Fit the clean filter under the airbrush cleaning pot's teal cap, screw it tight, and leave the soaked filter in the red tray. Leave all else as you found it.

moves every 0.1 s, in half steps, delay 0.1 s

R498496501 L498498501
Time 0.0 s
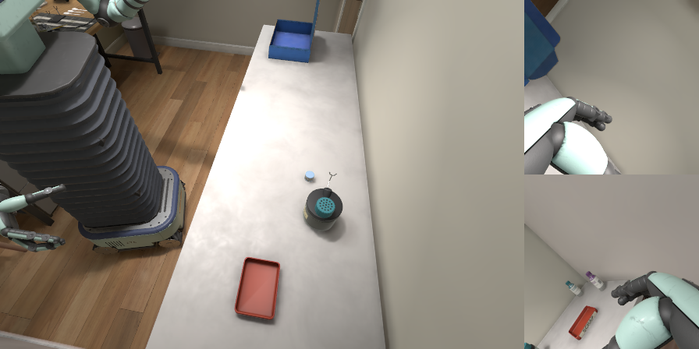C554 R411606301595514527524522405081t513490603i518589604m503590605e342538278 L466565449552499415416482449080t513510603i518411604m503411605e365600499

R500494510500498500500 L500502497504502502500
R500492524498496501500 L501508492511504505500
R500490546497492500500 L503518481522506511500
R501484572497486500500 L506530467534510518500
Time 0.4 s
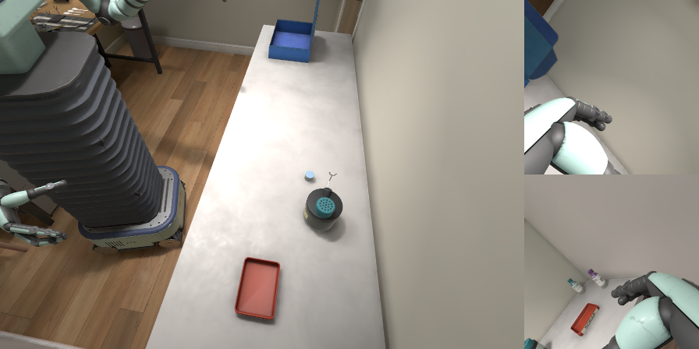C554 R411606306594514530526521406081t513490603i518589604m503590605e341540279 L466568446550509414415483450080t513510603i518411604m503411605e367598500

R502480594496482501500 L510542452549514522500
R501478607493480500500 L513552442562518525500
R502478615493478500500 L514558436566520525500
R505478616494476499500 L513558435568520521500
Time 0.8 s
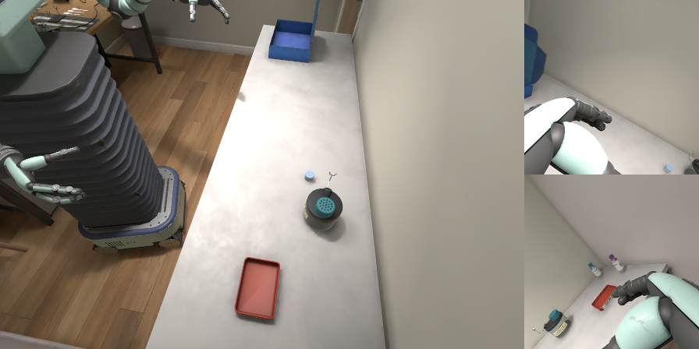C554 R412602326590516540537517409081t513490603i518589604m503590605e337546281 L468579436537546419412488453080t513510603i518411604m503411605e378593501

R513480613494476499500 L511552439566518518500
R523484610494476499500 L509546447558516513500e566466459
R539492609493474497500 L507534458543512509500e548474464
R556498602493472497500 L503520473527508503500
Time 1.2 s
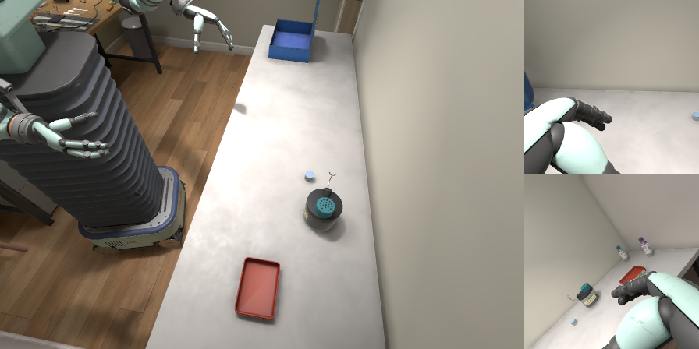C554 R416599351583518553552513416081t513490603i518589604m503590605e335563287 L470592423521581446408498462080t513510603i518411604m503411605e395586493

R571504592494472499500 L501508487516504501500
R584510578494474499500
R593516564493476497500 L498498501
R601520554493478497500
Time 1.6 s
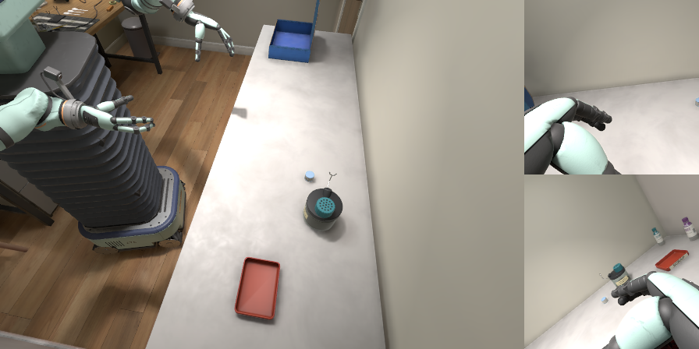C554 R436602371570519569569507428081t513490603i518589604m503590605e356581295 L471594421518587454407500464080t513510603i518411604m503411605e399584488

R605524546494478499500
R607526538496480498500
R609526534496482498500
R611526533494482499500
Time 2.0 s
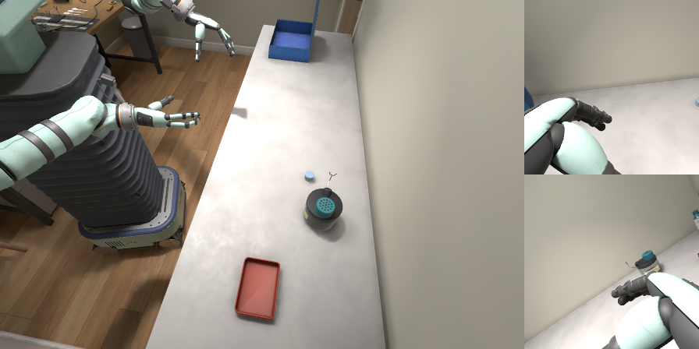C554 R456607379561519577578504437081t513490603i518589604m503590605e373584299 L471594421518587454407500464080t513510603i518411604m503411605e399584488

R604524530496482498500
R594522527496484498500
R574518522496488498500
R549510515497492500500
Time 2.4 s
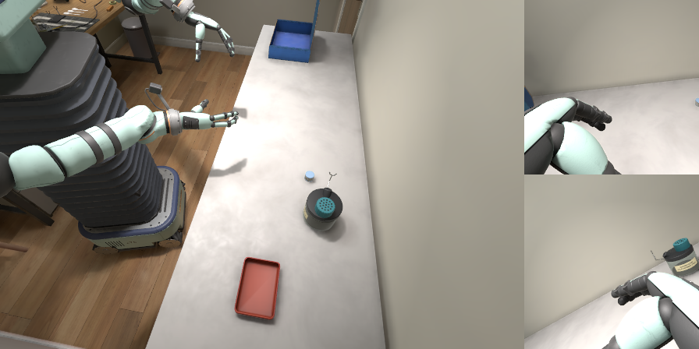C554 R478613386551520584585501448081t513490603i518589604m503590605e390584307 L471594421518587454407500464080t513510603i518411604m503411605e398584488

R525504507
hold
R500498500
hold
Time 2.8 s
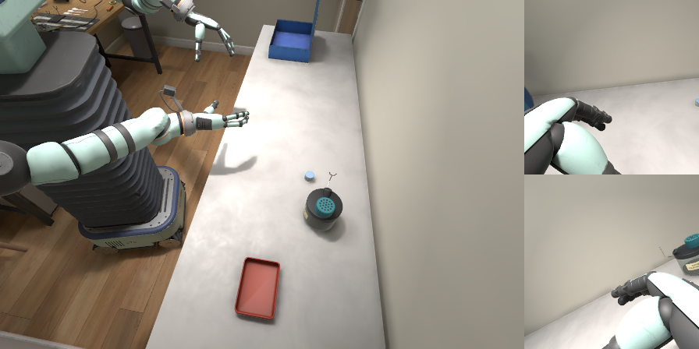C554 R483614387549521585587500450081t513490603i518589604m503590605e395584310 L471594421518587454407500464080t513510603i518411604m503411605e398584488

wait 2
R498496501
R497494502 L497496502
R496494501
L497496502
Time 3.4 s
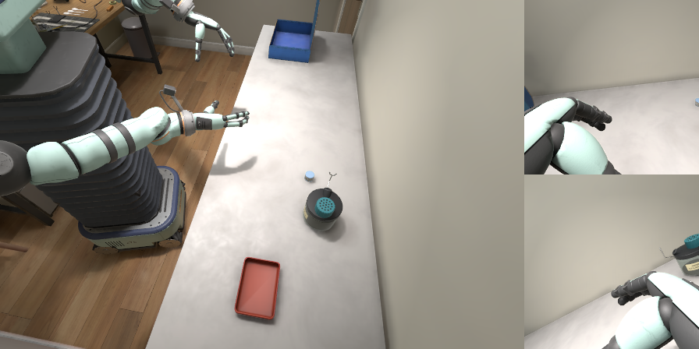C554 R483614387549521585587500450081t513490603i518589604m503590605e395584310 L471594421518587454407500464080t513510603i518411604m503411605e398584489

R498496501
hold
B501500499
B507498493
B518496482
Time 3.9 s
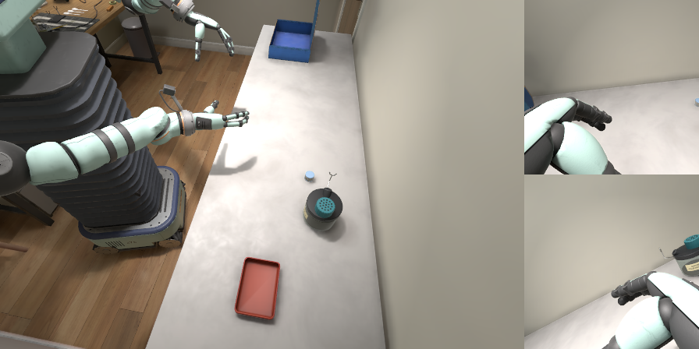C554 R483614386550521584586500449081t513490603i518589604m503590605e396584310 L471594420518587453406500465080t513510603i518411604m503411605e400584488

B531493469
B542489459
B550486451
B555485444
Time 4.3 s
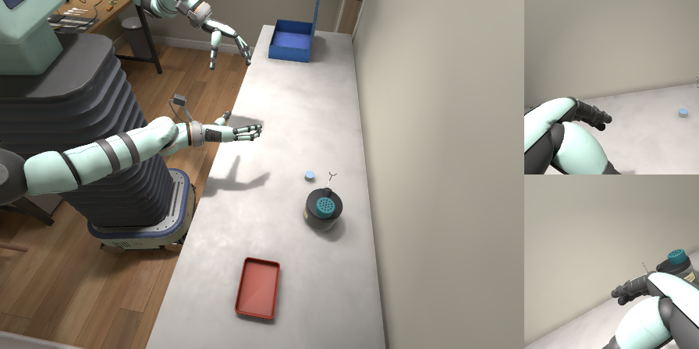C554 R497614368559521578579500439081t513490603i518589604m503590605e401584302 L489594403512587451403500476080t513510603i518411604m503411605e427584478

B559484440
B560483439
B558484442
B554485446
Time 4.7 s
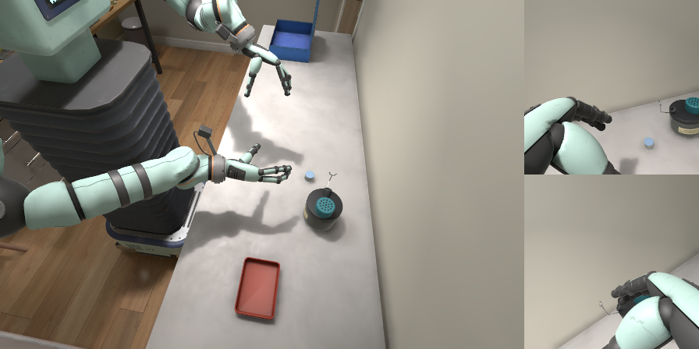C554 R514614335572521566567500426081t513490603i518589604m503590605e406584289 L512594371503587450400500494080t513510603i518411604m503411605e464584458

B547487453
L494494502 B538490462
B527493473
B515496485
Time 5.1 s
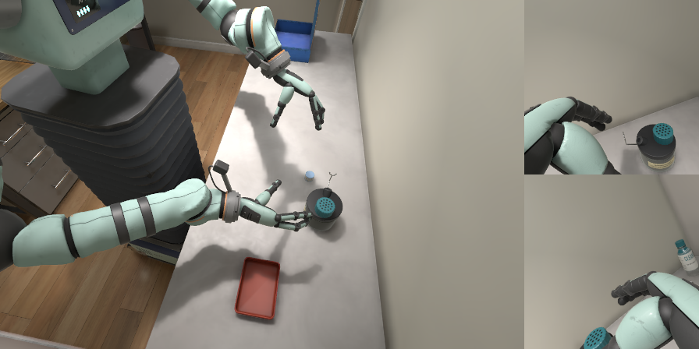C554 R521615314579521557558501419081t513490603i518589604m503590605e408584281 L523595349497587450400500505080t513510603i518411604m503411605e483584443

hold
hold
hold
hold
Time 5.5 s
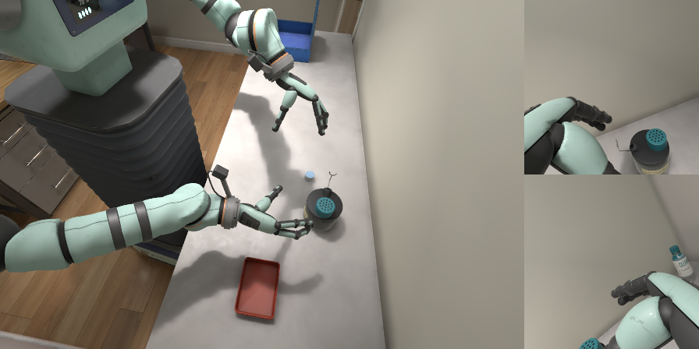C554 R520614312580521556557500418081t513490603i518589604m503590605e409584278 L523594348497587450400501507080t513510603i518411604m503411605e487584439

hold
hold
hold
hold
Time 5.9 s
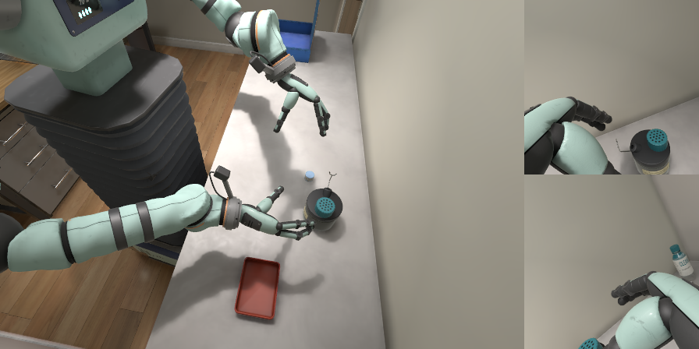C554 R521614311580521556557500418081t513490603i518589604m503590605e409584279 L524594347497587450400500507080t513510603i518411604m503411605e488584439

hold
hold
R500502503 L500502500e485518489
R501516502e505516497 L500516500e447562462
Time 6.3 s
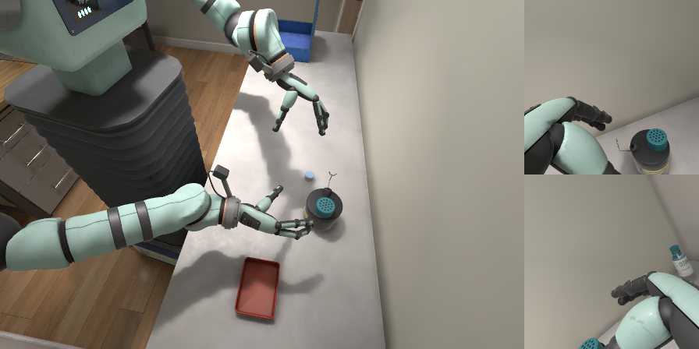C554 R521614311580521556557500418081t513490603i518589604m503590605e409584279 L524594347497587450400500507080t513510603i518411604m503411605e487584439

R498530501e505528494 L498530501e417592436
R497532500e506534491 L498532501e405592423
R498520501e504526492 L498520501e403566414
R500504503 L498506504e413530421
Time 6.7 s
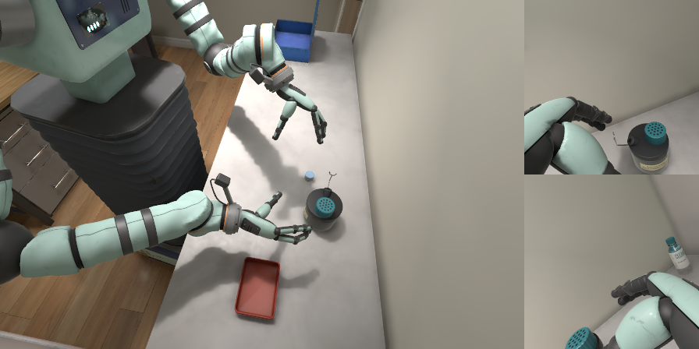C554 R521621311580521556557500418081t513490603i518589604m503590605e410589278 L524601347496587450400500507080t513510603i518411604m503410605e472600427

Le449506455
hold
R498496504
hold
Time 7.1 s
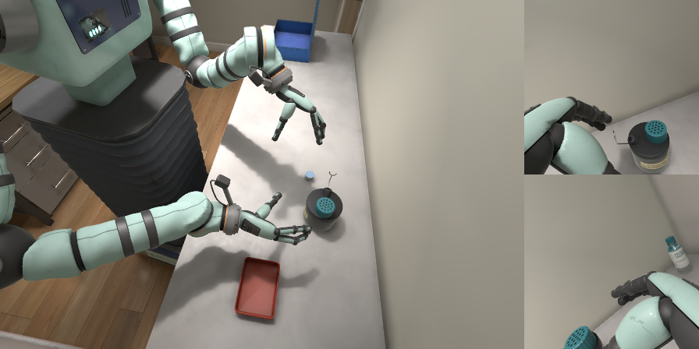C554 R521621311580521556557500418081t513490603i518589604m503590605e410591277 L524601347497587450400500507080t513510603i518411604m503410605e460604417

R500498500
Rt500497499i500504498m500502499
Rt500490495i500512494m500508496
Rt498484490i500519488m500514491
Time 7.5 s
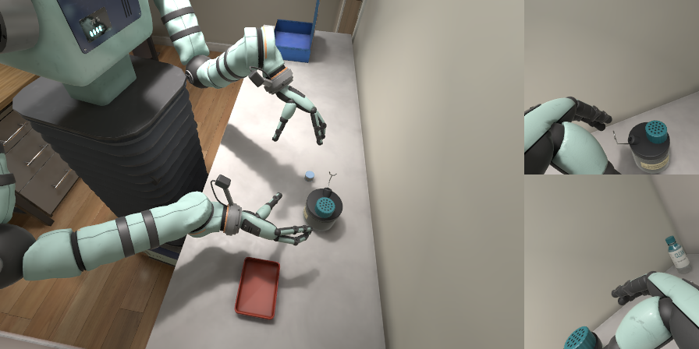C554 R521621311580521556557500418081t513489603i518590604m503590605e410591277 L524601347497587450400500507080t513510603i518411604m503410605e460604417

Rt498483488i500519487m500514490
Rt500488490i500514489m500514489
Ri500508492
Rt501497497
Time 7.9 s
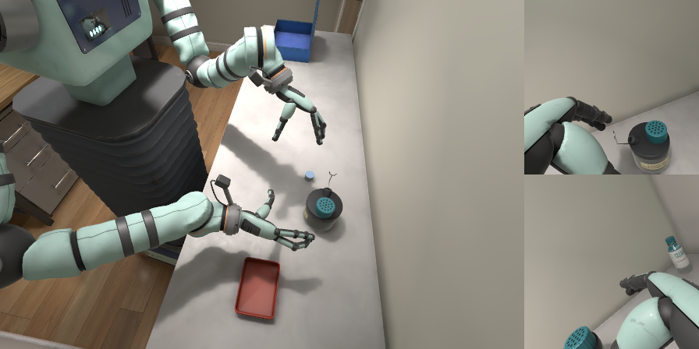C554 R521621311580521556557500418081t512470591i518609593m503608592e410591277 L524601347497587450400500507080t513510603i518411604m503410605e460604417

Rt501498498
Rt501500499i500499499m500500501 Lm500501500
R503504505t500504504i500493505m500496504 Lt500494501i500506501m500506500
R511518512i500494505m500495504 Lt500489501i500511501m500512500
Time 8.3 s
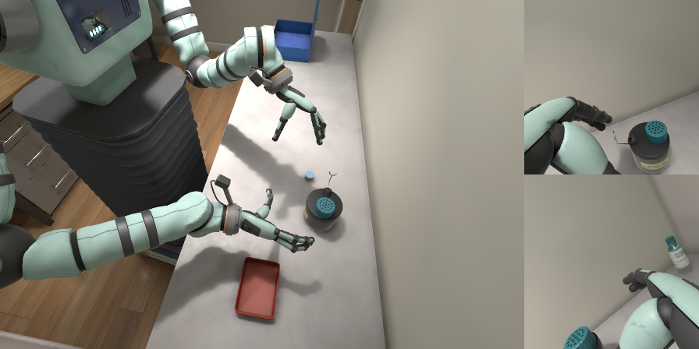C554 R521621311580521556557500418081t513469589i518609590m503610591e410591277 L524601347497587450400500507080t513510603i518411604m503411605e460604417

R523538518t500504504i500495504m500494504 Lt500489501i500512501m500512500
R534556525t500503502i500496503m500495504 Lt500497500i500501500m500499500
R542564529m500496503 Lt500486501i500508501m500503500
R543560531t500502502 Lt500498500i500502500m500503500
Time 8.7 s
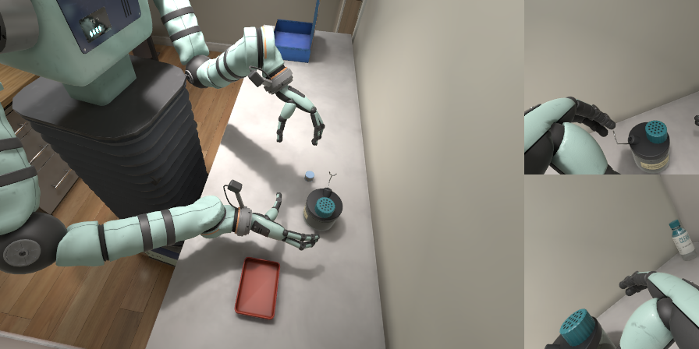C554 R527632315580521556557500418081t513474594i518603596m503604597e414596284 L524601347497587450400500507067t513500605i518421606m503420605e460604417

R540548533t500502502 Lt500497500m500505500
R540532533 Li500501499m500504500
R538518530t500506503i500494503m500496501 Lt500487499i500507500m500505500
R537508528t500501500i501500500m501500500 Lt502469495i499519499m500510499
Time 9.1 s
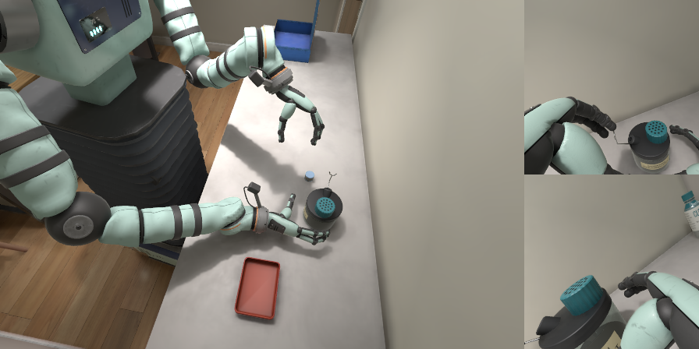C554 R537641322580521556557500418081t513476596i518601597m503602598e425601297 L524601347497587450400500507058t513496605i518425606m504424605e460604417

R533504526t500507503i500495502m500497501 Lt500494500i500504500m500503500
R526500521t500499499i500503498m500502499 Lt500511500i500494500m500498500
R516498513t500498499i500502499
R507498507
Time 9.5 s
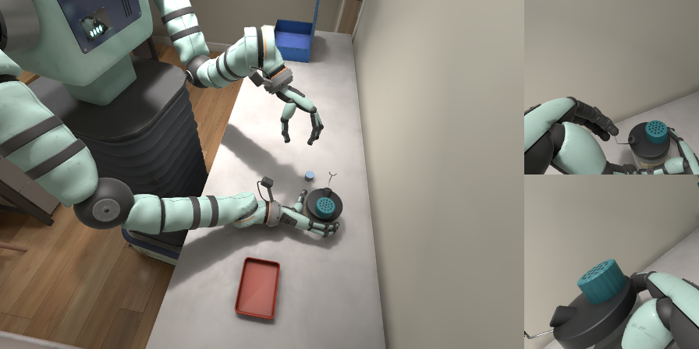C554 R544643327580521556557500418081t513479597i518600597m504601598e435600304 L524601347497587450400500507050t513491605i517428606m503427605e460604417

R501496502m500501500
Lm500499500
hold
hold
Rt500502502i500497502m500497502 L497496502502510499500e517498515
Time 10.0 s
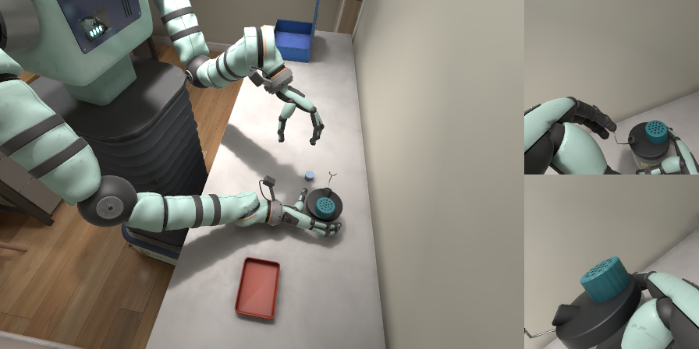C554 R545643327580521556557500418081t513477596i518601597m504602598e435600305 L524601347497587450400500507057t513496604i518426606m503426605e460604417

Rt500509506i500492506m500491506 L495496503502522499500e540498536
Rt500512507i500489507m500488507 L493498505504538499500e567490561
Ri500489506m500488506 L492500506506554498500e589476579
Ri500501499m500488503 L491500509508566497500e597460583
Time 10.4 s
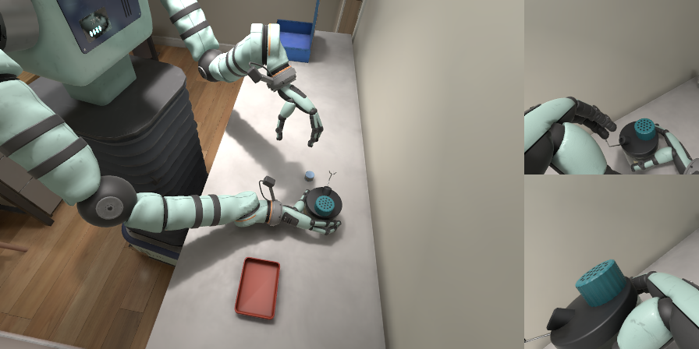C554 R544643327580521556557500418081t512484601i518595602m504593604e435600305 L523601347487588455404501528057t513496604i518426606m503426605e468604424

Rt501504502m500488501 L489500508508570497500e579458562
Rt501505502i500502498m500494500 L486498508508572497500e557462533
Rt501520505i499484506m500495501 L485496506507574495500e544464514
Rt501538505i499472508m500489501 L485496503505574494500e539464500
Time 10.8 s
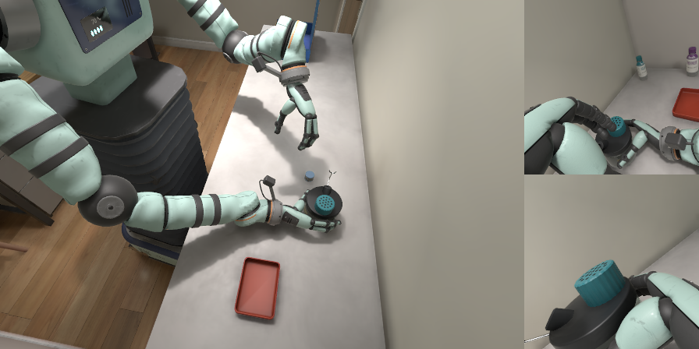C554 R545643327580521556557500418081t512485602i518596601m504587605e435600305 L520602349470591472431500573058t513496604i518426606m503426605e485596437

Rt502551501i499465506m500483501 L485498503503574493500e535466490
Rm500482500 L485500506503572493500e532468483
Rt502547499m500482500 L485498506503572493500e529466475
L483498504501572492500e524464468
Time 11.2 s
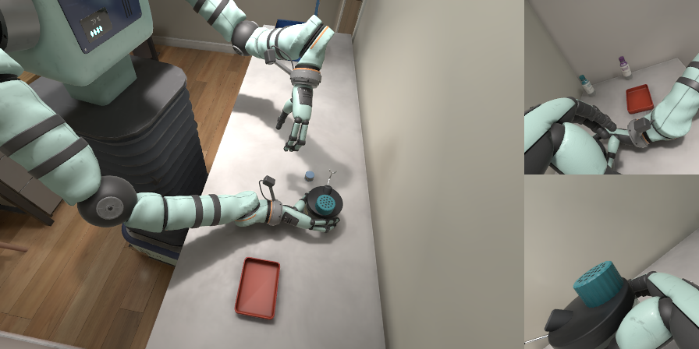C554 R545643327580521556557500418081t512492604i518588604m504586606e435600305 L516603351466594496487500599058t513496604i518426606m503426605e494587434

Rm500481499 L481498504500572490500e519464465
L482500505499570491500e518466463
R497496502 L482500505497570492500e516466460
R490494510 L482500505497572492500e512466458
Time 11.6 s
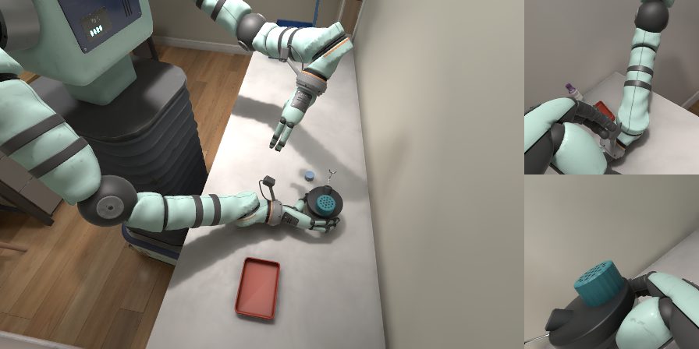C554 R544643327580521556557500418081t512492604i518589604m504587606e435600305 L513603352474596511541500591058t513496604i518426606m503426605e497579427

R480494517500498500500 L480500507497572492500
R468494527500496500500 L479500508494572492500
R460494533500496500500 L481500508493572493500e513460469
R456494535500496500500e469512495 L480502509494570495500e515454473
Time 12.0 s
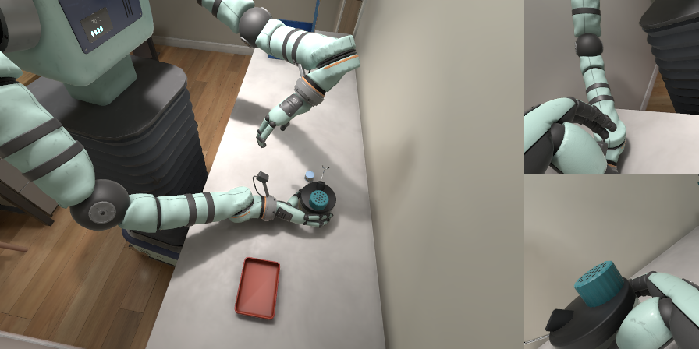C554 R540643331579521557558500419081t511492604i517589604m504587606e431602304 L510604354487598517579500562058t513496604i518426606m503426605e499574420

R457494537500494500500 L480504509494570495500e511456470
R457494537 L481504508493570497500e508458470
R459494536497496500500 L482506510492570499500e508458473
R459494536497494500500 L482508510490570500500e504462475
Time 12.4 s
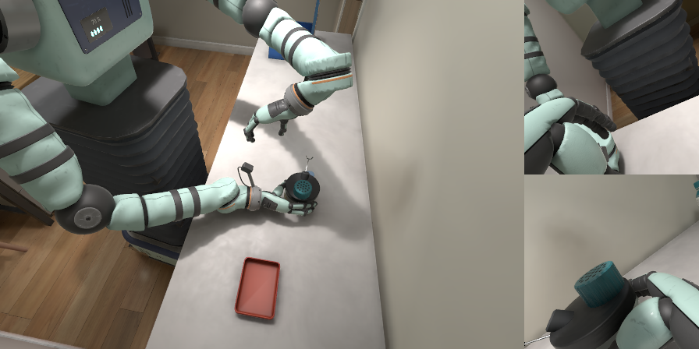C554 R530643339578521559561500420081t511492603i517589604m503587606e423605304 L507606355498599516599500512058t513496604i518426606m503426605e501565415

R457496537500494500500 L481510511491572501500e502464474
R456496535500494500500 L482514513492572503500e499470474
R457494537500494500500 L484516511492570503500e496476476
R457496537500494500500 L482524510492570503500e494484477
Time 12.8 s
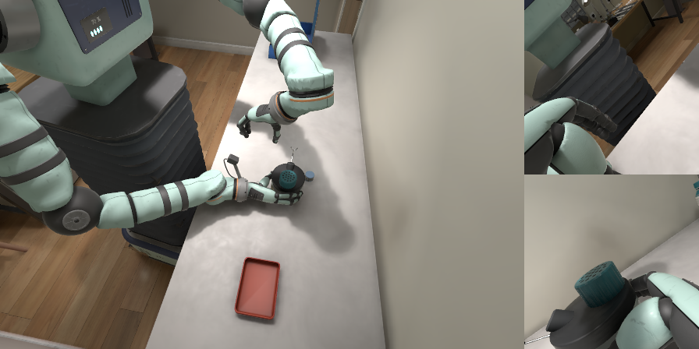C554 R521643347575521562564500423081t511492603i517589604m503587606e416607304 L503609357504600508591500458058t513496604i518426606m503426605e502558410

R457496537 L484532511493570505500e491496480
R457496537497496500500t505545500i500471504m500480500 L485534510495566506500e490504482
R457496537498494501500 L486532508495560506500e491506487
R459496536500494500500 L490524507496542505500e493504490
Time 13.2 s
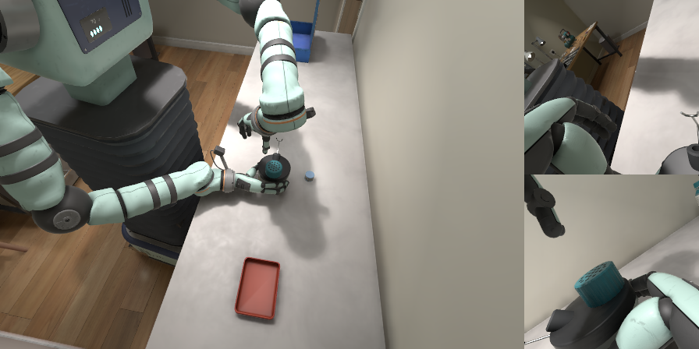C554 R512643355573521565566500425081t511492604i517589604m503587606e410609306 L500617358502600502559500419058t513496604i518426606m503426605e501556406

R459494536500496500500 L493512505497526502500
R459496536500496500500 L495504503498512501500
R461496535500494500500
R469500526
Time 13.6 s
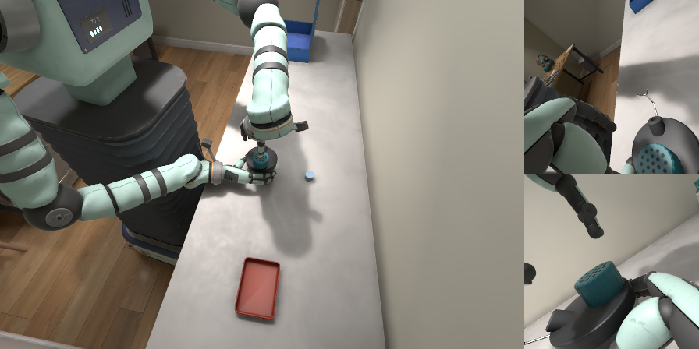C554 R503643363571521568569500428081t511492603i517589604m503587606e402611308 L499620359500600500543500410058t513496604i518426606m503426605e500557405

R480504517498498501500
R490504510
hold
hold
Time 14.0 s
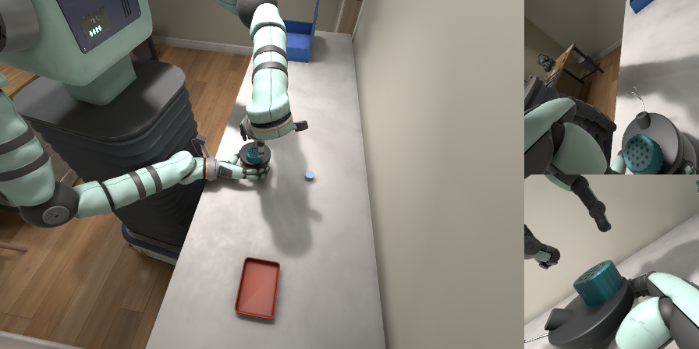C554 R500643366570521568570500428081t513491604i518589604m504587606e401611309 L499620359500600500544500410058t513496604i518426606m503426605e500557405

hold
L500498503500510500500
L500498503500522500500
L500500503500538500500e499490491
Rt501546499 L500502503499552498500e500484490
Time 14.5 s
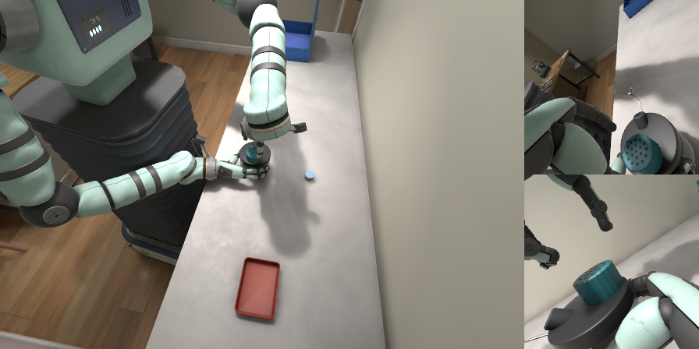C554 R500643366570521568570500428081t513491604i518589604m504586606e401611309 L499620359500600500533500406058t513496604i518426606m503426605e499556404

L501502504499564498500e502488496
L499504506500568500500e503490500
L499504506500570500500
L501504504500570500500e506502513
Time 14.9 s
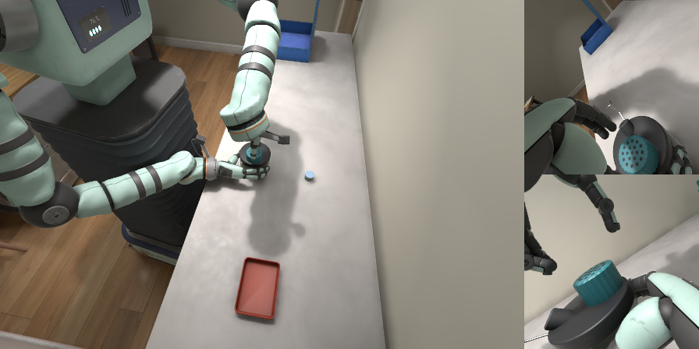C554 R500643366570521568570500428081t513492604i518589604m504587606e401611309 L499622360500600500485500401058t513496604i518426606m503426605e500555405

L501506504500570500500
L502506506502570499500
L500508507500566500500
L499512506500562500500
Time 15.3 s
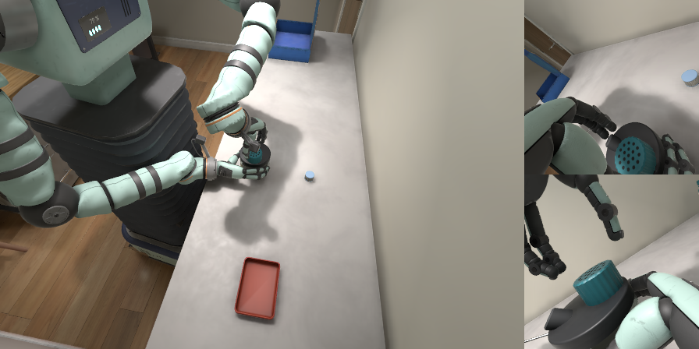C554 R500643366570521568570500428081t513492604i518589604m504587606e401611309 L500623360500600500441500419058t513496604i518426606m503426605e502557409

L500514503500546500500
Rt500545499i499472503m499479499 L500514503499528498500
L500518503499514498500
L498520501
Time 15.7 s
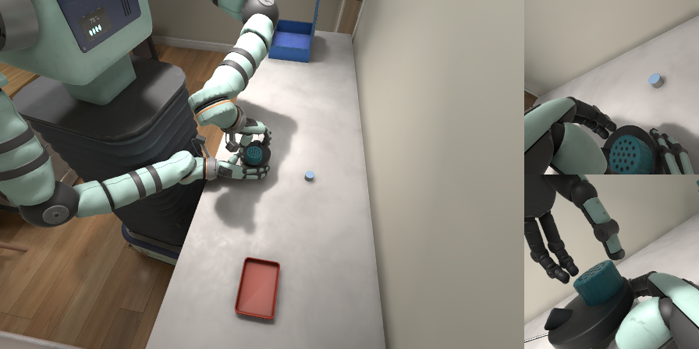C554 R500643366570521568570500428081t513492604i518589604m504587606e401611309 L500627361500600500416500445058t513496604i518426606m503426605e501566416

L498512501
hold
hold
hold
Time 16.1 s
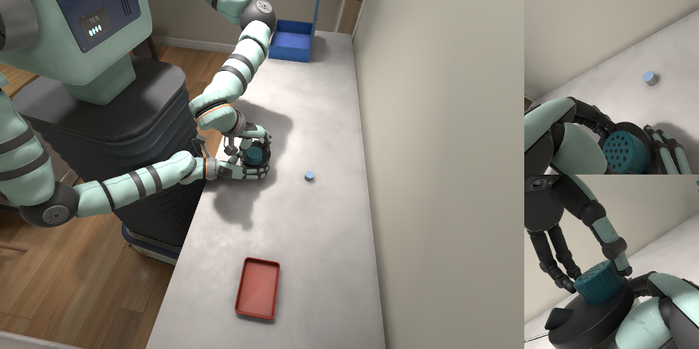C554 R500643366570521568570500428081t513492604i518588604m504587606e401611309 L500630361500600500415500447058t513496604i518426606m503426605e500569417

Lt500494500i500503500m500506500
L498498501500498500500t500488500i500509500m500511500
Lt500488500i500510500m500512500
Lt500490500i500510500m500505500
L500496500500498500500t500502500i500505500m500505500
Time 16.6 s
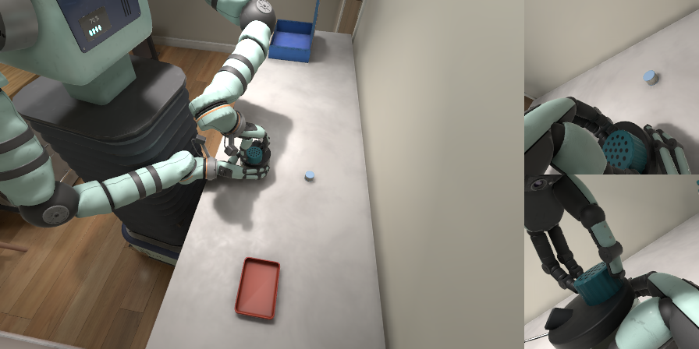C554 R500643366570521568570500428081t513492604i518588604m504587606e401611309 L500630361500600500416500446040t513487605i518434606m503436605e500569417

L500496500500494500500t500494499i500505499m500503499
L498498501500480500500t502477494i500516496m500509497
Rt499544499i499473504 L498498501500460500500t504461486i499525492m500513496
L498496501500436500500t506458483i499527491m500515495
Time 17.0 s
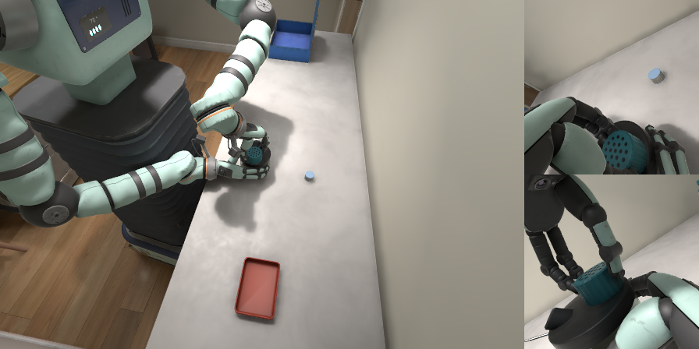C554 R500643366570521568570500429081t513492604i518588604m504587606e401611309 L500630361500600500426500433036t511486604i518437605m503437605e500566413

L498496501500416500500t507457482i499529490m500517495
L498496501500404500500t508458482
L501496502500400500500t508462485i497526491m501515495
L501496502497398500500t509468490i493521494m501512497
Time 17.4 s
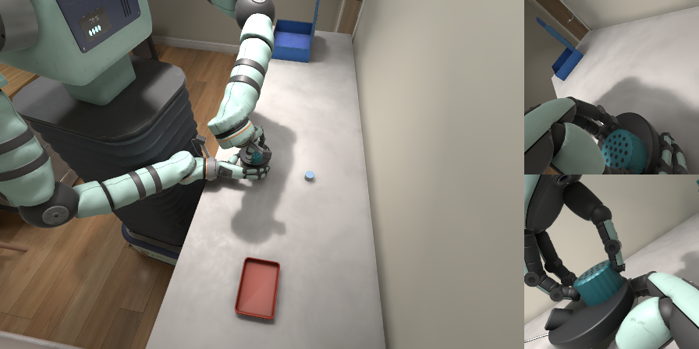C554 R500643366570521568570500429081t513492604i518589604m504587606e401611309 L500630361500600501486501401034t508485604i523439605m503438605e498559404

L501496502497398500500t510475494i494516496m501509498
L500496503500398500500t507483497i498511498m501506499
L501496502500398500500t504487498i499509498m501505499
L502498503498398501500t501490499i499507499m500504499
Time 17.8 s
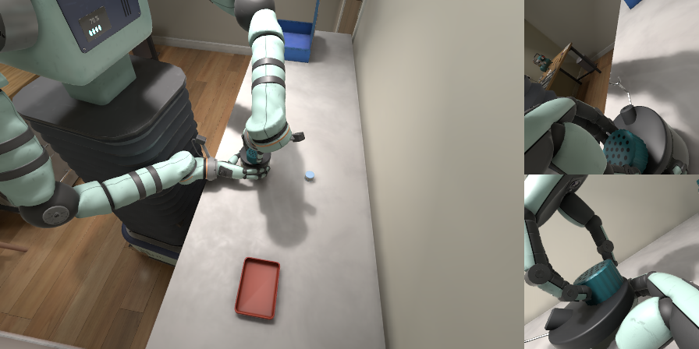C554 R500643366570521568570500429081t513492604i518589604m504587606e401611309 L500630361501600501552500414037t515487605i518436606m503438605e498558404

L501498504498398501500t500492499i499506499m500503499
L501496504499398498500t500486498i499510499m500505499
L501498504499398498500t501476494i499516496m501508497
L501498504498398501500t503465488i499524493m501512496
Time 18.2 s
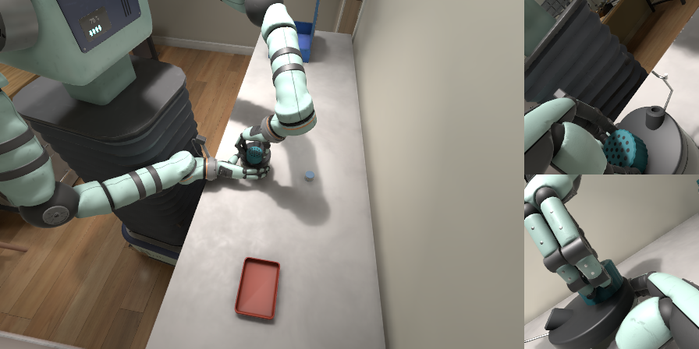C554 R500643366570521568570500429081t513492604i518589604m504587606e401611309 L500629361501600501597499475037t514487605i518436606m503438606e504559414

L501498504498398501500t504461485i499526491m501514495e524502593
Ri499473504m500478500 L501498504497396500500t504462486i499525492m501513496
L501498504497398500500t503465487i500524492m501512496
L501498504497398500500t502469490i500521494m501511497
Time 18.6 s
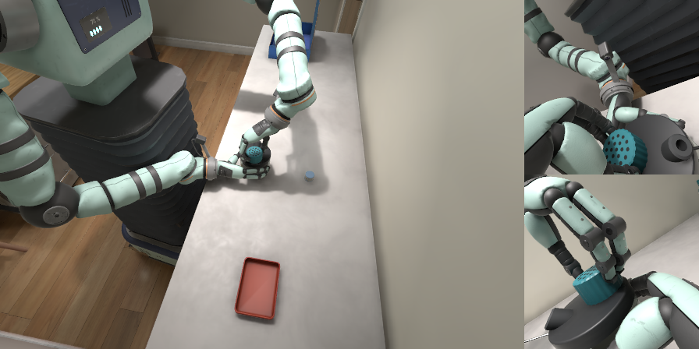C554 R500643366570521568570500428081t513492604i519589604m504587606e401611309 L500629361500600501581499559036t515486605i517437605m503438605e509559438

L500498503499400498500t501475494i500517496m501509498e512460555
L498498504499410498500t500481496i499514497m501507498
L495498503497422500500t499485497i500511498m501505499e507464520
L491498501498426501500t499489498i500509499m501504499e487538541
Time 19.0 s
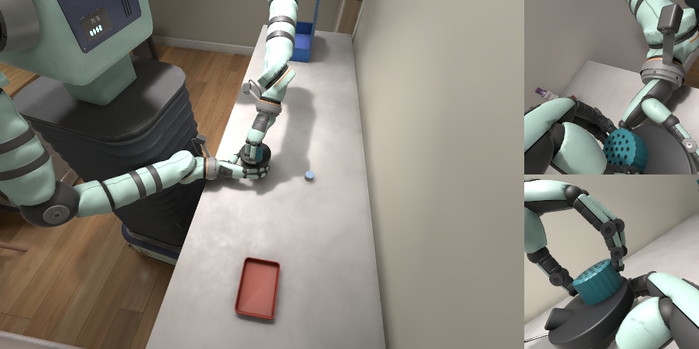C554 R500643366570521568570500429081t513492604i519589604m505587607e401611309 L500629361500600501524499597037t514486605i518436606m503438605e512550446

L491498501500416500500t499489498e464602554
L498498504499402498500t503482496i499512497m501507498
L501498502498396497500t505472493i499518496m501511497
L500496500499396496500t506461485i499526491m501516495
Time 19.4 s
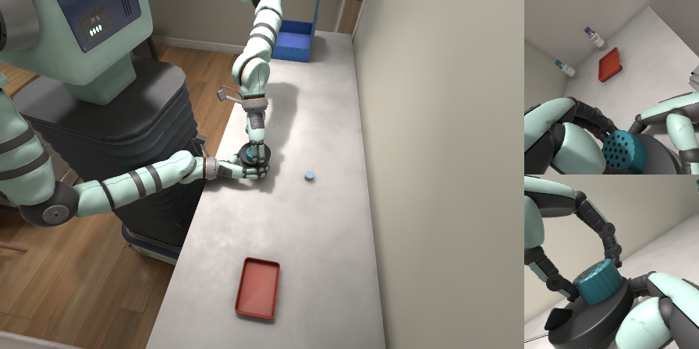C554 R500643366570521568570500428081t513492604i519589604m505587607e401611309 L500630361499600501465498594037t512486604i518436606m504437605e506566454

L499496498499396496500t506458483i499529490m500516495
L499496498499396496500i499528490
L497496500500396497500t506461484i499527491m500515495e430586432
L498496501500400497500t505465487i500524493m501513496
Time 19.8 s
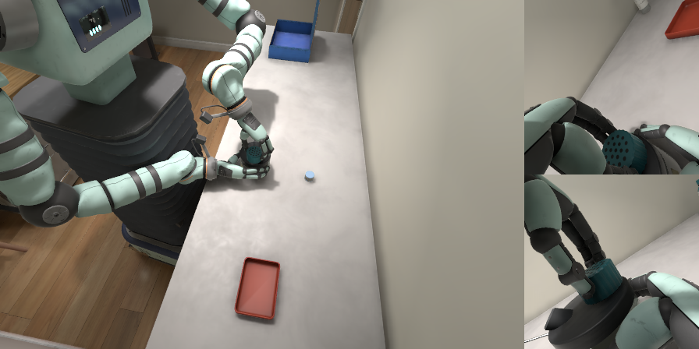C554 R500643366570521568570500428081t513492604i519589604m505587607e401611309 L500629361499600500405499532035t513486604i516437605m502438605e491590442

L498496501500408497500t503472492i501519495m501510497
L498496501500424497500t502479495i501515497m501508498
Rt499543499m499477499 L497496502502458496500t501484497i501511498m501506499
Lt501488498i500508499m501504499
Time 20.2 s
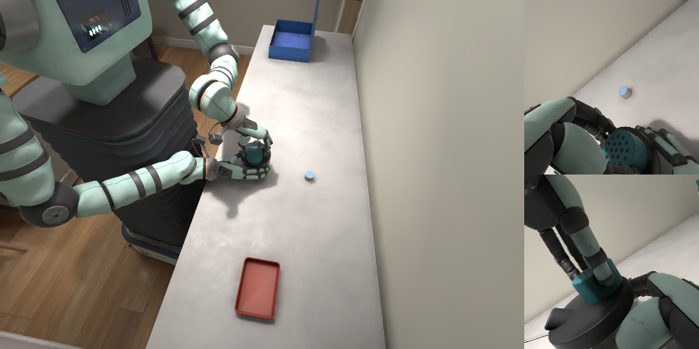C554 R500643365570521568570500428081t513492604i519589604m505587607e401611309 L500629361499600500402499481036t514486604i517436605m503438605e475601431

Lt500490499i499507499
Lt501487498i499509498m501506498
Lt500490499i499507499m501504499
L498496501500502500500t500498500i500502500m500501500
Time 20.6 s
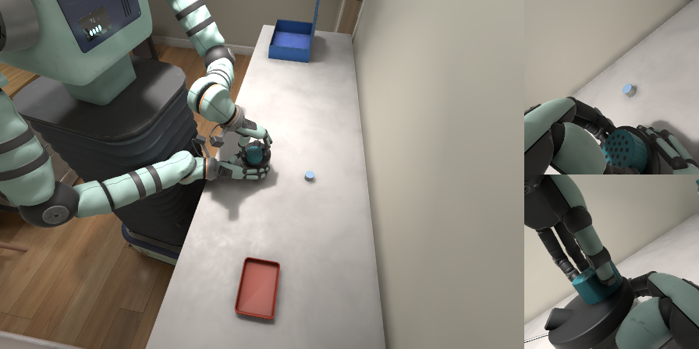C554 R500643366570521568570500428081t513492604i519589604m504587607e401611309 L500629361500600500402500478037t513487605i517436605m503437605e472603429

Lt500501500i501499500m500499500
L498496501500502500500t500502500i501499500m500499500
L500498503500508500500t500502500i500498500m500498500
L500498503500526500500t500503500i500498500m500498500e544480528
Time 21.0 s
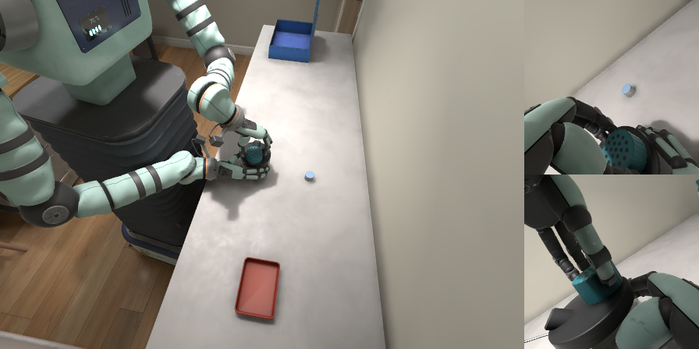C554 R500643366570521568570500428081t513492604i519589604m504587607e401611309 L500629361500600500402500481042t513489605i518434606m503435606e473602430

L500496500500546500500t500506500i500494500m500493500
L501496502500568500500t500508500i500492500m500490500
L501496502500586500500t500506500i500494500m500492500
L500496503500598500500t500503500e589408572
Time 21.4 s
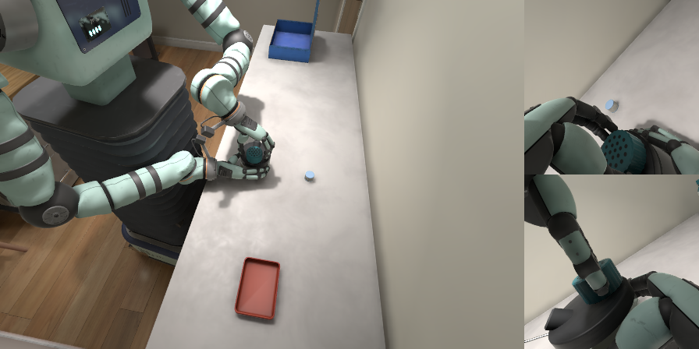C554 R500643366570521568570500428081t513492604i519589604m504587607e401611309 L500629361501600500404500529056t513495605i518426606m503426606e491591441

L500496503500604500500
L500496503501604502500
L498496501500604503500
L498496501500604503500
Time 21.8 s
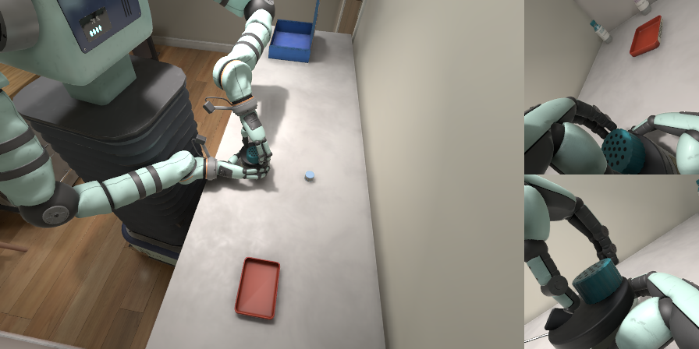C554 R500643366570521568570500428081t513492604i519589604m504587607e401611309 L500630361501600501444499583058t513496605i518426606m503425606e501576451

L500496500500602503500e544398494
L500496500498588501500e542392466
L503494500498576501500
L507494500500574500500e510466466
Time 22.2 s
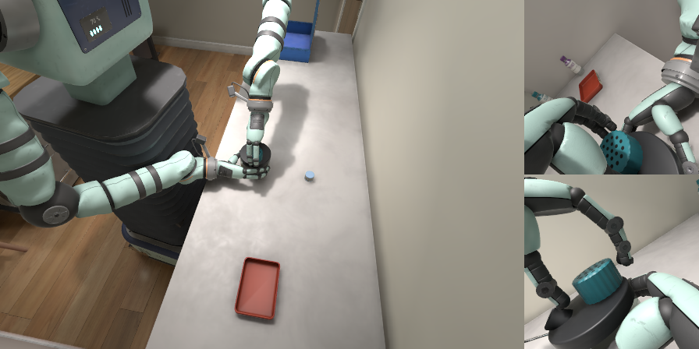C554 R500643366570521568570500428081t513492604i519589604m504587607e401611309 L499630362500600501518499598058t513496605i518426606m503425606e512551447

L506494498500582500500e491536484
L496496501500592503500
L496496501498598501500
L496496498498602501500
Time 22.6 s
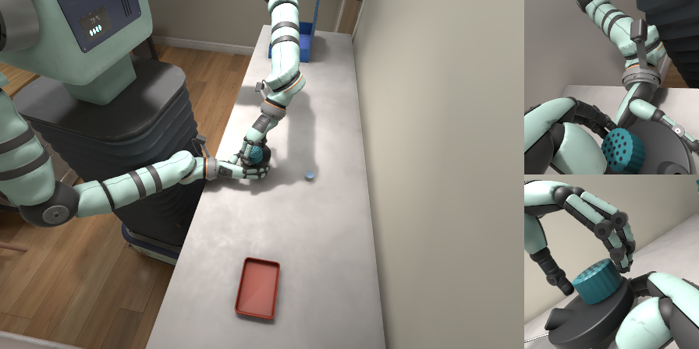C554 R500643366570521568570500428081t512492604i519589604m504587607e401611309 L500629362501600501569499573058t513496605i518426606m503425606e510557444

L496498498500604500500
L497498500502602499500
L497496500502602499500e480492402
L497496500502602499500
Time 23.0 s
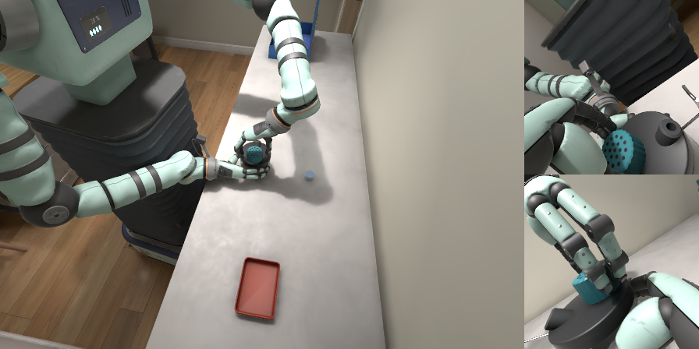C554 R500643366570521568570500428081t512492604i519589604m504587607e401611309 L500629361499600499600501493058t513496605i518426606m503425606e506560422

L500498500502602496500
L500498500502604496500
L500498503502604499500
Rt500542500i499474504m499476499 L500496503500604497500
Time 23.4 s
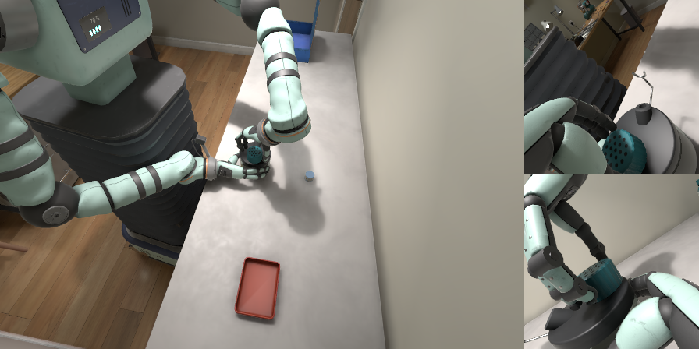C554 R500643366570521568570500428081t512492604i519589604m504587607e401611309 L500629361499600499566500425058t513496605i518426606m503425606e500559407

L498498501500602497500e488492472
L501498502502602496500
L500496503500602497500e500496500
L498496501499602498500
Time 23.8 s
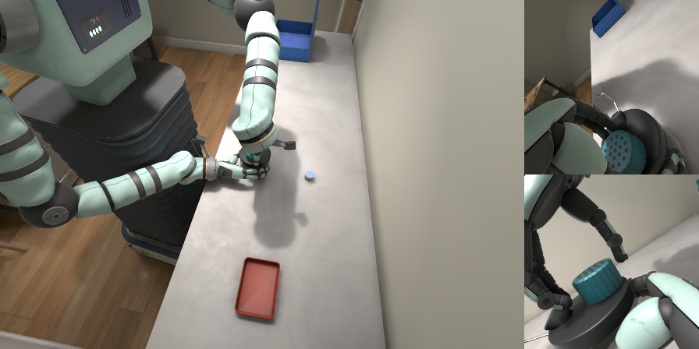C554 R500643366570521568570500428081t513492604i519589604m504587607e401611309 L500629361500600500494500400058t513496605i518426606m503425606e499558404

L498498501500602500500
L500500503500600500500
L500498503499592498500
L500498503499576498500
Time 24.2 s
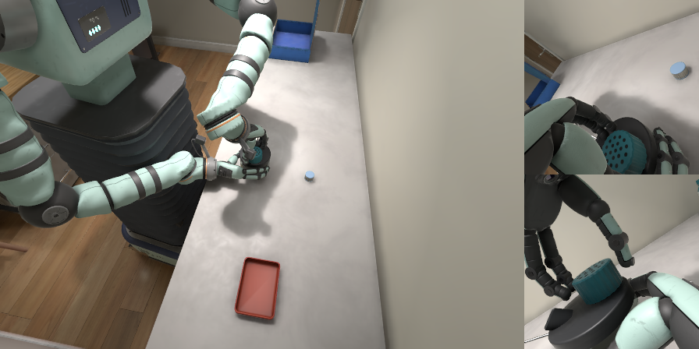C554 R500643366570521568570500428081t513492604i519589604m504587607e401611309 L500629361500600500433500426058t513496605i518426606m503425606e500562410

L500498503502542499500
L498498501502512499500
hold
hold
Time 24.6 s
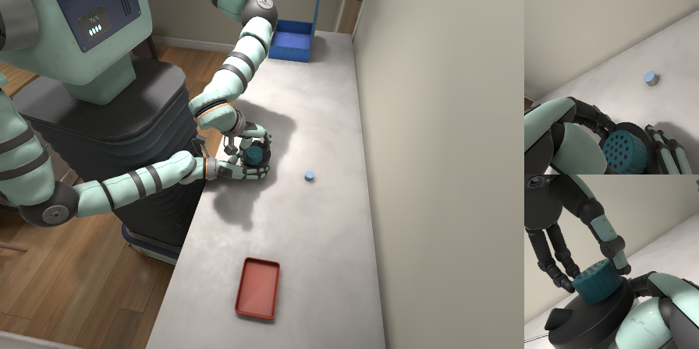C554 R500643366570521568570500428081t513492604i519589604m504587607e401611309 L500629361500600501415501447058t513496605i518426606m503425606e501566416

Lt500497500i500501500m500503500
Lt500491500i500507500m500509500
L498498501498498501500t500488500i500510500m500512500
Lt500489500i500510500m500511500
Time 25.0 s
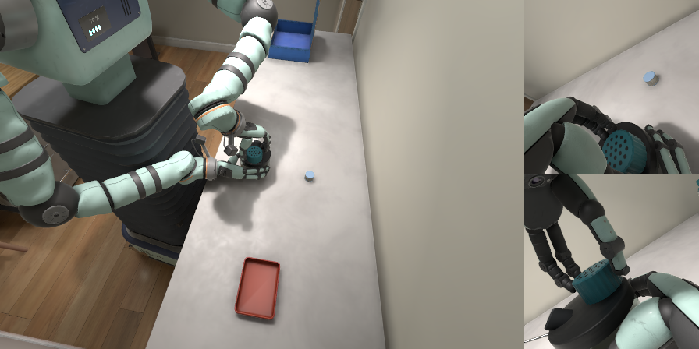C554 R500643366570521568570500428081t513492604i519589604m504587607e401611309 L500629361500600500416501446049t513492605i518429606m503430606e501566416

L500498500500498500500t500497500i500504500
L500498500500496500500t500495499i500505499m500503499
L498498501500480500500t502478495i499515497m501508497
L498498501500458500500t504463487i499525493m501514495
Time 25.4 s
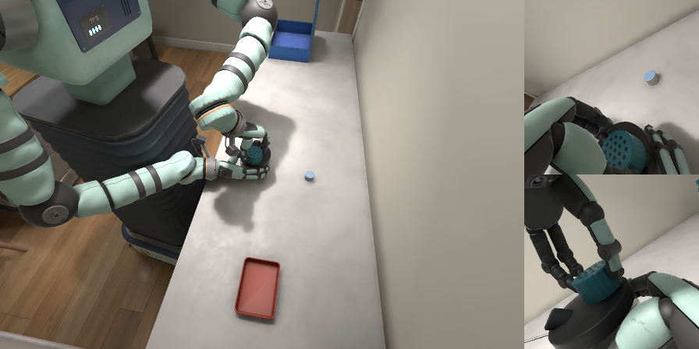C554 R500643366570521568570500428081t513492604i519589604m504587607e401611309 L500629361500600500420500440038t513486605i518435605m503436606e501566414

L500496500500436500500t505459483i499528491m501515495
L500496500500418500500t505458482i499529490m501517495
L500496500500406500500i499530489m501518494
L498496501499398498500t504461484i500528491m500517495
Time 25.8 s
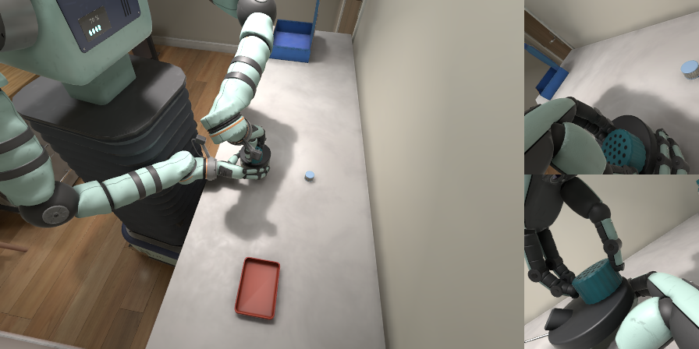C554 R500643366570521568570500428081t513492604i519589604m504587607e401611309 L500629361500600500458500409036t513485604i516436605m503437605e500560407

L498496501499398498500t503466488i502525493m500514496
L498496501500398500500t500473492i504520495m501511497
L501496502498398501500t498480495i501515497m501508498
L501498502498398501500t497486497i501511498m501507498
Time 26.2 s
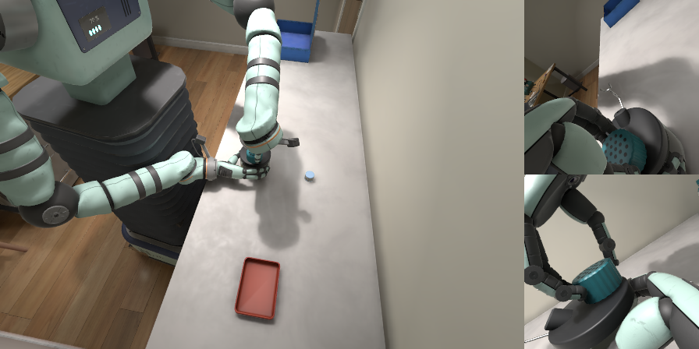C554 R500643366570521568570500428081t513492604i519589604m504587607e401611309 L500629361501600500543500410036t514485605i518436605m503437606e499557403

L500498503500398500500t498489498i500509499m501505499
L498496501500398500500t499491499i500507499
L498498501498398501500t500485497i499510498m500507498
L500498503497398500500t501476494i499516496m500510497
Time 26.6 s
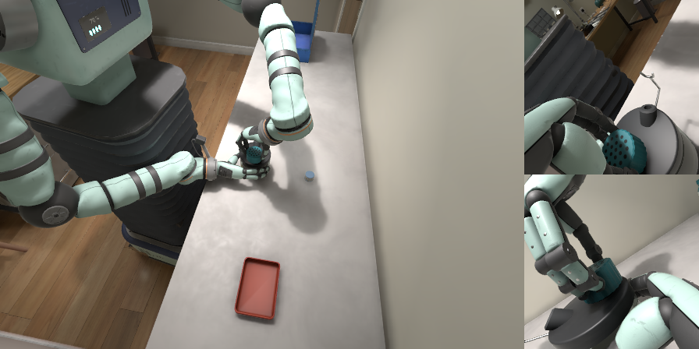C554 R500643365570521568570500428081t513492604i519589604m504587607e401611309 L500629361500600501594500466038t512487605i518436605m504437606e504558414

L500498503497398500500t503464488i499523494m500514496
L500498500498398501500t504459483i499527491m501516495e523500589
L498496501498400501500t504458483
L500496503500400500500t504461484i498525491m501515495
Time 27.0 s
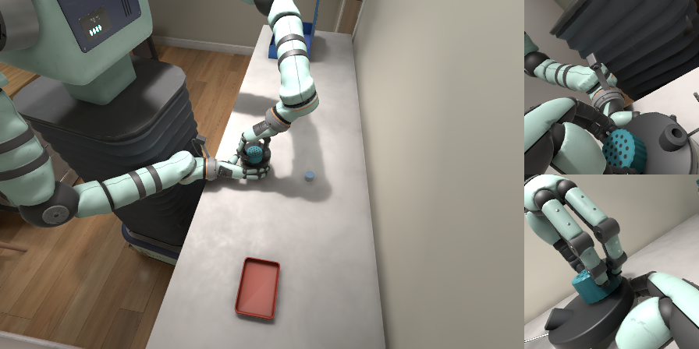C554 R500643366570521568570500428081t513492604i519589604m504587607e401611309 L500629361501600501591499542036t512486604i520437605m504438605e509558433

L498498501499398498500t504465488i497522494m500513496e511476572
L498498501499400498500t504472492i497518496m500511497
L500498500497414500500t503479496i498512498m499508498
L498498501498430501500t502485497i499509498m500506498e509452506
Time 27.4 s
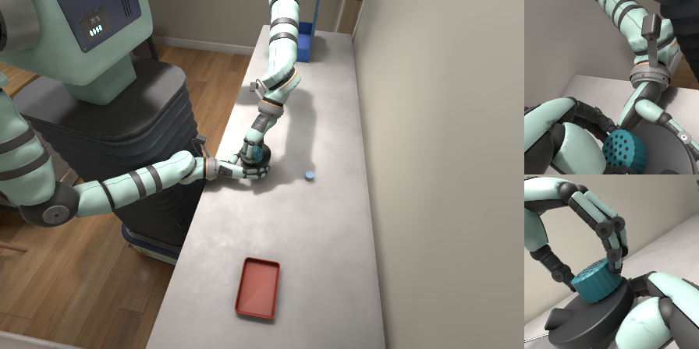C554 R500643366570521568570500428081t513492604i519589604m504587607e401611309 L500629361501600501545499589036t513486605i518437605m504437606e511553444

L493498500500436503500t501490498i499506499m500504499e497508524
L493500500501426502500t501492499i499505499e477582550
L498498501500408500500t503487498i500507499
L501498502498396497500t505477495i500513497m501509498
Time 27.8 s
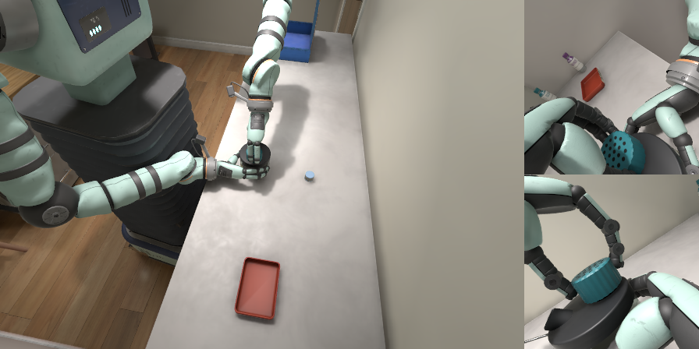C554 R500643366570521568570500428081t513492604i519589604m504587607e401611309 L499629361499600502492498600038t511487604i518436605m503437606e510555450

L500498500498394497500t506464488i499523494m501514496
L499496498499394498500t506457481i499529490m501517494e460586467
L499498498500396497500i499528490
L499496498502396499500t506459483i499527491m500516495
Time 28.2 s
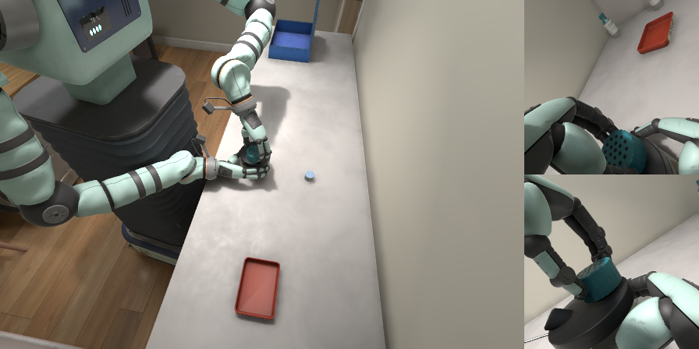C554 R500643366570521568570500428081t513492604i519589604m504587607e401611309 L500629361499600500423500564036t512486604i519437605m503437605e502575450

L499496498502396499500t506463486i498524492m500515495
L497496500502404499500t505469490i498520494m500512496e415582423
L497496500502414499500t504477495i498515497m501509498
L497498500502446499500t503484497i498510498m501507498
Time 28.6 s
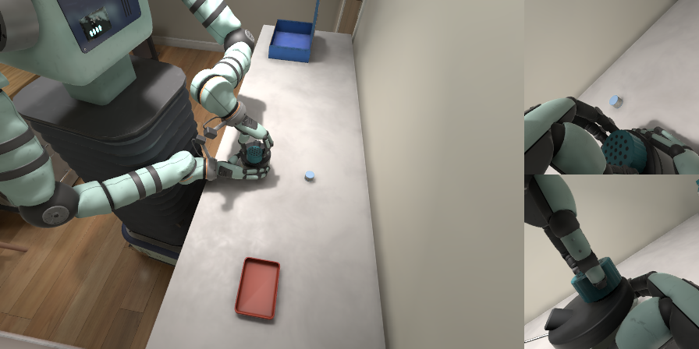C554 R500643365570521568570500428081t513492604i519589604m504587607e401611309 L500629361500600499401499488036t513486605i518437605m503438606e481598432

L496498501503480498500t503488498i499508499m501505499
Lt503490499i499506499m500504499
L498498501
Lt502487498i500508499m500505499
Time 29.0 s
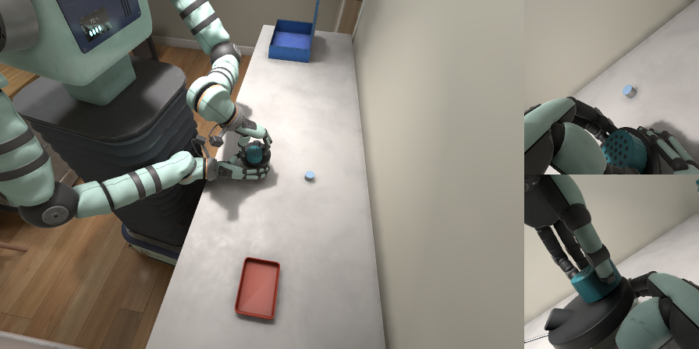C554 R500643365570521568570500428081t513492604i519589604m504587607e401611309 L500629361501600500402501479038t513487605i517436606m503437606e477600429

Lt501494500i500503500m500502500
L497498500501502502500t500500499i501500500m501500500
Lt500501500i500499500m501499500
L498498501501504502500t500502500i500498500m501498500
L498498501501520502500t500502500i500498500m500497500
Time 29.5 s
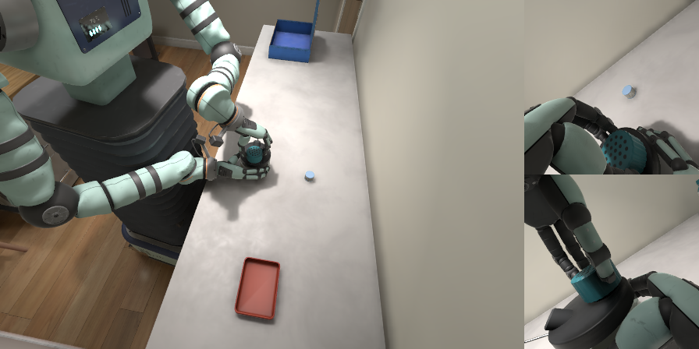C554 R500643366570521568570500428081t513492604i519589604m504587607e401611309 L500629361501600500402500480041t513489605i518434606m503435606e477600430

L498498501501538502500t500504500i500496500m500495500
L498498501500560500500t500508500i500491500m500490499
L500498503500580500500t500507500i500493500m500492499e589420562
L500498503501594502500t500504500
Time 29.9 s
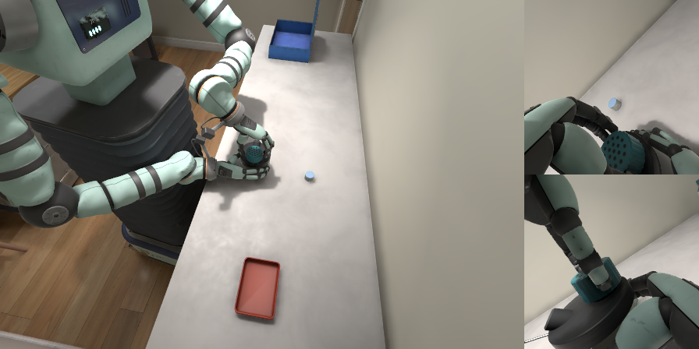C554 R500643366570521568570500428081t513492604i519589604m504587607e401611309 L500629361501600500403501522055t513495605i518427606m503427606e493588439

L500498503501602502500
L500496503501604502500
L500496503501604502500e545414544
L498498501501604502500
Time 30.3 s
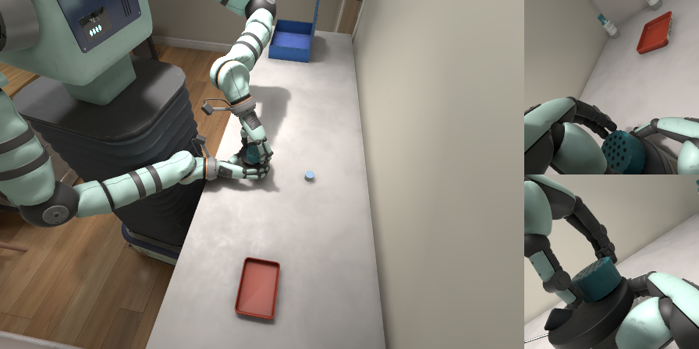C554 R500643366570521568570500428081t513492604i519589604m504587607e401611309 L500629361501600501446500584058t513496605i518426606m503425605e505570451

L498498501501604502500
L500494500500590503500
L502494499500570503500e530398452
L503496500498560501500
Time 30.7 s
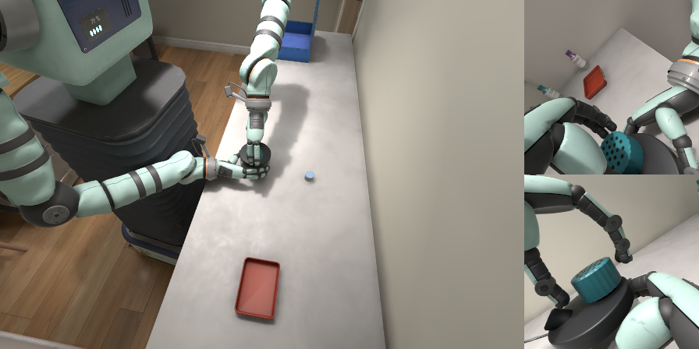C554 R500643366570521568570500428081t513492604i519589604m504587607e401611309 L499629361500600501504499600058t513496605i518426606m503425605e510555450

Rt499542500i500475504m499477499 L506496498500562500500e505474469
L505496497502574499500
L497496500500586500500
L496496501500596503500
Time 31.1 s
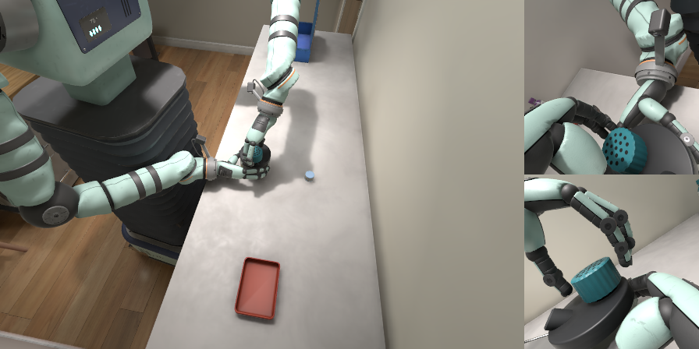C554 R500643366570521568570500428081t513492604i519589604m504587607e401611309 L500629361501600501553498585058t513496605i518426606m503425605e512549443

L496498501500602503500
L497498500500604500500
L497498500502602499500
L497498500502602499500e479498403
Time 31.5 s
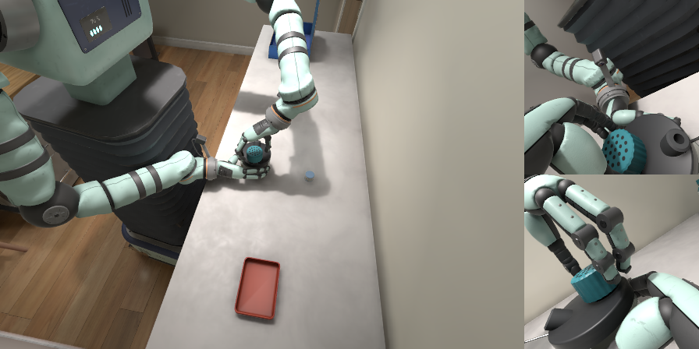C554 R500643366570521568570500428081t513492604i519589604m504587607e401611309 L500629361500600500599500515058t513496605i518426606m503425605e508559427

L498496501502604499500
L500496500500602497500
L500498500500602497500
L500498503502602496500
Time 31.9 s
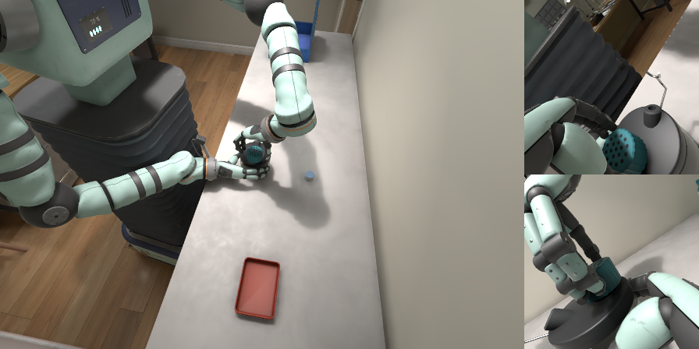C554 R500643365570521568570500428081t513492604i519589604m504587607e401611309 L500629361499600499586500449058t513496605i518426606m503425605e503558413

L500498503502604496500e477490453
L500498503502604496500
L501496502500602497500
L500496500500602497500e499498498
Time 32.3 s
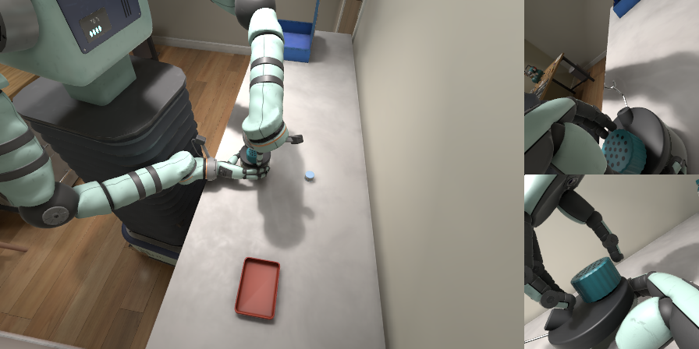C554 R500643365570521568570500428081t513492604i519589604m504587607e401611309 L500629361499600500515500401058t513496605i518426606m503425605e498557403

L500498503500602497500
L500498503500602500500
L498498501500600500500
L498498501500592500500
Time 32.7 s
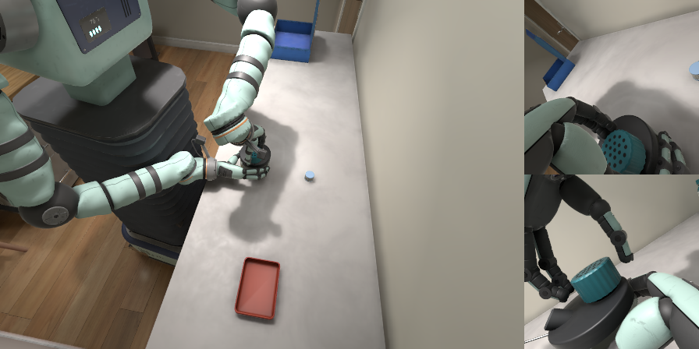C554 R500643365570521568570500428081t513492604i519589604m504587607e401611309 L500629361500600500449500414058t513496605i518426606m503425605e500559406

L498498504500578500500
L500498503499546498500
hold
L498498501500502500500
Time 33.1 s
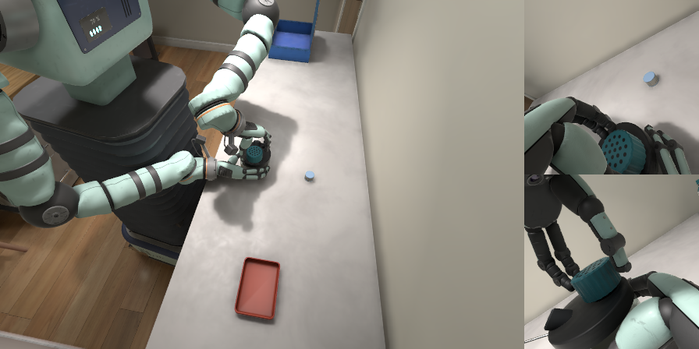C554 R500643366570521568570500428081t513492604i519589604m504587607e401611309 L500629361500600500415500447058t513496605i518426606m503425605e502565415

hold
hold
L500498503500498500500t500498500i500501500m500503500
Lt500492500i500506500m500508500
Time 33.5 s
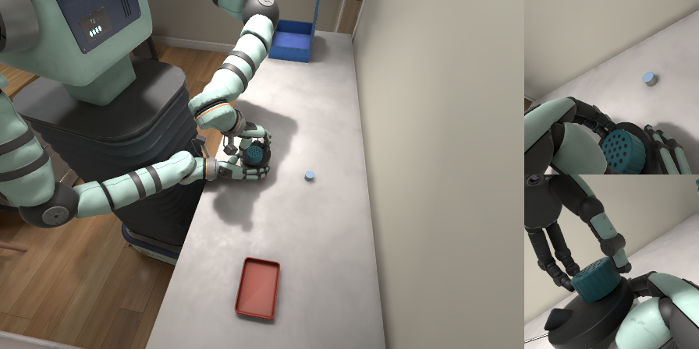C554 R500643365570521568570500428081t513492604i519589604m504587607e401611309 L500629361500600500415500447057t513496605i518426606m503426605e502565415

L500496500500498500500t500488500i500510500m500512500
Lt500489500i500510500m500511500
L498498501500498500500t500496500i500506500m500505500
L498498501500494500500t500501500i500502500m500501500
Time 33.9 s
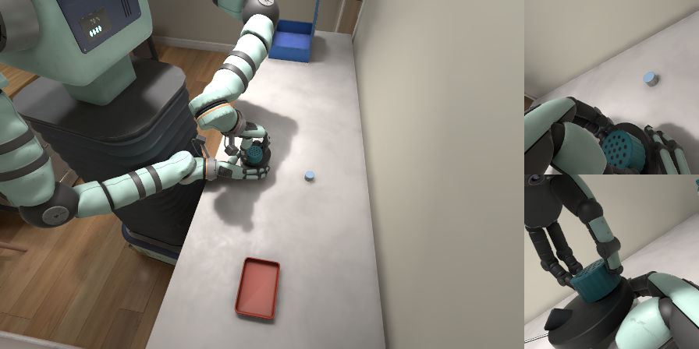C554 R500643366570521568570500428081t513492604i519589604m504587607e401611309 L500629361500600500416500446040t513487605i518434606m503435606e502565415

L498496501500480500500t501485497i500511498m500505498
L498498501500460500500t502468490i499522494m500511496
Rt500542500i498476504 L498498501500436500500t504458483i499529490m501516495
L498496501500416500500t504460483
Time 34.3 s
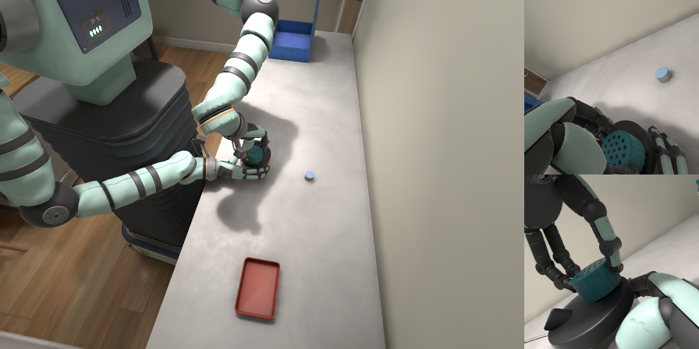C554 R500643366570521568570500428081t513492604i519589604m504587607e401611309 L500629361500600500430500428036t513485604i518436606m503436605e501562411

L498496501499406498500t504459482i499530489m501518495
L498496501499400498500t504460483
L498496501498398501500t503465486i498526491m500516495
L498496501498400501500t504470490i496522494m500513496
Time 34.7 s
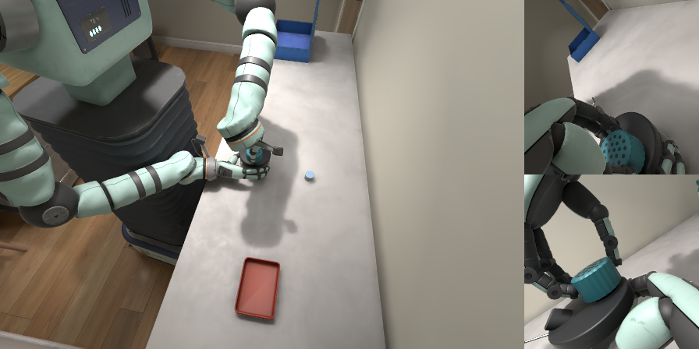C554 R500643366570521568570500428081t513492604i518589604m504587607e401611309 L500629361501600500496500400035t512484604i522437605m504435605e499556403

L498496501500400500500t503478494i495516496m499511497
L498498501500398500500t503485497i497512498m499508499
L498498501498398501500t501489498i498510498m500506499
L498498501497400500500t500490499i499509499
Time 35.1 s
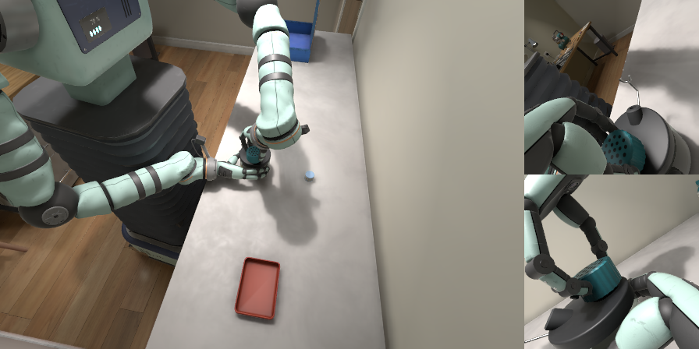C554 R500643365570521568570500428081t513492604i518589604m504587607e401611309 L500629361501600501568500426037t515485604i518436606m503436605e500556404

L498498501497400500500t499486497i499512498m501507498e528518571
L498498501498398501500t500478495i499516497m500509498
L498498501498398501500t501466489i499524493m500513496
L498498501497398500500t502459483i499528490m500516495
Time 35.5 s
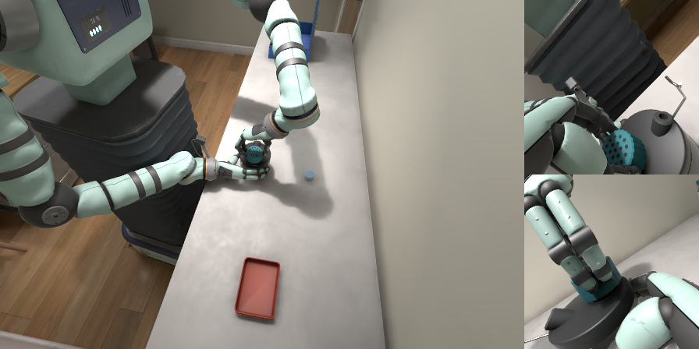C554 R500643365570521568570500428081t513492604i518589604m504587607e401611309 L500629361500600501600500495037t515486605i518436606m504437605e506558419

L500498500499398498500m500515495
L501498502499398498500t501460484i498527491e513490586
L500498503497398500500t501464487i497524492m500514496
L500498500497402500500t500470490i497520494m501511497
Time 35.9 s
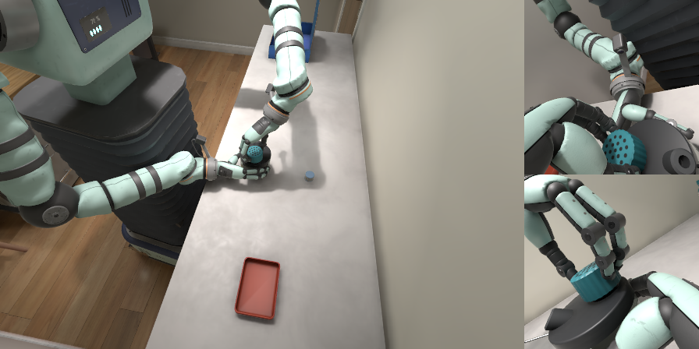C554 R500643366570521568570500428081t513492604i518589604m504587607e401611309 L500629361500600501567499574035t515486605i519437605m503438605e510557442

L500498500499414498500t499477494i498515496m501509498
L498498501499424498500t497483497i499511498m501506499
L494498502498428501500t497487498i499508499m500505499e493520532
L493498500500418500500t497489498i499507499m500504499e469596553
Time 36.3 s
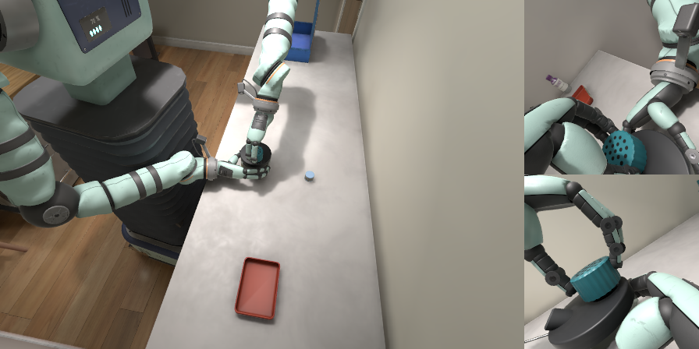C554 R500643366570521568570500429081t513492604i518589604m504587607e401611309 L500629361499600501512499599037t512487605i518438605m504437605e511552448

L498498501500404497500t500489498i499505499
L503498500498398497500t503483497i500508498m500506498
L502498499498396497500t504474494i499515497m500510498
L500496500499396496500t505461486i499523493m500514496
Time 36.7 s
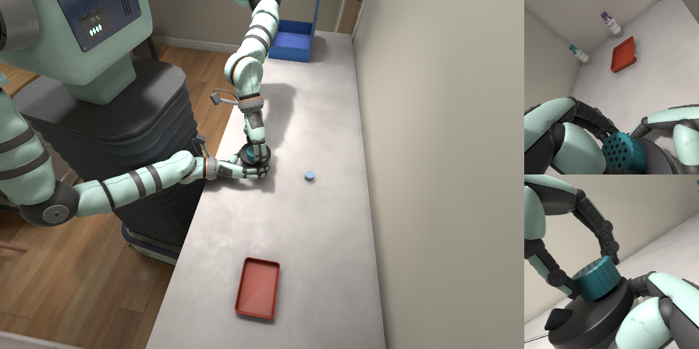C554 R500643366570521568570500428081t513492604i518589604m504587607e401611309 L500629361498600501449499586037t512487604i518438605m503437605e505569453

L500494500499396496500t506455481i499528490m501516495
L500494500500396497500t505456481
L498492501500398497500t504460484i499526491e419586422
L497492500502408496500t504465488i499522493m500514496e405578420
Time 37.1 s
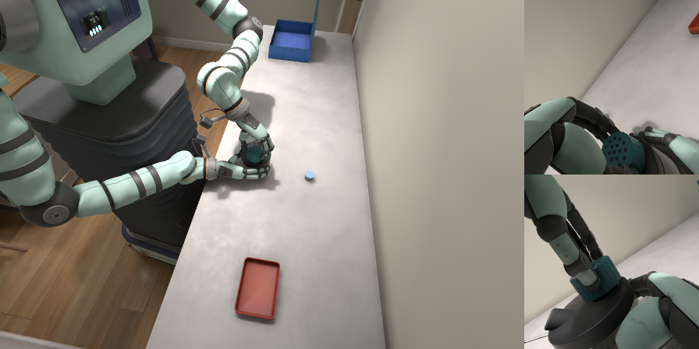C554 R500643366570521568570500428081t513492604i518589604m504587607e401611309 L500628361499600499403499524035t512486605i518438605m504437605e493588442

L497492500503422498500t503472492i499518495m500511496e399566424
L497492502502456499500t502480495i500513497m500509497
L497492502500486497500t502485497i499509498m501507498
Rt499541500i500476504 Lt501489498i499508499m501506499
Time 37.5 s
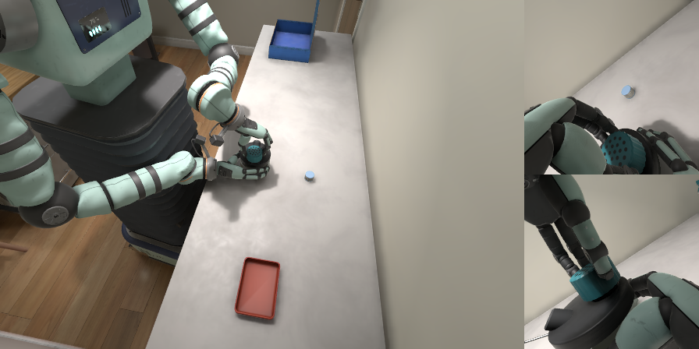C554 R500643365570521568570500428081t513492604i518589604m504587607e401611309 L500628360500600500402499479036t513486605i518437605m503437605e475601429

Lt500490499i499507499m501505499
Lt500492499i500506499m500504499
L497492500500502500500t500497500i500502500m500502500
Lt500500499i500499500m499500500
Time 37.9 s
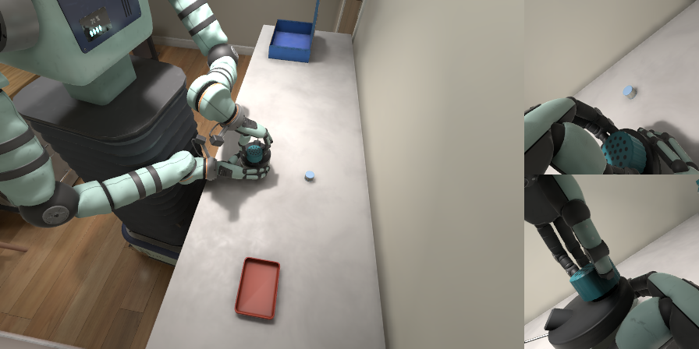C554 R500643366570521568570500428081t513492604i519589604m504587607e401611309 L500628361500600500402500479038t513487605i518436606m504436606e475601429

L498494501500502500500t500501500m500499500
L497494502500508500500t500502499i500499499m500498499
L498496504500524500500t500502500i500498499m500498499
L500498503500542500500t500506500i500494500m500494499
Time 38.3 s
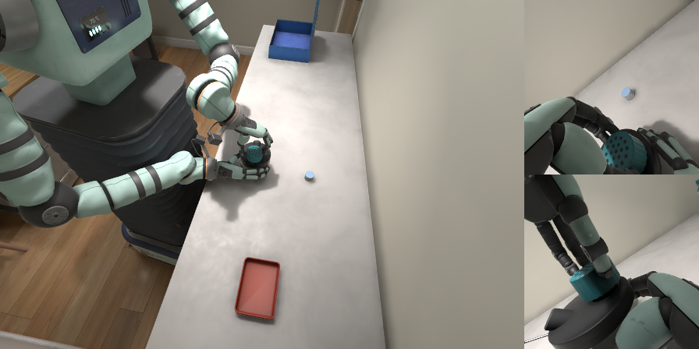C554 R500643365570521568570500428081t512492604i519589604m504587607e401611309 L500628360500600500401500484042t513489604i518434605m503434606e476601429

L501498502500566500500t500509500i500489500m500491500
L500496500501584502500t500507500i500492500m500493500e595418566
L500496503501596502500t500503500i500497500
L500498503501600502500
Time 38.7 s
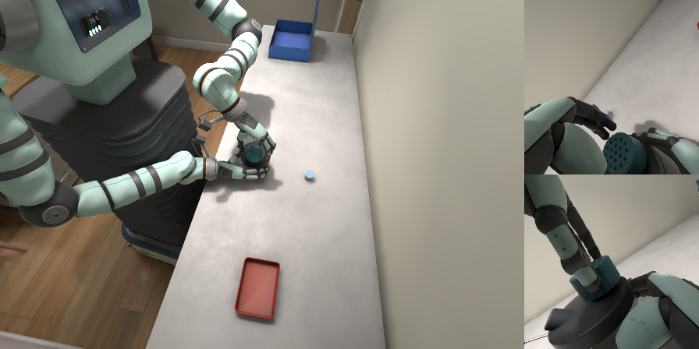C554 R500643366570521568570500428081t512492604i519589604m504587607e401611309 L500628360501600501407500536058t513496604i518425605m503426605e492589440

L498498501500602503500e553416558
L498496501500604503500
L500496503500604503500
L498496501500600503500
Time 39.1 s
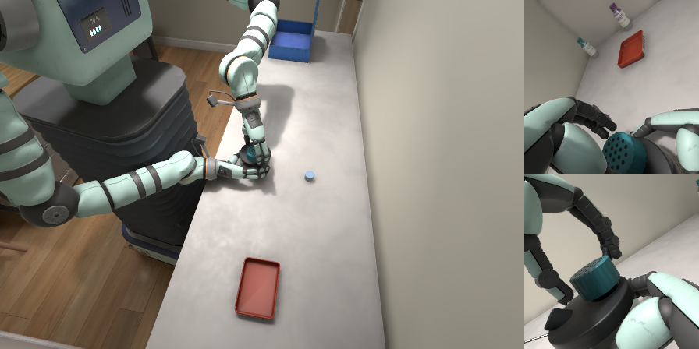C554 R500643366570521568570500428081t512492604i519589604m504587607e401611309 L499628361501600501459499591058t513496604i518426606m503426605e504571452

L500496500498588501500e537398472
L503496500498578501500
L507496500500574500500e513460466
L506496498500580500500e495530482
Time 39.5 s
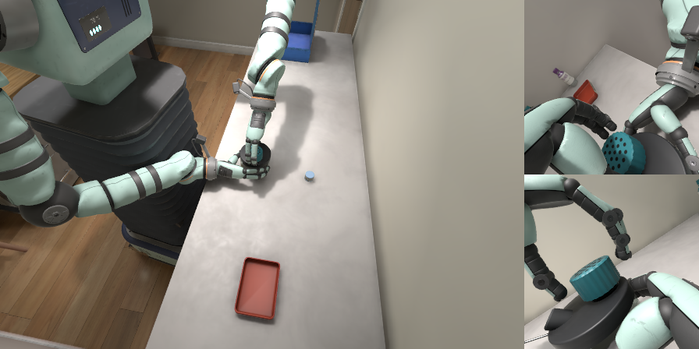C554 R500643366570521568570500428081t512492604i519589604m504587607e401611309 L500628361501600501523499597058t513496604i518426606m503426605e512550448

L497496500500592503500
L496494501500600503500
L494496499501600502500
L496498498500600500500
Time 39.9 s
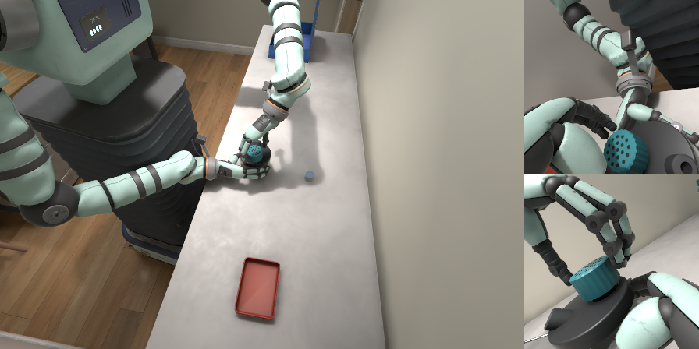C554 R500643366570521568570500428081t512492604i519589604m504587607e401611309 L500628361500600500580500560058t513496604i518426606m503426605e510558441

L499498498500602500500
L500496500502602499500
L498498501502602499500e476488407
L498498501500602497500
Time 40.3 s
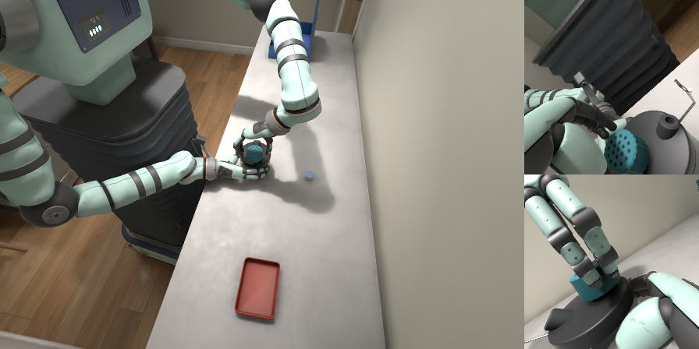C554 R500643366570521568570500428081t512492604i519589604m504587607e401611309 L500628361499600499597501477058t513496604i518426606m503426605e505559418

L498498501502602496500
L498496501502602496500
L500496503502602496500
L501498502500602497500e484492467
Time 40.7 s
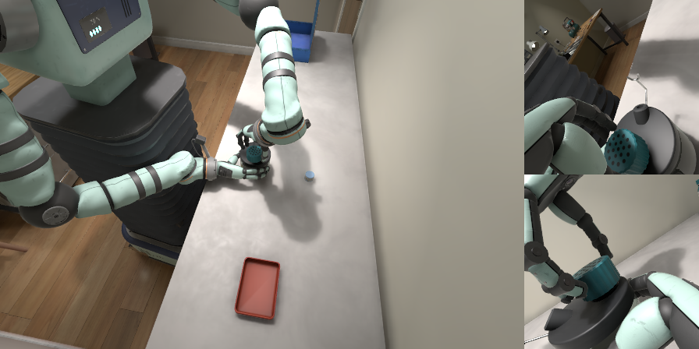C554 R500643365570521568570500428081t512492604i519589604m504587607e401611309 L500628360499600499562500421058t513496604i518426606m503426605e501558407

L501498502500602497500
L500498503500602497500
L498498501502600499500
L498498501502592499500
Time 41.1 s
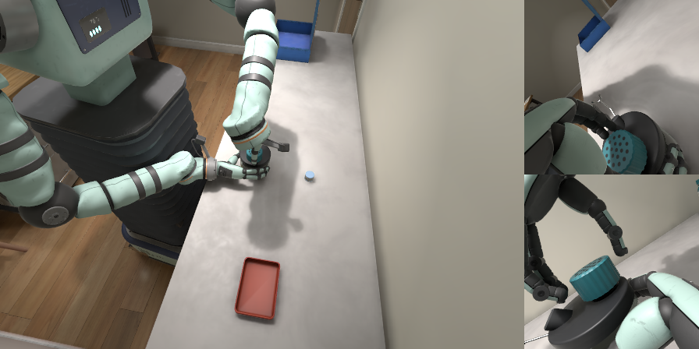C554 R500643365570521568570500428081t512492604i519589604m504587607e401611309 L500628360500600500488500401058t513496604i518426606m503426605e499558404

L500498503499576498500
L500496503499542498500
hold
hold
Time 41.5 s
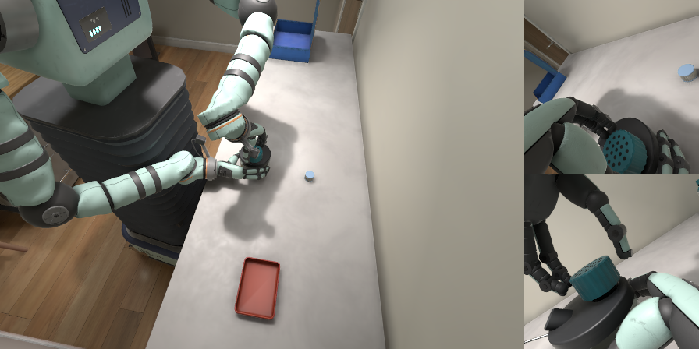C554 R500643366570521568570500428081t512492604i519589604m504587607e401611309 L500628361500600500446500416058t513496604i518426606m503426605e500561408

Lt500498500
L500500503t500493500i500505500m500506500
Lt500487500i500511500m500512500
L500500503500498500500i500511500m500512500
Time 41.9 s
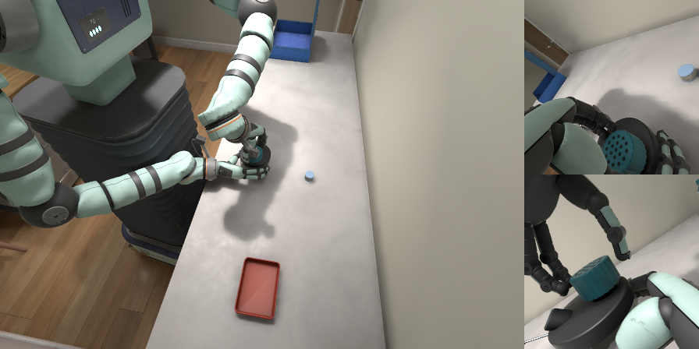C554 R500643365570521568570500428081t512492604i519589604m504587607e401611309 L500628361501600500446500416052t513493604i518428606m503428605e500561408

L500500503t500496500i500502500m500501500
L500500503500498500500t501483497i499509498m500504498
L500500503500494500500t502468490i499520495m501510497
L500500503500480500500t504459483i499527492m501515496
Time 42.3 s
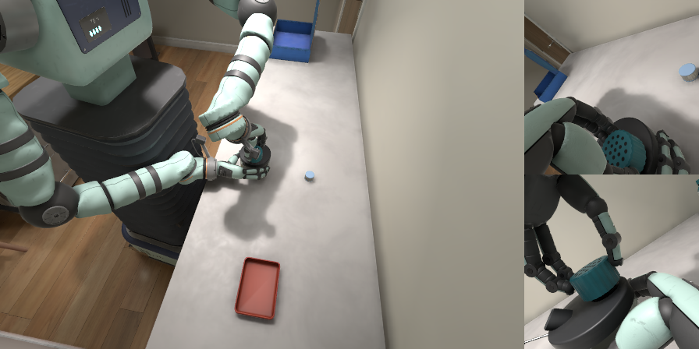C554 R500643366570521568570500428081t512492604i519589604m504587607e401611309 L500628361501600500447501415038t513485604i518435605m503434605e500561408

L500498503500460500500
L500498503498436501500t505459482i499528491m500516496
L500500503498418501500m500517495
L500498503500406500500t504461484i499526492m500516496
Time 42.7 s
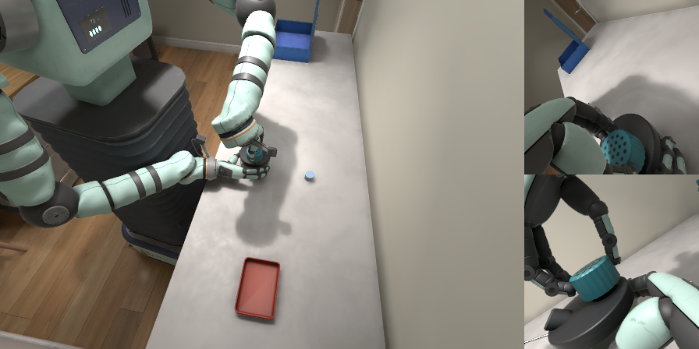C554 R500643366570521568570500428081t512492604i519589604m504587607e401611309 L500628361500600500482500402036t513484604i518436605m503435605e499559405

L498498501500400500500t503466487i499522494m501513496
L498500501500400500500t502471491i499518496m501510498
L500500503500400500500t501479494i498514497m501508498
L498500504499398498500t501485497i498510499m500506499
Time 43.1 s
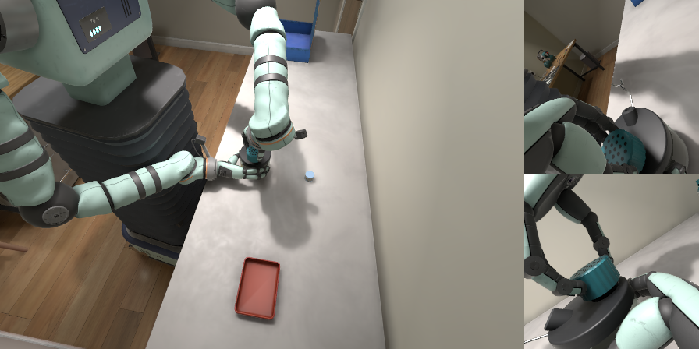C554 R500643366570521568570500428081t512492604i519589604m504587607e401611309 L500628361500600501562500422036t513484604i519435605m503435605e500557405

L498500501497398500500t500489498i498507499m500505499
L498500501498400501500t501484497i499510499m500506499
L498498501498400501500t501475494i499516497m500509498e528504575
L498498501497398500500t503464486i499523493m500513496
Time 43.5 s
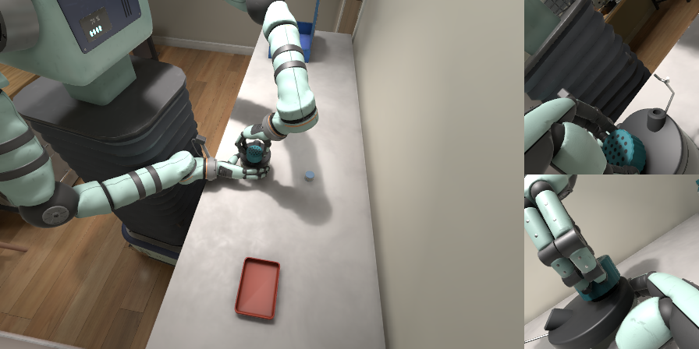C554 R500643366570521568570500428081t512492604i519589604m504587607e401611309 L500628361500600501598500478037t514485604i518435605m503435605e504558415

L498500501497398500500t503458482i499527491m501515495
L498500501498398501500i499528491e516496589
L498498501498398501500t503458481m501516495
L500498500499400498500t503460483i499526492m500515496
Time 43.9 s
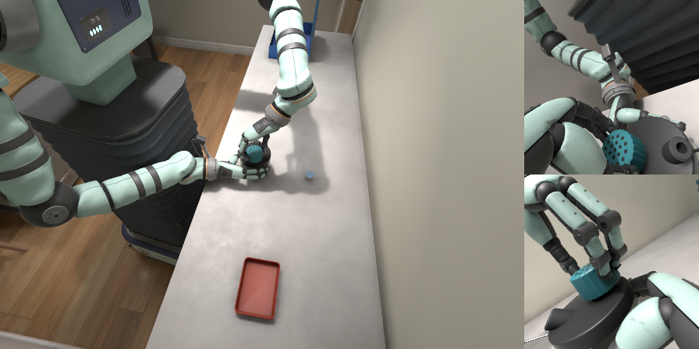C554 R500643366570521568570500428081t512492604i519589604m504587607e401611309 L500628361500600501585499553036t514484605i518436605m504436605e510558434

L500500500499402498500t502465487i499522494m500513497
L500500500497414500500t500471491i499519496m501511498e513442518
L498498501497430500500t499477493i499514497m501508498e509456506
L494500499500436500500t499483496i499510498m501506499e493522529
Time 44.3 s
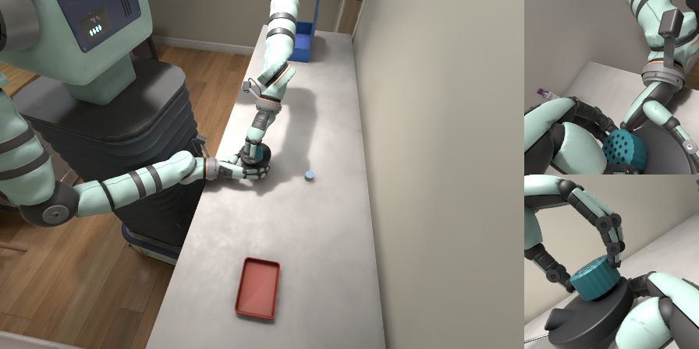C554 R500643366570521568570500428081t512492604i519589604m504587607e401611309 L500628361500600501525499597036t514485605i519436605m503436605e513547445

L494500499500424500500t498489498i499507499m501505499e475588552
L498498501499406498500t500487498
L503498500499396498500t503479495i499511498m501507498
L503498500499396498500t504469491i499517496m500511497
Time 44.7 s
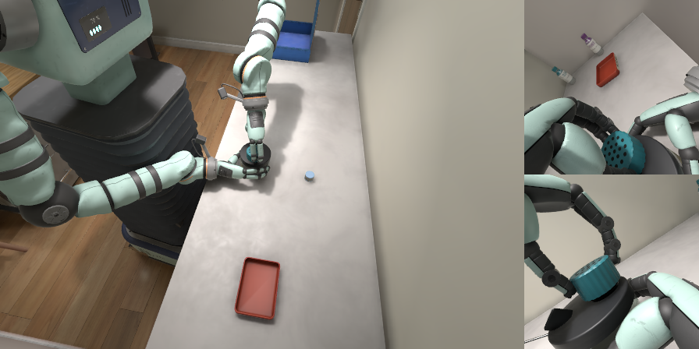C554 R500643366570521568570500428081t512492604i519589604m504587607e401611309 L500628361499600501460499592037t511486604i518436605m504436605e506566453

L500498500500398497500t506458483i499526492m500515495
L500496500500398497500t505457481i499528491m500516495
L500494500500396497500
L500494500502398496500t505460483i498525492m501515495e433582425
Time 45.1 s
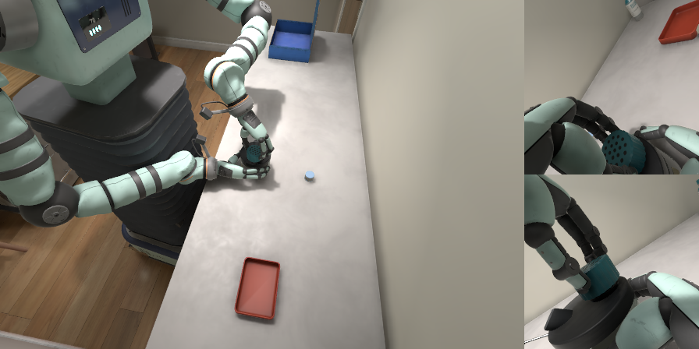C554 R500643366570521568570500428081t512492604i519589604m504587607e401611309 L500628361498600499407499537035t512484604i520437605m503436605e496584443

L500494500502406496500t505465487i497522494m501513497
L498494501502418496500t504471491i497517496m501511497
L497496502503450498500t503479494i497512497m501508498
Lt503484497i498509499m501506499
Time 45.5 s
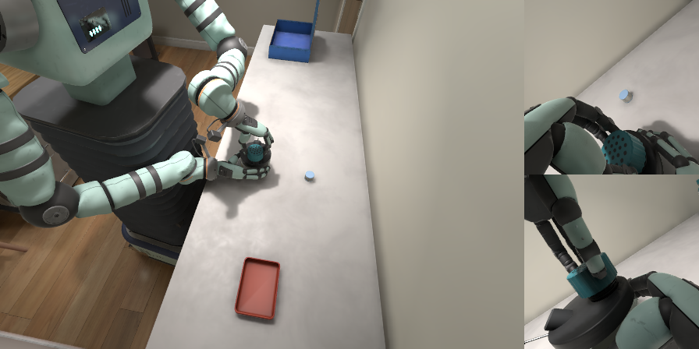C554 R500643366570521568570500428081t512492604i519589604m504587607e401611309 L500627361500600499402500481036t513485605i519436605m503436606e478599430

L498498501502498499500t502488498i499507499m500505499
Lt501486498i499508499
Rt500533502i499482504m499482500 Lt501480496i499512498m500508498
Rt500513502i500493502m500493500 L498492501500508500500t502471491i499518496m501511497
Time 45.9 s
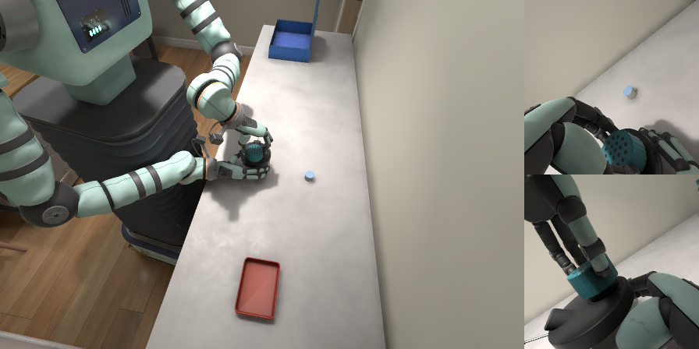C554 R500643366570521568570500428081t512492604i519589604m504587607e401611309 L500627361500600500402500479037t514485605i518435606m503435606e477600429

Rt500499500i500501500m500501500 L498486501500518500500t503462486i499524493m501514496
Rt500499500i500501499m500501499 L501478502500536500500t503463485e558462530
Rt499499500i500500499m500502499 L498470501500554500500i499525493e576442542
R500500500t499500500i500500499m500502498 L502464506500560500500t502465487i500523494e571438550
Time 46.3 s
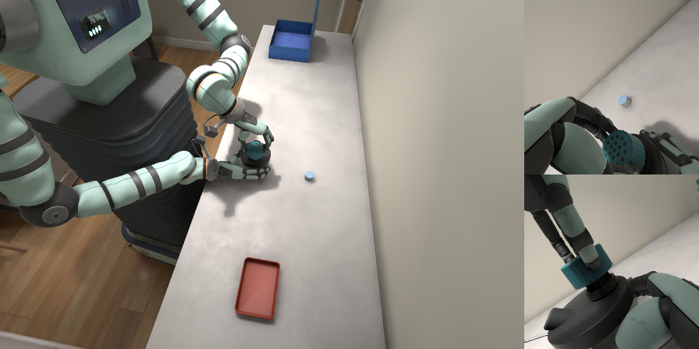C554 R500643366570521568570500428081t513488603i519591603m505589606e401611309 L500623361501600500400501505035t514484604i517436605m503435606e488592435

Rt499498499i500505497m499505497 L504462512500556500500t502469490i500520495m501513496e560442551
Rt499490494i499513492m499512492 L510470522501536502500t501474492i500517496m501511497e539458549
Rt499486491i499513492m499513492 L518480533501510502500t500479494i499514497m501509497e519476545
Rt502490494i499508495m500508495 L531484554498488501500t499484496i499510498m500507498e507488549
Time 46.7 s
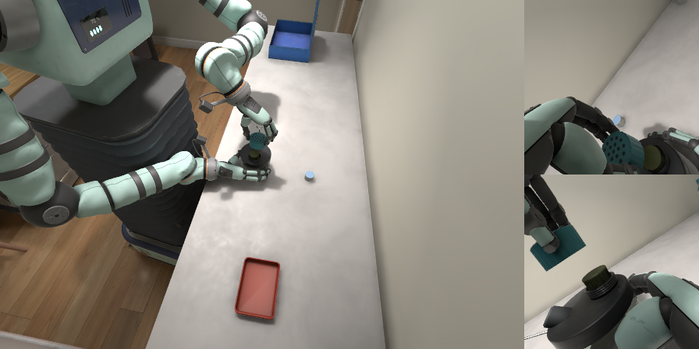C554 R500644365570522568570500428081t512483600i519599598m504596601e401611309 L502618364501600500405500532036t514484605i518436605m503435606e496584443

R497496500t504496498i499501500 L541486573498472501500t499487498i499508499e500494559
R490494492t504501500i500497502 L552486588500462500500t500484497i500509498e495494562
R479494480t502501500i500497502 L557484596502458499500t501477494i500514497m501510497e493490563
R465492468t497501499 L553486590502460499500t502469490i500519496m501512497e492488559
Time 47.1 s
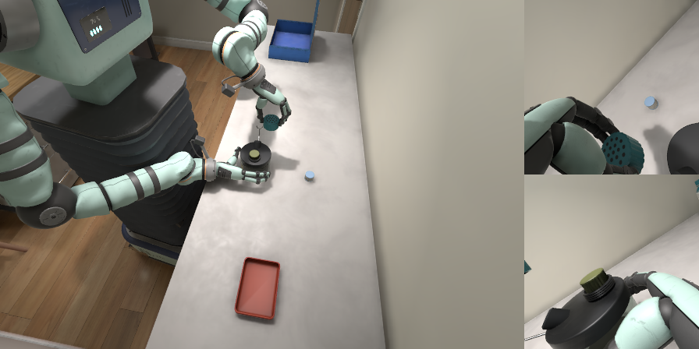C554 R499643364570522568570500428081t516477597i518602596m504602598e400611308 L513615381500600499401500510037t513485605i518436605m503435605e497582455

R457486459 L545488578502466499500t503464487i499521494m501514496e494486548
R454468454 L532490556502474499500t503462485i499523493m501515496
R454450454 L520494535500484500500
R463440465e467472452 L509496516500492500500t503466487i499521494m500514496
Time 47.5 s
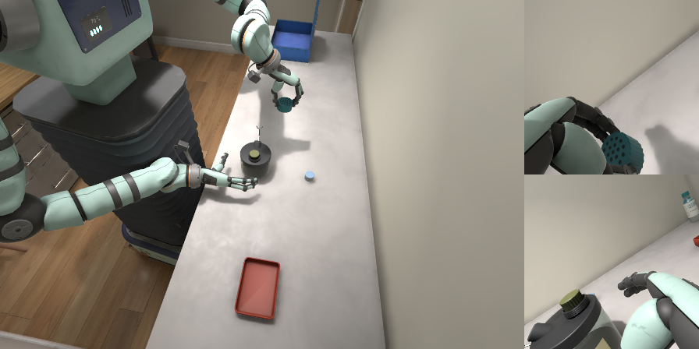C554 R488637354570522568570500428081t513477596i518601597m504602598e388606297 L522613396500600499401500487035t513484604i519437605m504435606e495579468

R477436477 L501496504502498499500t503470490i499518495m500513496
R488432486495500503500 Lt502474492i498515496m500511497
R497430492486500512500 Lt502479495i499512498m501509498
R511440502472502527500 Lt501482496i499510498m501508498
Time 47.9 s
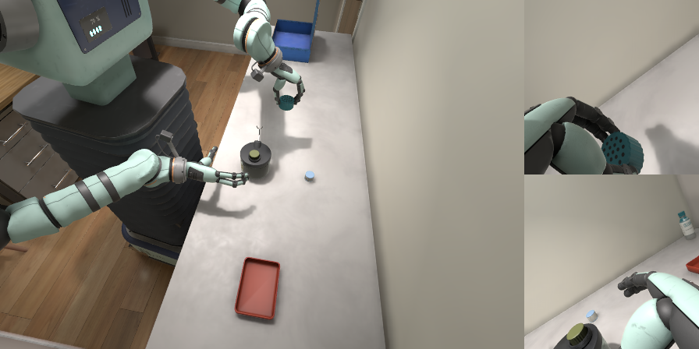C554 R485625350569526567570500428081t512477596i518601597m504602598e385602290 L522613397500600500401500486036t513484604i518436605m503435606e495579468

R522460511460504540500 Lt501483496
R530478518456502545500 Lt501484496i499509498
R530490523458500544500 Lt501480496i499511498m500509498
R523494518466500536500 Lt502472492i499517496m500512497
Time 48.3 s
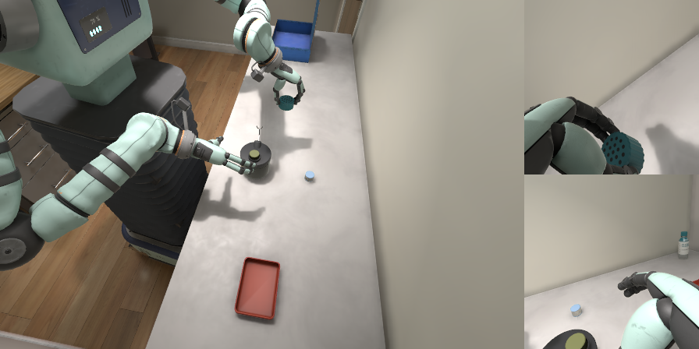C554 R490619352557562553568500427081t512477596i518601597m504602598e402600286 L523613397500600500401501486037t513485604i518436605m504435606e495579468

R512496511477500523500 Lt504461485i499524493m500516495
R503498505488500511500 Lt504460483i499525492
L497496500t504461484
Lt503464486i500523494
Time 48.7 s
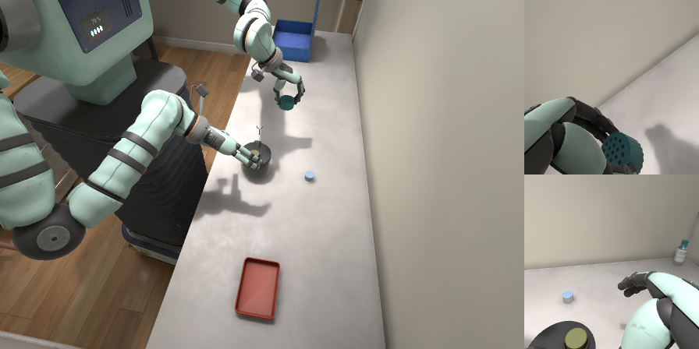C554 R493619354547577544568500427081t512477596i518601597m504602598e418599290 L523613397500600500401500486035t513484604i517436605m502435606e495579468

Lt503468489i500520495m502514496
Lt502473492i500517497m502511497
Lt501479495i499513498m501509498
Lt500484496i500509498m500508498
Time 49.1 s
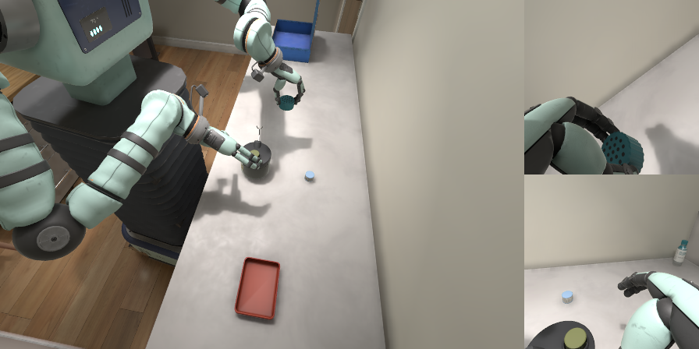C554 R493619354547577544568500427081t512477596i518601597m504602598e418599290 L523613397500600500401500486036t513484605i518436606m503435606e495579468

R499498498 Lt500488498i500507499m500506499
Lt500489498i500506499
Lt500484497i499508499m501507498
Lt501475493i499514497m501510497
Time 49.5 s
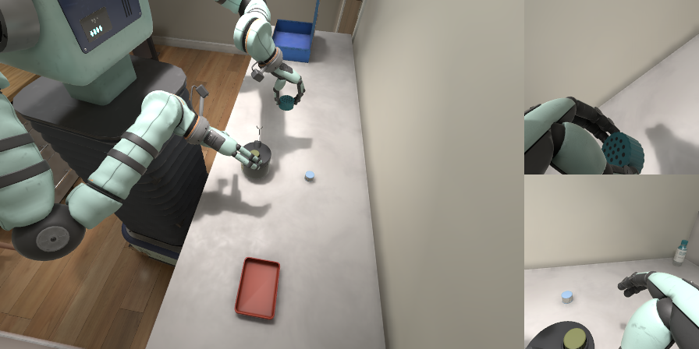C554 R493619354547577544568500427081t512477596i518601597m504602598e417599290 L523613397500600500401500486037t513485605i518436606m503435606e495579468

Lt503465487i499521494m501514495
Rt500501500m499499500 Lt503462485i499523493m500515495
Rt500503502i498497502m499488503
Rt502506504i497493505m500457497
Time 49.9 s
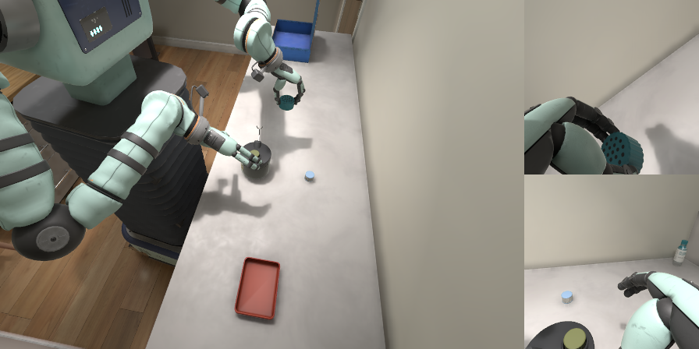C554 R493619354547577544568500427081t512478596i518601597m504601598e417599290 L523613397500600500401500486035t513484604i518437605m503435605e495579468

Rt501509506i496490506m501442479
Rt500510505i496490505m502449467
Rt500507504m501473470
Rt500504502m501491483
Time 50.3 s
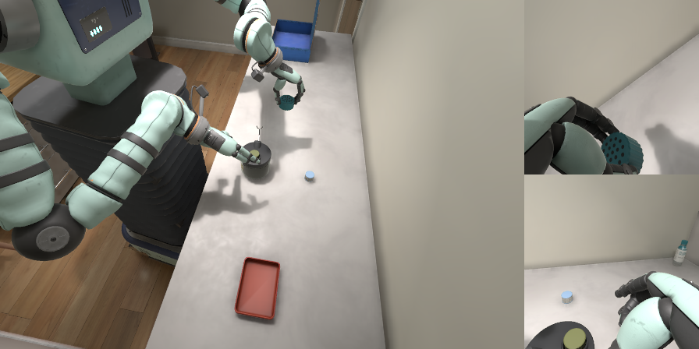C554 R493619354547577544568500427067t513487602i513591603m504542576e417599290 L523613397500600500401500486035t513484604i517437605m502435605e495579468

Rt500502501
Rm500499495
R500498500t499503501i500492502 Lt502466487i500521494m502514496
R506508505t499508501i500486502 Lt501474492i500516496m502511497
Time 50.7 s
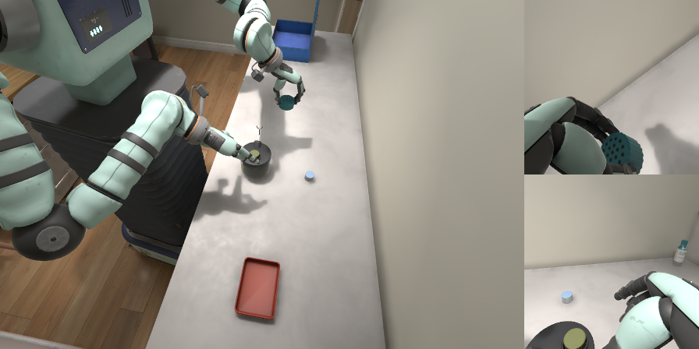C554 R493619354547577544568500427061t513489603i513589604m505537564e417599290 L523613397500600500401500486035t513484604i517437605m502435605e495579468

R513520515t500512501i500483501 Lt500479495i500512498m501509498
R518530522t500512500i500487500 Lt500483496i499509498m501508498
R522538524t500512500i500490500 Lt500485497i499508499m500507498
R520534522t500511500 Lt501486497i500507499
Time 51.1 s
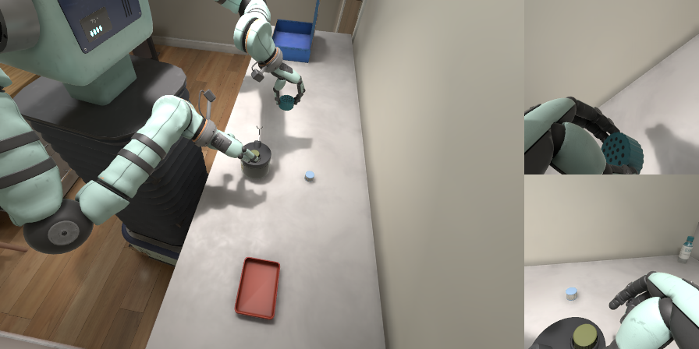C554 R497625357547577543568500427040t513502604i513571605m505537563e419601293 L523613397500600500401500486036t512485605i518436605m503435606e495579468

R516526516t500511500i501488499m500500499 Lt501481496i500510498m500509498
R509512509t500501500i500499500m501500500 Lt502472492i500516496m501512497
Rt500502500i500498500 Lt504463485i499523493m501516495
Ri500505500 Lt504461484i499524493
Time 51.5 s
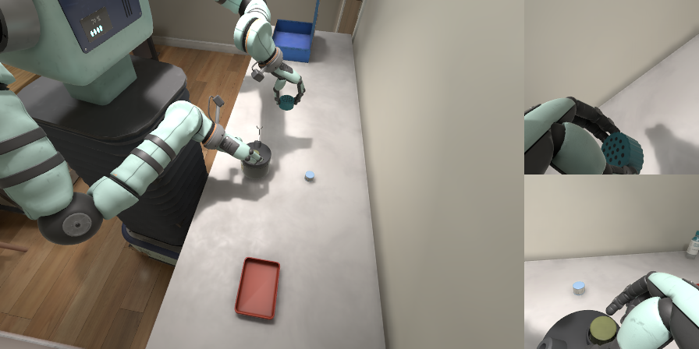C554 R500630360547577544568500427028t513510604i513565605m505537562e420603298 L523613397500600500401500486036t512484604i519437605m504435605e495579468

hold
Rm499500500 Lt504463485i498523493
Lt504467488i498520495m500515496
R497498500t500506500i500494500 Lt503474492i498515497m500511497
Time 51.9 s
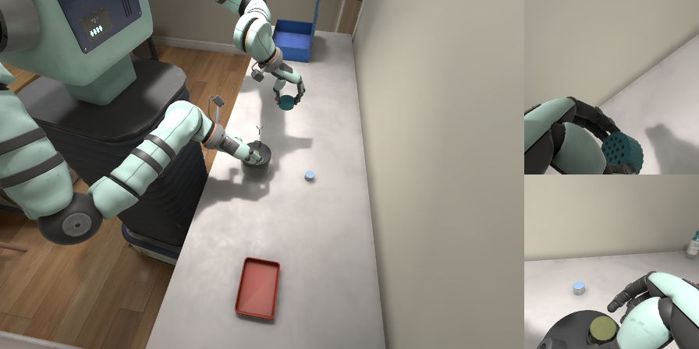C554 R500630360547577544568500427028t513511604i513567605m505537562e420603298 L523613397500600500401500486035t512484604i518437605m503435605e495579468

Rt500511500i500488500 Lt502478495i499512498m500510498
Rt500512500 Lt501482496i499510498m501508498
Rt500504500i500498500 Lt500485497i499508499
Ri499500500 Lt500487497i499507499m501507498
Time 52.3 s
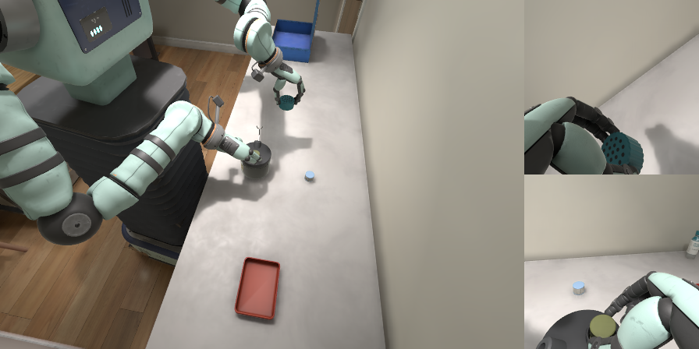C554 R500630360547577544568500427014t513520605i513558605m505536562e420603297 L523613397500600500401500486036t513485605i518436605m503435606e495579468

Rt500502499i500498499 Lt501483496i500509498m500508498
Rt500506499i500493499m500500498 Lt502475493i500515497m500511497
Rt500510498i501489498m501500497 Lt503464487i499522494m500515496
Rt501510498 Lt504459482i499526492m501517494
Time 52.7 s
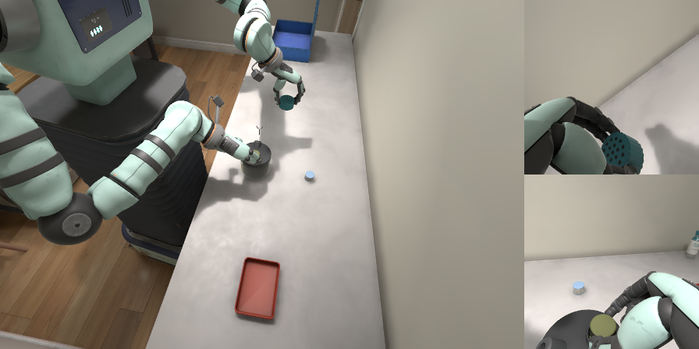C554 R500630360547577544568500427013t513521604i513557605m505537561e420603297 L523613397500600500401500486036t513485604i518437605m503435606e495579468

Rt501511498i501490498m500500497
Rm500500497 Lt504461484i499524493m501516495
Rt501511497 Lt503465487i498521494m501515496
Ri502491497m500500497 Lt502471491i498517496m500512497
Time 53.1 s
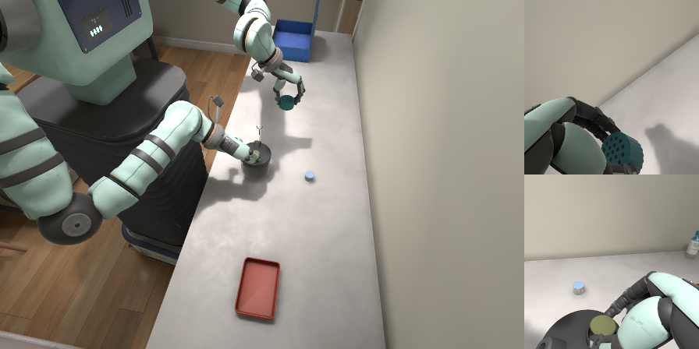C554 R500630360547577544568500427011t513522604i513555605m505537557e420603297 L523613397500600500401500486035t513484605i518437605m503435606e495579468

R497498500 Lt501477494i499513498m501510498
Lt501483496i499509498m501508498
Ri501491498m500500498 Lt500487497i499507499m501507498
Lt500490498i499505499m500506498
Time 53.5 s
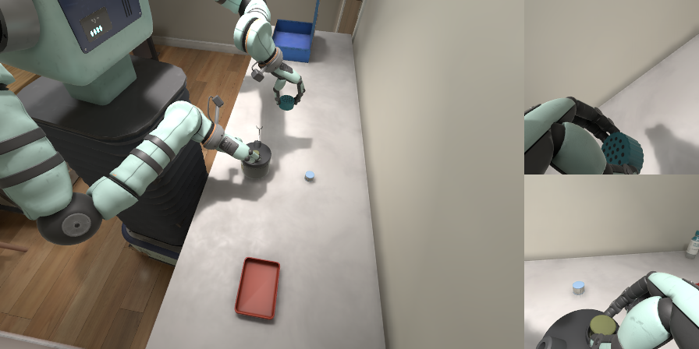C554 R500630360547577544568500427010t513523604i514554604m505537555e420603297 L523613397500600500401500486036t513484605i518436606m503435606e495579468

Lt500486497i500507499m500507498
R497490500m500501499 Lt501478495i500513498m500510498
R497478500 Lt503466489i499521495m501514496
R501466494 Lt505457481i499527491m501518494
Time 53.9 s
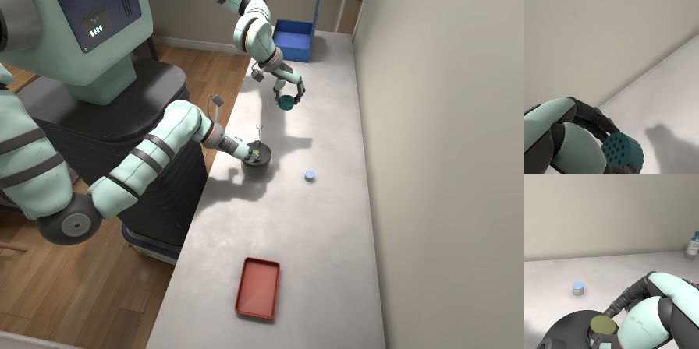C554 R499628360547577544568500427010t513523604i513554605m505537553e421603297 L523613397500600500401500486036t513484604i518437606m503435606e495579468

R504458485500504500500 Lt504458482i499526491
R510462462500508500500 Lt504461483i499524492m501517494
R521476429500514500500 Lt503465487i498521494m501515495
R529488405500520500500 Lt502471491i498517496m501513497
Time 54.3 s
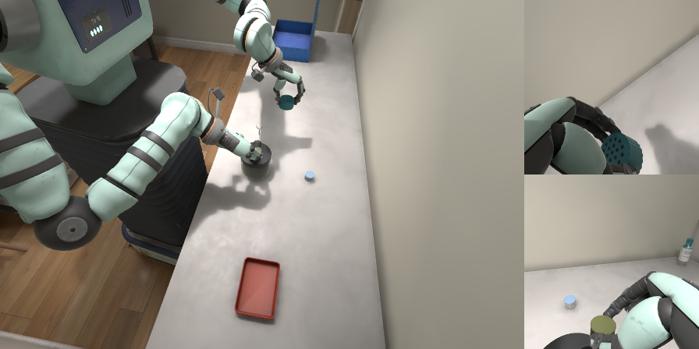C554 R502622353549577542565500424010t513523604i513554605m505537553e422600294 L523613397500600500401500486035t513483604i519437605m503435606e495579468

R531490391500524500500 Lt501479495i499512498m501510498
R530492386500526500500 Lt500487497i500506499m501507498
R530496386499526498500 Lt500491498i500504499m501506498
R523502386499526498500 Lt500492499i499503500m501505499
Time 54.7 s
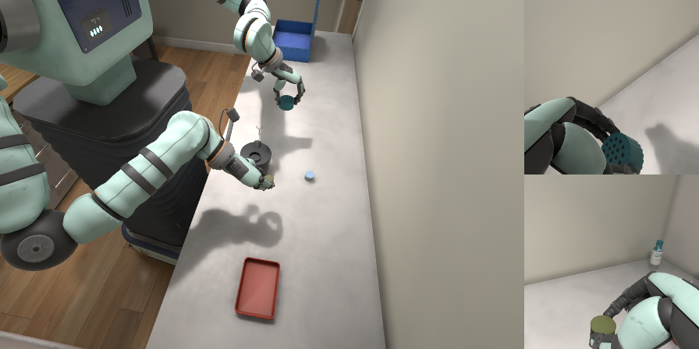C554 R509620329555577533550501414010t513523604i513554605m505537553e419595285 L523613397500600500401500486036t513485605i518436606m503435606e495579468

R513508386499530498500 Lt500490498i499505499m501506498
R502520387500532500500 Lt501482496i499510498m500508498
R487532390500534500500 Lt502471492i499517496m500512497
R473542395497534500500 Lt503463486i499522494m500515496
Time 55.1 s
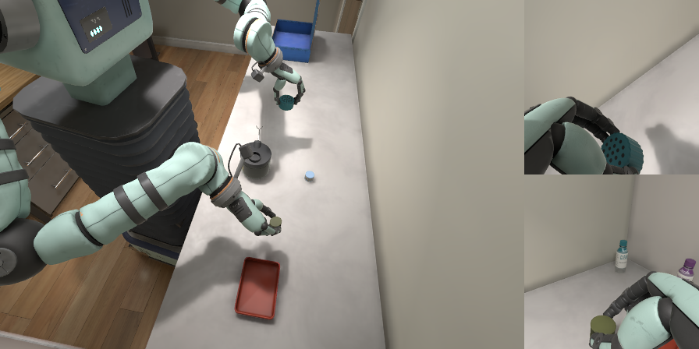C554 R510625300562577518527501404010t513523604i513554605m505537553e412592279 L523613397500600500401500486036t513485604i518437605m503435605e495579468

R463550401497534500500e465502495 Lt504462485i499523493m501515495
R464558420499530498500e472508502 Lm501516495
R473564443500522500500 Lt503464486i500522493m501515495
R484560470498514501500 Lt502467488i500520495m501514496
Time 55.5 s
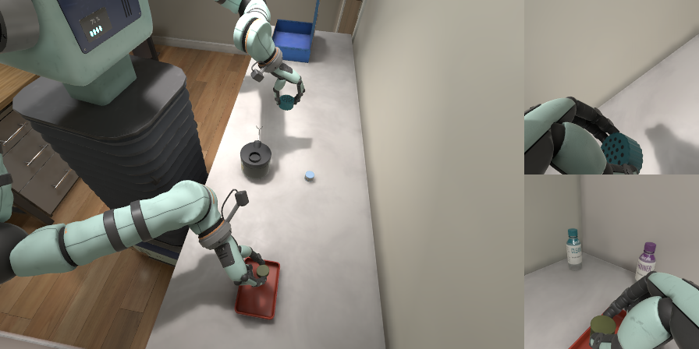C554 R504636283564576505507500400010t513524604i513554605m505537553e406593278 L523613397500600500401501486035t514484604i517437605m502435605e495579468

R492550489 Lt501472491i500517496m501512497
R497538500 Lt501477494i499513498m502510498
R500526503500500500500 Lt500485497i499508499m502508498
R498514504 Lt499489498i499506499m501507498
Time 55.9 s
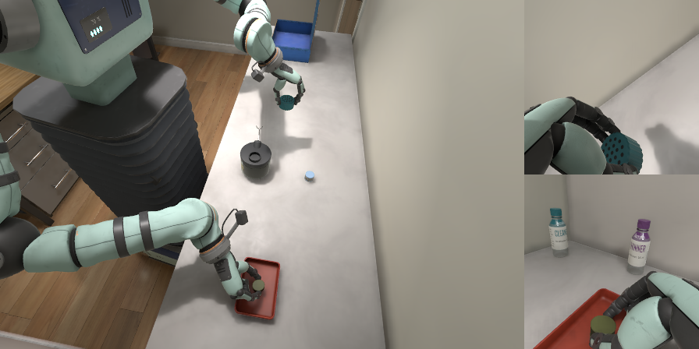C554 R503648280564577502503500400010t513523604i513554605m505537553e405597283 L523613397500600500401501486036t513484605i519436606m503435606e495579468

Lt499490498i499505499m501506498
hold
Lt501484497i499507499m500508498
Lt502476494i499513497m500511497
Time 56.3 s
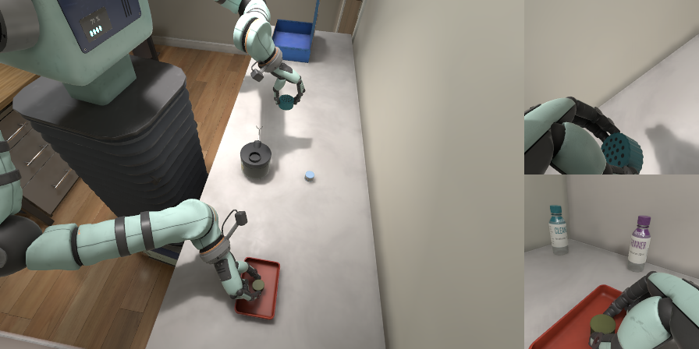C554 R503648280564577501503499400010t514524604i514554605m505537553e405597283 L522613397501600500401501486037t512485604i518436605m504435605e495579468

Rt500504499i500496499 Lt503465488i499521494m500515496
Rt499500500i500500501 Lt504464486i499522493m501516495
Rt500499500i500501500 Lt504464486i499522494
R500500500t500499500i500502500 Lt503465487i499521495
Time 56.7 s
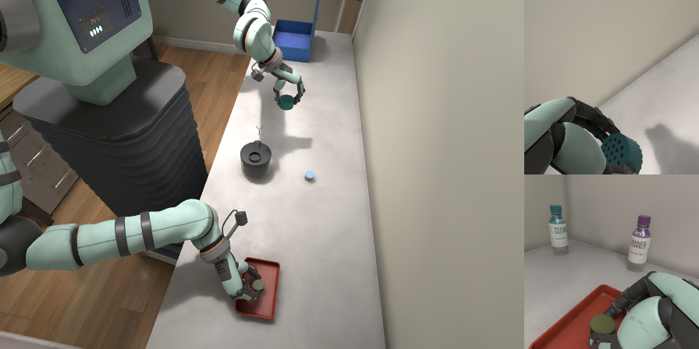C554 R503648280564577501503500400011t514523604i513555605m505537553e405597283 L523613397500600500401500486035t513484604i518437605m503435605e495579468

Rt500498500i500502499 Lt502472491i499516496m501513496
Rt499497500i500502500 Lt501476493i499513497m501511497
Rt499492500i500508500m500499503 Lt501481495i499510498m501509498
Rm500500505 Lt501484497i499507499m501508499
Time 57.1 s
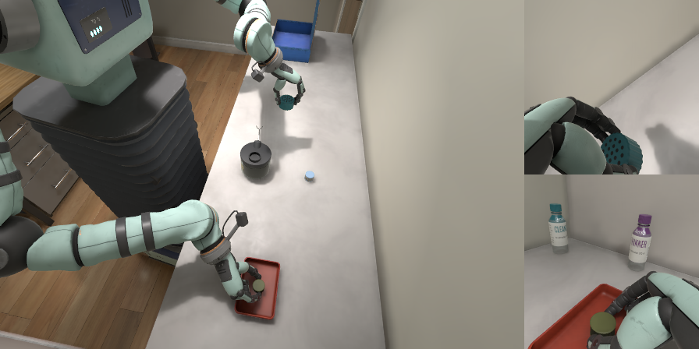C554 R503649280564577502503500400017t514519604i513559605m505537554e405597283 L523613397500600500401500486035t513484605i519437605m503435605e495579468

Rt499495500m500500505 Lt501486497i499506499m501507498
Ri499502500m500500505 Lt501487498
Rm500500504 Lt501485497i499507499m501508498
Rm500499504 Lt501479495i499511498m501510498
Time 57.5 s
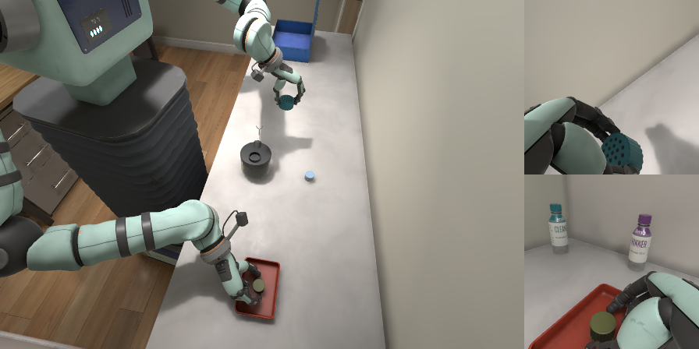C554 R503648280564577502503500400024t513514604i513564605m505537560e405597283 L523613397500600500401501486037t513485605i518437605m503435605e495579468

Rm500500502 Lt502472492i499516496m500512497
Lt502469490i499518495m500513496
R496490501 Lt503468489i499518495
R490476500 Lt502469490
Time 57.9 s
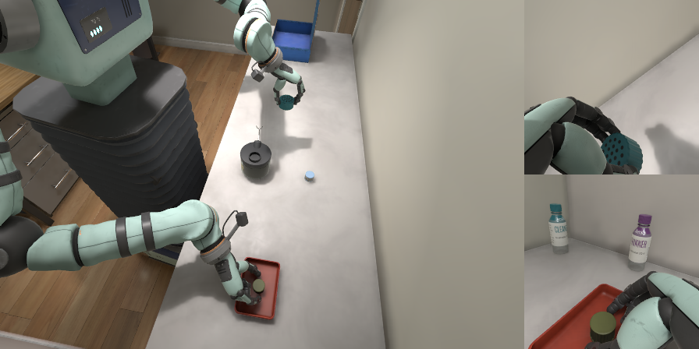C554 R503648280564577502503500400024t513514604i512564605m505537562e405597283 L523613397500600500401500486035t513484604i518438605m503435605e495579468

R488462504500498500500 Lt502473492i498515497m501512497
R488454511500494500500 Lt502475493i498514497
R502460528500484500500 Lt501477494i499512498m501511497
R523476550500470500500 Lt501480495i499510498m501510498
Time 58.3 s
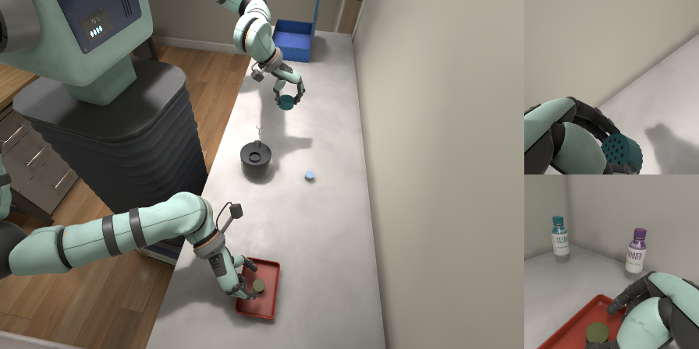C554 R501640283564577506509500400024t513514604i512564605m505537562e403594279 L523613397501600500401501486035t514484605i518437605m502435605e495579468

R542488571500456500500 Lt500482496i499509499m501509498
R555492589500446500500 Lt500483496i499508498
R553494587500448500500 Lt500484497m502509498
R543494572502458499500 Lt500483496i499509498
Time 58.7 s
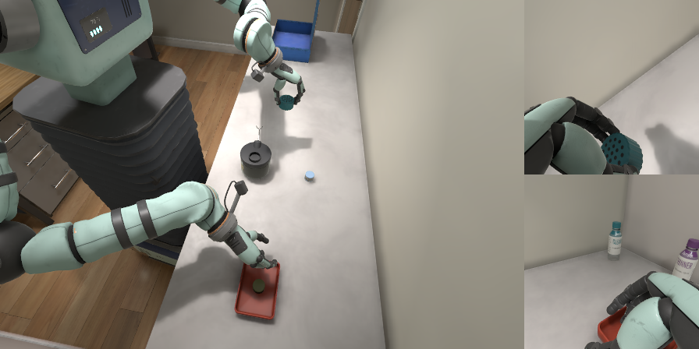C554 R511639298559577524539500408024t513514604i512564605m505537562e408593279 L523613397500600500401501486036t513484605i518436605m502435606e495579468

R534494559502464499500 Lt500479495i499512498m501510497
R534494559502466499500e560458480 Lt501474493i499514498m501511497
R532494560502468499500e611394452 Lt502472491i499516496m500512496
R525496543500474500500e630362456 Lt502471491i500517496m501513496
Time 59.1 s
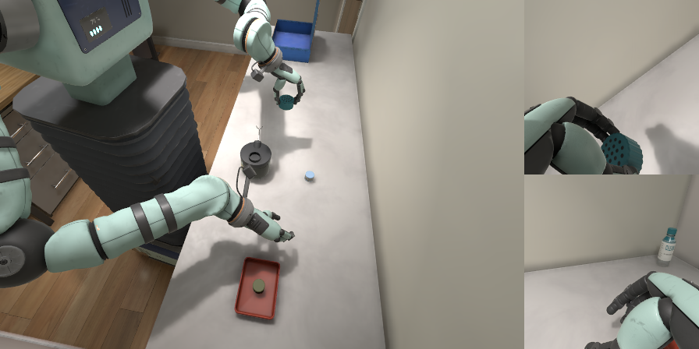C554 R520638315550576542565499424024t513514604i512564605m505537562e425582275 L522613397501600500401501486036t513484605i517437606m503435606e495579468

R522498524500478503500e609380482
R522496524501478502500e585414507 Li499516496
R522494531500478500500e567440519 Lt501476493i498513497m501511497
R525492543498474501500e564454529 Lt501478494i498511497m500510497
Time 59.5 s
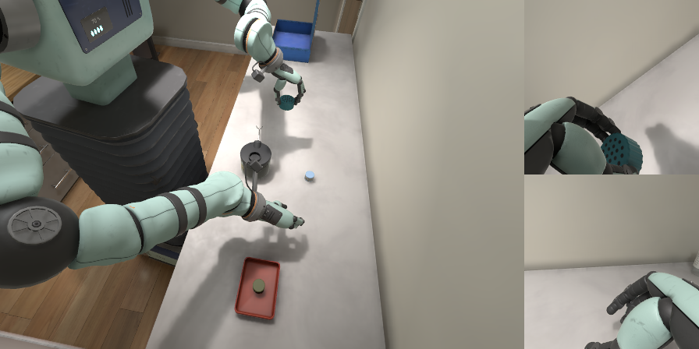C554 R525638321542576549576499436024t513514604i512564605m505537562e444563274 L523613397500600500401500486035t513484605i518437605m503435605e495579468

R540494567500460503500e572460547 Lt501480495i499510498
R557494589501448502500e576472567 Lt501481496i499509499m501509498
R557492589500448500500e566484571
R545494576500456500500e549498563 Lt501480495i499510498
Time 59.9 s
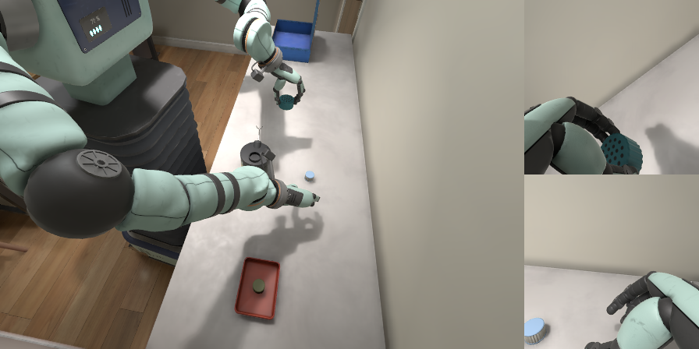C554 R536637339523576560594500465024t513514604i512564605m505537562e459557287 L523613397500600500401500486036t513485605i518437606m503435606e495579468

R531496552500470500500e528508547
R516496530500482500500
R505496514500492500500 Lt501478494i499512497m500510497
Lt502474493i499514497m500512497
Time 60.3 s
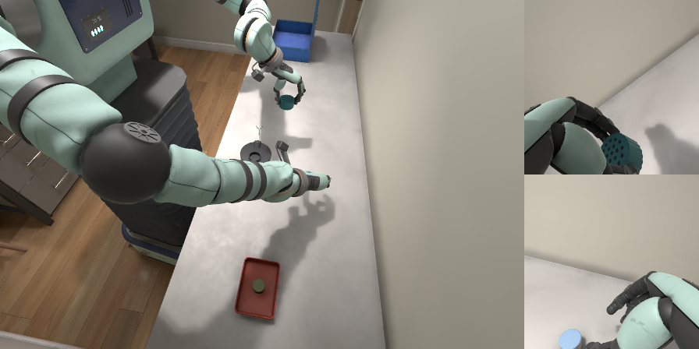C554 R540637346512577563598500481024t513514604i512564605m505537562e463558293 L523613397500600500401500486036t513484604i518437605m503435606e495579468

Lt502473492i499516497
Lt502472491i500516496m501513496
Lt502475493i500514497m501512497
Li499513497
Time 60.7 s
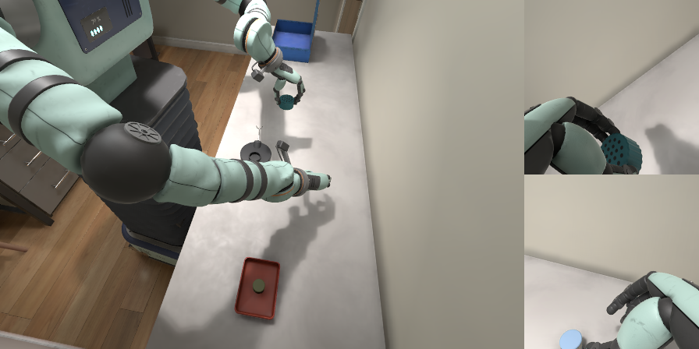C554 R541637346512577563598500481024t513514604i512564605m505537562e463558293 L523613397500600500401500486035t513484604i518437605m503435606e495579468

R496494501 Lt501477494m501511497
Lt501478494i499511498
Lt501480495i499510498m501510497
hold
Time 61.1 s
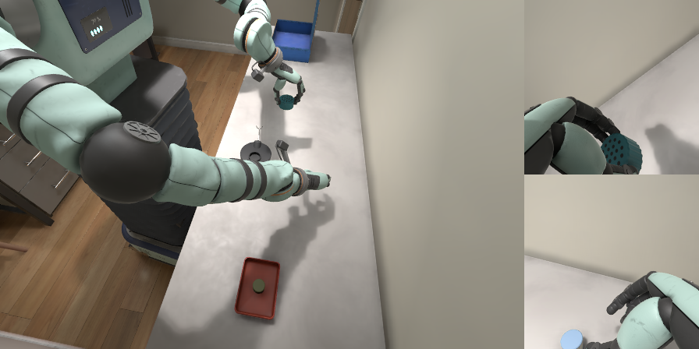C554 R540637347512577563598500481024t513514604i512564605m505537562e463558293 L523613397500600500401500486035t513484604i518437605m502435606e495579468

Lt501481495i499509498
Rt500499500i500501500 Lt501482496m501509498
R499504508t500498500i500503500
R500516517 Lt501478495i499511498m502510498
R499526527e508526533 Lt501477494i499513498m502511497
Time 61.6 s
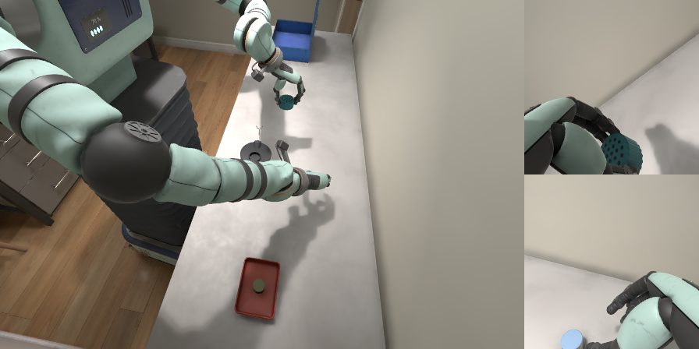C554 R540638348512577563598500481026t513513604i512566605m505537562e464560295 L523613397500600500401500486036t513484604i518437605m503435606e495579468

R502534535e509530545 Lt501476493i499513497
R502536535e508534546
R499530530e502534538 Li499513497
R499516520 Lt501477494
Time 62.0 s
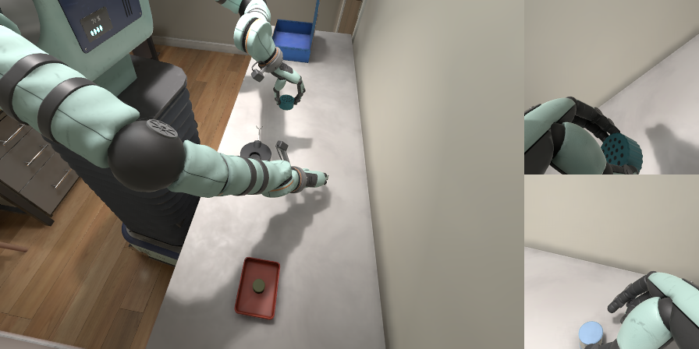C554 R541645354512576563598500481027t513512604i512567605m505537562e465564302 L523613397500600500401500486035t513484604i518437605m504435606e495579468

R499504508
hold
hold
Rt500501500i500499500
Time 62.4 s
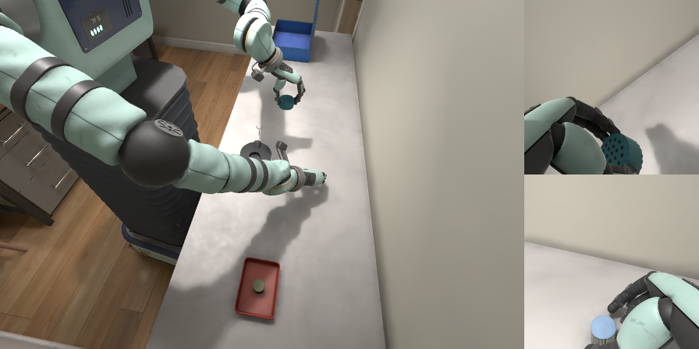C554 R541648357512577563598500481027t513512604i512567605m505537562e465567305 L523613397500600500401500486036t513484604i518437605m504435606e495579468

Rt500507500i500494500 Lt501478494i499511498
R499496498t500511500i500488500
Rt500503500i500497500 Lt501479495
Rt500507499i501494499m500500498 Lm500510497
Rt500501500i500497500m500500501
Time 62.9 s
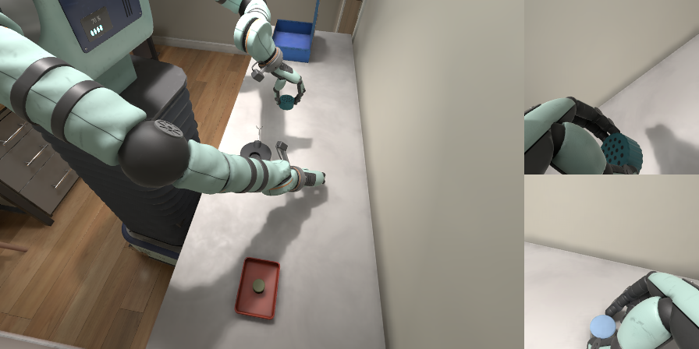C554 R542648356512577563598500481016t513520604i512559605m505537562e465567305 L523613397500600500401500486036t513484604i518437605m504435606e495579468

Rt500502500i500496500m500500501
Rt500498500i500501500
Rt500503500i500497499m500500499
Rt501507498i501493498m500500497
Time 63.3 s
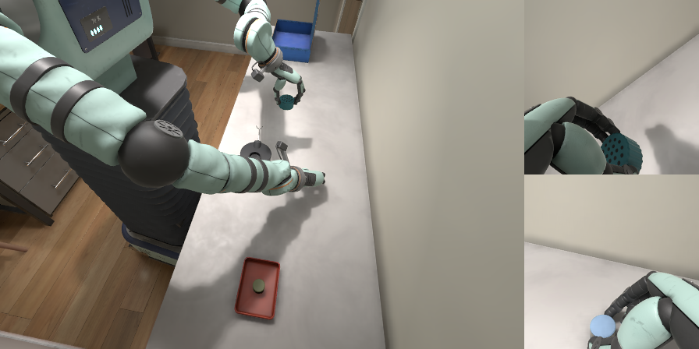C554 R542648356512577563598500481015t513520604i513558605m505537562e465567305 L523613397500600500401500486036t513484604i518437605m503435605e495579468

Rt501511498i501490498 Lt501478494i499512498m501511497
Rm500500497
Ri501491498m500500497
R497494500i501491498
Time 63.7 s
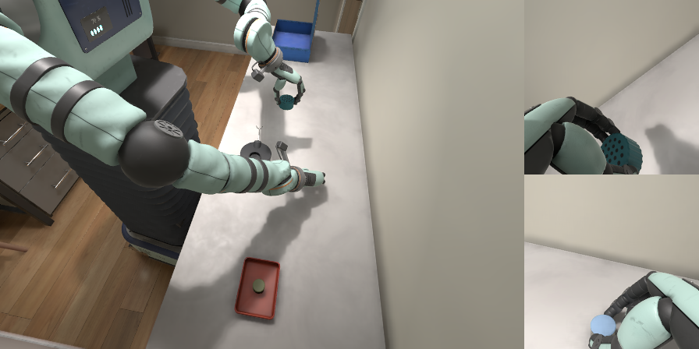C554 R542648356512577563598500480011t513523604i513556605m506537559e465567305 L523613397500600500401500486035t513484604i518437606m503435605e495579468

Rt500509498i501490497m500500497
R496496498i501491498
hold
Rm500500498
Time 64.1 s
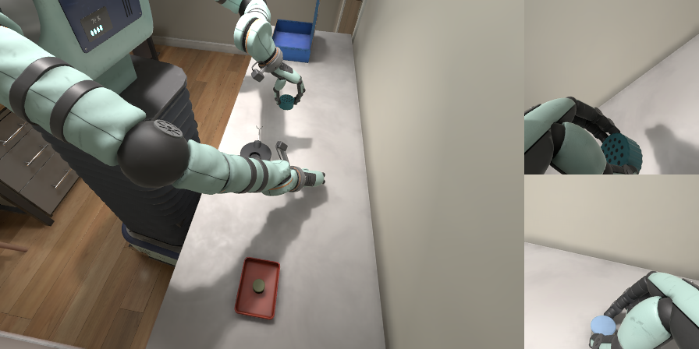C554 R541648356512577563598500480010t513523604i513555605m506537556e465567305 L523613397500600500401500486035t513484604i518437606m503435605e495579468

hold
R498488501t501510498i502491498m500500498
R497476500
R490462500500496500500
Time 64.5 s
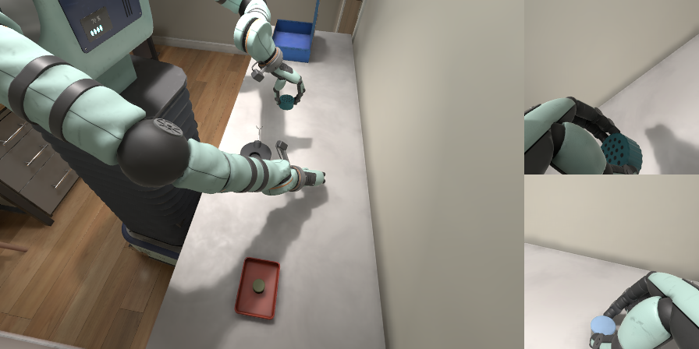C554 R541647356512577563598500481010t513524604i513555605m506537554e465566304 L523613397500600500401500486035t513484604i518437606m503435605e495579468

R481450497500490500500t501509498i501490497m500501499
R457444491500480500500
R431442485500466500500
R413438483500456500500
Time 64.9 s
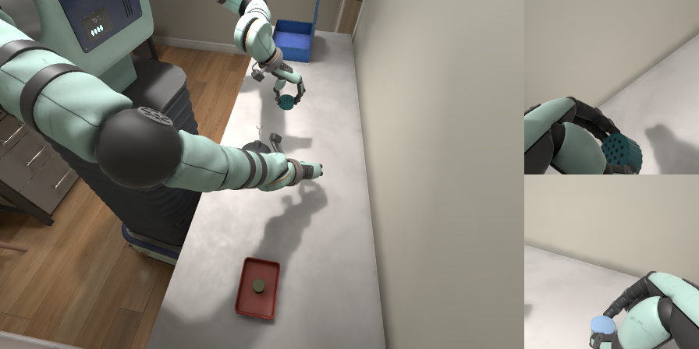C554 R535637355506577564600500491010t513524604i513554605m506538553e466556297 L523613397500600500401500486035t513484604i518437606m503435605e495579468

R404436481500454500500
R407440482501454502500
R412446486501456502500
R428462494503464500500
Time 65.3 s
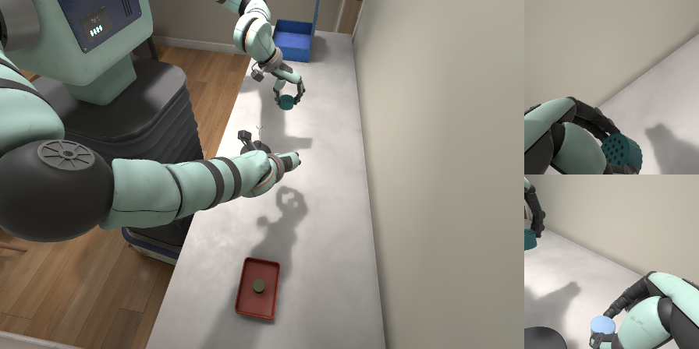C554 R512623351482577561596500528010t513524604i513554605m506538553e452550276 L523613397500600500401500486035t513484604i518437606m503435605e495579468

R446484506503476500500e477510482
R464502515500486500500e496508498
R480512521e505514507
R491512518501498502500e506514508
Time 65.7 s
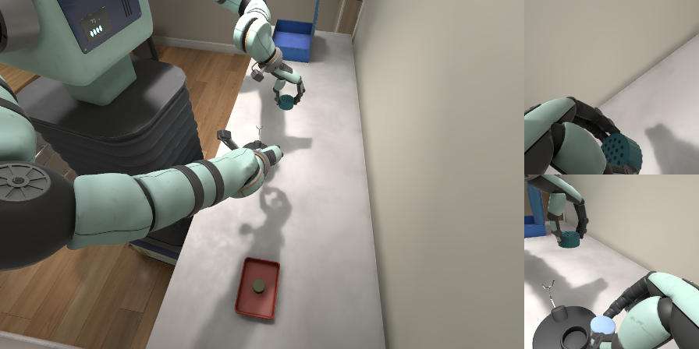C554 R504622352476577559592500539010t513524604i513554605m506538553e449551274 L523613397500600500401500486035t513484604i518437606m503435605e495579468

R494504509
hold
hold
R497498502
R492500513
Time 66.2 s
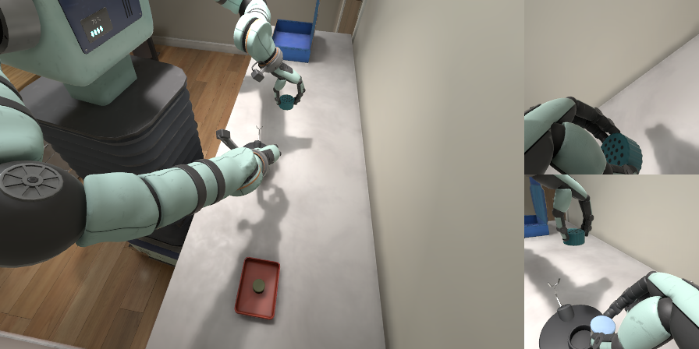C554 R503624354475576559592500539010t513524604i513554605m506538553e450552275 L523613397501600500401501486035t513484604i518437606m503435605e495579468

R487500524 Lt500478494
R487504526
R487510524
R492514513
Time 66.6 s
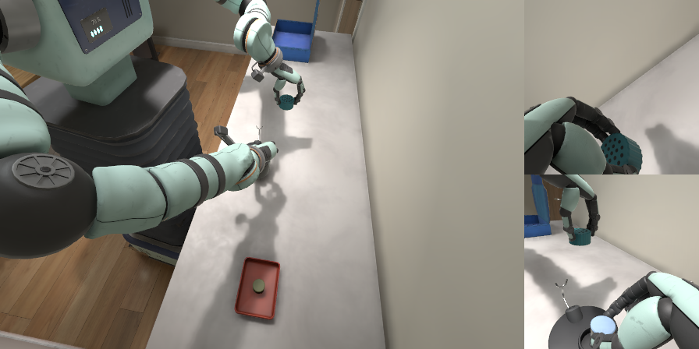C554 R501625359475576559592500539010t513524604i513554605m506538553e453551277 L523613397500600500401500486035t513484604i518437606m503435605e495579468

R496514505
R497516500
R499514498
R498508501
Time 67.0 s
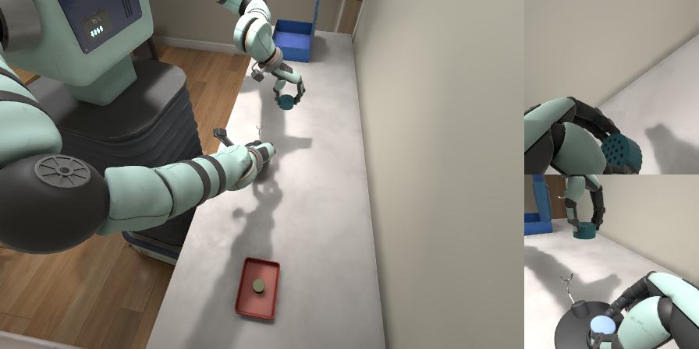C554 R501629360475576559592500539010t513524604i513554605m506538553e452555278 L523613397500600500401500486035t513484604i518437606m503435605e495579468

hold
hold
Rt500507498i501493498
Rt500502500i500498500
Rt500499500i500501500
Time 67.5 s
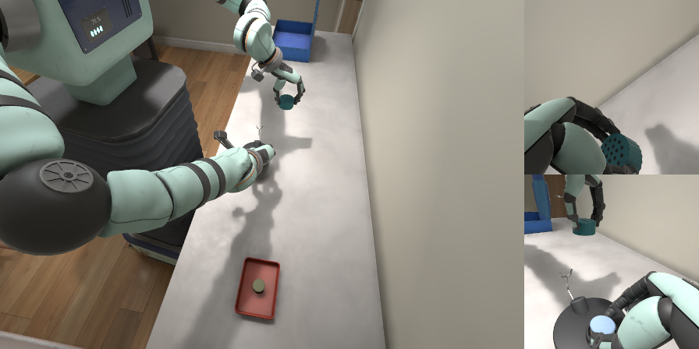C554 R501630360475576559592500539010t513524604i513554605m506538553e452556278 L523613397500600500401500486035t513484604i518437606m503435605e495579468

Rt500499500i500502500
Rt500498500i500502500
Rt500498500i500503500
Rt500494500i500506500m500500501
Rt499490500i499512500m500499505
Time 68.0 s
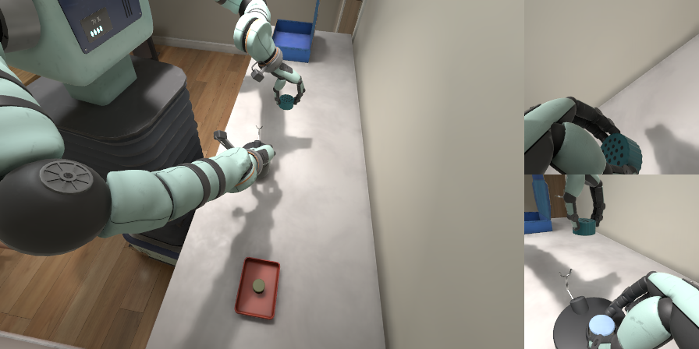C554 R501630360475576559592500539014t513520604i513557605m506538553e452556278 L523613397500600500401500486035t513484604i518437606m503435605e495579468

Ri499513500m500498506
Rt500495500i500507500m500499506
Rt500498500i500501500m500500505
hold
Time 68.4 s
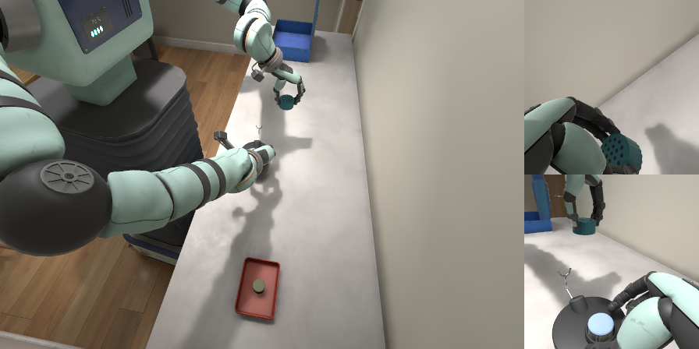C554 R501630360475576559592500539028t513512604i513568605m506536559e452556278 L523613397500600500401500486035t513484604i518437606m503435605e495579468

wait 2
Rm500500501
hold
R499494498
R499484496
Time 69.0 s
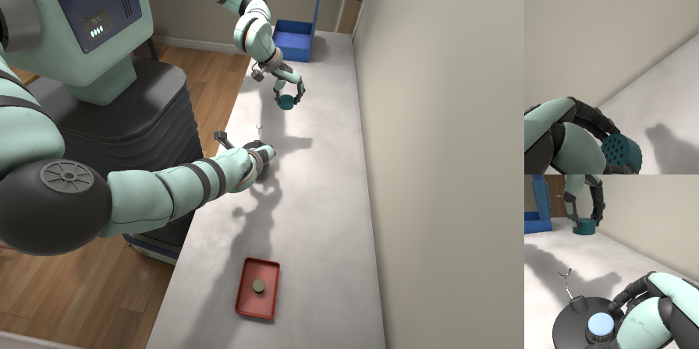C554 R501630360475576559592500539028t513511604i513567605m506537562e452556278 L523613397500600500401500486035t513484604i518437606m503435605e495579468

R500470493
R498460490502504499500
R490454490504512502500
R467462498511526505500
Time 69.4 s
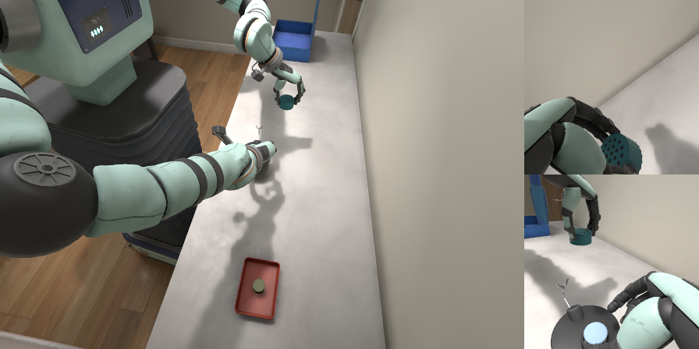C554 R501624358476576561593500537028t513511604i513567605m506537562e452551276 L523613397500600500401500486035t513484604i518437606m503435605e495579468

R444474507518542505500e497458492
R425482511524556503500e486490488
R416488512527564501500
R423494512529566499500
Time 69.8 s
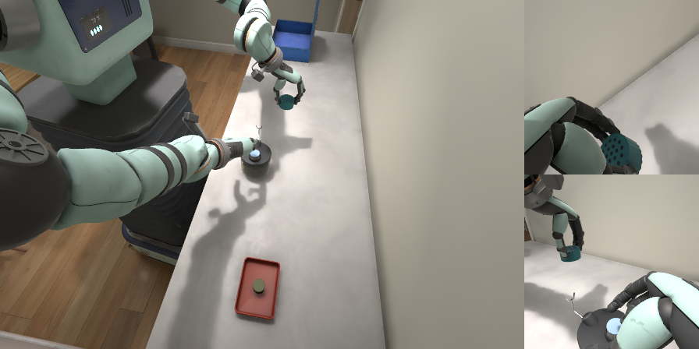C554 R489618360499566575600499502028t513511604i513567605m506537562e451542274 L523613397500600500401500486035t513484604i518437606m503435605e495579468

R435498509528566495500
R452502504528566491500
R466506500528568488500
R482512495526568484500
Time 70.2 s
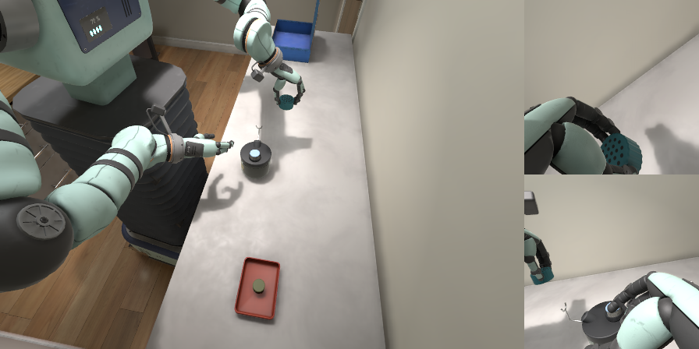C554 R478618361540549578589500454028t513511604i513567605m506537562e440563272 L523613397500600500401500486035t513484604i518437606m503435605e495579468

R496514491522568480500
R503516491520564479500e434612566
R506516491517558479500e442592570
R507512493510544483500e455566558
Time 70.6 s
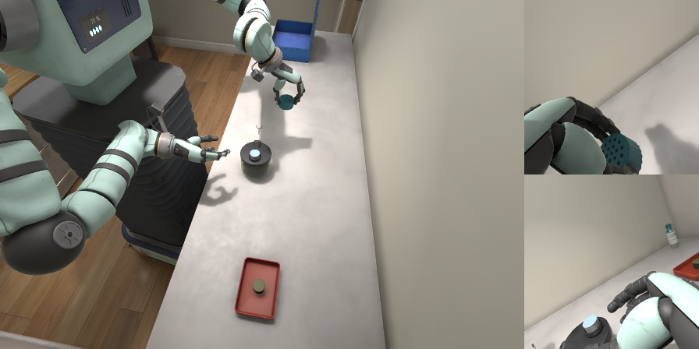C554 R478621358578529555557500418028t513511604i513567605m506537562e426590282 L523613397500600500401500486035t513484604i518437606m503435605e495579468

R504506495505528489500
R500502497503514493500
hold
hold
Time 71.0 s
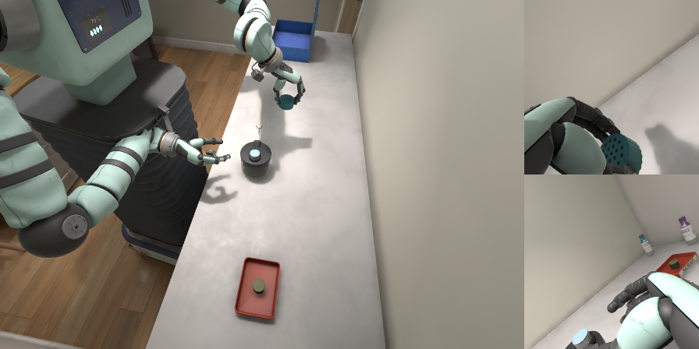C554 R479622357589522541542500409028t513511604i513567605m506537562e419600291 L523613397500600500401500486035t513484604i518437606m503435605e495579468

Ri500501500
Rt500495501i500507500m499501504
Rt500481499i501522496m498510520
Rt500468493i503535490m498539534
Rt500464486i505534487m498566526
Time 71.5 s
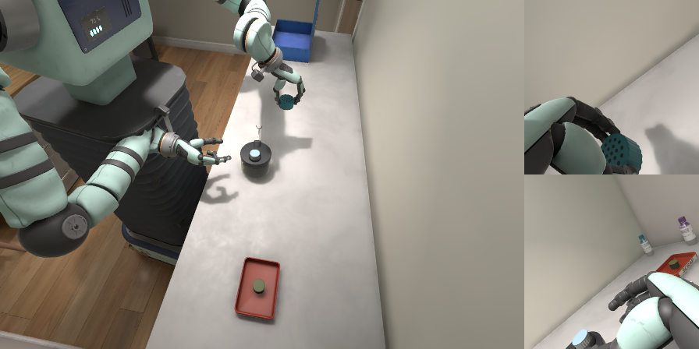C554 R479622357589522541542500409045t512502605i513579604m505540574e418600291 L523613397500600500401500486035t513484604i518437606m503435605e495579468

Rt499474486i504524487m499566509
Rt500485489
Rm501518493
Rt501497497
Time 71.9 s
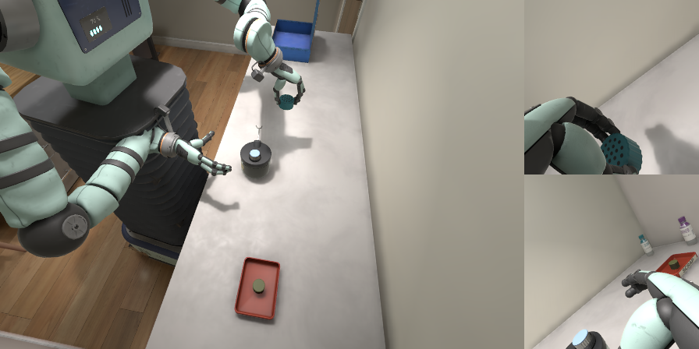C554 R479622357589521541542500409081t512471592i517608591m503606593e418600291 L523613397500600500401500486035t513484604i518437606m503435605e495579468

R498500501t500502501i500498502m500498502
R505510504t500504503i500496504m500496504
R512524506t500504504
R522544511t500504503i500496504m500495504
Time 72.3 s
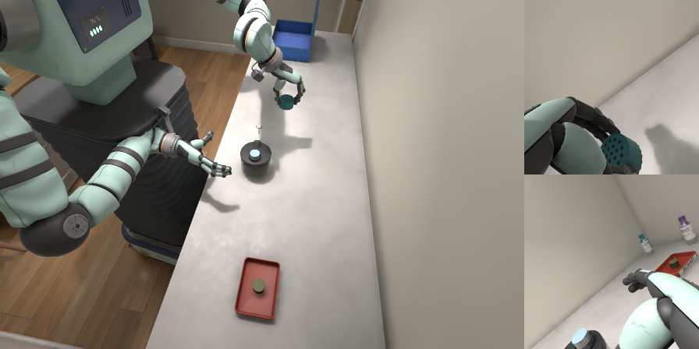C554 R480624357589521541541500409081t513471591i517607592m503608594e420600293 L523613397500600500401501486035t513484604i518437606m503435605e495579468

R531560517i500495504m500495504
R537560518t500502501e537506540
R540552519t500502501e537504540
R540536519t500502502e534502538
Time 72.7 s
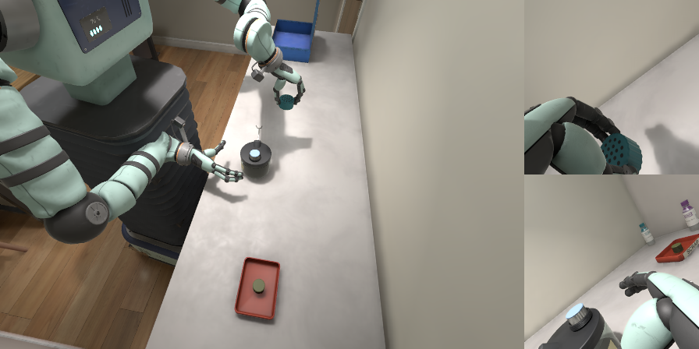C554 R487635360589521541541500409081t513474594i517603596m503603597e425602299 L523613397500600500401500486035t513484604i518437606m503435605e495579468

R540522519t500503502
R537512518t500500501i500498501m500499501
R534504518t500501501i500496502m500498501 Lt502478494m502511497
R530500515t500499500i500499501m500499500
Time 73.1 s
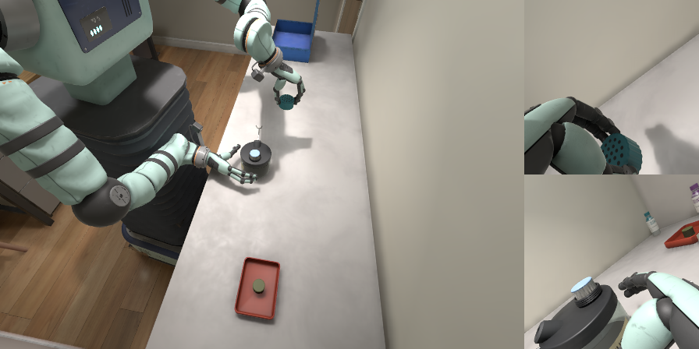C554 R497642365589521541541500409081t513477596i517601597m503602598e433602308 L523613397500600500401500486035t513484604i518437606m503435605e495579468

R524500513t500501500i501501499m500500499
R513498505
hold
hold
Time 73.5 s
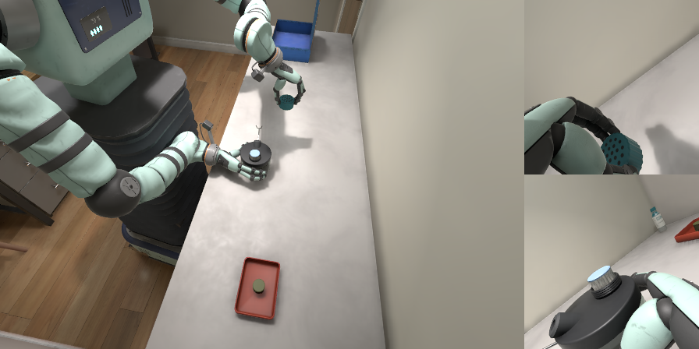C554 R502643367589521541541500409081t513478596i518601597m503601598e435602310 L523613397500600500401500486036t513484604i518437606m504435605e495579468

hold
R498498501
Rt500502502i500499501m500498502 L496496498
Rt500508505i500493505m500493505 L491496487500504500500
Rt500511507i500490507m500489507 L482494474500512500500
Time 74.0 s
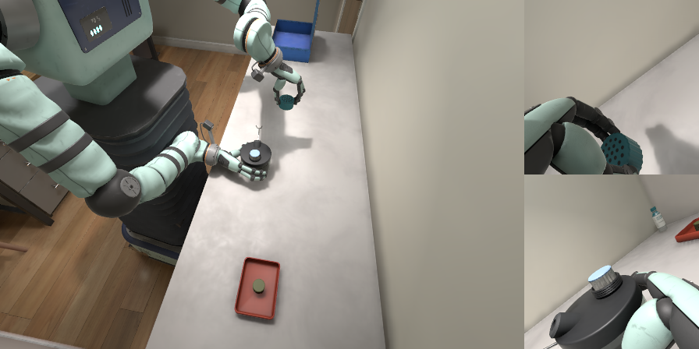C554 R502643367589521541542500409081t513478596i518601596m503601598e435602310 L523613397500600500401500486036t513484604i518437606m504435605e495579468

Rt500510506i500489507m500488506 L467488450500522500500
Rt500502501i500496502m500488503 L452484424500532500500
R497496500t501494496i500501499m500488501 L442484406500540500500
Rm500489501 L439482399500544500500t502476494i499513497m500511497e515500424
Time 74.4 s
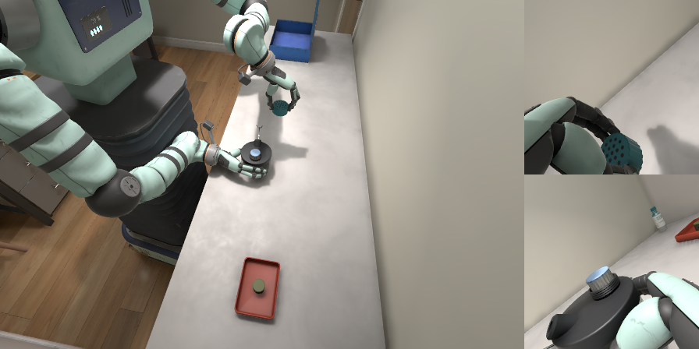C554 R502643367589521541542500409081t511483600i518596601m503588605e435602310 L516612386500600500400500502036t513484604i518437606m504435605e497581460

Rt501516506i500491504m500501501 L440482403500542500500t502475493i499514497e515494426
Rt499520507m500503500 L446484416498536501500t502472492i499516496m500513497
Rt498520508i500492503 L462488441498526501500t502470490i499517495m501513496
Rt500514505i500495502m500499500 L476490466498516501500t502471491i499516496
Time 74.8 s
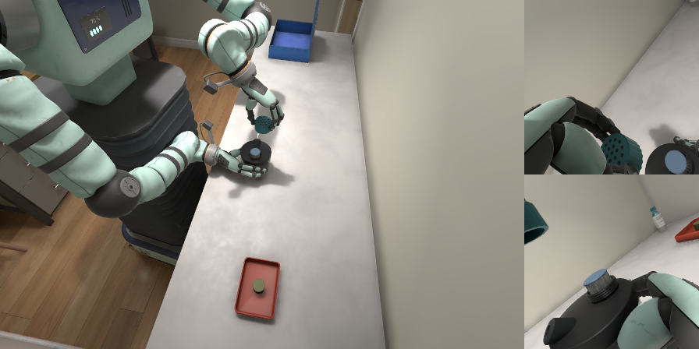C554 R502643367589521541542500409081t512483600i518592603m503586606e435602310 L503609366501600501405500532035t513484604i518437606m503435605e499580444

L489494484498508501500t502474493i498514497m501512497
Lt501480495i498510498m501510497
R498498501 Lt501481495i498509498
R498500501 Lt501482496i499508499m501509498
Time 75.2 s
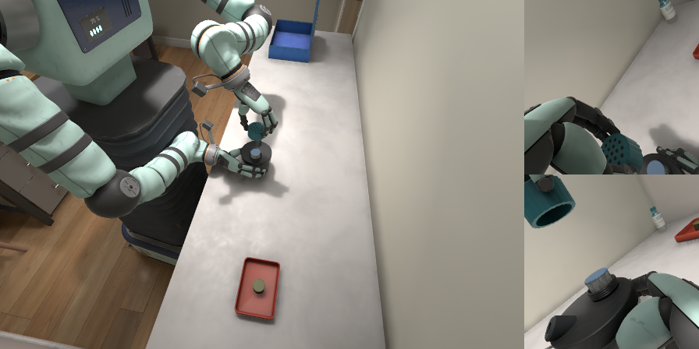C554 R502643367589521541542500409081t511484601i518594602m503587605e435602310 L500608361500600500408500539035t513484605i518437605m503435605e499580440

hold
R500500500 Lt501479495i499511498
Lm501510497
R499502498 Lt501478494i499513497m501511497
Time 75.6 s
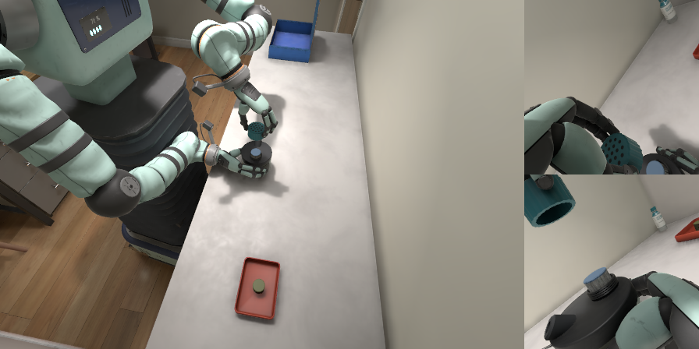C554 R502643367589521541542500409081t512485601i519594602m504587605e435602310 L500608361500600500408500539036t514484604i517437606m503435606e499580440

Lt501476494
Rt498511503m500497500 Li500514497
Lt501475493
hold
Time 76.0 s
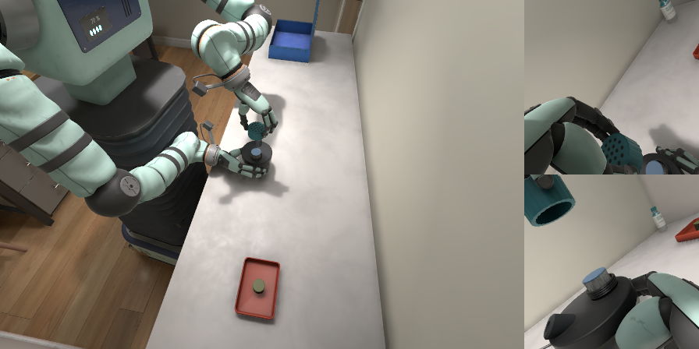C554 R502643367589522541542500409081t513486602i519594602m504587605e435602310 L500608361500600500408500539035t514484604i518437605m503435606e499580440

Lt501476494i499513497
Lt501477494i499512497
L497504500502498499500
L497516500502496499500t500478494i499511498
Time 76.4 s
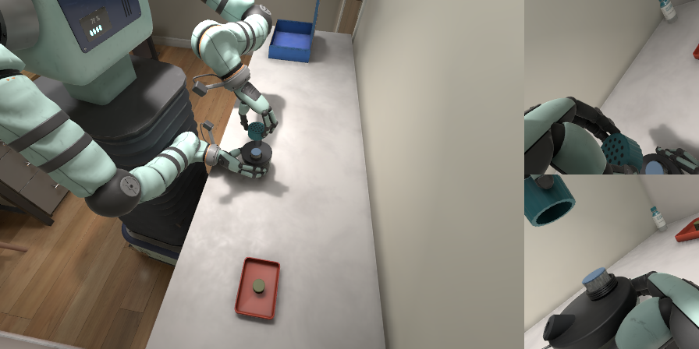C554 R502643367589522541542500409081t513487602i519593603m504586605e435602310 L501608361500600500408500539035t514484604i518437605m503435606e499580440

L498534501500494500500
L498554501500490500500
Ri498493503m500497501 L500560500500488500500
Rt497510503i498492503m500496501 L498554501499488498500
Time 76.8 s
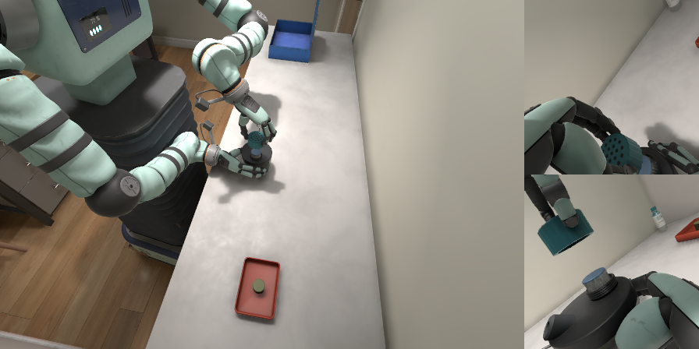C554 R502643367589522541542500409081t513487602i519593603m504586605e435602310 L500618361500600501406500533035t513484604i518437605m503435606e497584440

Rt497511503 L498540501499490498500t502475493i498514497m501512497
Rt497513503m499495500 L498522501500490500500t501479495i498511498m501510497e495508496
Rt498516504i499491503 L498510501500484500500e492510489
L500506500500476500500e480520482
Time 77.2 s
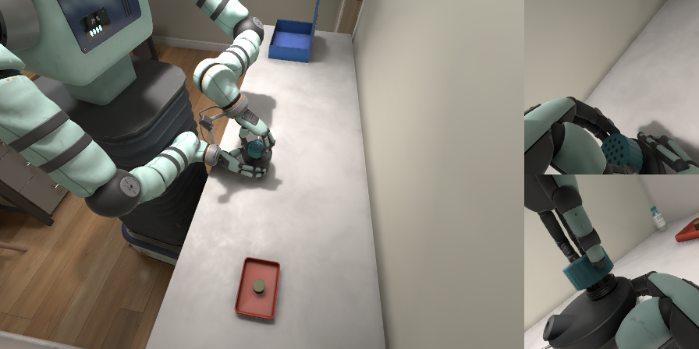C554 R502643367589522541542500409081t512487602i519592603m504586606e435602310 L501626361501600500403500525036t513484604i518437605m503435606e494587440

Rt498516504i498490503m500494500 L499504498500470500500
Rt498518504 L497502500500466500500
R497500500t498519504i499490503m500493501 L497502500499466498500
L498504501499466498500t502477494i500512497m501511497e462526473
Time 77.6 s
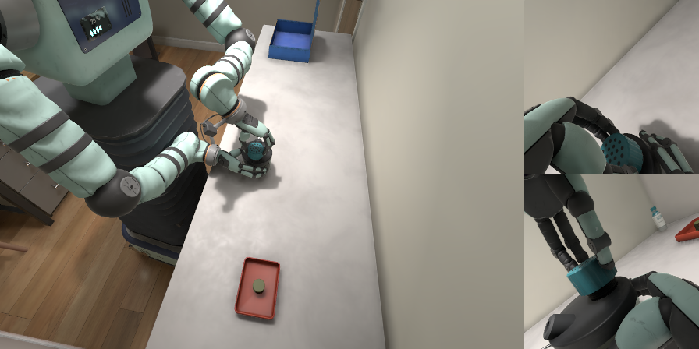C554 R502643367589522541542500409081t512488603i519591603m505586605e435602310 L501627361500600500400500501036t513485604i517437605m504435605e487593435

Rt498520504i499489504m499491501 L498502501500470500500t502475493i500514497
L497502500500476500500t502473492m500512497
Rt498522504i499486504m499490500 L497504500500484500500t502470490i499516496m500513496
Lt503469490i498517496
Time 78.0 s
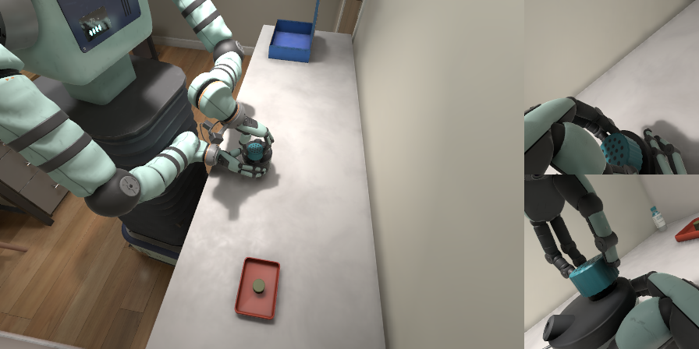C554 R502643367589521541542500409081t512488602i519592603m504586606e435602310 L500628361500600500402500481035t513484604i519438605m503435605e479599430

Rt498526504i499485504
L500502500500500500500t502470490i499516496
Rt498529504i499484504 Lt502471491
L498502501t502473492i499514497m502512497
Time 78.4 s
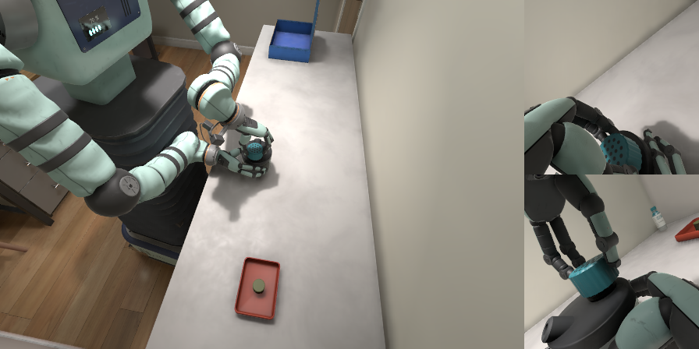C554 R502643367589521541542500409081t512488602i519591603m504585606e435602310 L501628361500600500402500479035t513484604i518438605m502435605e477599429

Rt498531504i498482504m500491500 L498500501t502475492i499513497
L501498502t501476493i499512497m501511497
Rt498533504i498481504m500490500 L501496502500510500500i499512498
L500496503500526500500
Rt499536504i499480505m499489501 L497498502500536500500t501478495i499510498m501510498e556464534
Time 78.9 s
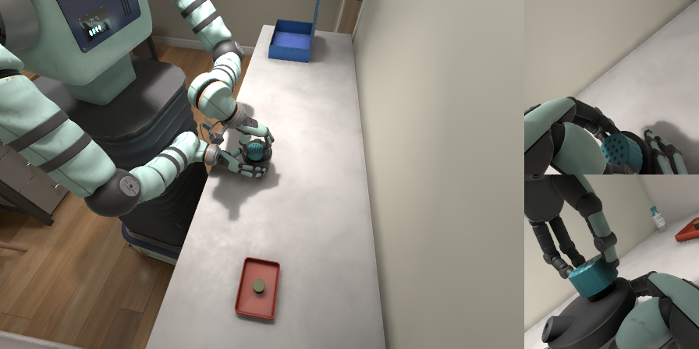C554 R502643367589521541542500409081t512487602i519591603m504584606e435602310 L501627361501600500401501487035t513484604i518438605m503435605e481598432

L497498502500536500500t501476494i499512498
Rt499538503i499479504m499488500 L496498501501530502500i499512497m501511497
L496500498501522502500t501477494
Rt499540503i498478505m500487500 L497500495498514501500t500481495i499509498m501510497
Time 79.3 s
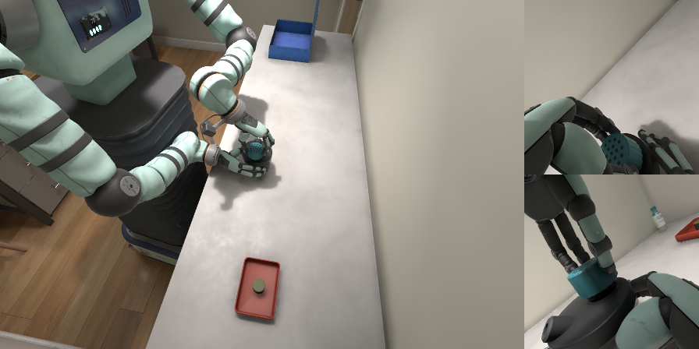C554 R502643367589521541542500409081t512488603i519591604m504584606e435602310 L500628361501600501401501510035t513484605i518438605m503435605e489591437

L499500496498506501500t500482496i499508499m501509498
Rt499542502i498476504m500486499 L500500497500498500500t501477494i499512498m501511498
L503500500500490500500t502470491i499516497m501513497e496504491
Rt499545502i499476504m499484500 L503502500500480500500t502468489i499518495m501514496e488510486
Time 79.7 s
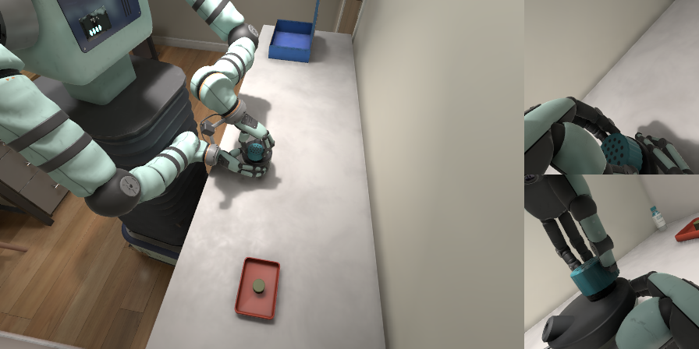C554 R502643367589521541542500409081t512490603i518587605m505585606e435602310 L501628361501600500400501510035t513484604i518438605m503435605e490591436

Rt499544501m499482500 L502502503500472500500t502469490
Rt499545500i499477503m499481499 L498502504501466502500t502471491i498516496m501513497
L496500501500462500500t502473491i498514496
Rt500547500i499473504m500480499 L494498502500470500500t501475493i498514497m501512497
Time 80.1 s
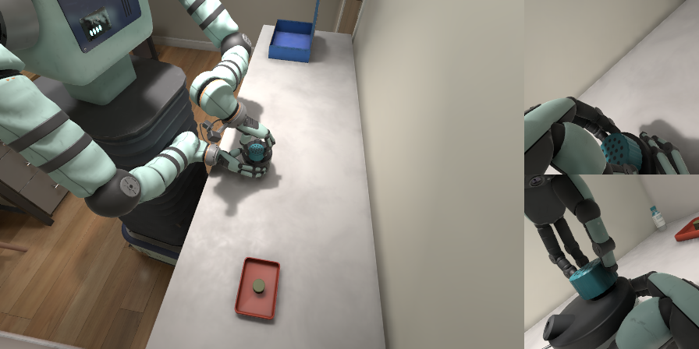C554 R502643367589521541542500409081t512490603i519588604m504586606e434602310 L501628361500600500401500489035t513484604i519438605m503435606e484595433

L494498502500484500500t503478494i498512498m501511497
Lt504480495i498512498
Lt505481495m500513496
hold
L497498502500500500500t506480495i498513497
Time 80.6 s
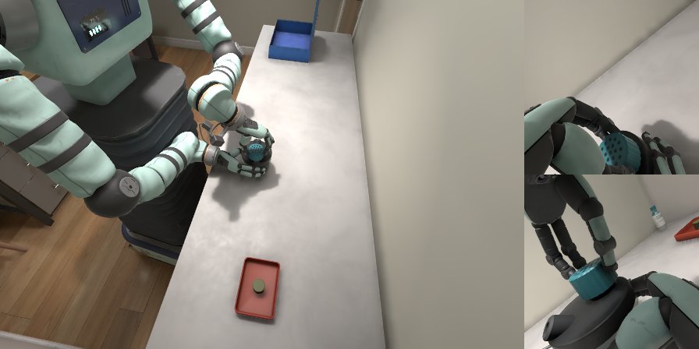C554 R501643367589521541542500409081t512490603i519589604m505585606e434602310 L501628361501600500402501480036t510483604i518436606m504433606e478599429

L497498502500502500500t506476493i498516496m500515496
L497498502498512501500t507474492i498518496m500516496e524486513
L497498502498528501500t506472491
L494498502501550502500t506471490i499519495
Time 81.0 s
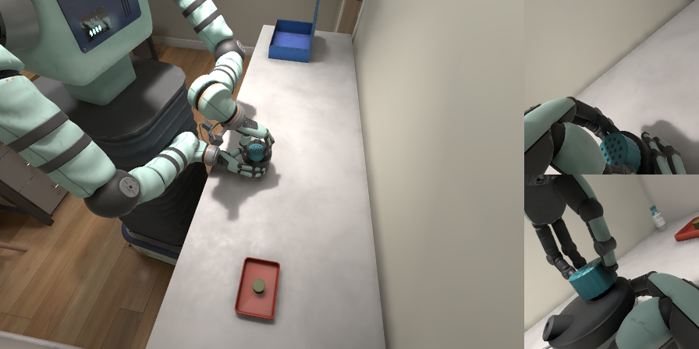C554 R501643367589521541542500409081t512490603i519588604m505585606e434602310 L501628361501600500401501485035t512483604i518436606m504433606e481597431

L494498502501574502500t504472491
L493498505501590502500t502474492i499518496e581416568
L493498505501598502500t501475492i499517496e570412568
L493498505500602503500t500477493i499516496m501514496e553416565
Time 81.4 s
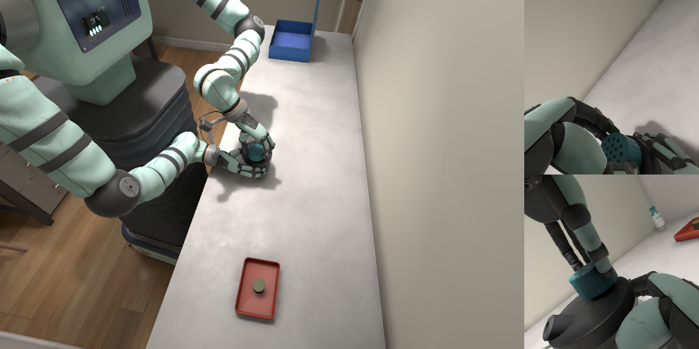C554 R501643367589521541541500409081t512490603i519588604m505585606e434602310 L500628361501600500406501535034t515482604i518436606m503434606e496584442

L493498505500604503500t500478494i499515497e542420556
Ri499474504m499480500 L495498506501604502500t500479494i499514497m502513496e536416538
L495500506502604503500m502513497e537406511
L496498505500592503500t501479495i500513498e534404486
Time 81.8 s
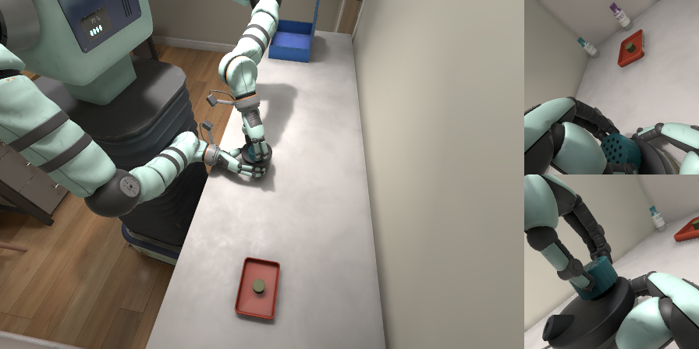C554 R501643367589521541541500409081t512490603i519588604m505585606e434602310 L499628362501600501468499595035t513483604i517437605m503434605e508560453

L498498504500574503500t502478494i500513497
L497498502500562503500t503476493i500513497e524400440
L501498502500556500500t504477494e512436448
L506498501503564498500e496524491
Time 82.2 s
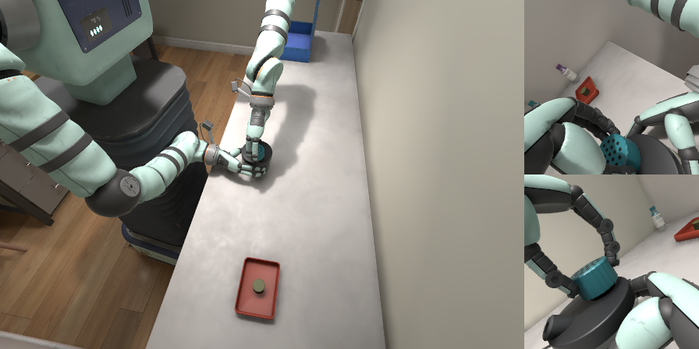C554 R502643367589521540541500409081t512490603i519588604m505586607e434602310 L500628363500600500522500597035t512484604i518438605m503434605e513542444

L501498502502580499500t503475492i499513497
Rm499479499 L499498506500592503500
L501498504500598503500
L501498502501602502500t500474492i499514497e492526425
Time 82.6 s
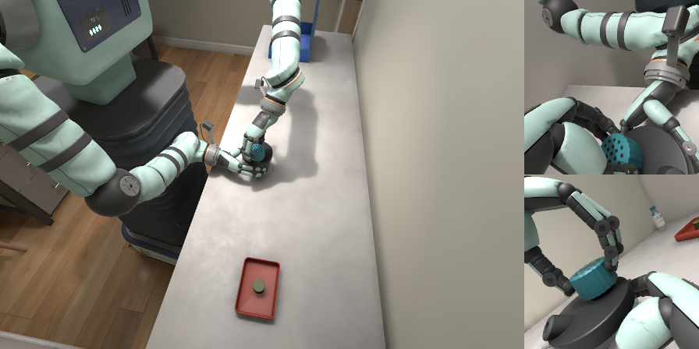C554 R502643367589521541542500409081t512490603i519588604m505586607e434602310 L501628364501600500574500567035t515484604i518438605m503435605e511555441

L502498499502604499500t500473492m501513496
L500498497502604499500
L500498497502604499500e476500402
L500498497502604499500t500475493i499512498m501511497
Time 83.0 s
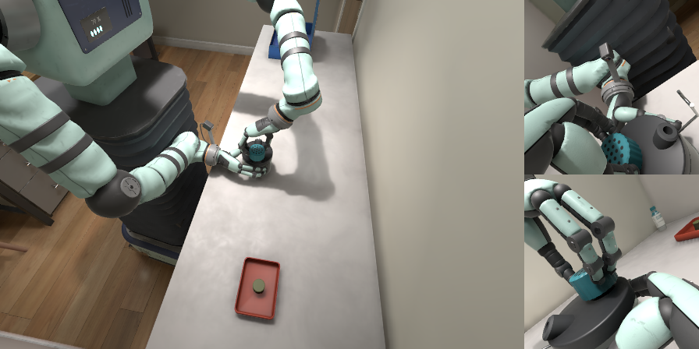C554 R502643367589521541541500409081t512490603i519588604m505586607e434602310 L502629364500600500600500495035t515484604i518438605m503436605e507557421

L500498497502604499500t499476493
L500498497500604497500t499477494i498511498
L499498496500604497500t498478494m501510497
L498498494502604499500t498479495i499510498e476496456
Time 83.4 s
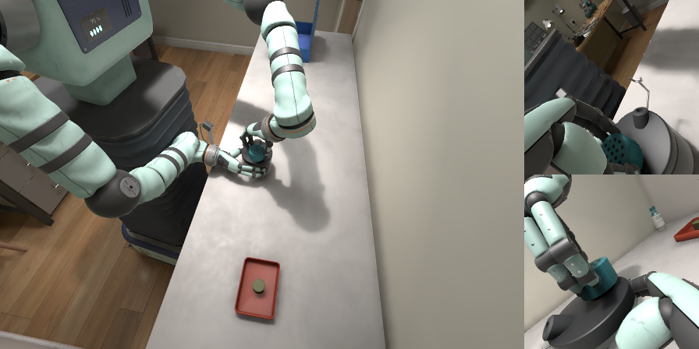C554 R502643367589521540541500409081t512490603i519589604m505586607e434602310 L502629363500600499575500433035t515484604i518438606m504435605e502557410

L498498494502604499500t498480495i499510498m501510498
L497498495500604497500t498479495e494496487
L495498493499604498500t498477494i499512497
Rt499546500i500475504 L494498495499604498500t498474493i499514497m500512497
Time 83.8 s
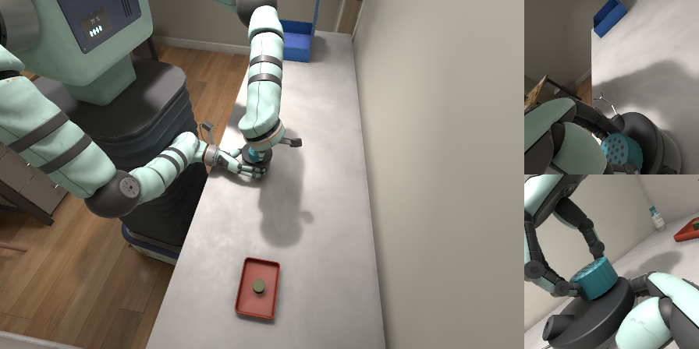C554 R501643367589521540541500409081t512490603i519589604m505586607e434602310 L503629362500600500496500400035t515484604i518437606m504435605e499556404

L493498497499602498500t498474492i499516496m500513496
L493498497499598498500t498474492
L493498497499590498500m501513496
L493498497499566498500
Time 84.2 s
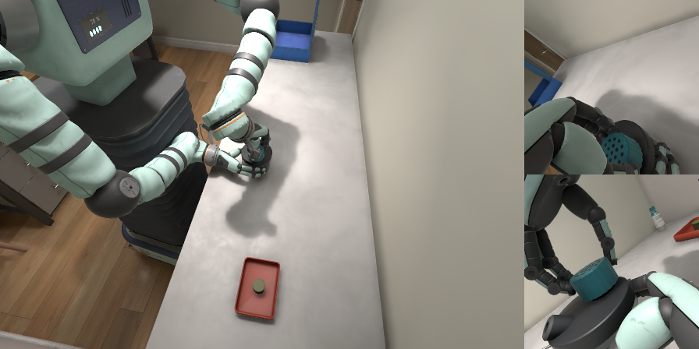C554 R501643367589521540541500409081t512490603i519587605m505586607e434602310 L502629361500600501429500430035t515483604i519437605m503435605e502561412

L494498499499532498500
hold
hold
Lt498481495i499511498m501510497
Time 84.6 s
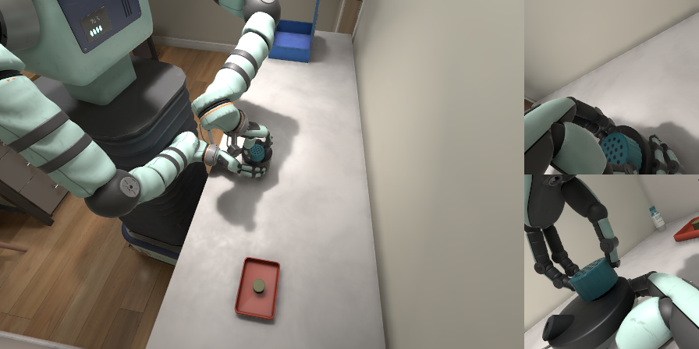C554 R501643367589521540541500409081t512490603i519588604m505586607e434602310 L502629361501600501415501447035t514483604i519437605m503434605e502563415

L496498501498498501500t499493499i499504499m500504499
Lt500501500i500499500m500499500
L496498501499494498500t500502500i500499500m500499500
L497498500499478498500t500502500i500499500m500499500
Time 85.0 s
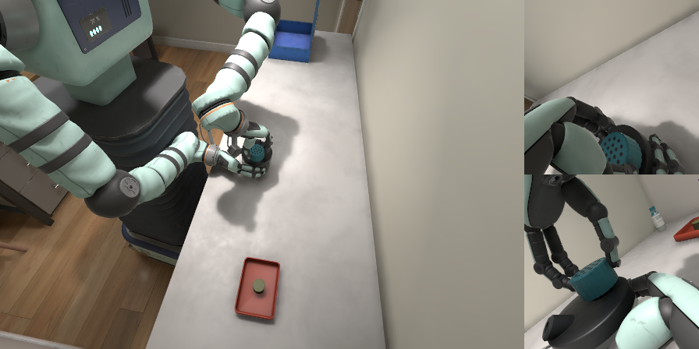C554 R501643367589521541541500409081t512490603i519588604m505586607e434602310 L502629361500600501416500446037t514484604i519435605m503433605e502563415

L497498500497458500500t500503500i500499500m500499500
L497496500497434500500t500507500i499496500m500495500
L497496500499416498500t499511500i499491500m500490500
L497498500500404500500i498491499m500490499
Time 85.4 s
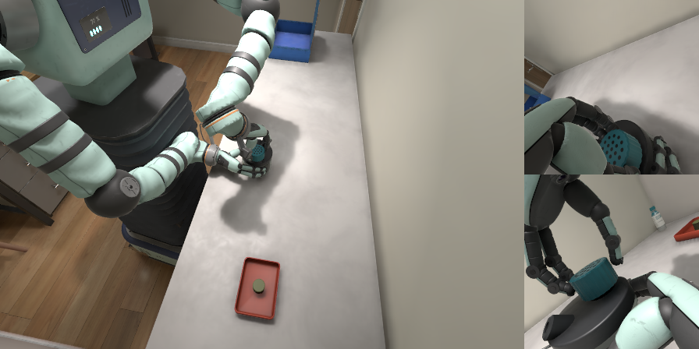C554 R502643367589521541541500409081t512490603i519588604m505586607e434602310 L501629361500600500436500423043t514487604i519432605m503430606e501559409

L498498501500400500500t499506500i498493500m500496500
Ri499476504m498478499 L501496502499398498500t499502500i499499500m500502500
L498496501497398500500i500502500m500504500
L500496503498400501500
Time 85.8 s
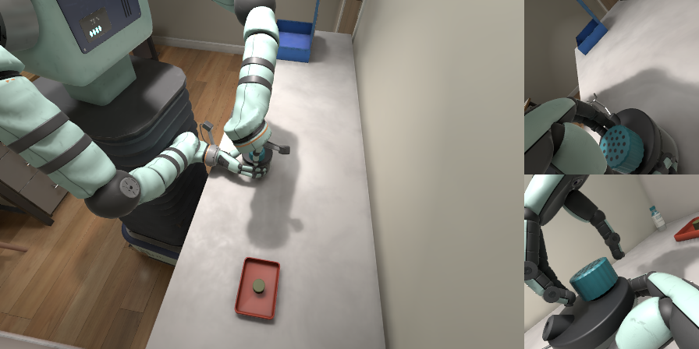C554 R502643367589521541542500409081t512491603i519588604m504586607e434602310 L501629360501600500516500401060t513496605i517423605m503423605e498555402

L500496503498400501500
L500498503498398501500
L500498503498398501500e523520554
L500498503500400500500
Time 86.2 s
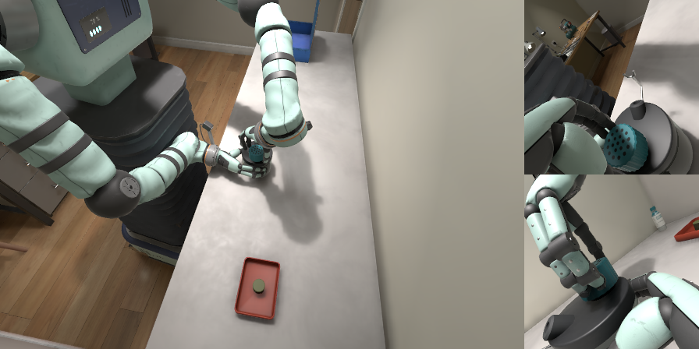C554 R502643367589521541542500409081t512491603i519588604m504586607e434602310 L501629360501600500581500441058t513496605i518426605m503425605e502557410

L500498503500400500500
L498498504498398501500
L498498504497398500500e525502595
L500498503497400500500
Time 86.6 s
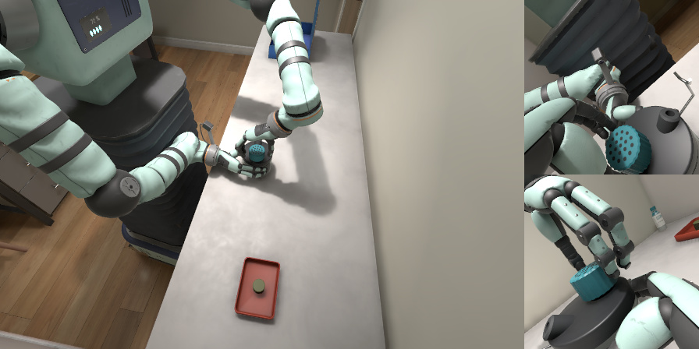C554 R502643367589521541542500409081t512491603i519588604m504586607e434602310 L501629360500600501600500505058t513496605i518426605m503425605e507559423

L498498501497400500500
L497498502497398500500e512478577
L497498502499402498500
L497496502499414498500
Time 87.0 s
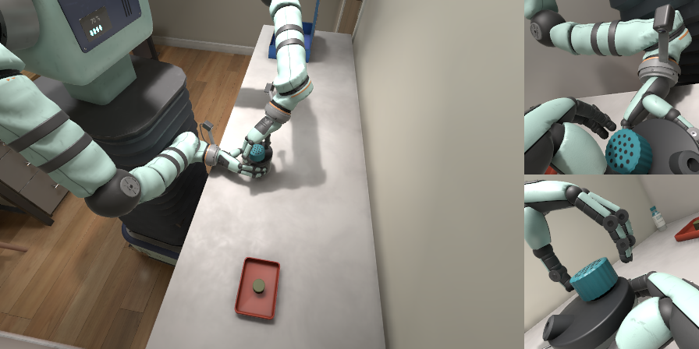C554 R502643367589521541542500409081t512491603i519588604m504586607e434602310 L502629361500600501567499574058t513496605i518426605m503425605e511556441

L496496501497428500500e509446506
Ri500477504m499477499 L491498501498434501500e498502521
L490498500500424503500e479584554
L497498500497406500500
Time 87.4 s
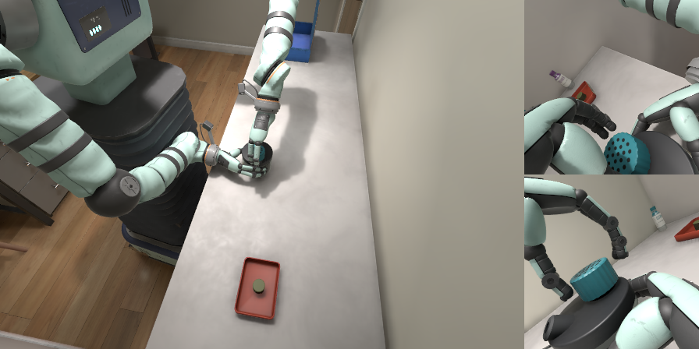C554 R502643367589521541542500409081t512491603i519588604m504586607e434602310 L501629361500600501515499599058t513496605i518426605m503425605e512548446

L506496501498396497500
L504494499498394497500
L500496497499394498500
L499496498500396497500
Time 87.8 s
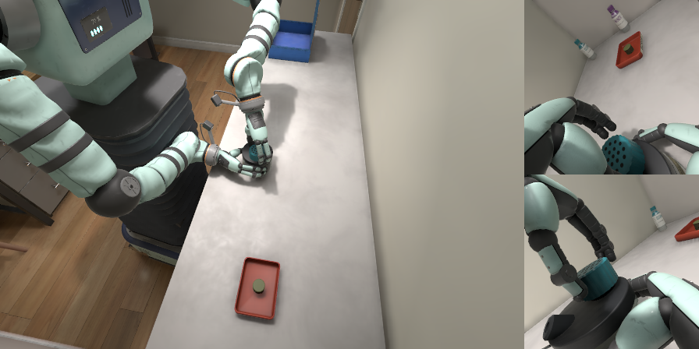C554 R502643367589521541542500409081t512491603i519589604m504586607e435602310 L501629361499600500436499577058t513496605i518426605m503425605e502575450

L500498500500396497500e447578435
L498498501502398499500
L497498500502404499500
L496498501503416498500
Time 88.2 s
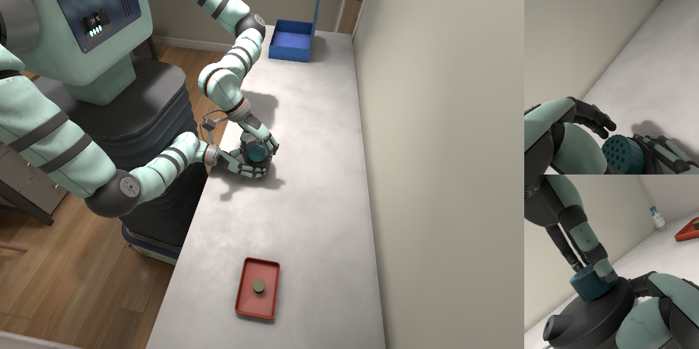C554 R502643367589521541542500409081t512491603i519589604m504586607e435602310 L502628361499600499401499510058t513496605i518426605m503425605e487593435

L496500501503450498500
L497500502502482499500e479512480
hold
hold
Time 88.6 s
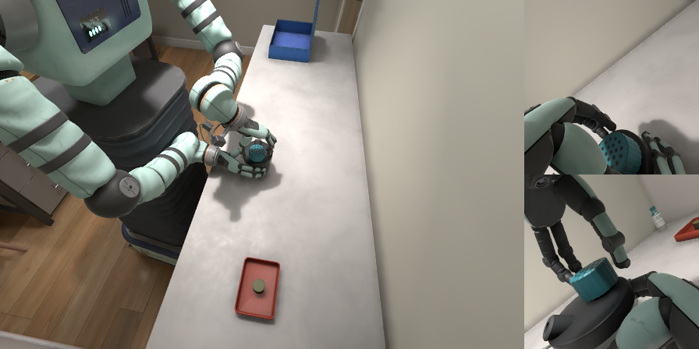C554 R502643367589521541542500409081t512491603i519589604m504586607e435602310 L501629360500600500402500479058t513496605i518426605m503425605e479599429

Lt500498500i500503500m500502500
L497498502500502500500t500493500i500509500m500508500
Lt500488500i500513500m500512500
L498498504500502500500t500489500m500512500
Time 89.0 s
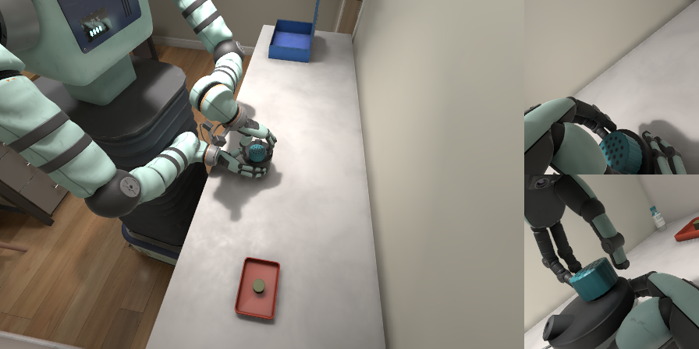C554 R502643367589521541542500409081t512491603i519589604m504586607e435602310 L501629361500600500402500479050t513492605i518431605m503429605e479599430

L499498506t500496500i500500501m500502500
L498496504500506500500t500501500i500501500m500501500
L497498502500522500500t500485497i499511498m500505498
L497498502500540500500t502469490i499522494m501512496
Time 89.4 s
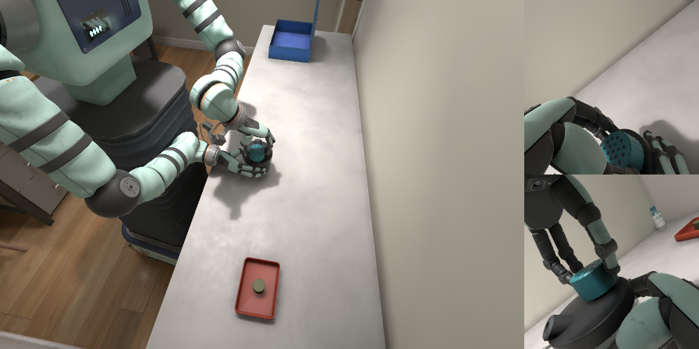C554 R502643367589521541542500409081t512491603i519589604m504586607e434602310 L501629361500600500402500481041t513487605i518434606m503433606e480598431

L498498501500564500500t504459482i499529490m501516495
L500498503501584502500t504461483i499529490
Rt498545500i500478504 L500496503501596502500t504460482i499530489m501517495e573412566
L500496500500600500500
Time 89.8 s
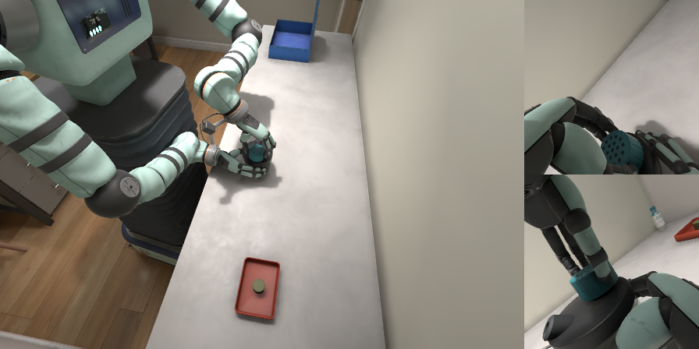C554 R502643367589521541542500409081t512491603i519589604m504586607e435602310 L501629362500600501407500536035t514483604i518436605m503435605e498582445

L500496500500602500500t503463484i500528491m501516496
L498496501500604503500t502467488i500524494m501513497
L497498500500604503500t501472491i499519495m501511497e540408519
L497498500500602503500t502478494i498515497m501509498
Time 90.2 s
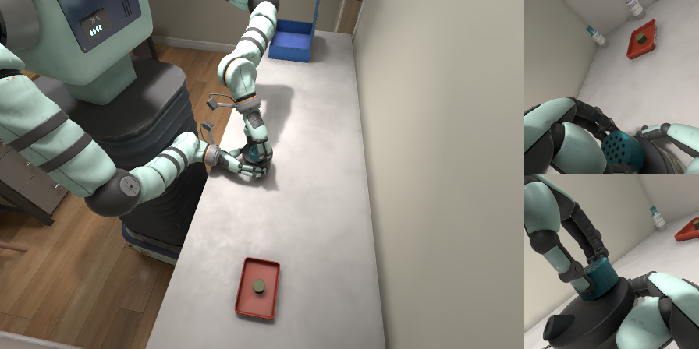C554 R502643367589521541542500409081t512491603i519589604m504586607e434602310 L501629362500600501458499591035t513485604i519437605m503436605e507564453

L499498498498584501500t502483497i499511498m501507499
L500498497498566501500t502486497i500509498m501506499e526404446
L502498499500558500500m500505499e517428447
L503498498503562498500t502481496i499510498e501504480
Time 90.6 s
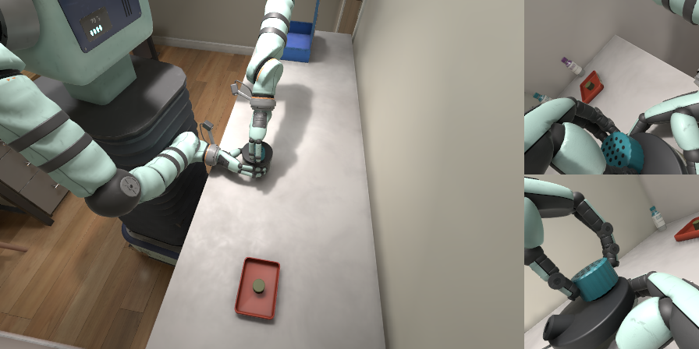C554 R502643367589521541541500409081t512491603i519589604m504586607e434602310 L501629362500600500512500599037t512487604i518438605m503436605e512548447

L500498497502580499500t502473493i499516496m500509498
L497496500500596503500t502460485i498525492m501513496
L497496500500602503500t502457482i498528491m501514496
L498498497501602502500t502457481i499529490m501515495
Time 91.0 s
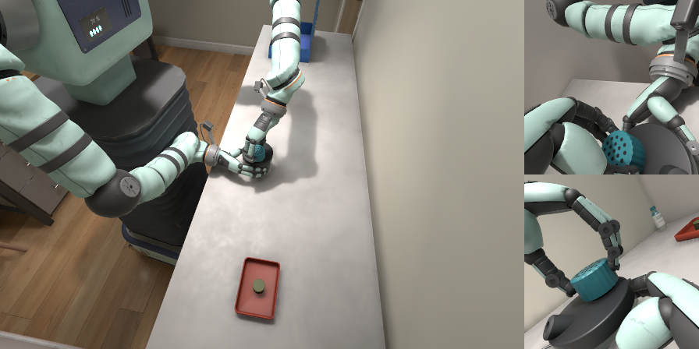C554 R502643367589521541542500409081t512491603i519589604m504586607e435602310 L501629362501600500565499576036t515485604i518437605m503437605e511554443

L497498495501604502500t501459483i500527491m501514496e486512407
L497498495500604500500t500463485i499525492m501513496
L495496496502604499500t501469490i495519495m500510498
R498500501498500501500 L496496498502604499500t500476494i497514497m500508499
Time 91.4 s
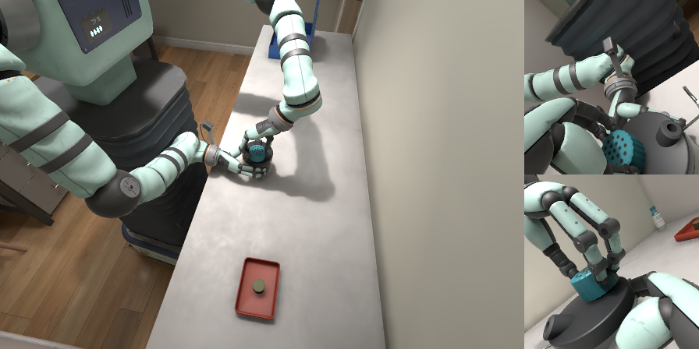C554 R502643366589521541541500409081t512491603i519589604m504586607e434602310 L502629362500600499600500499035t514485605i519438605m503437605e507558421

L496498498502604499500t499483497i499510498m501505499
L496498498502604499500t497488498i499508499m501504499e467494425
L494498499502604499500t497491498i499506499m501503499
L494498499502604499500
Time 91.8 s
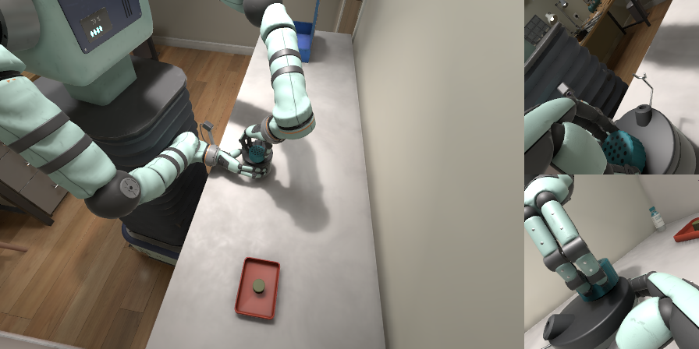C554 R502643366589521540541500409081t512491603i519589604m504586607e434602310 L502629362500600499577499437037t515486605i519437606m503437606e502557409

L494498499502604499500t498483497i499510498m500505499
L496498498502604499500t499473493i499517496m500509498e492496489
L497498500500604500500t501460485i498526492m500514496
L496498501500604500500t502457482i498529490m501516495
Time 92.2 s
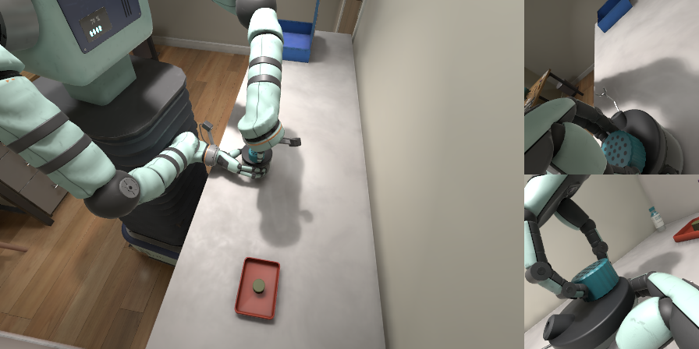C554 R501643366589521540541500409081t512491603i519589604m504586607e434602310 L502629362500600500501500400036t514486604i519437606m503436606e499557404

L496498501500604500500t502459482i498528490m501515495
L496498501500602500500t501462484i499526491m501514495
L496498501499592498500t500467488i500523493m501512496
L496496501499572498500t499474492i500518495m501510497
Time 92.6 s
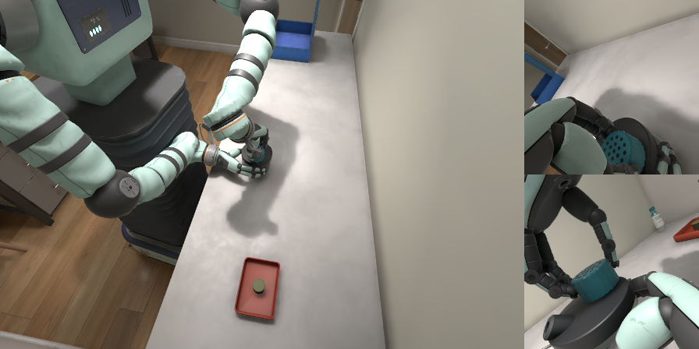C554 R501643367589521540541500409081t512491603i519589604m504586607e434602310 L502629362499600500437500422035t515485604i517437605m503437605e501561410

L496496501499538498500t498480495i499514497m501507498
Lt497486497i498510498m501506499
Lt497489498i499509499m501505499
L496496501500500500500
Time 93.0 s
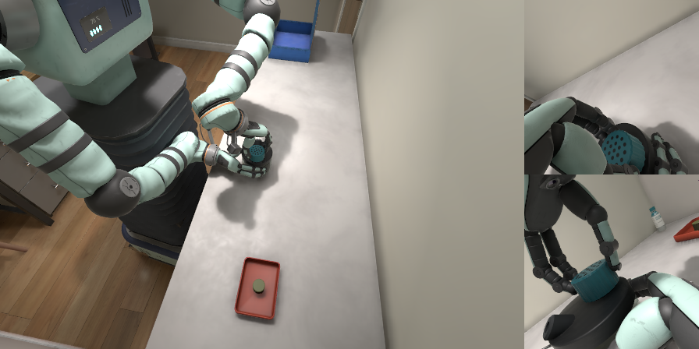C554 R501643367589521540541500409081t512491603i519589604m504586607e434602310 L502629362500600500415500447037t514485604i518436606m503436606e502565416

Lt498493499i499506499m500504499
Lt500498500i499501500m500501500
L498498501500498500500t500501500i500499500m500499500
L497498500500496500500t500501500i500499500m500499500
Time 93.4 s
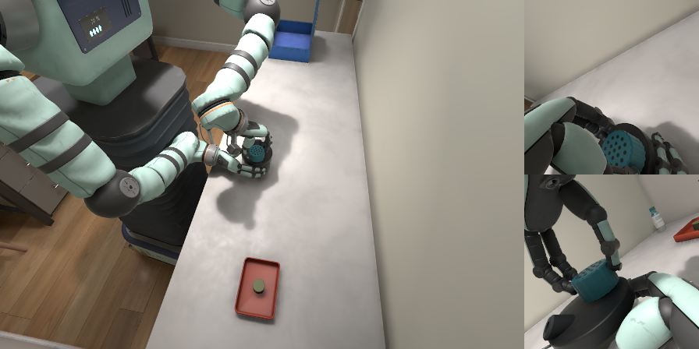C554 R501643367589521540541500409081t512491603i519589604m504586607e434602310 L501629362500600501415500447038t514486604i518435606m503435606e502565416

L497496500497490500500t500502500i500498500m500498500
Rt500544500i499478504 L498496501497474500500t500502500i499498500m500498500
L498498501500452500500t499507500i499493500m500493500
L498498501500428500500t499509500i499489499m500491499
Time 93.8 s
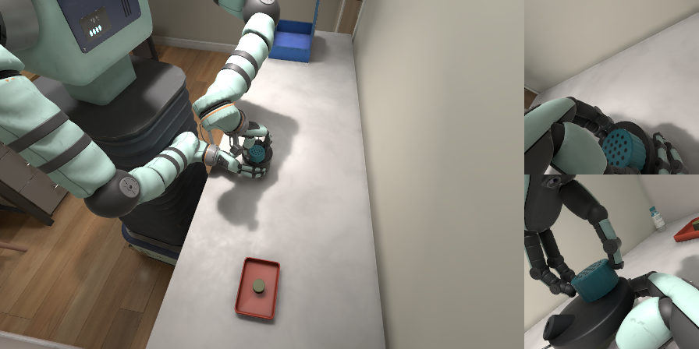C554 R502643367589521540541500409081t512491603i519589604m504586607e434602310 L501629362500600500421500439042t514488605i519433606m503433606e502563415

L500496500500412500500i499492499m500494499
L500496500500404500500t499504500i500498500
L498496501500400500500
L498496501500398500500i500502500
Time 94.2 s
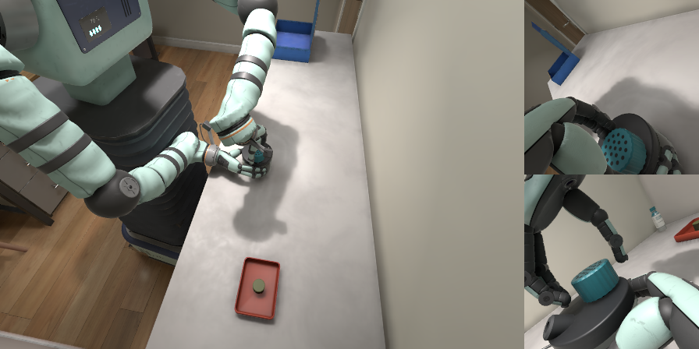C554 R502643367589521541541500409081t512491603i519589604m504586607e434602310 L501629362500600500473500404059t513496605i518424605m503426605e500557405

L498496501500398500500
L498498501498398501500
L500498503497398500500t500499500
L500498503500400500500
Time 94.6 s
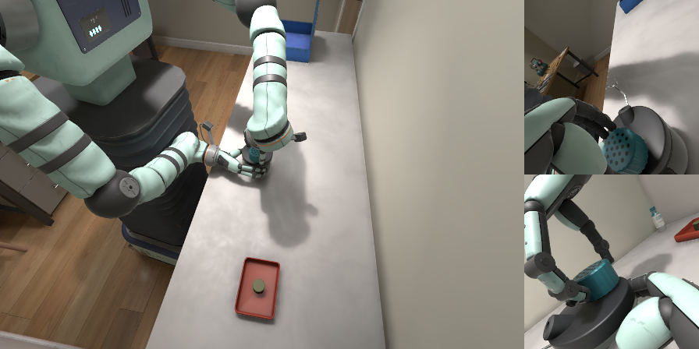C554 R502643366589521541541500409081t512491603i519589604m504586607e434602310 L501629361500600500549500413058t513496605i518426605m503426605e499556404

L500498503500400500500
L500498503498398501500e528518575
L499498506498400501500
L499498506497400500500
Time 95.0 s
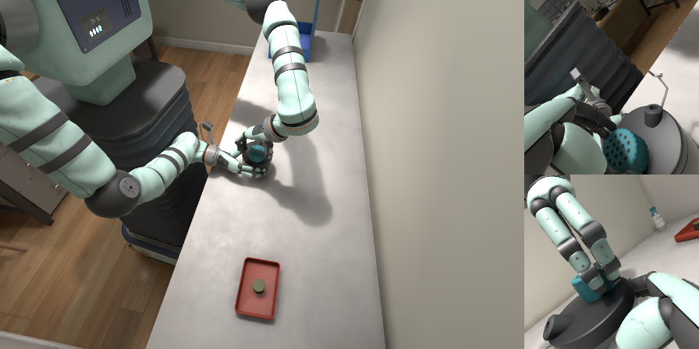C554 R502643367589521541541500409081t512491603i519589604m504586607e434602310 L501629361500600501596500472057t513496605i518426605m503426605e505558416

L500496503497398500500
L498496501498398501500
L498498501499400498500e509490584
L497500502499400498500
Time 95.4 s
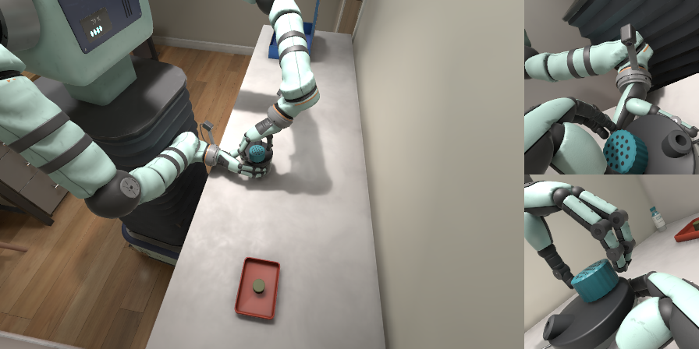C554 R502643367589521541541500409081t512491603i519589604m504586607e434602310 L502629362500600501583499556057t513496605i518426605m503426605e510558440

L497498502497404500500e510458549
L498496501497414500500
L494496502497426500500e504474517
L488498501498424501500e482556544
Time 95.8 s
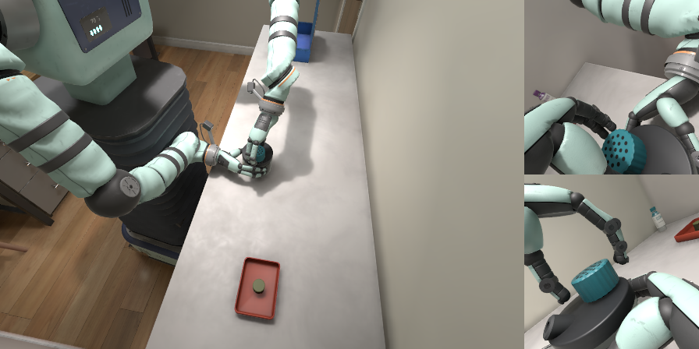C554 R502643367589521541541500409081t512491603i519589604m504586607e434602310 L502629362501600501527499596057t513496605i518426605m503426605e512550447

L494498499500410500500e463608552
L503496500499398498500
L504494499498394497500
L502496499498394497500
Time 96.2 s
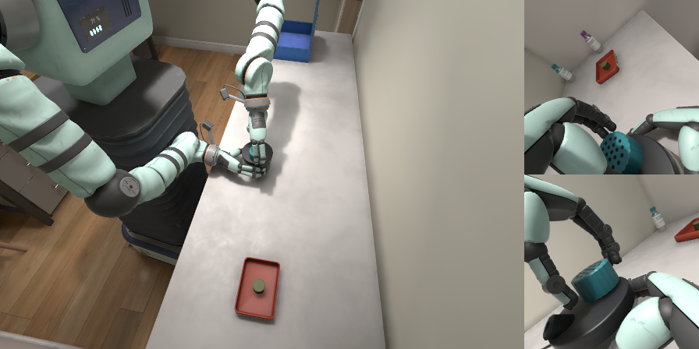C554 R502643367589521540541500409081t512491603i519589604m504586607e434602310 L501629362499600501470499595057t513496605i518426605m503426605e506567454

L499498498499394498500
L499498498500396497500e447582437
L500498500503396498500
L498498501502402499500
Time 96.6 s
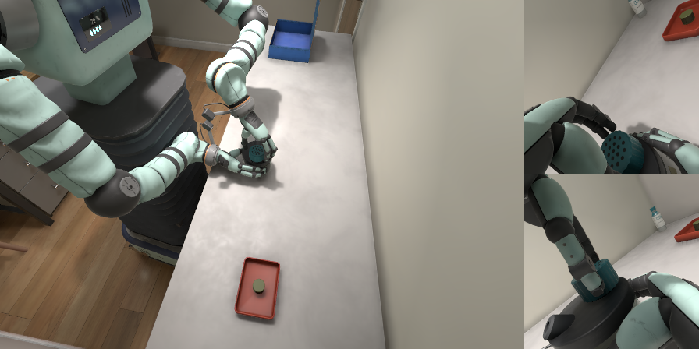C554 R502643367589521541541500409081t512491603i519589604m504586607e434602310 L501629362499600499407500536057t513496605i518426605m503426605e491590442

L496498501502410499500
L497498502503434498500
L497500502503470498500
L497500502
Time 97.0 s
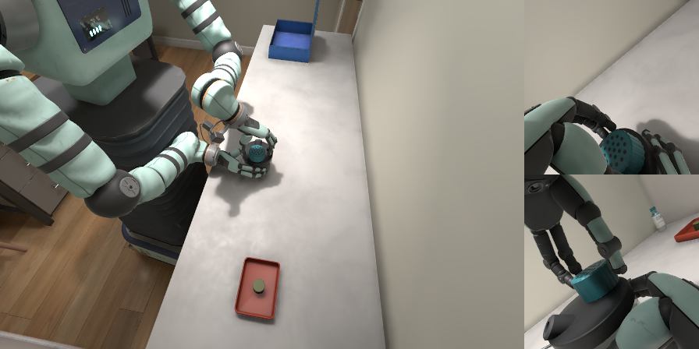C554 R502643367589521541541500409081t512491603i519589604m504586607e434602310 L501629362500600499402500480057t513496605i518426605m503426605e475602430

hold
hold
Lt500495500i500506500m500506500
Lt500489500i500512500m500511500
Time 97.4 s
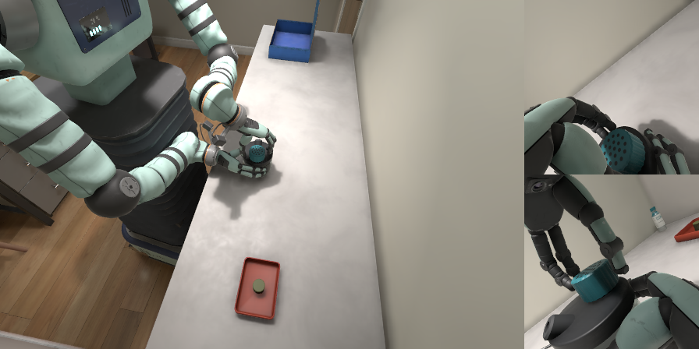C554 R502643367589521541541500409081t512491603i519589604m504586607e434602310 L501629362500600500402500479057t513496605i518426605m503426605e474602430

L500496500500502500500t500488500i500512500m500512500
Lt500499500i500501500m500501500
L498498501500502500500t500493499i500505499m500501499
L497498500500506500500t501477494i500515497m500506498e513492505
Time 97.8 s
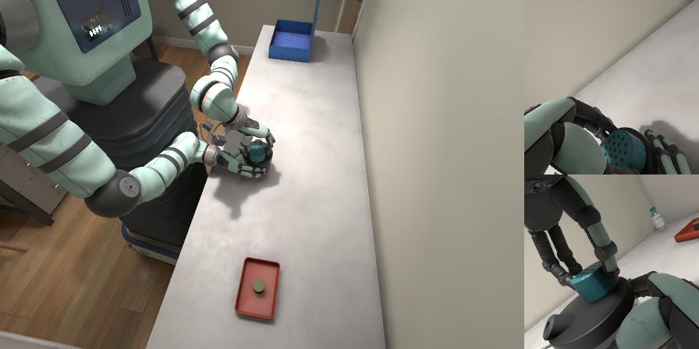C554 R502643367589521540541500409081t512491603i519589604m504586607e434602310 L501629362500600500402500480041t513488605i518433605m503434605e475601430

L498498501500520500500t503462486i499526493m500512497e538478523
L498496501500540500500t504463485i499527492m500513496
L500496503500564500500t505460483i499531490m501517496
L501496502500584500500
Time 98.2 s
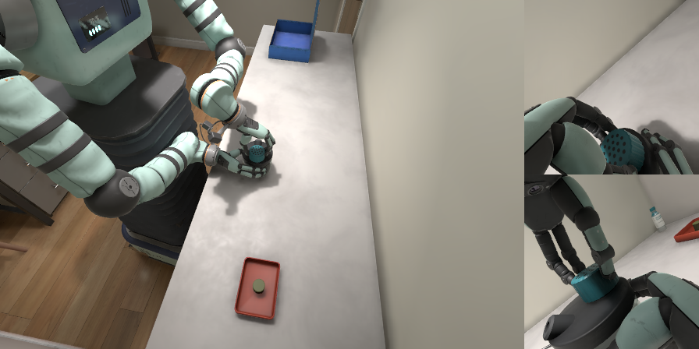C554 R502643367589521540541500409081t512491603i519589604m504586607e434602310 L501629362501600500400501496036t513483604i517435605m503435605e482597434

L501496502501596502500
Rt499544500m500477499 L498498501501602502500t504464485i498526492m501514496e570412566
L497498500500604503500t504469489i497521494m500511497
L497498500500604503500t503477494i497516497m500509498
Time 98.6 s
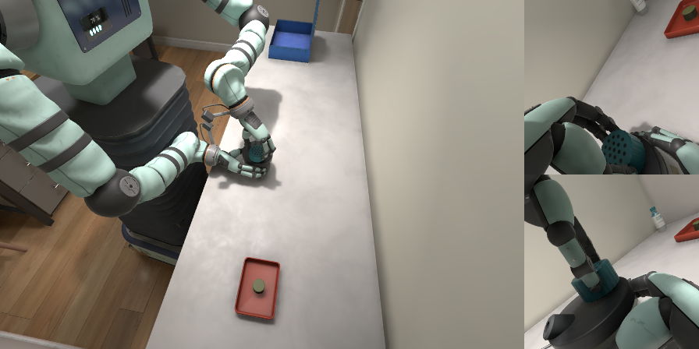C554 R502643367589521540541500409081t512491603i519589604m504586607e434602310 L501629362501600501420500560035t512484604i520437605m503436605e499580449

L497498500501604502500t504484497i498511498m500506499
L497498500501602502500t503486498i499510499m501505499e541400493
L497498500500590503500t503488498i500509499
L497498500498574501500t503485497i500510498e529404451
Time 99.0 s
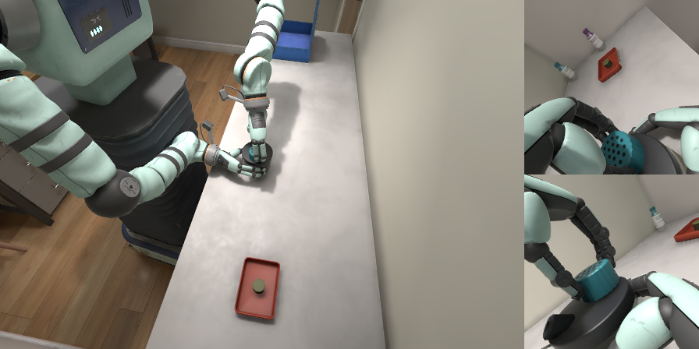C554 R502643367589522540541500409081t512491603i519588604m505586607e434602310 L501629362501600501486499599037t512486605i517436605m502436605e509561453

R500500500 L502498499500566500500t504477494i500514497m501507498e515448458
L503498498502578499500t505466489i499521494m501511497e495526482
L499498498500594500500t505459483i499527491m501514496
L496498501500602503500t503457481i499528490
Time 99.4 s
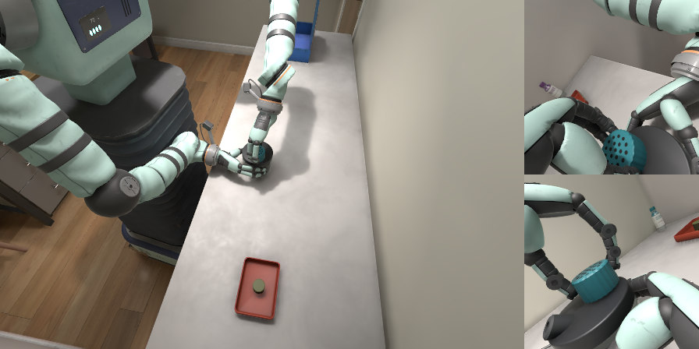C554 R502643367589521540541500409081t512491603i519589604m505586607e434602310 L502629362502600501541498591036t515486605i518437605m503437605e511552446

L496498498500606503500i499529490m501514496
L496498498501606502500t502461484i498526491m501513496
L494498499500604500500t502466488i497522493m500511497
L494498499502604499500t501474493i497517496m500508498e481498403
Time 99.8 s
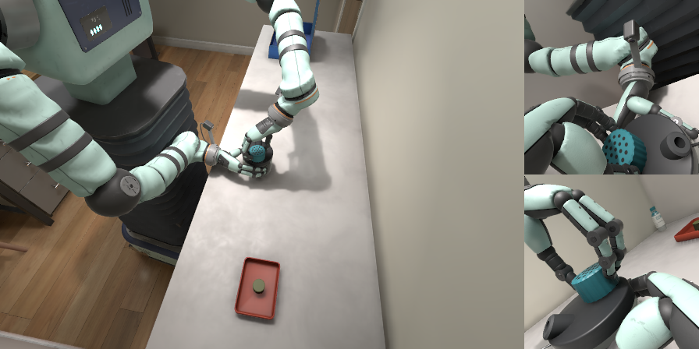C554 R502643367589522540541500409081t512491603i519589604m505586607e434602310 L502629362500600500596500527035t514485605i520437605m504437605e508560428

L494498499502604499500t500481496i497513498m500506499
L497498500502604499500t499486497i498509498m501504499
L497498500502604499500t498489498i498508499m501503500
L497498500502604499500i499508499
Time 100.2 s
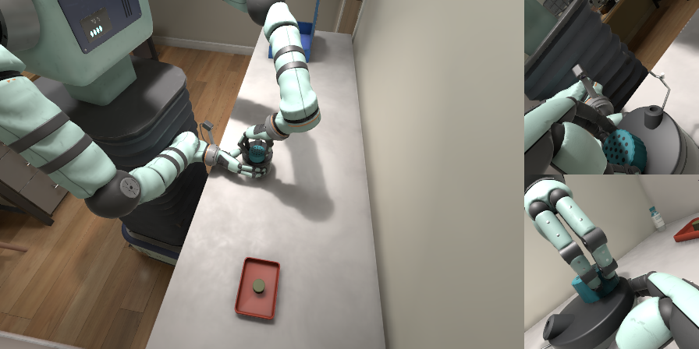C554 R502643367589522540541500409081t512491603i519589604m505586607e434602310 L502629362500600500592500460037t515486605i518436606m503437605e504559414

L497498500502604499500t499483497i499511498m500505499e475494454
L496498501502606499500t500472492i499519495m500509497
L496498501500606497500t502460485i499527491m500514496e491496484
L497498500499604498500t502458483i499528490m501514495
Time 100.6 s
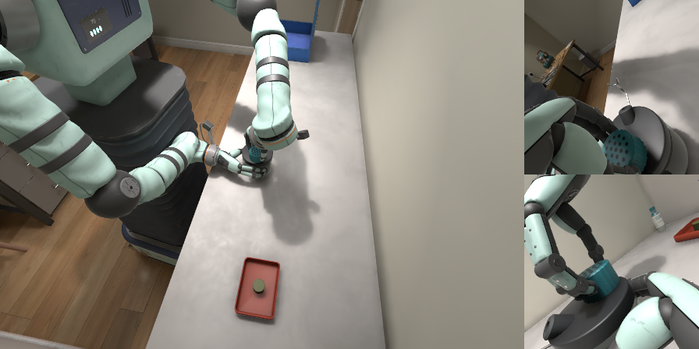C554 R502643367589521540541500409081t512491603i519589604m505586607e434602310 L502630362500600500527500404036t515486604i518436605m503437605e499558404

L497498500500604500500
L497498500502604499500t501462485i500527491m501513496
L497498500499602498500t499467488i501524493m501511497
L497498500499596498500t498473492i501520495m501509498
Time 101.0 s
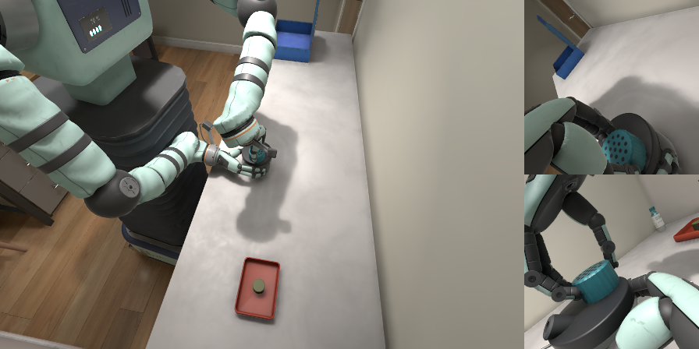C554 R501643367589521540541500409081t512491603i519589604m505586607e434602310 L502630362500600501452500413035t515485605i517436605m503437605e501561410

L497496500499584498500t497479495i499516497m501507498
L497496500499552498500t498484497i498512498m501506499
L497496500499520498500t499488498i498511498m501506499
Lt499489498i499510498m501505499
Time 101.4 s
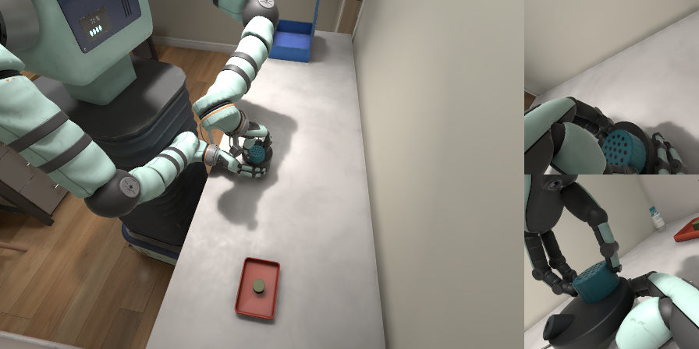C554 R501643367589522540541500409081t512491603i519589604m505586607e434602310 L502630362500600501416500445037t513485605i518436606m503436606e502566417

Lt500486497i499511498m501506498
hold
Lt500495500i500504500m500503500
L497496500497498500500t500501500i500499500m500500501
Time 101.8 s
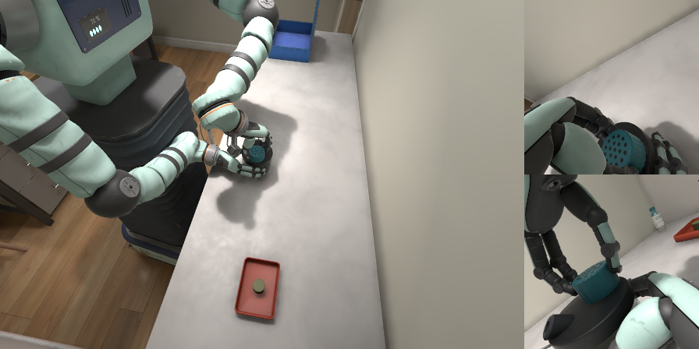C554 R501643367589522540541500409081t512491603i519589604m505586607e434602310 L501630362500600501415501447037t513485604i518435606m504435605e502567417

Lt500502500i500499500m500499500
L498498501499494498500t500502500i500499500m500498500
L498498501499478498500t500503500i500499500
L497496500500460500500t500506500i499496500m500495500
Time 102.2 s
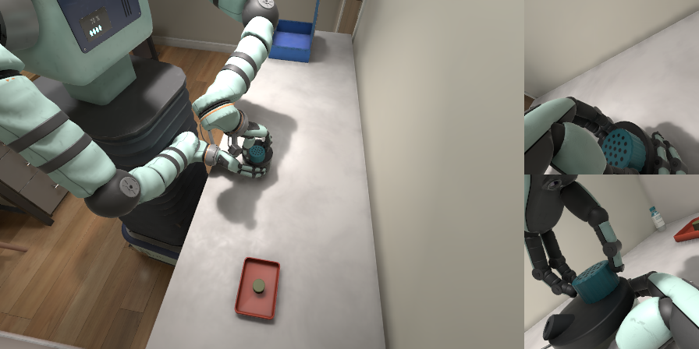C554 R502643367589522540541500409081t512491603i519589604m505586607e434602310 L501630362500600500418500443042t513487605i518433606m503433606e502566417

L499496498500436500500t500509499i499490499m500491499
L500498500500416500500t500507500i499490499m500493499
L501496502500402500500i500495499
L500496503499396498500i500501500
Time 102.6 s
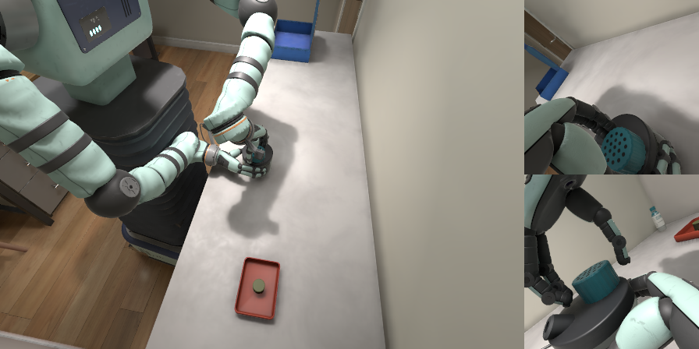C554 R502643367589521540541500409081t512491603i519589604m505586607e434602310 L501630362500600501458501409058t513495604i517424605m503426605e500561408

Rt500543500i500477504m498477499 L498496501499396498500
L498496501498396501500
L500496503498396501500m500501500
L500498503498394501500
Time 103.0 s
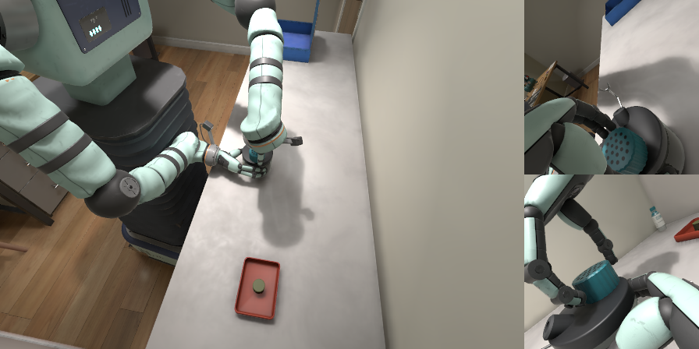C554 R502643367589521541541500409081t512491603i519589604m504586607e434602310 L501630362501600500537500407058t513496605i517426605m503425605e499557403

L500498503498394501500
L500498503500394500500
L500498503500396500500
L498498504498396501500
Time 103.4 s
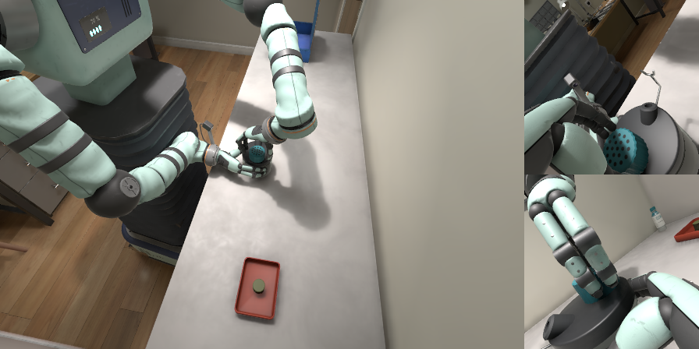C554 R502643367589521541541500409081t512491603i519589604m504586607e434602310 L501630361501600501596500473058t513496605i517426605m503426605e504558416

L498498504497396500500e529500594
L500498503497394500500
L500498503497394500500
L498498504497396500500e511484585
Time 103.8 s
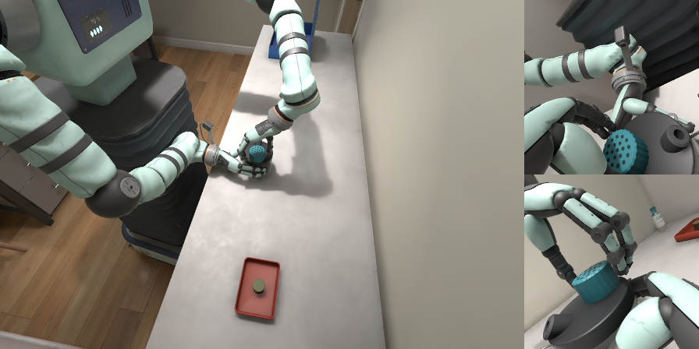C554 R502643367589521541541500409081t512491604i519589604m504586607e434602310 L502630361501600501586499551057t513496605i517426605m503426605e510558436

L498498504497404500500
L497498502499416498500
L496496501498448501500
hold
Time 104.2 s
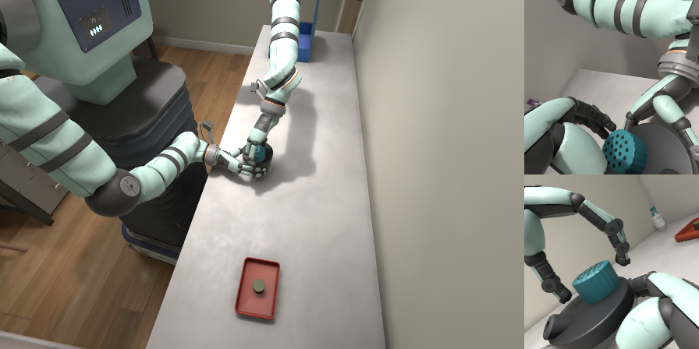C554 R502643367589521540541500409081t512492604i519589604m504586607e434602310 L502630362500600501542499591057t513496605i517426605m503426605e512550445

hold
L496498501
hold
Lt500498500i500502500m500502500
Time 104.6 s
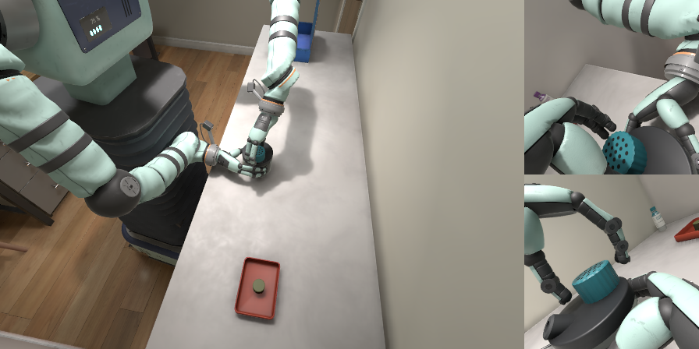C554 R502643367589521541541500409081t512492604i519589604m504586607e434602310 L501630362500600500541500591057t513496605i517426605m503426605e512550445

Lt500493500i500508500m500508500
L498496501t500489500i500512500m500512500
L500496503t500489500i500512500m500512500
L500498503499502498500t500490500i500505500m500505500
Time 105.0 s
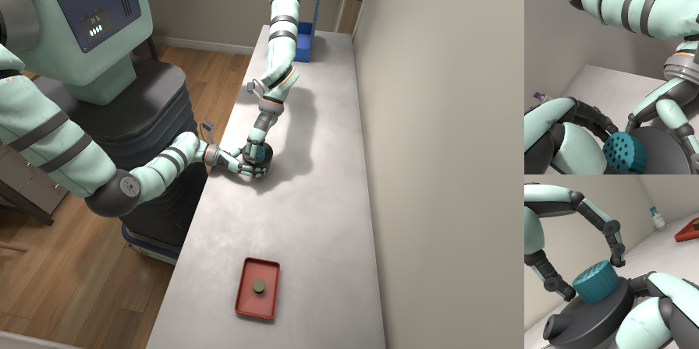C554 R502643367589521541541500409081t512492604i519589604m504586607e434602310 L501629362500600500541500591040t513488605i517436605m503436605e512550446

Lt500497499i500503499
L500498503500504500500t501480496i500514497m500507498
L498498501500516500500t503465488i499525493m500513496
L498498501500532500500t504459483i499529490m501516494
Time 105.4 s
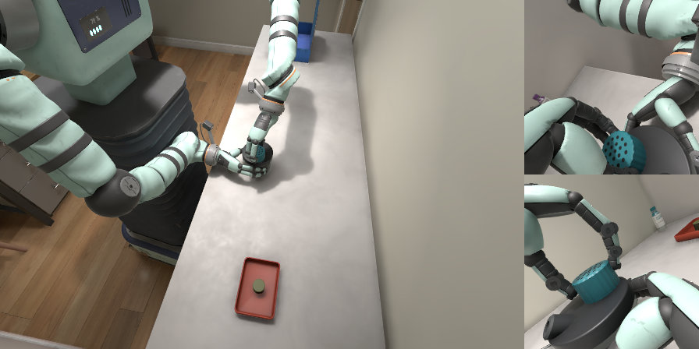C554 R502643367589521541541500409081t512491604i519589604m504586607e434602310 L502630362500600500544500590037t513486604i518436605m503436605e512551446

L498498501502554499500t504460484m501515495
L498498501502572499500t504459482i500530489m501517494
L500498500500582500500e493518441
L499498498500586500500t502461484i501528490m501516495
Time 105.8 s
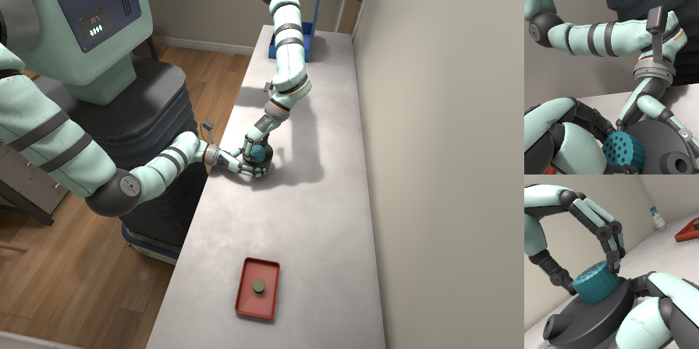C554 R502643367589521540541500409081t512491604i519589604m504586607e434602310 L501630363500600500579500561035t514485605i515437605m502437605e510557442

L499498498502588499500t500465487i502526492m502514496
L497498500502588499500t498469490i503523494m502512497
L497498500502590499500t497473492i503520495m502511497
Rt499542500 L497498500502588499500t497476494i501517496m501510498e477494418
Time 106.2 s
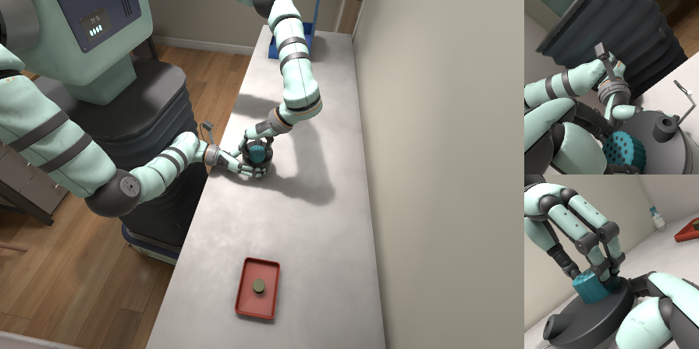C554 R502643367589521540541500409081t512491604i519589604m504586607e434602310 L501630362500600499600500499036t514486605i517438605m503438605e508559426

L498498501502582499500t499478495i499514497m500508498
L500498500502574499500t500480496i499512497m500507498
L499498498500560497500t500481496
L497498500500544497500t501476494i499515496m501509497
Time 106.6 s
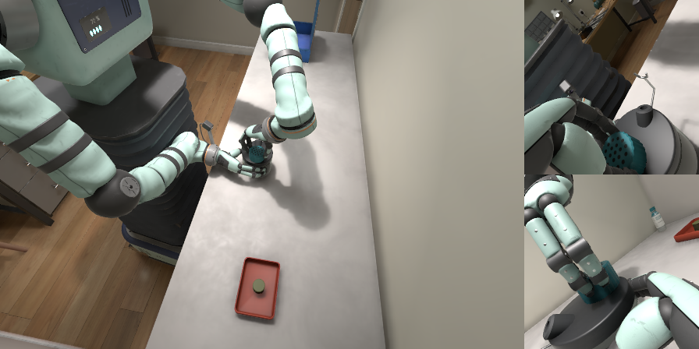C554 R502643367589521540541500409081t512492604i519589604m504586607e434602310 L502630362499600500582501443037t512487604i518438605m503438605e503558412

L497498500500538497500t502466490i499521494m501512496
L498496501500534497500t502458484i499527491m501515495
L498496501502522499500t502457482i499528490
Lt502456481i498528489m501516494
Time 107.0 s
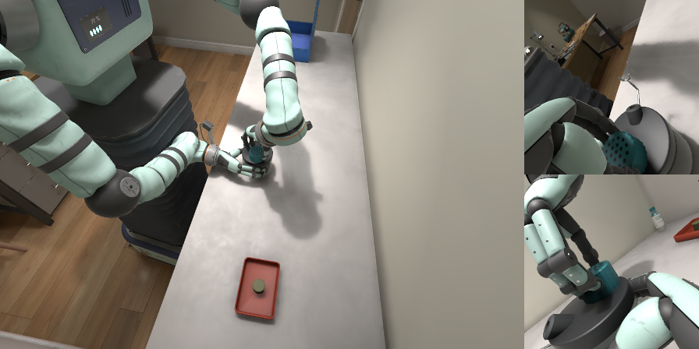C554 R502643367589521540541500409081t512492604i519589604m504586607e434602310 L501630362499600500563500423035t514487605i520439605m504439605e500558407

Lt501459484i497526491m500515495
Lt501464487i498523492m500513495
L497498500499502498500t501469491i502519495m501511497
L497498500499514498500t500477495i500514497m501508498
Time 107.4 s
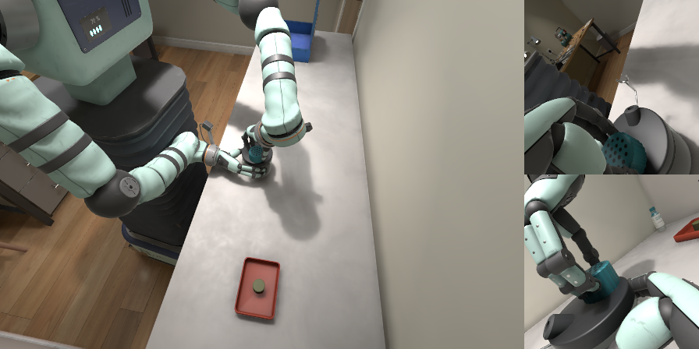C554 R501643367589521540541500409081t512492604i519589604m504586607e434602310 L502630362500600500563500422036t513487605i517439605m503438605e500558407

L497498500500528500500t499483497i500511498m501507499
L498498501502534499500t497486497i499509498m501506498
L498498501500536497500t496487498m501505499
L498498501499536498500t496482496i499511497m501507498
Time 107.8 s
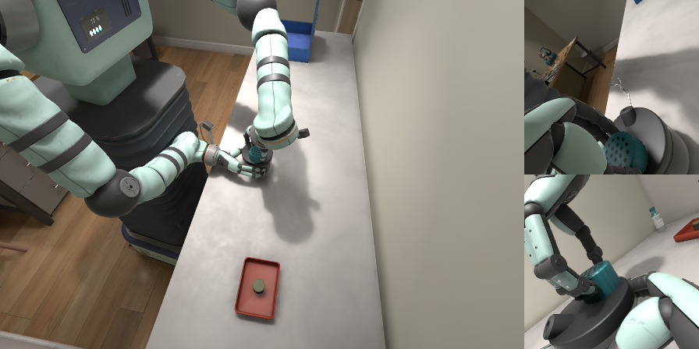C554 R502643367589521540541500409081t512492604i519589604m504586607e434602310 L502630362500600500542500409037t515488605i518438605m503438606e499558405

L498498501500532500500t497472493i500518495m501510497
L497498500500520500500t498459485i500527491m501514495
Lt497455481i500529489m501515494
L498498501499504498500i499530489
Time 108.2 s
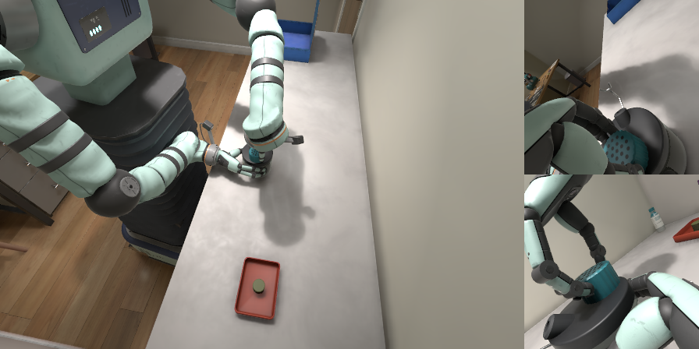C554 R502643367589521540541500409081t512492604i519589604m504586607e434602311 L501630362500600500529500404035t519486605i519438605m503439605e499558405

Lt495457482i498529489
Lt493461484i497527490m501514495
Lt491467488i497523493m501511496
L501498502500514500500t488474492i498518495m501509497
L501496502500524500500t487481495i499513497m501506498
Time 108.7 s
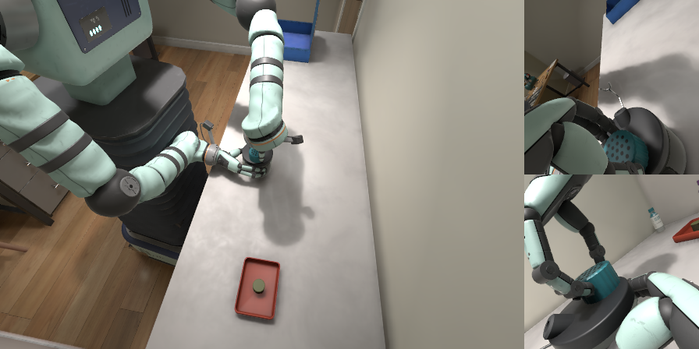C554 R502643367589521539540500408081t512492604i519589604m504586607e434602311 L501630362500600500527500404035t519486605i518438605m504439605e499558405

L498496501500530500500t488483497i501512498m501505499
L498498501502530499500t488484497
L498498501502520499500t487480495i501514497m501506498e499494496
L498498501500510500500t486472492i501520495m501508498
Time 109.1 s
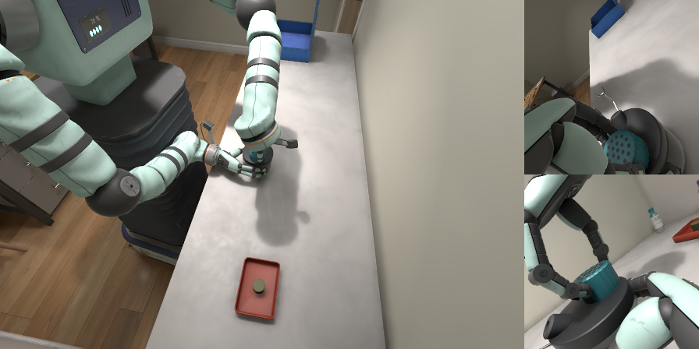C554 R502643367590521539540500408081t512492604i519589604m504587607e434602311 L501630362500600500510500400036t520487605i517437606m503440605e499558404

L501498502t487465487i500525492m501510496
Lt489459483i500529490m501513495
Lt494464487i500524493m501510496
Lt495487498i500509498m501504499
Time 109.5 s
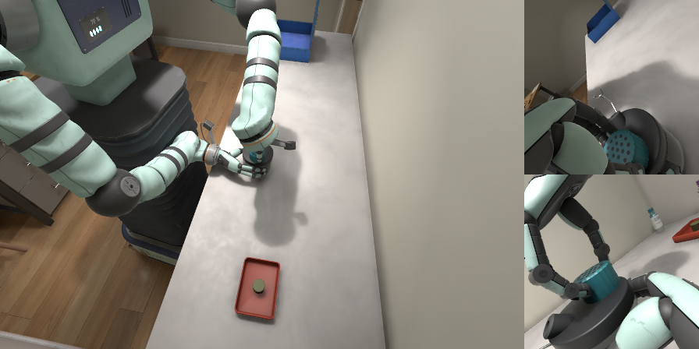C554 R502643367590521539540500408081t512492604i519589604m504587607e434602311 L501630362500600500509500400034t519486605i519437606m502440605e499558404

Lt500501500i498499500m501500500
Lt499502500i499498500m501499500
Lt498502500i500498500m501498500
Lt498503500i500498500m500497500
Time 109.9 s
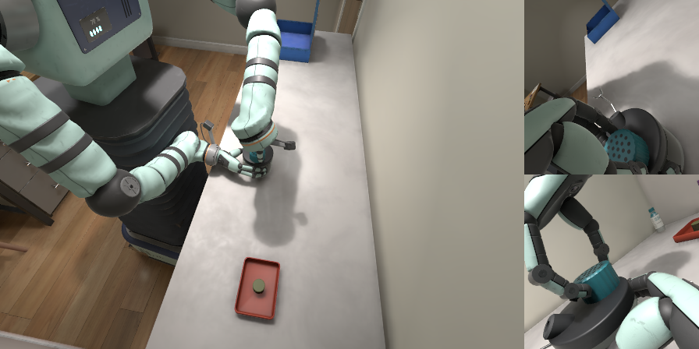C554 R502643367589521540541500409081t512492604i519589604m504586607e434602311 L501630362500600500508500400039t522488605i517435606m502439605e499558404

Lt497505500i500496500m500493500
Lt495509500i500491500m501486500
Lt494511500i500488500m501484500
Lt495508500m501489500
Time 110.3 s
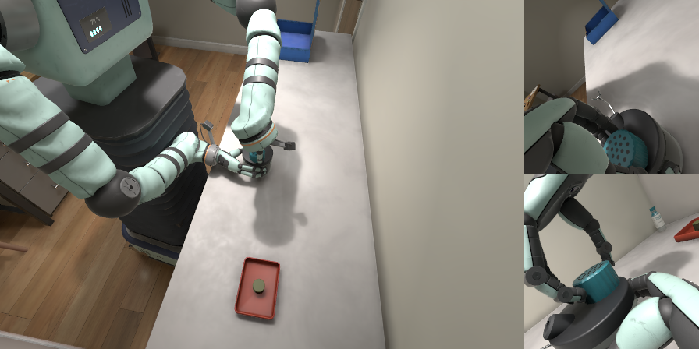C554 R502643367589521540541500409081t512492604i519589604m504586607e434602310 L501630362500600500507500400048t519492605i518431606m503432605e499558404

Lt496504500
Li500499500m500499500
hold
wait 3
L498494501
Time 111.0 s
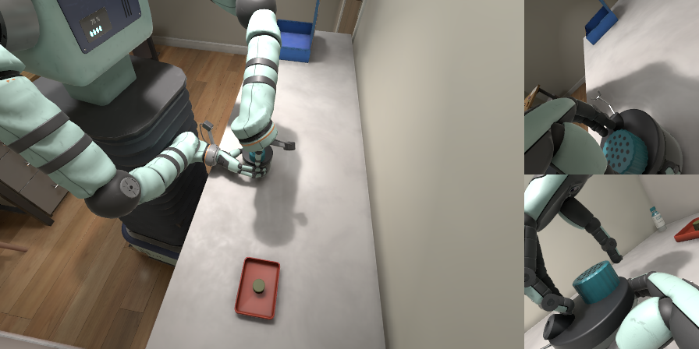C554 R502643367589521541541500409081t512492604i519589604m504586607e434602310 L501630362500600500507500400066t513500605i518422606m503422605e499558404

L498482501
L500468503
L499450506497494502500
R500500500 L501434509492486503500
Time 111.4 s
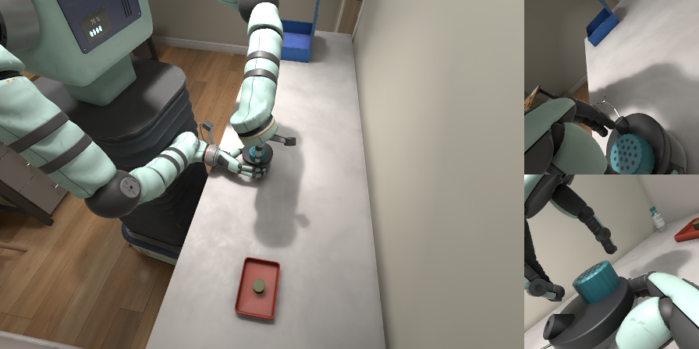C554 R502643367589521541541500409081t512492604i519589604m504586607e434602310 L501625362500600500507500400066t513500605i518422606m503422605e500555405

R505496497 L504430517485468506500
R512494489500502500500 L506432525478450510500
R521494481500504500500t498542500m500477499e514488492 L508440536472440509500
R528494473498504501500 L509450545467436506500
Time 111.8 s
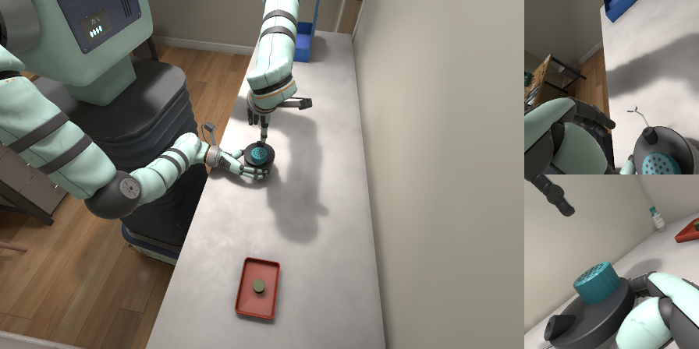C554 R504643364589521539540501408081t510492603i518589604m503587607e436601309 L503609367498598483540485410066t513500605i518422606m503422605e510543421

R533494470498504501500 L508466550468438503500
R533496467498504501500 L508482553471442501500
R532496465497504500500 L508492553473446497500
R532496465497506500500 L509498555477448494500
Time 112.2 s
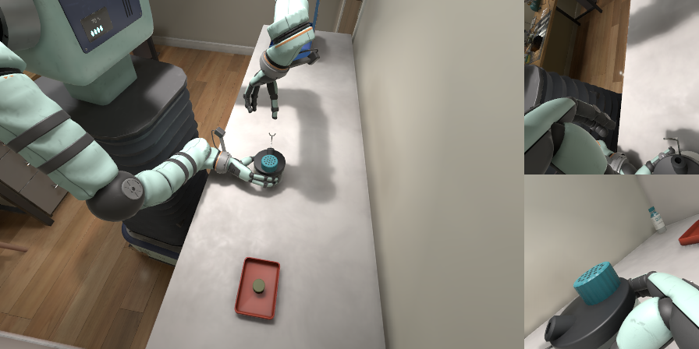C554 R511643358590522537538501407081t509492603i518589604m504587607e438599307 L505604376509593464571469437066t513500605i518422606m503422605e513544442

R534496464t501541500e517486493 L509506555477448492500
R532496465498504501500e520484493 L508510553478448489500
R532496465498506501500 L506510540483460490500
R532496465497506500500t502541500m500476499 L503506525488474494500
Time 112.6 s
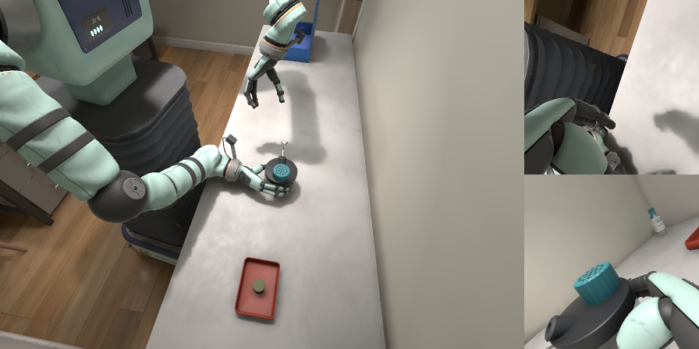C554 R519643350592522534535501406081t509492603i519589604m504587607e441596305 L508606387531584456586455475066t513500605i518422606m503422605e508548467

R534496464499504498500 L500502510495488496500
R534496464500504500500 L497500502
R532496465498506501500 L497498500500500500500
R532496465
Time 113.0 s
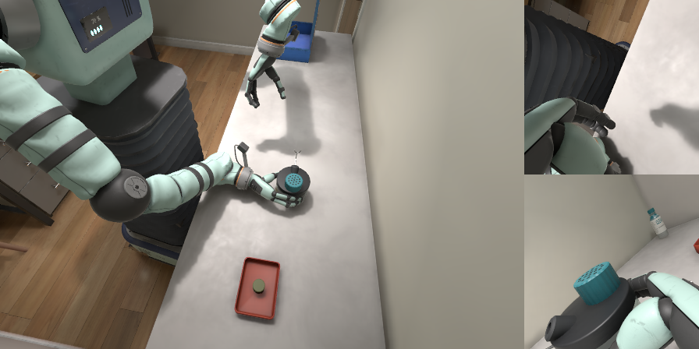C554 R528643341593521530531500405081t510492604i519589604m503587607e444594304 L509607389537582456587453484066t513500605i518422606m503422605e506549473

R532496465498504501500t503541500i499477504e517486500
R532496465498506501500
R532496465498506501500
R532496465
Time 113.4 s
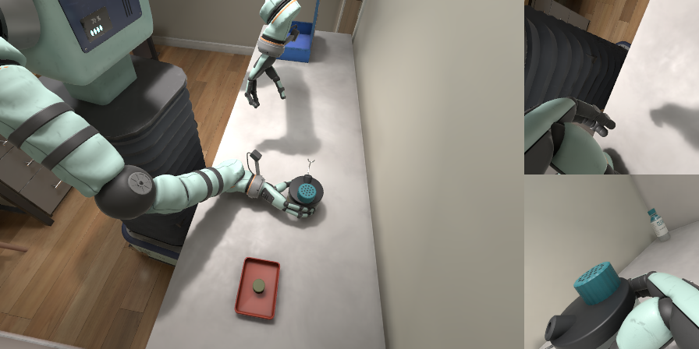C554 R534643334594521527528500404081t510492604i518589604m503587607e446592304 L509607389537582456587453484066t513500605i518422606m503422605e506549473

R532496465498504501500
R530496467500506500500
R525498473t504541500
R516498481498502501500
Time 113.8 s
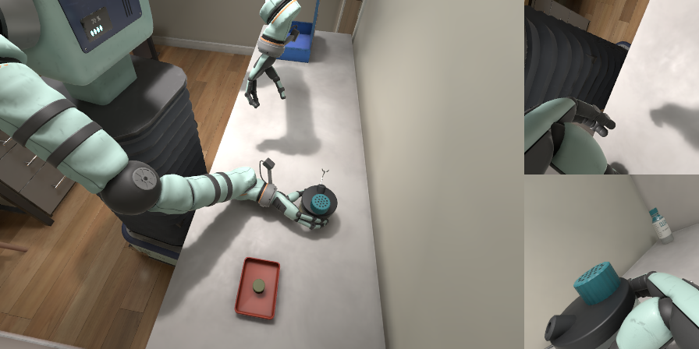C554 R542643326595521524525500403081t510492604i518589604m503587607e449590307 L509607389536582456587453484066t513500605i518422606m503422605e506549473

R506498488
R501498494
R499498498501502502500
hold
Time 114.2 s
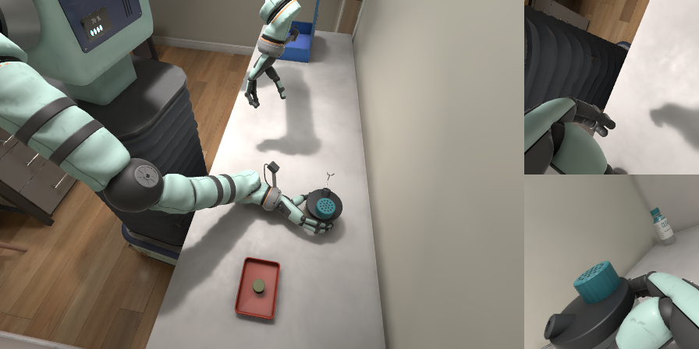C554 R544643325595521524524499403081t512493604i519588604m504587607e449590307 L509607389536582456587453484066t513500605i518422606m503422605e506549473

hold
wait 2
L499498498
L498498497
hold
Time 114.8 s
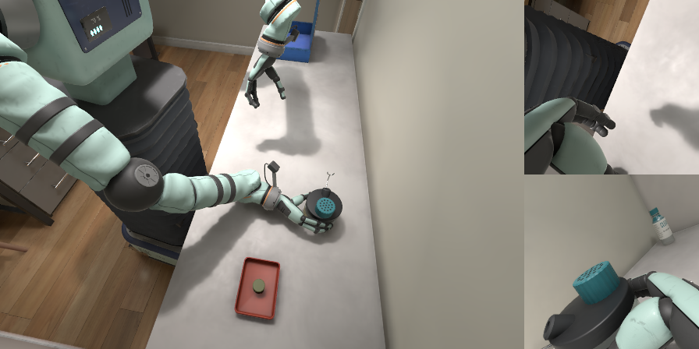C554 R544643325595522523524500403081t512492604i519589604m504586607e449590307 L509607389536582456587453484066t513500605i518422606m503422605e506550473

hold
Rt502534502i499482504m499481500
Rt501513502i500493502m500493500
Rt500499500i500500499m500501500
Rt500499500i500501499m500501499
R499496498500500500500t500499500i500502499m500502499
Rt500500501i500502499m500502499
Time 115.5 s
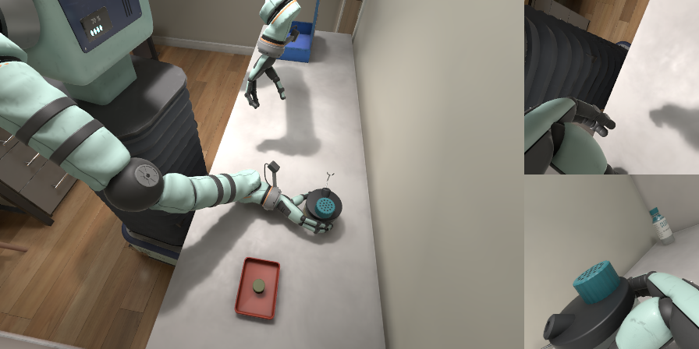C554 R544643325595522523524500403081t512488603i519590603m504589607e449590307 L509607389536582456587453484066t513500605i518422606m503422605e506550473

R497496500t500498499i500505497m500505497
Rt501490494i499512492m499512492
Rt505487491i499516488m499514490
Rt501489492i499510493m499510493
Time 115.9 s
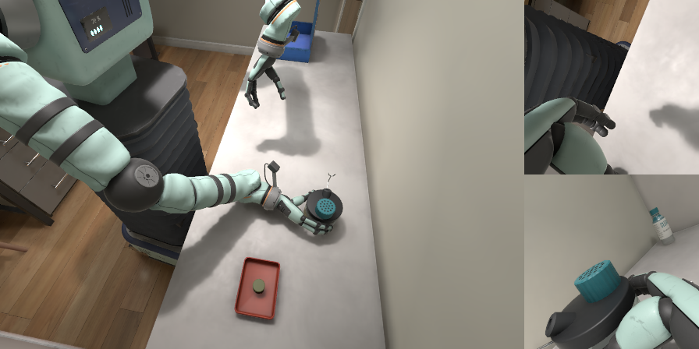C554 R544643325595522523524500403081t512482600i518598598m504596602e449590307 L509607389536582456587453484066t513500605i518422606m503422605e506550473

Rt501496497i500502499m500503498
Rt498500500i500496504
hold
Rt499502501
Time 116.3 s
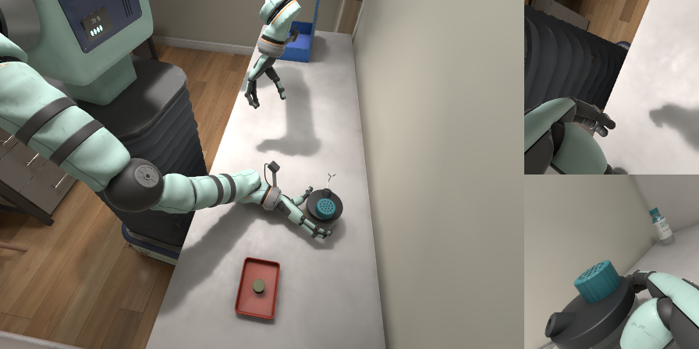C554 R544643325595522523524500403081t514476595i518604594m503603597e449590307 L509607389536582456587453484066t513500605i518422606m503422605e506550473

hold
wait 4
R498494501
hold
hold
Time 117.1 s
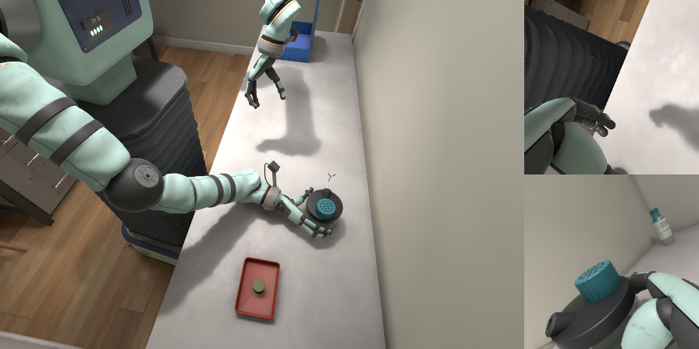C554 R544643325595522523524500403081t513477596i518601597m503602598e449590307 L509607389536582456587453484066t513500605i518422606m503422605e506550473

R496496498
R484496494
R467494491e489496471
R450490488e484494455
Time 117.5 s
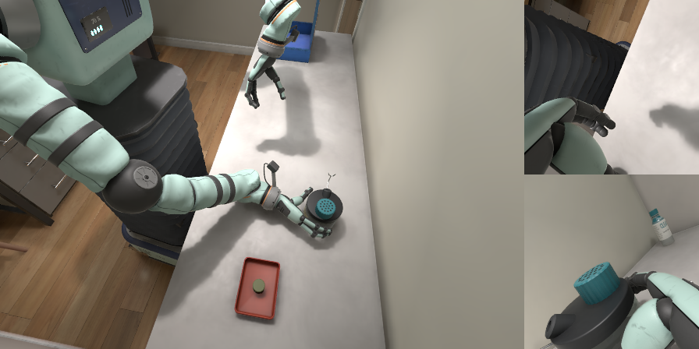C554 R541642325595522523524500403081t513477596i518601597m503602598e448590303 L509607389536582456587453484066t513500605i518422606m503422605e506550473

R438484485e472492446
R433462484e467484435
R435438484e467474428
R446416486e474464431
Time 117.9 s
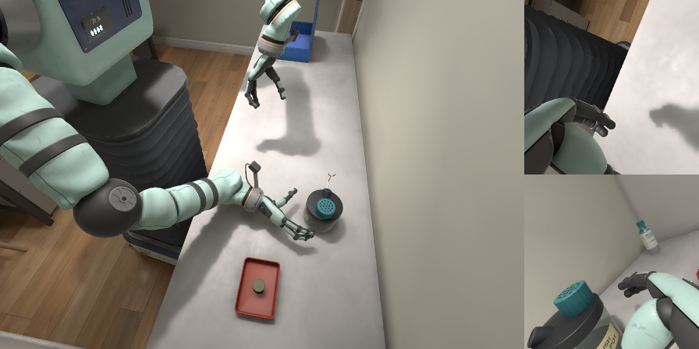C554 R530638322595522523524500403081t513477596i518601597m504602598e443588293 L509607389536582456587453484066t513500605i518422606m503422605e506549473

R462404490e481458438
R475420496e490464458
R483448497
R493470497
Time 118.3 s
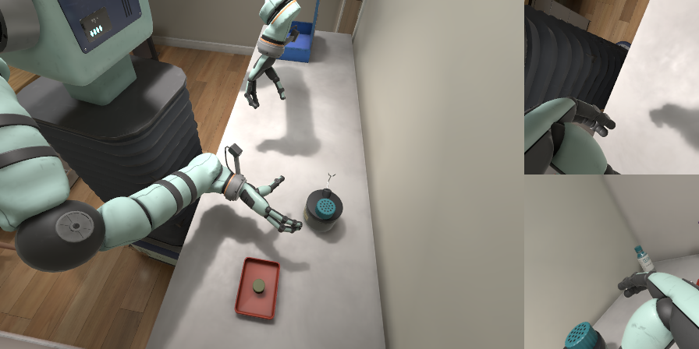C554 R520620319595522523524500403081t513477596i518601597m504602598e437579279 L509607389536582456587453484066t513500605i518422606m503422605e506550473

hold
R498496501
hold
hold
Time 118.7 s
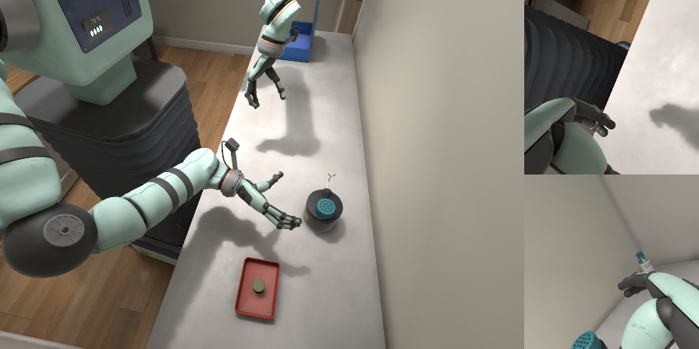C554 R520618319595522523524500403081t513477596i518601597m504602598e437578279 L509607389536582456587453484066t513500605i518422606m503422605e506550473

hold
hold
hold
hold
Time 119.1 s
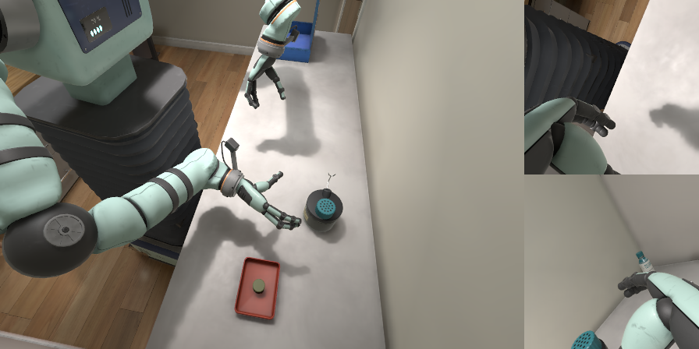C554 R520618319595522523524500403081t513477596i518601597m504602598e437578279 L509607389536582456587453484066t513500605i518422606m503422605e506550473

hold
hold
hold
hold
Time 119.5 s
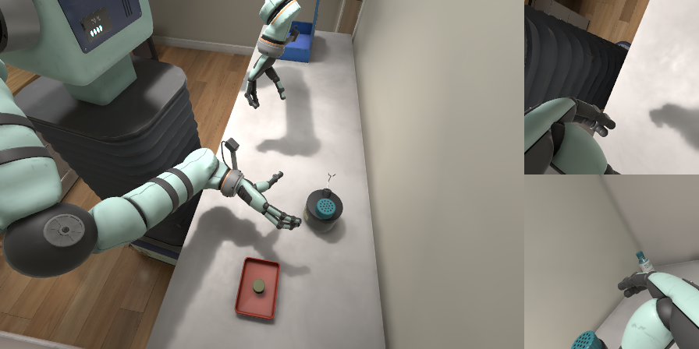C554 R520618319595522523524500403081t513477596i518601597m504602598e437578279 L509607389536582456587453484066t513500605i518422606m503422605e506550473

done
